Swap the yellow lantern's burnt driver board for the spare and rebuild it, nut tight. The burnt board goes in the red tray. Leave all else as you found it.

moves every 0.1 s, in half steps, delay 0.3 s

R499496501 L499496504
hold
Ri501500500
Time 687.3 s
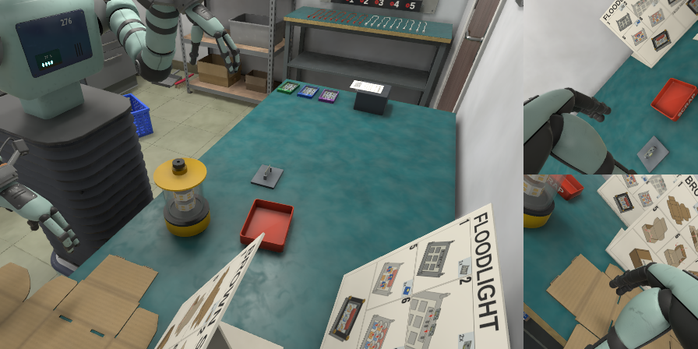C539 R404615350500600500590500457081t513490603i520589604m505590605e311557348 L471563425500600500410500543081t513510603i518411604m503411605e425579469

Rm501500500
Ri502500500m502500500
hold
R499496504
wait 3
Lt500501500i500498500
Lt500507497i500492496m500495498
Lt500513493i500486493m500489494
Lt499517489i500482488m500482489
Lt499514489i500485489m500487490
Lt499509492i500490492m500491493
Lt499505495i500493493m500494494
Lt501502498i500495495
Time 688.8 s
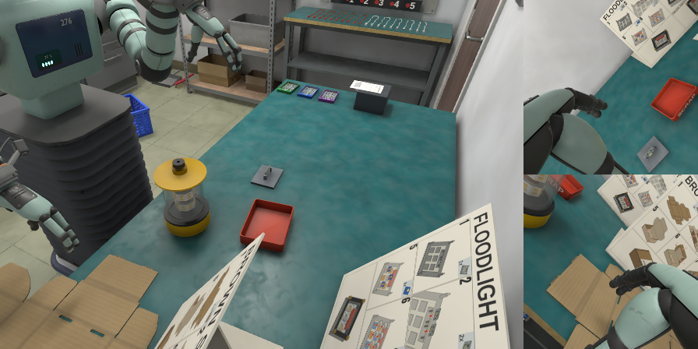C539 R404615350500600500590500457081t513490603i520589604m505590605e311557348 L471563425500600500410500543081t513522598i518400599m503401600e425579469

Lt501501499i500496496m500497498
Li500497495
hold
Li500497496 B501500500
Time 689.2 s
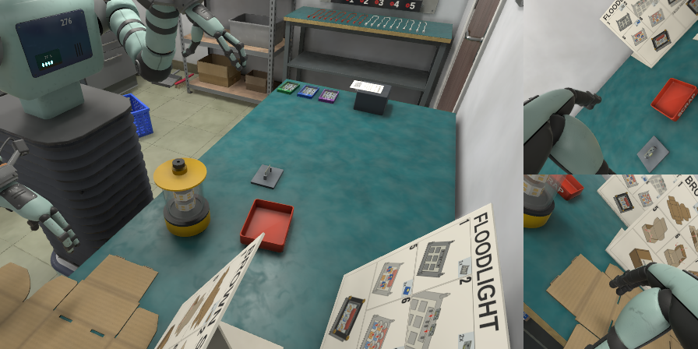C539 R404615350500600500590500457081t513490603i520589604m505590605e311557348 L471563425500600500410500543081t512531590i517392593m503390591e425579469

Li500500499 B509500500
B523500500
L507502499 B535500500
B540500500
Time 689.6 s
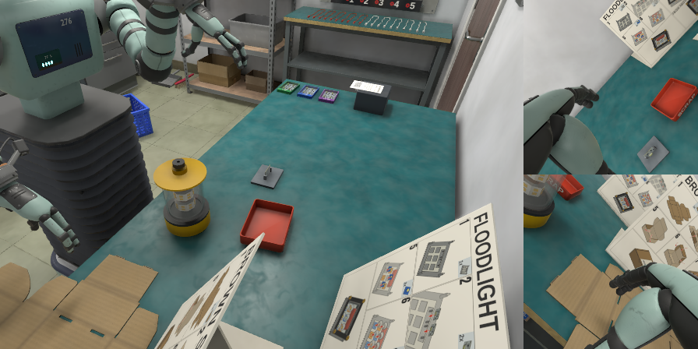C539 R404615350500600500590500457081t513490603i520589604m505590605e311557348 L471563425500600500410500543081t513531589i518389589m503389591e425579469

B534500500
B520500500
hold
hold
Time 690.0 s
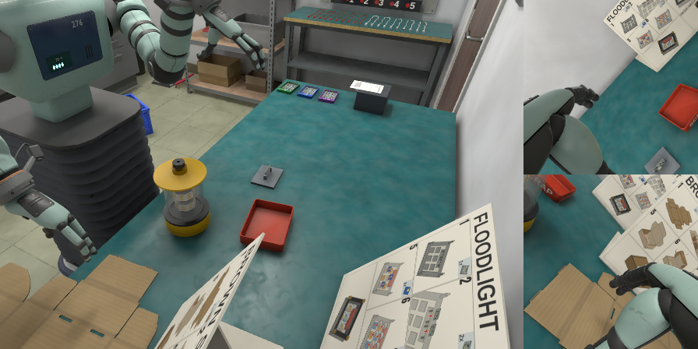C539 R416615345500600500590500457081t513490603i520589604m505590605e323558342 L484563420500600500410500543081t513531589i517390590m503389591e438579463

hold
hold
hold
hold
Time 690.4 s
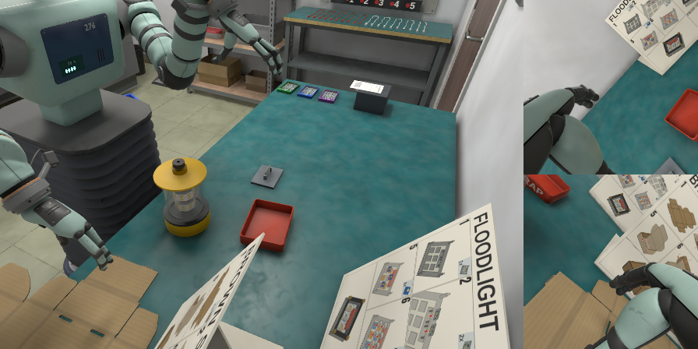C539 R421615343500600500590500457081t513490603i520589604m505590605e327556340 L487562418500600500410500543081t513531589i517390590m503389591e441579460

hold
hold
hold
hold
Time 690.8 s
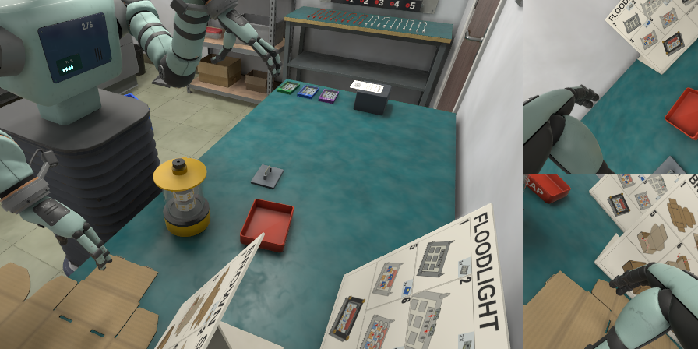C539 R422616342500600501590501457081t513490603i520589604m505590605e328558340 L489563417500600501410499543081t513531589i517390590m503389591e442579461

R511492514t500505501i500492501m500494500 L494516503490498504500
R522482528t500511501i500486501m500489500 L489534503479496507500e507544527
R535472547t500512501i500486501m500488500 L482544504472496511500e515558544
R546464561t500513500i500489500m500488500 L476550504467496513500e520566559
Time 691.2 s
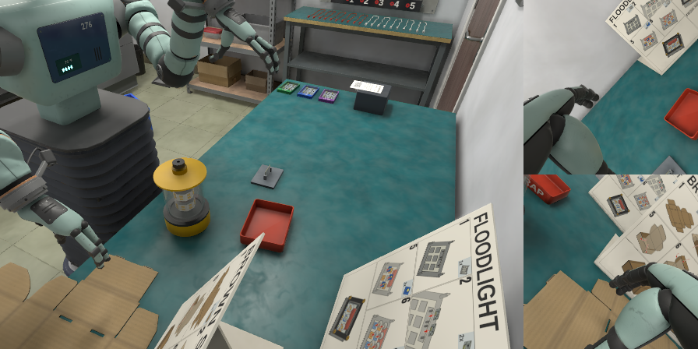C539 R421615343500600500590500457081t513490603i520589604m505590605e327557340 L487562418500600500410500543081t513531589i517390590m503389591e442579461

R552460570t500510500i500496500m500490500 L473554504465496513500e522568574
R553458574t500505500i500496500m500495500 L473556504465496513500e522566585
R555456575i500500499m500499500 L475556503465496515500e519560591
R556456574t500510500i500495500m500496500 L475558503465496515500e512556592
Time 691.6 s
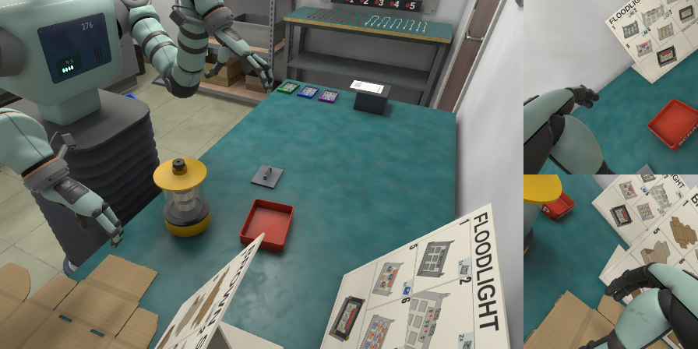C539 R428610352500600500590500457061t513502605i520574606m505577605e336563338 L484572417494598480408502540081t513531589i517390590m503389591e444591469

R556458574t500501500i500499500m500498500 L475558503465496515500e502552593
R555458572t500509499i500495500m500495499 L475558503463496514500e494548590
R551460568t500497500i500501500m500501500 L475558503465496513500e487544589
R545464562m500501500 L472558503466496514500e469546576
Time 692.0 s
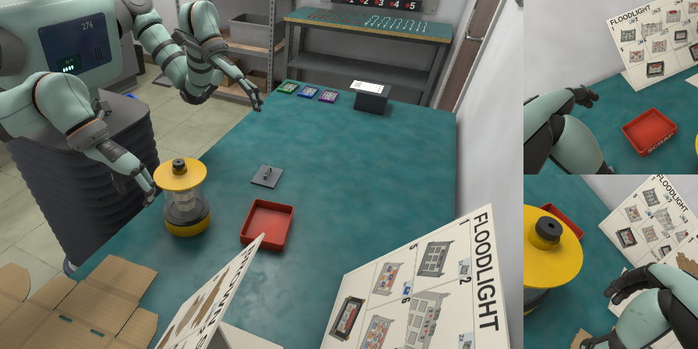C539 R441601367500600500590500457050t513508605i520570605m505572605e357569338 L478585416486588455407503535081t513531589i517390590m503389591e448605489

R534470548 L473558501463496514500e446550559
R521480533 L473558501465496513500
R510490516 L472558497465496513500e435542548
L472558491466496511500e450528546
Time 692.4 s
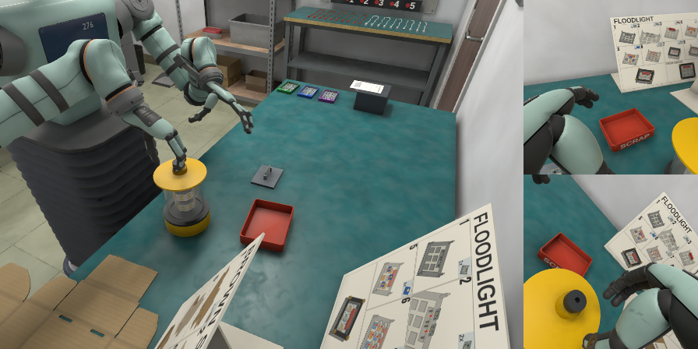C539 R453593382500600500590500457045t513511605i520569605m505570605e378567343 L472598415480572433405502531081t513531589i517390590m503389591e444616507

R499496501 L473554479473496510500e459520524
L476546465480498508500e473510498
L479538453e499500484
L482530450496500501500e517492477
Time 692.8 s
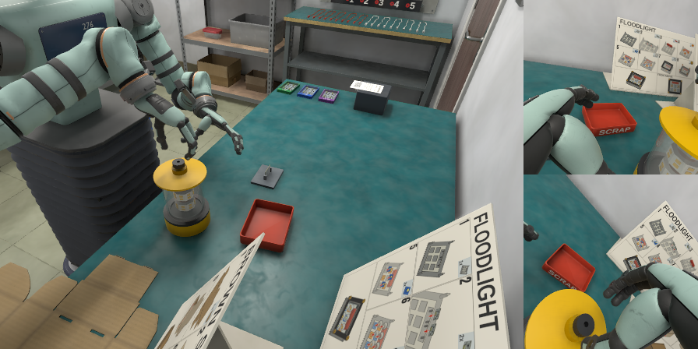C539 R456591386500600500590500457048t513509605i520570605m505570605e383565345 L466611414476549416404501528081t513531589i517390590m503389591e430625518

L487520456e521490476
L490512467e518490479
L492504483e513492487
L496498496e507496496
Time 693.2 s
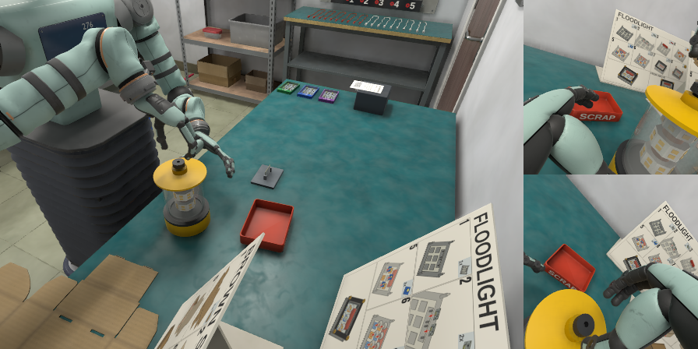C539 R456591386500600500590500457048t513509605i520570605m505570605e383565345 L462621404475541412404500527081t513531589i517390590m503389591e428626516

Le504498499
hold
hold
hold
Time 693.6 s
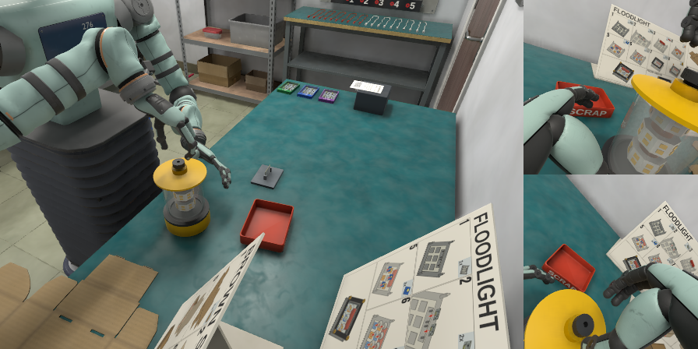C539 R456591386500600500590500457048t513509605i520570605m505570605e383565345 L460623399475540412404500527081t513531589i517390590m503389591e430624513

L500496503
R497494503 L499494504
hold
L500496503
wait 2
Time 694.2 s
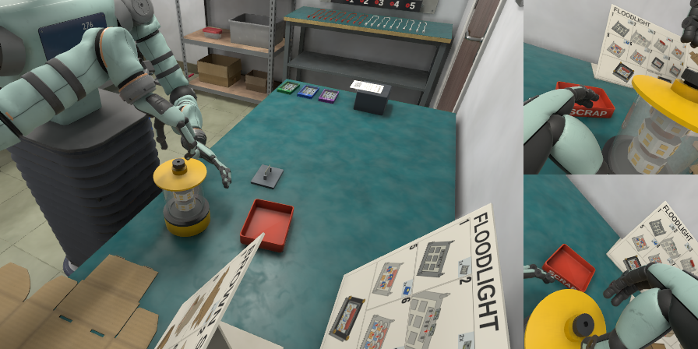C539 R456591386500600500590500457048t513509605i520570605m505570605e383565345 L460622399475540412404500527081t513531589i517390590m503389591e430624513

R500496503499504499500t500505500i500495500m500495500 L494498491t500495505i500506505m500506505
R500496503499508499500 L489496477t500490508i500512509m500512509
R497498503500512500500i500495500m500495500 L486496466t500489508i500513509m500513509
R497498503500522500500t500504500i500495500m500495500 L485496459501498499500t500491506i500506504m500506504
R499496501499546501500t500504500i500496500m500495500 L486496463i500505503m500505503
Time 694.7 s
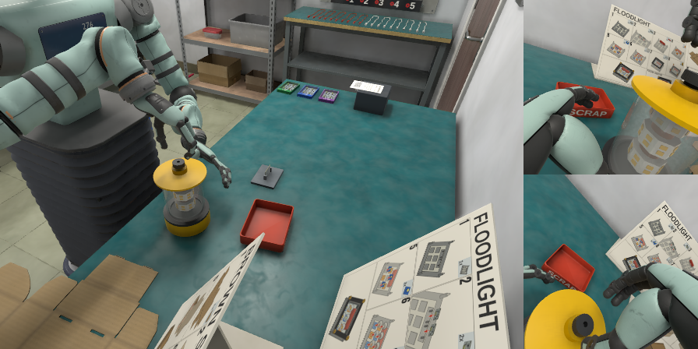C539 R456591386500600500590500456047t513510605i520569605m505569605e384565345 L460622398475540412404500527081t513530590i517391591m503390592e430624512

R499496501499570501500t500501500i500499500m500499500 L490496476500500500500t500497502
R500496506500580500500t501512498i500494499m500495499 L496496490t500501500i500504502m500503501
R501496507500580500500t500502500i500499500m500499500e551398540 Lt501488504i500515505m500509503
R499496507500570500500t500510498i500495499m500495499e542364554 Lt500503498i501500500m500501500
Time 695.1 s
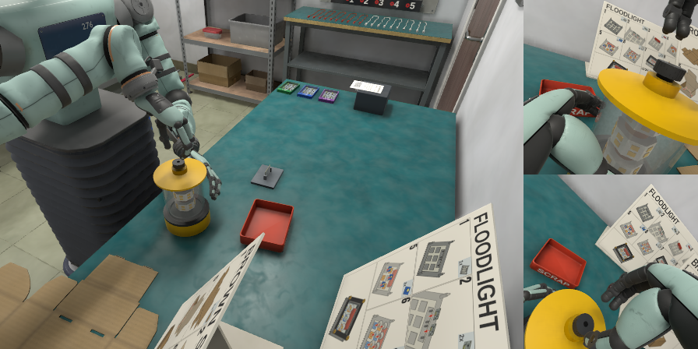C539 R456591386500600500579500438035t513515605i520562605m505563605e388560347 L457622389476541412404500526081t513519599i517402599m503401600e427624504

R497496506500560500500t499497500i500502500m500501500e532330581 L497496503t500496501i500501500m500501500e507496501
R497494500500552500500e525338605 Lt500504498i500493497m500496499
R497498497499534499500m500502501e515404578 Li500496499
R497510500e511474534
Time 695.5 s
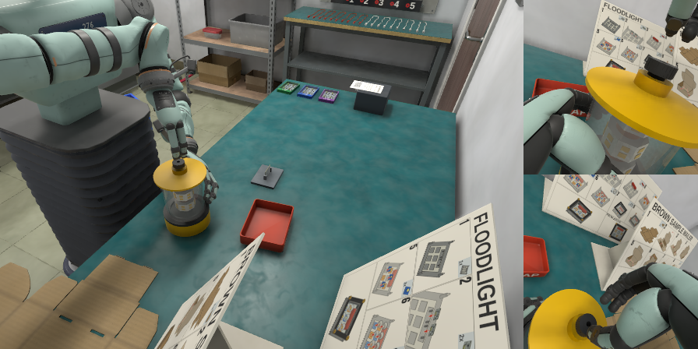C539 R456591387499600500532500405026t513521604i520559605m505560605e398536356 L457622388476541412404500526081t513513601i517412603m503408603e427624502

R497522500e511500514
R496528499e511506509
R497526500e513510507
R497520503e511510506
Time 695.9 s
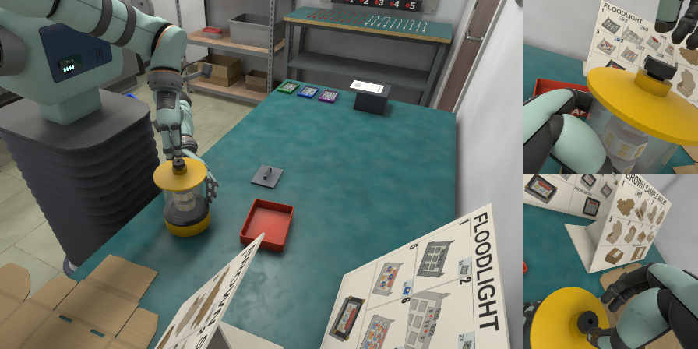C539 R456593387500600500506500400029t512519604i520561605m505561605e402514372 L456622388476541412404500527081t513516600i518404600m503404602e428624503

R499510504e507506504
hold
hold
Lt500499501i500504502m500502501
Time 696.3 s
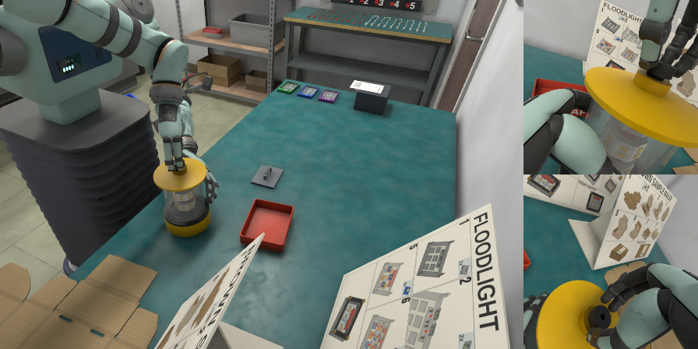C539 R456599387500600500506500400030t512519604i520561605m505561605e404515373 L457622388476541412404500527081t513517599i518404601m503404602e428623503

Lt500493504i500509505m500508504
Lt500489505i500513504m500512503
Lt500489504m500512502
Lt500498500i500499500m500499500
Lt500490502i500502501m500498500
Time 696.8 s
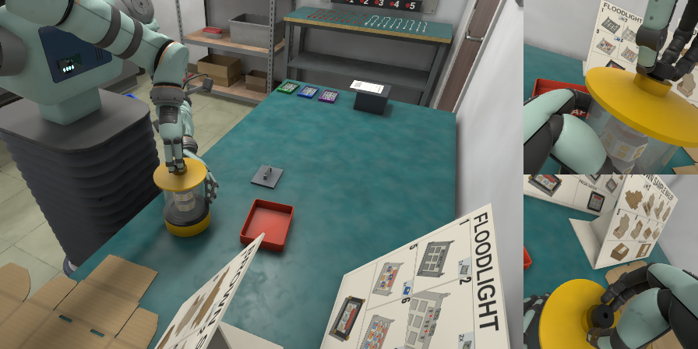C539 R456599387500600500506500400030t512519604i520561605m505561605e405515374 L457622388476541412404500527081t513516601i518407602m503406603e428624503

Lt500483503i500509503m500501501
Lt500481503i499514503m500505501
Lt500482503i499514503m500506501
L500500500t501480504i500515504
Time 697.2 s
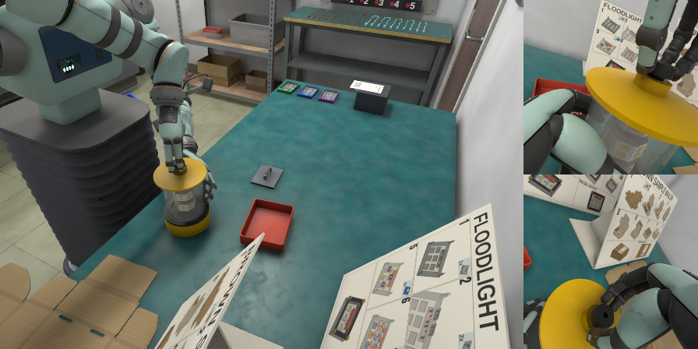C539 R456599387500600500507500400030t512519604i520561605m505561605e405515374 L457622388476541412404500527081t513511603i518411604m503412605e428624503

L500502500t501480503
hold
R497498500
hold
hold
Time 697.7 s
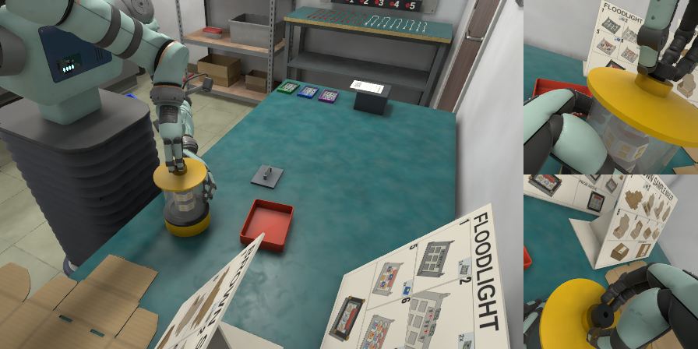C539 R456599387500600500507500400030t512519604i520561605m505561605e405515374 L457622388476541412404500527081t513510603i518412605m504414605e428624503

R500498500500496500500t500501501i500499501m500497500
R500498500500492500500t500504501i500496501m500495500
R500498500500488500500i500496500m500495500
R497496500500484500500t500506500i500494500m500495500
R497496500500480500500t500503499i500498499m500498499
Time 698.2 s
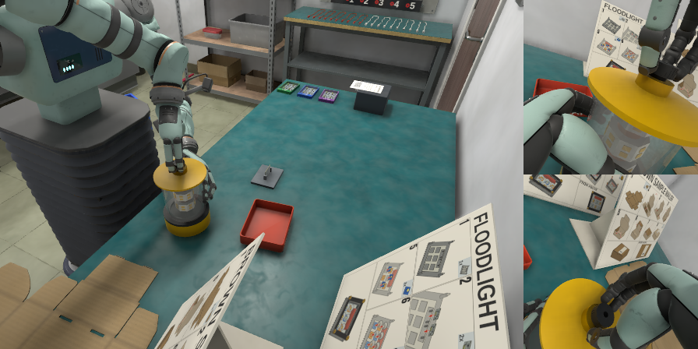C539 R456599387500600500508500400029t512519604i520561605m505560606e405515373 L457622388476541412404500526081t514510603i518412605m504415606e428624503

R499498501500476500500t501509497i500496499m500496498
R499498501500474500500t502515495i499493498m500493497
R499496501500470500500t502517494i499492497m500492496
R500496500501468499500t501517494i499490497m500490496
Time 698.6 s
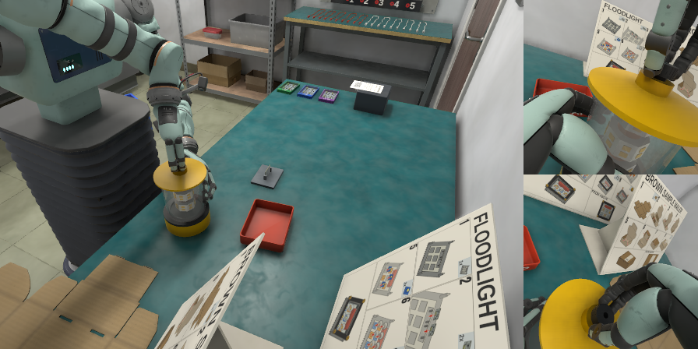C539 R456599387499600500517500402021t513523605i520557606m505556606e403515371 L457622388476541412404500526081t514510603i518412605m504415606e428624503

R500496500501466499500
R499496501499464499500t500518494
R499496501500462500500m500490496
R499496501500456500500t501519493
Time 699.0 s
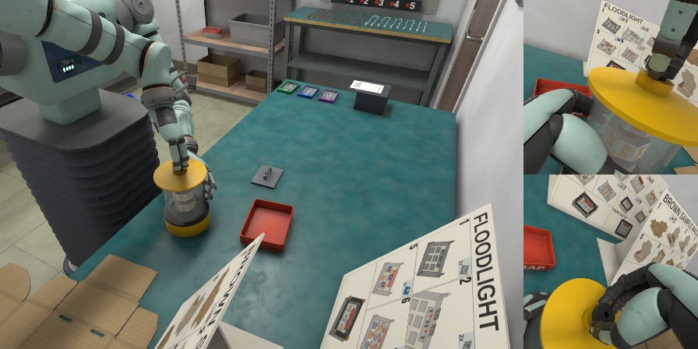C539 R456600387500600500541500409017t514526604i520555605m505555605e399517365 L457622388476541412404500526081t514510603i518412604m504415606e428624503

R499496501500448500500
R499496501500438500500
R500496503501426499500
R500496503503412500500
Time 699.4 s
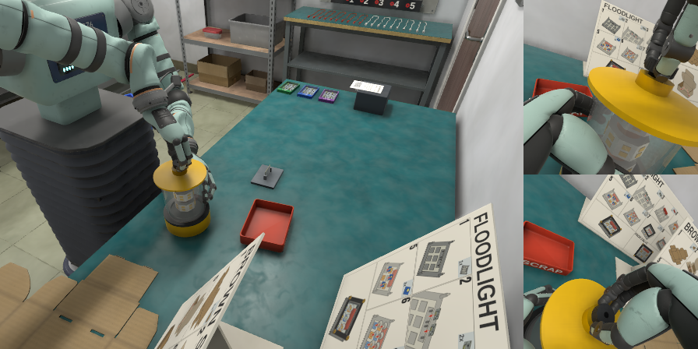C539 R456600387500600499567500426016t513525604i520554605m506555605e393520358 L457622388476541412404500526081t514510603i519412605m504415606e428624503

R499498501501402501500
R497498503500404500500
R499498504500410500500 Lt499479503i498515503
R500498503500414500500e493526490
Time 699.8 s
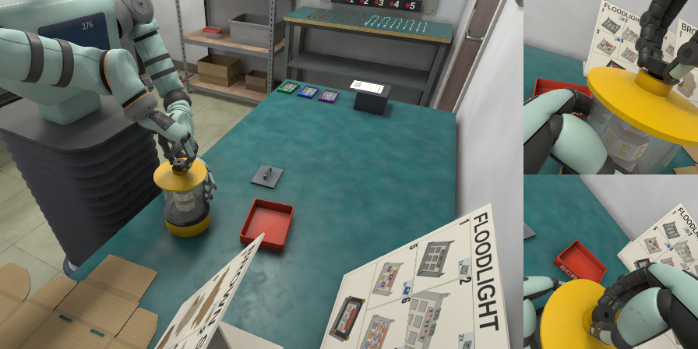C539 R456600387500600500596500473016t513525604i520554605m506555605e381527348 L457622388476541412404500526081t514510603i518412604m504415606e428624503

R501496504499414499500e496568482
R500498503500410497500
R500498503503402500500
R500496506500404500500
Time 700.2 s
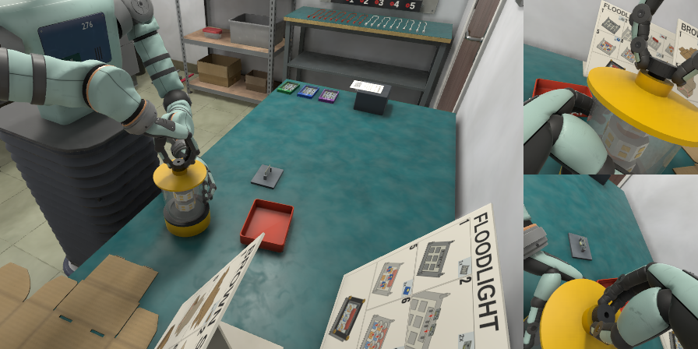C539 R456600387499600500591501541016t513525604i521554605m506555605e374531344 L457622388476541412404500527081t514510603i518411604m504415606e428623503

R500496506501440499500
hold
Rm499492497
hold
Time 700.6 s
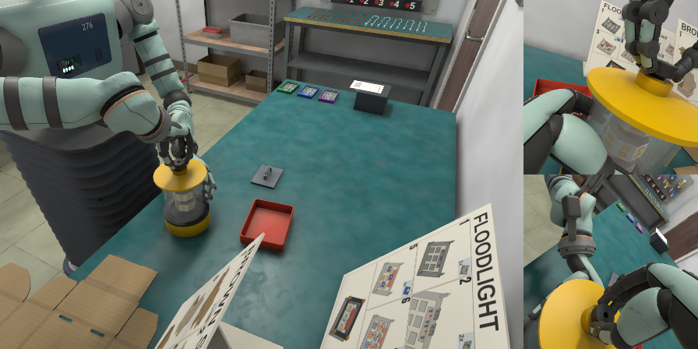C539 R456599387501600500543500590016t514525604i521554605m506554604e380545343 L457622388476541412404500526081t514510603i518411604m504415606e428624503

hold
Rt500514496i499494499m500494498
R501496504t500504499i500498500m500498500 L497502500
R511496509497504500500t500499500i500501500m500501500
R520498514497510500500t500499500i500501500m500502500e518490510
R523498514499512501500t499500500i500502500m500503500e518494510
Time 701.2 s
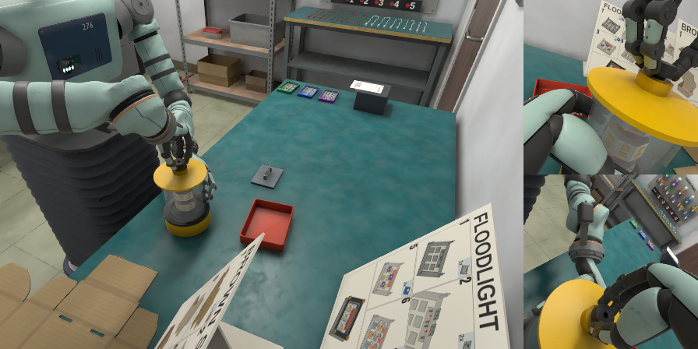C539 R456599387501600501535498594016t514525604i521554605m505554605e381547343 L457622388476541412404500526081t514510603i518411604m504415606e428624503

R518498507499512501500t499502499i500503500m500504500e517496509
R504500476497512500500t499504499e494500497
R489498452497512500500t500505499e475498489 Lt498479503i499516504m500502500
R482498470500512500500t500501499e475498489
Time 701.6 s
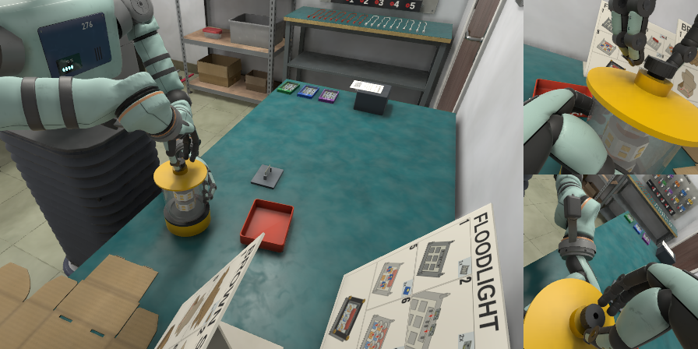C539 R460599388501600501541499591026t514517605i521555605m505555605e383545345 L457622388476541412404500526081t514510603i518411604m504415606e428623503

R483498506500512500500t500499500i500501500
R480498520499512501500i500499500
R473498521499512501500 L500502503
R469498520499512501500
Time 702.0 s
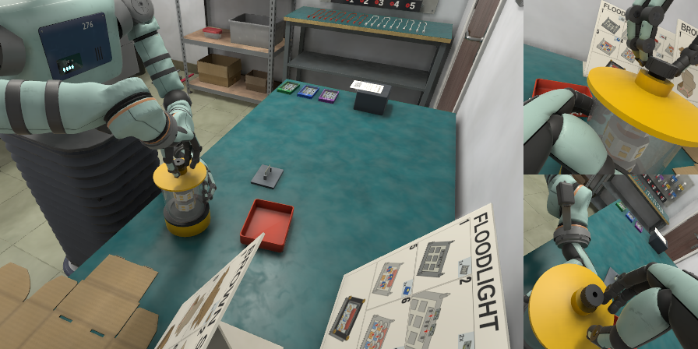C539 R459599382501600501550499587025t514521604i521559605m505558605e379545343 L457622388476541412404500527081t513510603i518411604m504415606e428624503

R470498515499512501500i500496499
R470498513500512500500i499496499m501498500
R473500513500512500500i500499500
R504500524499512501500m501494499
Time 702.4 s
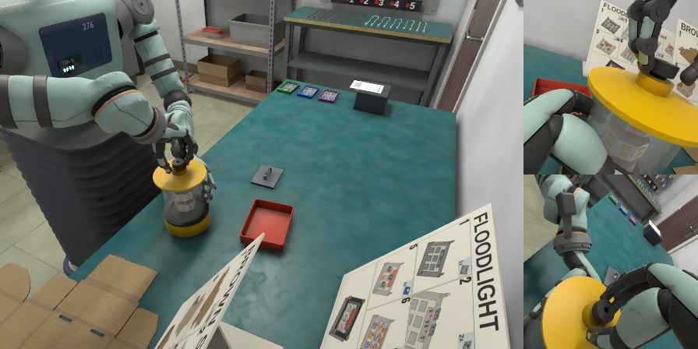C539 R454599385500600500558500581028t513520604i521561606m505560605e375542342 L457622388476541412404500527081t513510603i518412605m504415606e428624503

R538498536499512501500m500493498
R534498520500512500500i500501500m500497499
R514498494500512500500t499500500m500501500
R507496484500512500500
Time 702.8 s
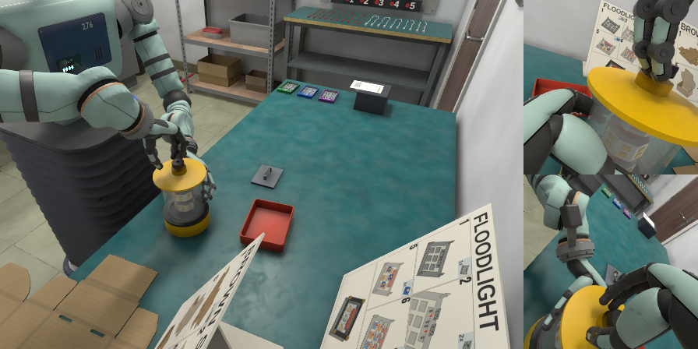C539 R451599389501600500566499575027t513519604i520558605m506560606e373540341 L457622388476541412404500527081t513510603i518411604m504415606e428624503

R511496483499512499500t497501500
R516496485499512499500t495502500
R517498489500512500500
R518498496500512500500t494505499e511492506
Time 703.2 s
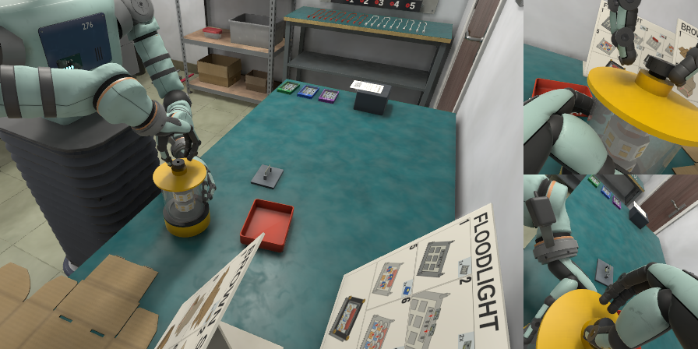C539 R456599389500600500573500569027t516518604i520559605m506558605e376540343 L457622388476541412404500526081t514510603i518411604m504415606e428624502

R516498496499512499500t495507499
R490498476499512499500t497508499
R466496460500512500500t500507499
R472496480500512500500t502501500
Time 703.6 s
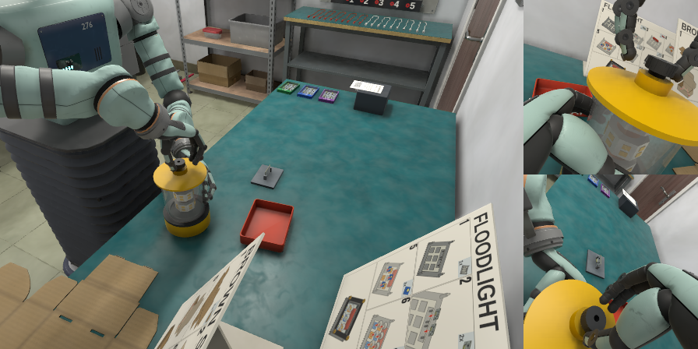C539 R460599386500600500579500561031t513515605i520559605m506559605e377538343 L457622388476541412404500526081t514510603i518411604m504415605e428624503

R489498511500512500500t503498500 L499502501
R491498528499512501500
R484498532499512501500
R483498531500512500500
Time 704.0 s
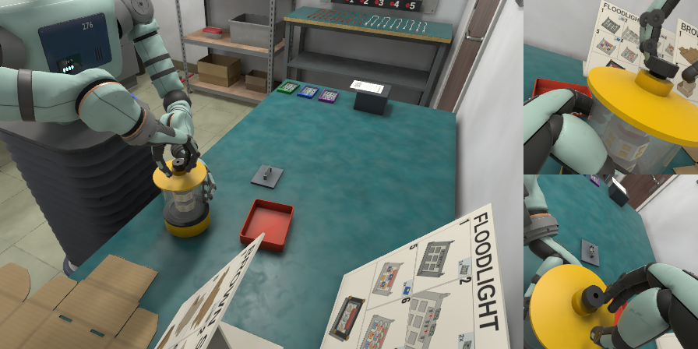C539 R456599381501600500585499553025t510522604i520560605m506559605e371537342 L457622388476541412404500526081t514510603i518411604m504415605e428624503

R483496528500512500500i500496500
R480496525500512500500
R483498523500512500500i500499500e500488503
R515498518500512500500i500501500m500495499e528492511
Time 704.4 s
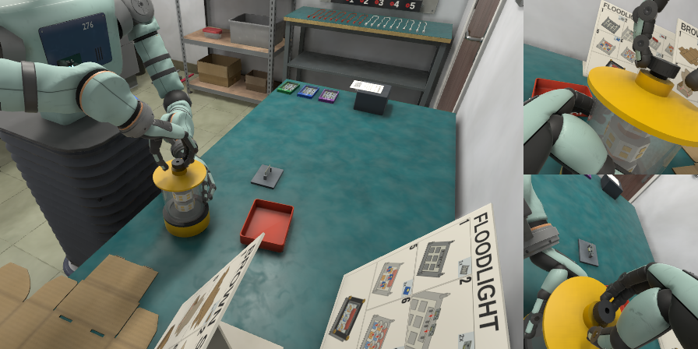C539 R454599386501600500589499545028t513520604i520560605m505560605e371534342 L457622388476541412404500527081t514510603i518411604m504415605e428624503

R548498514500512503500i500501500m500495499
R538498502500514500500m500498500
R510498490500514500500m500501500
R497496480500512500500m500501500
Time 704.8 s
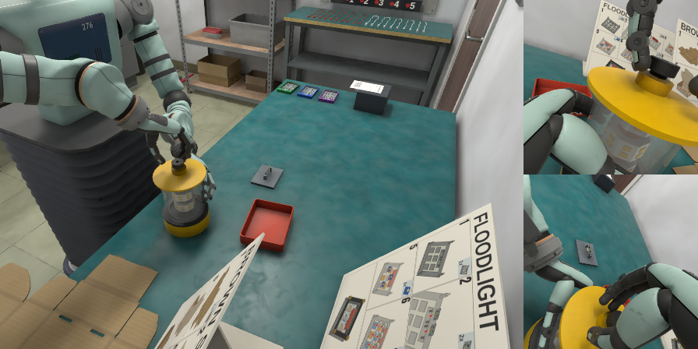C539 R453599391501600500593499536026t513520604i520558605m506560605e373532343 L456622388476541412404500527081t514510603i518411604m504415605e428624502

R500498477499512499500t497501500 Lt497480503m500503500
R504498479499512499500t495500500
R509498480500512500500t493501500
R514500483500512500500t492504500
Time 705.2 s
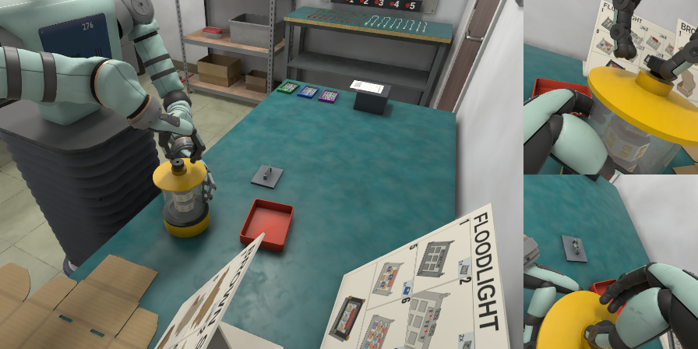C539 R458599389500600500596500526027t516519604i520559605m506559605e376532344 L457622388476541412404500527081t514510603i518411604m504415605e428624502

R510500484499512499500t493507499
R480498480497512500500t496509499
R451496479499512501500t499509499
R463496497500512500500t502502500
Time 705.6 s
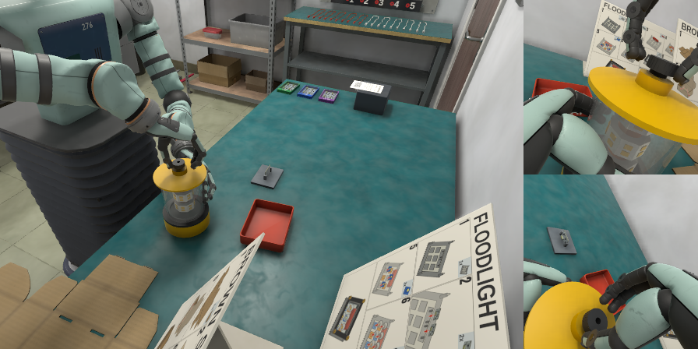C539 R459599385500600500599500517033t513513605i520559605m506559605e376532344 L457622388476541412404500526081t514510603i518411604m504415605e428624502

R494498517500514500500t503499500
R506498531500512500500
R503498537500512500500t502498500
R498498535500512500500i500497499
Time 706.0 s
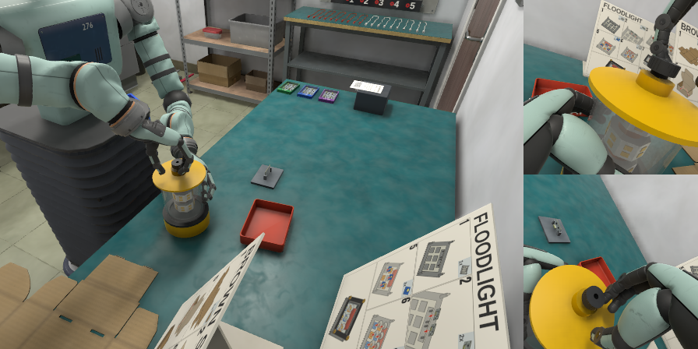C539 R453599381501600500600499507025t509522604i520561606m506559605e370531343 L456622388476541412404500527081t513511603i518412605m504415605e428624503

R496496533500512500500
R493496532500512500500i500499500
R494498528500512500500
R523498509499512501500m500496499
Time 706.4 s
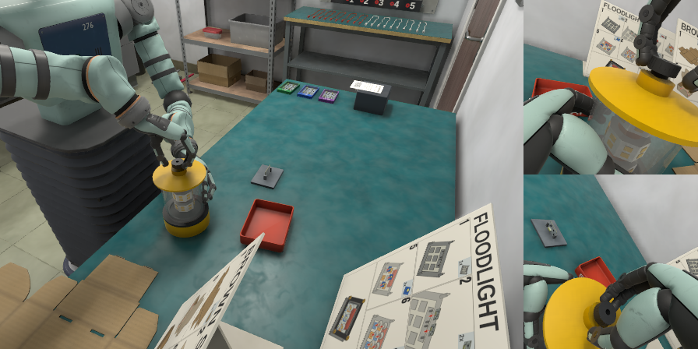C539 R454599387501600500600499497028t512520604i520560605m505561605e375531344 L457622388476541412404500527081t513511603i518412605m504415605e428624503

R548498489499512501500m500497500
R533498485500512500500m500499500
R500496486501512499500e497496500
R487496484500512500500m500501500e492494497
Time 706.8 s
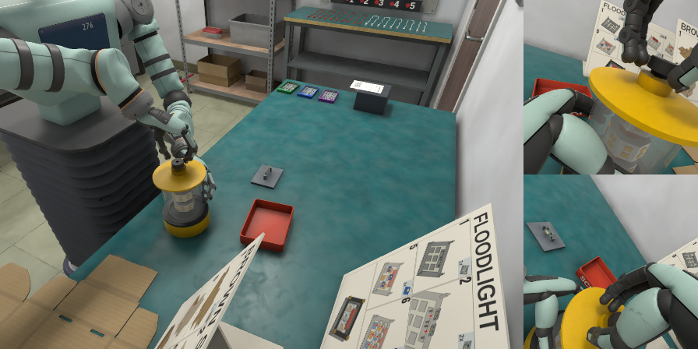C539 R456599391500600499599499487027t513520604i520559605m506559605e380531346 L457622388476541412404500527081t513511603i518412605m504415605e428624502

R489498480500512500500e493498499
R494498480500512500500t496500500 L500504503
R499498479499512501500t494501500
R506496477497512500500
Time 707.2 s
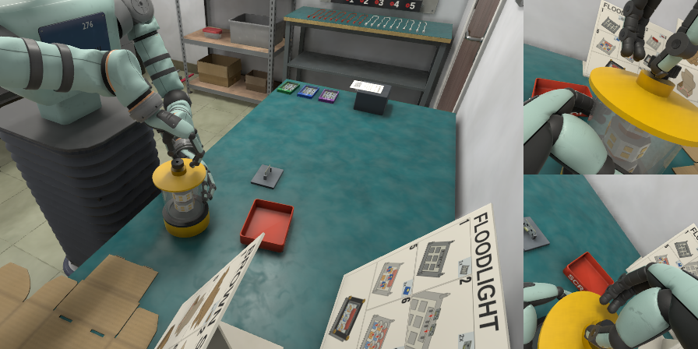C539 R459599388500600500598500478026t516520604i520559605m506559605e382530347 L457622388476541412404500527081t513511603i518412605m504415605e427623503

R502498479499512499500t493506499
R472498491500512500500t495509499
R446498505500514500500t498510498
R466496514500512500500t501503500
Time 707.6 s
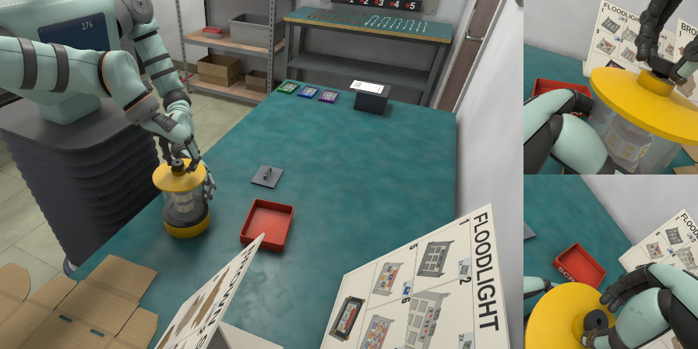C539 R458599384500600500595500469034t514513605i520559605m506559605e381530347 L457622388476541412404500527081t514511603i518412605m504415605e428623502

R503496517500512500500t503499500
R524498521499512501500
R528498523499512501500i500496499
R517496517
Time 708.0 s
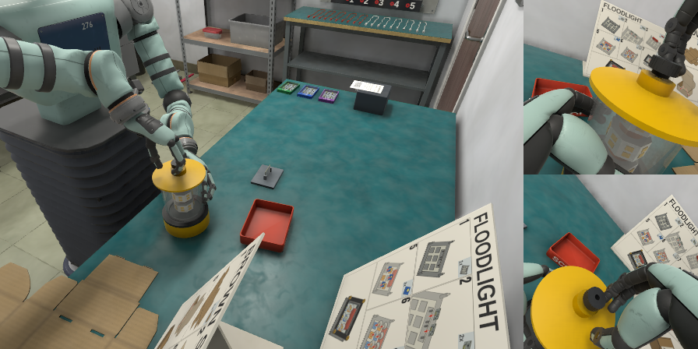C539 R451599383500600500591500460026t510522604i520562606m506559605e377529346 L457622388476541412404500527081t514511603i518412605m504415605e428624503

Ri500499500 Lt497481503i499515503m500503501
Ri500501500
R500498500
hold
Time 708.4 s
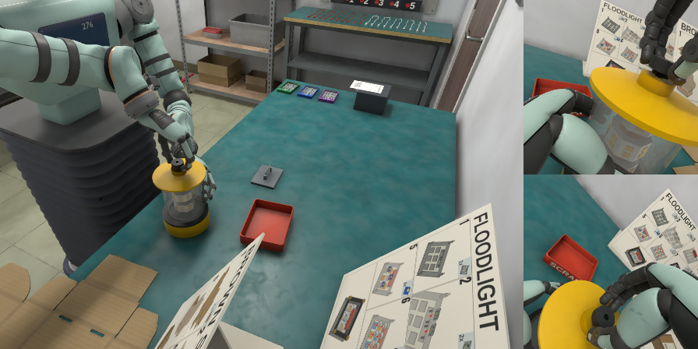C539 R456599387500600499588500452027t512520604i520558605m506559605e385528349 L457622388476541412404500527081t514511603i518412605m504415605e428624503

R503498489
R504498479
R504498476
R500496480t499503500
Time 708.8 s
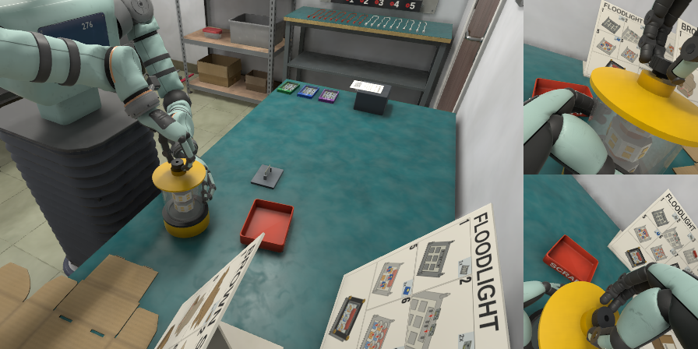C539 R456599387500600499588500452027t512520604i520559605m506559605e385528349 L457622388476541412404500526081t514511603i519412604m504415606e428624503

R473496496t499505500
R449498511t500505499
R470496515t500502500
R504496516500500500500
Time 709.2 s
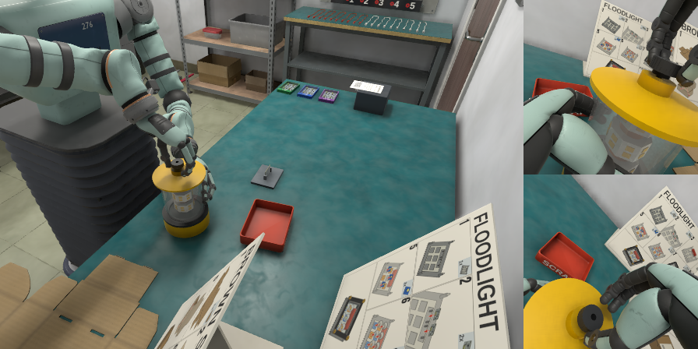C539 R457599382500600499588500453031t513516605i520559605m506559605e382529348 L457622388476541412404500526081t514511603i519412605m504415606e428624503

R518498521t500499500i500498500
R518498530e531492517
R514498531i501497500 L499504501
R508498531i501495500
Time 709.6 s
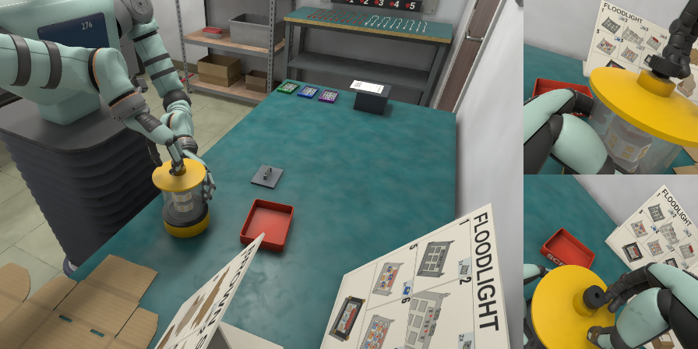C539 R451599384500600499588500452027t513520604i519561605m506559605e380528347 L457622388476541412404500526081t514511603i519412605m504415606e428624503

R504498533
R503498528i500499500m500495499
R521498502 Lt498480503m499502500
R538496473m500493498
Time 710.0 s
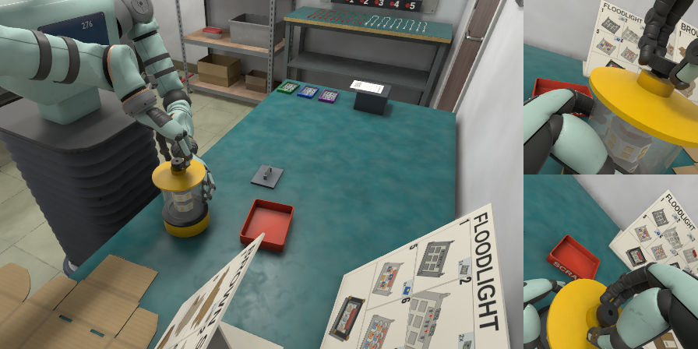C539 R454599389500600499588500452029t513519604i520559605m505563606e386527350 L457622388476541412404500527081t514511603i519412605m504416606e428623503

R521496473i500501500m500498500
R494498486m500501500
R484498490
R485498484
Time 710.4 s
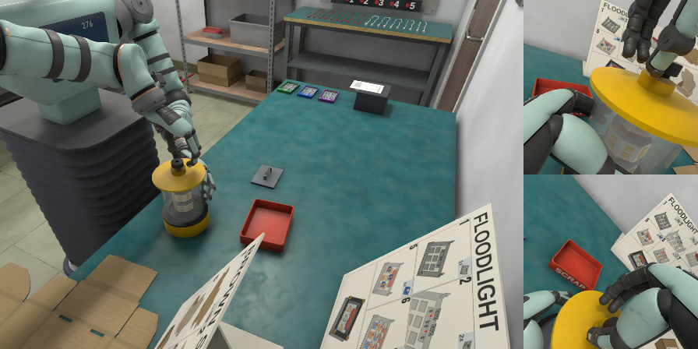C539 R458599390500600499588500452027t513519604i520558606m505559605e388528352 L457622388476541412404500527081t514511603i519412605m504415606e428623503

R490498482t496500500
R494498480t494502500
R499498479
R499498482t495506499
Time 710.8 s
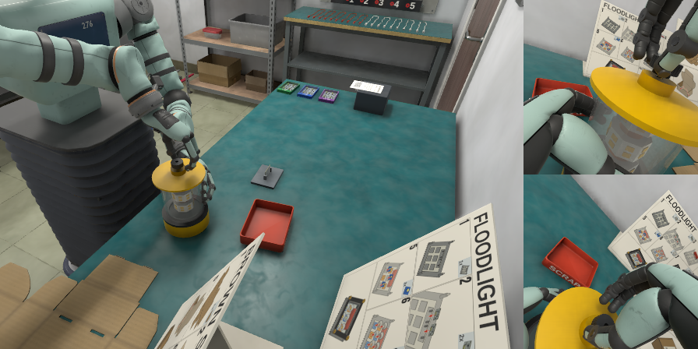C539 R457599386500600500588500452029t517518605i520559606m505559605e385528350 L457622388476541412404500527081t514511603i519412605m504415606e428623503

R473496496t497508499
R449496511
R469496514t502501500
R504498516t503498500
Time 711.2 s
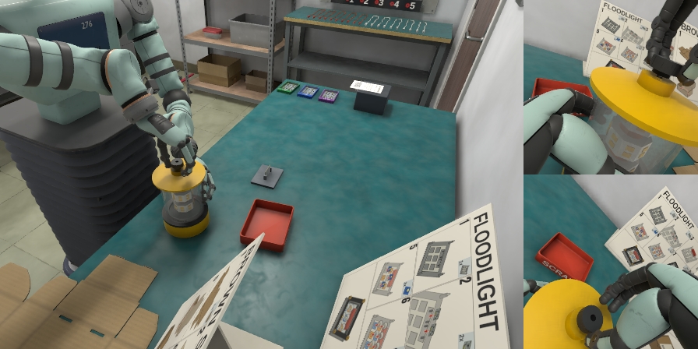C539 R457599382500600500588500453030t511517605i520559606m505559605e382529348 L457622388476541412404500527081t514511603i519412605m504415606e428623503

R518498524
R517498531i500497499
R514498531i500496499
R510496530i500495499
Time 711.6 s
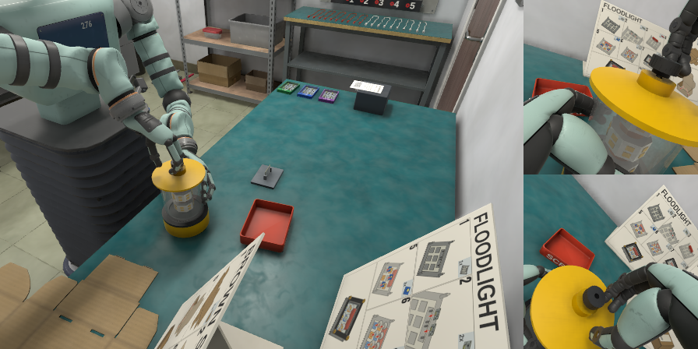C539 R451599384500600499588499452027t511521604i520561606m505559605e380528347 L457622388476541412404500527081t514511603i519412605m504415606e428623503

R504496533i500496499m500498500
R503498528i500499500
R521498502i500501500m500494499
R538498473m500493499e506508500
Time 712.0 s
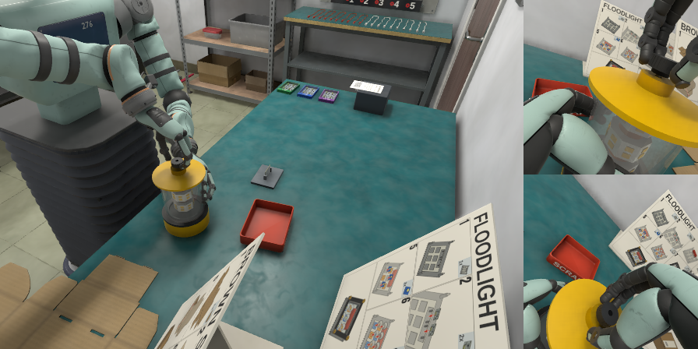C539 R454599389500600499588500452029t513519604i520559605m505563606e386528350 L457622388476541412404500527081t514511603i519412605m504415606e428623503

R521498473m500497499e496504496
R494498486m501500500e489496494
R484496490m500501500e486502491
R486496486t497501500e484504490
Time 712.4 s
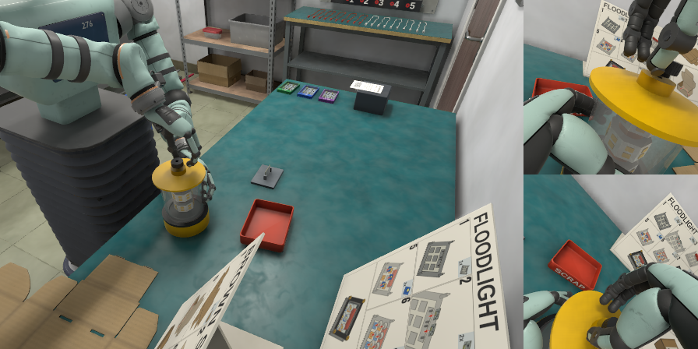C539 R459599389500600500588500452027t513519604i520559605m505559605e388528351 L457622388476541412404500527081t514511603i519412605m504415606e427623503

R490498482t495501500m500501500e486504491 Li497515503m501502500
R493498479e487504493
R499498479t494504499
R500498483t494507499
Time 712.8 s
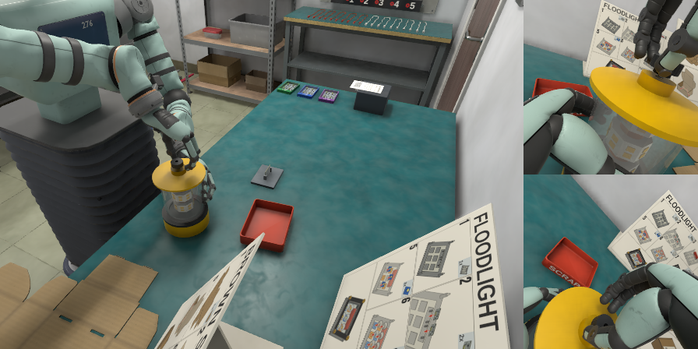C539 R458599386500600500588500452028t517518605i520559605m505558605e385528350 L457622388476541412404500527081t514511603i519412605m504415606e427623503

R473498496t496508499
R448496510
R469496514t502501500
R504496516t503498500
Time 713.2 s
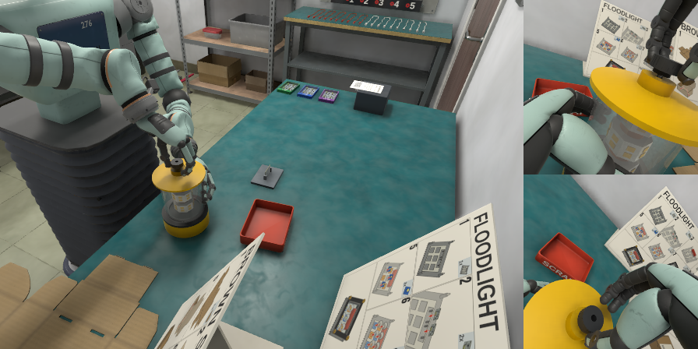C539 R457599382500600500588500453030t511517605i520559605m506559605e382529348 L457622388476541412404500526081t514511603i518412605m505415606e427623503

R520498523i500498500
R518498530t502498500
R514498531
R510496533i500496500
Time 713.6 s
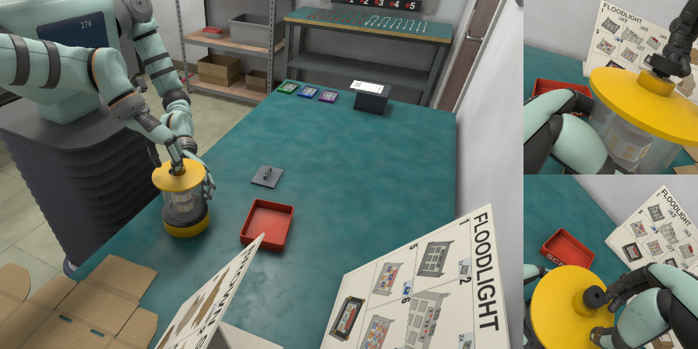C539 R451599383500600499588500452026t511521604i520560605m506559605e380528347 L457622388476541412404501527081t514511603i518412605m505415606e428623503

R504496533i500496500 Lt496481503
R503498528i500499500m500496499
R521498502m500494499
R540496475i500501500m499494499
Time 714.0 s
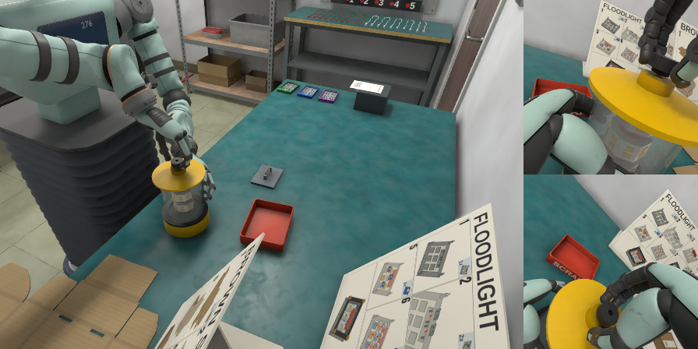C539 R454599389500600499588500452029t512519604i520560605m505563606e386528350 L457622388476541412404501527081t514511603i518412605m505415606e427623503

R523498475m500498500
R494498486m500501500
R483496489m500501500
R483498486
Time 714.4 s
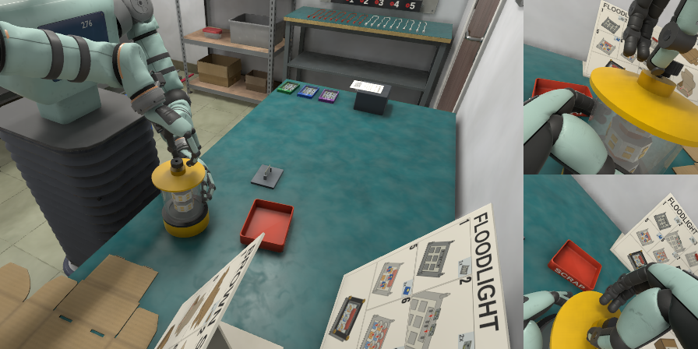C539 R459599389500600500588500452027t513519604i520559605m505559605e388529351 L457622388476541412404500527081t514511603i518412605m505415606e427623503

R489498483t496501500
R494498480t494502500
R502498479t494504500
R500498480t494506499
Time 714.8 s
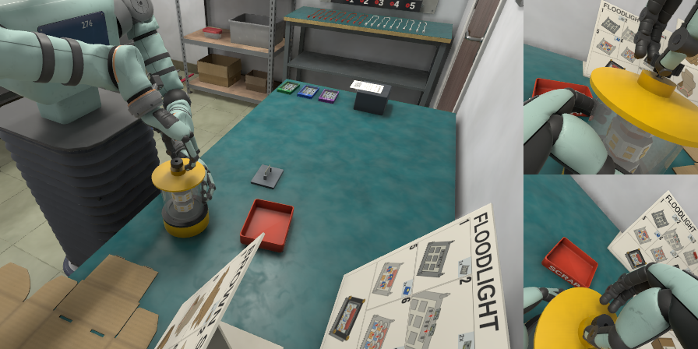C539 R457599386500600500588500452028t516518604i520559605m505559605e385529349 L457622388476541412404500527081t514511603i518412605m505415606e427623503

R472498494t497508499e477494491
R448496510e473490493
R470496515t502501500e489492497 Li499515503
R507496516t503499500
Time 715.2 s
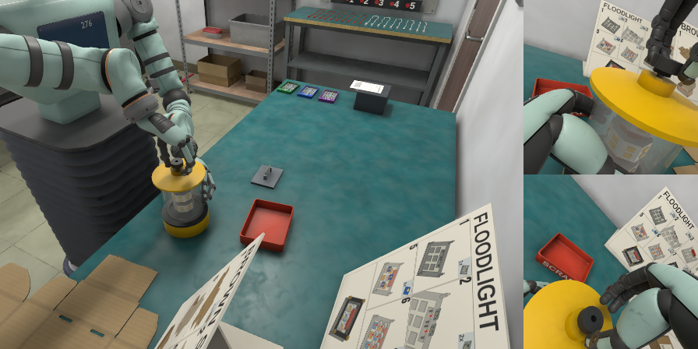C539 R457599382500600500588500452030t510516605i520559605m505559605e382529348 L457622388476541412404500527081t514511603i518412605m505415606e428623503

R525498517
R530496521
R518498516
Rt500499500
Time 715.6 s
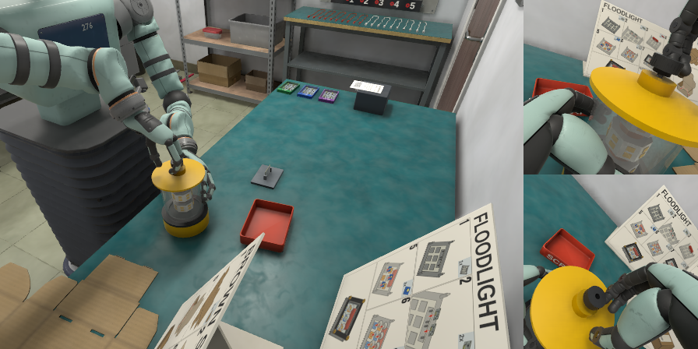C539 R451599384500600499588499452026t511521604i519560606m505559605e380528347 L457622388476541412404500526081t514511603i519412605m505415606e428624503

hold
R499496501
Rt500502500i500497500m500498500
R499498504500496500500t500504500i500494500m500495500
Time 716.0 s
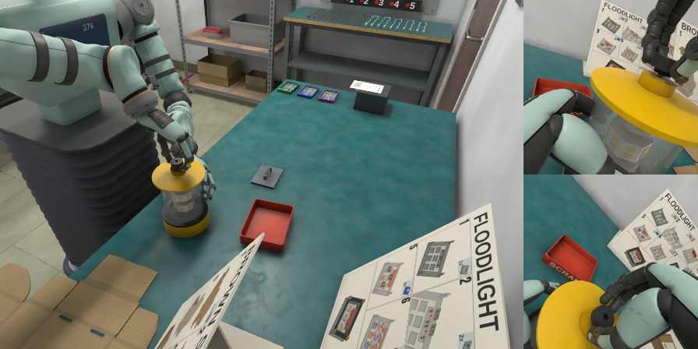C539 R455599386500600499588500452027t513520604i520559605m505559605e384528349 L457622388476541412404500526081t514511603i519412605m505415606e428624502

R497498503500492500500t500504500
R497496500500488500500t500504500
R499496501500478500500m500499499
R499498501500444500500t501508498i499496498m500497498
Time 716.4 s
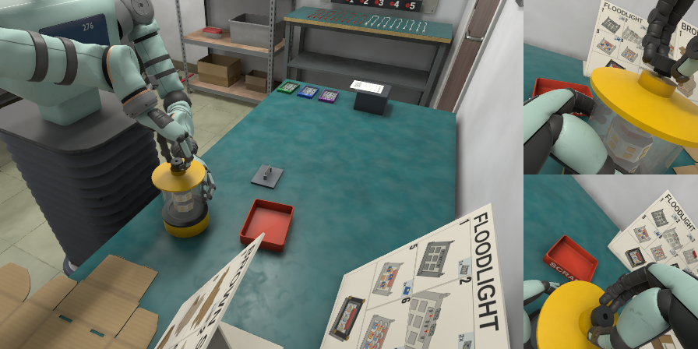C539 R455599386500600500589500454023t513521604i520557606m505557605e384528349 L457622388476541412404500526081t514511603i519412605m505415606e428624502

R497500503501410501500t501513496i499493497m500494497
R497498500501402501500t501511497i499494498m500495498
R497498500501406499500t501511497m500494498
R501498501501408499500t500510497i499493498
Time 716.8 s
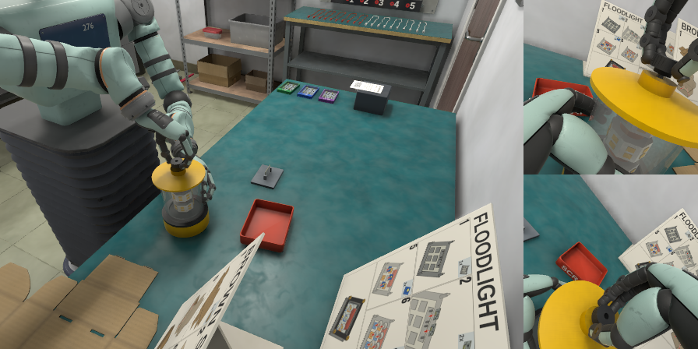C539 R455599386500600499597500476019t513524604i520555606m505556605e379530346 L457622388476541412404500527081t514511603i519412605m505415606e428624502

R501498501500406500500e513552493
R501498501500400500500
R500498503503394500500 Lt498480503m499502500
R500496503503392500500
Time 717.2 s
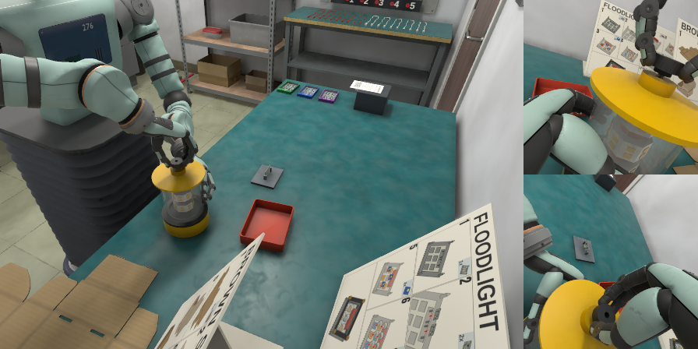C539 R455599386499600500588501547017t513525604i520554605m505555605e373534342 L457622388476541412404500527081t514511603i519412605m505415606e428624503

R500496503500390500500
R499496504499412499500
R499494504500456500500
R499494504499486501500
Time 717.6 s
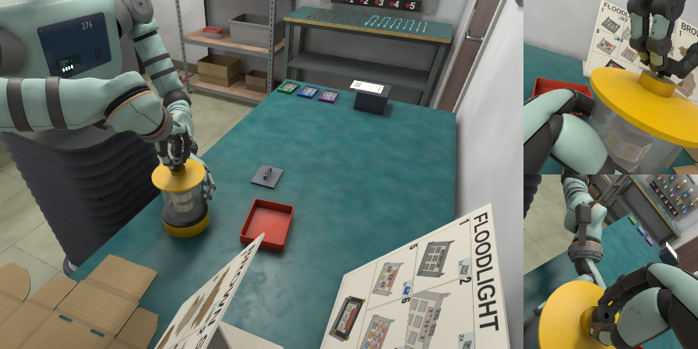C539 R455598386500600501529500596017t513524604i520554605m505555604e382547344 L457622388476541412404500527081t514511603i519412605m504416606e428624503

hold
hold
R499484501
R499470501500504500500
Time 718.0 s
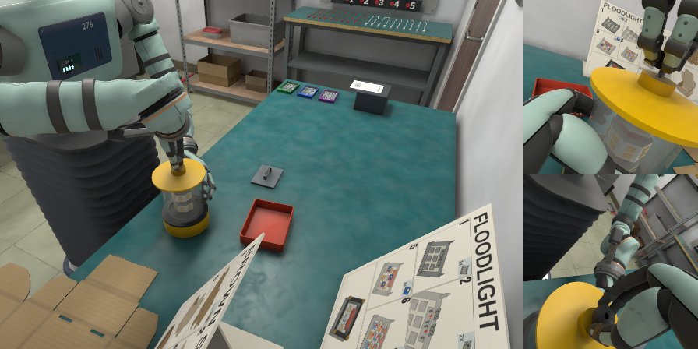C539 R455598386500600501488499599017t513524604i520553605m505555604e390549348 L457622388476541412404500527081t514511603i519412605m504416606e428624503

R499468501500514500500
R499474501500526500500
R497480500500534500500t501512497i499495499
R496486499500536500500
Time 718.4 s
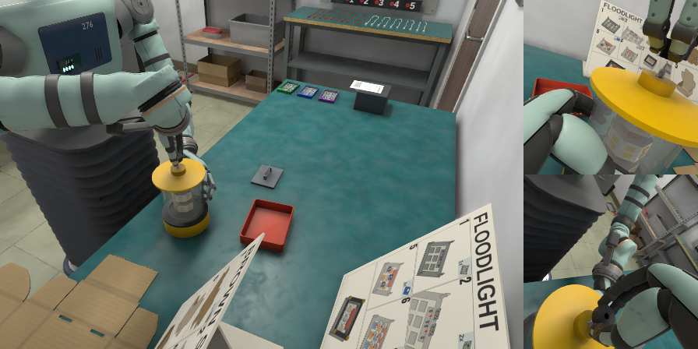C539 R455595386500600501489499599017t513524604i520553605m505555604e390548348 L457622388476541412404500527081t514511603i519412605m504416606e428624503

R494488497500536500500
R493490496500536500500
R489492491500538500500
R483494489500538500500
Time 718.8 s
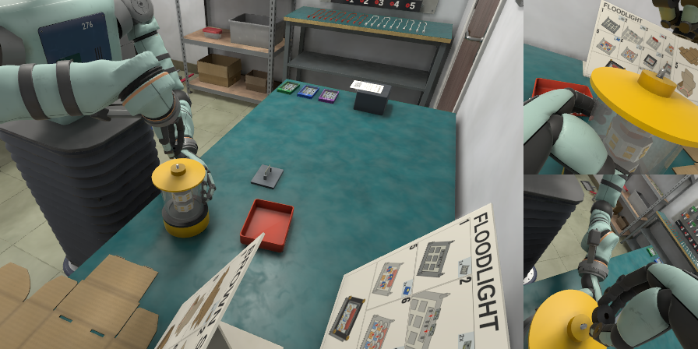C539 R455591386500600501513499599017t513524604i520554605m505555604e384545345 L457622388476541412404500527081t514511603i519413605m504416606e428624503

R479496484500536500500e456482487
R477496483500536500500
R477494483500536500500
R477494483500536500500
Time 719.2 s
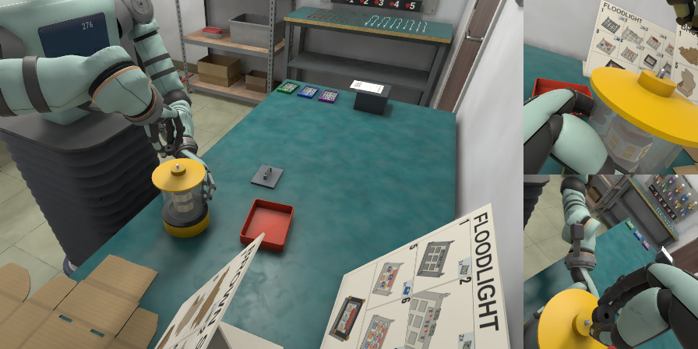C539 R452589384500600500541500591017t513524604i520554605m505555605e375542342 L457622388476541412404500527081t514511603i519413605m504415606e428624503

R477496486500536500500
R477496486500538500500
R479496484500538500500
R479498484499536501500
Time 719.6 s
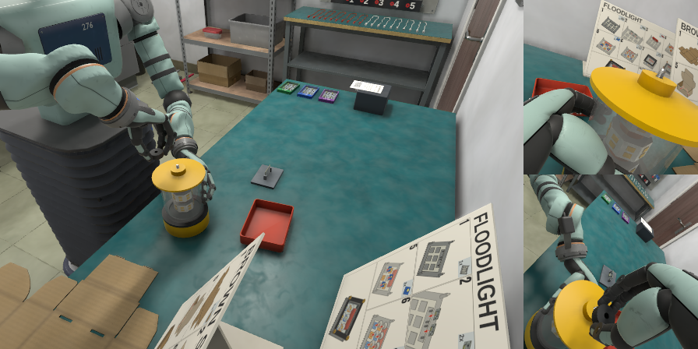C539 R447589380501600500565499576017t513525604i520554605m505555605e364538340 L457622388476541412404500527081t514511603i519413605m504415606e428624503

R479502484499536501500
R479504484500536500500
R479506484500536500500
R480510486500538500500 Lt496481503i498514503m500503501
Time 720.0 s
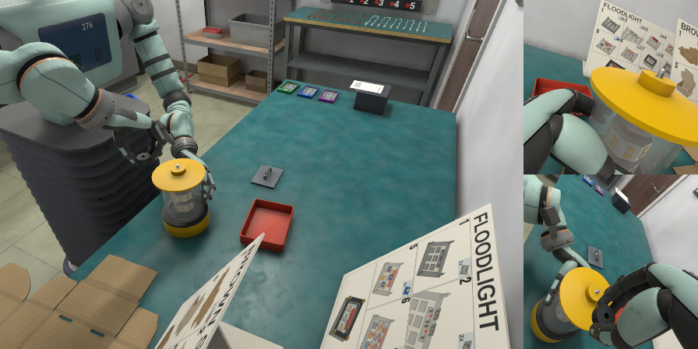C539 R442589376500600500584500554017t513525604i520554605m505555605e355535339 L457622388476541412404500527081t514511603i519413605m504415606e428624503

R482518487500538500500 L500492503e507494499
R483528489500538500500 L499480501e517490500
R486546491499536501500 L499470501e525486500
R490566496499534501500 L500466503t501481503e534484500
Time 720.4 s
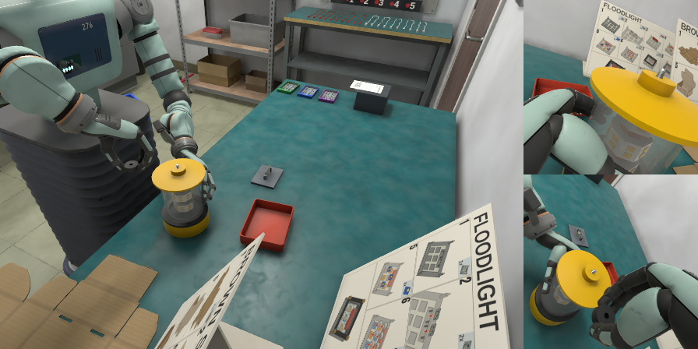C539 R438591372501600500596499528017t513525604i520554605m505555605e348533340 L457622388476541412404500527081t514511603i519413605m504415606e428624503

R493584499500532500500 L500452503e545476500
R497596500500530500500 L499438504t504481504e555468496
R499598501500528500500 L497426503e561458493
R499590501499524499500 L499418501e565450489
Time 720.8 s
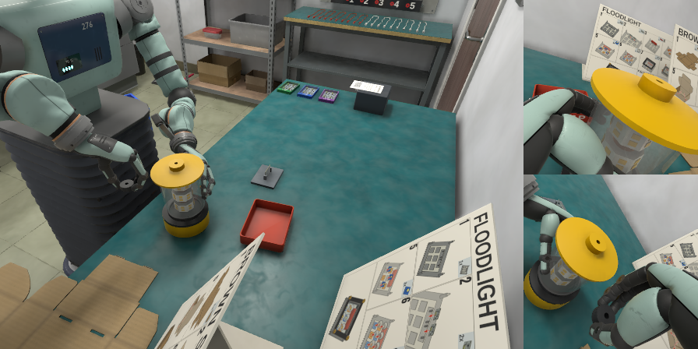C539 R435600369500600500600500504017t513525604i520554605m505555605e348536339 L457618388476541412404500526081t509511603i517412605m504415606e433621503

R497570503499518499500 L499416501e558448485
R497552503499510499500 L500420503e540460483
R497542503500506500500 L499436504t503480504m500501500e521474482
R499536501500504500500 L497456503e513484487
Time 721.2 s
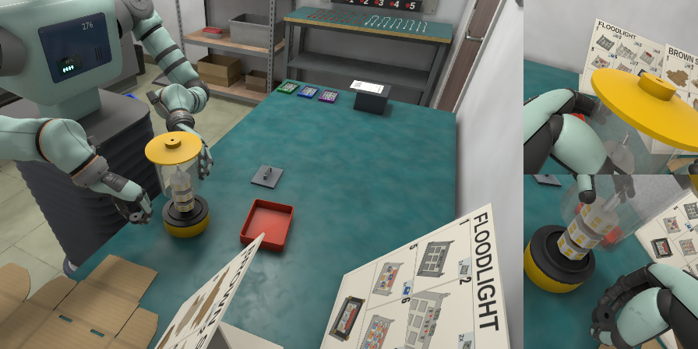C539 R435624369500600500598500479017t513525604i520554605m505555605e355547337 L457602388476541412404500526081t511512602i517413605m504416606e446613502

R500532503 L497476503
R500528503
R497514503
L500498503
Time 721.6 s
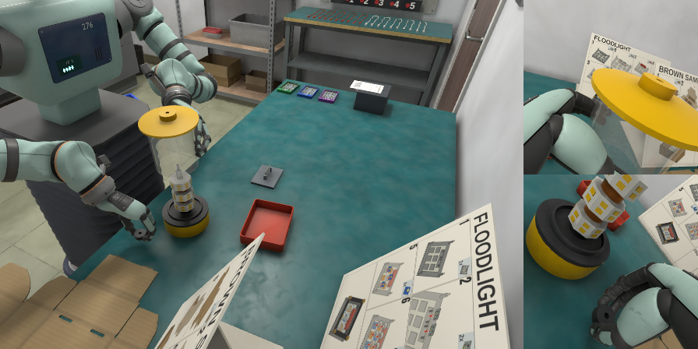C539 R434635369500600500596500474017t513525604i520554605m505555605e358555337 L457589388476541412404500526081t512512602i517413605m504416606e452606498

R500496503
Rt501512496m500496499
Rt501509497i499496499m500497499 L501496504
R499498501500496500500t500503500i500499500m500499500 L511496509500498500500
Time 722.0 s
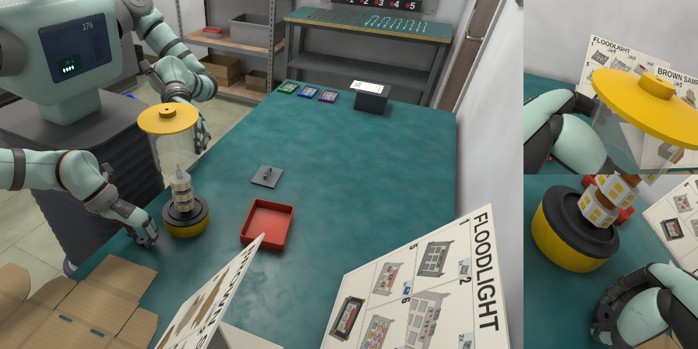C539 R434639369500600500596500473017t513525604i520554605m505555605e359558337 L457588388476541412404500526081t512512602i517414605m503416606e452606498

R499498501500494500500t500499500i500501500m500500499 L524496516500494500500t503479504
R499496501499494499500t500498500i500501500m500501500 L544498524500490500500
R499492504499494499500t500498500i500502500m500502500 L561496533497488500500
R499480504500498500500t500498500i500503500m500502500 L573496540497486500500e517492534
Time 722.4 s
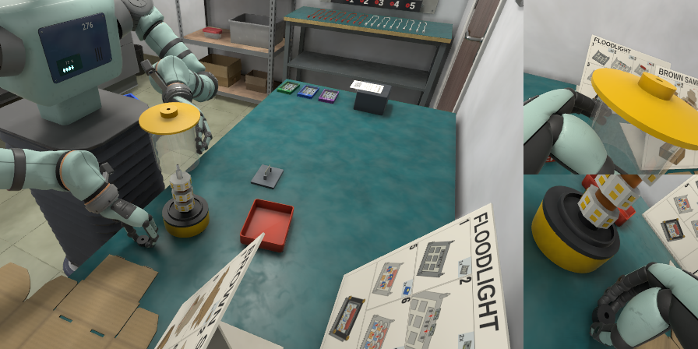C539 R434639369500600500597500474017t513525604i520554605m505556605e359558337 L457588388476541412404500526081t512512602i517414605m503416606e452606498

R500466503501506499500t500495500i500506500m500506500 L583498544499482499500e518488535
R503458506507514496500t500489500i500511500m500511500 L589496544499482499500e517490531
R504458510514520492500t500484500i500516500m500516500 L590496546499482501500e515490530
R506468509518524487500t500481500i500518500m500518500 L587498546499480501500e514490528
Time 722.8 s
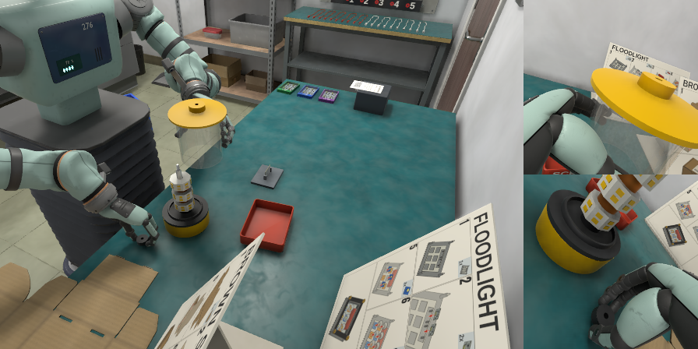C539 R434638369500600500598500478022t512522604i520556605m505557605e358557337 L471588394484540410401500517081t513512603i517414605m503416606e455605504

R507478510521526485500t500485500i500514500 L587496546499480499500
R507484513521526485500 L589496544499482499500
R507486513521524485500m500503500e494510500 L590496546499482499500
R507488513523524483500e494512500 L589496547499480499500
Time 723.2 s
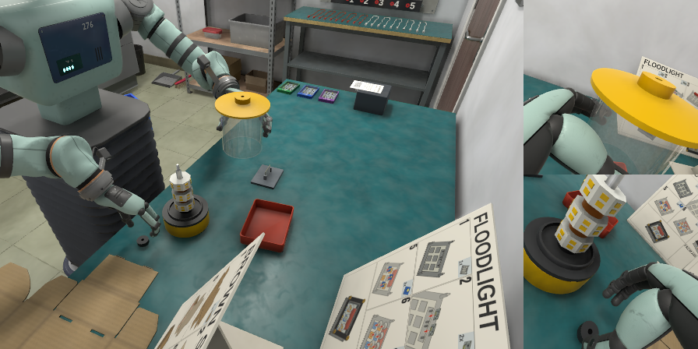C539 R436630370507599509593496464053t512507604i520572606m505573605e355554337 L492588404497539408400500503081t513512603i517414605m503416606e458603511

R507488513521524482500 L587498546497480500500
R507488513520524483500 L585508543497482500500e511484509
R507488513521524485500 L582520540499484499500
R508488514523524483500 L563542533499486499500
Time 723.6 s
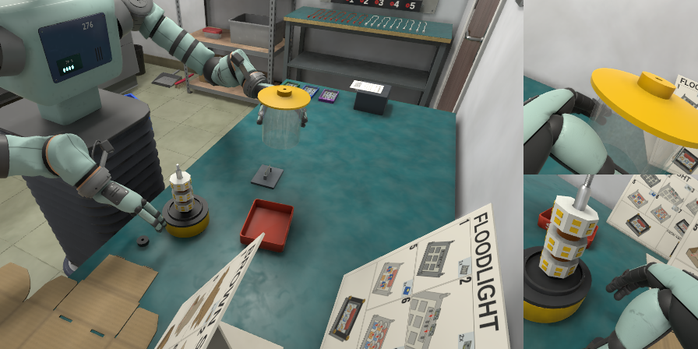C539 R438627373520596521585494448069t512498604i520580606m505580605e353556337 L510588412508539408400501491081t513512603i517414605m503416606e461600516

R508490514523524483500 L544562524500488500500t501479504i500512503m499501500
R507490513521524485500 L523572514
R507488513520522483500 L508578506e482522493
R507490513518520485500e493544507 L501582504e482524490
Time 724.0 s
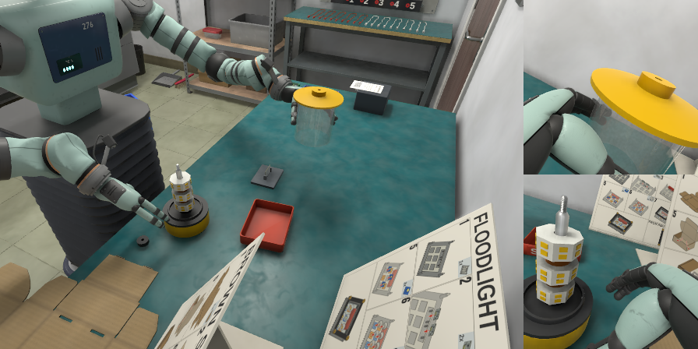C539 R441625376539586532571494430070t512498604i520580606m505580605e351561337 L531594422521537410403500477081t513512603i517414605m503416606e462599517

R504492510516518487500e491548508 L497580503e477526486
R501494507e494528506 L496574501e479522482
L496566501e480518480
R499496501500500500500 L497550503e485514482
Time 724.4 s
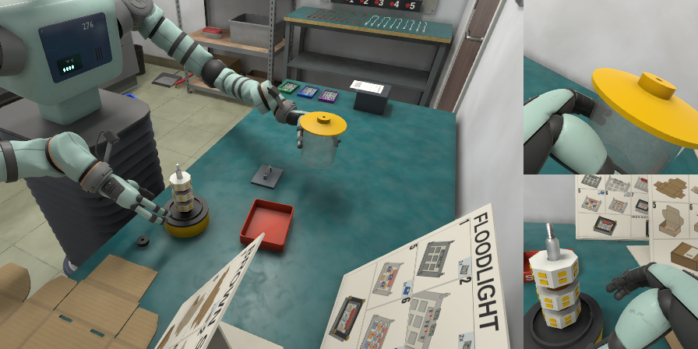C539 R443622379555575537558499418070t512498604i520580606m505580605e350568338 L535612423523538410403500475081t513512603i517414605m503416606e458604516

L499536501e490508484
L499526501e494504486
L499518504e494502489
L497506503e497500492
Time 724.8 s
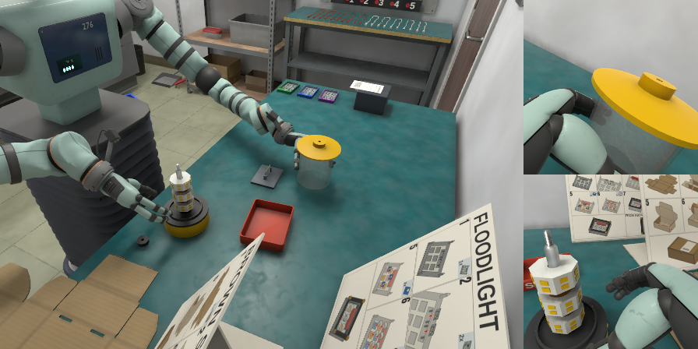C539 R444622379558572537554500416070t512498604i520580606m505580605e349572339 L535627423523537410403501475081t512512603i517414605m503416606e453608513

Le500500494
L499498501t501478504m501502500
hold
R501498504t500504500i500498500m500497500 Lt500483503i500509502m500501500
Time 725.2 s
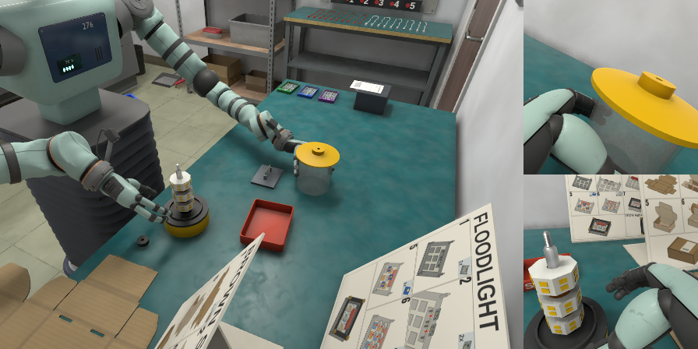C539 R444622379558572537554500416070t512498604i520580606m505580605e349571339 L534632423523537410403500475081t513512603i517414605m503416606e452609511

R511502511t500506500i500496500m500495500e511524506 L499498501500502500500t500495502i500503501
R524506519m500495500e520544511 L500498503500506500500t500501500i499500500m499499500
R532510524t500506500i500496500m500495500e527554519 L501498501499508499500t500501500i500499500m500498500
R537510526t500506500i500496500m500495500e530554521 L500496503499506499500t499500500m500497500
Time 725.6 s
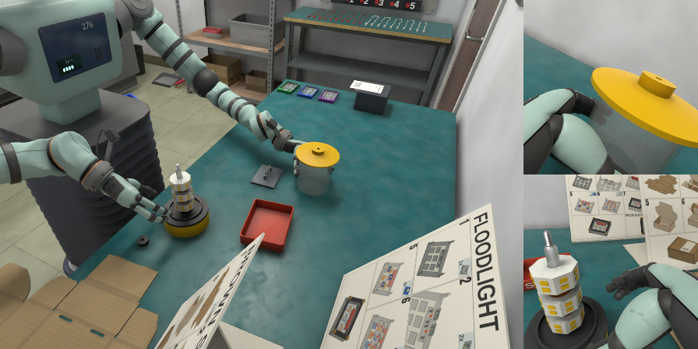C539 R444622379558572537554500416069t512499604i520580606m505580605e350572339 L534632423523538410403500475081t513512603i518413605m503416606e452609511

R534508523t500506500i500496500m500495500 L497492514500504500500t499500500i500498499m500497499
R525506520t500505500i500496500m500495500 L493490527501500501500t500503499i500495497m500494498
R513502513t500505500i500496500m500495500 L487484541501496501500t500508495i500488493m500488494
Rt500505500i500496500m500495500 L483482551501496501500t500511493i500483489m500484490
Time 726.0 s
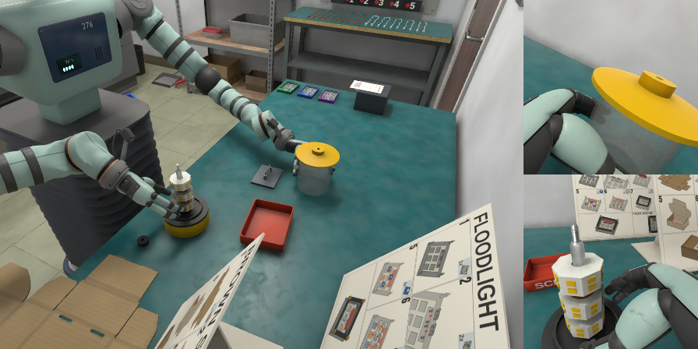C539 R451624384558572538554500416056t512506604i520575606m505574605e355582342 L535632423520537409402501479081t514515602i518411604m503414606e454608512

Ri500496500m500495500 L481482552503496500500t500512491i500485489m500485489
Rt500504500i500495500m500495500 L483482548503496500500i500489491m501489492e497500551
Rt500504500i500495500m500501500 L487484538501496501500t499504496i500494495
Ri500495500m500501500 L491488528501498501500
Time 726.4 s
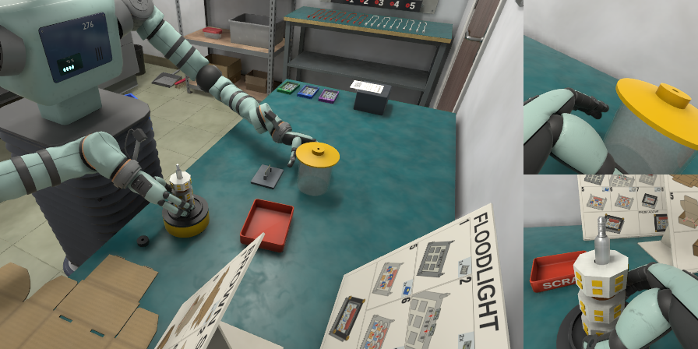C539 R455626386558572537554500416045t512512604i520570606m505568605e358586344 L532630432521539410403500477081t513522598i518403601m503403601e453609522

Rt500499500i500494500 L496494516t498500499
Rt500501500i499498500m500498500 Lt500500499
Rt501507499i499496499m500495499 L499496501
Rt501513498i499495499m500493499 Lt501500500
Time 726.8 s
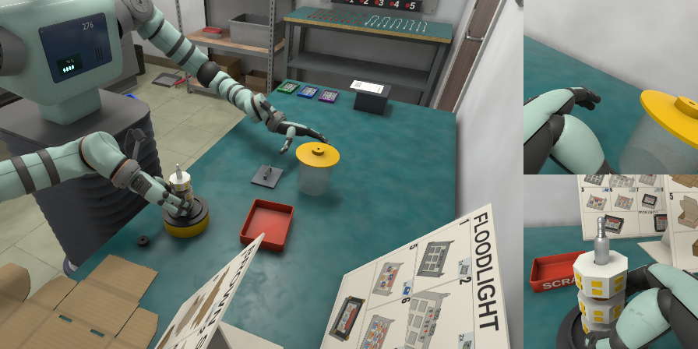C539 R455626386558572537554500416039t512514604i520565606m505568605e358586344 L530627440523541412403500474081t513529592i518393592m504392593e452609532

Rt501510499i500496499m500496499
Rt501510498i500495499m500495499
hold
Rt501510498i499494499
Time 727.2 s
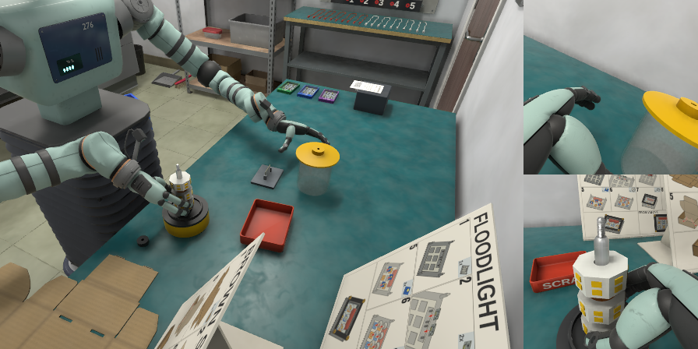C539 R455626386558572537554500416037t512515604i520564605m505566605e358586344 L530627441523541412403500475081t513529591i518392592m504392593e452609532

R500494503t501511498
R499486501m500494499
R499476501
R497466503
R497458503t501512498i499493499
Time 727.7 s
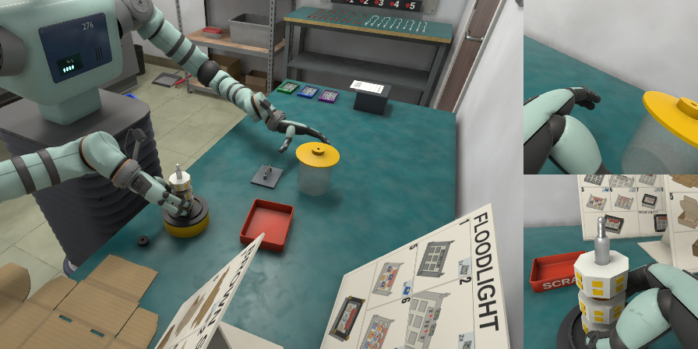C539 R455626386558572537554500416037t512516604i520564605m505566605e359586344 L530627441523541412403500475081t513529591i518392592m504392593e452609532

R499446501
R499434501e511462489
R499430501t501513498m500493499e511460489
R499430501t502514498e510460490
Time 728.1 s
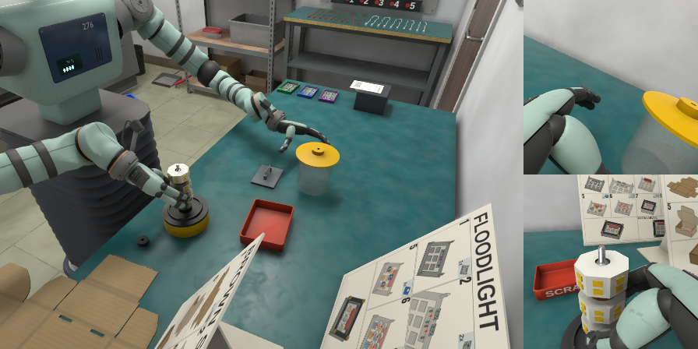C539 R455619386558572537554500416037t512516604i520564605m505566605e359583343 L530627441523541412403500475081t513529591i518392592m504392593e452609532

R499434501e511462492
R499440501e510466493
R499454501e507474496
R500466503e506482497
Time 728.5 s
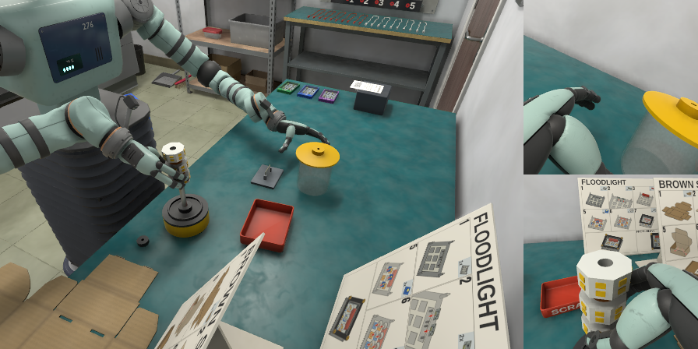C539 R455605386558572537554500416036t512516604i520563605m505566605e361575340 L530627441523541412403500475081t513529591i518392592m504392593e452609532

R499482501e503494500
Re503498500
hold
hold
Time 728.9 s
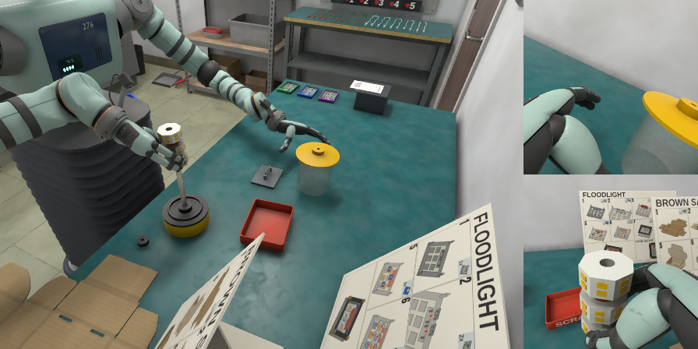C539 R455595386558572537554500416036t513516604i520564605m505566606e362568339 L530627441523541412403500475081t513529591i518392592m504392593e452609532

R509496494500502500500 L479496501501506499500
R521496485500504500500 L458496500501514499500
R534496475500506500500 L434496495503522500500
R545496466499508501500 L414496493504528499500
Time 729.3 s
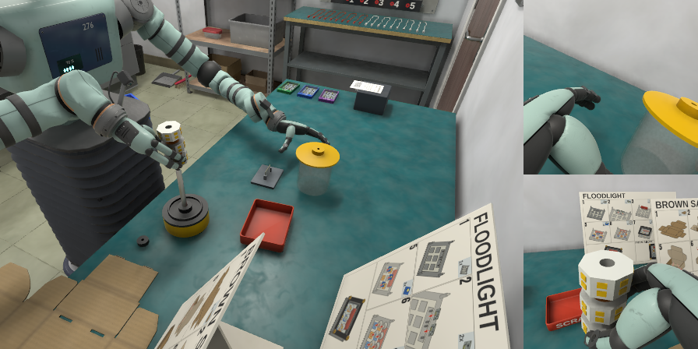C539 R455595386558572537554500416036t513516604i520564605m505566606e362568339 L530627441523541412403500475081t513529591i518392592m504392593e452609532

R555496456499512501500t500514497i500493499 L402498484504534499500
R562496449499512501500 L400498473506538500500e515468530
R567496448497512500500 L404498463506540500500e527464516
R567498448497514500500 L410496454506540500500e533466499
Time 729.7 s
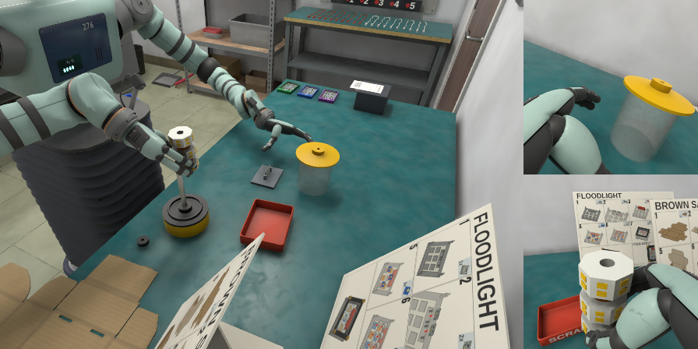C539 R462595380559573535550501414036t513516605i520564605m505565606e366569340 L516627440510543410401501490081t513529591i518392592m504392593e450609540

R567498448499514501500 L413498446506538500500e538466482
R567494448499512501500 L418496437506538500500
R567496448499512501500e552496524 L425496428506540500500
R567502448499514501500e556496529 L431494419504540499500
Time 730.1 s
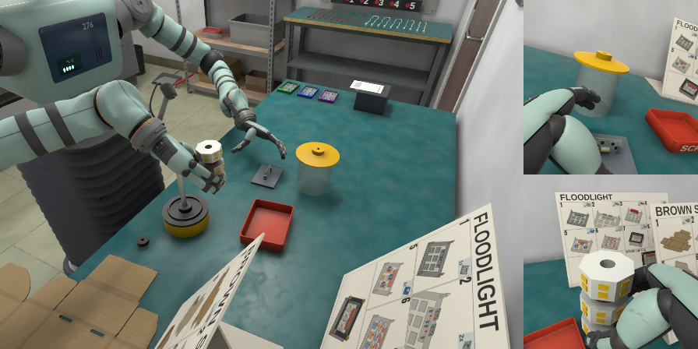C539 R477595368561574528542500409036t512516604i521563605m505566606e375570343 L494627432485547413402502518081t513529591i518392592m504392593e454603544

R564514451497514500500e555502533 L440494416506536497500
R558528454497512500500 L449496421507532499500
R548546461497510500500 L464494438504524499500
R537564472497508500500 L476496459503516500500
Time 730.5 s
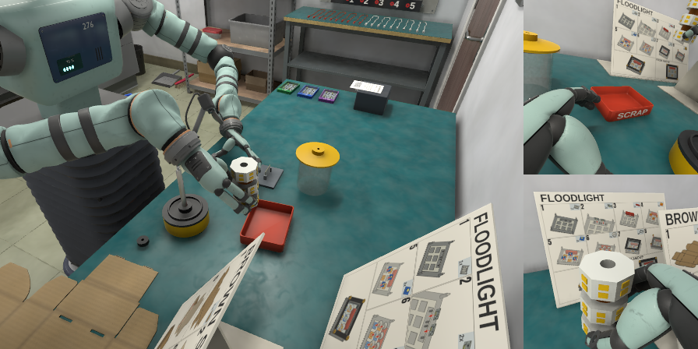C539 R493595356562575522533501406036t512516604i521563605m505566606e386569348 L477627416461550423411501545081t513529591i518392592m504392593e463595533

R521574485 L489496480
R509580494t502513497m500493498 L496494496
R500584500
R499580501e513532527
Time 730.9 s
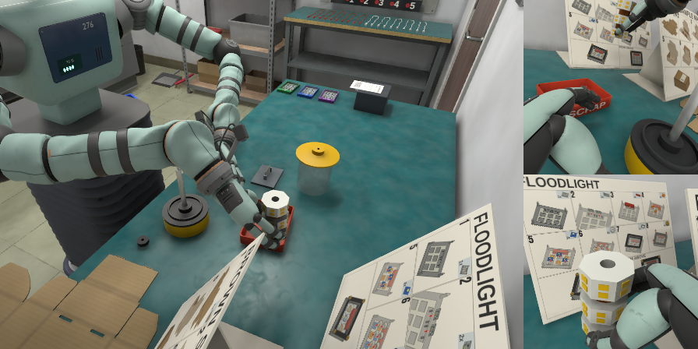C539 R505606347562576517526500403036t512516604i521563605m505566606e396572355 L468628402448553433421500561081t513529591i518392592m504392593e469586517

R497572503e515526527
R497560503e515524527
R496544501
R496528501
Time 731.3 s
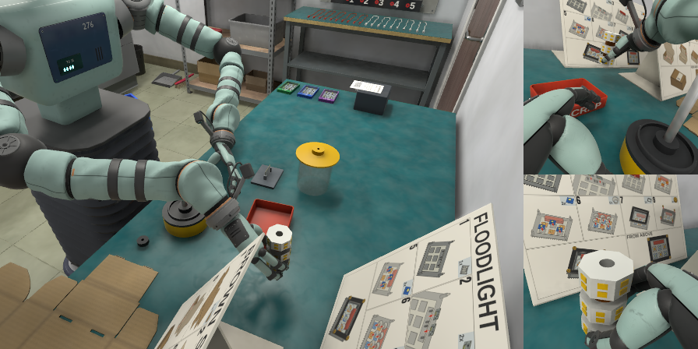C539 R506625346563576516526500403036t512516604i521563605m505565605e398580361 L468627402448553433421500562081t513529591i518392592m504392593e470585516

R497520503
R496514501
R497506503
hold
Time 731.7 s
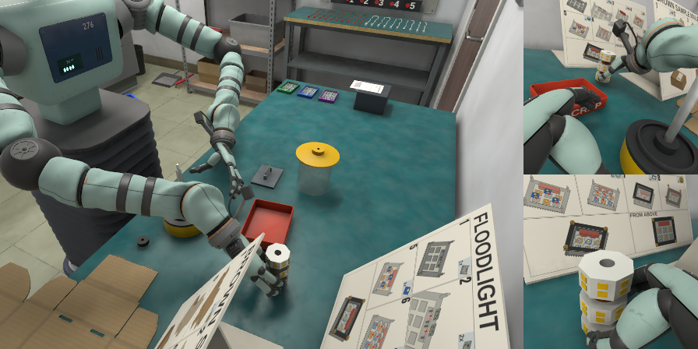C539 R506636346563576516526499403036t512516604i521563605m505565605e400585365 L468627401448553433421500562081t513529591i518392592m504392593e470585516

hold
L499498501
hold
L497498500
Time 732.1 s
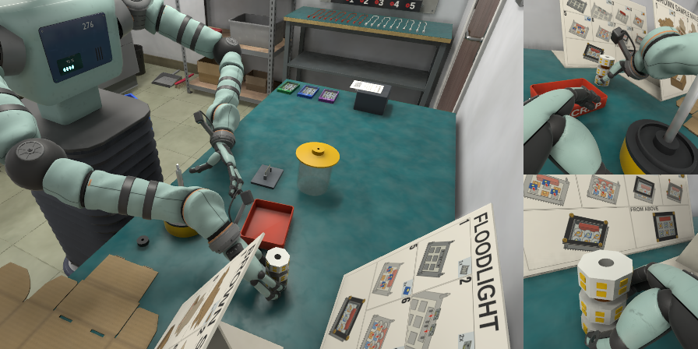C539 R506639346563576516525499403036t512516604i521563605m505565605e400586366 L468627402448553433421500562081t513529591i518392592m504392593e470585516

hold
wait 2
R499496501500498500500t501507499i499497499m500497499
R499496501500494500500t500499500i500499500m500499500
R497496500500492500500i500501500m500501500
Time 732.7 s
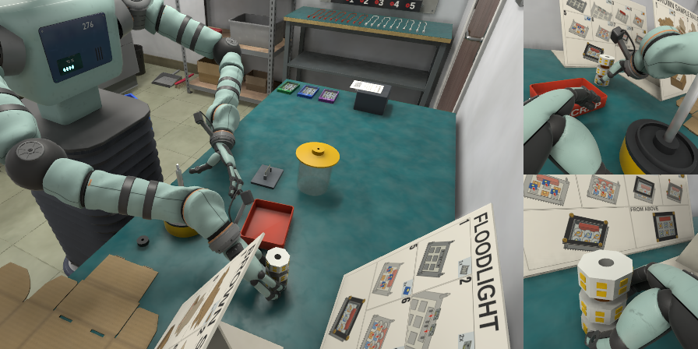C539 R506639346563576516525499403036t512516604i521563605m505565605e400586366 L467628401448553433421500562081t513529591i518392592m504392593e470585516

R494496500500494500500t500499500i500502500m500502500
R482494498t500499500i500503500m500503500
R466488494500502500500t500498500i500503500m500503500
R452484491500506500500t500491500i500509500m500508500 L496496501
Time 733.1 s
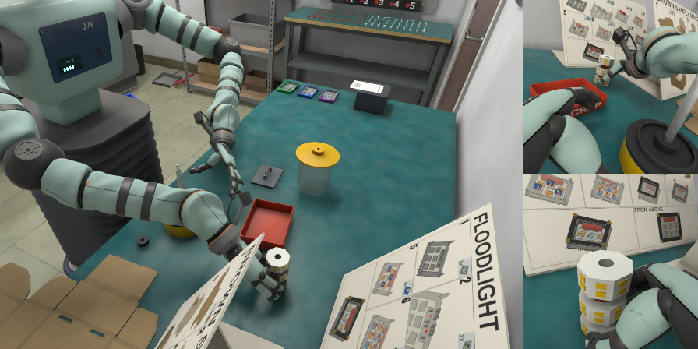C539 R506639346562576519529499404039t513513604i521564605m505566605e400585365 L467628401448553433421500562081t513529591i518392592m504392593e470585516

R443482494500506500500t500486500i500514500m500513500
R435480511500500503500t500486500i499514500m500513500e444496457
R428474529500494503500t500490500m500508500e438490454
R423470542500490503500e434490459
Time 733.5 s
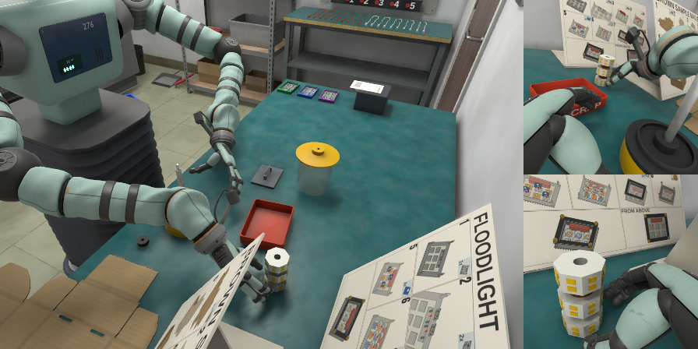C539 R498637344562576517527499404050t512509604i521571605m506572605e393586359 L467627401448553433421500562081t513529591i518392592m504392593e470585516

R421468548499486504500e435486463
R418468551499486504500e439480467
R418468553499486504500
R419466552500486506500
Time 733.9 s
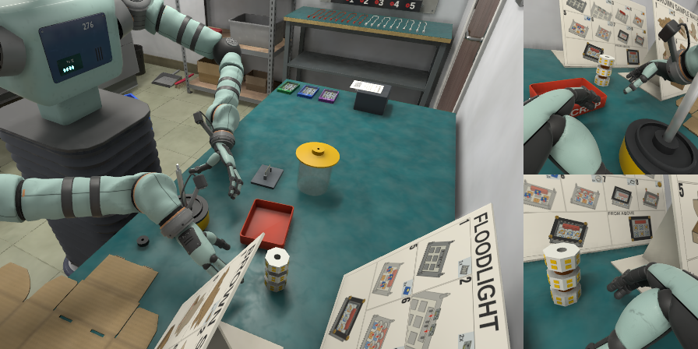C539 R482632351560578519532499405073t512497604i520582605m506582605e378585349 L467627401447553433421500562081t513529591i518392592m504392593e470585516

R421466551500486506500
R419468552501486504500e449466480
R419468552500486503500
R422470549499486504500
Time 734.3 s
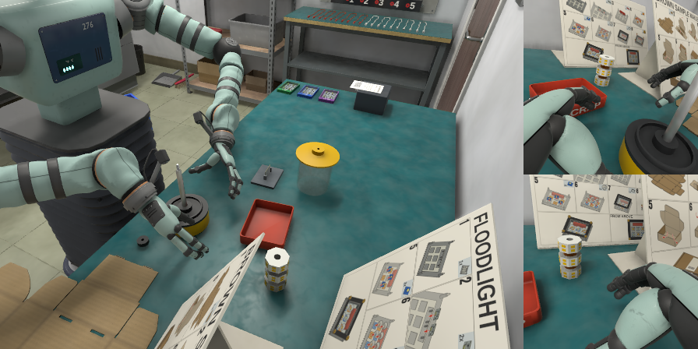C539 R464625362556580524541499409073t512496604i520582605m506582605e364581343 L467627401447553433421500562081t513529591i518392592m504392593e470585516

R430472543500486506500
R446476534500490503500
R465484524500494503500
R484492513
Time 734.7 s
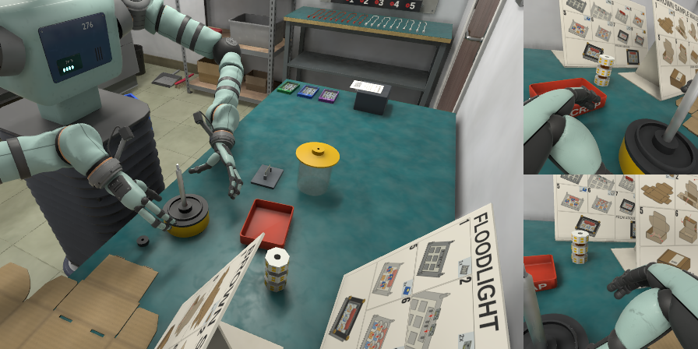C539 R448619371552581528549499413073t512496604i520582605m506582605e353574339 L467627401447553433421500562081t513529591i518392592m504392593e470585516

hold
hold
hold
R497496503
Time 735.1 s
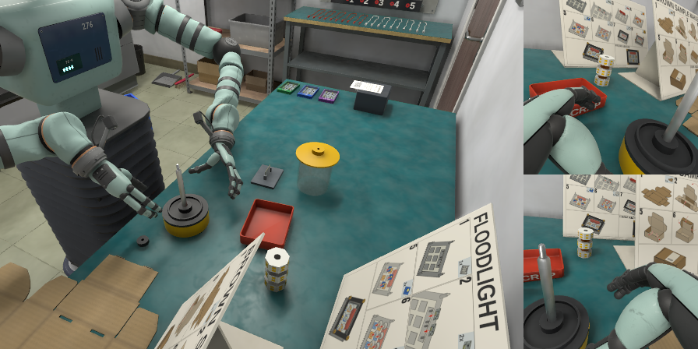C539 R440616377549582531553500415073t512496604i520582605m506582605e348570338 L467627401448553433421500562081t513529591i518392592m504392593e470585516

Rt500499500i499501500m499495500
Rt500497500i497503500m499477494
Rt501495499i495505499m499459476
Rt500494499i494505499m500462462
Rm501477467
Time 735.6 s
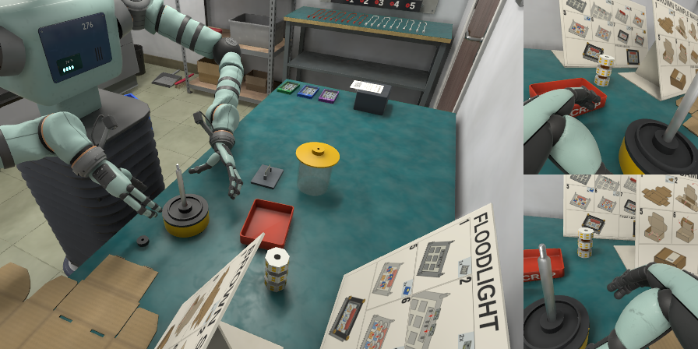C539 R440616377548582531553500415073t512496604i520583605m505581605e348570338 L467627401448553433421500562081t513529591i518392592m504392593e470585516

hold
hold
Rm500500495
hold
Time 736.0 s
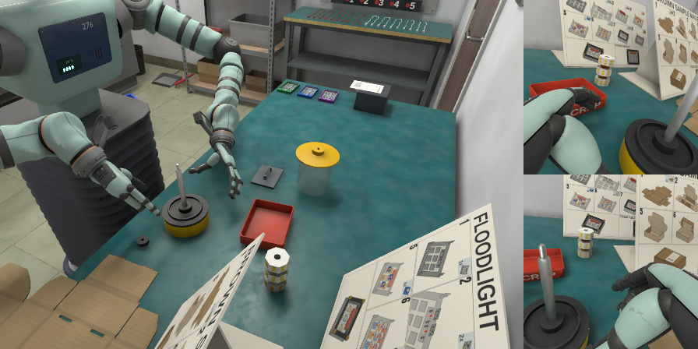C539 R440616377548582531553500415061t512490603i514588604m505538571e348570338 L467627401448553433421500562081t513529591i518392592m504392593e470585516

hold
hold
hold
hold
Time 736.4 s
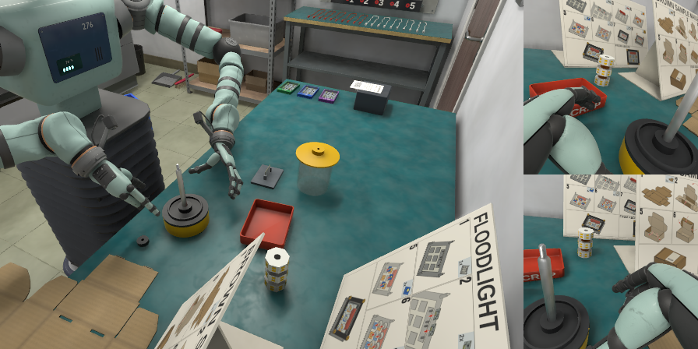C539 R440616377548582531553500415060t512489603i513587605m505537563e348570338 L467627401448553433421500562081t513529591i518392592m504392593e470585516

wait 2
R507504507t501506502i500498501
R515510513t501509501i500495501
R517512514t500508501
R517512514t500505500i500495500e524518504
R517512514t500504500i500496500
R517512514t500504500i500496500
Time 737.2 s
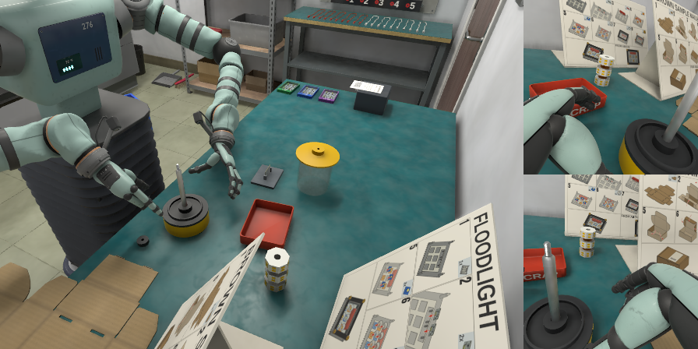C539 R442617378548582531553500416055t513494604i513585605m505537562e350572339 L467627401448553433421500562081t513529591i518392592m504392593e470585516

R517512514t500505500i500496500
R517512514t500504500i500496500
R517512514t500504500i500496500
R517512514t500504500i500496500
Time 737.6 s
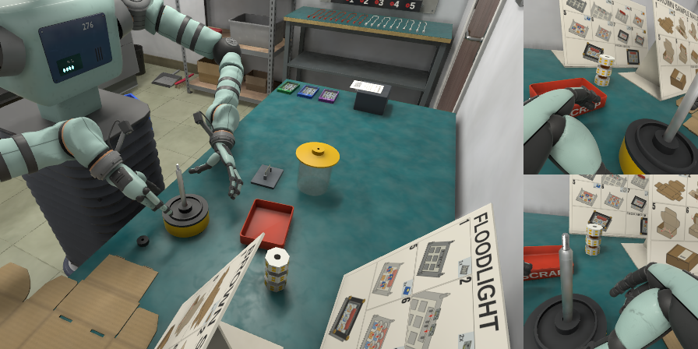C539 R446621381548582531554500416045t513500605i513579606m505537562e355577340 L467627401448553433421500562081t513529591i518392592m504392593e470585516

R517512514t500504500i500496500
R515512513i500496500
R513512513t500503500i500496500
R511512511t500503500i500496500
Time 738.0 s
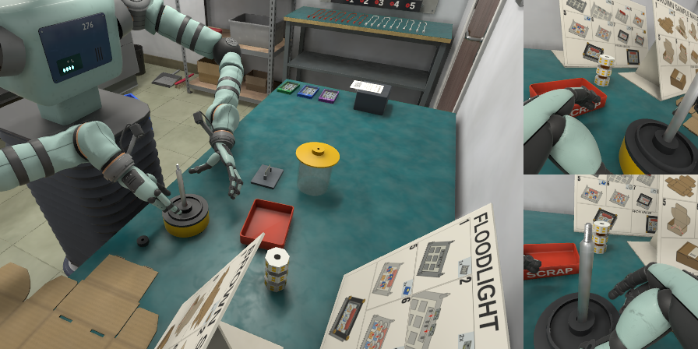C539 R450624383548582531553500415039t513504605i513575606m505537562e359582342 L467627401448553433421500562081t513529591i518392592m504392593e470585516

R508510509t500503500i500496500
R507510507t500504500i500495500
R504506504t500504500i500495500
Rt500504500i500495500
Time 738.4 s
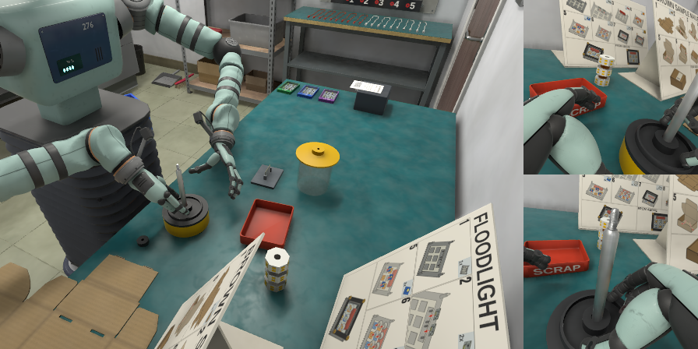C539 R454628386548582531553500416032t513508605i513569606m505537562e363586345 L467627401448553433421500562081t513529591i518392592m504392593e470585516

Rt500504500i500495500
Rt500504500i500494500
Rt500504500i500495500
Rt499504500i499494500
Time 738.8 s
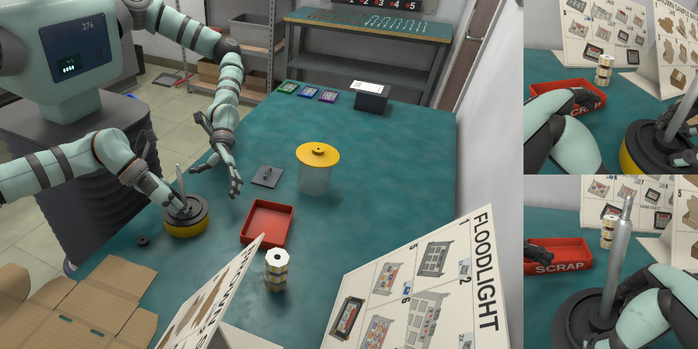C539 R455630386548582531553500416025t513512605i513564606m505537562e364587346 L467627401448553433421500562081t513529591i518392592m504392593e470585516

Rt499505500i499499500
hold
Rt500505500
Rt500502500i500495499
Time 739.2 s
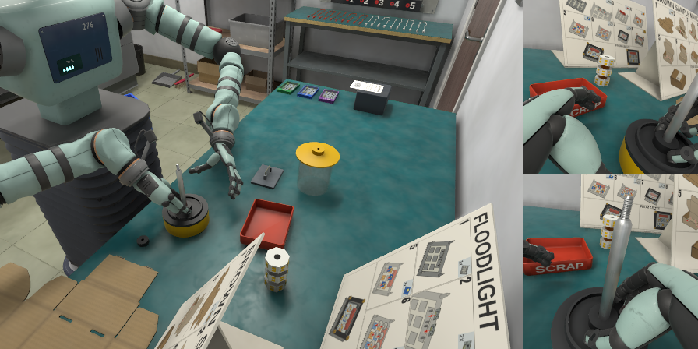C539 R455630386548582531553500415019t513517605i513559606m505537562e364587346 L467627401448553433421500562081t513529591i518392592m504392593e470585516

Rt500505499i501490498m500500499
Rt500509498i502486497m500500497
R499496501t500511497i502486496
R497488503m500500497
R497478503t500509498i501489497m500500497
R499468501t501506499i501493499e507480493
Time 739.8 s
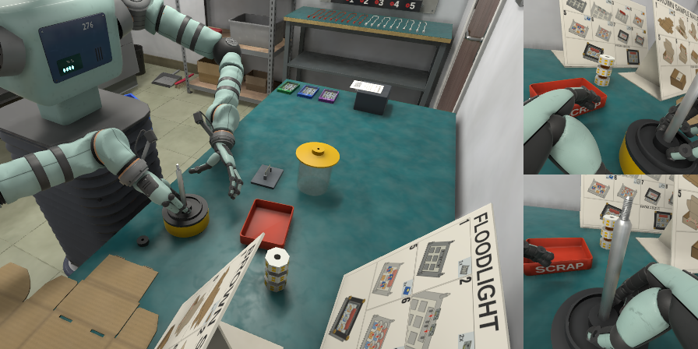C539 R455630386548582531553500416015t513520605i513558606m505537561e364587346 L467628401448553433421500562081t513529591i518392592m504392593e470585516

R499458501t501505499i501495499m500500497
R499448501i501494499
R500440503t500507498i501492498
R499436501t500508498m500500498
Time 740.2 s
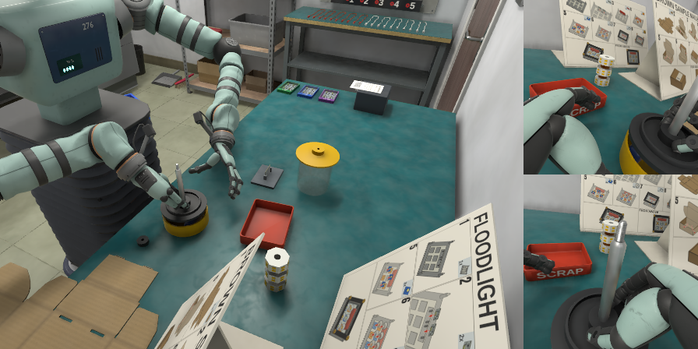C539 R455625386548582531554500416015t513519605i513557606m505537557e364585345 L467627401448553433421500562081t513529591i518392592m504392593e470585516

R499434501t500509498i501490498e510462490
R500434503t501510498i501490497m500501498e513460490
R499436501t501512498i501489497e511462492
R499440501
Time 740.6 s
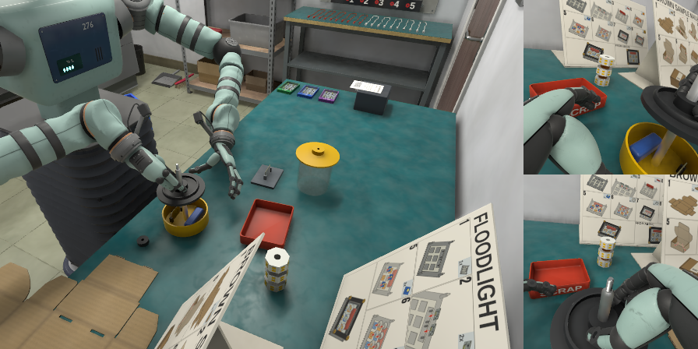C539 R455612386548582531553500415015t513519604i513557606m505537555e366579343 L467627401448553433421500562081t513529591i518392592m504392593e470585516

R499444501m500500499
R499458504
R500470503
R499484501
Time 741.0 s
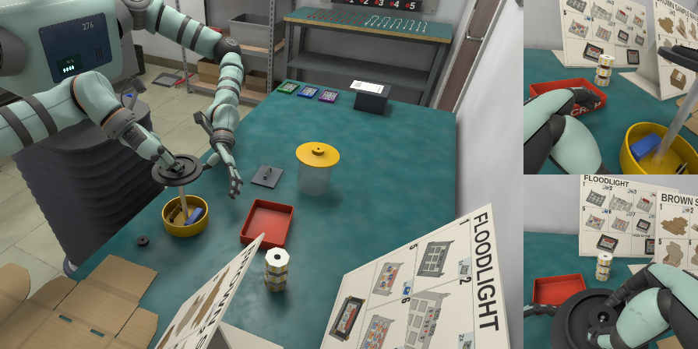C539 R455599386548582531553500415015t513519605i512556605m505538553e368570341 L467627401448553433421500562081t513529591i518392592m504392593e470585516

hold
R499496501
hold
R500496500500498500500 L497498500
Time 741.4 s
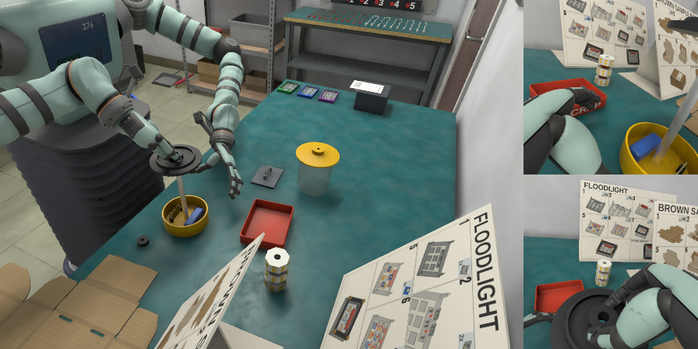C539 R455594386548582531553500416015t513519605i512556605m505538553e369567340 L467627401448553433421500562081t513529591i518392592m504392593e470585516

R507492487500494500500 L489506491
R517486472500492500500 L480514483
R529482452500486500500 L473520473
R539480434499480499500 L469524469
R543486424499478499500 L469522469
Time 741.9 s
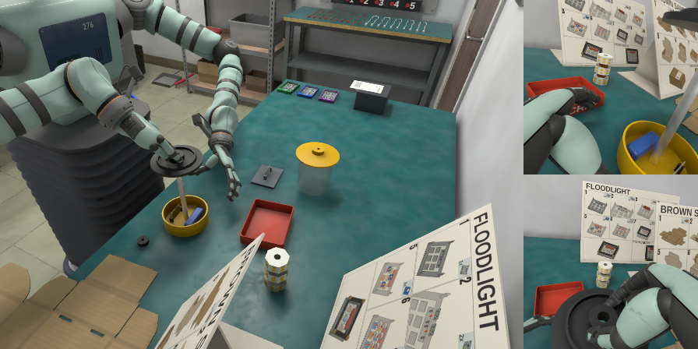C539 R456593384547582532556500417015t513519605i512556605m505538553e368566340 L466629400447553433421500562081t513529591i518392592m504392593e469586515

R544498422500478500500 L472516472
R543514427500480500500 L477512477
R540530435499482499500 L482506482
R529552455499486499500 L483500483
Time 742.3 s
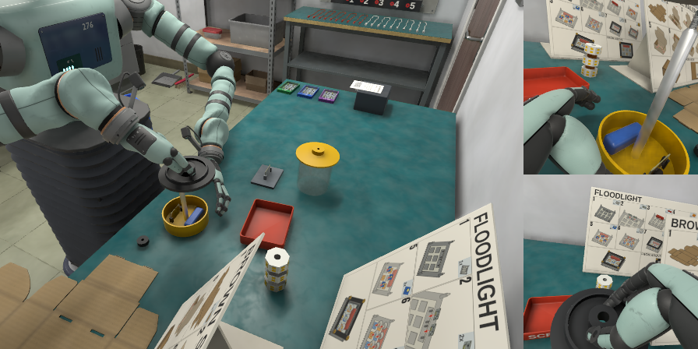C539 R465591369542582539568500426015t513519605i512556605m505538553e363563338 L460634393447553434421500562081t513529591i518392592m504392593e465594509

R517572475499492499500 L485498484
R507582490 L490498493
R500584500
R497584503
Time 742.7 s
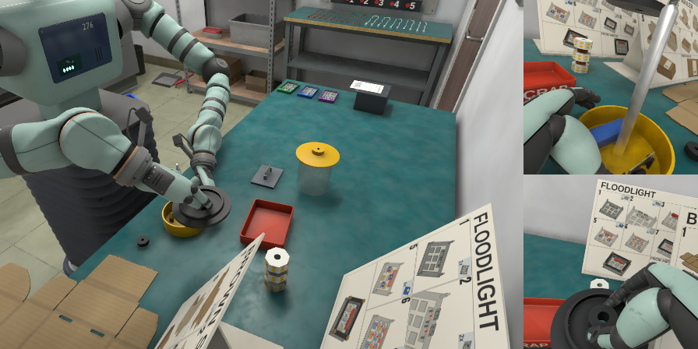C539 R472600356536582544576500436015t513519605i512556605m505538553e364567339 L456636388447553433421500562081t513529591i518392592m504392593e461597504

R499584504t500508498i501492498
R499580504t500507499i501494499e507538516 L499498501
R497572503t500508498i501492498
R499552501t500510498
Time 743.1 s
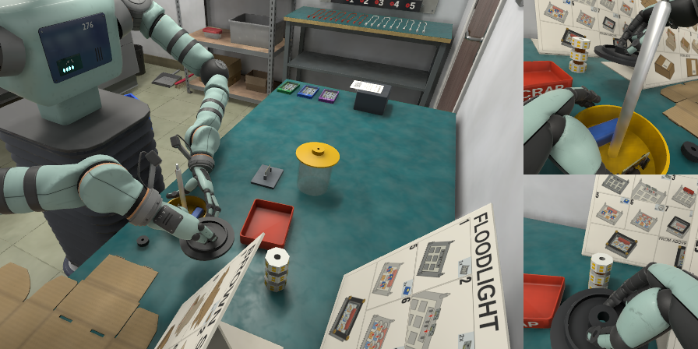C539 R473620355537582544577500436015t513519605i512556605m505538553e365577342 L455636387448553433421500562081t513529591i518392592m504392593e460598503

R499534501t500508498
R499524504t500507499i501493499
R499516504t500505499i501495499m500500502
R499506501
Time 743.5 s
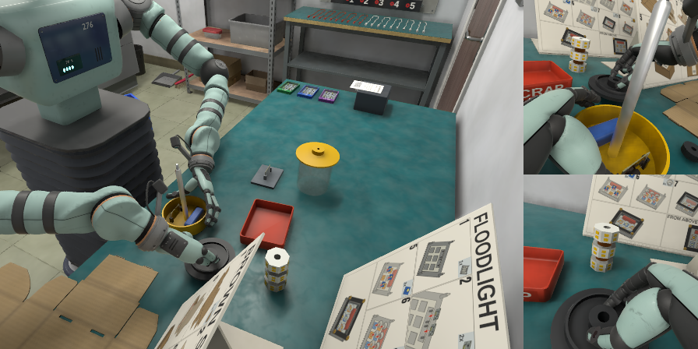C539 R473635355537582544577500436015t513519605i512557605m505538553e366585345 L455636387448553434421500562081t513529591i518392592m504392593e460598503

Rm500499503
hold
hold
R500498503500496500500t500503500i501497500 Li500506505m500506504
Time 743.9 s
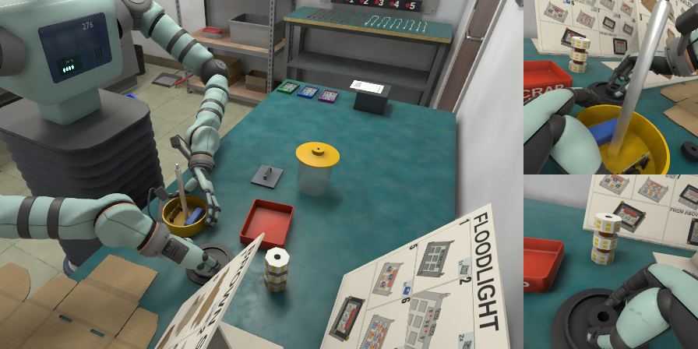C539 R473638355537582543577500436016t513519605i513557606m505538554e366587346 L455636387448553433421500562081t513529591i518392592m504392593e460598503

R500498503500492500500t500500501i500499500m500501499 L499498501i500512508m500511508
R500496503500492500500t500499500i500501500 Li500513509m500512509
R499494501500494500500t500498500i500502500 Li500514508m500512508
R499480501500500500500t499498500i500503500 Lt500497503i500505503m500500499
R494464506499506501500t500497500i500503500 Lt500494504i499502500
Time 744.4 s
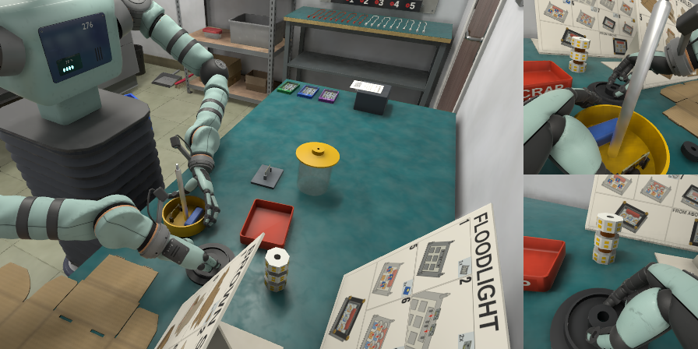C539 R473638355535582545579500438016t513519605i513557606m505537555e367586346 L455636387448553433421500562081t513529591i518397596m504396597e460598503

R483458520497510506500t500495500i500507500m500499503 Li499500499
R469460531497512511500t500497499m500499504 Lt499493504i499504501m500502501
R449466548496512518500m500499506 Lt498495503
R435476565493512524500i500501500m500500505 Lt499498501i500506503
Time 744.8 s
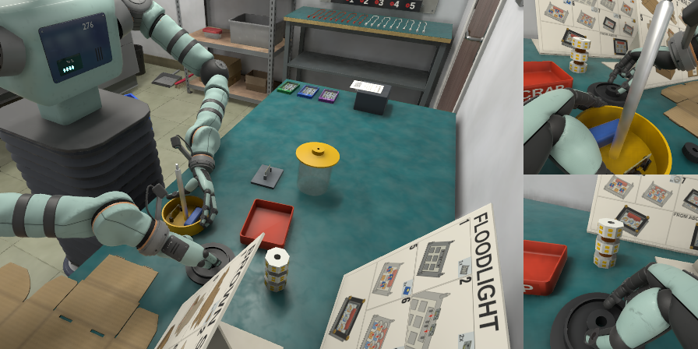C539 R473635356535583544579500438020t513516605i513560606m505538555e366584345 L455636387448553433421500562081t514528593i518403600m504403600e460598503

R429478570493512527500 L497500503t499498501i500507503m500503501
R425478572494512528500 L497502503i500507503
R425480572494510528500m500500501 L497504503t499499501i499507503m500502501
R433482569493510527500 L497504503t498500500m500502501
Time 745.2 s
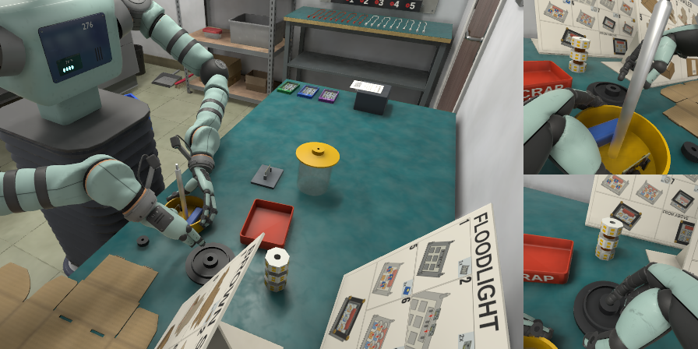C539 R462628365528588538572507431025t513513604i513566606m505536560e362581343 L455636387448553433421500562081t513522596i518403600m504404601e460598503

R459486561494508523500 L497504503
R487492549497506517500
R511500534
R525502520500500506500
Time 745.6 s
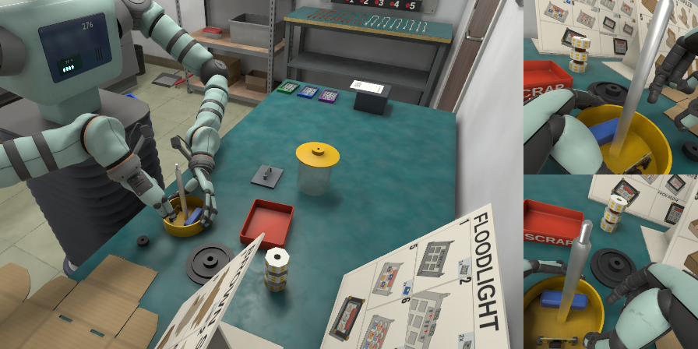C539 R446624380514594532563517424025t513513604i513566606m505537562e363578342 L455637387448553433421500562081t515521597i519404600m504404601e460598503

R518500510
R504498504
hold
hold
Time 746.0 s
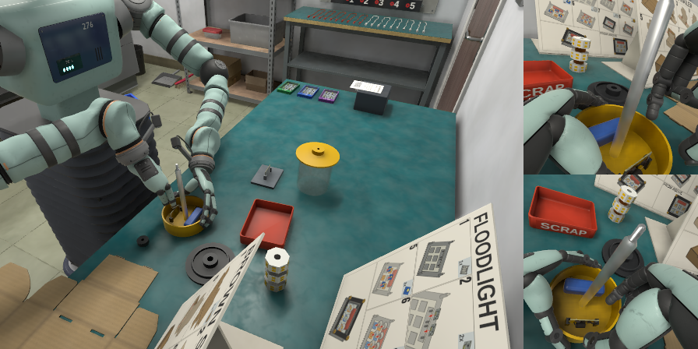C539 R447624388507595530559520422025t513513604i513566606m505537562e373579345 L455637387448553433421500562081t515521597i519404600m504404602e460598503

R499504501t500502500i500496499 Li497508503m500502501
R499510501500502500500t500508500i500490499
R499512501t499511501i500487500
R499512501t499511500
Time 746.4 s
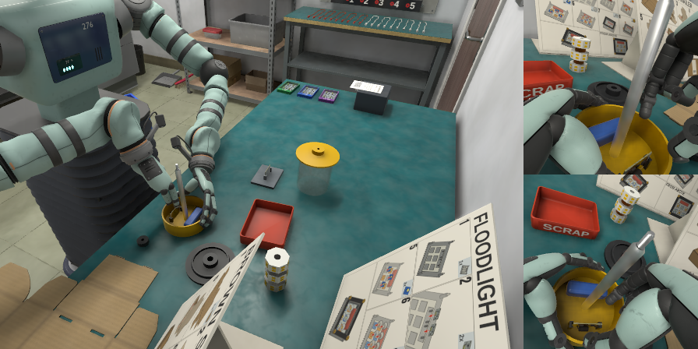C539 R448625388506595530559521422025t513513604i513565606m505537562e374579345 L455637387448553433421500562081t515521597i519404600m504404602e460598503

R499512501501502499500t500503500i500495500
R499512501t500504500
R499514501t501504499i501494498
R499516501t500501500i500499500
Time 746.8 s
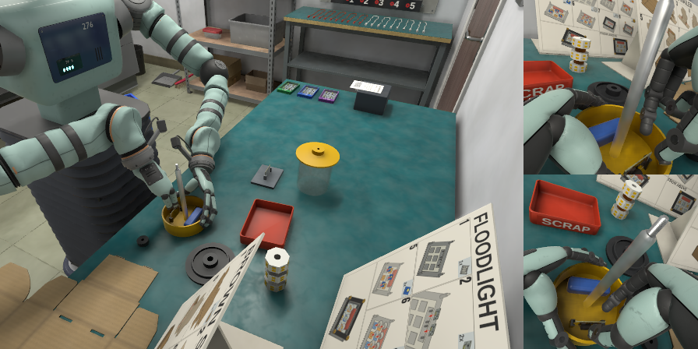C539 R448628388506595530558521421009t512524605i513553606m505537562e373581345 L455637387448553433421500562081t515521597i519404600m504404602e460598503

R500516500t500503499i500496499
R500516500t501510497i502491497m500500498
R499518501t500500501i500502500m500500501
R499516501m500500501
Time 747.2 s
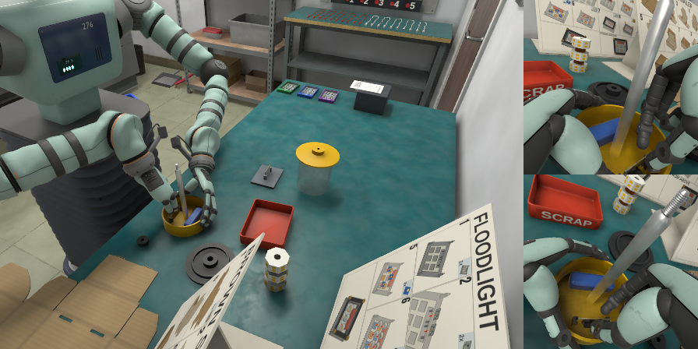C539 R448632388507595531558521421004t513526604i513550605m505537562e372583346 L455637387448553433421500562081t515522597i519404600m504404602e460598503

R499508501i498508502m500500501
R500500503499502499500i499503501
Rt500499500
hold
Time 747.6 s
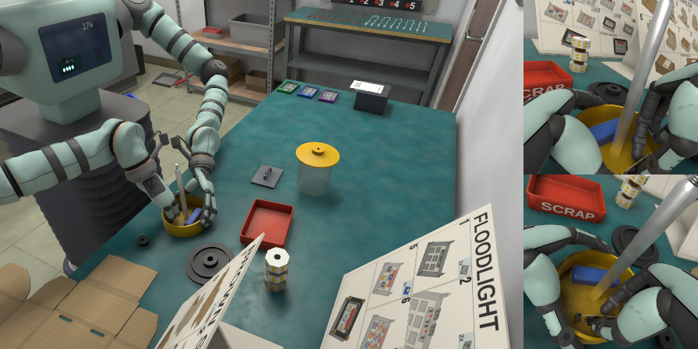C539 R448636388507595531558521421002t513529604i514549604m505536562e372585347 L455637387448553433421500562081t515522597i519404600m504404602e460598503

Rt500505499i500498500 L496504501
Rt500506500i501495500 L496506501
L496508501t496499500i498509503
Rt500505500i501495500
Rt500505500i500495500 L496508501
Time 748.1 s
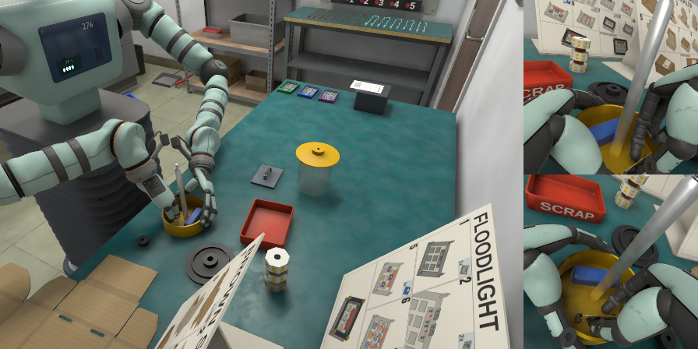C539 R448636388508595530557520421003t513528605i513551605m505537563e372586347 L455637387448553433421500562081t515522597i519404600m504404602e460598503

Rt500501500i500495500 Li497508503
Rt500505499i500496499
Rt501513495i502489495m500500498
Rt502517493i503486493m500500497
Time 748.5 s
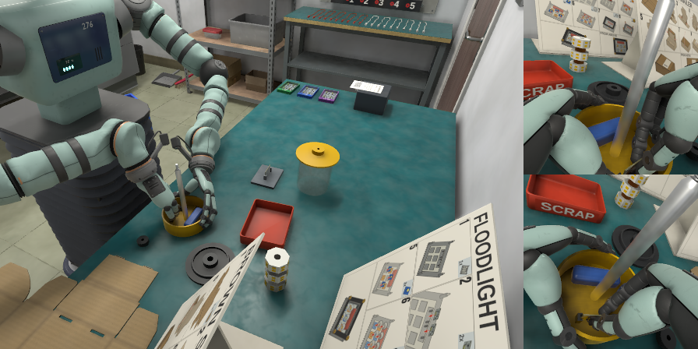C539 R448636388508595530557520421000t513533605i514546606m505537562e372586347 L455637387448553433421500562081t516521596i520404600m504404602e460598503

Rt502513494i502490495
Rt502514495i501489496m500500497
R499490499t503516494i500488495m500500497
R499484499t504518492i502485493
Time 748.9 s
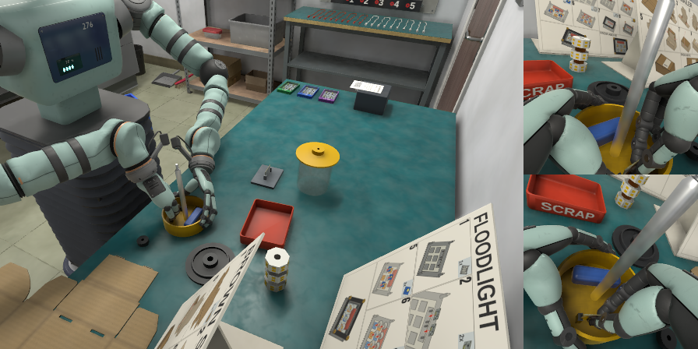C539 R448636388508595530557521421000t512535604i516543605m505537560e372586347 L455637387448553433421500562081t516521597i520404600m504404602e460598503

R499482499t505520491i501482491m500500497
R500480500t506521490i499480489
R500480500t509523488i503477487m500500497e507482496
R499480501t511524488e507484496
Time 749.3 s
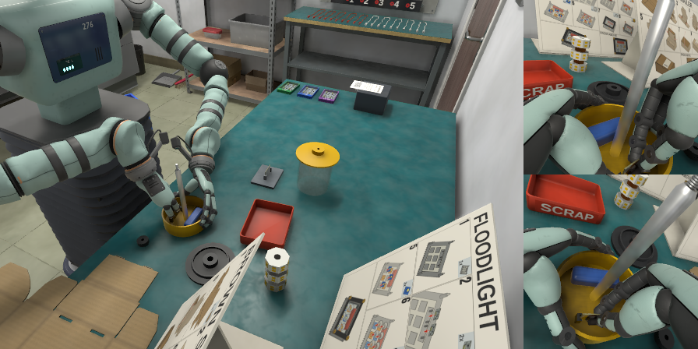C539 R448635388508595530557521421000t510537604i517542605m505537557e372585347 L455637387448553433421500562081t516521597i520404600m504404602e460598503

Rm500500498
Ri504477487m500501498
hold
Lt500500501
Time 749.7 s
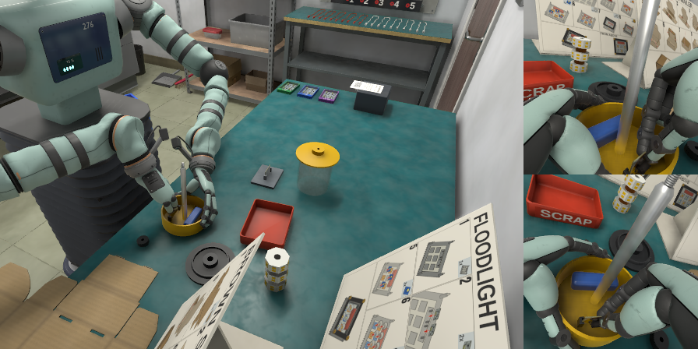C539 R448633388508595530557521421000t508538603i515542605m505537554e373583346 L456637387448553433421501562081t513521597i520404600m504405602e460598503

R499492501500498500500t513521489i504479488 Lt501498502i498506503m499500500
R497490503501490493500t513519491i503482491 L493502501
R497488503507484484500t513516493i503485493 L493498501
R496486501510478479500t513515494i502486494 Lt501500500i496508503
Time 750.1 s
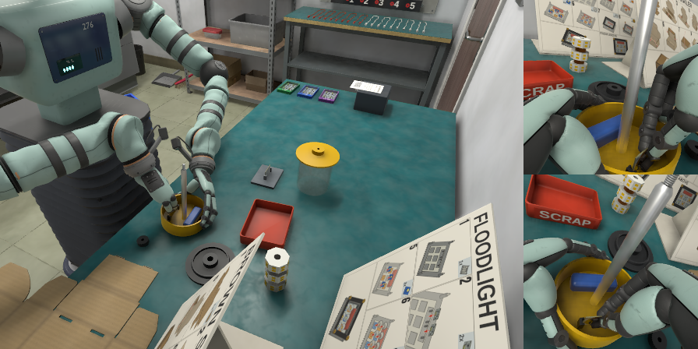C539 R448632388508595530557520421000t508538603i515542605m505538553e373583346 L456637387448553433421501562081t512521597i520404600m504406602e460598503

R496484501510474476500t513513494i503487494
R497484503510474476500t512512495i502487494 L494500500
R499484501510474476500i502487494 Lt499500500i499507503
R500484500511474475500t510511496i502487495
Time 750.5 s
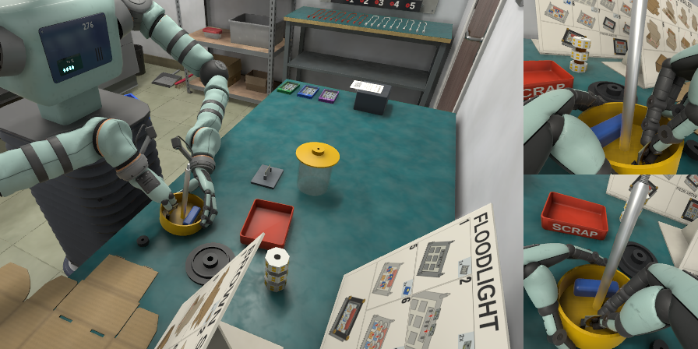C539 R448630387515592536569517430000t509538603i514544606m505538553e366582344 L455637387448553433421501562081t513519598i519403600m503406602e460599503

R497484500510474476500i502487495 Lt497500500
R497484500509478477500t507510496
R499486501507484482500
R499490501504490490500t504509497 L496500501500500500500i499506502
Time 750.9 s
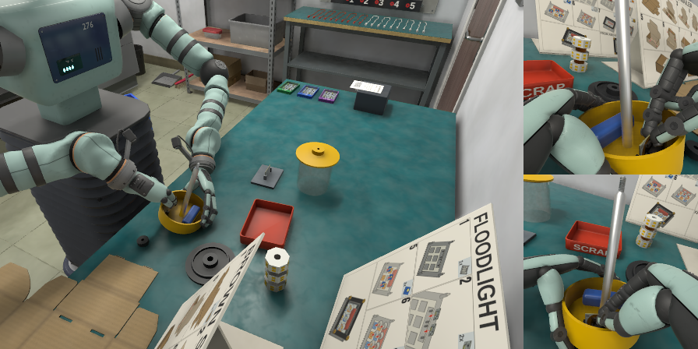C539 R448627388522586547584507446000t513538604i513546606m505538553e355581342 L455637387448553433421500562081t513520598i519403600m503406602e460598503

Ri503486494
Rt496509496i502489495 Lt502494502i499505502m500503501
Lt502493503i499505502m500504501
Rt494509496
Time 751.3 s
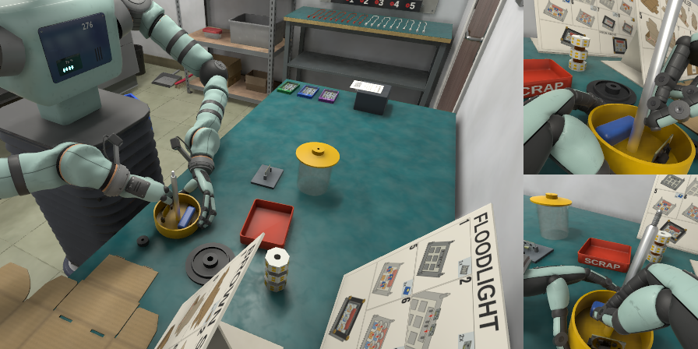C539 R447625387526581553590500456000t519539603i514543605m505538552e350579341 L455638387448553434422500562081t511520598i518409602m503406602e460598503

Lt500494503i500508503m500504502
R500500503 Lt499493503i500509504m500504502
R501500504t494505498i501492497m500501499 Lt499492503i500510504
Rt494499500i500498500m500500501 Lt499489503i500513504m500505501
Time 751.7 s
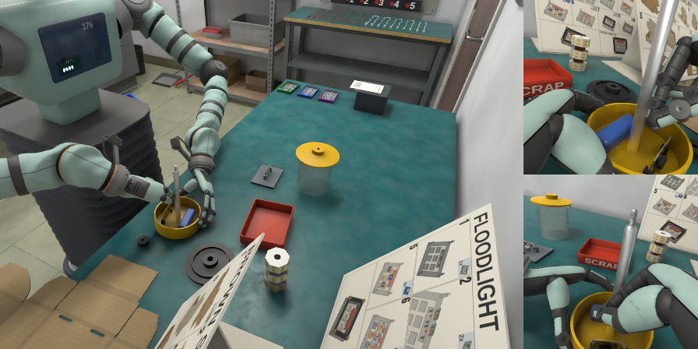C539 R447625387526581553590500456000t520540603i514543605m505538552e350579341 L455637387448553433421500562081t512516600i517409603m503409603e460599503

Rm500499502 L497498500i501513504
Rt495500499m500499503 Lt499491502
Rm500499503 Lt499492502i501511504
R493498504t497500499i500499499m500500503 Lt500496501i500506502m500502500
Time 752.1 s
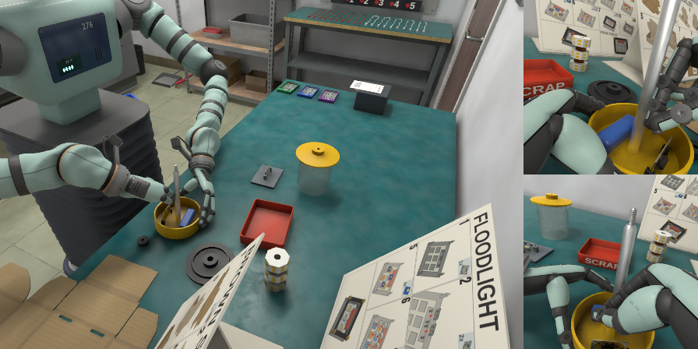C539 R448626388526581553590500456000t518538604i514545606m505538553e350580341 L455637387448553433421500562081t512515601i517408603m503413605e460598503

R483496506t497492500i499507500m500500504 Lt501500500i499501500m499500500
R477494506499502501500t496483501i498516501m500500505 Lt501501499i499499499m500498500
R477492503496504507500t497482500i498519500m500500502 L494496500t501502499i499497498m500497500
R482492501494508514500m500500504 L494494500t501503499i500496498m500496500
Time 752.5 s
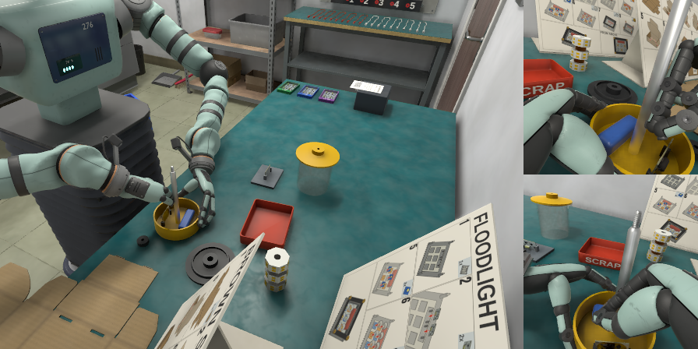C539 R447626388526581553590500456000t517536604i514544606m505537556e349580341 L455637387448553433421500562081t510515601i519409604m503414605e460599503

R492494497491514520500i500507498m500500502 L496492499t501503498i500495497m500496499
R499496496487516524500i500505498 L492494497497494503500t501506496i501487491m500489493
R501496496486516525500t499500501m500500501 L489496494494486506500t501510493i501481486m500485490
R503494494486518525500 L486496491493480510500t501511491i501482483m500483488
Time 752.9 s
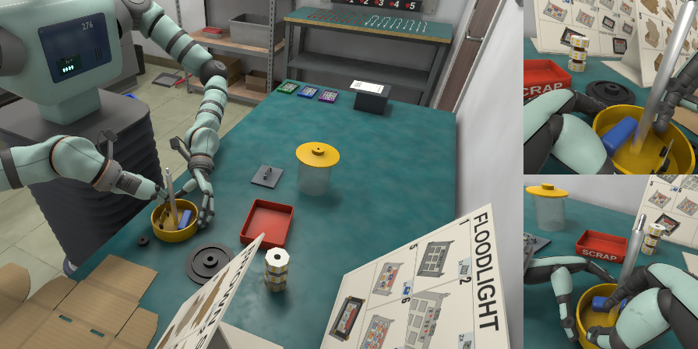C539 R442625388523584549587505451017t513518604i512559606m505537561e348578340 L455637387448553433421500562081t511518600i517409603m503410605e460599502

R503494494486518525500 L482496490491476511500i500491492e439560495
R503496497487516524500 L482496490491476511500i500498499
R503496497490512521500i501501500 L486496491493478510500
R501496499493508516500 L490498496494482506500i500502502
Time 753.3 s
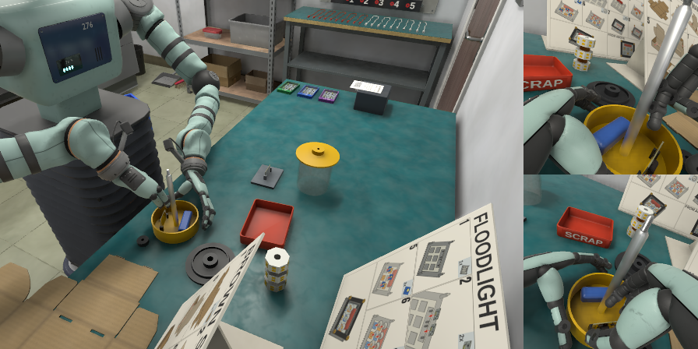C539 R442625385512592538578515439019t513517604i512561605m505537562e356576340 L452636384453547426415497553081t512528592i518390589m503394595e453607503

Ri500499501
R499496501
Ri500498501 L499496501499500501500
Ri500498500 L499496501
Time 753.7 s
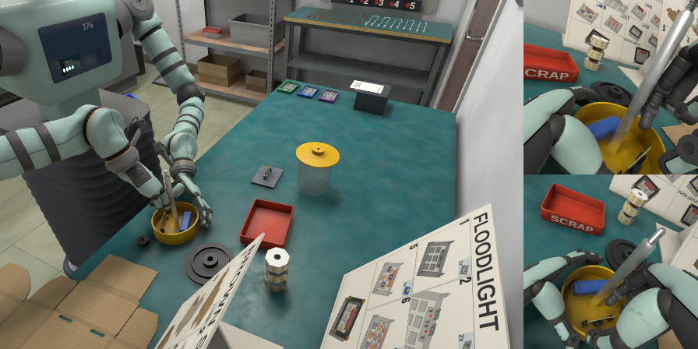C539 R442625384502595531570521432019t513517605i513563605m505537562e365574341 L450636382461541418408494540081t513531590i518391591m503390592e440617501

hold
hold
R500496503
hold
L499496504
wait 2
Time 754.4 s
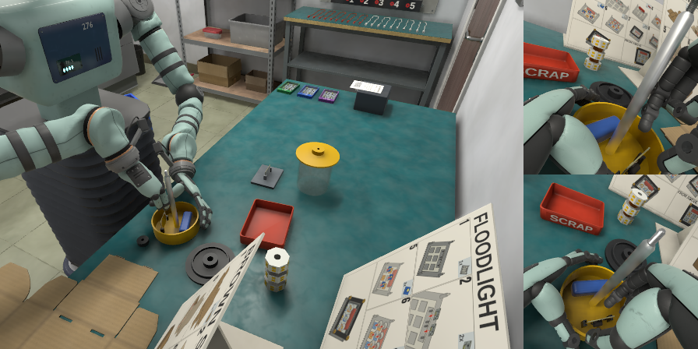C539 R442625384502595531570521432018t513517605i513561606m505537562e365574341 L450636382461541417408494540081t513531590i518391591m503390592e439618501

hold
L499496496500494500500t500497502
R499496501 L499496490500488500500i500502502m500502501
L497496489500486500500t500498502m500502502
L496498490499488499500t500500501i500501500m500501500
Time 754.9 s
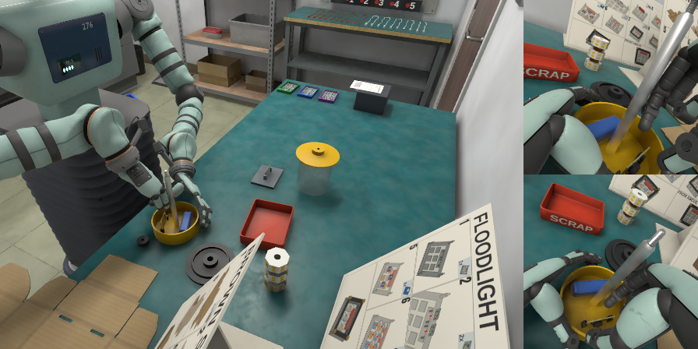C539 R443625384502595531570521432018t513517605i513561606m505537562e365574341 L450636382461541417408494540081t513531590i518391591m503390592e439618502

L499498496499492499500t500497502i500502501m500501500
hold
Lt499496503i500502502m500502501
Li500502501
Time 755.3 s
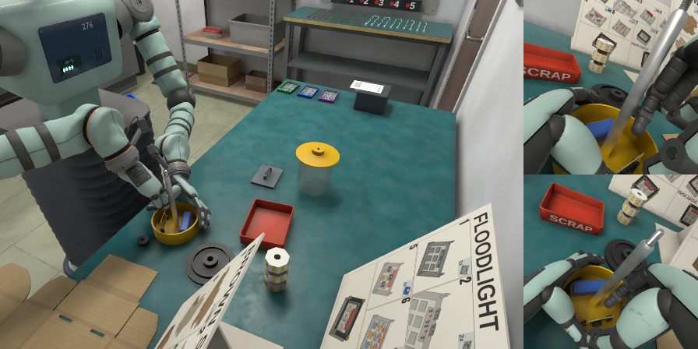C539 R442625384502595531570521432018t513517605i513561606m505537562e365574341 L449636379469541414405494531081t513529591i518393592m503392593e431621498

Li500502501
Lt499497502m500501501
Lt499497502i500501501
Lt499497502m500501501
Lt499497502i500501501m500501501
Lt499496502i500502501m500502501
Lm500502501
hold
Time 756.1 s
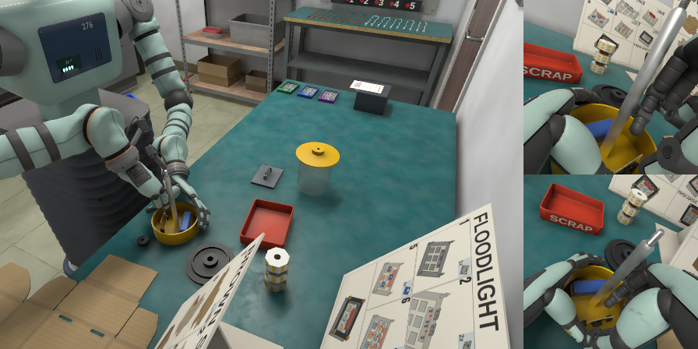C539 R442625384502595531570521432018t513517605i513561606m505537562e365574341 L450636379470541414405494530081t514526594i518397595m503395594e430621498

Li500501501
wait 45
L501498501500502500500
L506498506500508500500
L510500510499516499500
R504498507500504500500 L511500514499522499500t498497502
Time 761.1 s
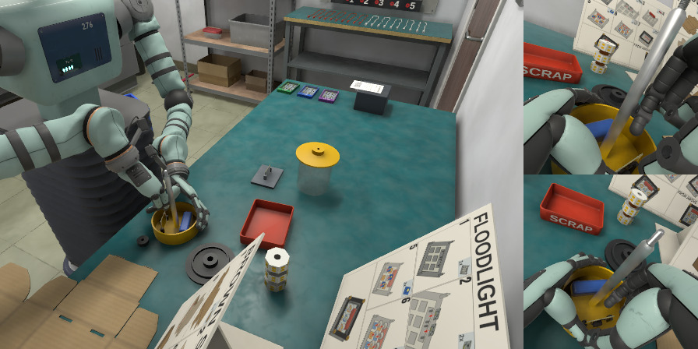C539 R442625384502595531570521432018t513517605i513561606m505537562e365574341 L449636379470541414405494530081t514525594i518399596m503396595e430621498

R508498509500506500500 L514498517500524500500t497497502m500500501
R511498509497506500500 L517498517500524500500t497496503i500501501m500501501
R511496509497508500500 L517500517499524499500t497496502i500502501m500502501
R511496509500508500500 L513498516499524499500m500502501
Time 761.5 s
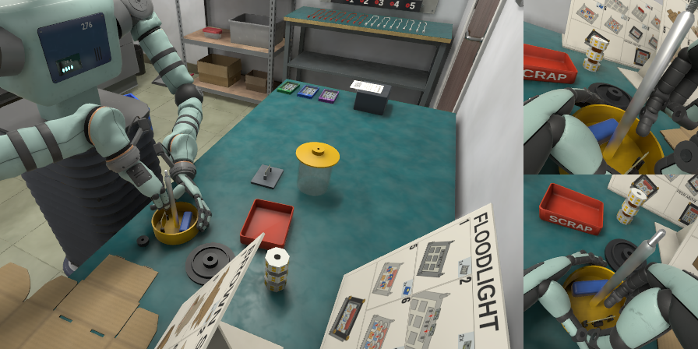C539 R443625385503595531569521431018t513517605i513560606m505537562e366574341 L451636381459541418409494542081t516523596i518399596m503396595e439617500

R508498509500506500500 L510496513500520500500t499498501
R508498509500506500500 L507498510t500498501i500501501m500501501
R510498510500508500500i500501500 L503500506500504500500t500497501i500502501m500502501
R510498510500508500500 L500500503t500501501i500501502m500502503
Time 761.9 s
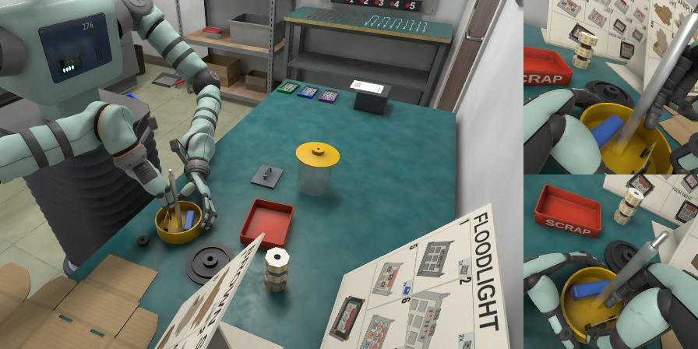C539 R446625386504595531565521427018t513517605i512560605m505537562e370575343 L454636384446541426418494557081t513519598i518401597m503398597e453606502

R511498509500506500500 Lt500495504i500497499m500508506
Lt500493504m500510507
Ri501502500 Lt500497501i500503501m500499499
Lt500494501i500508503m500501498
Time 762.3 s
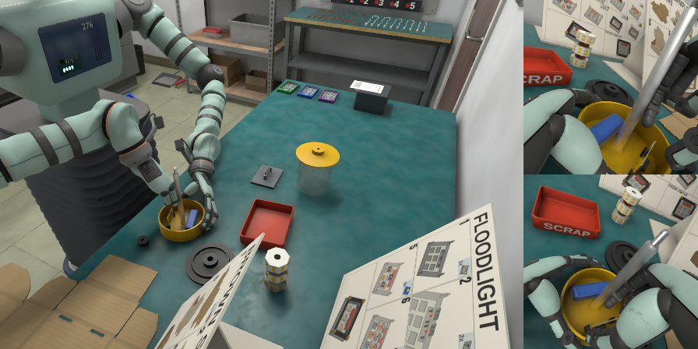C539 R448625387506595530561521423018t513517605i512559605m505537562e373576344 L454637385444540428420494559081t513518599i518400598m503400599e457602502

Lt500488503i500512505m500504499
Lt500491503i500508504
R490496501i501503500 Lt500499501i500501501m500501501
R483496500500496500500 Lt500503499i500498499m500498500
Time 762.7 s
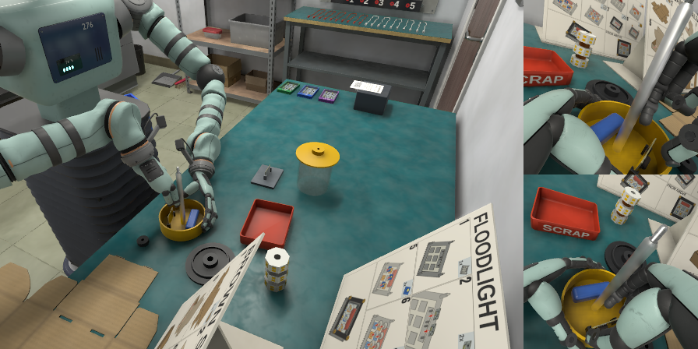C539 R448625387506595530560521422018t513517605i513560605m505537562e374576344 L455637385444541428420494559081t513514601i518401598m503401599e457602502

R484496493500488500500 Lt501503499i500497498m500497500
R489496489500480500500i499500500 Lt501503498i500497497m500497498
R494498486500476500500i499499500 L497494503t501503498i500496497m500497498
R500498486500474500500i499498500 L496492501500498500500t500506496i500494495m500495496
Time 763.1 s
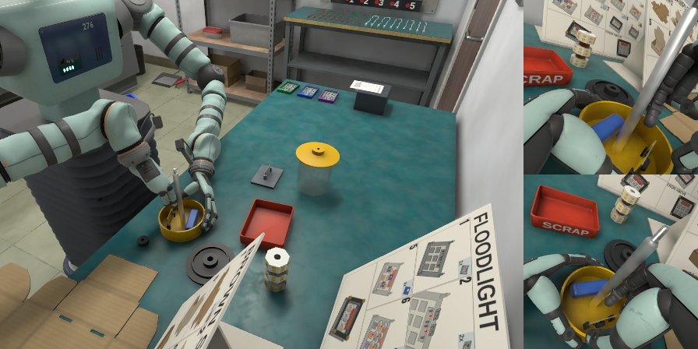C539 R446625387505595530562521424019t513517605i513562605m505537562e372576344 L455637385444540428420494559081t512515601i518400598m503401600e457602502

R503498489500476500500 L496494499500490500500t499511492i500492494m500494495
R503498492500480500500 L494494497500484500500t497508494i500495496m500496497
R500498494 L493494496500478500500t500505496i500499500
L493496493500474500500i500502502
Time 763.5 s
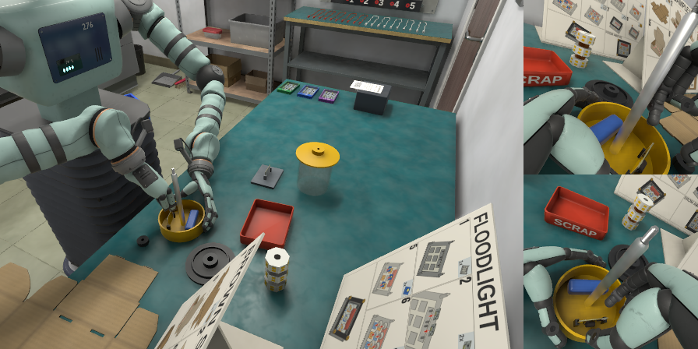C539 R446625383500595531574521437019t513517605i513561605m505537562e367575342 L454636385445541427419494558081t513520598i518395593m503396597e457602502

L494498494500474500500i500503503e434548487
L494498494499474499500m500501500e435538486
R500496503500498500500 L494496494499476499500e436532481
L494498494500482500500e446524483
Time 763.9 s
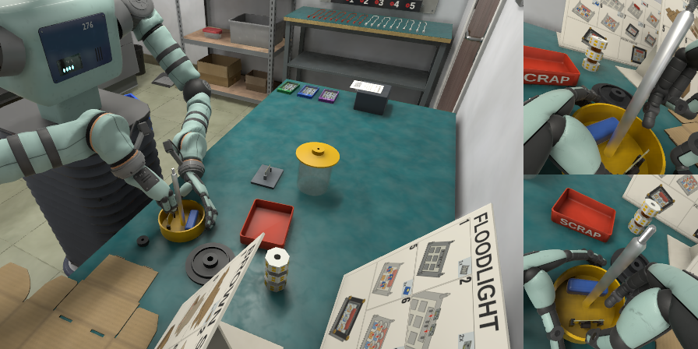C539 R446625382498595531578521442019t513517605i513561605m505537562e366574341 L453636383458541419410494543081t512527593i518392592m503393595e445613502

L496498499500490500500e469514489
L499498501e489504494
Le497500497
Lt499499501
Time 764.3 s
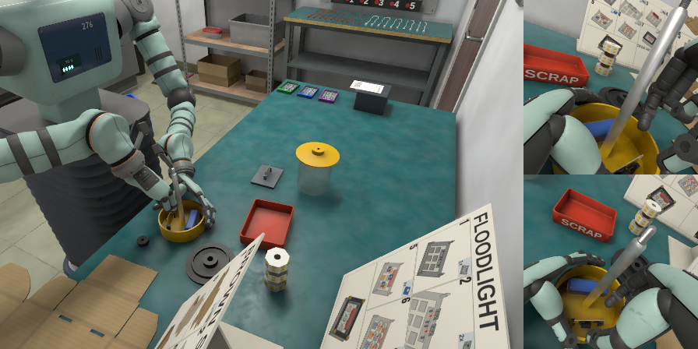C539 R446625382497595531579521442019t513517605i513561605m505537562e366574341 L453636381471541414405494529081t513528592i518394594m503394595e432620499

Lt499500500i500504503m500502502
L500498500i500510507m500508506
L500498497499498499500i500514509m500512508
Li500510507m500512508
L499500501t500496502i499504501m500500499
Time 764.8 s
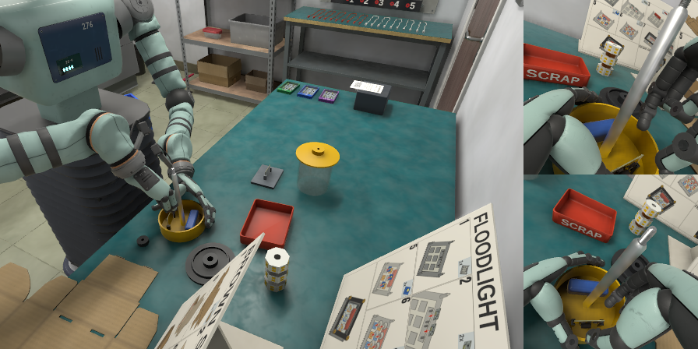C539 R446625382497595531579521442019t513517605i513561605m505537562e366574341 L453636381471541413404494529081t513528593i518395594m503394595e431621499

R499498501 L497500500t499492505i498506502m500497497
hold
Lt498492505m500501500
Lt498497502i499506503
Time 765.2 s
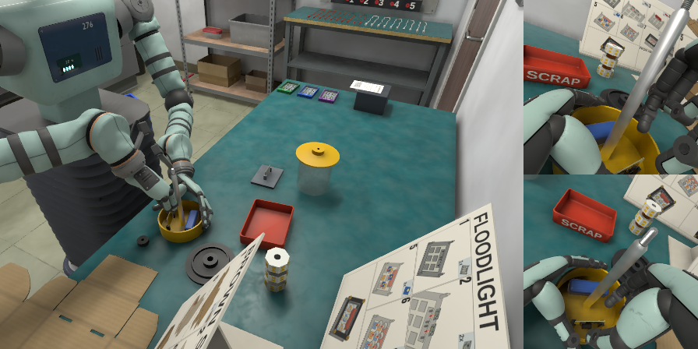C539 R446625382497595531579521442019t513517605i513561605m505537562e366574341 L453636381472541413404494528081t514528592i519401600m503404602e430621499

L499502501
L499504501
L497504500
L497504500
L497504500
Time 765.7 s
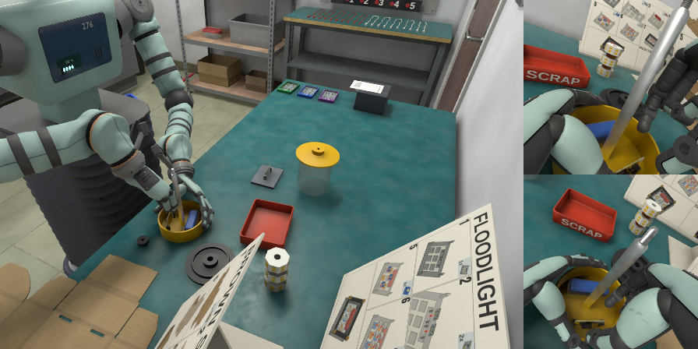C539 R446625382497595531579521442019t513517605i513561605m505537562e365574341 L453636381472541413404495528081t514522597i519402600m503403600e430621499

Lt498500500i497507503
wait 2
R500504500501502499500t500506500i500496500
R500512500
R501514499501502499500i500496500
R501514499t500505500i500496500
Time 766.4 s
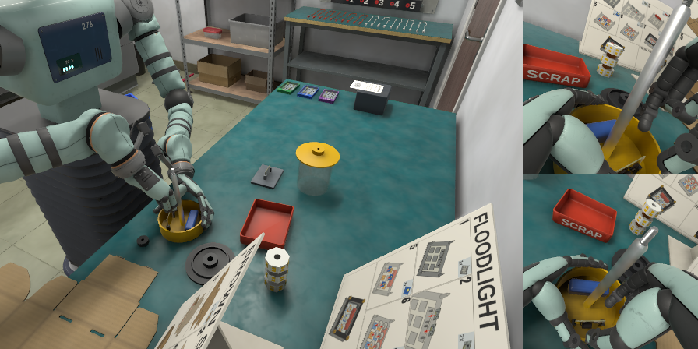C539 R446625382498595531579521442018t513518605i513561605m505537562e366574341 L453636381472541413404495528081t516522597i520402600m503403600e430621499

R501516501501500499500i500496500 Lt497500499i497508503
R501516501501500499500t500501500i500497500
R500516500t501505499i501495499
R499516501t500501500i500498500
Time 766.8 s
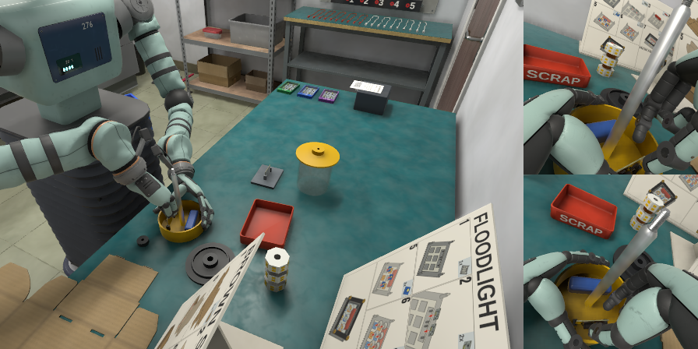C539 R446629382499595532578521441009t513524605i513556605m505537562e365577342 L453636381472541413404495528081t516522597i520402600m503403600e430621499

R499516501t500506499i500496499
R499514501t501511496i502490497m500500497
R499508501t500499500i500501500m499500500
Rm500500501
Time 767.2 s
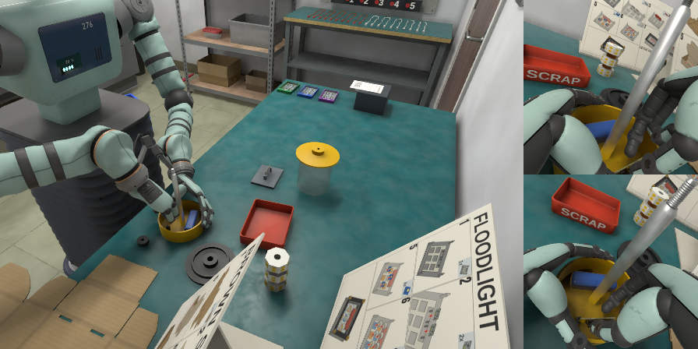C539 R446633382499595533578521442004t513527604i513552605m505537562e364579343 L453636381472541413404495528081t516522596i520403600m503403600e430621499

Rt499493502i498506502
Ri499503501
Rt500499500
hold
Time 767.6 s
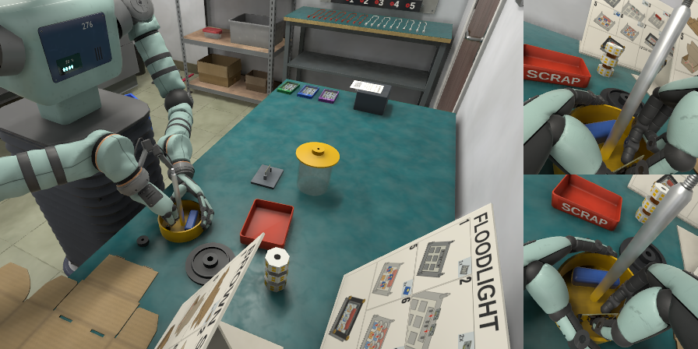C539 R446635382499595533578521442002t513529604i513551605m505537562e364581343 L453636381472541413404494528081t516522596i520403600m503403600e430621499

R500496500 L497504500
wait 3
Rt500504500i501495500
hold
Rt500504500i501495500 Lt495500500i498507503
Rt500504500i501495500
Rt500504500i500495500
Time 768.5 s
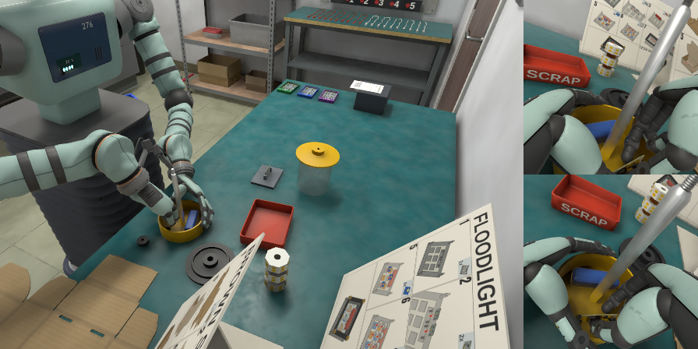C539 R447635382499595533578521442004t513527604i513552605m505537563e364581343 L453636381472541413404494528081t516522596i520403600m503403600e430621498

Rt500504500i500495499
Rt500501500i500498499
Rt501510496i502488495m500500498
Rt502521490i504479489m500500497
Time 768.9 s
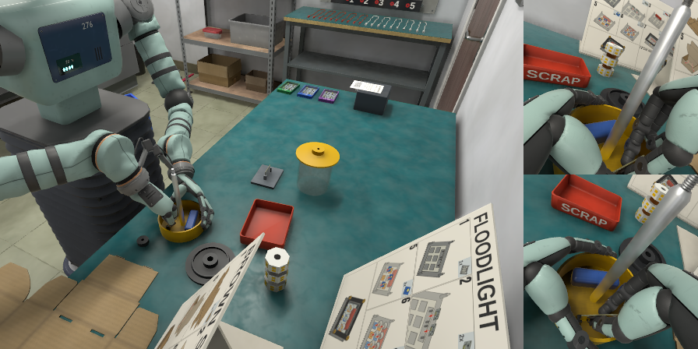C539 R447635382499595533578521442000t513532604i514546606m505537563e364581343 L453636381472541413404494528081t516523596i521403600m503403600e430621498

Rt504527485i506473484
Rm500500497
Ri505475485m500500497
hold
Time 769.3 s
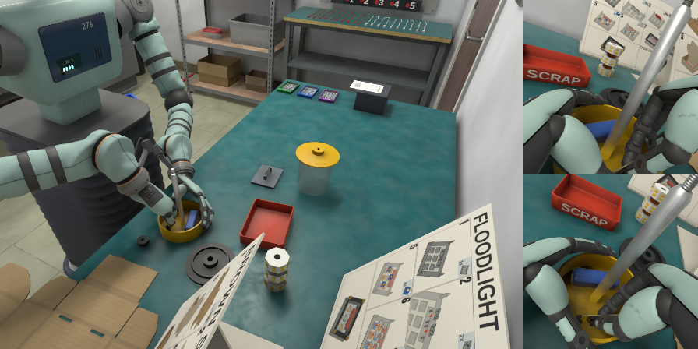C539 R447635382499595533578521442000t512534604i514543605m505537561e364581343 L453636381472541413404494528081t516523596i521403600m503403600e430621498

Rt505519491i504481490m500500497
Rt504511496i502489496
Ri502490496m500500497
hold
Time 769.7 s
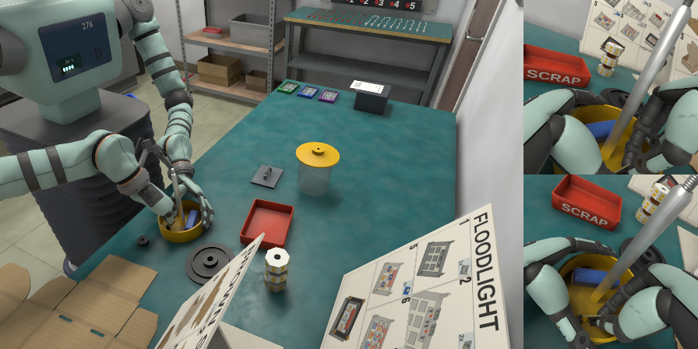C539 R447635382499595533578521442000t511535603i514542604m505537557e364581343 L453636381472541413404494528081t516523596i521403600m503403600e430621498

Rt503511496i500489495m500500498
R500496500
R500490500
R499486501t504513495i502488495m500501499
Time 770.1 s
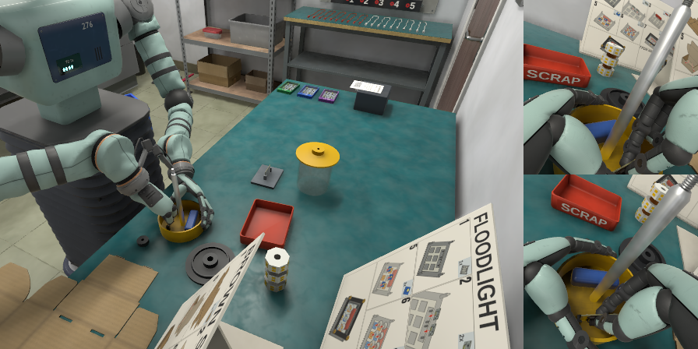C539 R446635382499595533578521442000t512534604i516543605m506537554e364581343 L453636381472541413404494528081t516523596i521403600m503403600e430621498

R499482501t505516493i503485493
R500480500t505518492i502482491
R500482500t506520490i500481489
R499484501t509522488i504478487
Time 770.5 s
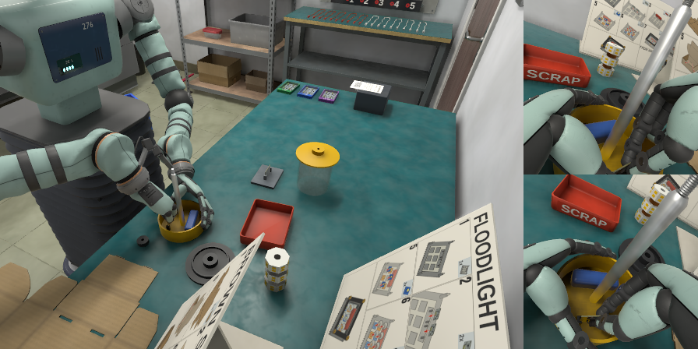C539 R447634382499595533578521442000t512535604i518542605m506537553e364580343 L453636381472541413404494528081t516523596i521403600m503403600e430621498

Rt510525487i505477486
Rt510522489i504480489
R500498500t507512495i502488494m500500499
Rt505501501i500502502
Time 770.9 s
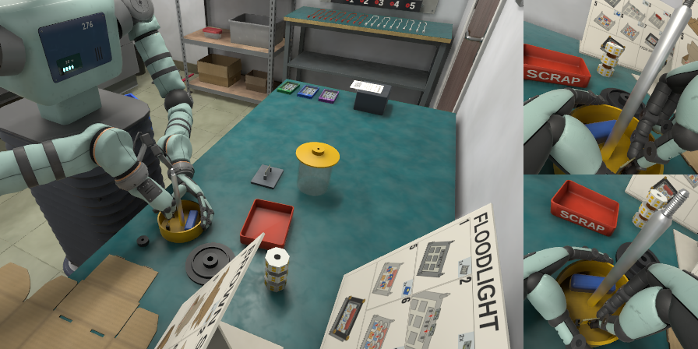C539 R447631382500595533578521441000t508537602i515540604m505538553e365579342 L453636381472541413404494528081t516523596i521403600m503403600e430621498

Rt505503499i500499500
R499496501t506505498i501497498
R497492500t504500500i499501500m500500502 L497502500
R497486497500496497500t504490503i498512503m500499506 L497498500
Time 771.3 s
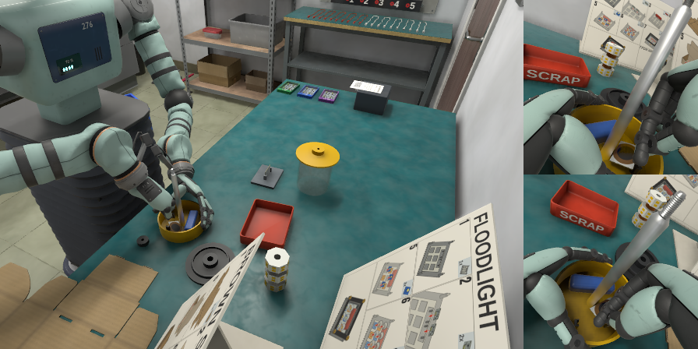C539 R447631382499595533578521442000t509544600i517531600m505538552e365578342 L453636381472541413404494528081t516523596i521403600m503403600e430621498

R499486496501486493500t505484505i497520506
R499490496503476492500t505484504i497520505m500499508
R499494496503470489500t504484504
R499494496503468489500i498518506
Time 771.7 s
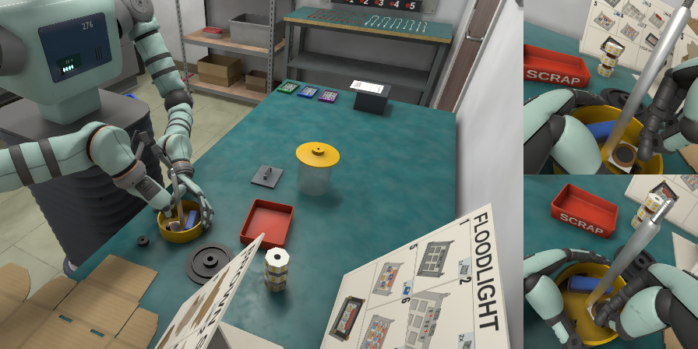C539 R446630381500594533580520444000t508542600i516532600m505537556e364578342 L453636381472541413404494528081t515523596i520404600m503403600e430621498

R499496496503466489500
R500496497504466487500
R499496496504468487500
R499494496503466486500
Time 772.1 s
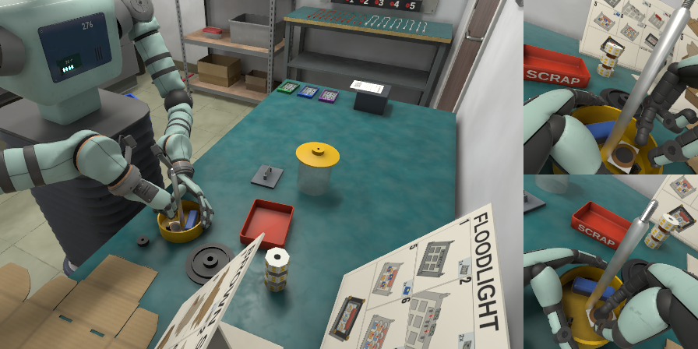C539 R446629380499594535592514464002t511528604i514550605m505537562e359576340 L453636381472541413404494528081t515523596i520404600m503403600e430621498

R503494494501466487500t501500501i499500500
R504496496503466489500
R506498497501466487500
R508500497503466486500
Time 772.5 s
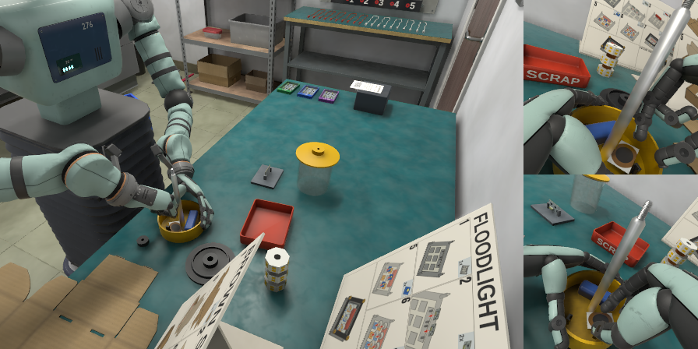C539 R446628379500593537599504490005t512527604i514552605m505537562e355575340 L453636381472541413404494528081t515523596i520404600m503403600e430621498

R514502497504466487500
R516502499501466487500
R516502499501466487500
R516502499501468487500
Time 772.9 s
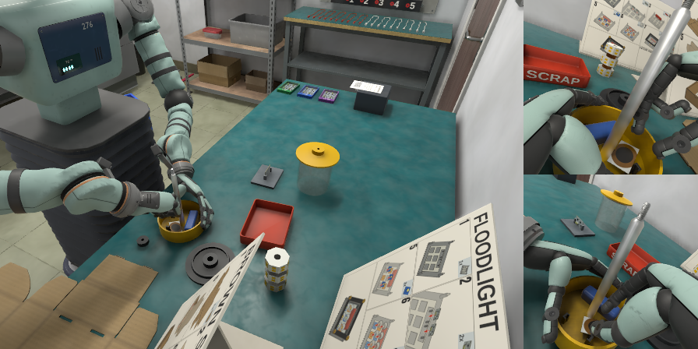C539 R448629378499592539599495516005t512527605i513552605m506537562e356576340 L453636381472541413404494528081t515523596i520404600m503403600e430621498

R516500499503472489500
R511498500503476492500
R507498501500486494500
hold
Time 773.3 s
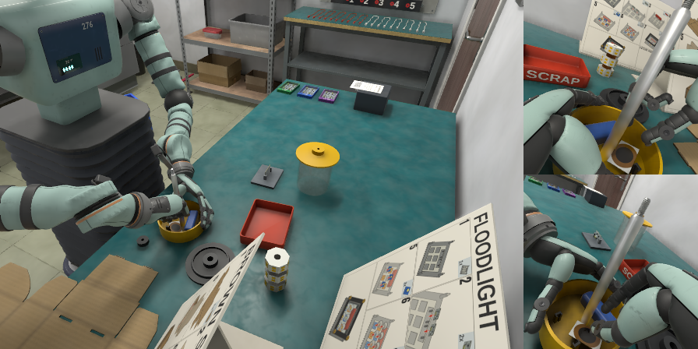C539 R452630377497591540591485539005t513527605i513552605m506537562e360583343 L453636381472541413404494528081t515523596i520404600m503403600e430621498

hold
hold
R493496501500512503500 Lt499500500i499503501
R489496503499524504500e476482487 Lt501500500i500500501
R486496503499530504500 Lt500501499i500499499m500499499
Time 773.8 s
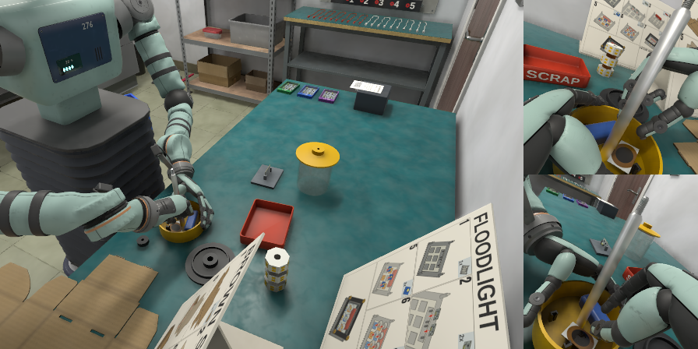C539 R454630377497591541586482547005t513527605i513552605m506537562e364585345 L453636381472541413404494528081t515523596i520404600m503403600e430621498

R486494503500534506500 Lt499502498i500499499m500498498
R486494503499536507500 Lt499503498i499501499m500497498
R484494501499536507500 L497500503t499503498i499498498m500496498
R486494503499536507500 L500498511t498505494i497489489m500490493
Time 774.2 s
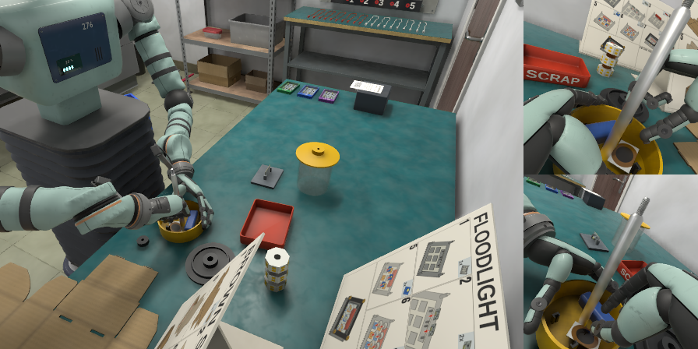C539 R452630377501591540593485533005t513527605i513552605m506537562e359582342 L453636381472541413404494528081t516523596i521399599m503403600e430621498

R487494504499536507500 L503496520t497505494i496487486m500490493
R489494506499536507500 L507492527t497505494i496489486m500492494
R490494507499536507500 L507488530501500499500t498502497i499497496
R493496507499536507500 L508482537506500497500t499500500i500502502e524494530
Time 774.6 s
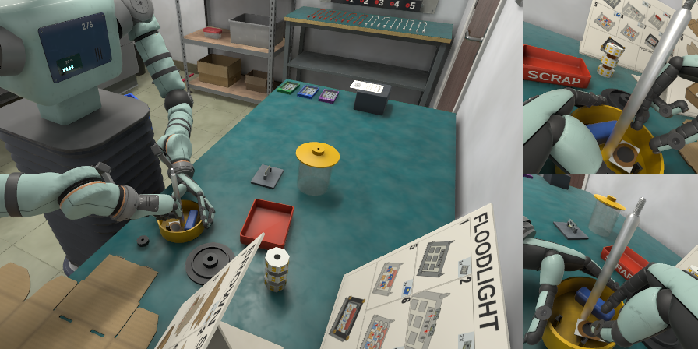C539 R449629377507592539599490506005t513527605i513552605m506537562e354575340 L453636382472541413404494528081t516528592i521396597m503398597e430622499

R496498507499536507500 L508474542509502494500
R499496510499536507500 L511470545510502490500t500500501i500502503
R499496510499538504500 L511470545510500490500
R499498510499538504500 L508474540509500492500
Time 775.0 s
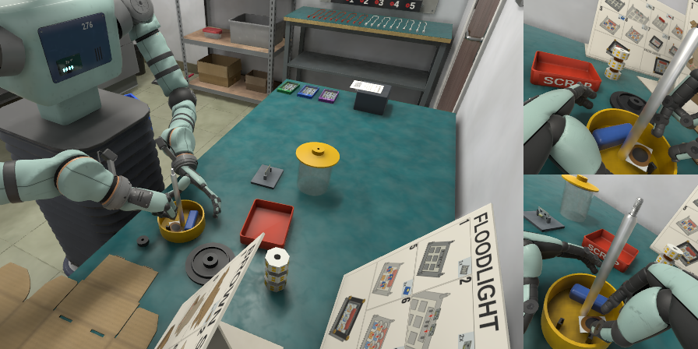C539 R447629378512593535598495479005t513527605i513552605m506537562e351576340 L455634388473543414404495528081t513531588i518388587m503390591e433622505

R499498510499536507500 L506480528507502493500
R500498511499536507500 L504488516
R500498511499536507500
R500498511499536507500
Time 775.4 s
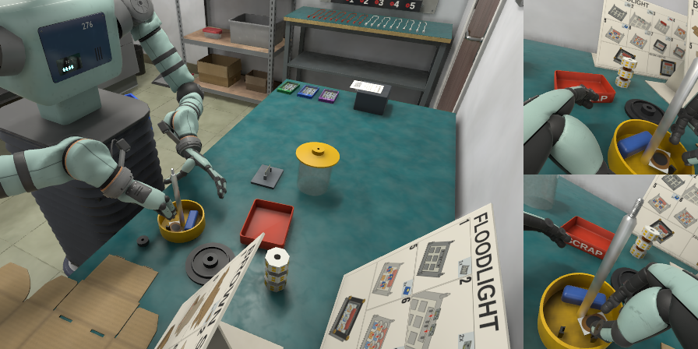C539 R447628379517594531590499456005t513527605i513552605m506537562e353582342 L457629397475550417404499528081t513531589i518389590m503390591e438621513

R500498511499536507500
R500496511499536507500
R499496510499534507500 L497496503
R499498510497530506500
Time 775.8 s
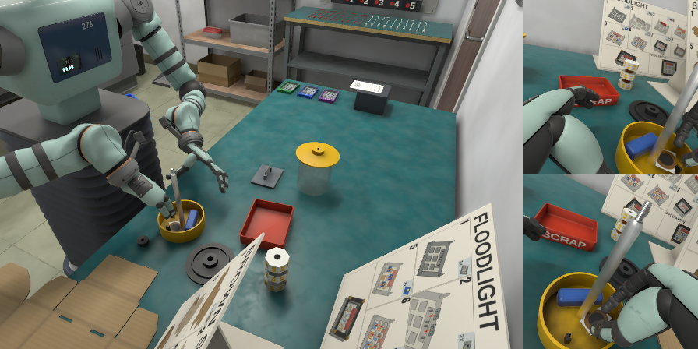C539 R447629381520595525572503430005t513527605i513552605m506537562e359587345 L458628400476553419404500529081t513531589i518390590m503390591e439620514

R500498508497526506500
hold
R500496503500504500500
hold
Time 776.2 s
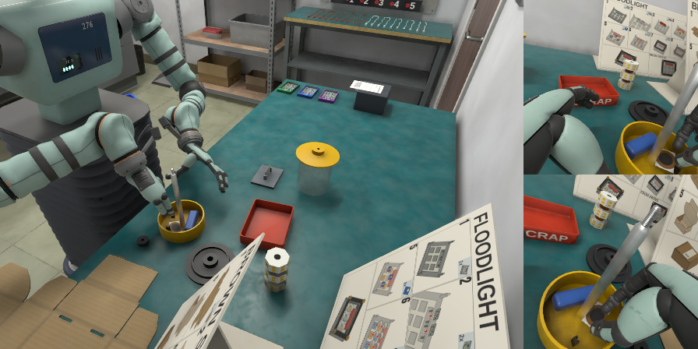C539 R447629382521596519551505414005t513527605i513552605m506537562e367592349 L458627400476553419404500529081t513531589i518390590m503390591e439620514

hold
Rt500502500i501502500
hold
Ri501504501
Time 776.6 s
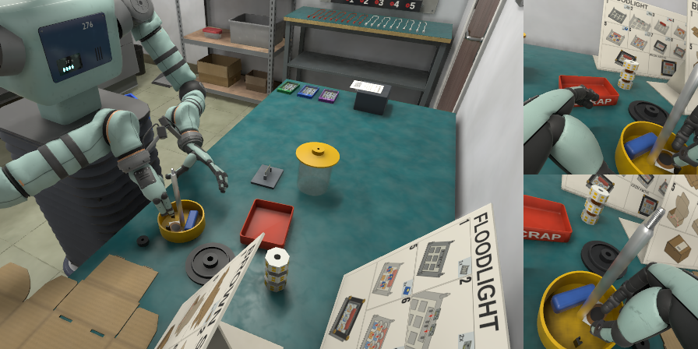C539 R448629383521596517545506411005t513527605i513552605m506537562e369594351 L458627400476553419404500529081t513531589i518390590m503390591e439620514

Rt500502500
Rt500503500i501504501
Ri501504501
Rt500503500
Rt500503500i501504501
Ri501504501
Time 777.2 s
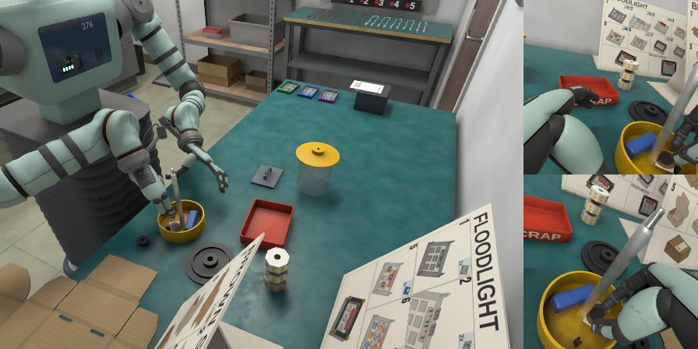C539 R448629383521596517545506411004t513529605i514556606m506537562e369594351 L458627400476553419404500529081t513531589i518390590m503390591e439620514

hold
Rt500500499i501504500
Rt500499500i501504500
R497498503t500499500
R497500503t500501500i500504500
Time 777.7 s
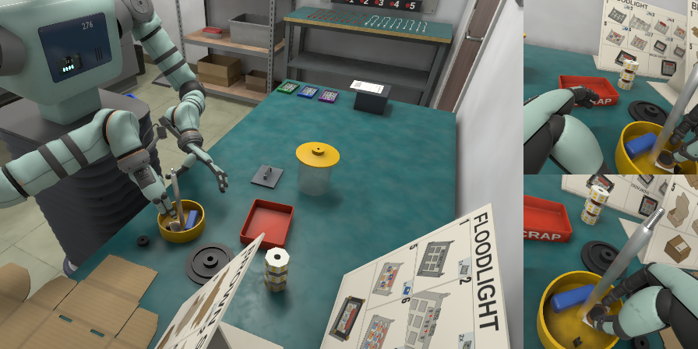C539 R448629383521596517545506411004t513533605i516562608m506537562e369594351 L458627400476553419404500529081t513531589i518390590m503390591e439620514

R500502503t500501500i500504500
R500504503497502500500i500504500
R499504504i500504500
R499504504i500504500
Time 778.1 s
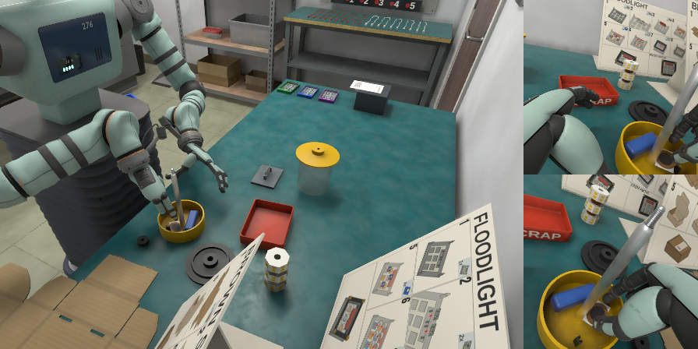C539 R448629383521596517545506411006t513533605i517566608m506537562e369594351 L458627400476553419404500529081t513531589i518390590m503390591e439620514

R500502503i500504500
R500502503i500504500
R499504504i500504500
R499504504499502499500i500504500
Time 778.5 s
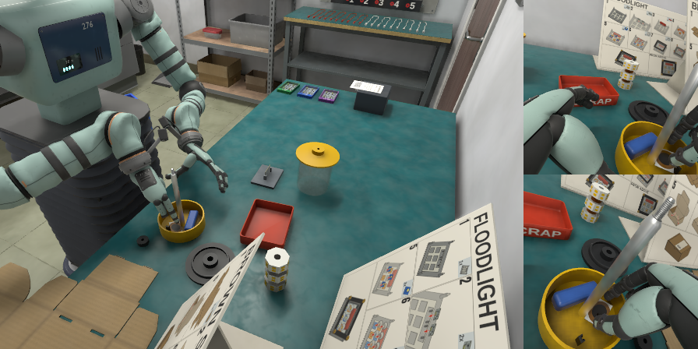C539 R448631383521597516545505411008t513533605i517571608m506537562e369595351 L458627400476553419404500529081t513531589i518390590m503390591e439620514

R500502503i500503500
R500502503
R497504503i501504499
R497504503i500502500
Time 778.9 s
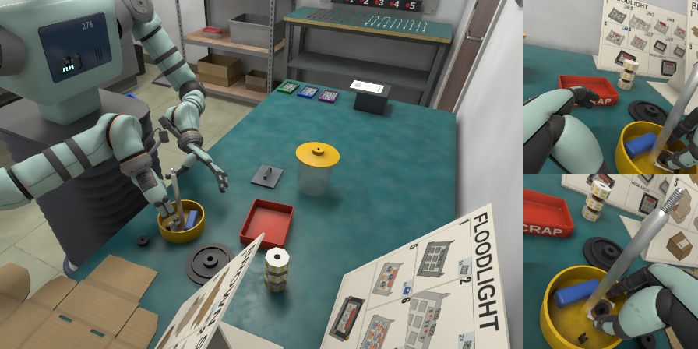C539 R448632383521597515544504410010t513533605i517576608m506537562e369596352 L458627400476553419404500529081t513531589i518390590m503390591e439620514

R499504504499502499500t500499500i500502500
R500502503i500502500
R500502503i500503499
Rt500501500
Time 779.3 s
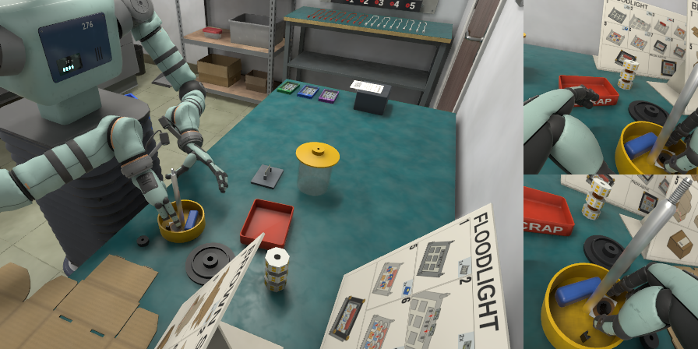C539 R448633383522597515544504410011t513533605i517578607m506537562e369596352 L458627400476553419404500529081t513531589i518390590m503390591e439620514

Ri500504499
Rt500501500i500504499
Rt500499500i500504499
Rt500497500i501504499
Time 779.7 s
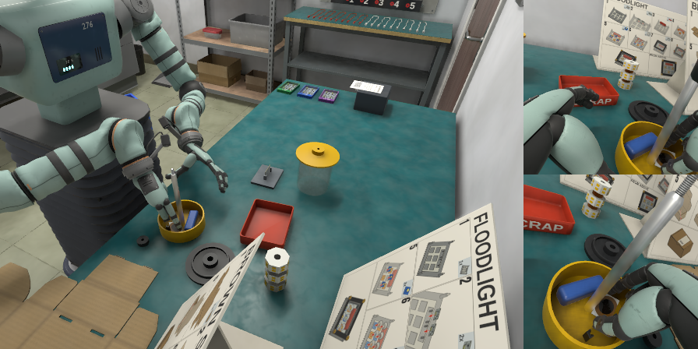C539 R448635384522596514543503410013t513533605i517581607m506537562e369597353 L458627400476553419404500529081t513531589i518390590m503390591e439620514

Rt501499500
Rt501498500i501502499
Rt500498500i500502499
hold
Rt500498500i500502500
Rt500498500
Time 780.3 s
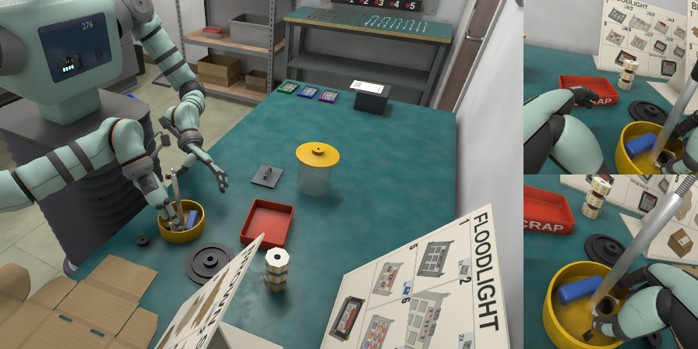C539 R448634384522596514543503410017t514532605i518586605m506537562e369597353 L458627400476553419404500529081t513531589i518390590m503390591e439620514

Rt500498500
Rt500498500i500502499
Rt500498500i499500500
Rt500498500i500499500
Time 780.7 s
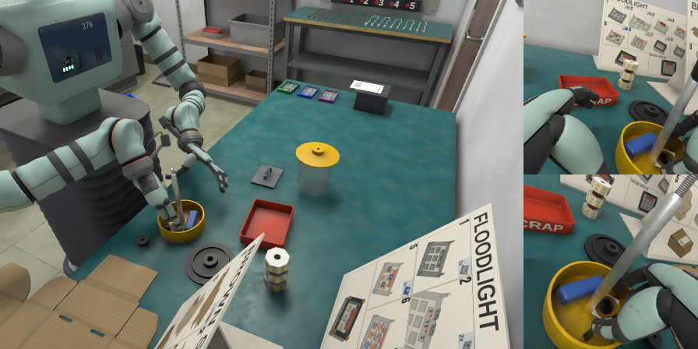C539 R448634384522596514543503410020t513529605i518587605m506537562e369597353 L458627400476553419404500529081t513531589i518390590m503390591e439620514

Rt500498500
Rt499498500
Rt500505499i500499500
Rt500505499
Ri500499500
Rt501504499i500499500
Rt501504500i500499501
Ri500499501
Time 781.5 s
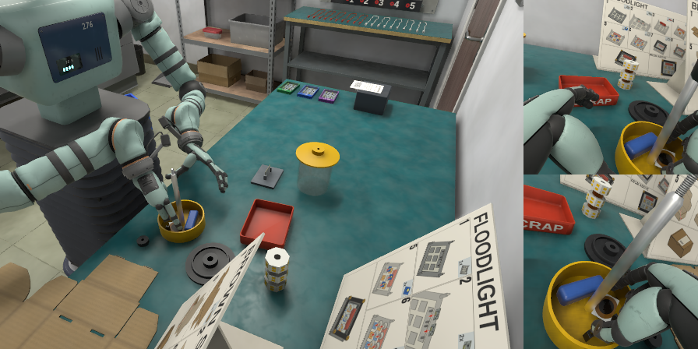C539 R448634384522596514543503410019t513529604i518585605m506537562e369597353 L458627400476553419404500529081t513531589i518390590m503390591e439620514

Rt500502500
Ri500502500
Ri500503499
Ri500504499
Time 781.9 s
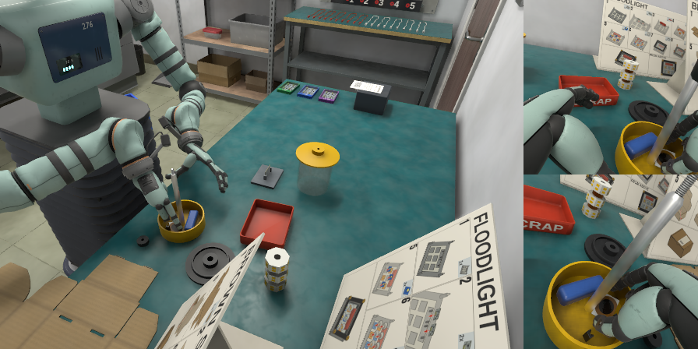C539 R448634384522596514543503410014t514534604i518584606m506537562e369597353 L458627400476553419404500529081t513531589i518390590m503390591e439620514

Ri500502499
hold
Ri500502499
Ri500499501
R499502501496504499500
R500506500493506499500i500499501
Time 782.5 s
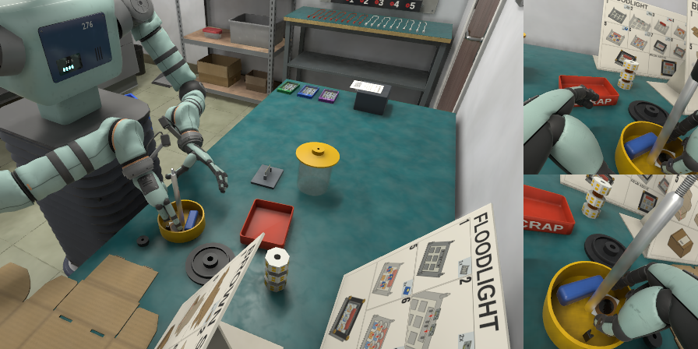C539 R448634384522596514543503410015t514534603i518587605m506537562e369597353 L458627400476553419404500529081t513531589i518390590m503390591e439620514

R500506500496506499500
R500506500497506497500i500502499
R500506500
R499506501i500502499
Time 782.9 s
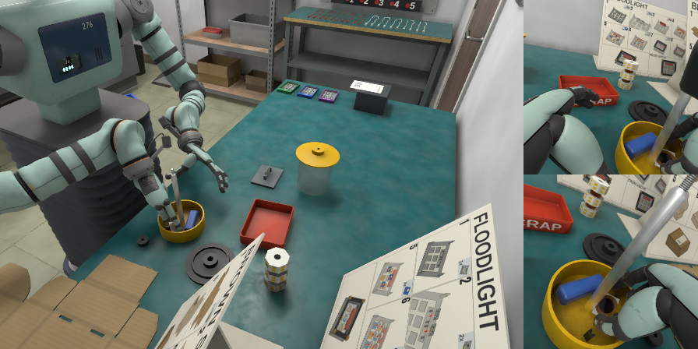C539 R448636383523597511541501409015t514534603i518587605m506537562e370598354 L458627400476553419404500529081t513531589i518390590m503390591e439620514

R499508501i500502499
R499506501i500502499
Ri500502499
R499498501i500502500
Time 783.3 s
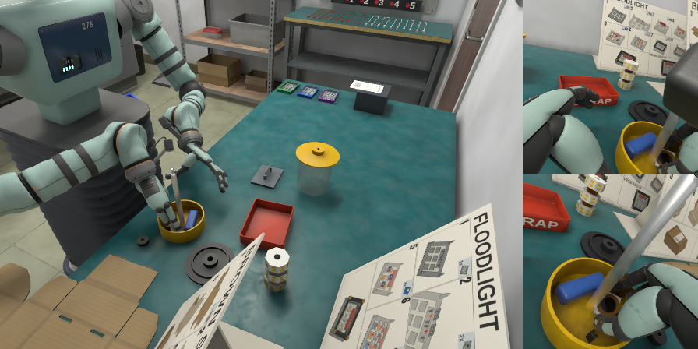C539 R448638383525596509539499408014t514534603i518585605m506537562e370600355 L458627400476553419404500529081t513531589i518390590m503390591e439620514

hold
hold
Rt499498500i500504499
hold
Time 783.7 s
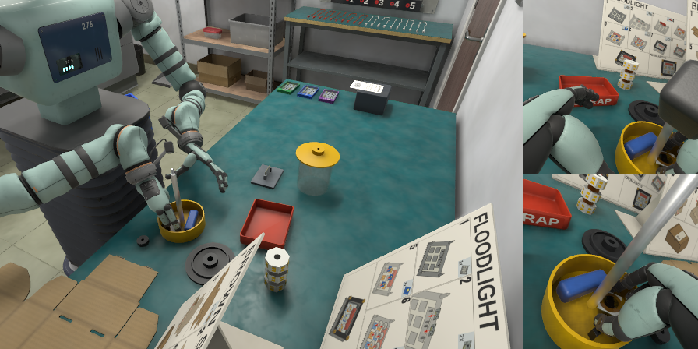C539 R448639383525596509539499408013t514534603i517584606m506537562e369600355 L458627400476553419404500529081t513531589i518390590m503390591e439620514

Rt498498500
Rt498499500i500502499
Rt498500500
Rt499502499i500502499
Rt500503499i500502499
Rt500504499i500502500
Rt501501500
Rt501499501
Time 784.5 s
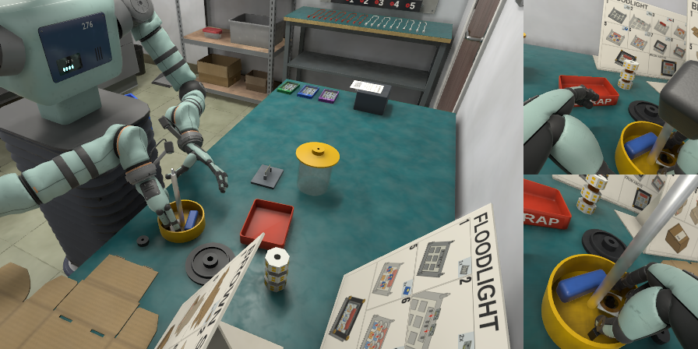C539 R448639383524596509539499408016t512534603i518587605m506537562e369600355 L458627400476553419404500529081t513531589i518390590m503390591e439620514

Rt501498501
Ri500499501
Rt500498501
R497496503501504504500i501500500
R499496504504506507500i500502499e514498503
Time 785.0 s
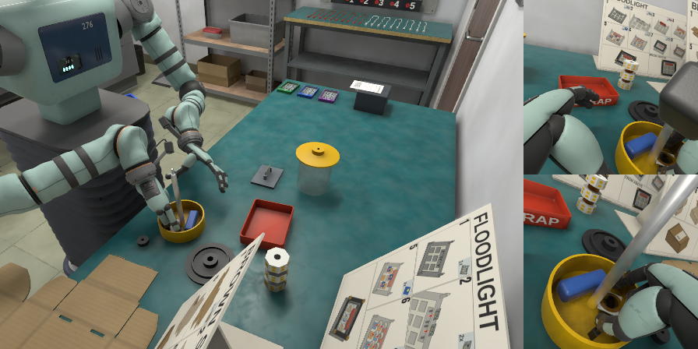C539 R448639383524596509539499408015t513535603i518589604m506537562e369600355 L458627400476553419404500529081t513531589i518390590m503390591e439620514

R499496504507508507500t500499500i500502499
R499494504507510507500t500498500
R499494504507512507500
R499494504506512506500i500502499
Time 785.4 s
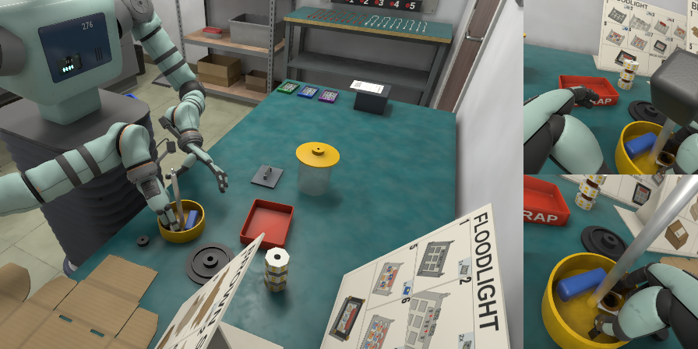C539 R448639383521597511536503407015t513534604i518587605m506537562e371600356 L458627400476553419404500529081t513531589i518390590m503390591e439620514

R499496504504512504500i500502500
R499496504501512501500t500501500
hold
R499498501t500502500i500504499
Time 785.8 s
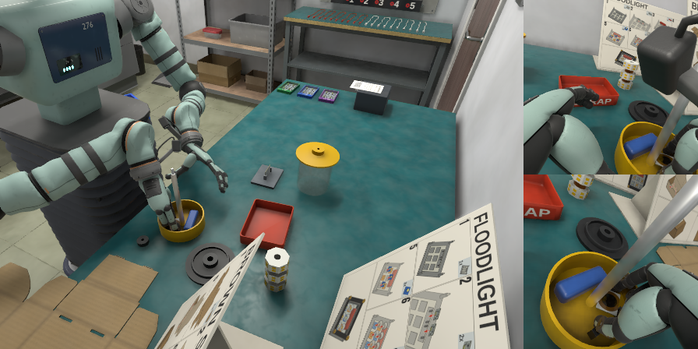C539 R448638384518597514527509404015t513533603i518585605m506537562e373601357 L458627400476553419404500529081t513531589i518390590m503390591e439620514

Rt500501500i500502499
Ri500502499
Rt500499500i500502499
Ri500502499
Ri500502499
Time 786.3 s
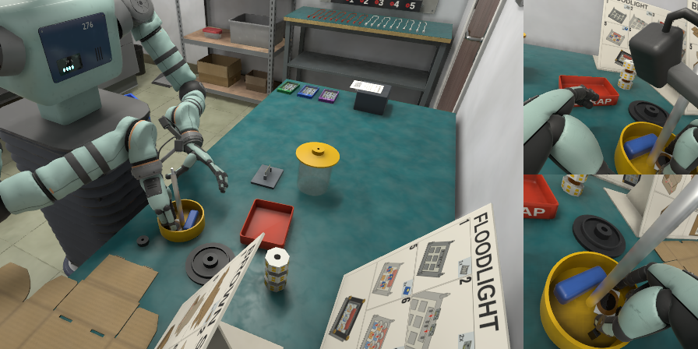C539 R448638384518597514523509403016t513534603i518589604m506537562e374602358 L458627400476553419404500529081t513531589i518390590m503390591e439620514

hold
Ri500502499
Ri500502499
hold
Ri500502500
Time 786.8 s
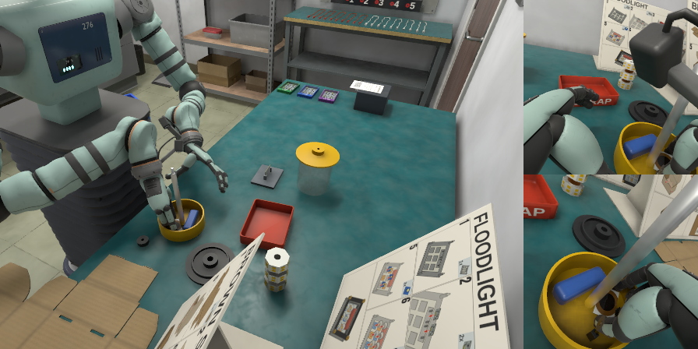C539 R448638384518597514523509403015t513534603i518586605m506537562e374602358 L458627400476553419404500529081t513531589i518390590m503390591e439620514

hold
hold
Ri500504499
hold
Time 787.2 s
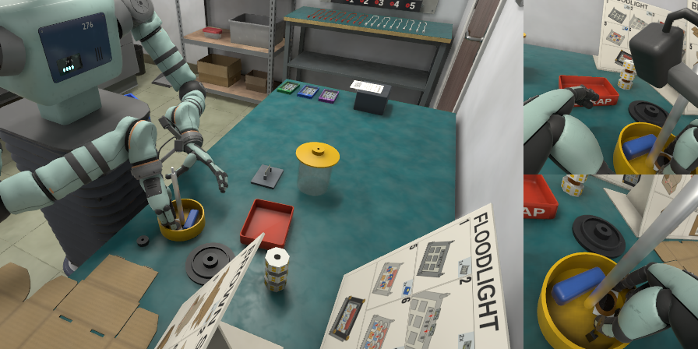C539 R448638384518597514523509403015t513533603i518586605m506537562e374602358 L458627400476553419404500529081t513531589i518390590m503390591e439620514

Ri500503499
Ri500503499
Ri500502499
hold
Rt501501500i500502499
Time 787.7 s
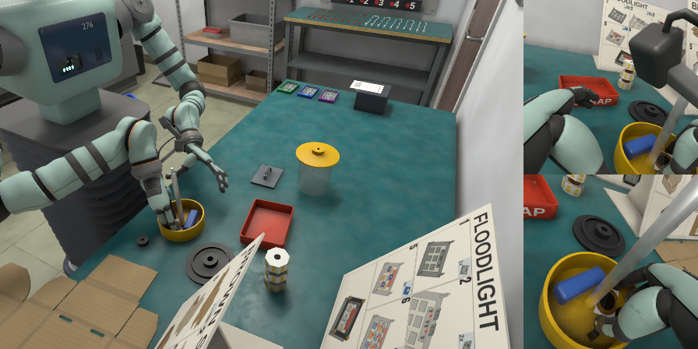C539 R448638384518597514523509403017t513534603i518589604m506537562e374602358 L458627400476553419404500529081t513531589i518390590m503390591e439620514

Ri500499501
hold
hold
Ri500501500
R497498503496498499500i500502499
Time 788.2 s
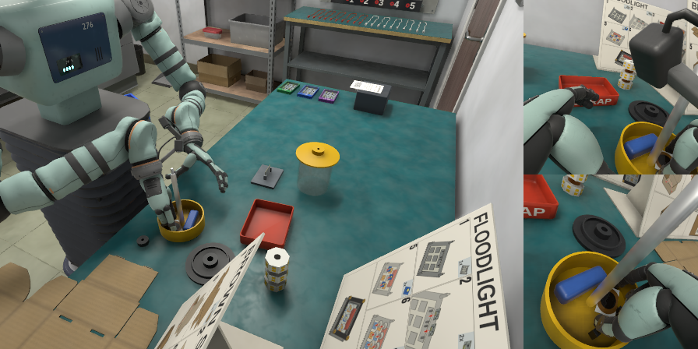C539 R448638384518597514523509403017t513534603i518591603m506537562e374602358 L458627400476553419404500529081t513531589i518390590m503390591e439620514

R497498503492494497500
R499498504490492496500
R499500504489490494500i500499501e493510504
R497500503490492496500
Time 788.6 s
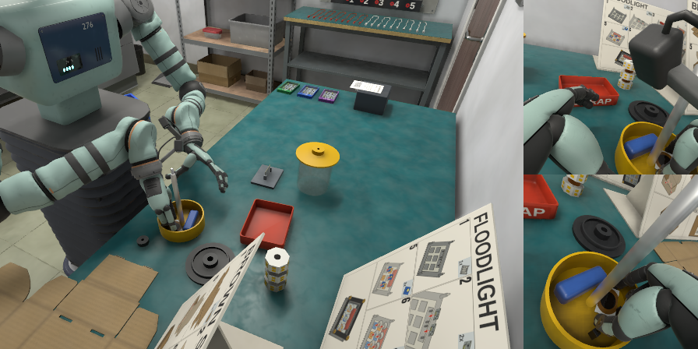C539 R448638384519597513524508403016t514534603i518590604m506537562e374602358 L458627400476553419404500529081t513531589i518390590m503390591e439620514

R497500503492494497500t499498500e491512508
R499498504494496497500i500501500
R499498504i500502499 L499498501
Rt499498500
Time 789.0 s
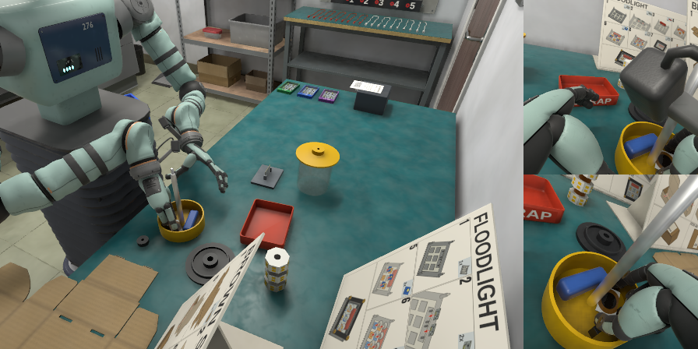C539 R448639384521598506530500405015t514536603i518590604m506537562e372603359 L458627400476553419404500529081t513531589i518390590m503390591e439620514

hold
Rt499496501i500498501
Rt501504499i500497501
Ri500498501
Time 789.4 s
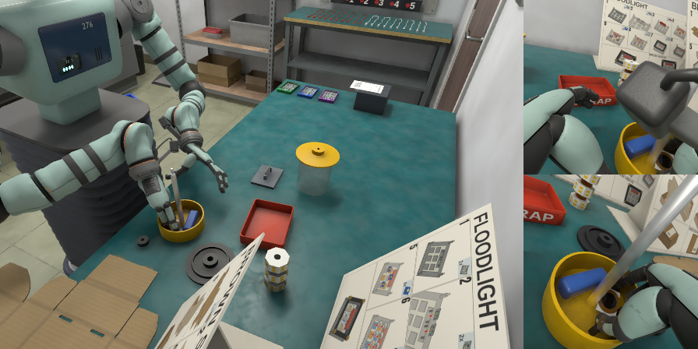C539 R448639384522597504532497405015t513536602i518589604m506537562e371604360 L458628400476553419404500529081t513531589i518390590m503390591e439620514

Ri500501499
Ri500501499
Rt500502499i500501499
hold
Rt501503499
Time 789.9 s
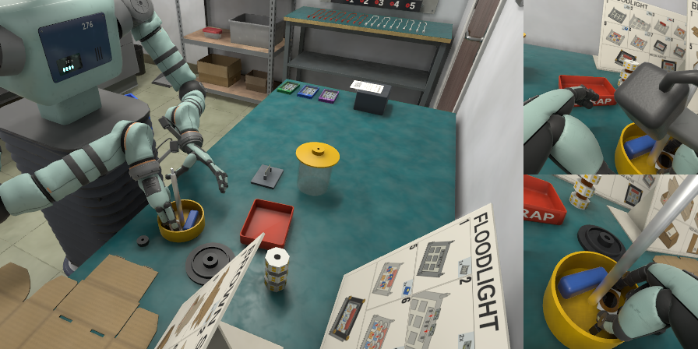C539 R448639384522597504532497405011t514539601i518589604m506537562e371605360 L458627400476553419404500529081t513531589i518390590m503390591e439620514

hold
hold
R499492501i500502499e499506504
R500488500t500503499e497512508
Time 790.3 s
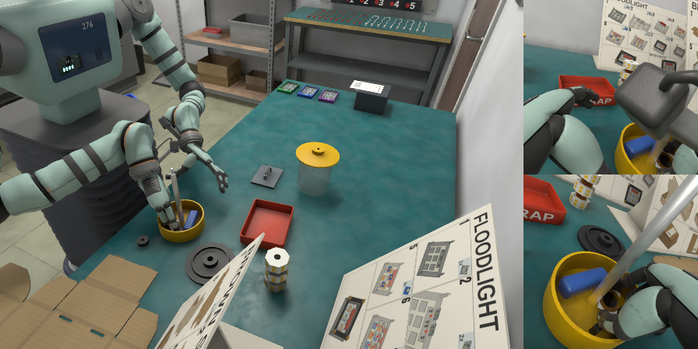C539 R448639384522597504532497405010t514539601i518587605m506537562e371605360 L458627400476553419404500529081t513531589i518390590m503390591e439620514

R499486501t500503499e499512510
R499482501e499512510
R499480501e499512513
R499478501e499512513
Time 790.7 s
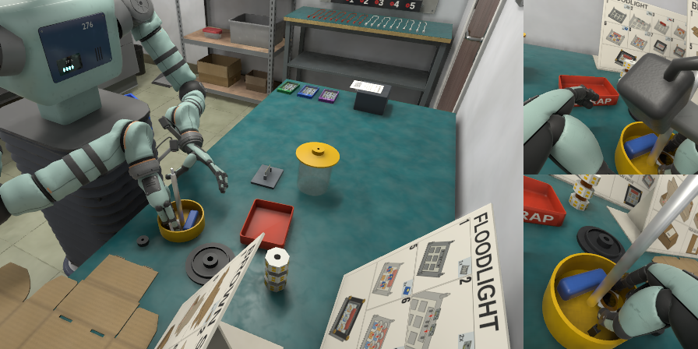C539 R448638384522597505532497405008t514541601i518586605m506537562e371606361 L458628400476553419404500529081t513531589i518390590m503390591e439620514

R497474500e499512513
R497474500500498500500e499508507
R494478497500488500500e492490486
R492482491499478499500
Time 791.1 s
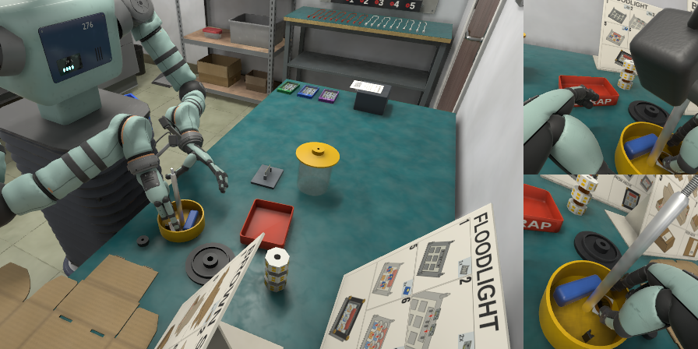C539 R448634384522597505532497405005t514543600i518586605m506537562e370609363 L458627400476553419404500529081t513531589i518390590m503390591e439620514

R489484489499472499500
R487488487500470500500
R489490489500472500500
R490490493500478500500
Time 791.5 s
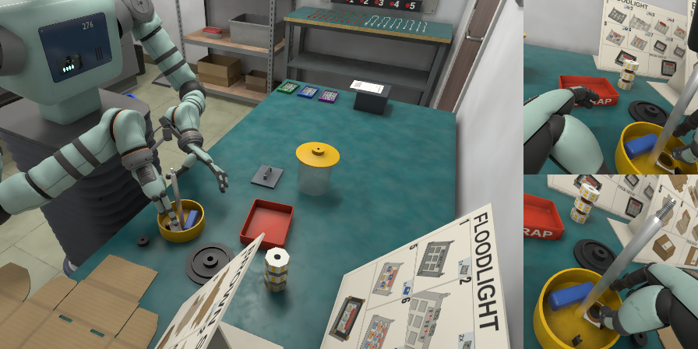C539 R447630383522597506540497408005t514543600i518586605m506537562e368607361 L458627400476553419404500529081t513531589i518390590m503390591e439620514

R494492497500488500500
R497496500
hold
hold
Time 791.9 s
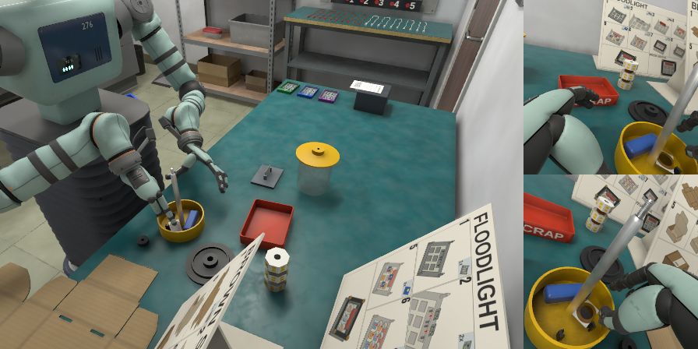C539 R444628380520597510558496418005t514543600i518586605m506537562e362600353 L458627399476553419404500529081t513531589i518390590m503390591e439620514

R499498507508506506500
R499498513515512513500
R501500516520516517500
R500500517523518517500
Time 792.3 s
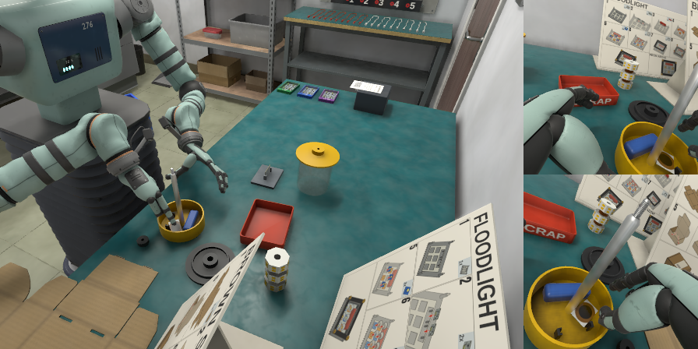C539 R444628380520597512559498419005t514543600i518586605m506537562e361599352 L458627400476553419404500529081t513531589i518390590m503390591e439620514

R498500518523518517500
R499502516523518517500
R499502516523518517500
R499504516518516516500
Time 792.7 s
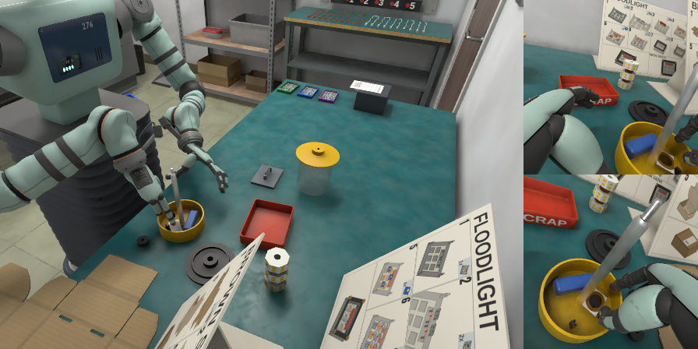C539 R444629384510596526547518414005t514543600i518586605m506537562e366601354 L458628400476553419404500529081t513531589i518390590m503390591e439620514

R499508510511510509500
R499512504504504504500
R499510501501500501500
R499508501
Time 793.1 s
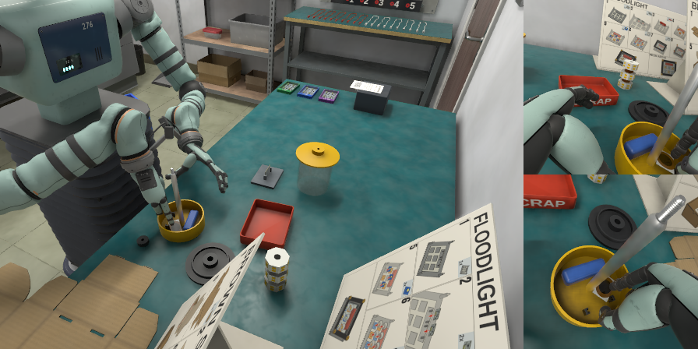C539 R444630387503592539533536413005t514543600i518587605m506537562e371599355 L458627400476553419404500529081t513531589i518390590m503390591e439620514

R499506501
R499506501
hold
hold
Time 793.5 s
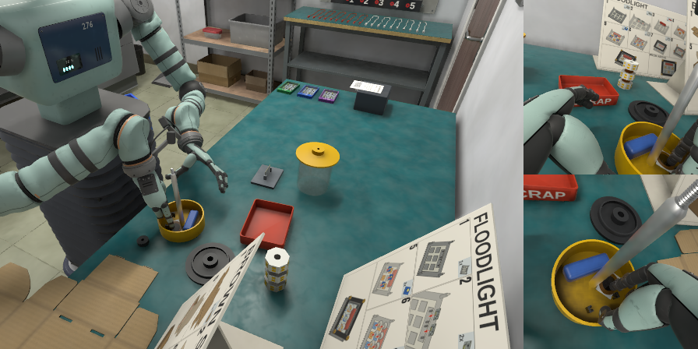C539 R444633388502591541532538413006t514543600i518587605m506537562e371601356 L458627400476553419404500529081t513531589i518390590m503390591e439620514

R500490503499500499500
R501482501496502496500
R503486497489502489500
R507496493480502480500
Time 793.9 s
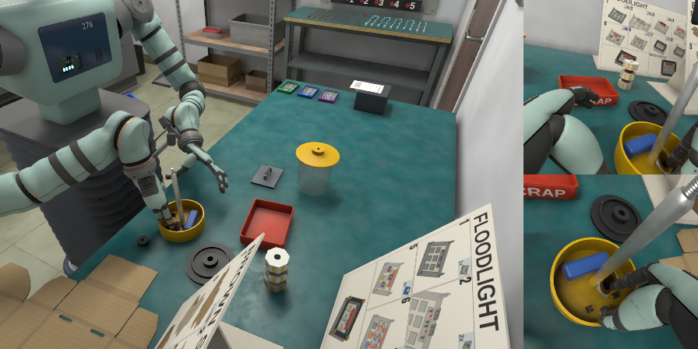C539 R444634387502592540532537413006t514543600i518587605m506537562e370601357 L458627400476553419404500529081t513531589i518390590m503390591e439620514

R510500493475504474500
R510504493475504474500
R509504494477504477500
R507504496480504480500
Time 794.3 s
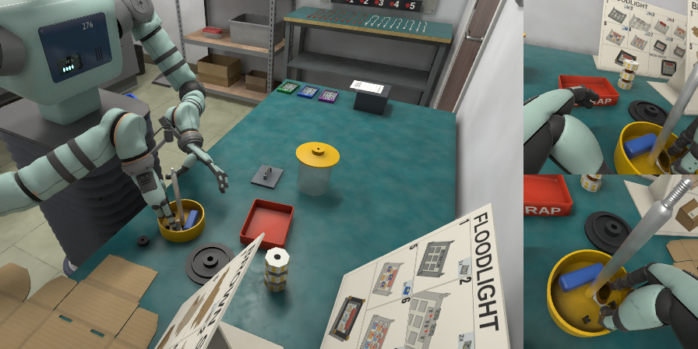C539 R446632386513595530534524409006t514544600i518587605m506537562e369602357 L458627400476553419404500529081t513531589i518390590m503390591e439620514

R503500500489502489500
hold
hold
Rt500499501
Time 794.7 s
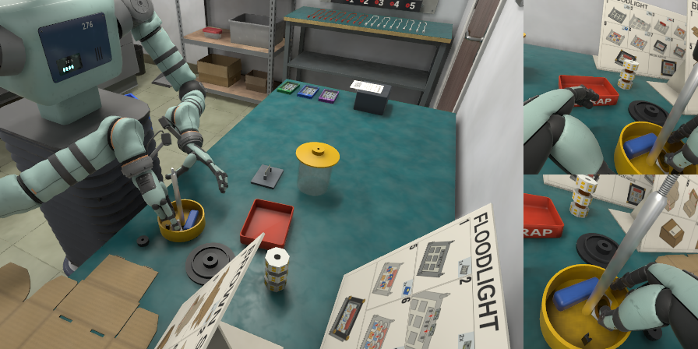C539 R448634384529595514533504406006t514544600i518588605m506537562e367605358 L458627400476553419404500529081t513531589i518390590m503390591e439620514

Rt499497501
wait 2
Rt499497501
hold
Rt500497501
Rt501497501
Rt501497501
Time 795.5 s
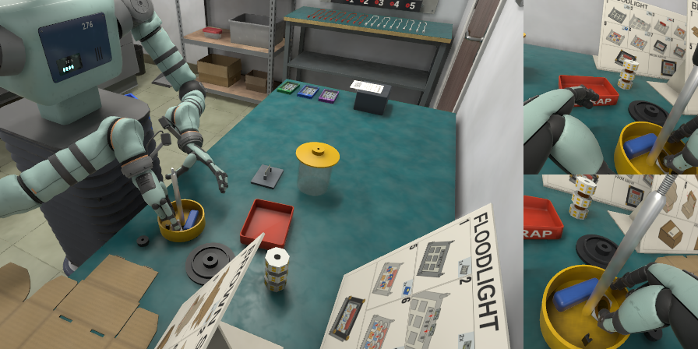C539 R448634384529595514533503406010t513540601i518588605m506537562e367605359 L458627400476553419404500529081t513531589i518390590m503390591e439620514

Rt501496501
Rt500496501
Rt500496501
Rt499496501
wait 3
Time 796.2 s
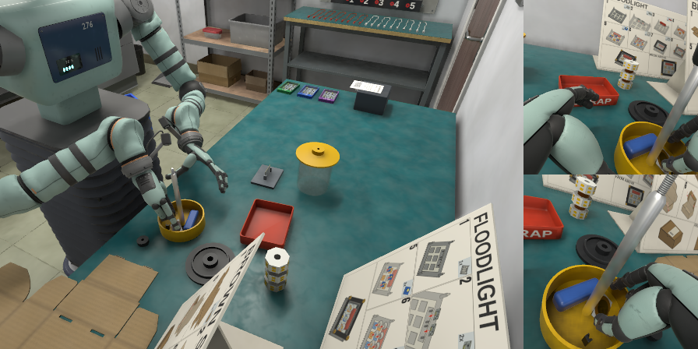C539 R448634384529595514533503406016t514533603i518588605m506537562e367605359 L458627400476553419404500529081t513531589i518390590m503390591e439620514

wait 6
R504502501496504499500
R508506503492510500500e513522524
R507506504493510501500e511528531
R504506504496506501500e504522524
R501506501
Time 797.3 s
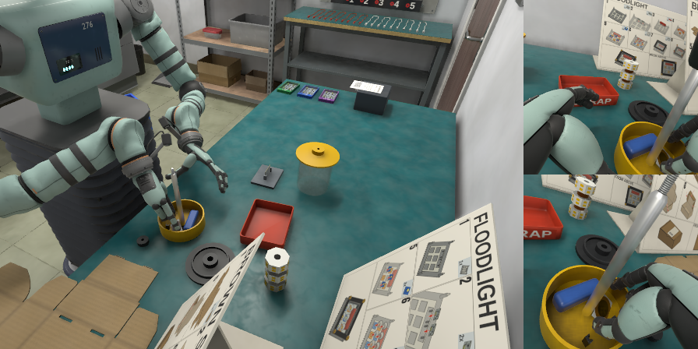C539 R448634384530595512532502405018t513531604i518588605m506537562e367606359 L458627400476553419404500529081t513531589i518390590m503390591e439620514

R499508501
R499508501
R499506501
R499502501
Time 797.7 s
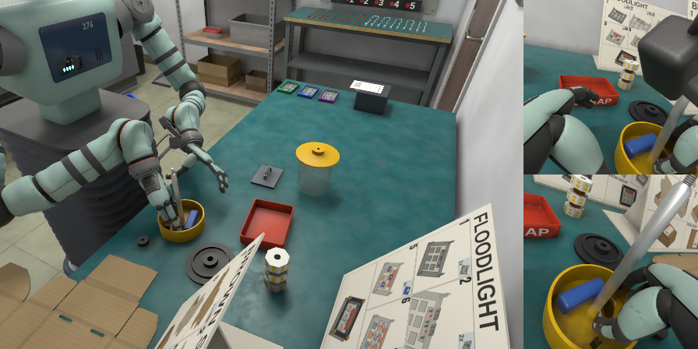C539 R450636384529595507527499404018t513531604i518588605m506537562e369610364 L458627400476553419404500529081t513531589i518390590m503390591e439620514

hold
Rt500499500
Rt499497500
hold
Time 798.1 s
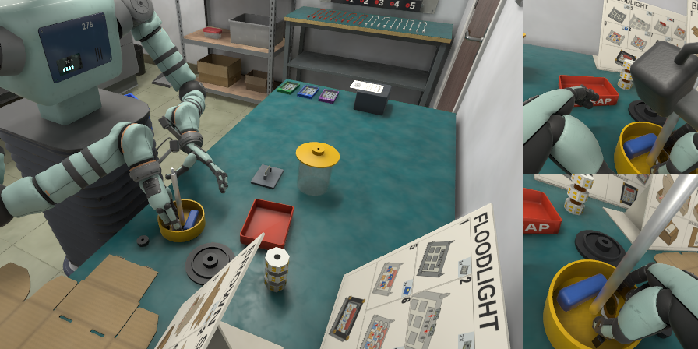C539 R450638384529595507527499404018t513531603i518588605m506537562e368610364 L458628400476553419404500529081t513531589i518390590m503390591e439620514

R499498501
R499500501t499498500
Rt499499500
Rt499500500
Rt499500500
Rt499501500
Rt499499500
Rt501504499
Rt501505499
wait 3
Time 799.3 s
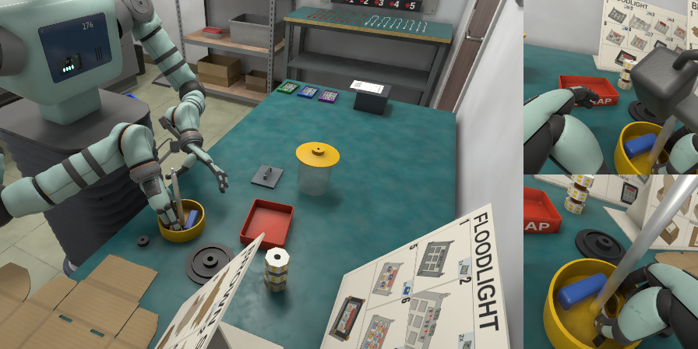C539 R450639384529595507527499404015t513534602i518588605m506537562e368610364 L458627400476553419404500529081t513531589i518390590m503390591e439620514

hold
Ri501502500
hold
hold
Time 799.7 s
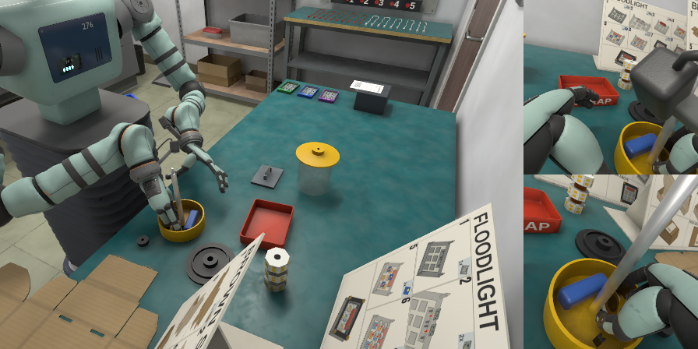C539 R450639384529595507527499404012t514538602i518588605m506537562e368610364 L458627400476553419404500529081t513531589i518390590m503390591e439620514

Ri501502499
hold
Ri500501500
Ri499499500
R497498503i499498501
hold
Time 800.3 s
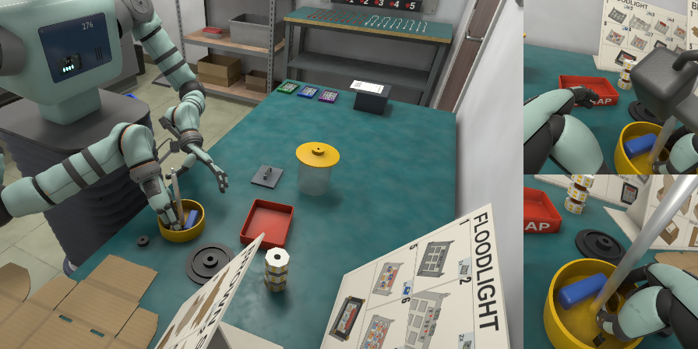C539 R450639384529595507527499404012t514538602i519589604m506537562e368610364 L458627400476553419404500529081t513531589i518390590m503390591e439620514

hold
hold
Ri499499500
R500496503t500501499
R500492503t500502499i499499500
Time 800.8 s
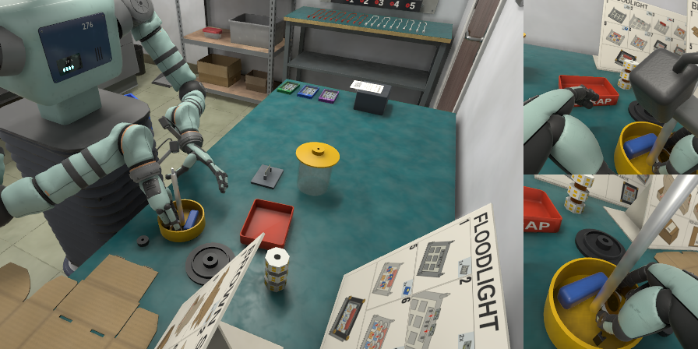C539 R450639384529595507527499404012t514538602i518588605m506537562e368610364 L458627400476553419404500529081t513531589i518390590m503390591e439620514

R499488501t501503499e500510511
R497486503t500502500i500501500e497516517
R497484503t500501500i500501500e500512514
R500482503
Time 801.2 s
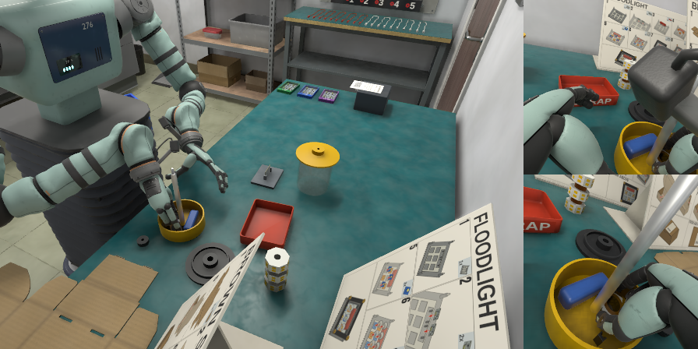C539 R450638384529595507527499404010t514538601i517584606m506537562e368611365 L458627400476553419404500529081t513531589i518390590m503390591e439620514

R499482501
R499480501
R499476501
R499474499499496499500
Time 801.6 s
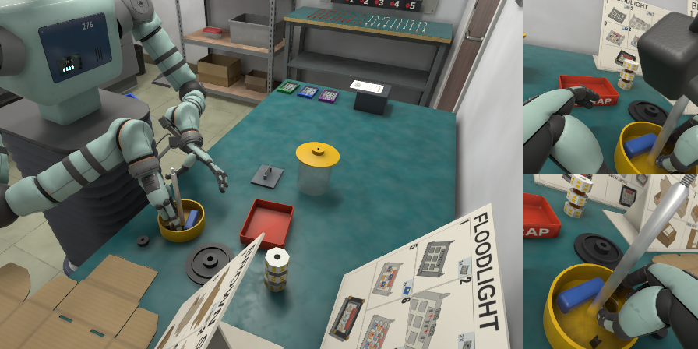C539 R450636384529595507527499404008t514540601i517584606m506537562e368613367 L458627400476553419404500529081t513531589i518390590m503390591e439620514

R497476494499488499500
R494480489500480500500
R492482483500472500500
R493484484500472500500
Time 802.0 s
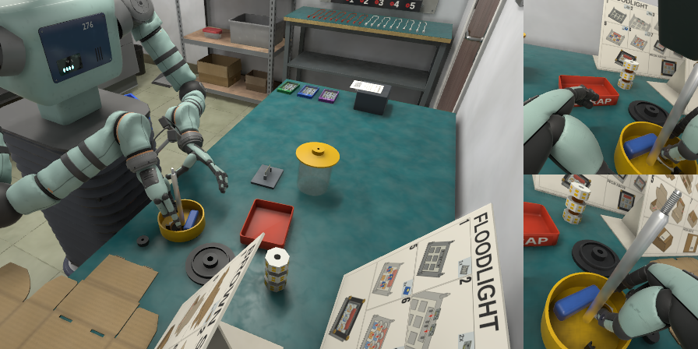C539 R450631384530595507529499404008t514540601i517584606m506537562e368613368 L458627400476553419404500529081t513531589i518390590m503390591e439620514

R493488490500476500500e479464462
R496492496
R497494500500496500500
hold
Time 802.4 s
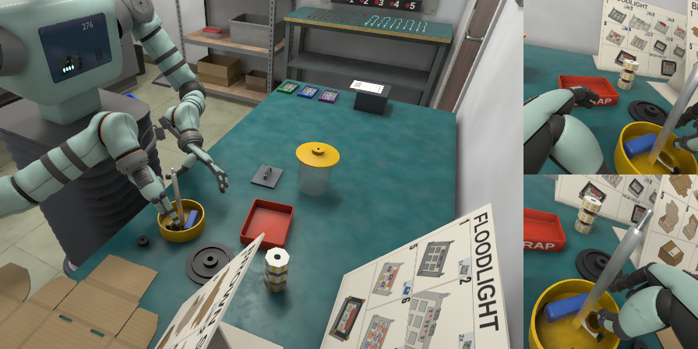C539 R448628381528595513546498411008t514540601i517584606m506537562e364606359 L458627399476553419404500529081t513531589i518390590m503390591e439620514

hold
R500500503496502499500t498485503i496499499
R499502504490504496500i496493499
R499502504487504496500i497489500
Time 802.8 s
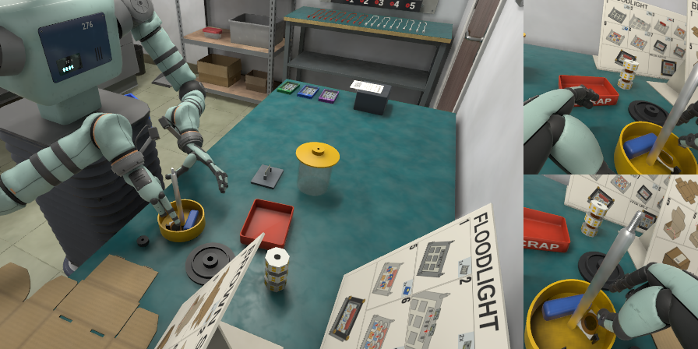C539 R448627380527595514551498414008t514540601i517584606m506537562e362603356 L458628400476553419404500529081t513531589i518390590m503390591e439620514

R499500504486504494500i499489500
R500502506486506494500i499488500
R499502507484506496500i500489500
R497502506484504496500i500489500
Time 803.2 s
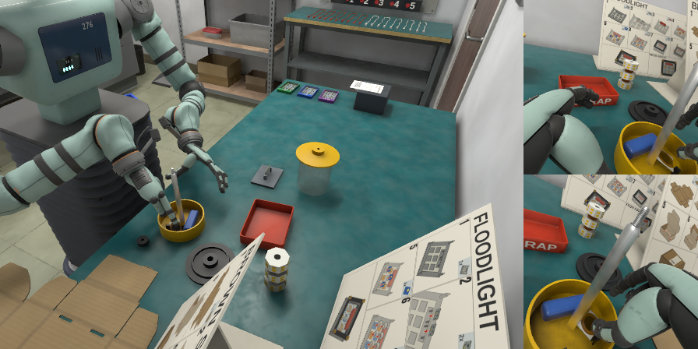C539 R448628380529595508549492413017t513527604i513577605m506537562e362605357 L458627399476553419404500529081t513531589i518390590m503390591e439620514

R499504504486504494500i500488500
R499506504486504494500i500497499
R499504504487504496500t501507499i501494499m500500499
R499506504490504496500t500500501i500496500m500500501
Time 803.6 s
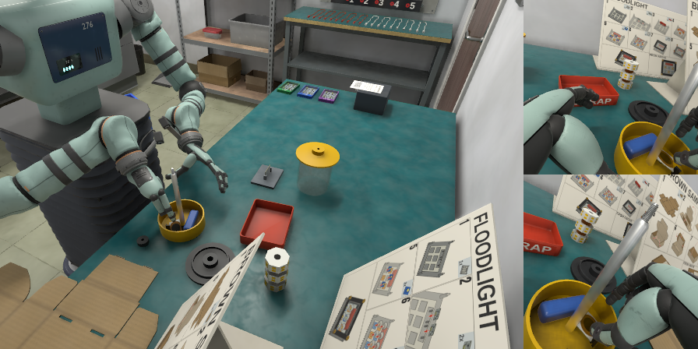C539 R448629380533594496546480413012t512525604i513564606m506537562e363608360 L458627400476553419404500529081t513531589i518390590m503390591e439620514

R499506504494502497500t501501499i501494499m499500500
R499506504496500499500t500497500i499500500m500500501
R499508501t500498500i499499500
R499508501i499500501e504496496
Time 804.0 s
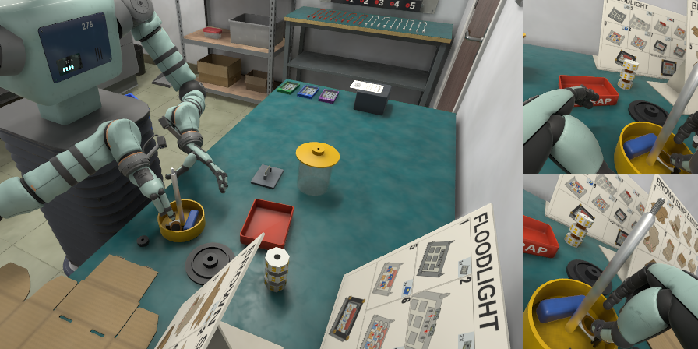C539 R448631381536592486542471414005t513528604i513556605m506537562e364610362 L458627400476553419404500529081t513531589i518390590m503390591e439620514

R499506501e504496496
Re503498500
R499498501
hold
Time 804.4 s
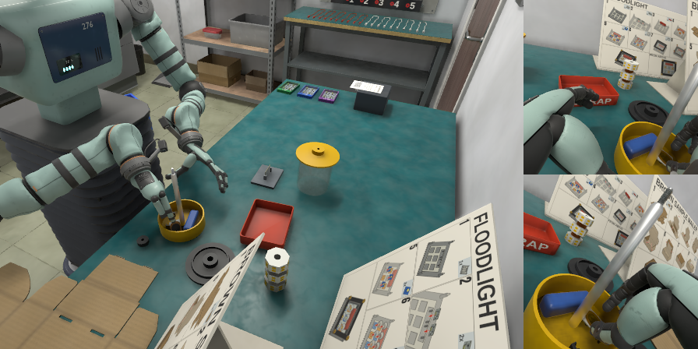C539 R448633381536592484542469415007t513525604i513554605m506537562e364610362 L458628400476553419404500529081t513531589i518390590m503390591e439620514

hold
R499502501
R499508501
R499510501
R500508503
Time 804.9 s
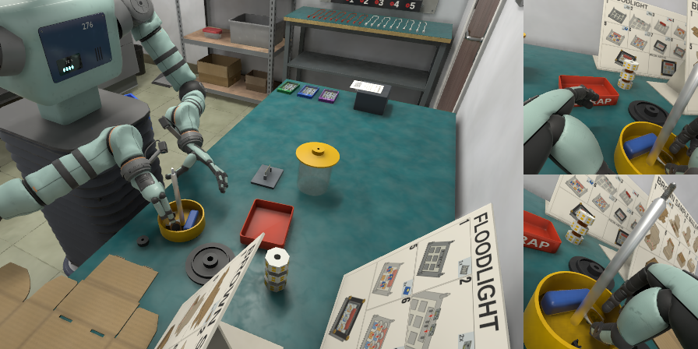C539 R448634381536592484542469415007t513525604i513554606m506537563e364610362 L458627400476553419404500529081t513531589i518390590m503390591e439620514

R500506500
R500506500
hold
hold
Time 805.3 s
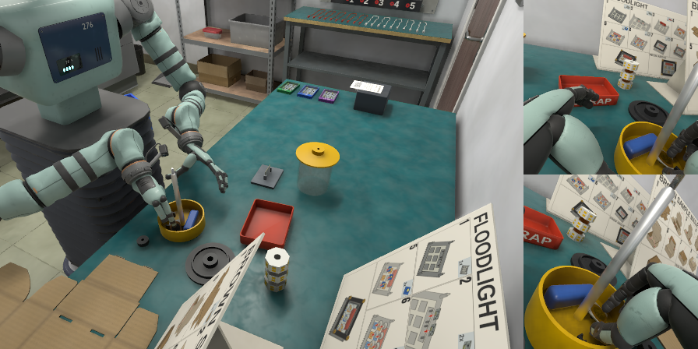C539 R448636381536592484542469415007t513525604i513554606m506537563e363610362 L458627400476553419404500529081t513531589i518390590m503390591e439620514

Rt499498501
hold
hold
hold
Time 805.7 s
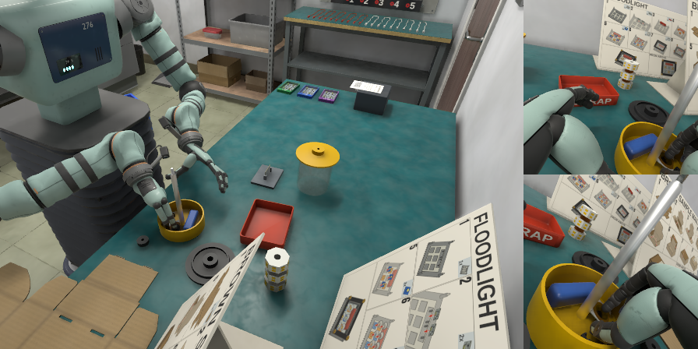C539 R448637381536592485542469415006t513526604i513554606m506537563e363610362 L458628400476553419404500529081t513531589i518390590m503390591e439620514

hold
R499496501500502500500t499496500i500502500
R497494500503502500500t499490500i500507500
R499496499507500501500t499489499
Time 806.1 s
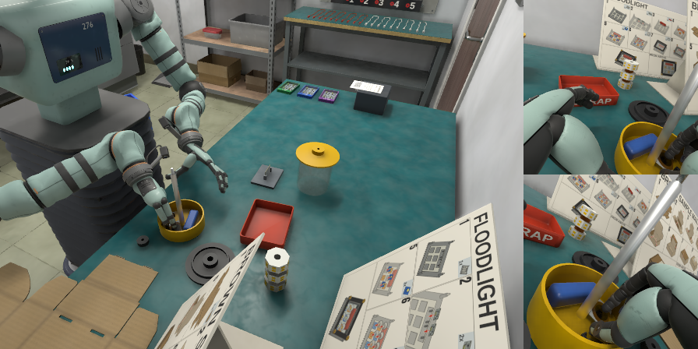C539 R448637381536592485542469415007t513525605i513554606m506537563e363610362 L458627400476553419404500529081t513531589i518390590m503390591e439620514

R500496497511500506500t499490499e504490490
R501498499511500506500
R503498497511498506500t500495500
R501498499511498506500t500497500
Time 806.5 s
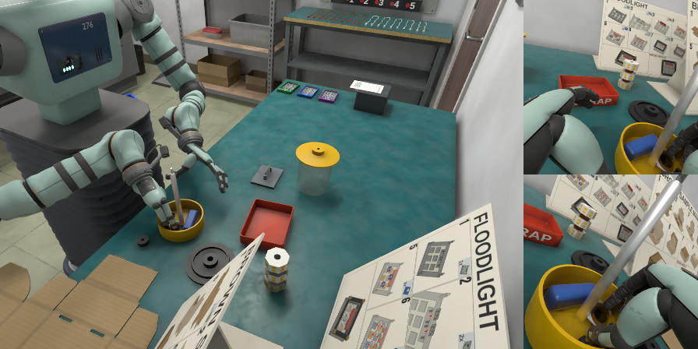C539 R448637380535593487541472413015t513520605i513559606m506537563e363610362 L458627400476553419404500529081t513531589i518390590m503390591e439620514

R500500497511500506500t500498500
R500500497511500506500t500501500
R500500500508500503500t500502501
R500498500504500501500t500503501
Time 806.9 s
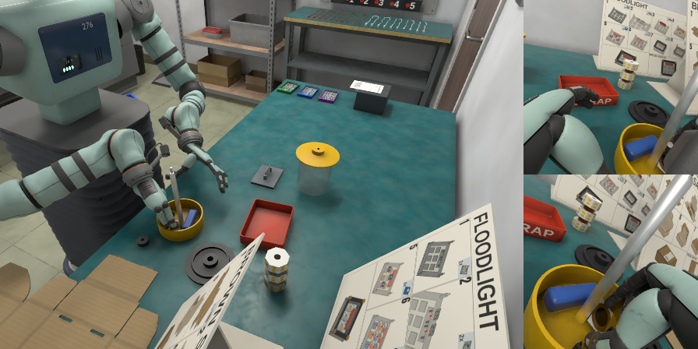C539 R449637380531595496543482412022t512514604i513561606m506537563e364608360 L458627400476553419404500529081t513531589i518390590m503390591e439620514

R499498501t500503501
Rt500503500
Rt500503500
Rt500504500i500498500
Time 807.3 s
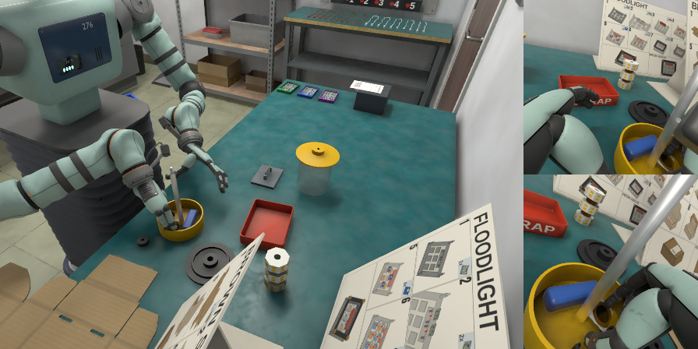C539 R449638380528596502543489411021t513515605i513561606m506537563e363608360 L458627400476553419404500529081t513531589i518390590m503390591e439620514

R499500501500500500500t500505499i501495499m500500499
R499500501501500501500t500509498i501490498m500500498
Rt499501500i500499500m499500500
R500498503501500501500i499503500
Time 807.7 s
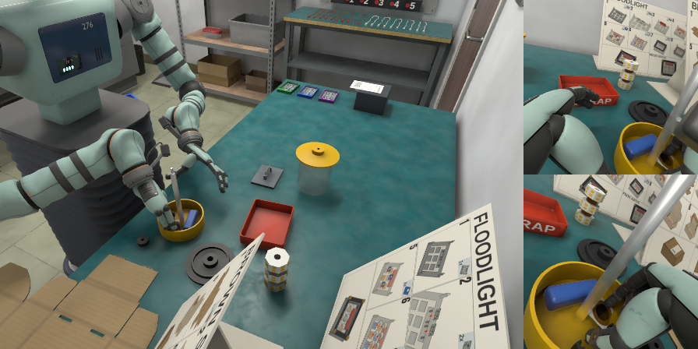C539 R449638380528596502543490411018t513518605i513560606m506537563e363608360 L458627400476553419404500529081t513531589i518390590m503390591e439620514

R500500503i499505501m500500501
R499500501503502500500
Rt500498500i500501500
R499500501500500500500t500498500
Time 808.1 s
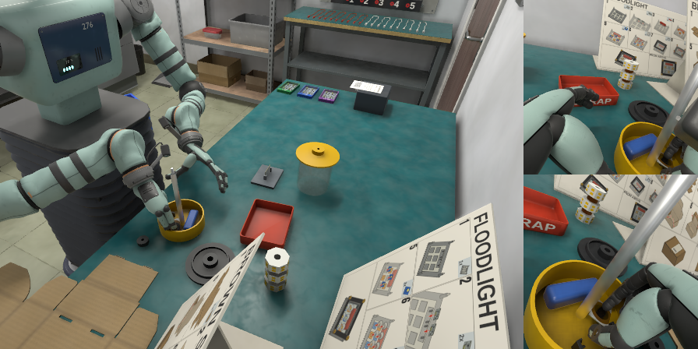C539 R449638380527596503544491410012t513522604i513556605m505537562e364608360 L458627400476553419404500529081t513531589i518390590m503390591e439620514

hold
hold
R500500500500502500500t500502500i500498500
R500500500496504499500t500504500i500496500
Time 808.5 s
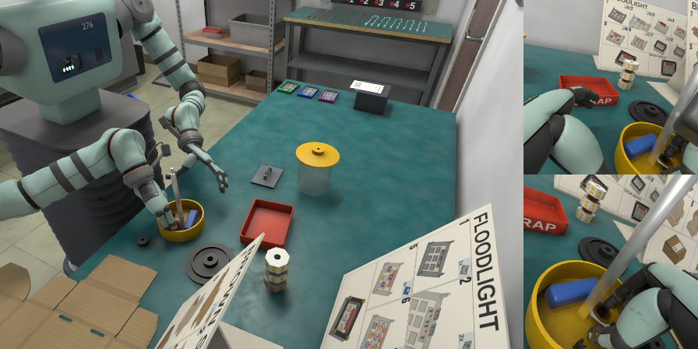C539 R449638380527596504543492410015t513520604i513559605m505537562e364608360 L458627400476553419404500529081t513531589i518390590m503390591e439620514

R499500501487504493500i500496500
R497498506480502489500t500501500i500499500
R499498504477500489500t500505499i500496499m500500499
R499498501479500490500t501509498i501491498m500500497e504500501
R499498501482500493500t501513496i502488496
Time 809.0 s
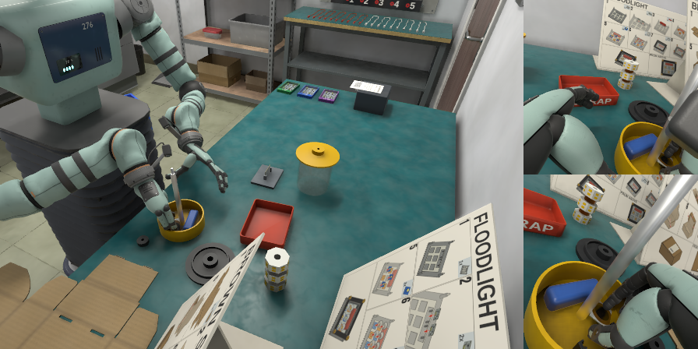C539 R449638380529596499541487410011t513523604i513556605m505537562e364609361 L458627400476553419404500529081t513531589i518390590m503390591e439620514

R500496500486500494500i502490497m500500497
R499492499492500494500t500508498i501493498m500500497
R499492499t500505499
R500496500500500500500t500505499m500500497
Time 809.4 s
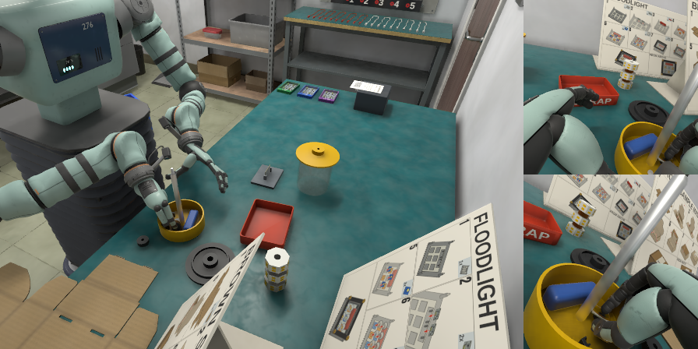C539 R449638380535592485540470413000t514530603i514549604m505537560e364610362 L458628400476553419404500529081t513531589i518390590m503390591e439620514

R500498500t501504499i500496499
Rt501502500i500499500m500500497
Rt501500501i500501501
Rm500501499
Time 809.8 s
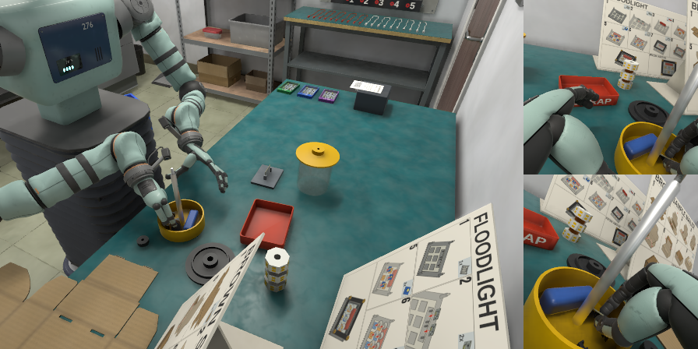C539 R449637379538591482539466414000t513533602i514546603m506537557e364610362 L458627400476553419404500529081t513531589i518390590m503390591e439620514

R500494500t501503499i500498499
R501488499t501505498i500496498m500501499
R501486499t501503499i500498499
R501484499t500500501i500500501
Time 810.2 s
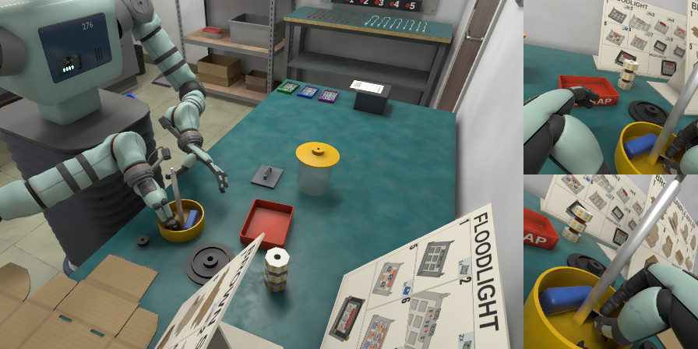C539 R449637379537591482539467414000t513532603i514547604m506537554e364610362 L458627400476553419404500529081t513531589i518390590m503390591e439620514

R500482500t500499501i500501501m500499501
R500484500m500499502
R500488500t499501500i500499500m500499503
Rt499502499i500498499
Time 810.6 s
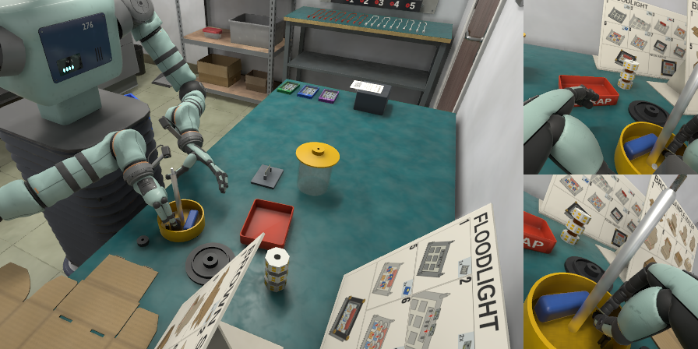C539 R450635378537591482539467414000t514533603i514547604m506538553e364610362 L458628399476553419404500529081t513531589i518390590m503390591e439620514

Rt499502501i500499501m500500507
hold
Rt500499500i500502500
R499496501508500503500t501506498i501495498m499500500
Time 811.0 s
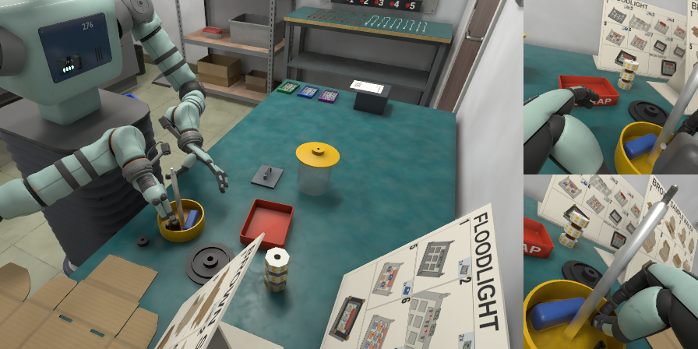C539 R450633378537591482539467414000t513533604i514546604m506537556e365609362 L458627400476553419404500529081t513531589i518390590m503390591e439620514

R499494499517500506500t501510497i501491497m500500497e500490492
R497492497523500509500t501509497
R499492499525500509500m500500497
R499494499527500507500m500500497
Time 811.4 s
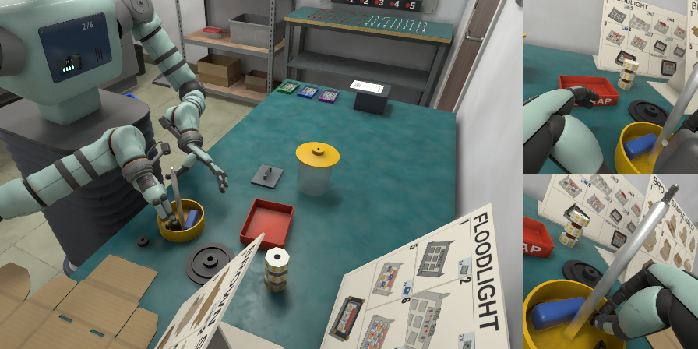C539 R450633378537592484539469413000t513534604i514546604m505537562e364609362 L458627400476553419404500529081t513531589i518390590m503390591e439620514

R499494499527500507500
R497496500524500507500m500500497
R497496500520500506500
R497496500511500506500
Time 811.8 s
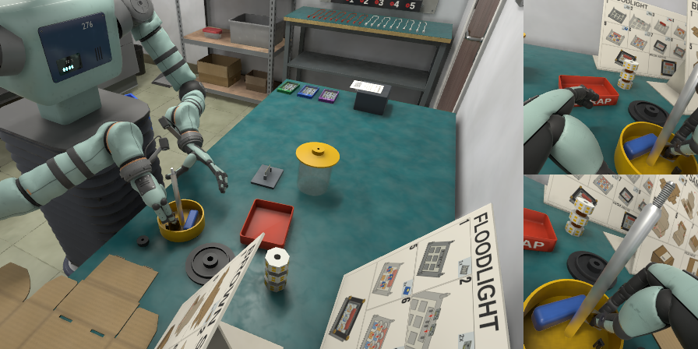C539 R450632378531595502540489409000t513536604i514545605m505537558e364608360 L458627400476553419404500529081t513531589i518390590m503390591e439620514

Rm500500498e504494493
R500496503500500500500
hold
R499496501
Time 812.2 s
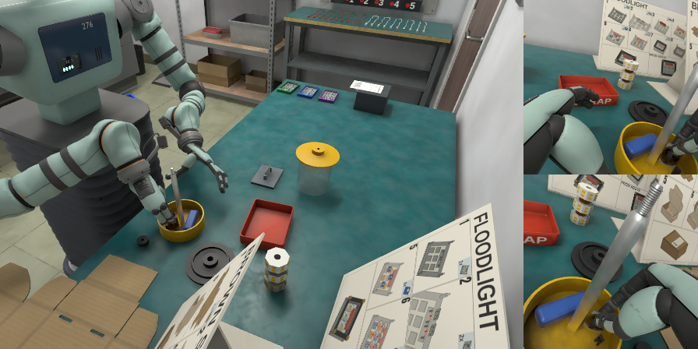C539 R449632378526595516541504409000t513536604i514545605m505537555e363607359 L458627400476553419404500529081t513531589i518390590m503390591e439620514

Rm500501499
Rt500505498i501495498
Rt500503499i500496499
R499500501t500502499i500497499m500500502
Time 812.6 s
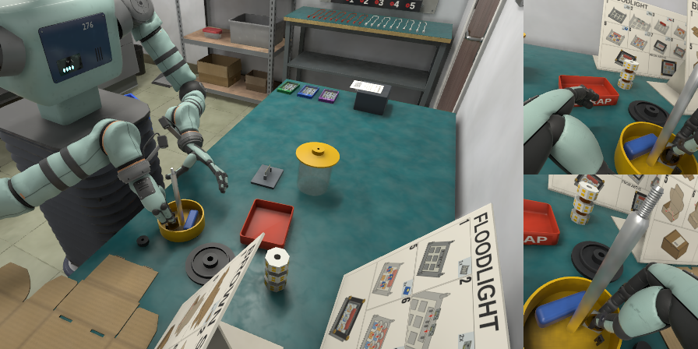C539 R449632378526595516541504409000t513536604i514545605m505537554e363606358 L458627400476553419404500529081t513531589i518390590m503390591e439620514

R499502501t500501500i500498500m500499503
R499502501i500499499m500499504
R497504503t500501500
Rm500500503
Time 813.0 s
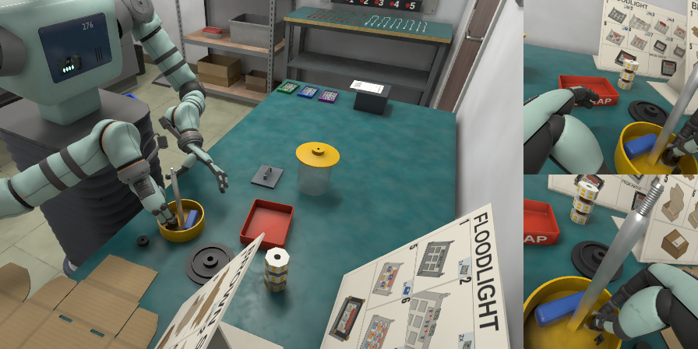C539 R449632378526595516541504409000t513535604i514545605m505538554e363606358 L458627400476553419404500529081t513531589i518390590m503390591e439620514

R499502501
Rt499500500i500499500m500500502
hold
Rm500500501
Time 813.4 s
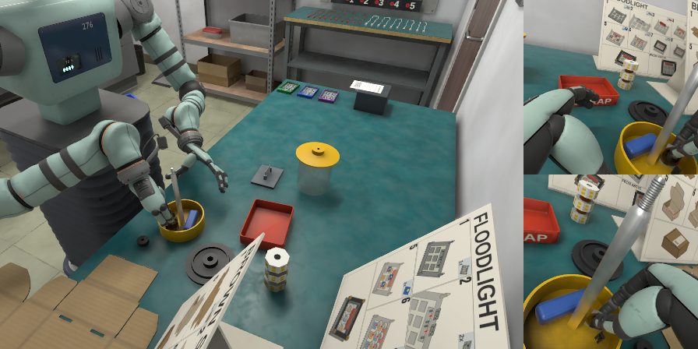C539 R449632378526595516541504409000t513535604i514546605m505537558e363606358 L458627400476553419404500529081t513531589i518390590m503390591e439620514

Rt500503499i501496499
Rt500505498i501494498m500500498
R499496501
R499490501m500500497
R499482501m500500497
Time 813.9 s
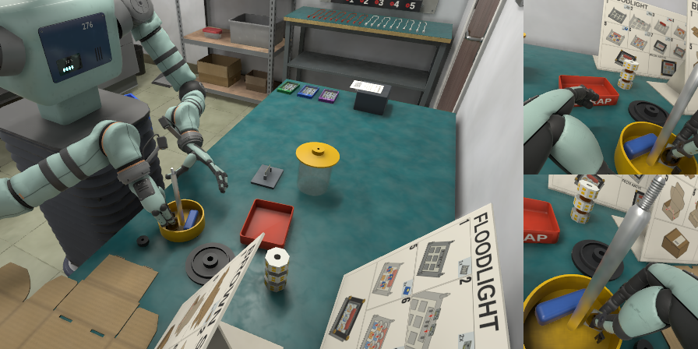C539 R449632378526595516541504409000t513535604i514546605m505537559e363606358 L458627400476553419404500529081t513531589i518390590m503390591e439620514

R497476500
R496470501m500500498
R494466500
R496468499
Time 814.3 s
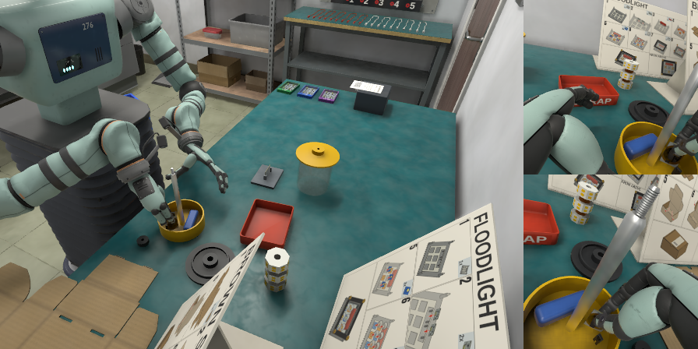C539 R449631378526595516541504409000t513535604i514545605m506537556e363606358 L458628399476553419404500529081t513531589i518390590m503390591e439620514

R496470499
R496478501
R497488500
R499494501
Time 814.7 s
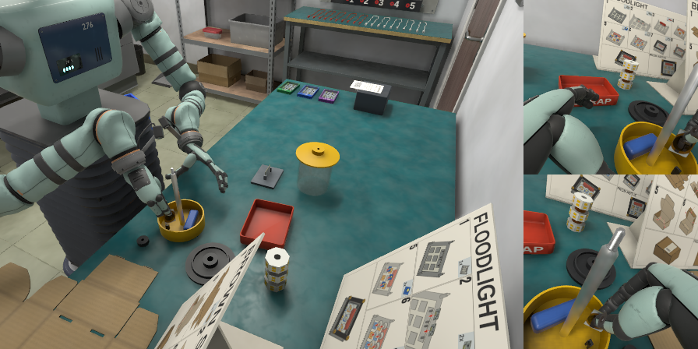C539 R448624377526595516541504409000t513535604i514545605m506537555e364605358 L458627400476553419404500529081t513531589i518390590m503390591e439620514

hold
hold
R506488489t500506498i501494497m500500499 L507486513
R511474475499500499500i501493497m500501499 L514474526
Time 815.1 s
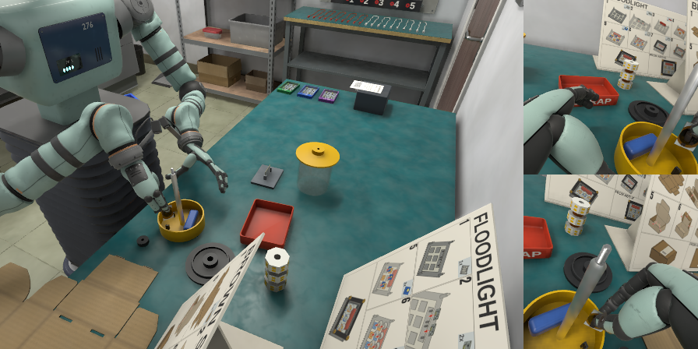C539 R448622377526595516541504409000t513535604i514545605m506537555e365605357 L458627400476553419404500529081t513531589i518390590m503390591e439620514

R511448477493502496500t501506498e518474485 L522460540499498501500e528482534
R510420487489504494500i501494498m500501499e534470489 L531446554
R516406499484506493500e551470497 L536438562497500500500
R528406509479506490500 L538436564
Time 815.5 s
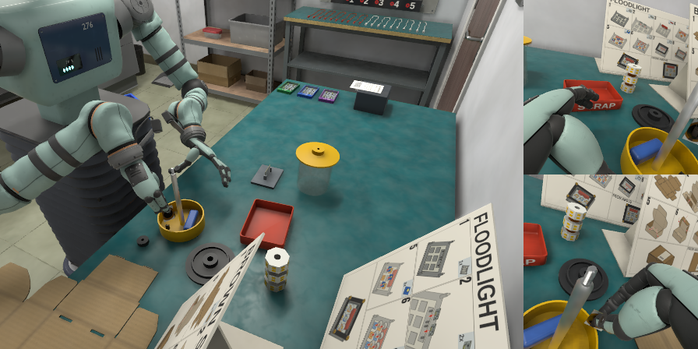C539 R449618373527595515540503409000t512535604i514545604m506538554e366603356 L460624403476553418404500528081t513531589i518390590m503390591e440619517

R555428516476506490500 L539436565499500501500
R578458519475508489500 L538436564
R592480522476508487500 L539436562497500500500
R597492522476508487500e573460529 L538436564
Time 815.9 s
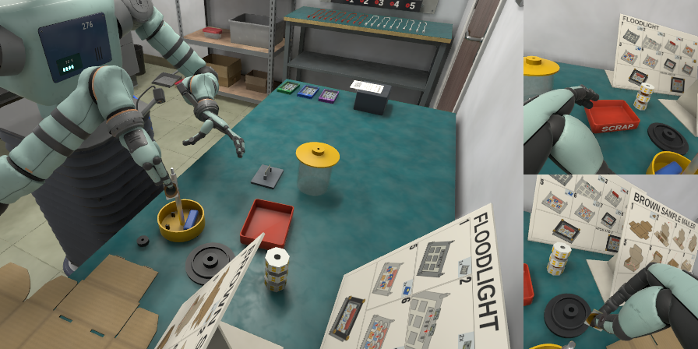C539 R455599372533594501536488408000t513535604i514545605m506538553e376596355 L469611417476551418404500528081t513531589i518390590m503390591e449613528

R597496522476506487500e572454530 L538434564497500500500
R596500520476506487500e569456539 L536434562496500501500
R596510520476506487500e566460550 L536436562
R592524519476506487500e561466558 L536434562497498500500
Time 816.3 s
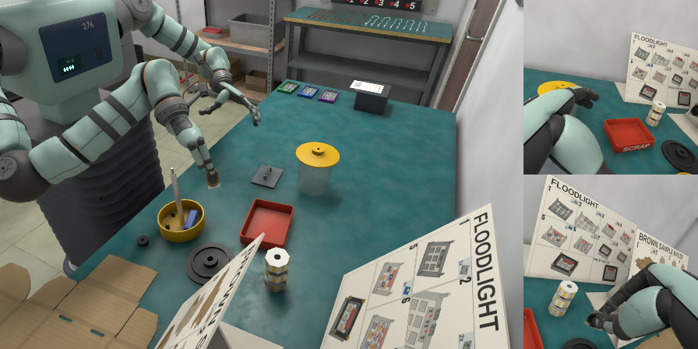C539 R477595376540590481529468410000t513535604i514545605m506538553e394590362 L478597431476550417404500527081t513531589i518390590m503390591e455602541

R571550514477506486500e546486558 L535438558
R545578509479506487500e529508558 L532444552497500500500
R523594506482504490500e517524554 L522456540
R506598503486502491500e505532548 L513472524
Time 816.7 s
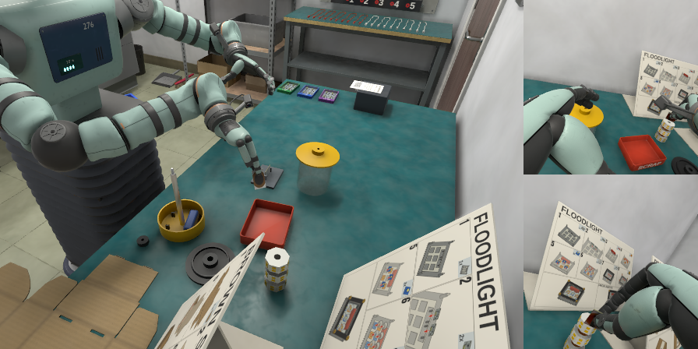C539 R498599380545581463520450416000t513535604i514545605m506538553e409581373 L487583445477548415404500526081t513531589i518390590m503390591e459588555

R497590500492500494500 L504486510
R497574500494500497500
R497560500
R497546500
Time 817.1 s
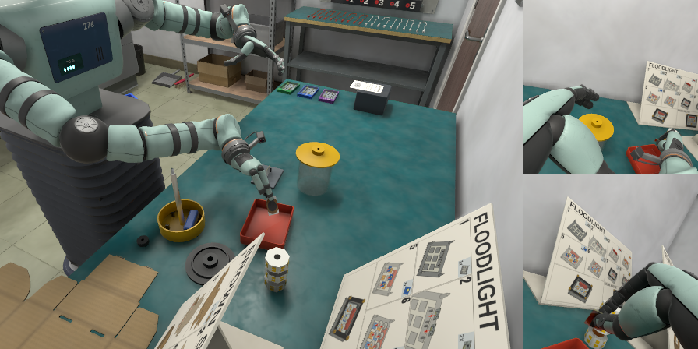C539 R503620380549572451514438422000t513535604i514545605m506538553e413586385 L492575453477547415404500527081t513531589i518390590m503390591e458578563

R497534500
R496520499
hold
hold
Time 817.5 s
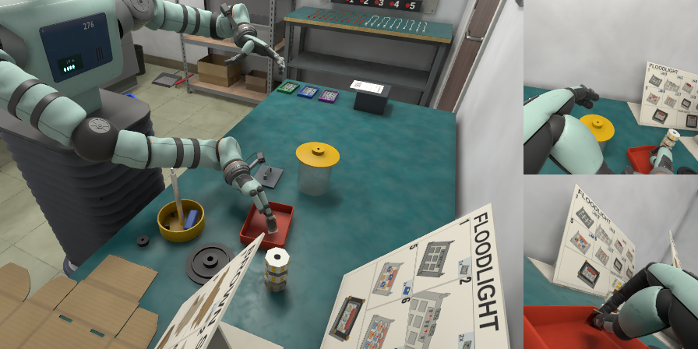C539 R503633380550571450513437424000t513535604i514545605m506538553e413591393 L492575453477547415404500527081t513531589i518390590m503390591e458577564

hold
R497498500
hold
L497496497
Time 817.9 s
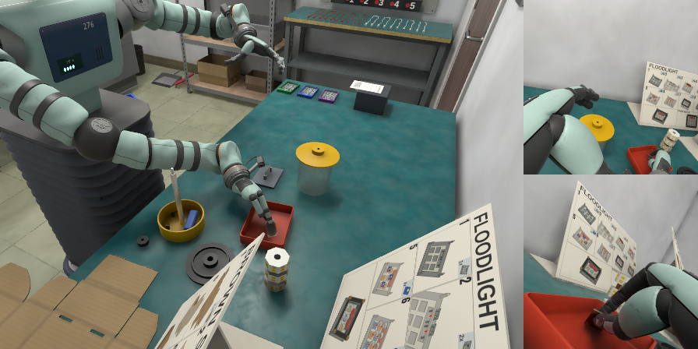C539 R503635380550571450513437424000t513535604i514545605m506538553e413592395 L492575453477547415404500527081t513531589i518390590m503390591e458577564

L496496496
hold
hold
hold
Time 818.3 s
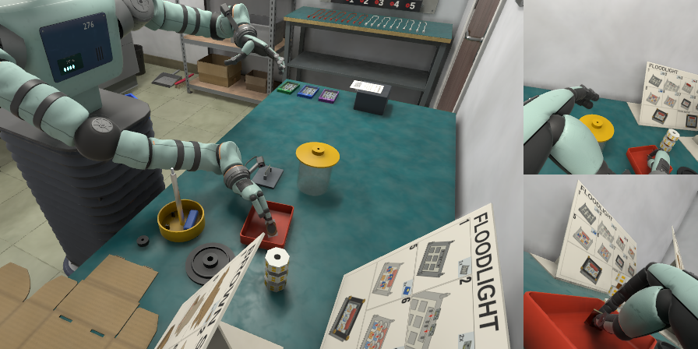C539 R503635380550571450513437424000t513535604i514545605m506538553e413592395 L492575452477547415404500527081t513531589i518390590m503390591e458578563

Rt500503499i500497499
Rt500501500i500499500
Rt500499500i500501500
Rt500498500i500502500
Rt500497500i500502500
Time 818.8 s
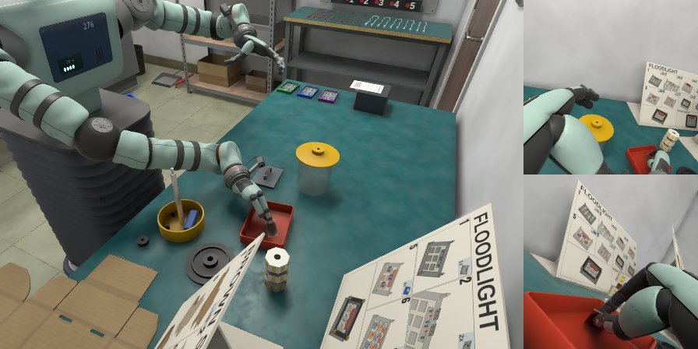C539 R503635380550571450513437424000t513535604i514545605m506538553e413592395 L492575452477547415404500527081t513531589i518390590m503390591e458578563

Rt500497500i499503500
Rt500493500i499506500m500499503
Rt500493500m500500504
Ri499505500m500499506
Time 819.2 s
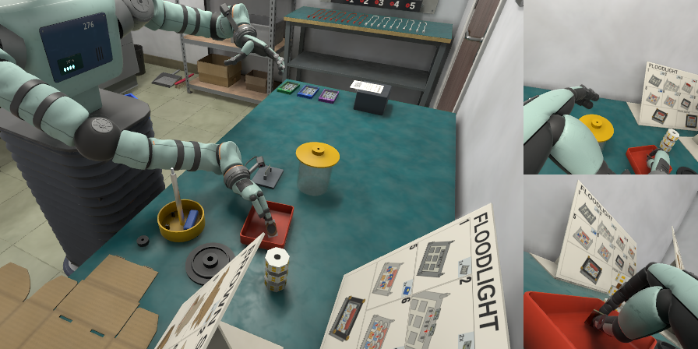C539 R503635380550571450513437424000t512533604i514547605m506538553e413592395 L492575452477547415404500527081t513531589i518390590m503390591e458578563

Rm500500504
Rm500500502
Rm500500502
R494494503
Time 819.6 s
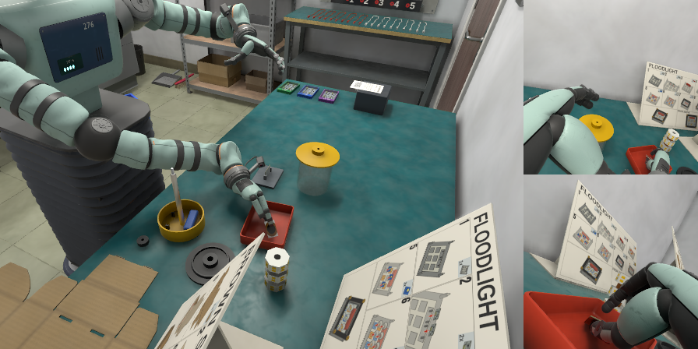C539 R503635380550571450513437424007t512526604i513553605m506537558e413592395 L492575452477547415404500527081t513531589i518390590m503390591e458578563

R491490508
R491482511m499500502
R493468510
R494460514503498500500e502486479
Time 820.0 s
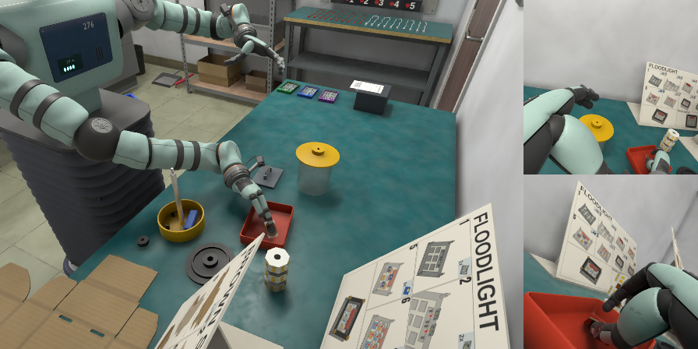C539 R503635381550571450513437424008t512525604i513554605m506537560e413592395 L492575452477547415404500527081t513531589i518390590m503390591e458578563

R494456523510492501500m500499501e497486469
R496462530516484504500e490496467
R496478538521478504500e487502473
R497492545524476504500e490498476
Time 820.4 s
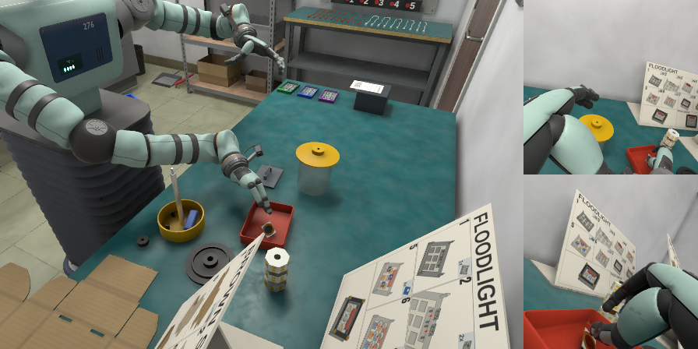C539 R502628385550572452515438423008t512525604i513554605m505537562e413591391 L492575452477547415404500527081t513531589i518390590m503390591e458578563

R498496547523474506500
R498494547523474506500
R498494547525474506500
R497494548525474506500
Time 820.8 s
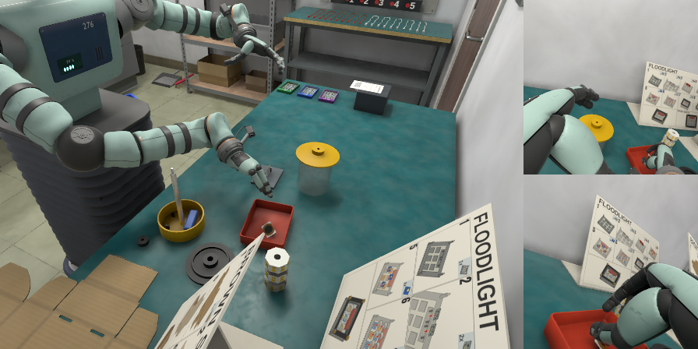C539 R502625394554580474530452417007t512525604i513554605m505536562e410590385 L492575452477547415404500527081t513531589i518390590m503390591e458578563

R498494547524474504500
R498496547525474506500e501484484
R498496547525474506500e503482486
R498496547525474506500
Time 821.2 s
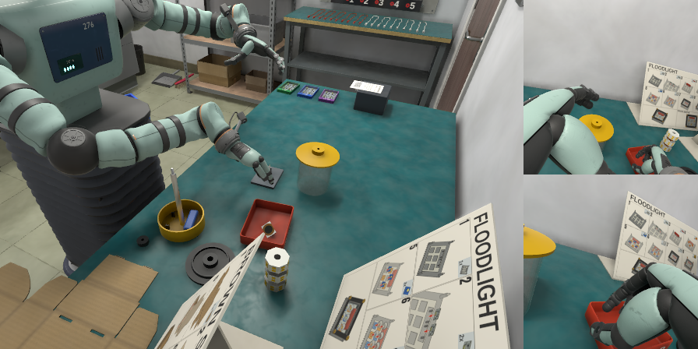C539 R503624406553585500549469418007t512525604i513554605m505536562e409589380 L492575452477547415404500527081t513531589i518390590m503390591e458578563

R500494548525472506500
R500498545523474506500
R500502542523476506500
R498510533518482504500
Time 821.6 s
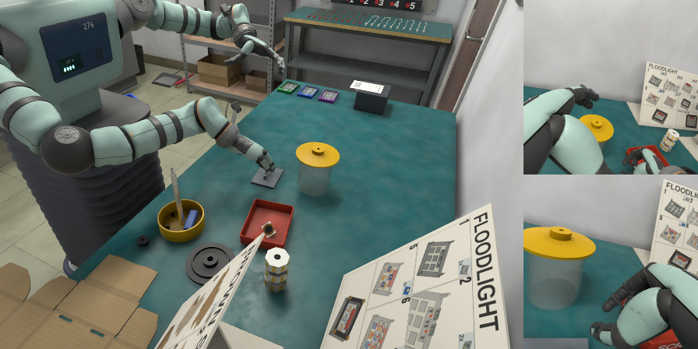C539 R503624418546585526565487425007t512525604i513554605m505536562e409586377 L492575452477547415404500527081t513531589i518390590m503390591e458578563

R497520514
R497520503503498500500
R497508500
hold
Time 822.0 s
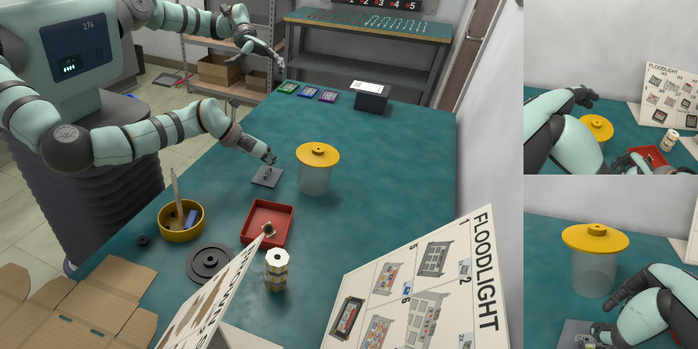C539 R503626427538581544576500435007t512525604i513554605m505536562e409585377 L492575452477547415404500527081t513531589i518390590m503390591e458578563

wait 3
R496496499
R494496497
hold
hold
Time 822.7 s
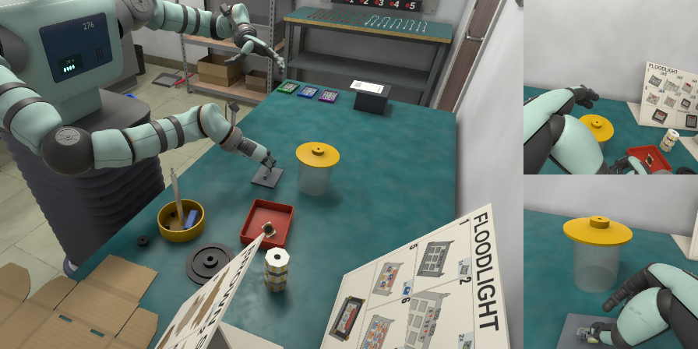C539 R503628427538581545577500436007t512525604i513554605m505536562e409587378 L492575452477547415404500527081t513531589i518390590m503390591e458578563

hold
R497506500500498500500t500503501i500497501
R497514500500496500500
R497518500500496500500t500504500i500495500e503500503
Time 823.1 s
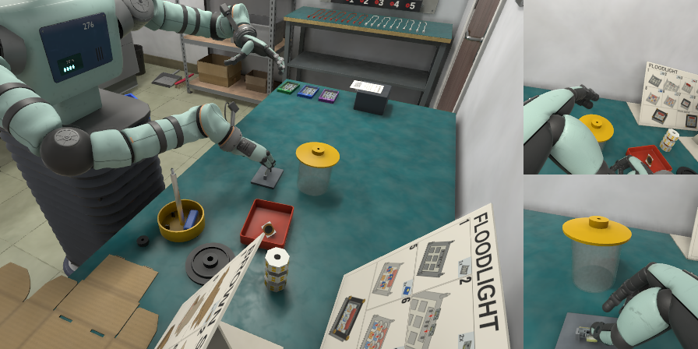C539 R503628427538581545577500436007t512525604i513554605m505536562e408587377 L492575452477547415404500527081t513531589i518390590m503390591e458578563

R497518500500496500500t500506500i501493500
R497518500500496500500t500506500i501493500
R496516501500496500500i501494500
R497508500t500505500i501494499
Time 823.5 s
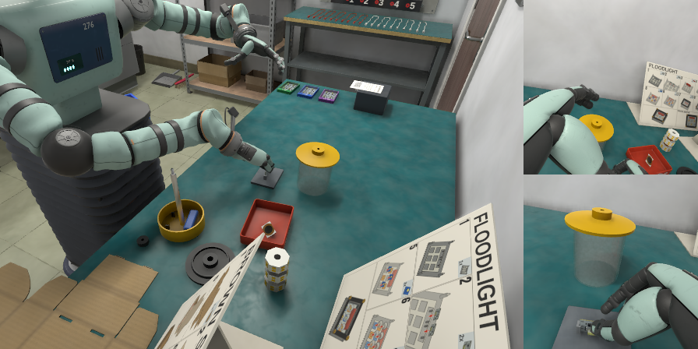C539 R503632427537581546578500438002t513528605i513550606m505536562e408588377 L492575452477547415404500527081t513531589i518390590m503390591e458578563

Rt500504499i501494498
Rt501505498i501494498m500500498
Rm500500497
Rt500504498
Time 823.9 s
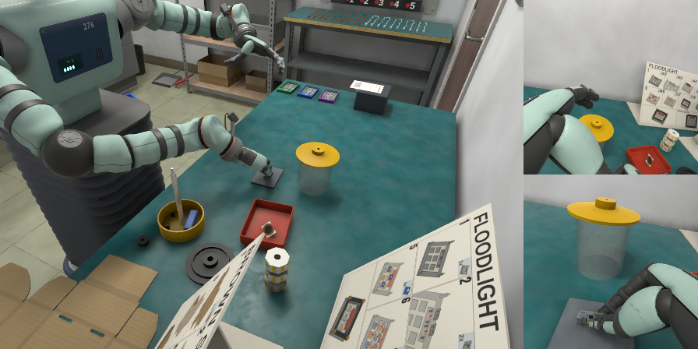C539 R502635427535581547579500439000t513533605i514545606m505536562e408589378 L492575452477547415404500527081t513531589i518390590m503390591e458578563

Rm500500497
hold
hold
R497486500 L489508489
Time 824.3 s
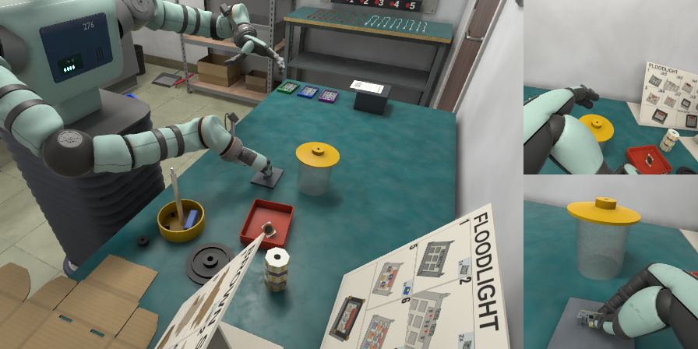C539 R503635427535581547579500439000t513533604i514544606m505536559e408589378 L492575452477547415404500527081t513531589i518390590m503390591e458578563

R497478500 L482520476
R497474500 L473534459501500501500
R497470497 L465548445501502501500
R497458489500498500500 L459554439
R497442477e502464476 L458558438501502501500
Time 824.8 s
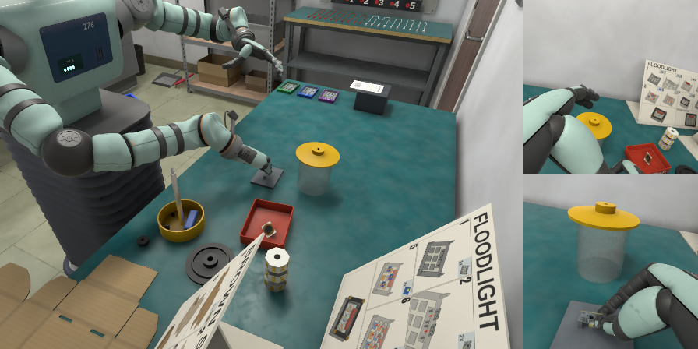C539 R502633427535581547579500439000t513533604i514544606m505536558e408588378 L490578450477547415404500527081t513531589i518390590m503390591e458581561

R499434453500496500500e495454460 L456558436
R499432428500494500500e486450449 L455560435501502501500
R498432418500492500500e480448446 L458560435
R499428417497492500500 L458558435501502501500
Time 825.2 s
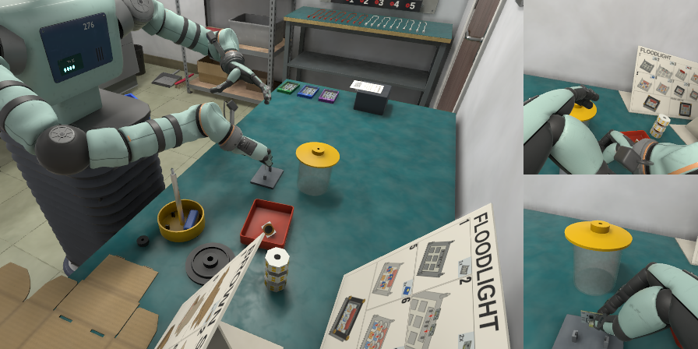C539 R502625425535581547580500440000t513533604i514544606m505536558e408583374 L483590437475547416404499528081t513531589i518390590m503390591e458594549

R499430417497492500500 L456560436
R499430417499492501500 L458560438500502500500
R498430415499492501500 L458558438
R493434417500492500500 L459558439501502501500e471530445
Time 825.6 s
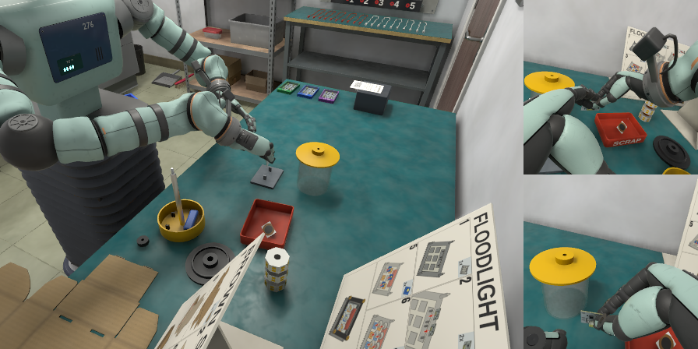C539 R503610408533582548583499444000t513533604i514544606m505536558e404572362 L473604422473548416404497529081t513531589i518390590m503390591e453607536

R485440416499492501500 L462554442e475522446
R474446416497490500500 L465548448e473520450
R451464422497488500500 L473536462e478514463
R430486435497486500500 L482522476501500501500e486506474
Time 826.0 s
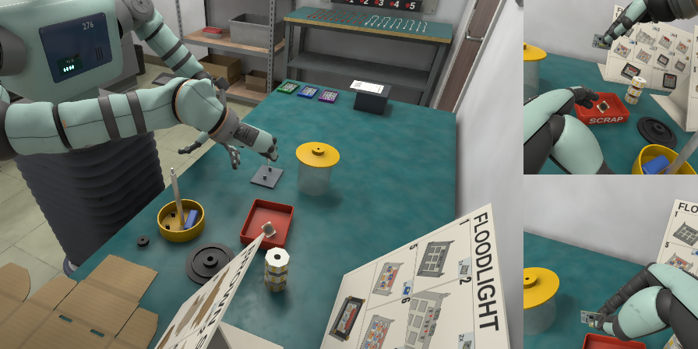C539 R502595389529582549586500450000t513533604i514544606m505536558e398561354 L464618408471548417405497531081t513531589i518390590m503390591e445616523

R415510457497488500500 L489508489e494502486
R408536481497488503500 Le500500494
R408552501497490503500 L500498503
R414558512499490501500t501505499m500501499
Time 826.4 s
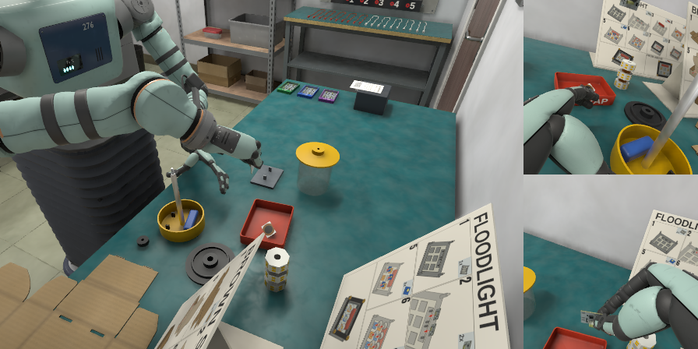C539 R492588371525583550590498457000t513533604i514544606m505536558e386557346 L458627398471548417405496531081t513531589i518390590m503390591e440619515

R415562519500490503500 L500496503
R415564522500492503500
R415564522499492501500
R416564521499492501500
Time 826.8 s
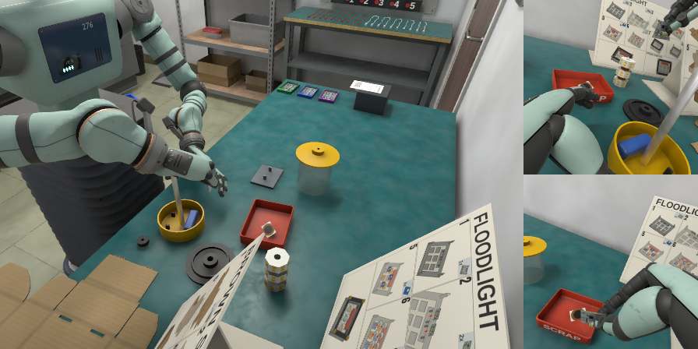C539 R472598369521584550593498464000t513533604i514544606m505536558e368560339 L458628398471549418405496531081t513531589i518390590m503390591e440620514

R419562521499492501500
R425554521499492501500
R443540517
R463526511500496503500
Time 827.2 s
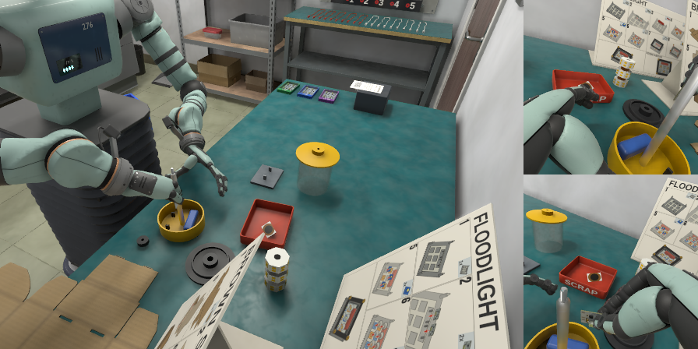C539 R453613373518585550595498470000t513534605i514544606m505537557e354562337 L458627398471549418405496531081t513531589i518390590m503390591e440620514

R483512508
hold
hold
hold
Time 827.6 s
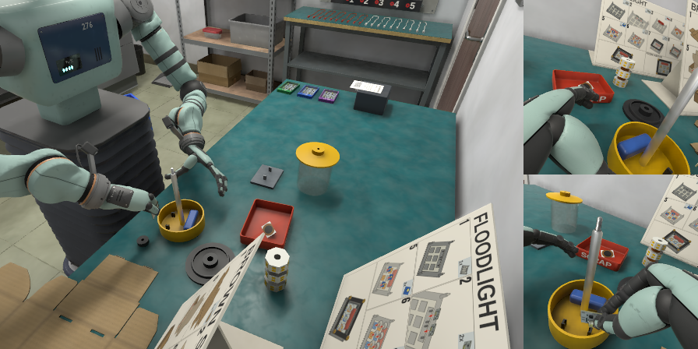C539 R441623376515585550596499474000t513534605i514544606m505537557e345564337 L458627398471549418405496531081t513531589i518390590m503390591e440620514

R499496501
hold
L500496503
L500496506
hold
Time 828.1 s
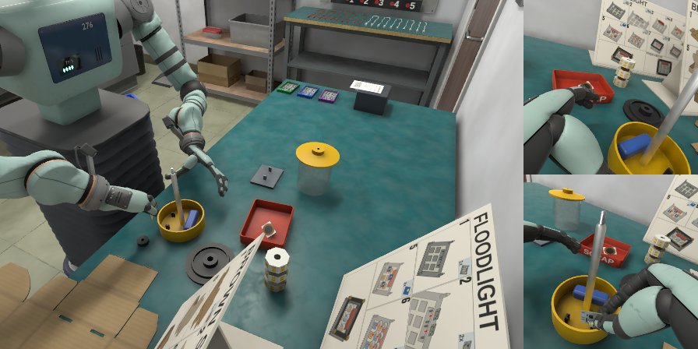C539 R440623376514585550597499474000t513534605i514544606m505537557e345564337 L458627398471549418405496531081t513531589i518390590m503390591e440620514

L500498503
hold
hold
R508502511500504500500 L494504491t500495504i500506505m500504504
R518506521500508503500 L492514480
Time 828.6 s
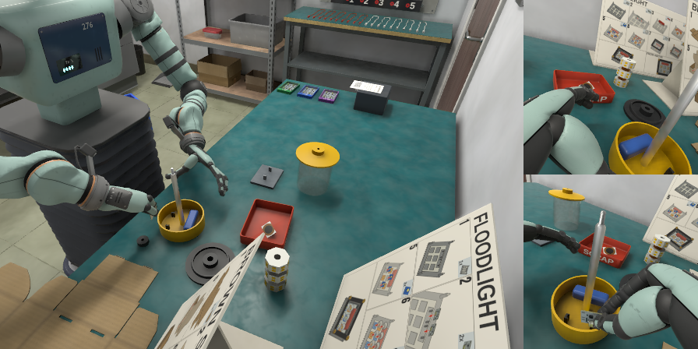C539 R440623376514585550597499474000t513534605i514544606m505537557e345564337 L458627398471549418405496531081t513531589i518390590m503390591e440620514

R523508526500510506500 L489522469t500496504m500504504
R523510526501510507500 L489526463t500498502m500503502
R517512520501506504500 L489522466i500501501m500501500
R510512513501504501500 L487514470i500503502m500502501
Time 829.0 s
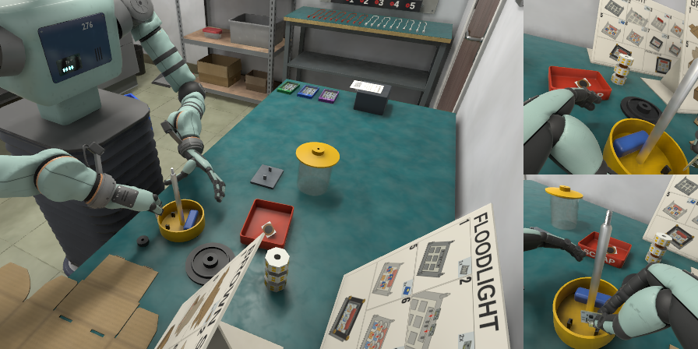C539 R443625379515585550595501470000t513534605i514544606m505537557e347567338 L457630395471549418405496531081t513528592i518394594m503393594e439620512

R504506507 L489508474t500501500i500501500m500500501
L490506476t500500501i500500499
L490502479
L493500484t500499500
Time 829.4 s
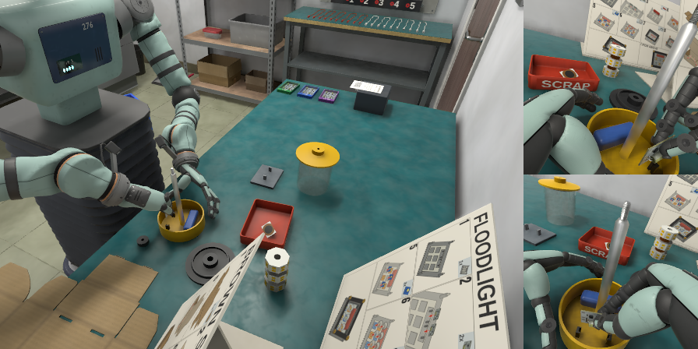C539 R446628382514585550594504466000t513534605i514544606m505537557e351573339 L454635387471548418405496531081t513526594i518397596m503395595e435621504

L496498490
L499496499
hold
hold
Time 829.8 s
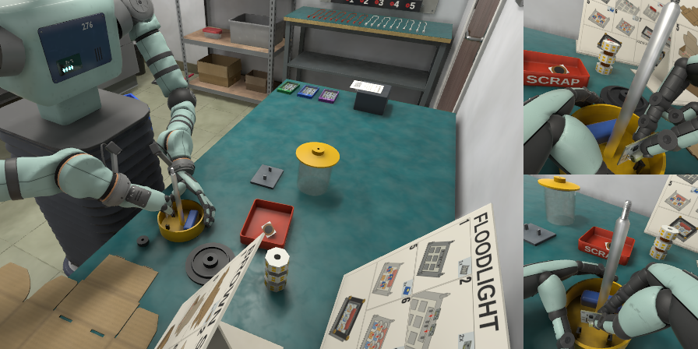C539 R446628382514585550594504466000t513534605i514544606m505537557e352573339 L453636382471548418405496531081t513526594i518396594m503395596e433620499

hold
hold
R499498504
R500498506 Lt499498501
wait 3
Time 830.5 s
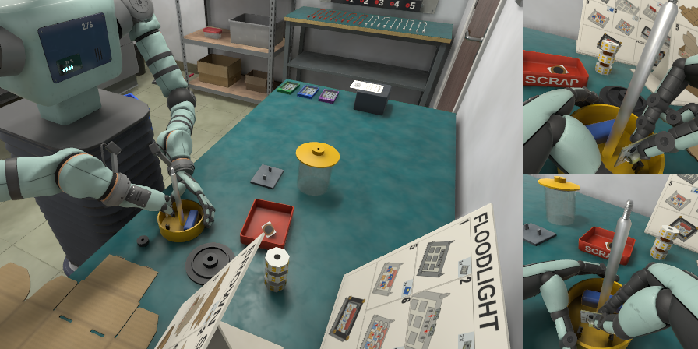C539 R446628382514585550594504466000t513534605i514544606m505537557e352573339 L453636382471549418405496531081t513527593i518396594m503395596e433620499

Lt500501499i500504503m500507504
Li500509507m500513508
Li500510507m500513508
Lt500501499i500511507m500506503
L499498501499502499500t500497502i500502500m500500499
Lt500491505i499503500m500500498
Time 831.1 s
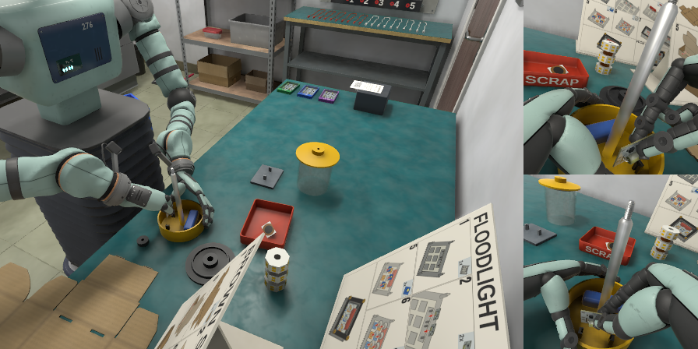C539 R446628383514585550594504466000t513534605i514544606m505537557e352573339 L453636382471549418405495531081t513527592i518399597m503400600e433620499

L496498501500500500500t499486508i499506501m500502499
Lt499487507i499507502m500504500
L499500501t499489505i499510504m500509503
L499502501t499492504i499510504
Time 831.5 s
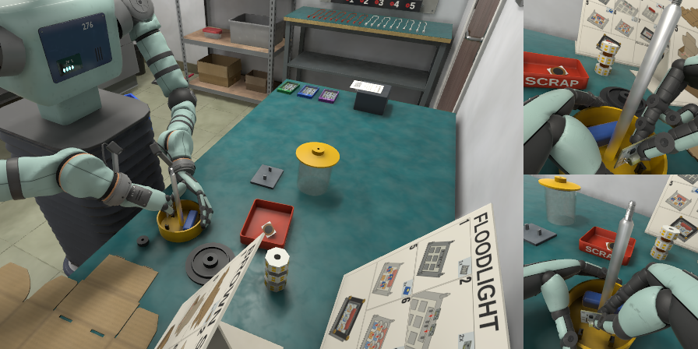C539 R447628383514585550594504466000t513534605i514544606m505537557e352573339 L453636382471548418405496532081t514527593i518403600m503404602e433620499

Rt502505499i500496499 L499504501i499510504m500509503
Lt497493503
Lm500508502
hold
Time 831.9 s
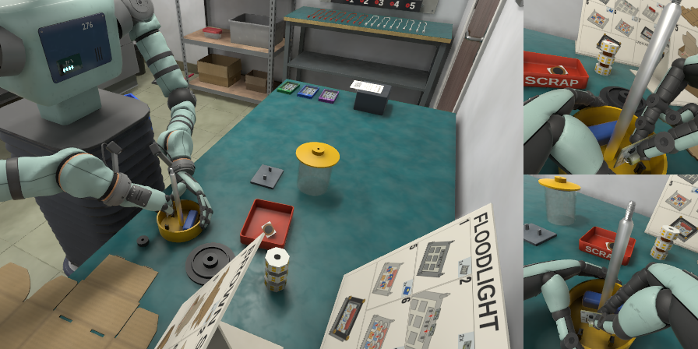C539 R447628383514585550594504466000t513534605i514544606m505537557e352573339 L453636382471548418405496531081t514519598i518406601m503406602e433620499

hold
R499502499499494499500
R497508497499488499500 L497502500
R497510497500488497500 Lt496495502i498511504m500509502
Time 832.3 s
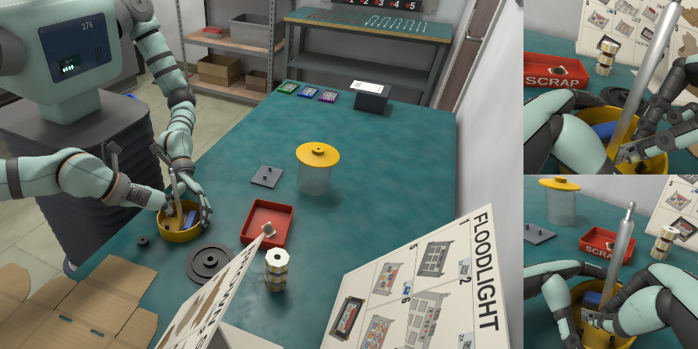C539 R446628383514585550594504466000t514534605i514544606m505537557e352573339 L453636382471549418405497531081t515518599i519406601m504406603e433620499

R497510497500490497500
R496508499
R497506500 Lt496495501
R499506501
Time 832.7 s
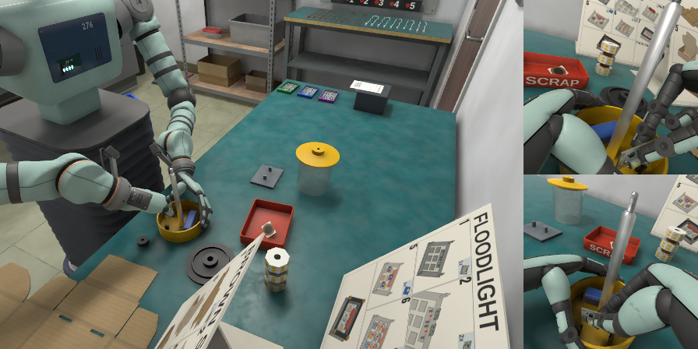C539 R446630382512585551596503472000t514534605i514544606m505537557e352573339 L453636382471549418405497531081t514518599i519406601m504406603e433620499

R499506501
R499502504
R501500507
R501500507t500505498
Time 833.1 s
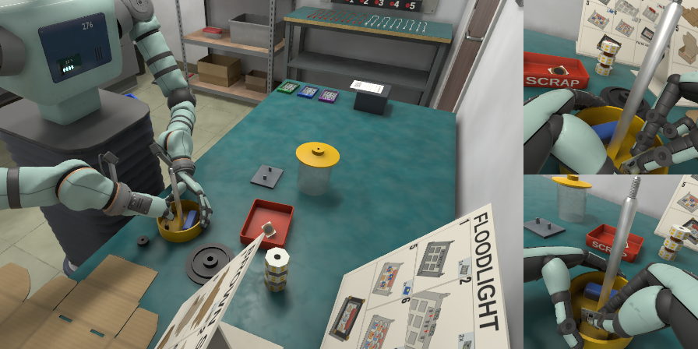C539 R446632382511585551597502475000t514534605i514544606m505537557e352573339 L453636382471549417405497531081t514519599i520406601m504406603e433620499

R500502503
R497504500506498500500
R499504499513500499500
R500504497 Lt497496501i497511503m500510502
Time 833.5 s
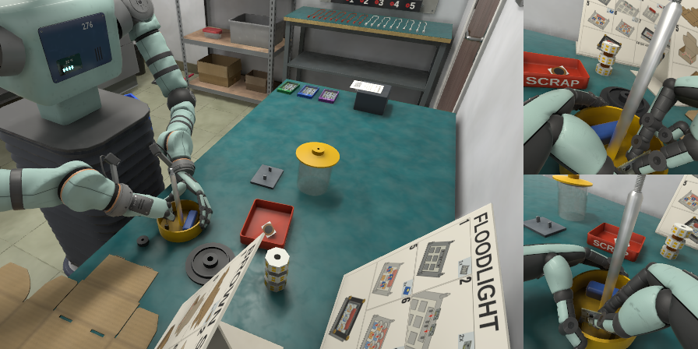C539 R446633382512585551597502474000t513534605i514544606m505537557e352574339 L453636382471549417405497531081t514518599i520406601m504407603e433620499

hold
hold
hold
R500500503496508507500t500512496i502489496
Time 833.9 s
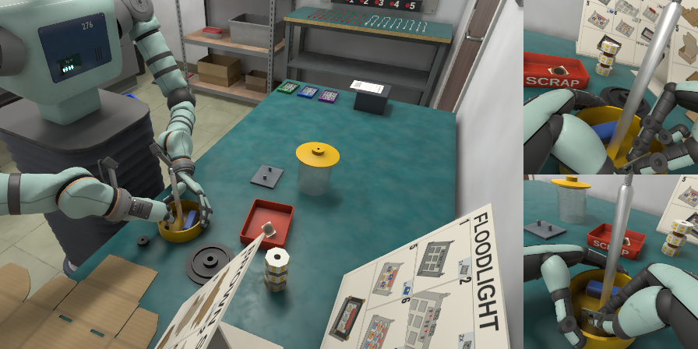C539 R446634382512582556597503475000t514534605i514544606m505537557e352574339 L453636382471549417405497531081t514518599i520406601m504407603e433620499

R499500504489516514500t502521490i504480490m500500499
R500500506486520517500t503528485i506474485m500500498
R503502503484522518500
R503502503484524521500i505476486m500500498
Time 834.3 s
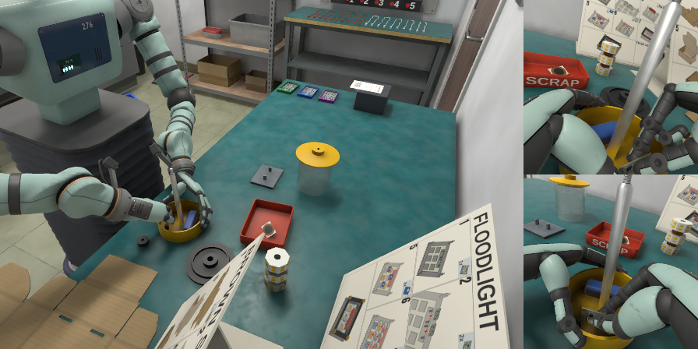C539 R446634382512583555596505472000t513534605i514543606m505537557e352574339 L453636382471549417405497531081t514518599i519406601m504407603e433620499

R503502503484524521500m500500498
R503502503483524520500 Li497512504m500511502
R501502501484524518500
R501504501487520515500
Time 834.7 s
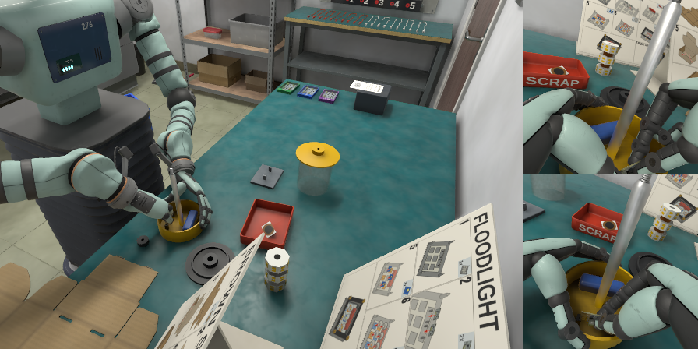C539 R446634382507590544589514456000t512534604i514541605m505537555e357576340 L453636382471549417405497531081t514518599i519406601m504407603e433620499

R501506501489514511500e532498507
R501510499493508507500
R500514497
R499516499t507528485i504478487m500501499
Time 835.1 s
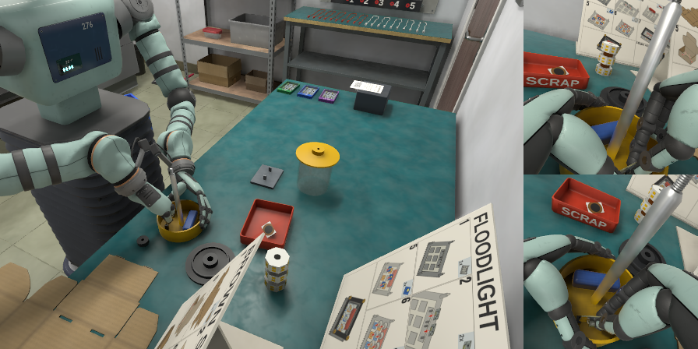C539 R446635382501594534578520441000t511534604i515540605m505537554e365577342 L453636382471549417405497531081t514518599i519406601m504407603e433620499

R499516499499500501500
R499516499
R500518500t505527486i505476485
R500520500
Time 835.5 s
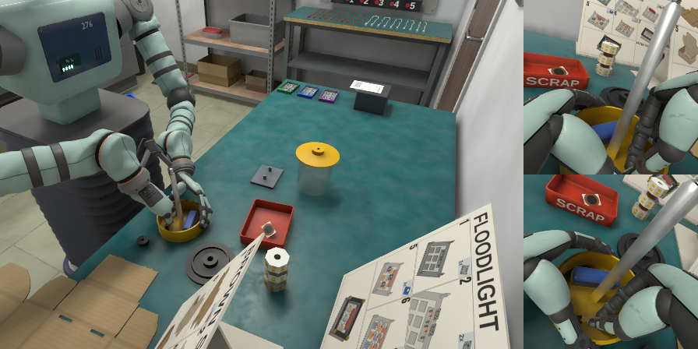C539 R446636382500595531575521437000t511534604i515540604m505537553e367577342 L453636382471549417405497531081t514518599i519406601m504407603e432620499

hold
hold
R499514501t505526488i504480489
R499510501t504520492i503486493
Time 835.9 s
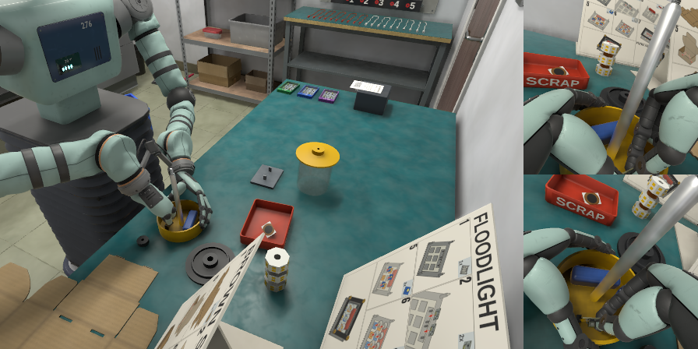C539 R446637382499595531575521438000t511532604i515539604m505538553e367577343 L453636382471549417405497531081t514518599i519406601m504407603e433620499

R497506503t504516494i502490495
R497502503t503513496i501493497
R497498503t503510497i501495498
R497496503t503508498i501496498
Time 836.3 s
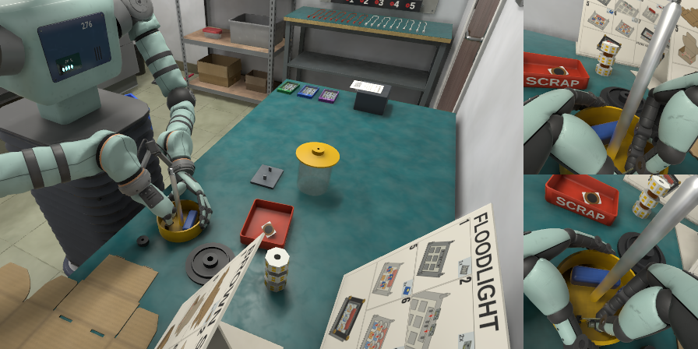C539 R446637382499595531575522438000t510532604i515539604m505538553e367577343 L453636382471549417405497531081t514518599i519406601m504407603e433620499

R499496501t503506498i501496498m500499501
Rt503504499i500497499m500499502 Li496513504
Rm500499503
hold
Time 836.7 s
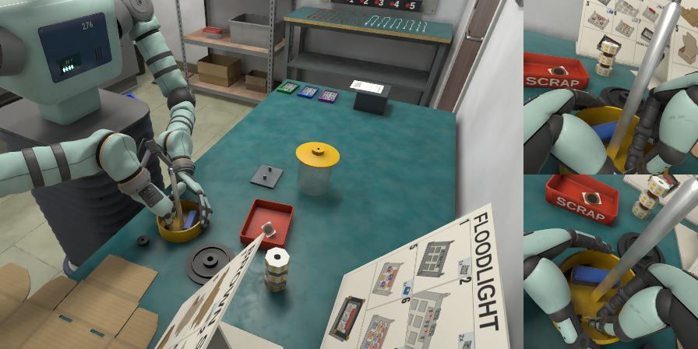C539 R446636382499595531575521437000t510533604i515541605m505538553e367577342 L453636382471549417405497531081t514518599i519406601m504407603e432620499

Rt502503499i501497499
R499498501500496500500t500501500i500499500m500500499
R499498501500494500500t500499500i500501500
R499498501500494500500t500499500i499502500
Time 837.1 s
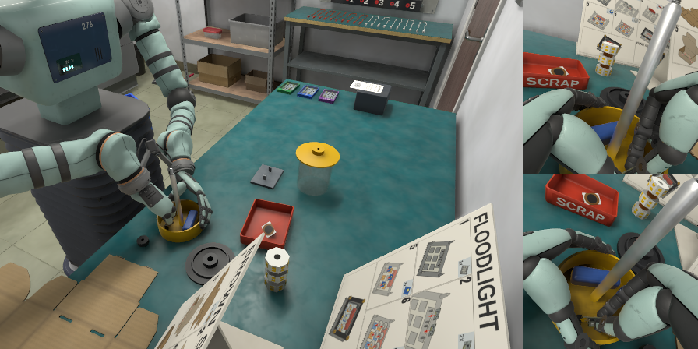C539 R446636382499595531575521437000t510532604i514542605m505537556e367577342 L453636382471549417405497531081t514518599i519406601m504407604e432620499

R499496501500494500500t501498500i500502500
R499488501500500500500t501497500i500503500
R500480500500504497500t500494500i499507500m500500501
R500476497504500493500t501495500i499508500m500500502
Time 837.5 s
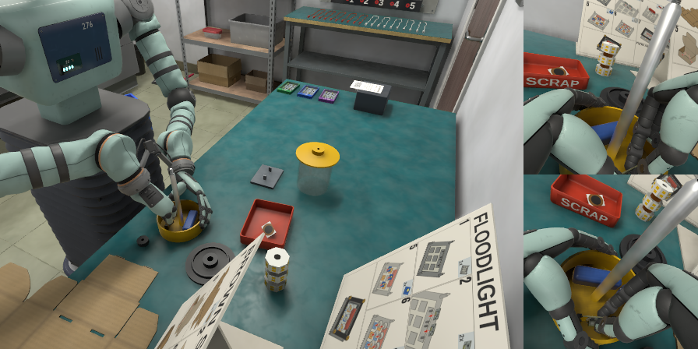C539 R446636382498595531578521441000t510531605i514544605m505537555e367577342 L453636382471549417405497531081t514518599i519406601m504407604e432620499

R497474494510492487500m500498504
R497478492513484482500t502499500m500498504
R499480490514478480500m500499503
R499482490516478479500m500500502
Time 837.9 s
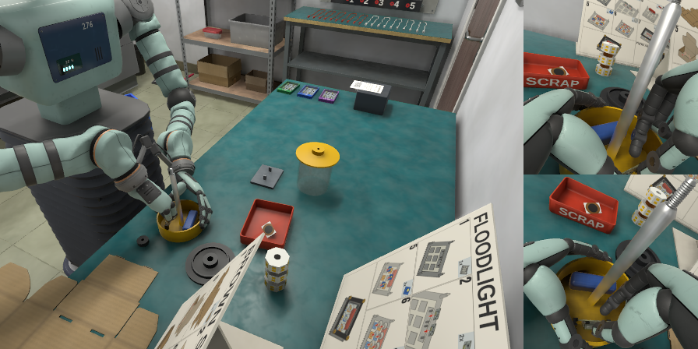C539 R446632382501594533579520442005t511526605i513550605m505537556e365575341 L453636382471549417405497531081t514518599i519406601m504407604e432620499

R499482490516478479500m500500502
R500482492516478479500m500500502
R500482492516478479500
R500484492513480482500m500501501
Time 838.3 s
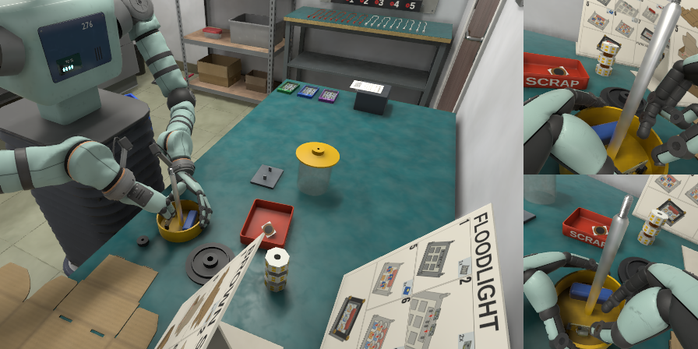C539 R446628380509589544589512457006t512526605i513553605m505535560e356572339 L453636382471549417405497531081t514518599i519406601m504407604e432620499

R500486494510484484500m500501501
R500492497506492492500
Rm500501501
hold
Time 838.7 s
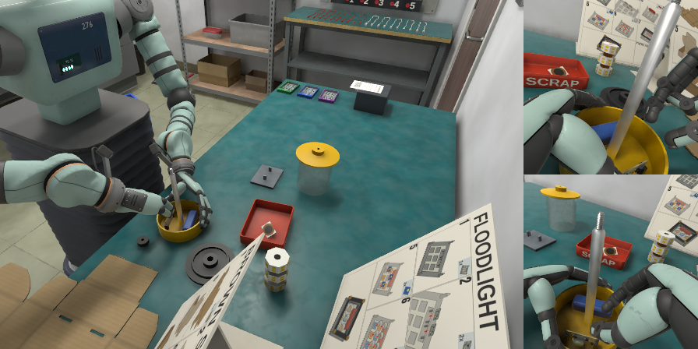C539 R446625378514582555596502472006t512526605i513553605m505536561e350569338 L453636382471549417405497531081t514518599i519406601m504407604e432620499

hold
R509500492499504499500t500495500i499505500 L497502500500498503500t499498501i498507502m500505501
R520502477499512499500t500489500i499511500 L496502501500494503500t499500500i500500501m500500501
R533506462500520500500t501484500i500516500 L496502501501492501500t500501499i500499499m500499499
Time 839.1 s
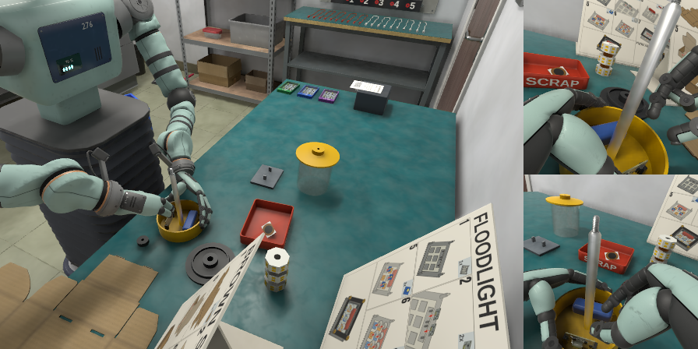C539 R446624377515581557597500474006t512526605i513553605m505537562e350568338 L453636382471549417405497531081t514518599i519406601m504407604e432620499

R544512451499526501500t500482500i500518500 L497502503501494501500t499502499i499499499m500499499
R551514441499530501500 L501498510t498503499i498500499m500499498e507500507
R555512437497532500500 L504494518499502501500t499503498i498499498m500498498e518498518
R554512441497530500500 L506490525500506500500t498508494i498492494m499489492
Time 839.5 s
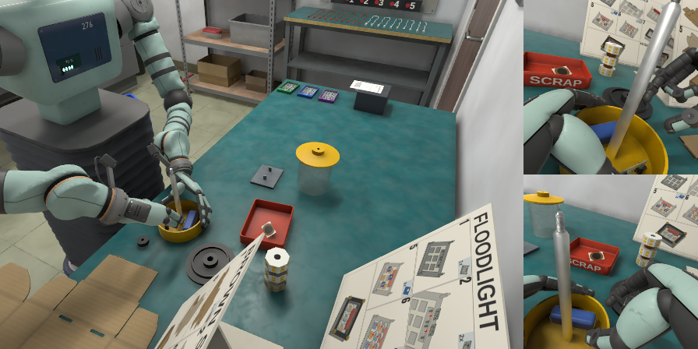C539 R452626370521581554593500464024t513514605i513565606m505537563e351570338 L453636382475549417404497527081t515519598i521403600m504405603e430621498

R547510448497528500500 L506486528500506500500t499511489i498487489m499485488
R534506461497522500500 L507480533t499508492i499488491m499488490
R521502476499514499500 L507476535499504501500t500504496i499493495m500494495
R510500490499508499500 L510472538i500498499
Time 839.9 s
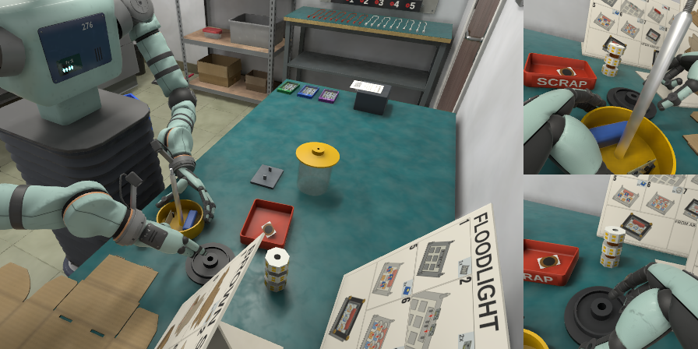C539 R465630356532582548583501444039t512504605i512575605m505537563e358576340 L454635386472549417405496530081t513526595i519399597m504398598e433621502

L513472541
L511474537
L507480527
L503488514
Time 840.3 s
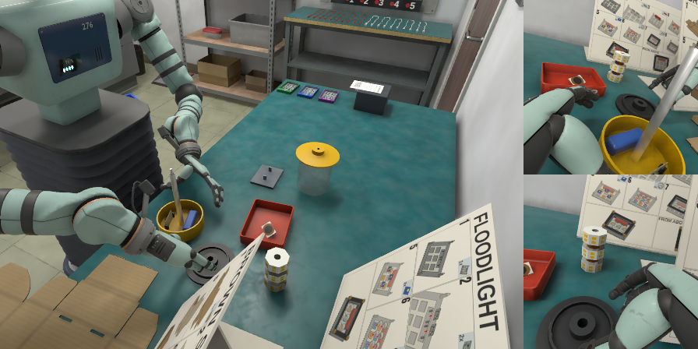C539 R469631351536582544577500437039t512504605i512575605m505537563e362579342 L456630394470549418405496532081t513532589i518390590m504389591e437621509

hold
hold
hold
R504506510t500504500i500496500
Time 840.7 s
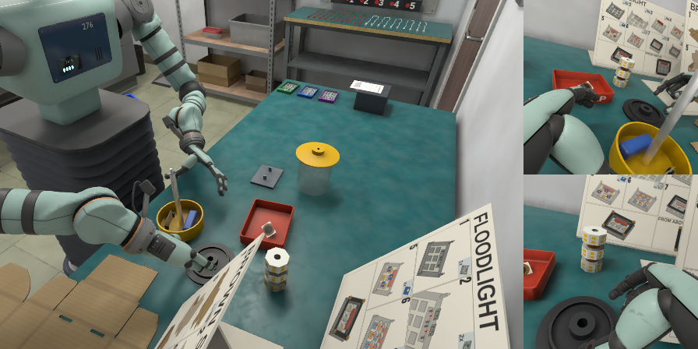C539 R469631351536582544577500436039t512504605i512575605m505537563e362579342 L458627398470549418405496532081t513532589i518390590m504389591e439620514

R511518517
R513522518t500504500i500496500
R511520517t500503500i500495500
R508518514t500503500i500495500
R506514511t500503500i500495500
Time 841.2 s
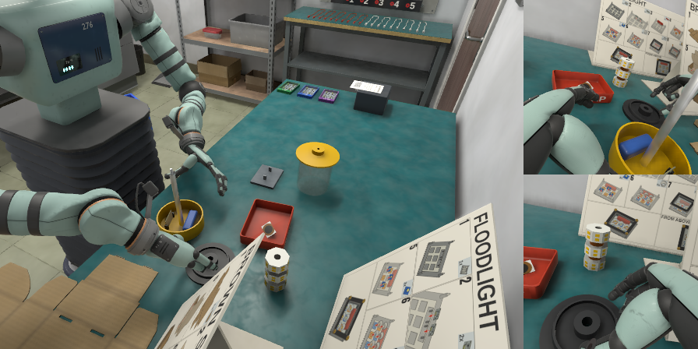C539 R470633353536582544577500437036t512506605i513572605m505537563e364581343 L458627398470549418405496532081t513532589i518390590m504389591e439620514

R501506507t500504500i500495500
R499500504t500504500i500495500
Rt500504500i500495500
Rt500504500i500494500
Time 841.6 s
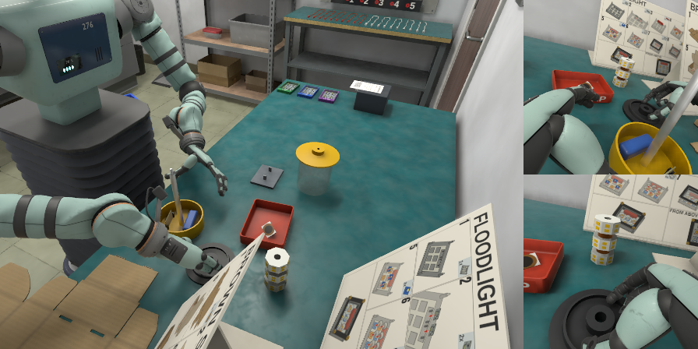C539 R473638355536582544577500437030t512509605i513567605m505537563e366585345 L458627398470549418405496532081t513532589i518390590m504389591e439620514

Rt500504500i500494500
Rt500505500i500494500
Rt500505500i500499500
Rt500505500
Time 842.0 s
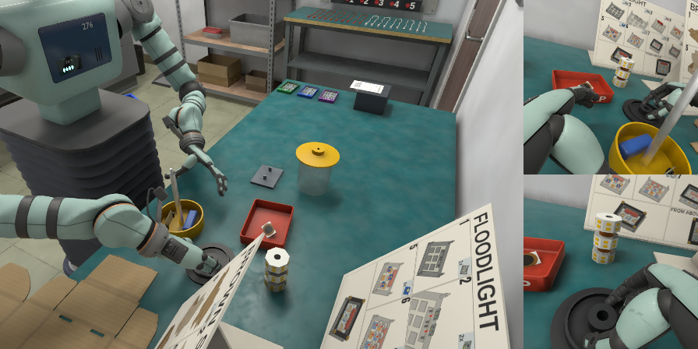C539 R473638356536582544577500436022t512514605i513561605m505537562e366586345 L458627398470549418405496532081t513532589i518390590m504389591e439620514

Rt500501500i500497500
Rt501505499i501492499m500500499
Rt500508498i501488497m500500497
Rt501511497i502487496
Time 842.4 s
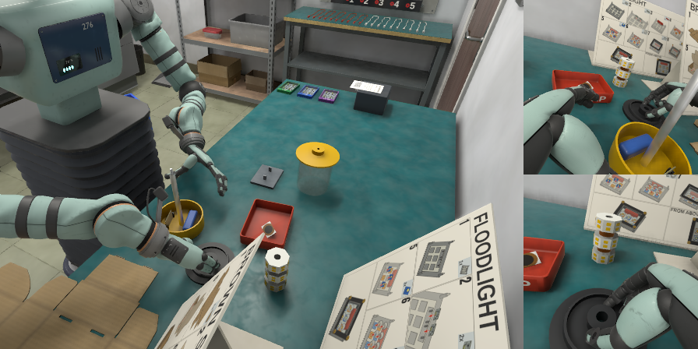C539 R473638356536582544577500436017t513518605i513558606m505537562e366586345 L458627398470549418405496532081t513532589i518390590m504389591e439620514

Rm500500497
Rt501513497m500500497
R497494503i501489497
R499482501m500500497
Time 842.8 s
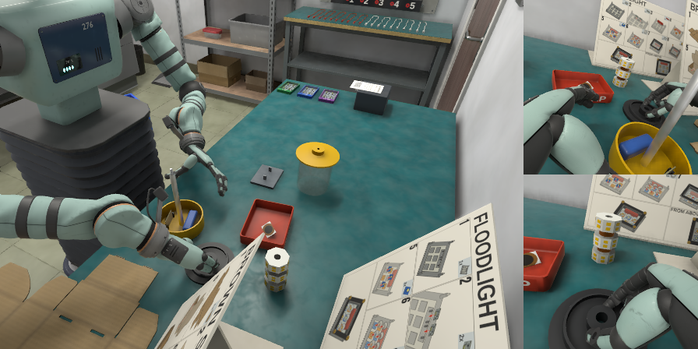C539 R473638356536582544577500436015t513518604i513555605m505537560e366586345 L458627398470549418405496532081t513532589i518390590m504389591e439620514

R500468503
R499450504
R500432503m500500498e501460484
R500420503
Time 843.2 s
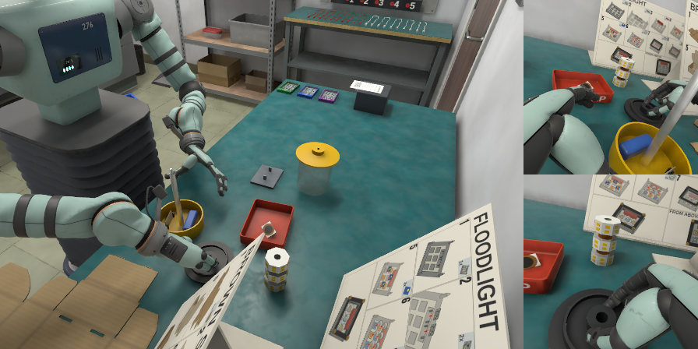C539 R472636355536582544577500436015t513518604i512555605m505537557e366585345 L458627398470549418405496532081t513532589i518390590m504389591e439620514

R499414501
R499412504m500501498
R494412508
R489414517500504500500
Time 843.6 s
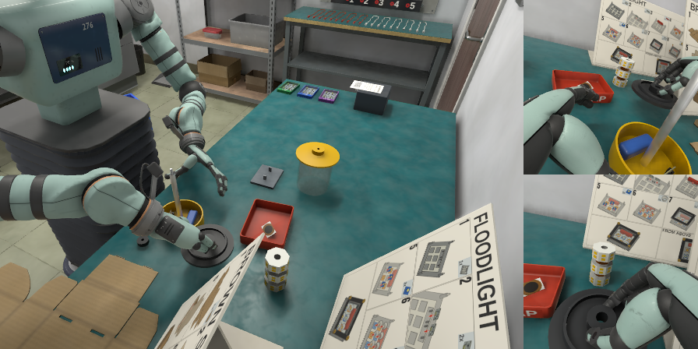C539 R473621355536582544577500436015t513518604i512555605m506537555e365577342 L458627398470549418405496532081t513532589i518390590m504389591e439620514

R480420528500508500500
R469434542500512500500
R459450555500516500500
R452466562500520500500
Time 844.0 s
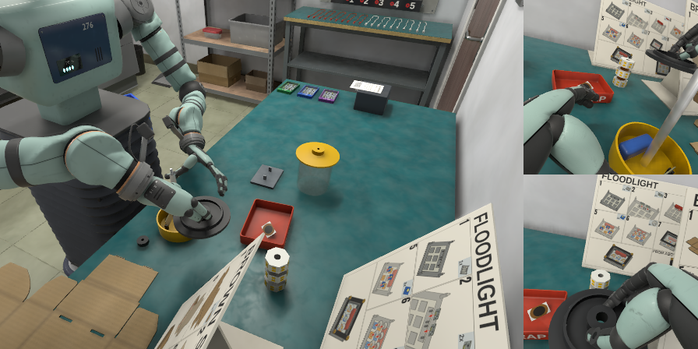C539 R471603358538582543576500435015t513518604i512555605m506538553e364567339 L458627398470548418405496532081t513532589i518390590m504389591e439620514

R449482568501522501500
R450494569501522501500
R454498565500520500500
R464500549500514500500
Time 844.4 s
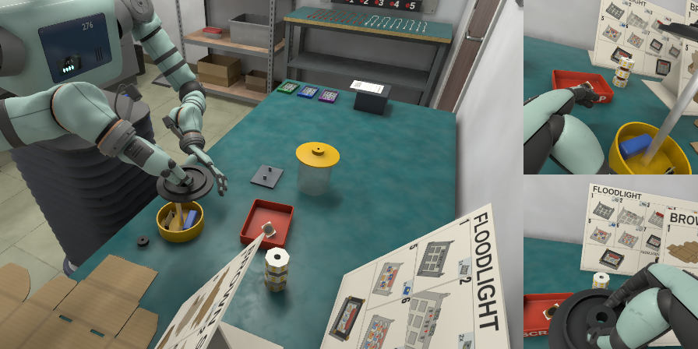C539 R463594368542582538568500426015t513518604i512555605m506538553e360562338 L458627398470548418405496532081t513532589i518390590m504389591e439620514

R474500534501510501500
R487498518
R496498507
hold
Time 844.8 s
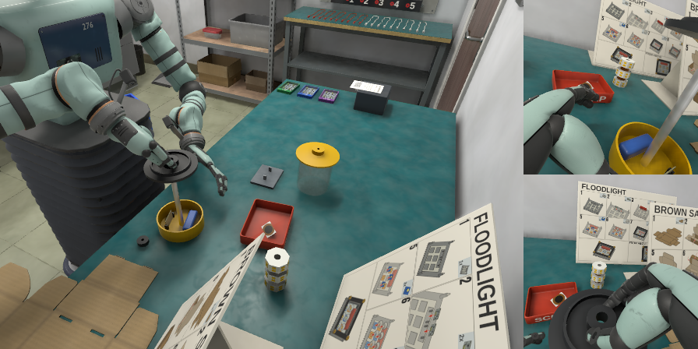C539 R453594381548582531555500417015t513518604i512555605m506538553e362563338 L458627398470548418405496532081t513532589i518390590m504389591e439620514

hold
R501506501497500500500
R501516499496500501500
R500522500
R500524503
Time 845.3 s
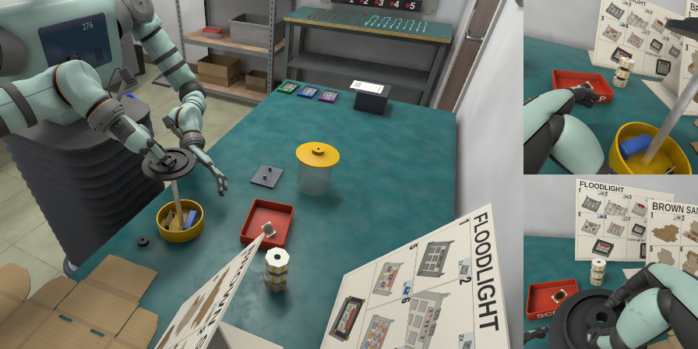C539 R452594382548582531554501416015t513518604i512555605m506538553e363563338 L458627398470549418405496532081t513532589i518390590m504389591e439620514

R499524504
R497528503e497514503
R499540501e496522504
R499552501t500512498i502488497e496534507
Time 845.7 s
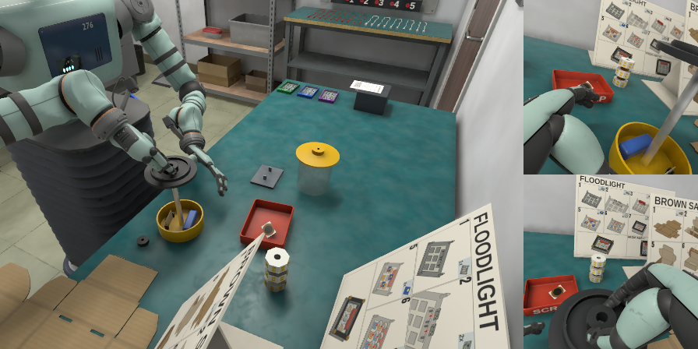C539 R453599382547583530554500416015t513518604i512555605m506538553e363566339 L458627398470549418405496532081t513532589i518390590m504389591e439620514

R499562501e496540507
R499566501e494540508
R497562503e494538511
R497554503e494534511
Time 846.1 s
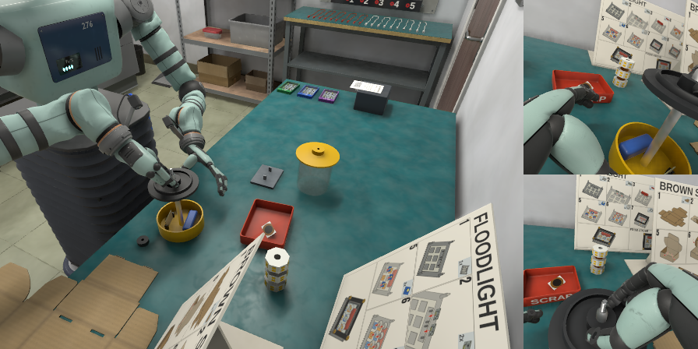C539 R452609382547583530554500416015t513519604i512555605m506538553e362572340 L458627398470548418405496532081t513532589i518390590m504389591e439620514

R497542503e497526508
R499528501
R500520503
R499516501
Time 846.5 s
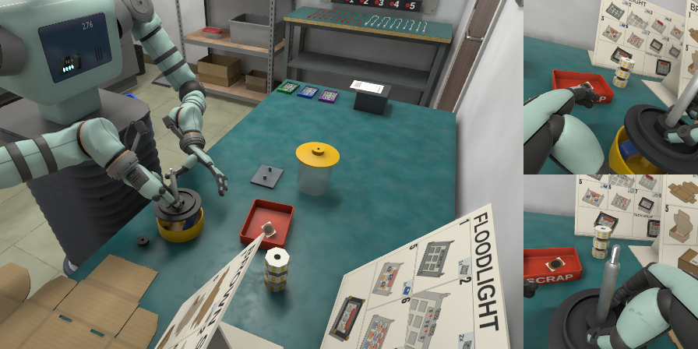C539 R452623382547583530554500416015t513518605i513555606m506538553e361580342 L458627398470549418405496532081t513532589i518390590m504389591e439620514

R499508501
hold
hold
hold
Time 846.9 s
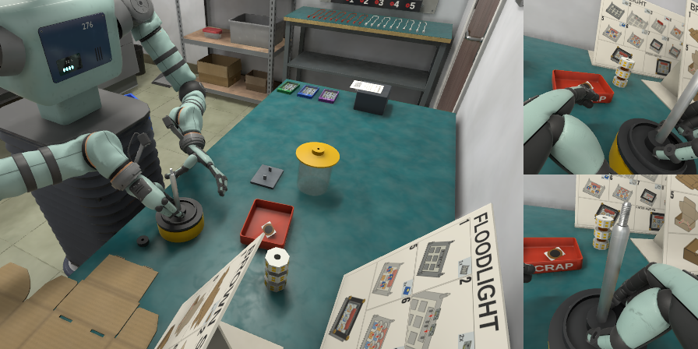C539 R452629382547583530554499416015t512518605i513555606m506538553e361583343 L458627398470549418405496532081t513532589i518390590m504389591e439620514

R500498503499496499500t500506499i501494499
R500498503499494499500t501500500i500499500
R499498501500494500500t500499500i500501500
R497496500500494500500t499498500i500501500
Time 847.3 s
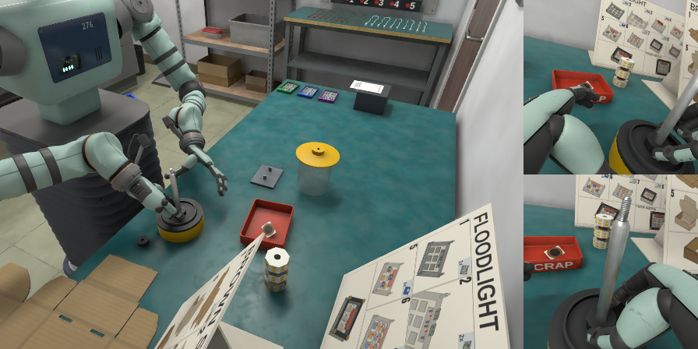C539 R452630382547583530555499416015t513519605i513555606m506538553e360584343 L458627398470549418405496532081t513532589i518390590m504389591e439620514

R489486494t499498500i500502500
R477474489500502500500t499497500i500503500
R470466481500508500500t500493500i500510500m500499503
R475468474500510500500t500488500i500514500m500500505
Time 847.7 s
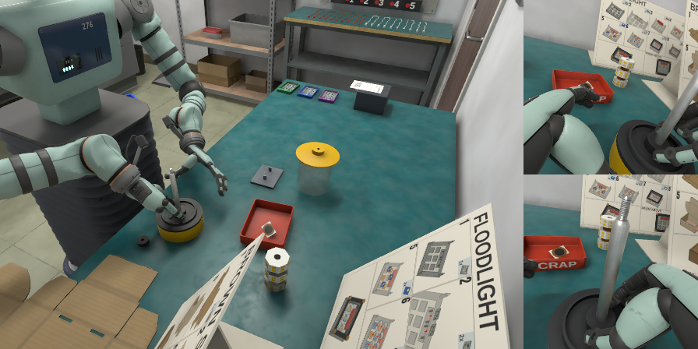C539 R452629381546583532558499419018t513516605i513557606m506538553e359582343 L458627398470549418405496532081t513532589i518390590m504389591e439620514

R506484460500510497500t500485500i500517500m500500505e493480493
R537502446503512494500t500483499i500518499m500500505e511496500
R558512437504514493500t500484498i500517498m500500504e523512506
R570518431503516492500m500499504e535520510
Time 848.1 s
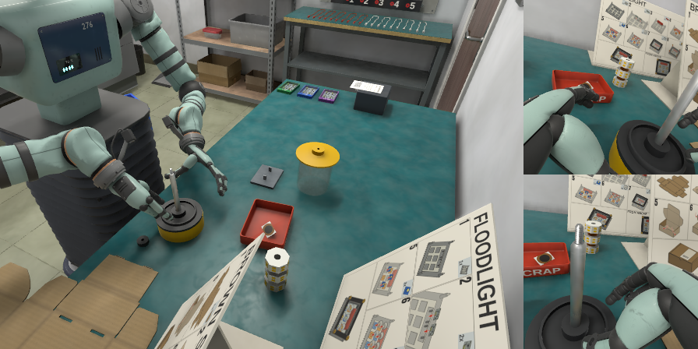C539 R447624376548582530554499416032t513508605i513568606m506537556e354577340 L458627398470548418405496532081t513532589i518390590m504389591e439620514

R575518434503516492500t500495499e545524514
R578518440503516492500e554528520
R582518447503518492500e564528527
R585520452501518493500e572528533
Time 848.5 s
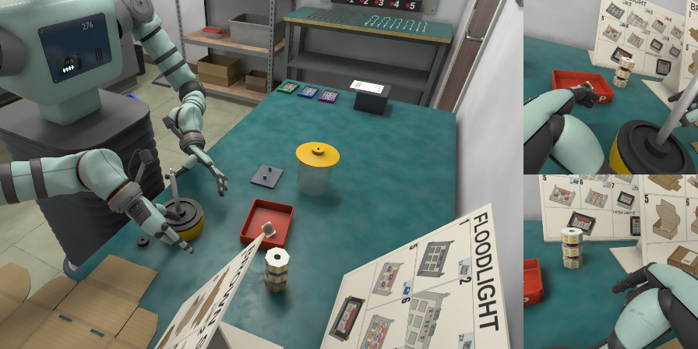C539 R461627361555579527544499410058t513491603i513587604m506537561e358578341 L458627398470549418405496532081t513532589i518390590m504389591e439620514

R585518458501516493500e576526537
R581516462501514493500e573522540
R562510472501512493500e561514536
R540506483500508494500
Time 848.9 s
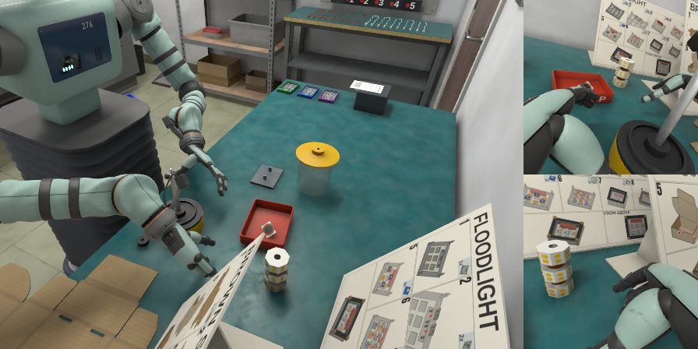C539 R480632348563575521532500405059t513491603i513588604m506536562e371583346 L458627398470549418405496532081t513532589i518390590m504389591e439620514

R517500494
R503496500
hold
hold
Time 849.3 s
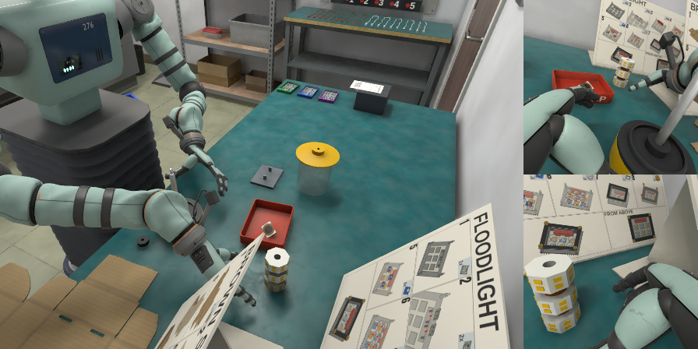C539 R492635342567572518526500403059t513491603i513588604m506536562e384586353 L458627398470549418405496532081t513532589i518390590m504389591e439620514

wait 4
Ri502501500m499501508
Rt500499500i505501500m499509526
Ri506501500m499532540
Ri506501500m501545535
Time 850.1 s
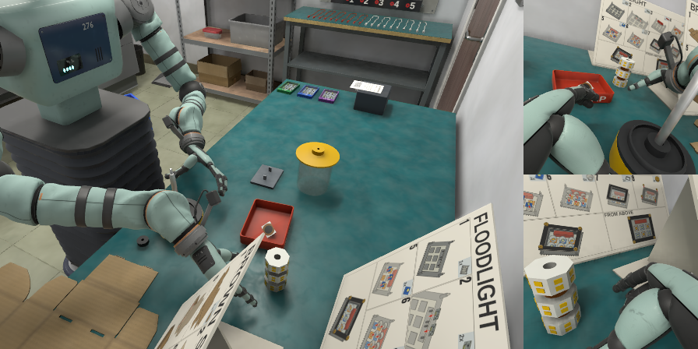C539 R492635342567572517526500403059t513491603i513588604m506536562e385587353 L458627398470549418405496532081t513532589i518390590m504389591e439620514

Ri503501500m501540519
Rm501526503
Rm500514499
hold
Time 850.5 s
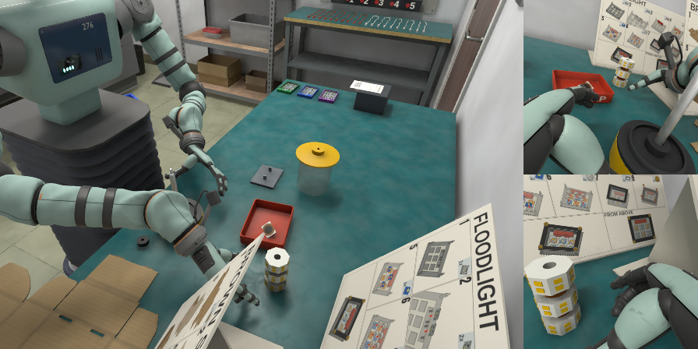C539 R492635342567572517526500403073t513490603i518589604m505561602e385587353 L458627398470549418405496532081t513532589i518390590m504389591e439620514

hold
hold
R516502507t500509501i500495501m500495500
R532506513
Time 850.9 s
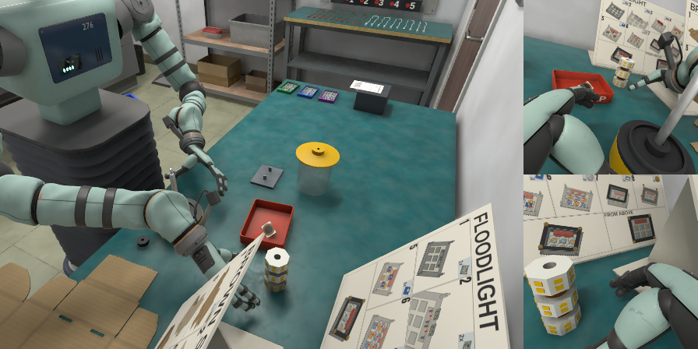C539 R492635342567572517526500403081t513490603i520589604m505588605e385587353 L458627398470549418405496532081t513532589i518390590m504389591e439620514

R540506514t500508501i500495501m500495500
R542508517t500506500i500495500m500495500
R538508516t500505500i500495500m500495500
R530504513t500505500i500496500m500495500
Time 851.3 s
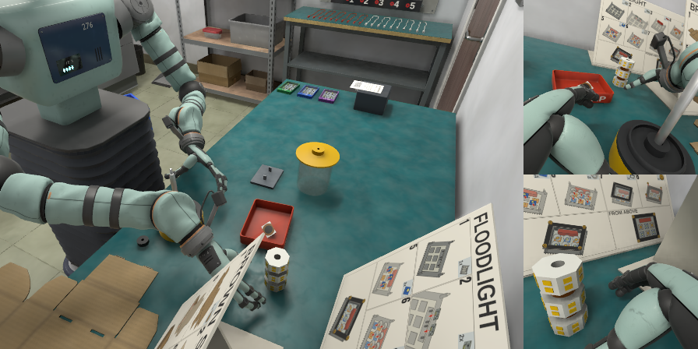C539 R496636343567572518526500403077t513496604i520585605m505586605e388587356 L458627398470549418405496532081t513532589i518390590m504389591e439620514

R517500509t500506500i500496500m500495500
Rt500506500i500495500m500495500
Rt500505500m500495500
Rt500505500i500496500m500495500
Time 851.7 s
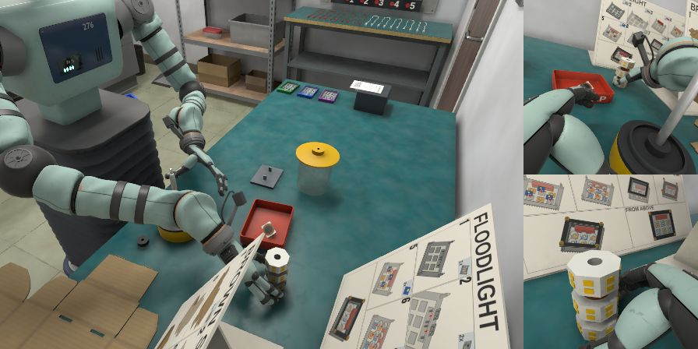C539 R505638346567572518526500403065t513502604i520579605m505580605e398587364 L458627398470548418405496532081t513532589i518390590m504389591e439620514

Rt500504500i500495500m500495500
Rt500504500m500495500
Rt500504500i501496500m500495500
Ri501495500m500495500
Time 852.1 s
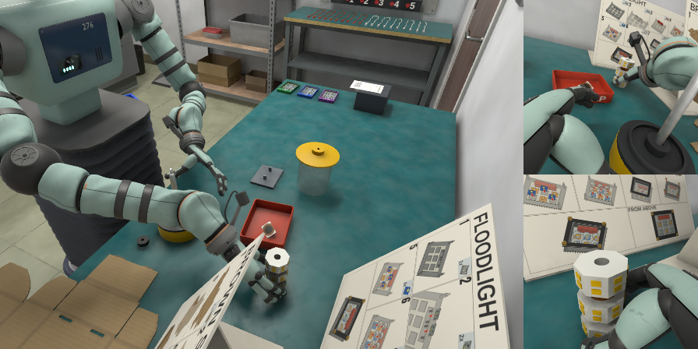C539 R506639346567572517526500403054t513508604i519575605m505575605e398588365 L458627398470548418405496532081t513532589i518390590m504389591e439620514

Rt500503500i500495500m500495500
Rt500503500i500495500m500495500
Rt500503500i500495500m500495500
Rt500504500i500495500m499500500
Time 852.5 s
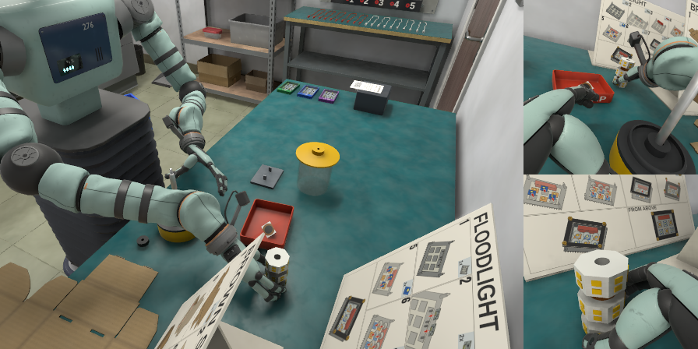C539 R506639346567572517526500403044t513513604i520569605m505570605e398588365 L458627398470548418405496532081t513532589i518390590m504389591e439620514

Rt500499500i500499500
Rt500505499i500498499m500498499
Rt500510498i499496499m500494499
Rt501514498i499494499m500493499
Rt501511498m500494499
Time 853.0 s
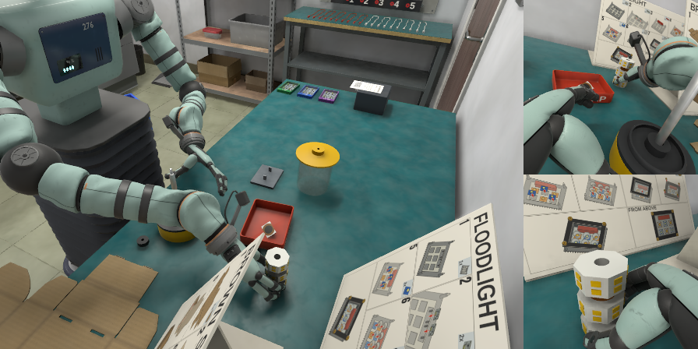C539 R506639346567572517526500403039t513514605i520564606m505567605e398588365 L458627398470548418405496532081t513532589i518390590m504389591e439620514

Rt501509499i500495500
hold
Rm500495499
R497494503
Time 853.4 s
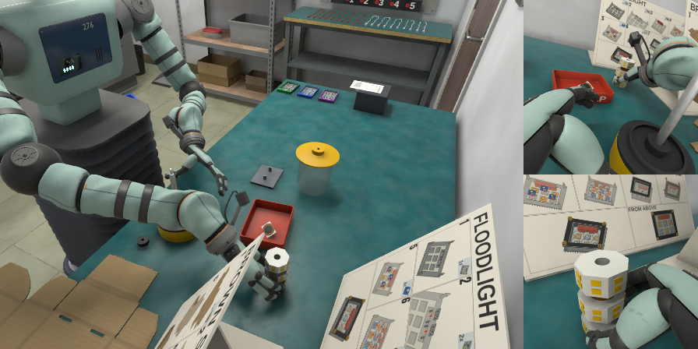C539 R506639346567572517526500403037t513515604i520564606m505565605e398588365 L458627398470548418405496532081t513532589i518390590m504389591e439620514

R497484503
R499470501
R499456501
R497442503e497474483
R497428503t500511498i499495499e499466479
R499420501t501512498i499494499m500494499e499464479
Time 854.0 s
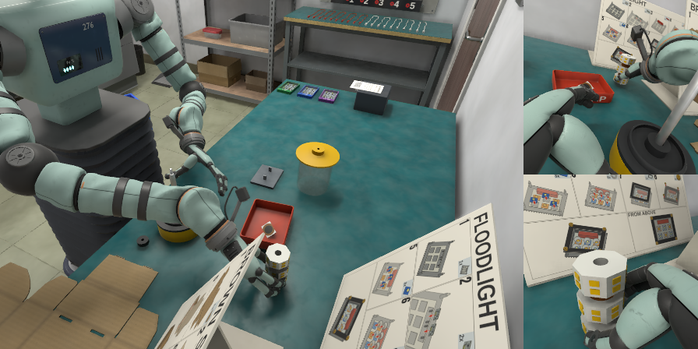C539 R506635346567572517526500403037t513515605i520563606m506565605e398587364 L458627398470548418405496532081t513532589i518390590m504389591e439620514

R499414501t501514498i499493499
R496412504
R489414508
R480418514500496500500
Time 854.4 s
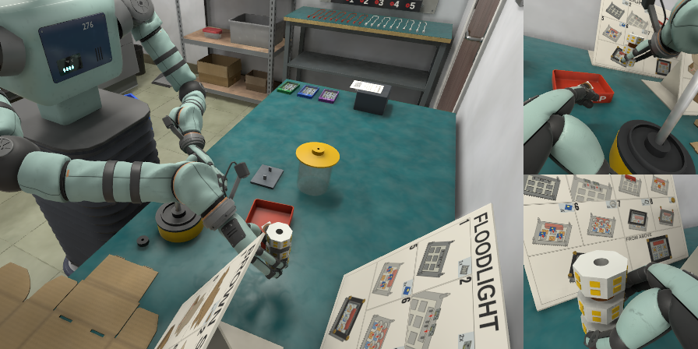C539 R506620346567572517525500403036t513515604i520563605m506565605e396580358 L458627398470548418405496532081t513532589i518390590m504389591e439620514

R466426522500494500500e475468472
R452438534500492500500e466472469
R440458539501490501500e456484470
R433474544501488501500e452492471
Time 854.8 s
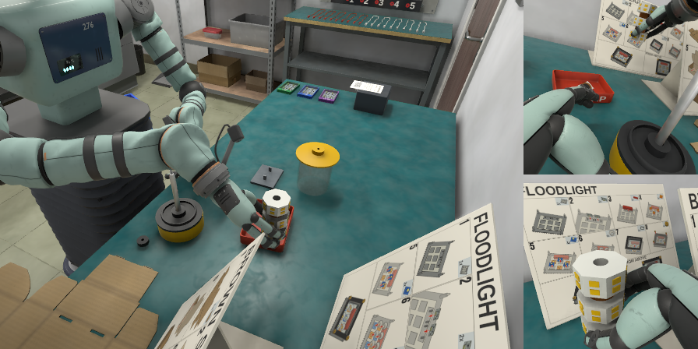C539 R503601348567572518527500404036t513516605i520563606m506565605e393573353 L458627398470548418405496532081t513532589i518390590m504389591e439620514

R432486548500488500500e451496473
R430496549500488500500e452498477
R429500548501488501500e452498480
R429500548501488501500e452496483
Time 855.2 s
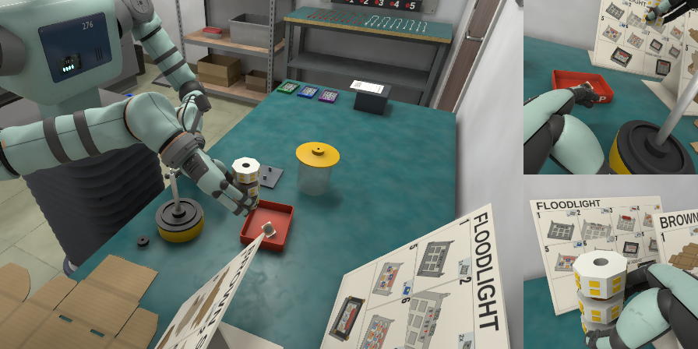C539 R489593357565572523534500406036t513516605i520563606m506565605e383569346 L458627398470548418405496532081t513532589i518390590m504389591e439620514

R430500549501486501500e453494484
R430500549501486501500e456492487
R430502549501488501500e458494488
R433502546500488500500e460492491
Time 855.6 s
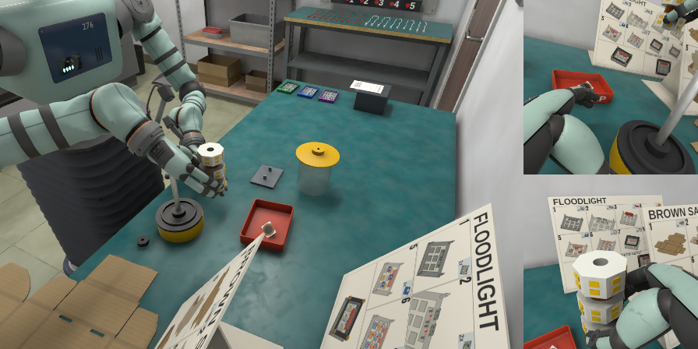C539 R474594367563572529542499409036t513516605i520563606m506565605e372568341 L458627398470548418405496532081t513532589i518390590m504389591e439620514

R442500541500490500500
R450500535501492501500
R465500527501494501500
R477498520500494500500
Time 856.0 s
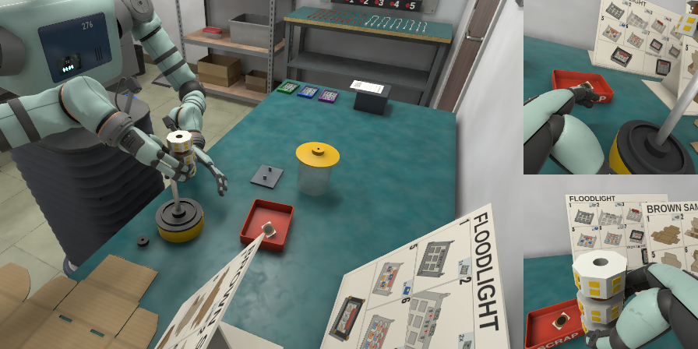C539 R459594377560572534550499414036t513516605i520563606m506565605e362566339 L458627398470548418405496532081t513532589i518390590m504389591e439620514

R489498511
hold
R499496501501500501500
hold
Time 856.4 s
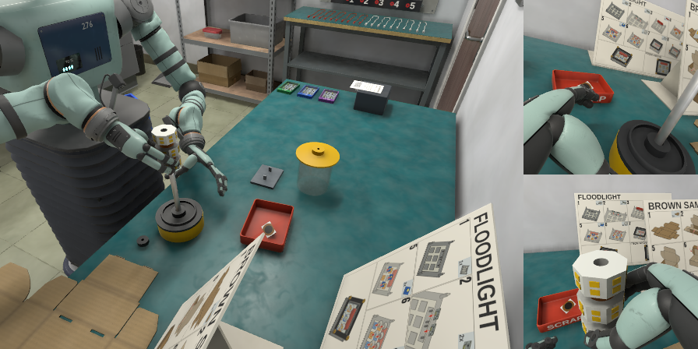C539 R452594382558572537554499416036t513516605i520563606m506565605e357565338 L458627398470549418405496532081t513532589i518390590m504389591e439620514

hold
R496506504 L511498514499496499500
R496516504499500499500 L525498526499492499500e508498520
R497520506 L542498540499488499500e510496530
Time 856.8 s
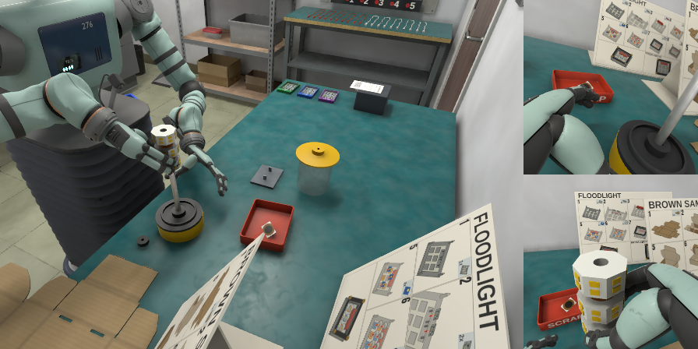C539 R452594382558572538554500416036t513516605i520563606m506565605e357565338 L458627398470549418405496532081t513532589i518390590m504389591e439620514

R499522504 L559498551499486499500
R499524501 L566498558496484499500
R499528501 L569500561496482499500
R497538503 L572500561496480499500
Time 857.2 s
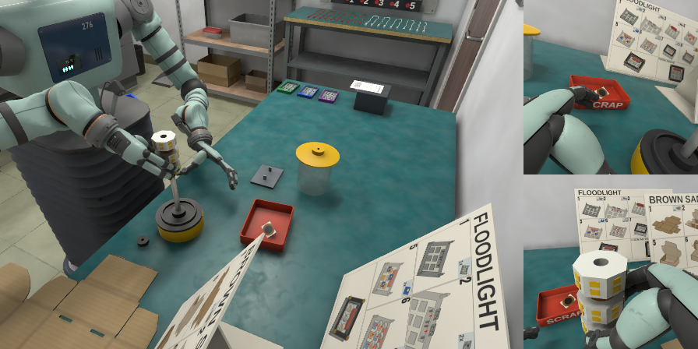C539 R451599383558572537554500416036t513516605i520563606m506565605e357567338 L466628405477548416403497525081t513532589i518390590m504389591e440620518

R497544503 L573500560497480500500e504496533
R499548501e500526506 L576500557499480499500e510492527
R499548501 L578500556497480497500e507492521
R499546501 L579500551496480499500
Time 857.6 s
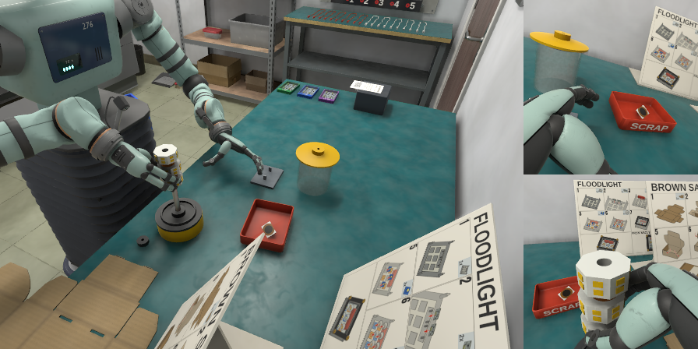C539 R451607383558572537554500416036t513516605i520564606m506565605e356572339 L482628418489546412401498511081t513532589i518390590m504389591e439620527

R497546503t501511498i500494499m499494499 L579500548496480499500
R499536501t501509498i500495499m499495499 L579500546497480497500
R499526501 L580498544499480499500
R499520501 L582498543499480499500
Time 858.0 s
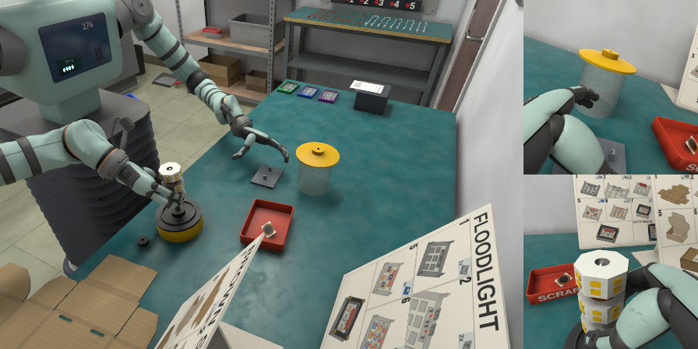C539 R451618383558572537554500416036t513516605i520564606m506565605e355578341 L501629429502544410400499497081t513532589i518390590m504389591e441618533

R499514501m500496499 L580500539497482497500e521486487
R497506503 L571502520497484497500e523488475
L555502499497488500500
L533502482500492500500
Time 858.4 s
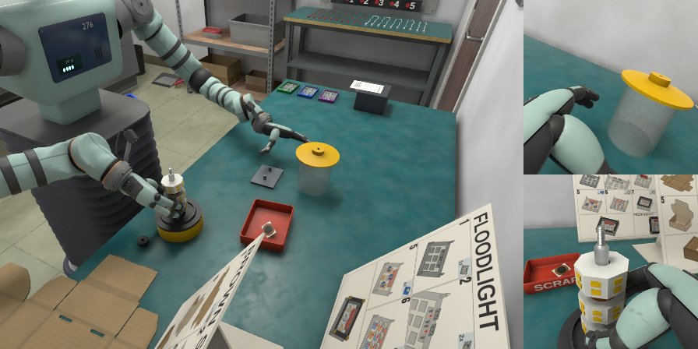C539 R452625383558572537554500416036t513515604i520563605m505565605e354583342 L520629439516542411402500482081t513532589i518390590m504389591e444616532

L514500475
L503498483
R499496501
hold
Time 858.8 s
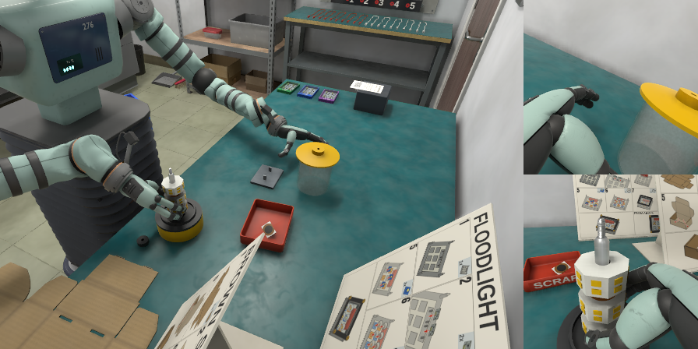C539 R451626383558572537554500416037t513516604i520564605m505566605e354584343 L531630437523541412403500475081t513532589i518390590m504389591e448614526

hold
R499498501500496500500t501507499i499496499m500496499 L503498486t500497502i500503502m500503502
R499498501500494500500t500502500i500499500m500499500 L507500470t500492507i500509507m500508507
R499496499500492500500t500499500i500501500m500501500 L510502459t500488509i500512509m500512509
R496494499500492500500t500499500i500501500 L513504451i500511508m500511508
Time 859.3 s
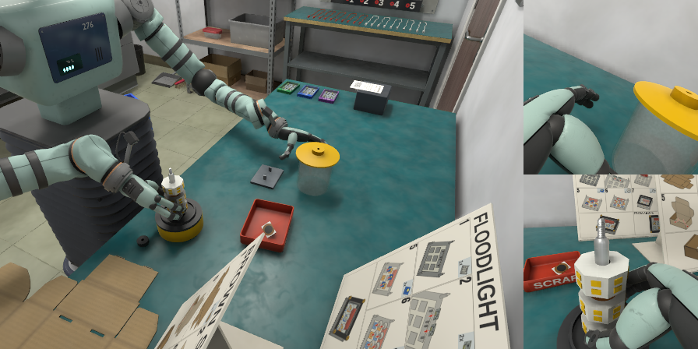C539 R451626383558572537554500416037t513516604i520564605m505566605e354584343 L531630436523541412403500475081t513532589i518390590m504389591e448614523

R483492491500498500500t500498500i500502500m500502500 L510504456t500493505i500505504m500506504
R469488483499504501500t500498500i500503500m500503500 L506502469i500504502m500504502
R458486477494502503500t500494500i500506500m500506500 L501498484t500500501i500501501m500501501
R456488476491498506500t500491500i500509500m500508500e470454487 Lt500503497i500505502m500503501
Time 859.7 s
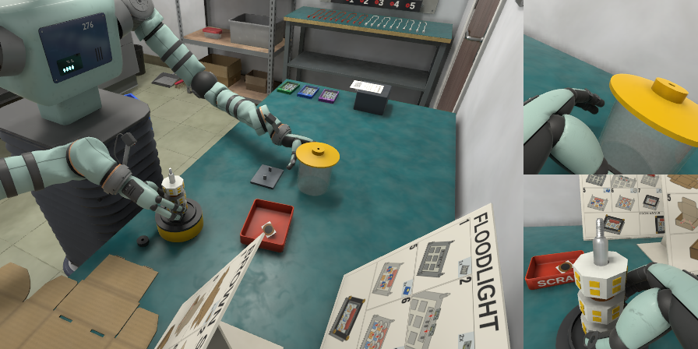C539 R451626382556572540559500419039t513514604i520565605m505567605e353582342 L534632427523541412403500475081t513522597i518401598m504400599e450612513

R469494480486488511500t500492500i500507500m500505500 Lt500501498i500506502m500503501
R482500484479480515500 Lt500497500i500506502m500504501
R489502489477476517500 Lt500502499i500498499m500499500
R490502493477474517500 Lt500498502i500494498
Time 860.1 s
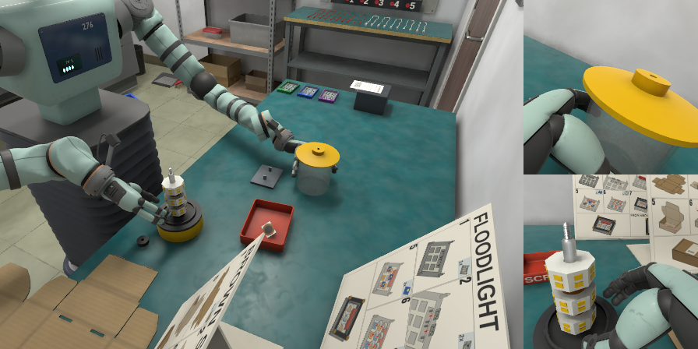C539 R443624377555575537558498419050t513509605i520571605m505572605e346575339 L535632422523541412403500475081t513519599i518404600m504403601e450610508

R492504494477474517500 Lt500496502i500499500m499500500
R492506494477476517500 Lt500489504i500505502m500504501
R492504494477476517500 Lt500501499i500499500m500499500
R492504494477474517500 Lt500502499i500497499
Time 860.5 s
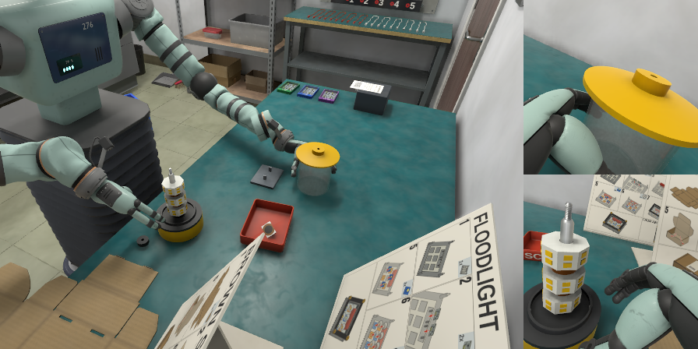C539 R440625374538587532572494431058t513504605i520575605m505575605e346566338 L535632422523541412403500475081t513520598i518406601m504405602e450610508

R493506496477474517500
R493506496477476517500
R492506494477476517500
R492504494477476517500 Lt500501500
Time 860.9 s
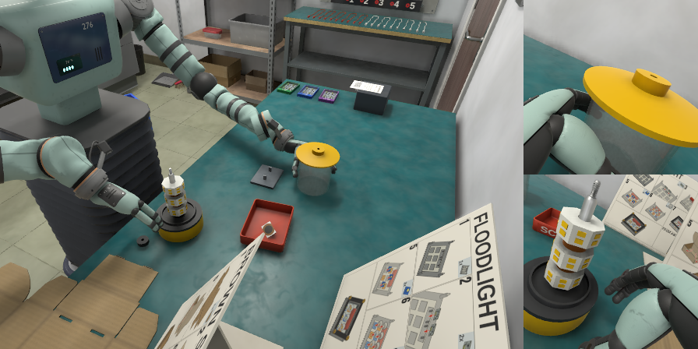C539 R437627372521595522585493448058t513504605i520575605m505575605e348562337 L535632422523541412403500475081t513516600i518405601m504405602e450610508

R493504496480478514500
R496502499483482511500
R497500500490490507500
hold
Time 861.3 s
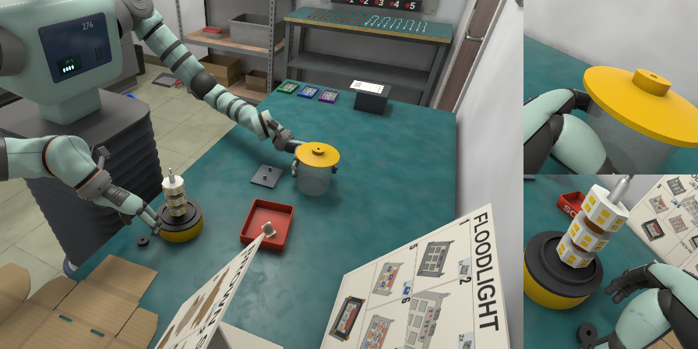C539 R435629370506600507594497465058t513504605i520575605m505575605e352559337 L535632422523541412403500475081t513517599i518404600m504404602e450610508

hold
hold
Lt500495503i500507504m500506503
Lt500490505i500512505m500512504
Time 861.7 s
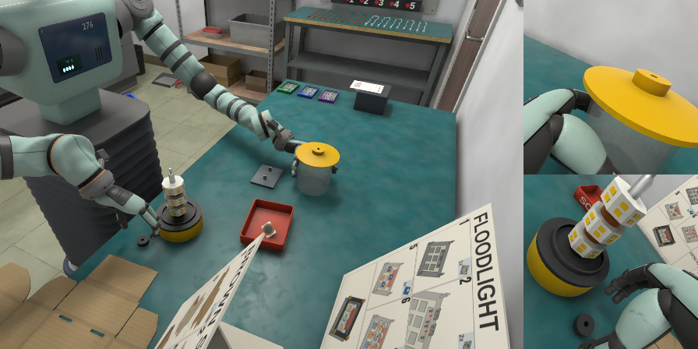C539 R435630369500600500597500474058t513504605i520575605m505575605e354559337 L535632422523541412403500475081t513517600i518404600m504404602e450610508

Lt500489504i500513504m500512503
Lt500499500i500502501m500509501
Lt500492502i500502501m500498499
Lt500484503i500507502m500499500
Lt500476504i499515503m500502500
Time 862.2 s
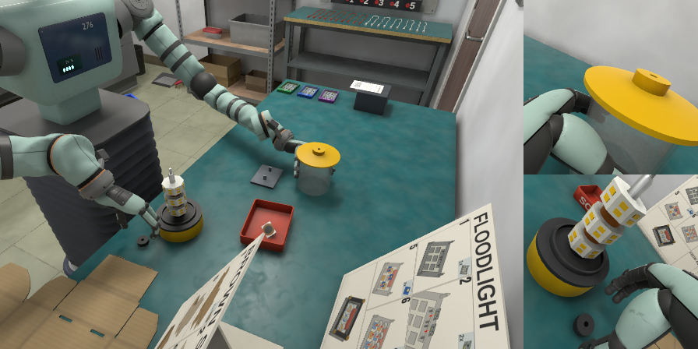C539 R435630369500600500596500474058t513504605i520575605m505575605e354559337 L535632422523541412403500475081t513512602i518412604m504414605e450610508

hold
Lt500479504i500515504m500505501
Lm500505501
hold
Li499515504m500504501
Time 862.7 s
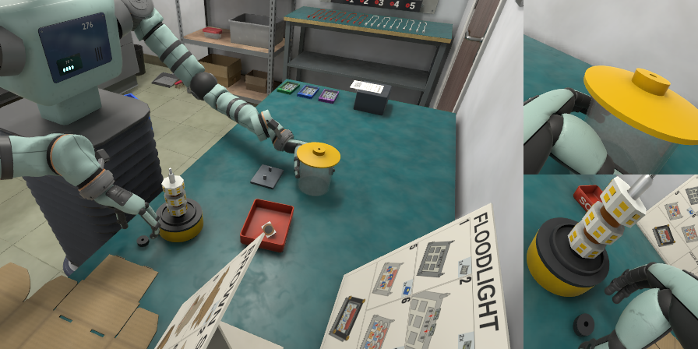C539 R434630369500600500596500474058t513504605i520575605m505575605e354559337 L535632422523541412403500475081t513508603i517413604m504413605e450610508

hold
R497502503t500506500i500495500m500494500 L499490501
R497512503t500511500i500489500m500489500 L499478501t501479504m500502500
R497522503t500512500i500488500m500488500 L499462501
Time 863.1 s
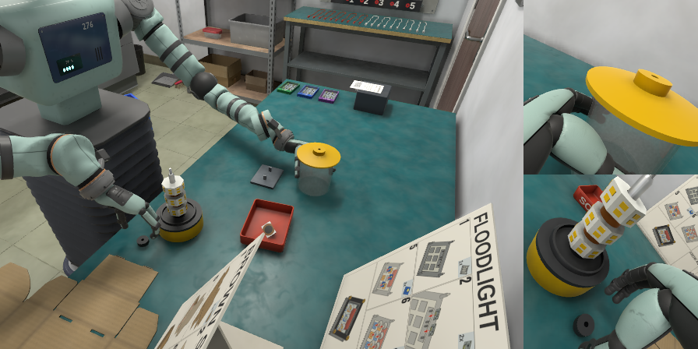C539 R435630369500600500596500474058t513504605i520575605m505575605e354559337 L535632422523541412403500475081t512511603i518411604m504414606e450610508

R497526503t500511500i500488500m500488500 L499448504
R497524503t500510500i500488500m500488500 L499432504t502480504i500514504e520484514
R497522503t500509500i500494500m500495500 L497420503t503480504e525478514
R497514503t500503500i500494500m500495500 L499412501
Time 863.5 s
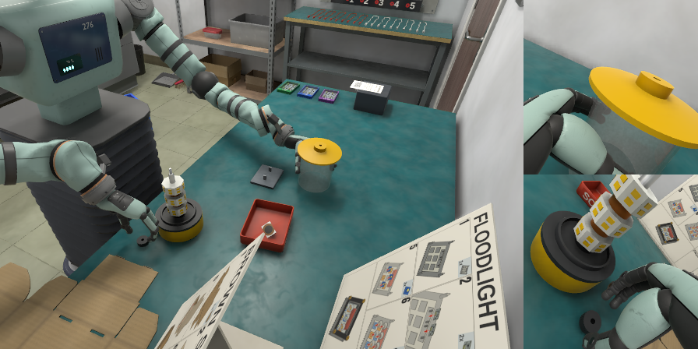C539 R434634369500600500596500474037t513514605i520564605m505564605e354561337 L535627422523541412403500475081t512511603i518411604m503414605e451610509

R497504503t500504500 L499410501
Rt500505499i499496499m500496499 L494412500
Rt501513496i499494498m500494497 L487412496499502499500e521474499
Rt501517494i498492497m500492496 L473422490499506499500
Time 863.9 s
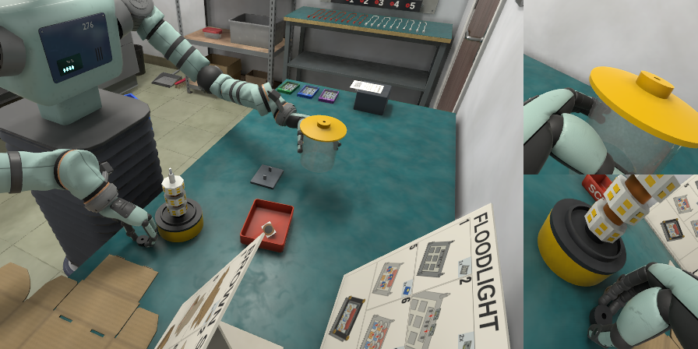C539 R434639369500600500596500474021t513522605i520555606m505556606e354565338 L535610422523541412403500475081t512511603i518410604m504414605e455606512

Rt501515495i499493498m500493497 L455434480499510501500
Rt501517494i499491497m500491497 L439452473499512501500
Ri499490497 L429470469500512500500
L425486467500514500500
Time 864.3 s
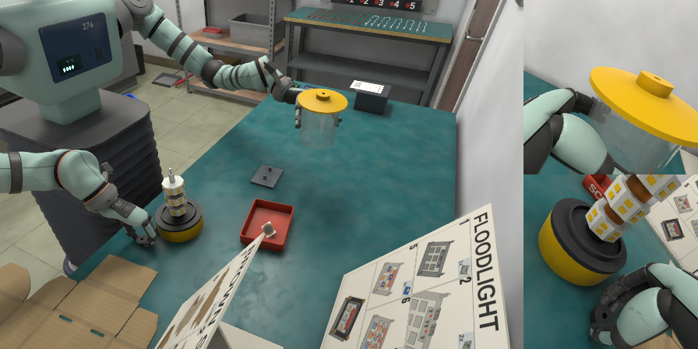C539 R434639369500600500596500474017t513524604i520554605m505554605e354565338 L532594421522541411403501477081t512511603i518410604m504414605e459602512

Rm499490496 L425494467499516499500e489512491
L425496467499516499500e489510491
L425496467500514500500e487512487
Rt502515496i498492498m500492497 L424496466500514500500e486512483
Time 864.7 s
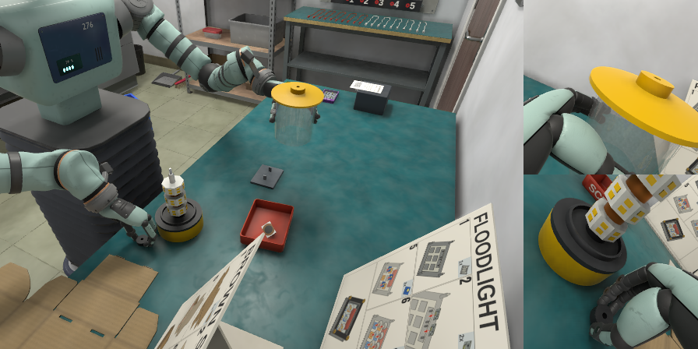C539 R434639369500600500596500474016t513524604i521553605m506554605e354565338 L514587413512541409401500487081t512511603i518410604m504414605e457603509

L424498466500516500500e485512482
Rt501514496i498493498m500493497 L424496466499516501500e486510480
Rt501512497i499494498m500494498 L424496466500514500500t503481504i499514504e485508479
Rt501510497i499495498m500495498 L425496467500514500500e485506476
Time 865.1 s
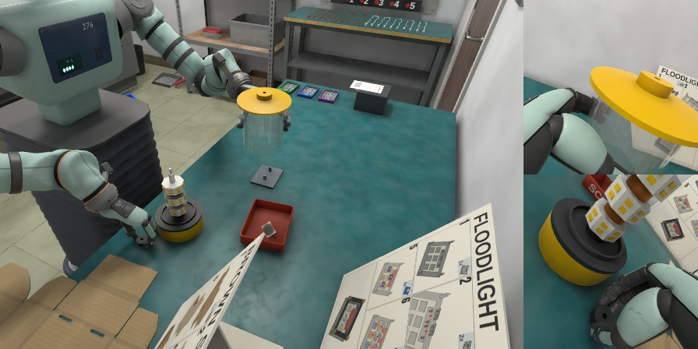C539 R434639369500600500596500474017t513524604i521553605m505553605e354565338 L497587405502541409400501498081t513511603i518410604m504414605e454607507

Rt500509498i499496499m500496499 L425496467500514500500e487504479
Rt500508498 L422496467500516500500e504492484
Rt500510498i499495499 L424496466499516501500e511486486
L427496469499514501500e513480485
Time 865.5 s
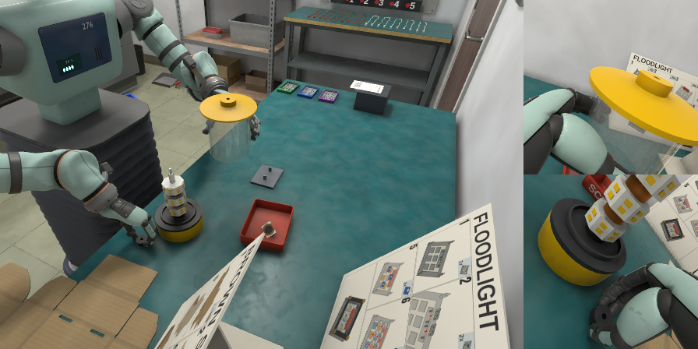C539 R434639369500600500596500474017t513523604i520553605m505553605e354565338 L480588397492541409400500509081t513511603i518411604m504414605e450609502

Rt501509498 L427494469500514500500e511478480
Rt501508498i499496499 L432502471500514500500e511480483
Rt501506498i499497499m500496498 L448512479500512500500t501481504e509488489
Rt500505499m500497499 L469524489e500500497
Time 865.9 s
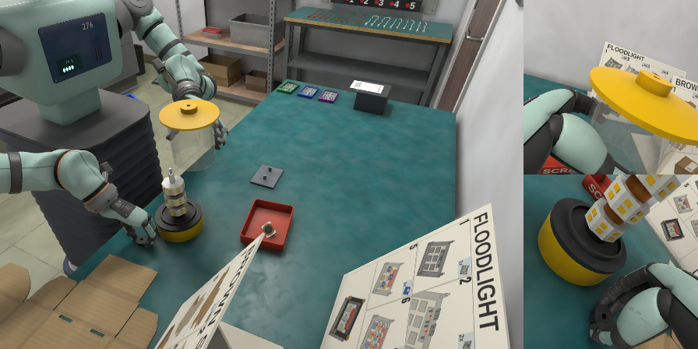C539 R434639369500600500596500474018t513523605i520553605m506554606e354565338 L463587388482540410402500520081t513511603i518411604m504414605e451607498

Rt500504499i500498499 L486538497
Rt500508498i500496499m500497499 L497546503
Rt501512497i499495499m499495498 L501546504
Rt501514496i499494498m499494497 L501542504
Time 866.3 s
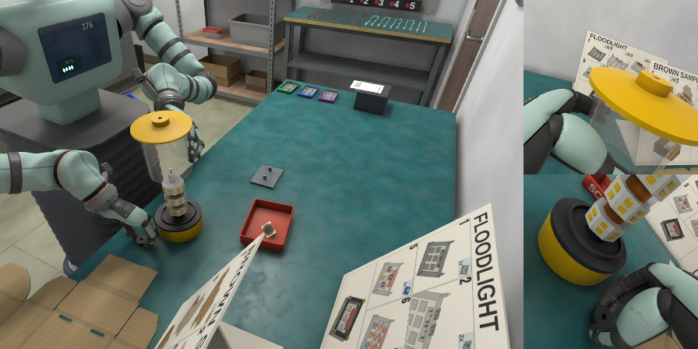C539 R434639369500600500596500474018t513523605i520553605m506554605e354565338 L453592384476541412403500526081t513511603i518411604m504414605e452605495

L500534503
Rt501512497i499494498m500494498 L497520503
Rt501513496
Rt501516495i499492498m500493498
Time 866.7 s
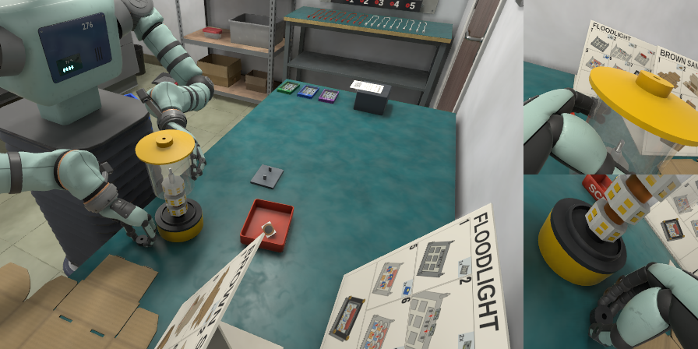C539 R434639369500600500596500474017t513524604i520553605m505553605e354565338 L453603384476541412403500526081t513511603i518411604m504414605e448609498

Rt501515495
Rt501514496
R501488501t501513496i499493498m500493497 L500504503499500501500
R503472500500498500500t500511497i499494498m500494497e504478499 L499520504496500501500e497506508
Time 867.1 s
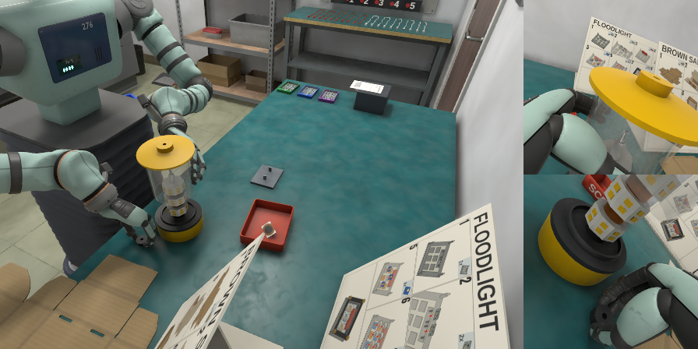C539 R434639369500600500596500474017t513524604i520553605m505553605e354565338 L453605384476541412403500526081t513511603i518411604m504414605e447610499

R511460494500490500500t500510497 L497532503493500501500e491512511
R528456483500478500500i498495498m500495498 L497536503494500500500
R538456473500470500500 L499534504497500500500
R543458469500464500500t501514496i499494498m500494498 L499528504
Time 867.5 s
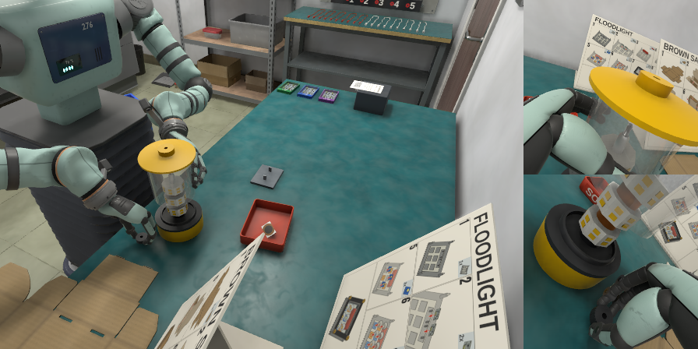C539 R435635369500600500597500475017t513524604i521553605m505553605e355562337 L453608384476539411403500526081t513511603i518411604m504414605e447611500

R545460469500462500500t501516495i499492498m500493497 L500524503t501482504
R545460469500464500500t501518495i499491498m500492497 L499518501
R544458471499464499500 L497516503
R541458476499464499500t501516495 L499514504
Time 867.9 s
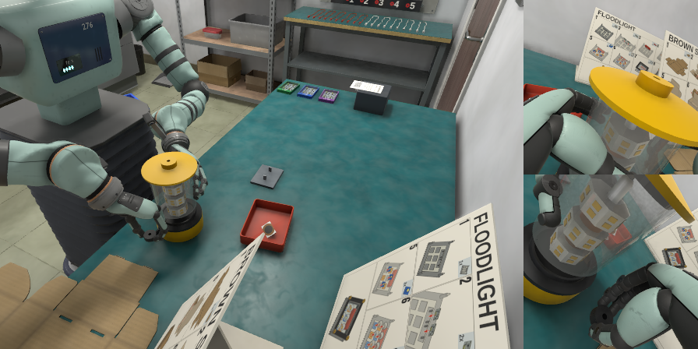C539 R443627362499600500600501499017t513524604i520553605m505553605e356554337 L453616384476537410403500526081t513511603i518411604m504414605e444614502

R535460482499464499500t501514496i498493498m500493497 L499514504
R531460489500462500500t501510497i499495498m500495498 L500514503
R525460500500462500500t501507499i499496499m500496499 L499510501e501498499
R518460507499462499500t501505499i499497499m500497499
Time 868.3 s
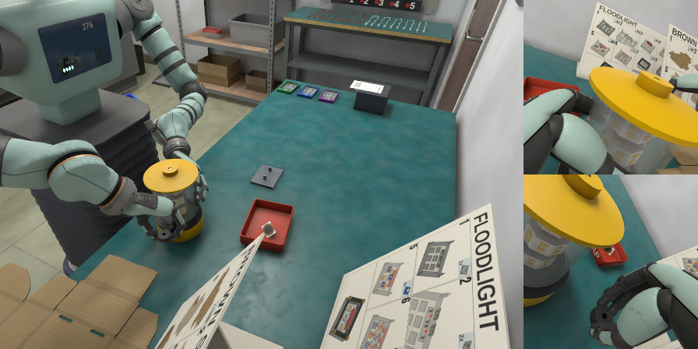C539 R453618355500600500596500526016t513524604i521553606m505553605e362550338 L453620384476537410403500526081t512511603i518411604m504414605e442616503

R513460513500462500500
R507460521500462500500t500505499
R501458527500464500500t500504499i500498499m500498499
R496460535500464500500
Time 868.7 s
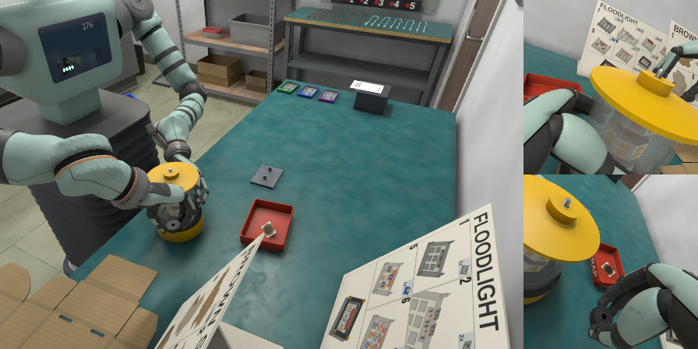C539 R459610355500600500585500553018t513523605i520553605m505554605e368551339 L453622384476537410404500526081t514511603i518411604m504414605e442616503

R490460544500462500500
R486460551500462500500t500508498i499496499m500497499
R483458556500464500500t501512497i499494499m500495498
R480460559500464500500t501514496m500494498
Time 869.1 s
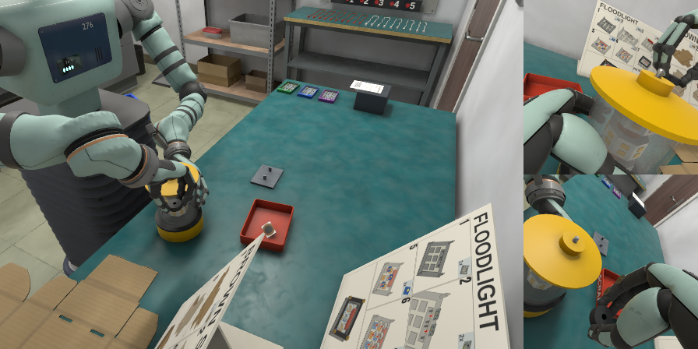C539 R459602361500600500566500575018t513523605i520554605m505554605e372551340 L453622384476537410404500526081t514511603i518411604m504414605e442616503

R479460558500462500500t501514496i499493498m500493498e523482509 Lt499482504
R480460556501462501500t501512497
R484476549500470503500t501510497i499494498m500494498
R490502532499480501500t500509498i499495499m500495498
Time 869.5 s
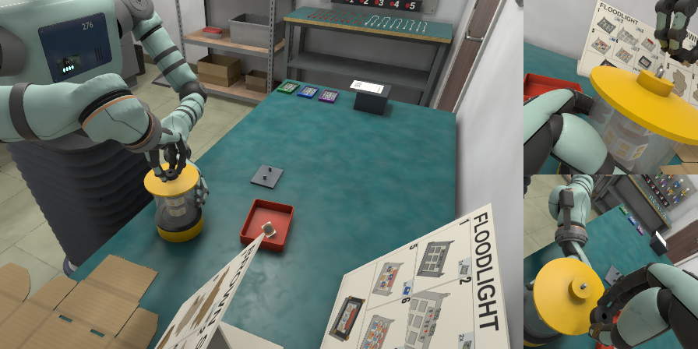C539 R455593373501600500542500591017t513524604i520553606m505554605e375549341 L453622384476537410404500526081t514511603i518411604m504414605e442616503

R494512517500490500500t500507498i499496499m500496498
Ri499497499
R497500503501498501500t500506499m500497499
hold
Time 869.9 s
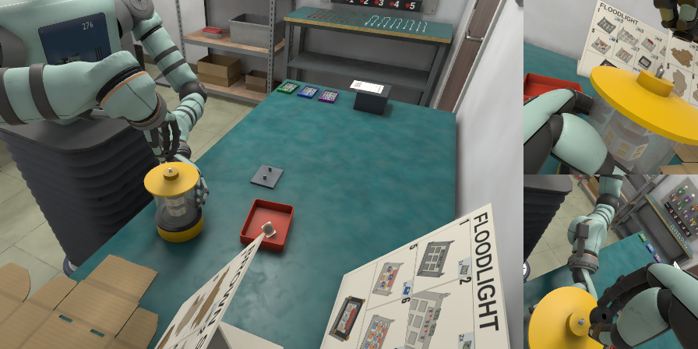C539 R452591382500600499523500597017t513523604i521553605m505553605e379547343 L453622384476537410404500526081t514512603i518411604m504414605e442616503

Rt501510498i499496499m500496499
R500500503500496500500t501511497i499495499
R499508504500486500500t501509498i499496499
R499516504499478499500t500507498 Lt498482504
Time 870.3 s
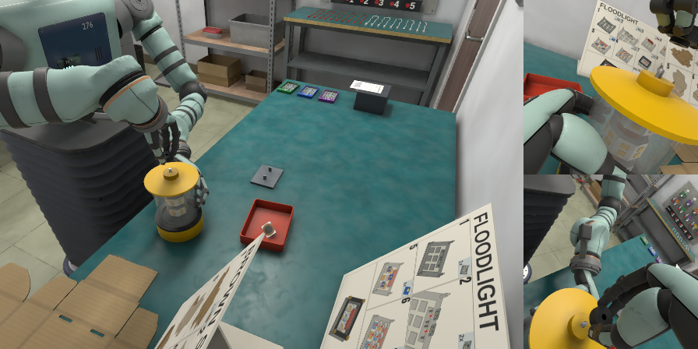C539 R452591382500600500521500598018t513523605i520553605m505553605e379547343 L453622384476537410404500526081t514512603i518411604m504414605e442616503

R499518504499474499500t500505499i499496499m500497499
R499514504500480500500t500504499i500497499
R499512504500488500500
R500510503
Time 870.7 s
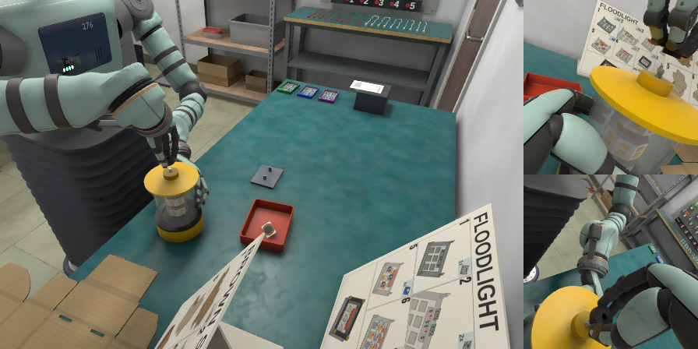C539 R452594383500600500509500600018t513523605i520553605m505554606e381549344 L453622384476537410404500526081t513512603i518411604m504414605e442616503

R499508501t500506499
R497504503t501507498
Rt501508498
Rm500497499
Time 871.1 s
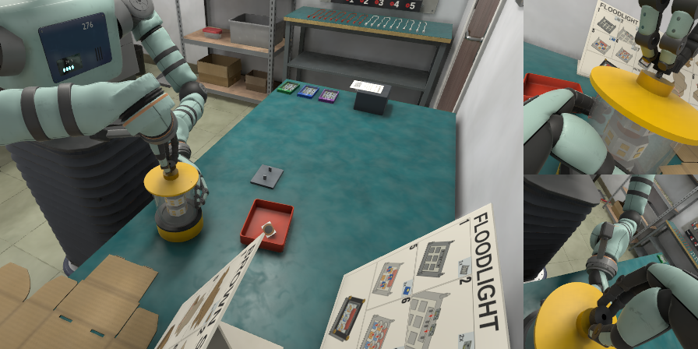C539 R452598383500600500501500600018t513522605i521553605m505554606e384552345 L453622384476537410404500526081t513512603i518411604m504414605e442616503

Rt501511497i499496499m500496498
Rt501513497i499495499m500495498
R499500501
R500500500500504500500t502514496i499494498m500494498
R499500501500512500500t501512497
R499500501500516500500t501510497i499495498m500495498
R500500500499536501500t501510498i499496499
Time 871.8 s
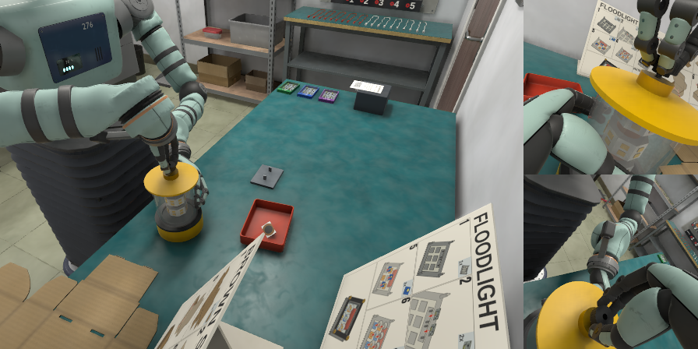C539 R452598383500600500502500600017t513523604i520553605m505553605e384552345 L453622384476537410404500526081t513512603i518411604m504414605e442616503

R499500501499572501500e449482480
R497500500499594499500t502512497i499495499
R497500500499600499500
R499500499501602499500t502510497
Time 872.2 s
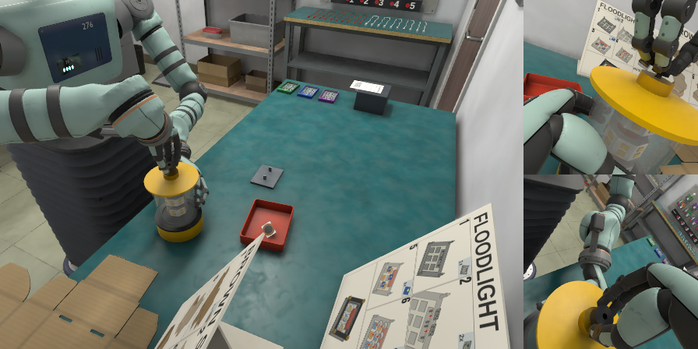C539 R452598383500600500525501597017t512523604i521553605m505553605e380552343 L453622384476537410404500526081t513512603i518411604m504414605e442616503

R499500501501602499500t502509498
R499500501500602500500t502508498
R499500501500602500500
R499500501500602497500t502509498
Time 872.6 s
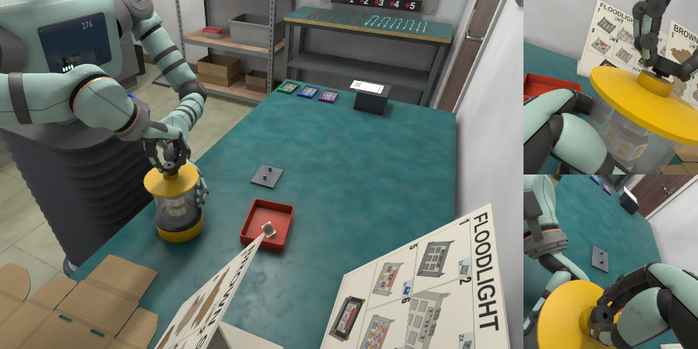C539 R452598383499600499585501553017t513524604i521553605m505554605e368544340 L453622384476537410404500526081t513512603i518411604m504414605e442616503

R499500501500602497500
R499500501499602499500e572476530
R500500503497604500500
R500498503499604501500
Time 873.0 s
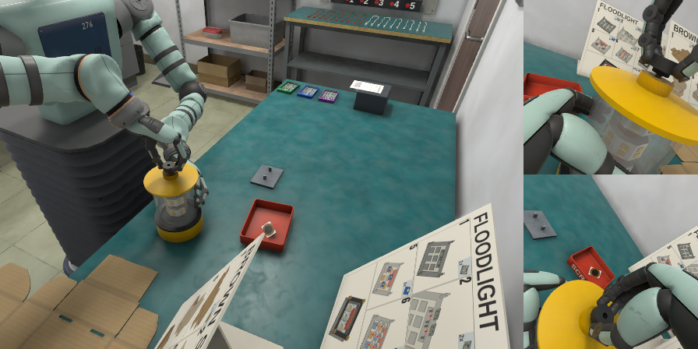C539 R452598383499600500598501479017t513524604i521553605m505554605e371539341 L453622384476537410404500526081t513512603i518411604m504414605e442616503

R499498501500602500500
R499500501497592500500
R497502506497572503500t501508498i498495499m500496499e559424582
R497502506499562501500e552386618
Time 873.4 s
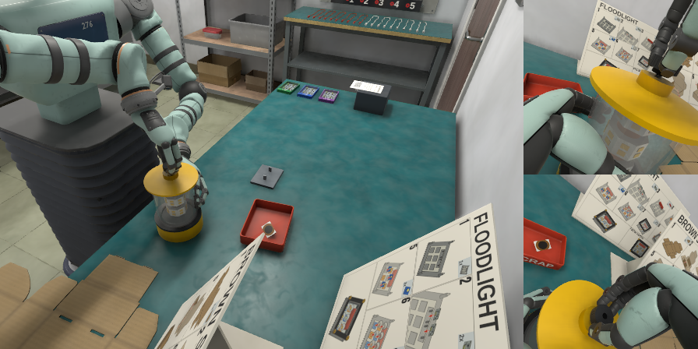C539 R452598383499600501554501416017t513524604i521553605m505553605e388532350 L453622384476537410404500526081t513512603i518411604m504414605e441616503

R499498501499556499500e542396627
R500496500499536499500e524446581
R500496500
Lt499483504i498514504m501503501
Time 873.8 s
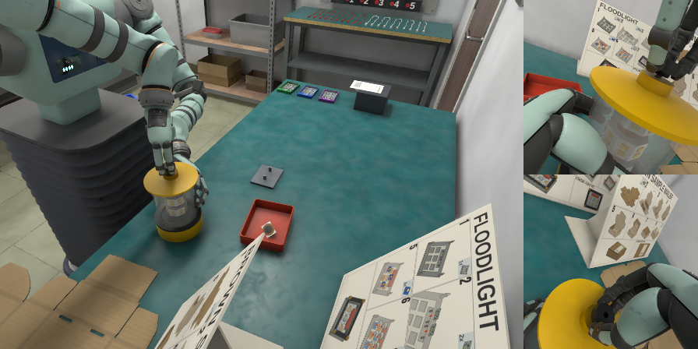C539 R452599383499600500503500400017t513524604i520554606m505554605e401515368 L453622384476537410404500526081t513512603i518411604m504414605e442616503

hold
Rt501506499i499496499m500496499 Lt499481504i498516504
Rt500502500i500499500m500499500 Lt499480504
Rt500499500i500501500m500501500
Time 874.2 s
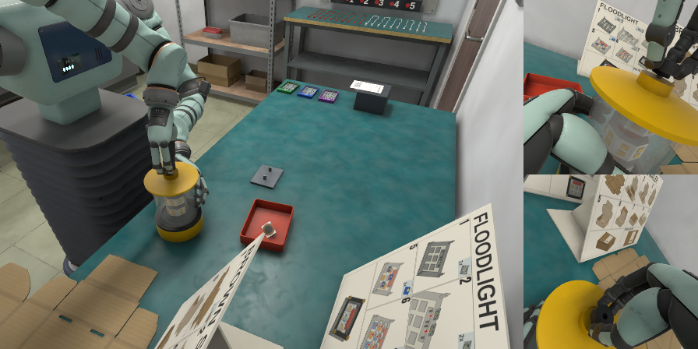C539 R452598383500600500493500400018t513523604i520553606m505554605e403508378 L453622384476537410404500526081t513512603i518411604m504414606e442616503

R499500501i500502500m500502500 Lt499480504m500503500
Rt500499500i500502500m500502500
Rt500498500i500503500m500503500
Rt500497500i500503500m500504500
Ri500504500
Rt500499500
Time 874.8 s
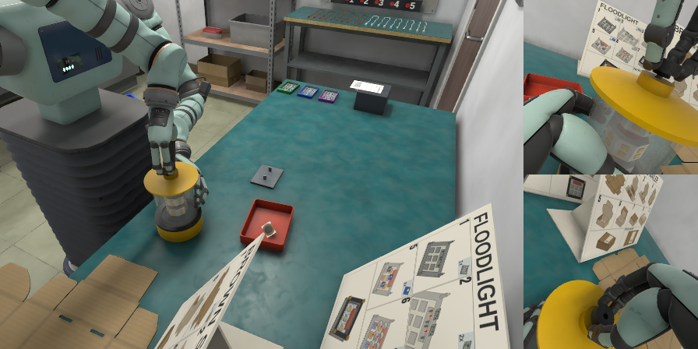C539 R452599383500600500493500400022t513522605i520556606m505556606e403508378 L453622384476537410404500526081t513511603i518412604m504415606e442616503

hold
R499496499
R507496490500492500500
R513498482500484500500i500499500
R516498482500480500500
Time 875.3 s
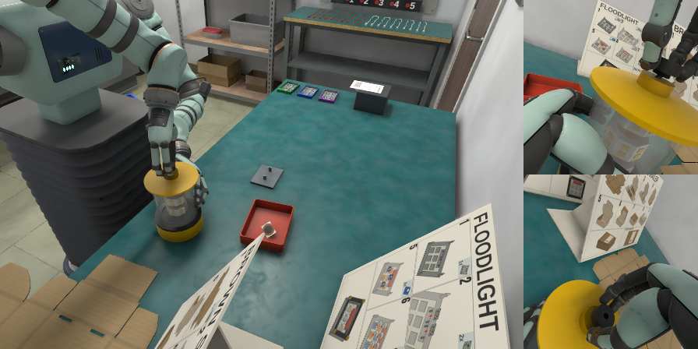C539 R452599383500600500493500400028t512519605i520560606m505559606e403508378 L453622384476537410404500526081t513511603i518412604m504415606e442616503

R514498492500480500500
R513498524499480499500t501505499i500500499
R508498554499480499500t501506499
R497496537500482500500t500502500
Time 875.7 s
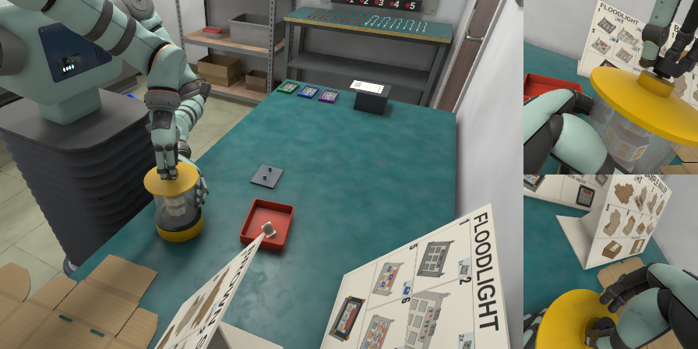C539 R455599380499600500503500400031t512516605i520559606m505560606e402510375 L453622384476537410404500526081t513511603i518412604m504415606e442616503

R483496503500482500500
R473498490501480499500m500498499
R468500490501480499500t500499500
R466498491501482501500
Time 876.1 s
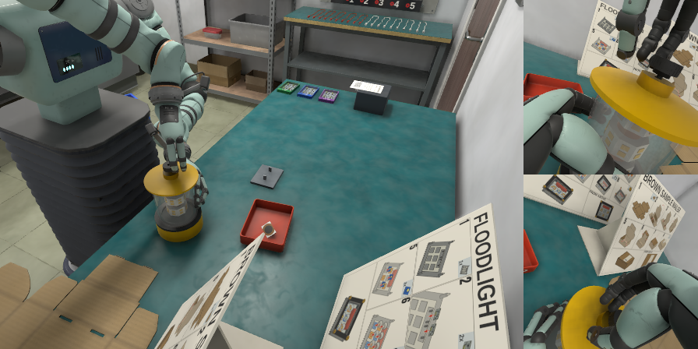C539 R457599387500600499517499402027t513521604i520559605m505561606e403509377 L453622384476537410404500526081t513511603i518412605m504415606e441616503

R468498493500482503500m500496499
R467498498500480500500m500496499
R473498498500480500500i499496500m500499500
R503498477500482500500 L501502501
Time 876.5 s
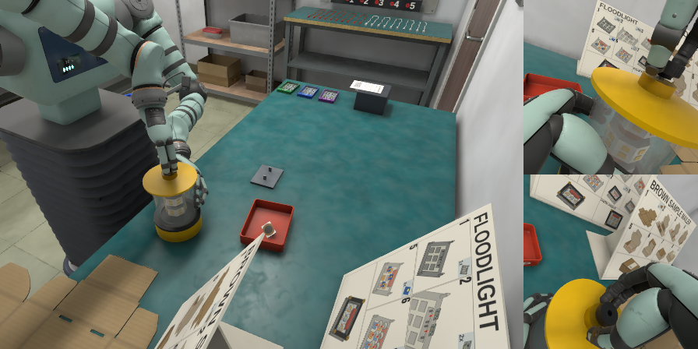C539 R451599384500600500532500405029t513520605i520560605m506561606e397508370 L453622384476537410404500526081t513512603i518412605m504415606e442616503

R530498459500482500500i499493500
R527498476499480501500i499497500m500501500
R516498504500480500500i500500499
R514498517500482500500t501503500i500501500
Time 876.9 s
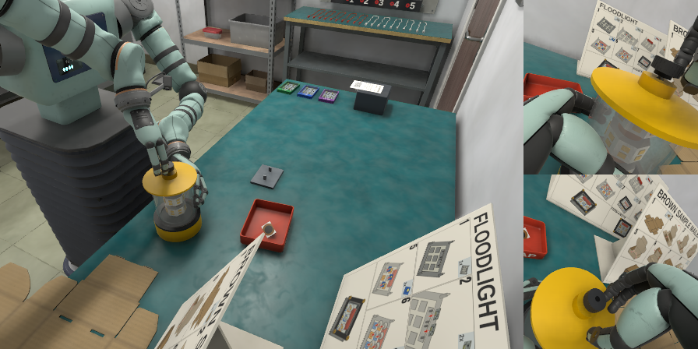C539 R447599382500600500546500411028t513519604i520561606m505558605e392509364 L453622384476537410404500526081t513512603i518412605m504415606e442616503

R515498518500482500500t503504500
R518498516499480499500t505504500
R518498513500480497500t506505500
R521498507501482499500t507506499
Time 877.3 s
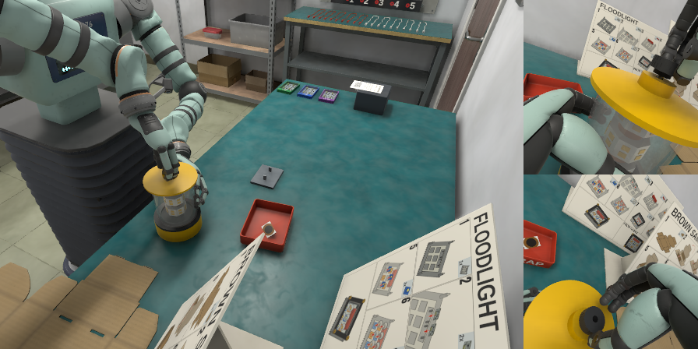C539 R452599380499600500559500419029t509517604i520558605m505559605e390512361 L453622384476537410404500526081t513512603i518412605m504415606e442616503

R517498509500482500500t506508499
R493498530500480500500
R469498548500480500500t500505499
R473496527500482500500t498499500
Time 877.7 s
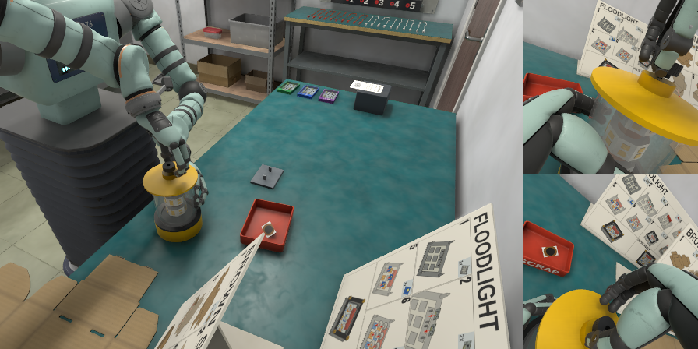C539 R456599382500600500571500429031t513515605i520559606m505559605e390514360 L453622384476537410404500526081t514512603i518412605m504415606e442616503

R487496493500480500500t497497501
R487498476500480500500
R483498472500482500500
R482498473500482500500m499497500
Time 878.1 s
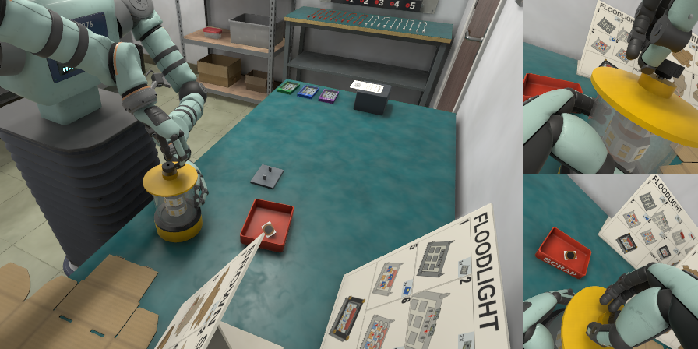C539 R453599389500600499580500440024t515523604i520559606m506560605e389514359 L453622384476537410404501526081t514512603i518412605m504415606e441616503

R482498476500480500500
R480498477501480501500
R483500480501482501500
R517500486500482500500i499495499m500501500
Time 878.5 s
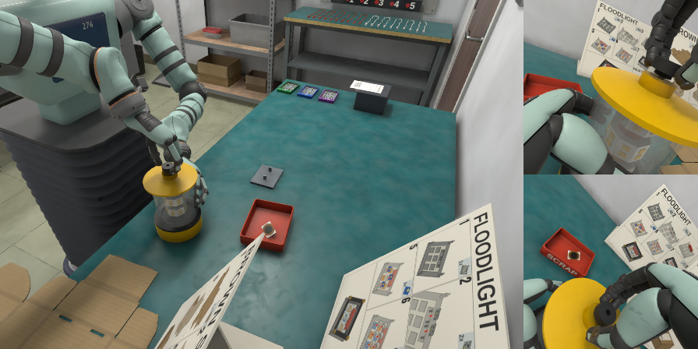C539 R450599383500600499588500453029t513519605i520560606m506561605e380517352 L453622384476537410404501526081t514512603i518412605m504415606e441616503

R550498493500480500500i499494499
R538498504500480500500i500498499
R508498517500482500500i501500500
R497496523500482500500t501502499i500501500
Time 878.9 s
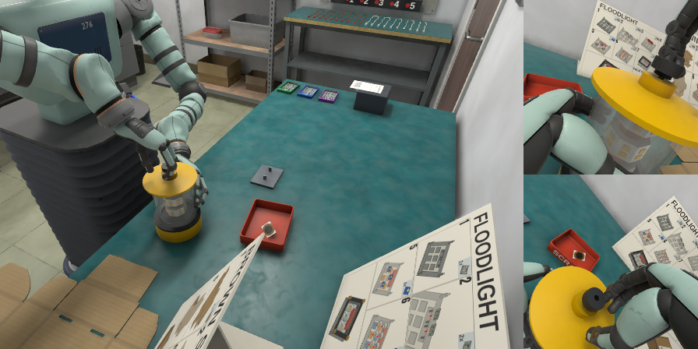C539 R449599379500600500594500467027t513519605i520560606m505559605e374519348 L453622384476537410404501526081t513512603i518412605m504415606e442616503

R498496524500480500500e504494504 L499502501
R503498525501480499500t504503499i500501500
R507498524501482499500t506504500 Lt498480504i500515504m499502501
R510496521500482500500
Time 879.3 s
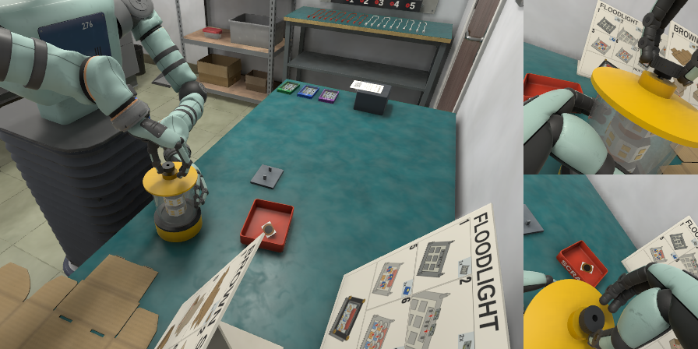C539 R454599380500600500598500482028t509518605i520558605m505560605e376520349 L453622384476537410404501526081t513512603i518412605m504415606e442616503

R507498521500480500500t507507499
R476498521500480500500t505509499
R448498515500482500500t502509499
R463496500500482500500t498501500
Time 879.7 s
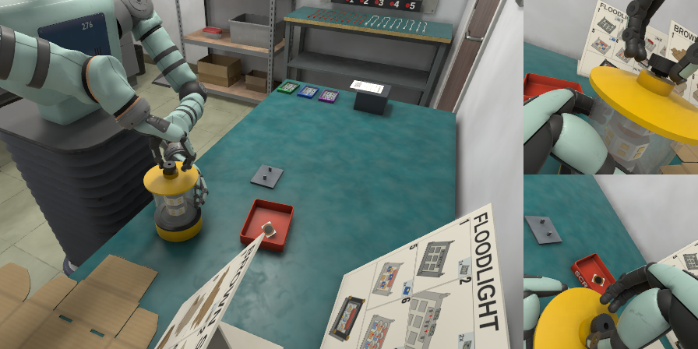C539 R455599385500600500600500497033t511514605i520559605m505560605e377520349 L453622384476537410404500526081t514512603i519412605m504415606e442616503

R494498486500480500500t497498500
R509500477501480501500
R507498470500482503500m500498499
R506498469499482501500m500497499
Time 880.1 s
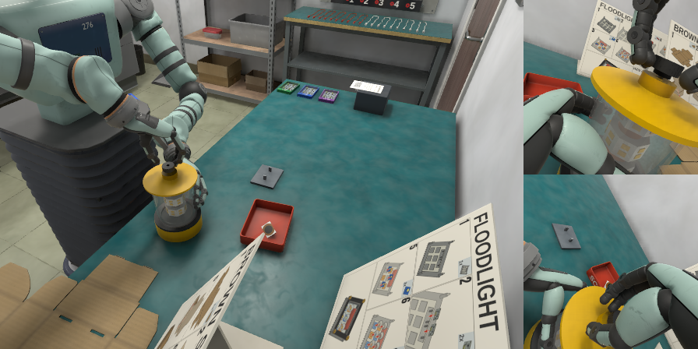C539 R448599387500600500599500512024t516523604i520559605m505561606e372520347 L453622384476537410404500526081t514512603i519413605m504415606e442616503

R506498472500480500500m500496499
R502498470501480499500
R502498476500482500500i499496499m500499500
R523498503500482500500i499494499m500501500
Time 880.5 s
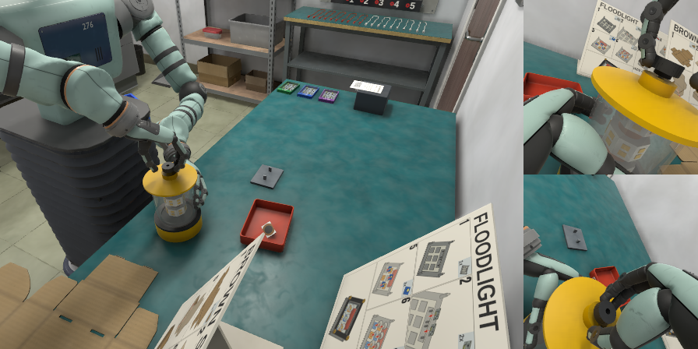C539 R450599382500600500596500527028t513520604i521561605m506561605e370520347 L453622384476537410404500526081t514512603i519413605m504415606e442616503

R542498531500480500500i499495500e555510513
R528498531499480499500i500499500e535510507 Lt497480504i498514503m501503500
R497496520499482499500
R482496515500482500500i500501500
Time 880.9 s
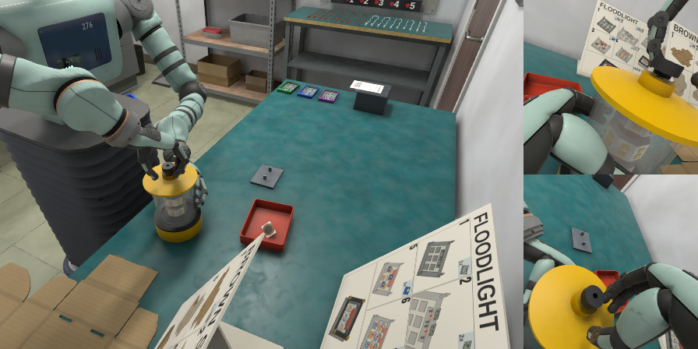C539 R453599378500600500591500541026t513520604i520559605m506558605e370524345 L453622384476537410404500526081t514512603i519413605m504415606e442616503

R482498518500480500500
R487498521500480500500t504501501
R490498524500480500500t505502501i500501500
R494498525500480500500t506504500
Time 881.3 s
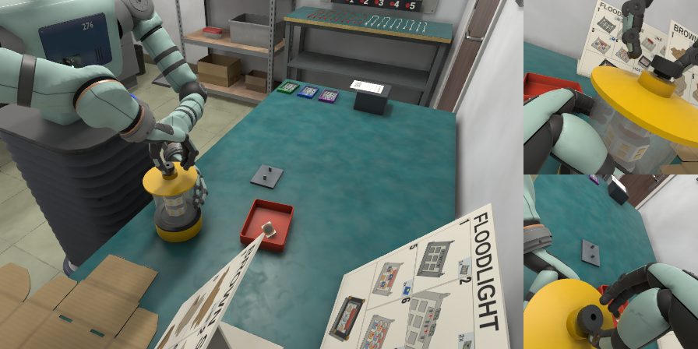C539 R455599382500600500584500554027t510519604i520558605m506559605e373526345 L453622384476537410404500526081t513512603i519414605m505415606e442616503

R491498520501482501500t506506500
R470498498501482501500t505508499
R452498477500480500500t503508499
R473498479500480500500t500503499
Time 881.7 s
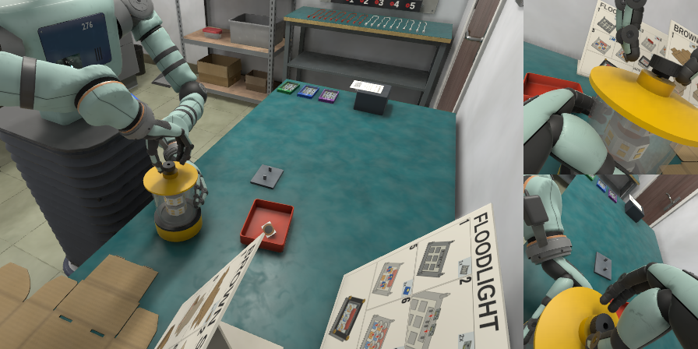C539 R453599386501600499576500565032t510514605i520559605m506559605e373529344 L453622384476537410404500526081t513511603i519413605m505415606e442616503

R507498490500480500500t498499500
R530498496500482500500t497498500
R534498497500484500500m499497500
R520498500500490500500
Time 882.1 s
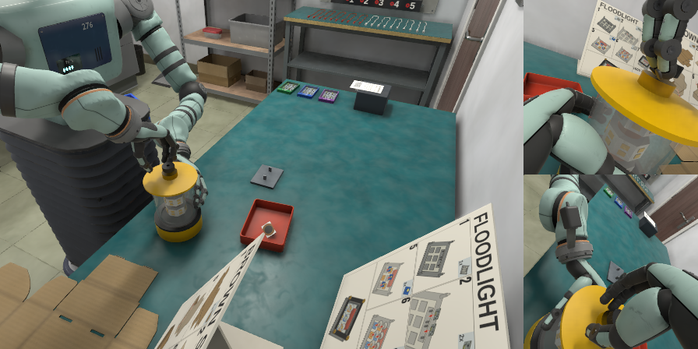C539 R446599384501600500564500577026t516522604i520559605m506561605e368532342 L453622384476537410404500526081t513511603i519413605m505414606e442616503

R506498503500496500500m500499500
L500502503
hold
hold
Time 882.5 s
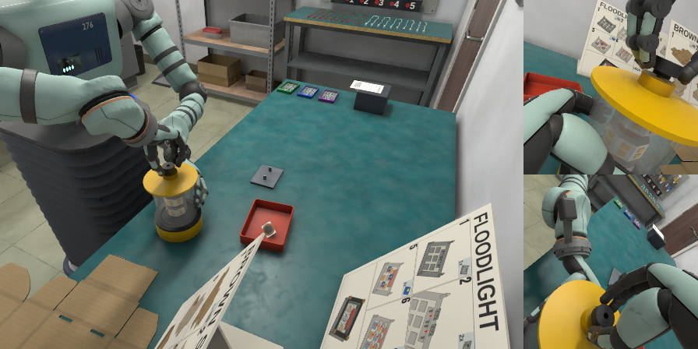C539 R452599383500600500554499584027t513520604i520559605m505559605e374535343 L453622384475537410404500526081t514511603i519413605m505414606e442616503

R499496513499500501500e507490501
R496496524e508488506
R494498528
R490498521
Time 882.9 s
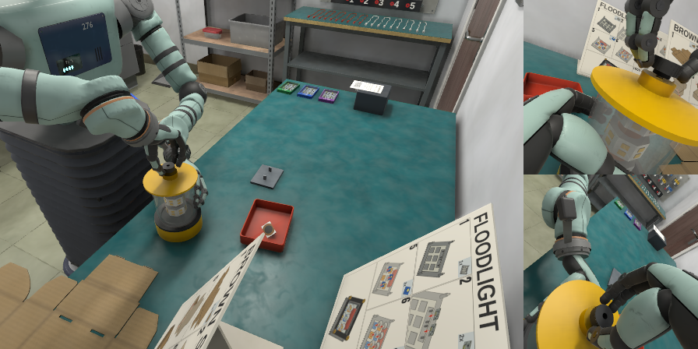C539 R452599383500600500554500584027t513520604i520559605m506559605e374535343 L453622384476537410404500526081t514511603i519413605m505414606e442616503

R472498494t501505500 Lt498480504i498514503
R459498470t501506500
R480496477t501502500
R510498493
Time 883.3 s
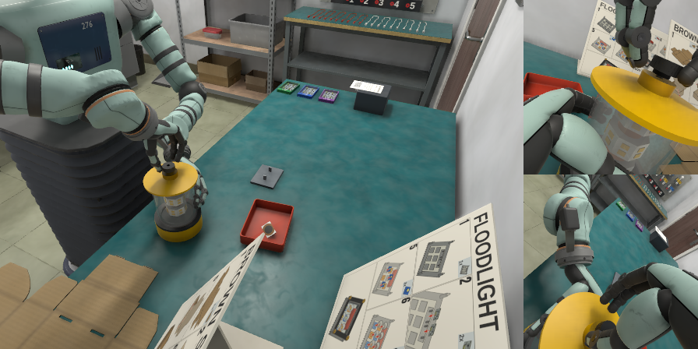C539 R450599387500600500553500585030t512517605i520559605m506559605e375533343 L453622384476537410404500526081t514511603i519413605m505414606e441616503

R527498493t500499500
R530498487
R526498483
R523498483m499495499
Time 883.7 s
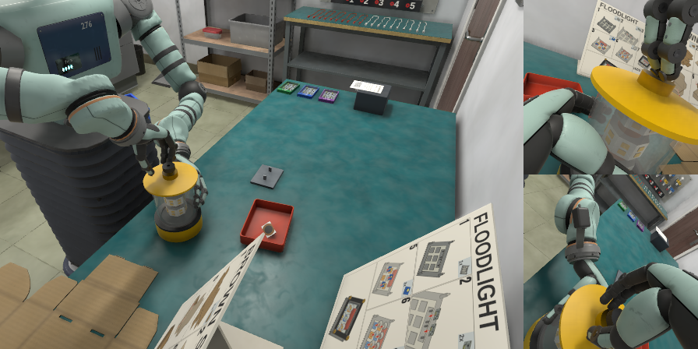C539 R447599383500600500553500585027t513520605i520559605m506561606e370534342 L453622384476537410404500526081t514510603i519412605m505414606e442616503

R517498477m499495499
R514498480i499495500m500499500
R517498514i499493499e523498509
R518498547i499492499e531488514
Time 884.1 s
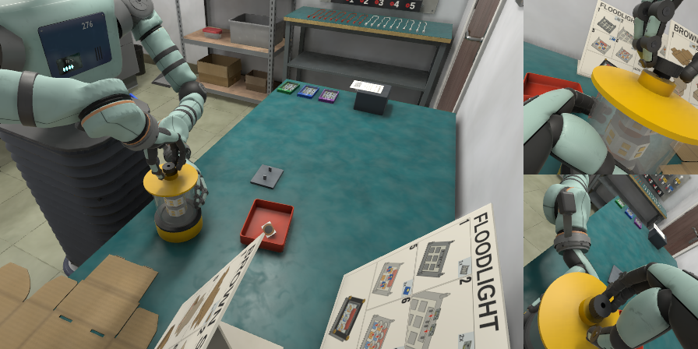C539 R453599379500600500553500585029t513520605i521564606m506559605e374536343 L453622384476537410404500526081t514510603i519412605m505414606e441616503

R504498538i500497500m500501500
R487498513i500501500
R480496506
R477498508
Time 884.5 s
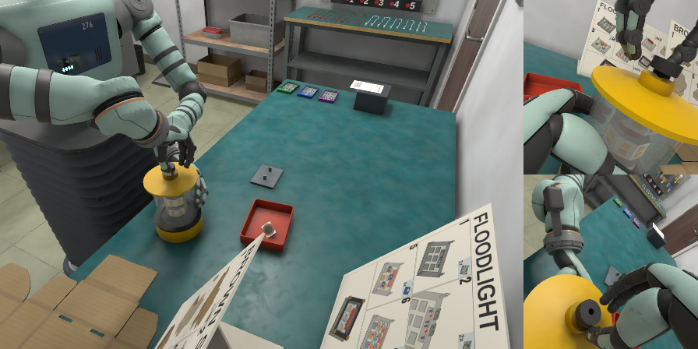C539 R456599383500600500553500585026t512519605i520557605m506559605e378535344 L453622384476537410404500526081t514511603i519412605m505414606e441616503

R480498514t505502500
R486496517t506504500
R491496520
R490498518t505507499
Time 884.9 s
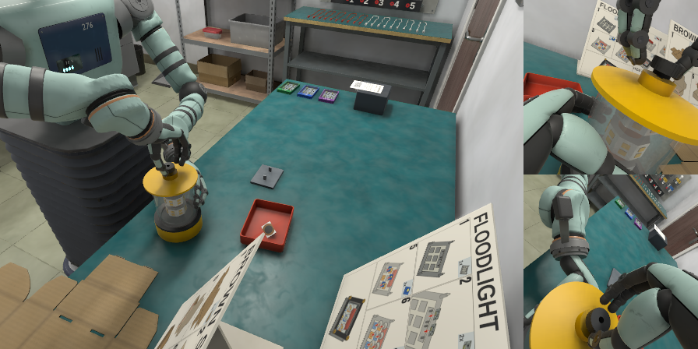C539 R453599384500600500553500585030t509516605i520559605m505559605e376534344 L453622384476537410404500526081t514511603i519412605m505414606e442616503

R473498496
R459498470t501505499
R477498474t498500500
R511498492t497498500
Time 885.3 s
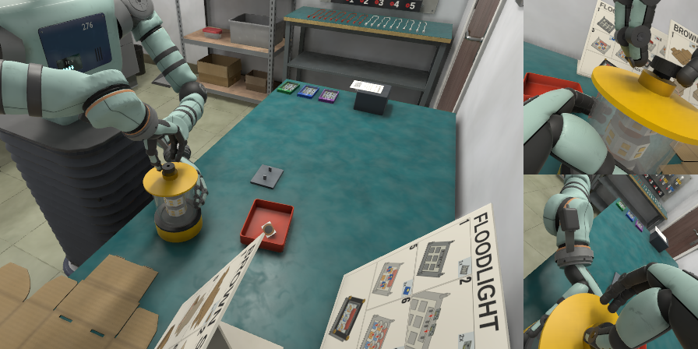C539 R450599387500600500553500585027t515519605i520559605m505559605e375533343 L453622384475537410404500526081t514511603i519412605m505414606e442616503

R527498496
R528498489
R526498483m499497499
R523498483m499495499
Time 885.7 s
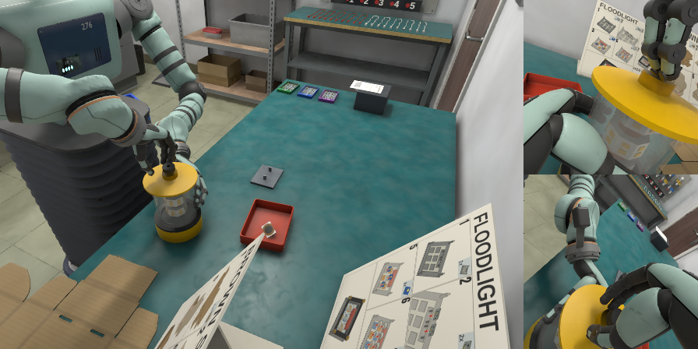C539 R447599383500600500553500585027t514521604i520559605m506561606e370534342 L453622384476537410404500526081t514510603i518412605m505414606e442616503

R518498479e516504504
R514498480i499495500m500499500e513500504 Lt496481503i498515503m500505500
R517498514
R518498547i499492499
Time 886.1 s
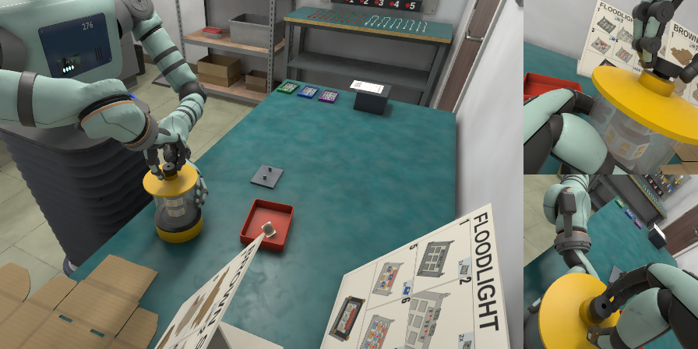C539 R453599379500600500553500585029t513520604i521564606m505559605e374536343 L453622384476537410404500526081t514510603i519412605m505414606e442616503

R505496537i500497499m500501500
R489496514i500501500
R480498506
R477498508
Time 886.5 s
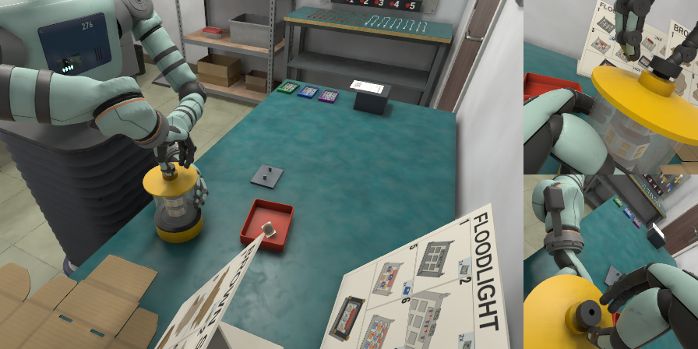C539 R456599383500600500553500585026t512519604i520558605m505559605e378535344 L453622384476537410404500526081t514510603i518413605m505414606e441616503

R480498514t505502501
R486498517
R490498521t506505500
R491498520t505507500
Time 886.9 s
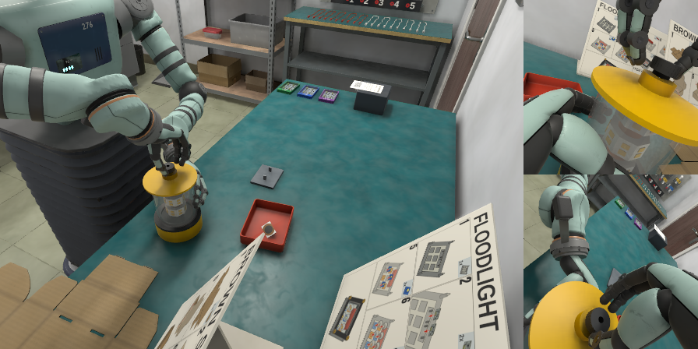C539 R453599384500600500553500585030t509517604i520559605m505559605e376535344 L453622384476537410404500526081t513510603i518414605m505414606e441616503

R475496494t504508499
R458496469t501505499e458496488
R479496476t498500499
R511498494t497498500
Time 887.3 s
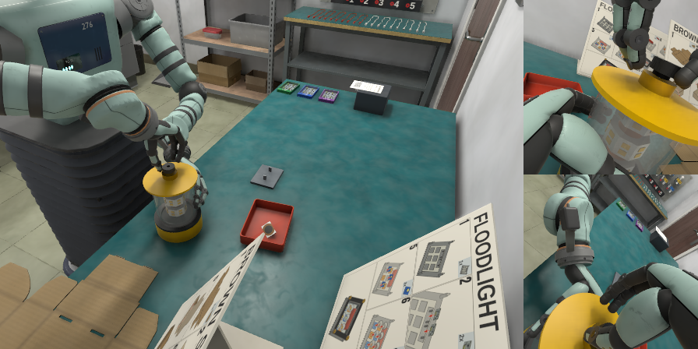C539 R450599387500600500553500585027t515519605i520559605m505559605e375534343 L453622384475537410404500526081t513510603i518414605m505414606e442616503

R525498494
R530498487t499498500
R526498483m499497500
R521498482
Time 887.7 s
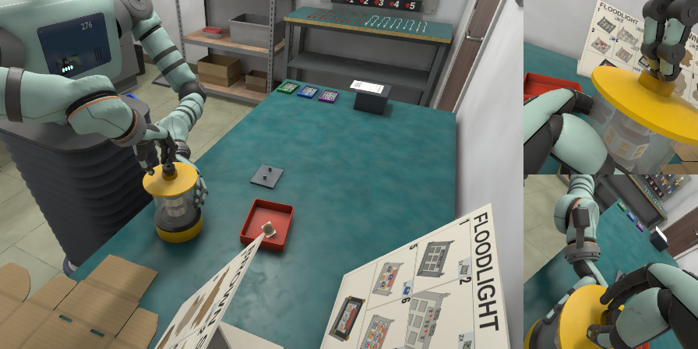C539 R447599383500600500553500585026t514521604i520559605m506561605e370534342 L453622384476537410404500526081t513510603i518414605m505414606e442616503

R517498477m500496499
R514500480i499495499m500499499
R517500514i499492499
R518498547i499492499m500501500
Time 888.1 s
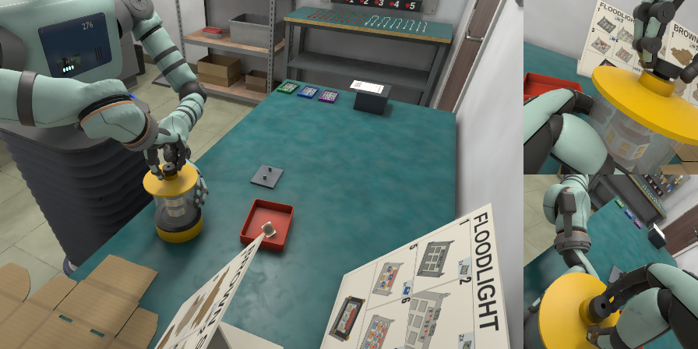C539 R453599379500600500553500585030t513520604i521564606m505559606e374535343 L453622384476537410404500526081t513510603i518414605m505414606e442616503

R505496540i500497500
R489496514i500501500e494490500
R480498506
R477498508
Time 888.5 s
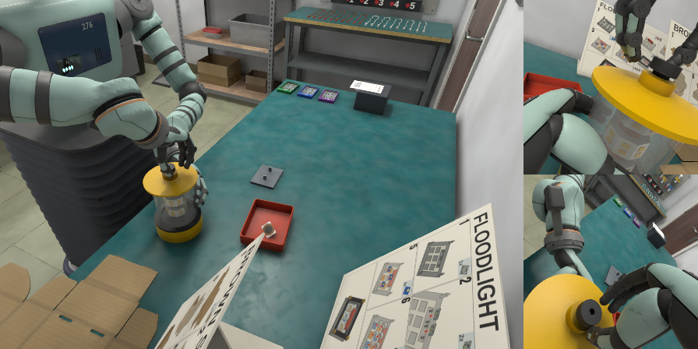C539 R456599383500600500553500585027t512519604i520557605m505559605e378536344 L453622384476537410404500526081t513510603i518414605m505414606e442616503

R480498514t504503500
R486496517t505504500
R490496521t506506500
R490498518t505507500
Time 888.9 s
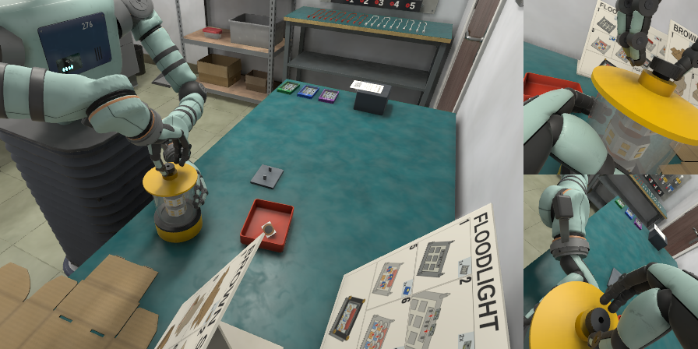C539 R453599384500600500553500585030t509516604i520559605m505559605e376534344 L453622384476537410404500526081t513510603i518414605m505414606e441616503

R473498493t503508499 Li500513503m499505501
R459498470
R479498476t498500500
R511498494t498498500
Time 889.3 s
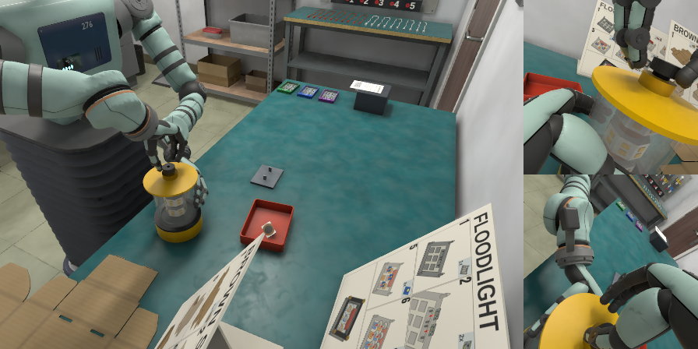C539 R450599387500600500553500585027t515519605i520559605m505559605e375533343 L453622384475537410404500526081t513510603i518414605m505414606e441616503

R530498502
R535498502t499498500
R523498500 L501502501
Rm500499500
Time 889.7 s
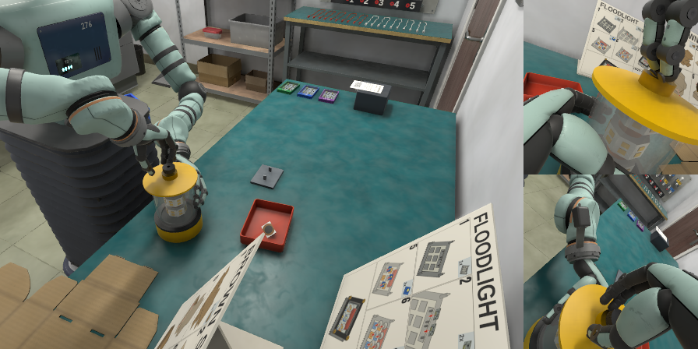C539 R448599383500600500553500585026t514521604i520559605m506560605e370534342 L453622384476537410404500526081t513510603i519413605m504414606e441616503

hold
hold
R504498507
R507498513e513494504
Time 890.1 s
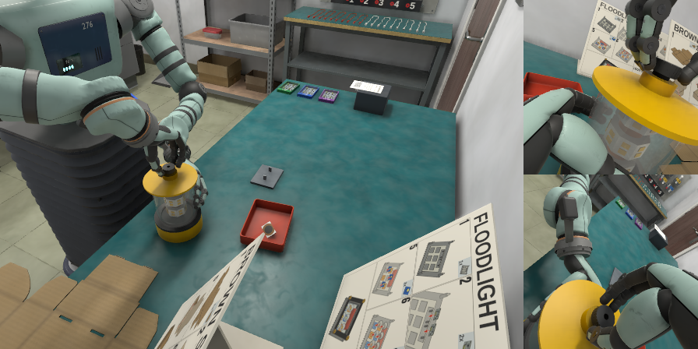C539 R452599383500600500553500585027t513520604i520559605m505559605e374535343 L453622384476537410404500526081t513510603i519413605m504415606e441616503

R499496516
R491496517
R491498520t500504500
R490498518
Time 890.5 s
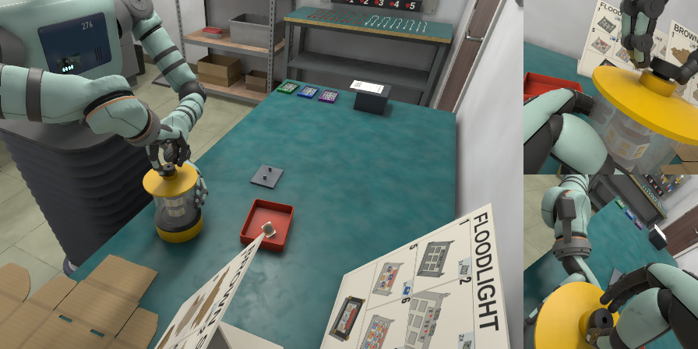C539 R452599384500600500553500585029t513517605i520559605m505559605e375534343 L453623384476537410404500526081t513510603i519413605m504415606e441616503

R475498494t500505500
R461498469t500505499
R477498474t500501500
R510498493
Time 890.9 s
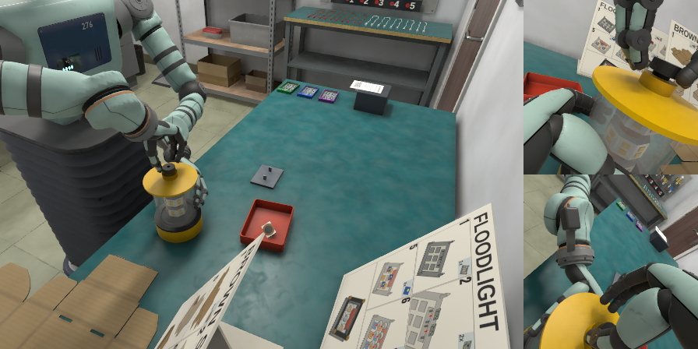C539 R450599387500600500553500585028t513518605i520559605m505559605e375533343 L453622384476537410404500526081t513510603i519413605m504415606e441616503

R525498494t500498500 Lt498481503i498514503
R530498487
R528498483
R523498483m499495499
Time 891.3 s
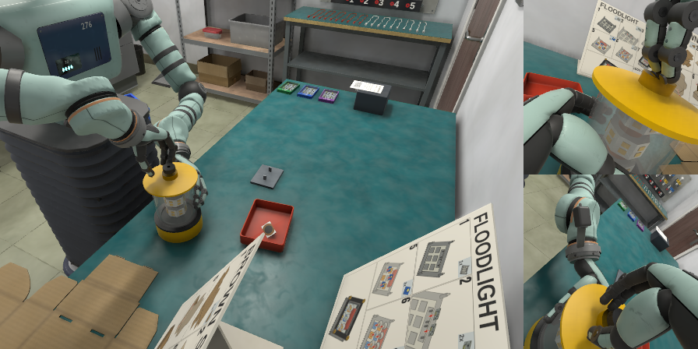C539 R447599382500600500553500585027t513520605i520559605m506561605e370534342 L453622384476537410404500526081t514510603i519413605m504415606e441616503

R517498477m499495499e513498504
R514498480i499495500m500498500e510498504
R517498514i499492499m500501500
R518498547i499491499m500501500 L500502503
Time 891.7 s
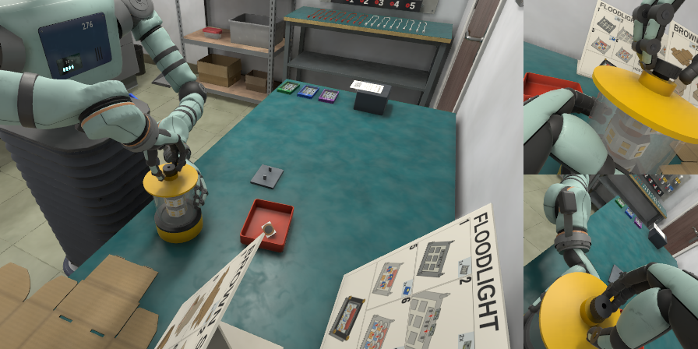C539 R453599379500600500553500585030t513519604i521564606m505559605e374536343 L453623384476537410404500526081t514510603i519413605m504415606e441616503

R504496538i500497499m500501500
R487496513i500501500
R480496506
R479498507t504502500
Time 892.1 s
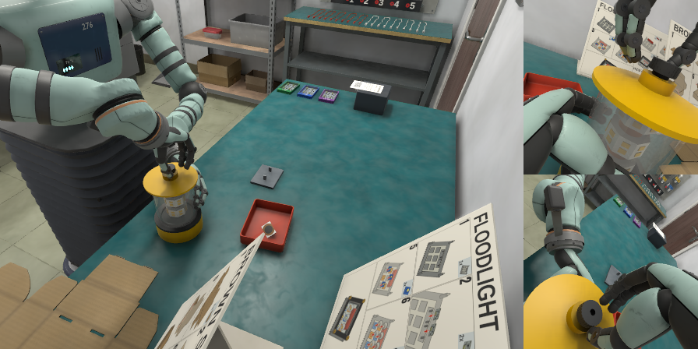C539 R456600382500600500553500585026t513519604i520558605m505559605e378535344 L453623384476537410404500526081t514510603i519413605m504415606e441616503

R484498501t504503500
R489496494t505504500
R493496496
Rt500501500
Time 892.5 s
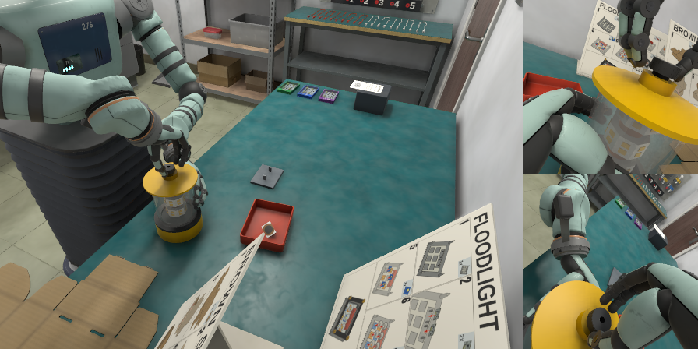C539 R453600383500600500553500585029t510517604i520559605m505559605e376534344 L453623384476537410404501526081t514511603i519413605m504415606e441616503

hold
Rt499499500
R500498500500502500500t499502500i500498500m500498500
R500498500500504500500t499504500i500496500m500495500
R501498501500508500500
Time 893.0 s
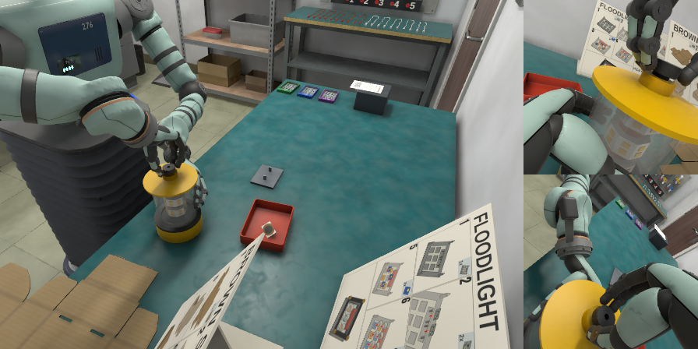C539 R451600383500600500553500585026t513520604i520559605m505559605e374534343 L453623384476537410404500526081t514511603i519413605m504415606e441616503

R501496501500512500500t500501500i500499500m500499500
R499496501499522499500t501507498i500498499m500498499
R499498501497552500500t501512497i499496499m500496498e487462507
R500500500499580501500t501514496i499494498m500494497
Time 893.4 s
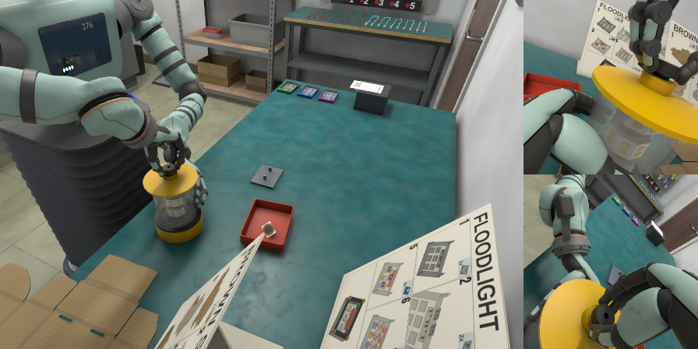C539 R452600382500600500557500582020t513522605i520555605m505556605e374534343 L453623384476537410404500526081t514511603i519413605m504415606e441616503

R500498503500580500500i499494498e507414535
R499496504500570500500t502513496i499493498m500494498e515430535
R500496503500564500500t503515495i499493498m499493498e507478513
R499498501500570500500t504516495i499493498m499492497e507522493 Lt496481504i498513503m500504500
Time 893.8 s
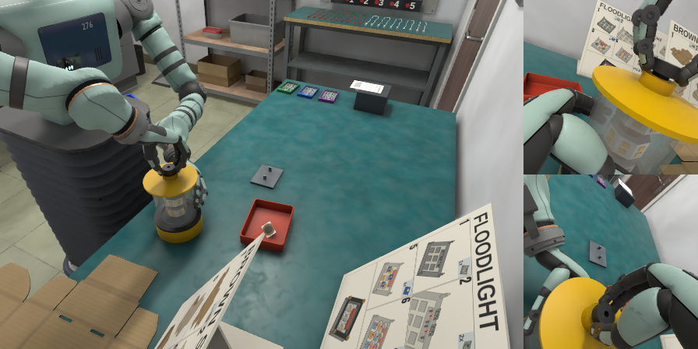C539 R452600382499600499587501549018t512525604i520555605m505555604e371526345 L453623384476537410404501526081t514510603i519413605m504415606e441616503

R500496500499588499500t505516494i499493498
R501496499499602499500i498492498m500491497
R501496501499606499500
R503496503499608499500
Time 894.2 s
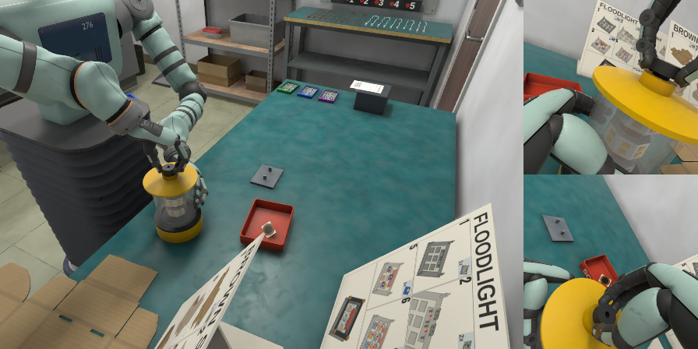C539 R451600382499600500600501498017t511526604i520555604m505556605e373519348 L453622384476537410404500527081t513511603i518413605m504415606e441616503

R501496501500608500500
R501496501500606500500t508517495m500494498 Lt498481504m500503500
R499496501499606501500
R499496501499588501500e556476582
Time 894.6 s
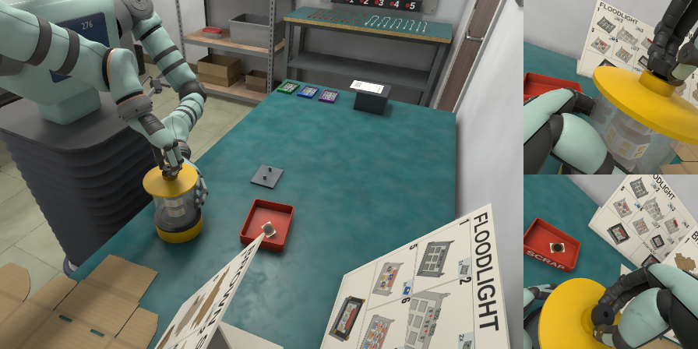C539 R452600382500600500568500427016t509525603i520554605m505554604e386516356 L453622384475537410404500527081t513512603i518412605m504415606e442616503

R499496501500546500500t510518494m499493497
hold
Rt512515495m499494497
R500496500500500500500
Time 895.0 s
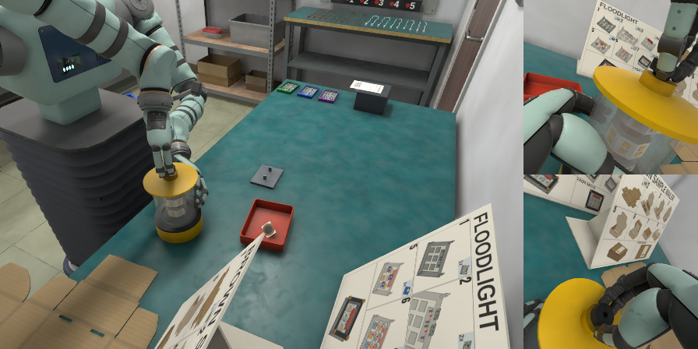C539 R452600382500600500506500400016t508526603i520554605m505554605e401510373 L453623384475537410404500527081t513511603i518412605m505415606e442616503

R501496501500498500500t507508498i499496499m500498499
R501496501500494500500t500501500i500499500m501500500
R500498500500490500500t500499500i500501500m500501500
R499498501500486500500t500499500i500502500m500502500
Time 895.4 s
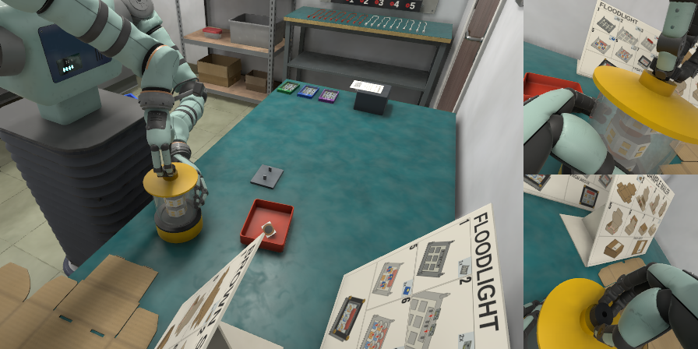C539 R452600382500600500505500400015t508526603i520554605m504553604e402509375 L453623384475537410404500527081t513511603i518412605m505414606e442616503

R500498503501470501500t501499500i500503500m500503500
R500498503501438501500t501498500i500503500m500503500
R499498501501416499500t501497500i500503500m500504500
R497498500501408499500i500501500
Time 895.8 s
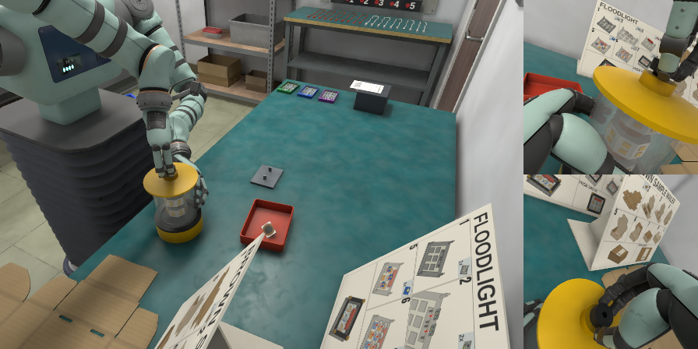C539 R452600382500600500515500401019t507524604i520556605m505555604e401509374 L453623384475537410404500527081t513511603i518412605m505414606e442616503

R497496500500426500500t501497500
R497496500500462500500t503498501i500501500m500501501
Rt504498501
hold
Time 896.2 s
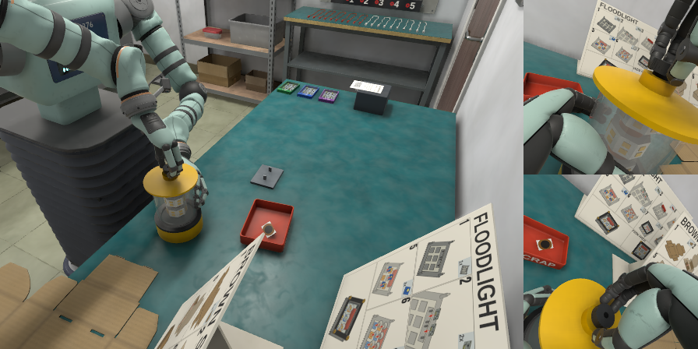C539 R452600382499600500569500428025t508521604i520559605m505559604e390514360 L453623384475537410404500527081t513511603i518412605m505414606e442616503

Rm501501500
Rt501495500i500505500m501505500 L499504501t499490502i499508502m500502500
Rt501494500i500506500m500506500 Lt500499500i500501500m500501500
Rm500505500 Lt500501500i500499500m500499500
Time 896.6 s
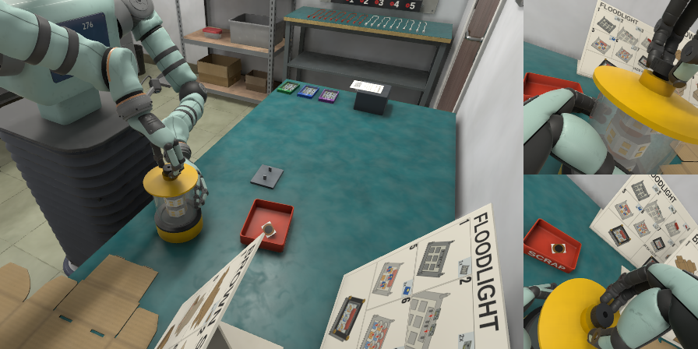C539 R452600382499600500576500435028t511519604i520560605m505560605e386516356 L453623384475537410404500527081t513511603i518412605m505415606e442616503

Lt499502499i500498499m500498500
Lt499502499i500498499m500497500
Lt499503498i500497499m500497499
Lt500508496i499491495m499490495
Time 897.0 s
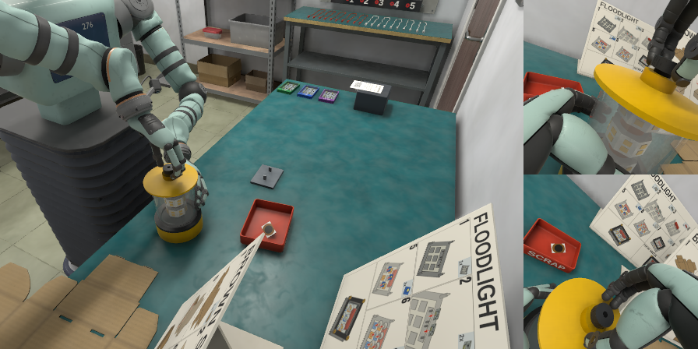C539 R452600382499600500576500435039t512514604i520565605m505565605e386516356 L453623384476537410404500526081t514513602i519411604m505414606e441616503

Lt500512493i499487492m499485491
R500498503 Lt498512492i499488491m499485490
Lt497507494
Lt500503497
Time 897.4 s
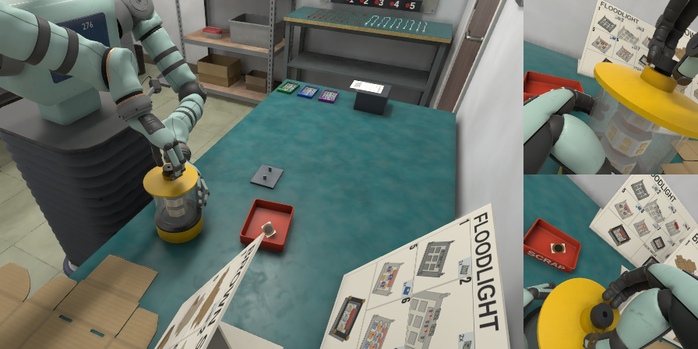C539 R452600382499600500576500435040t512513604i520566605m505566605e386516356 L453623384476537410404500526081t513518600i518405602m504407603e441616503

hold
R499488501 L501496510
R497472503 L506492523501500499500
R494460506 L510490538503500500500
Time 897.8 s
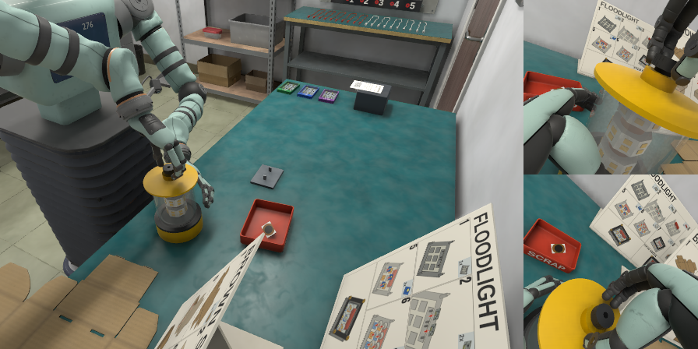C539 R452600382499600500576500435040t512513604i520566605m505566605e386516356 L453623384476537410403500526081t511527593i518395594m504395595e441616503

R489450514 L512488552504500499500
R476448527e479464513 L514484559504500499500e529488552
R460450542 L515478561503502500500
R456456546 L515470564
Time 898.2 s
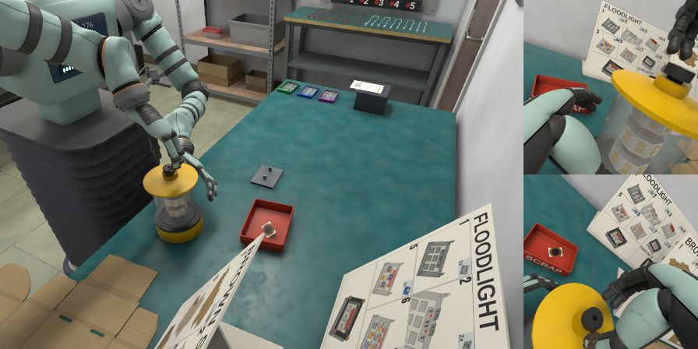C539 R451594383500600500576500435040t512513604i520566605m505566605e384513356 L455622390476539411403500526081t513527593i518394593m504394595e442617507

R463468537 L517462568
R476480524 L515464561501500499500
R489490511 L511472542
L506482525e513484524
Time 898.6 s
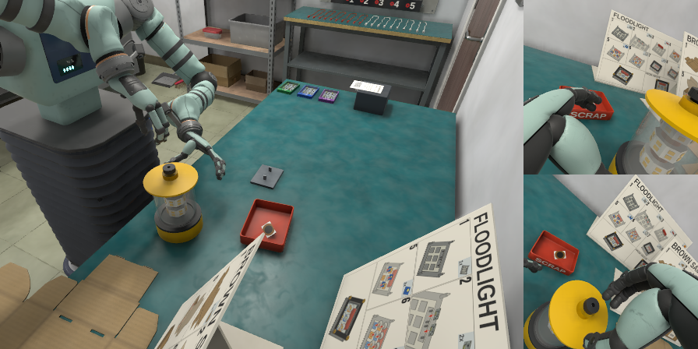C539 R443584391500600500576500435040t512513604i520566605m505566605e379505359 L458617404475540412404500527081t513527593i518394593m504394595e448614520

L501490510e510488510
hold
hold
hold
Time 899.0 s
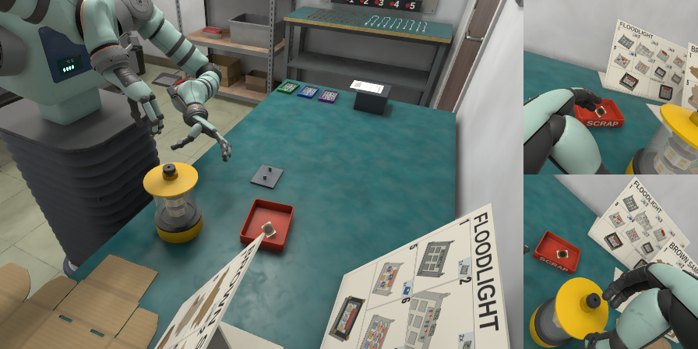C539 R441582393500600500576500435040t512513604i520566605m505566605e378503361 L461612412476541412404500527081t513527593i518394593m504394595e451610529

hold
hold
hold
hold
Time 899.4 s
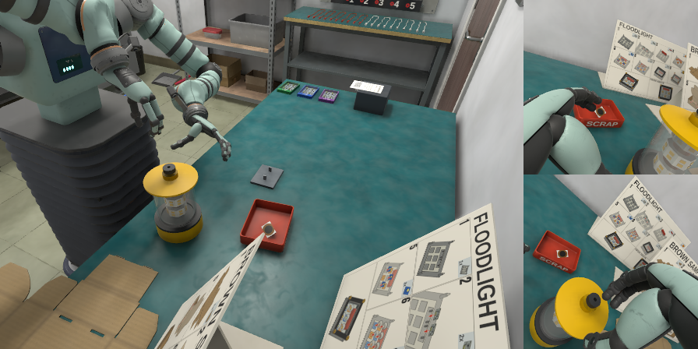C539 R441582393499600500576500435040t512513604i520566605m505566605e378503361 L461612412476541412404500527081t513527593i518394593m504394595e452610529

hold
hold
hold
hold
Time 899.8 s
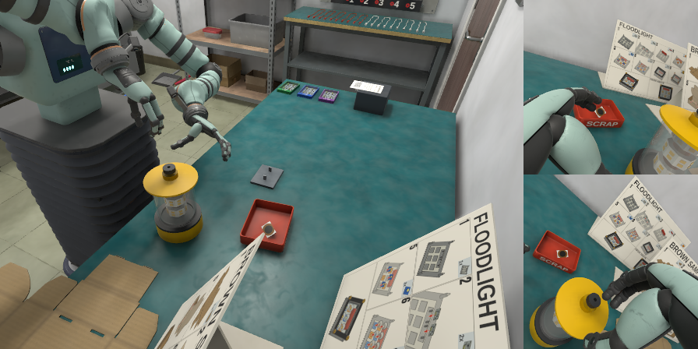C539 R441582393499600500576500435040t512513604i520566605m505566605e378503361 L461612412476541412404500527081t513527593i518394593m504394595e452610529

done
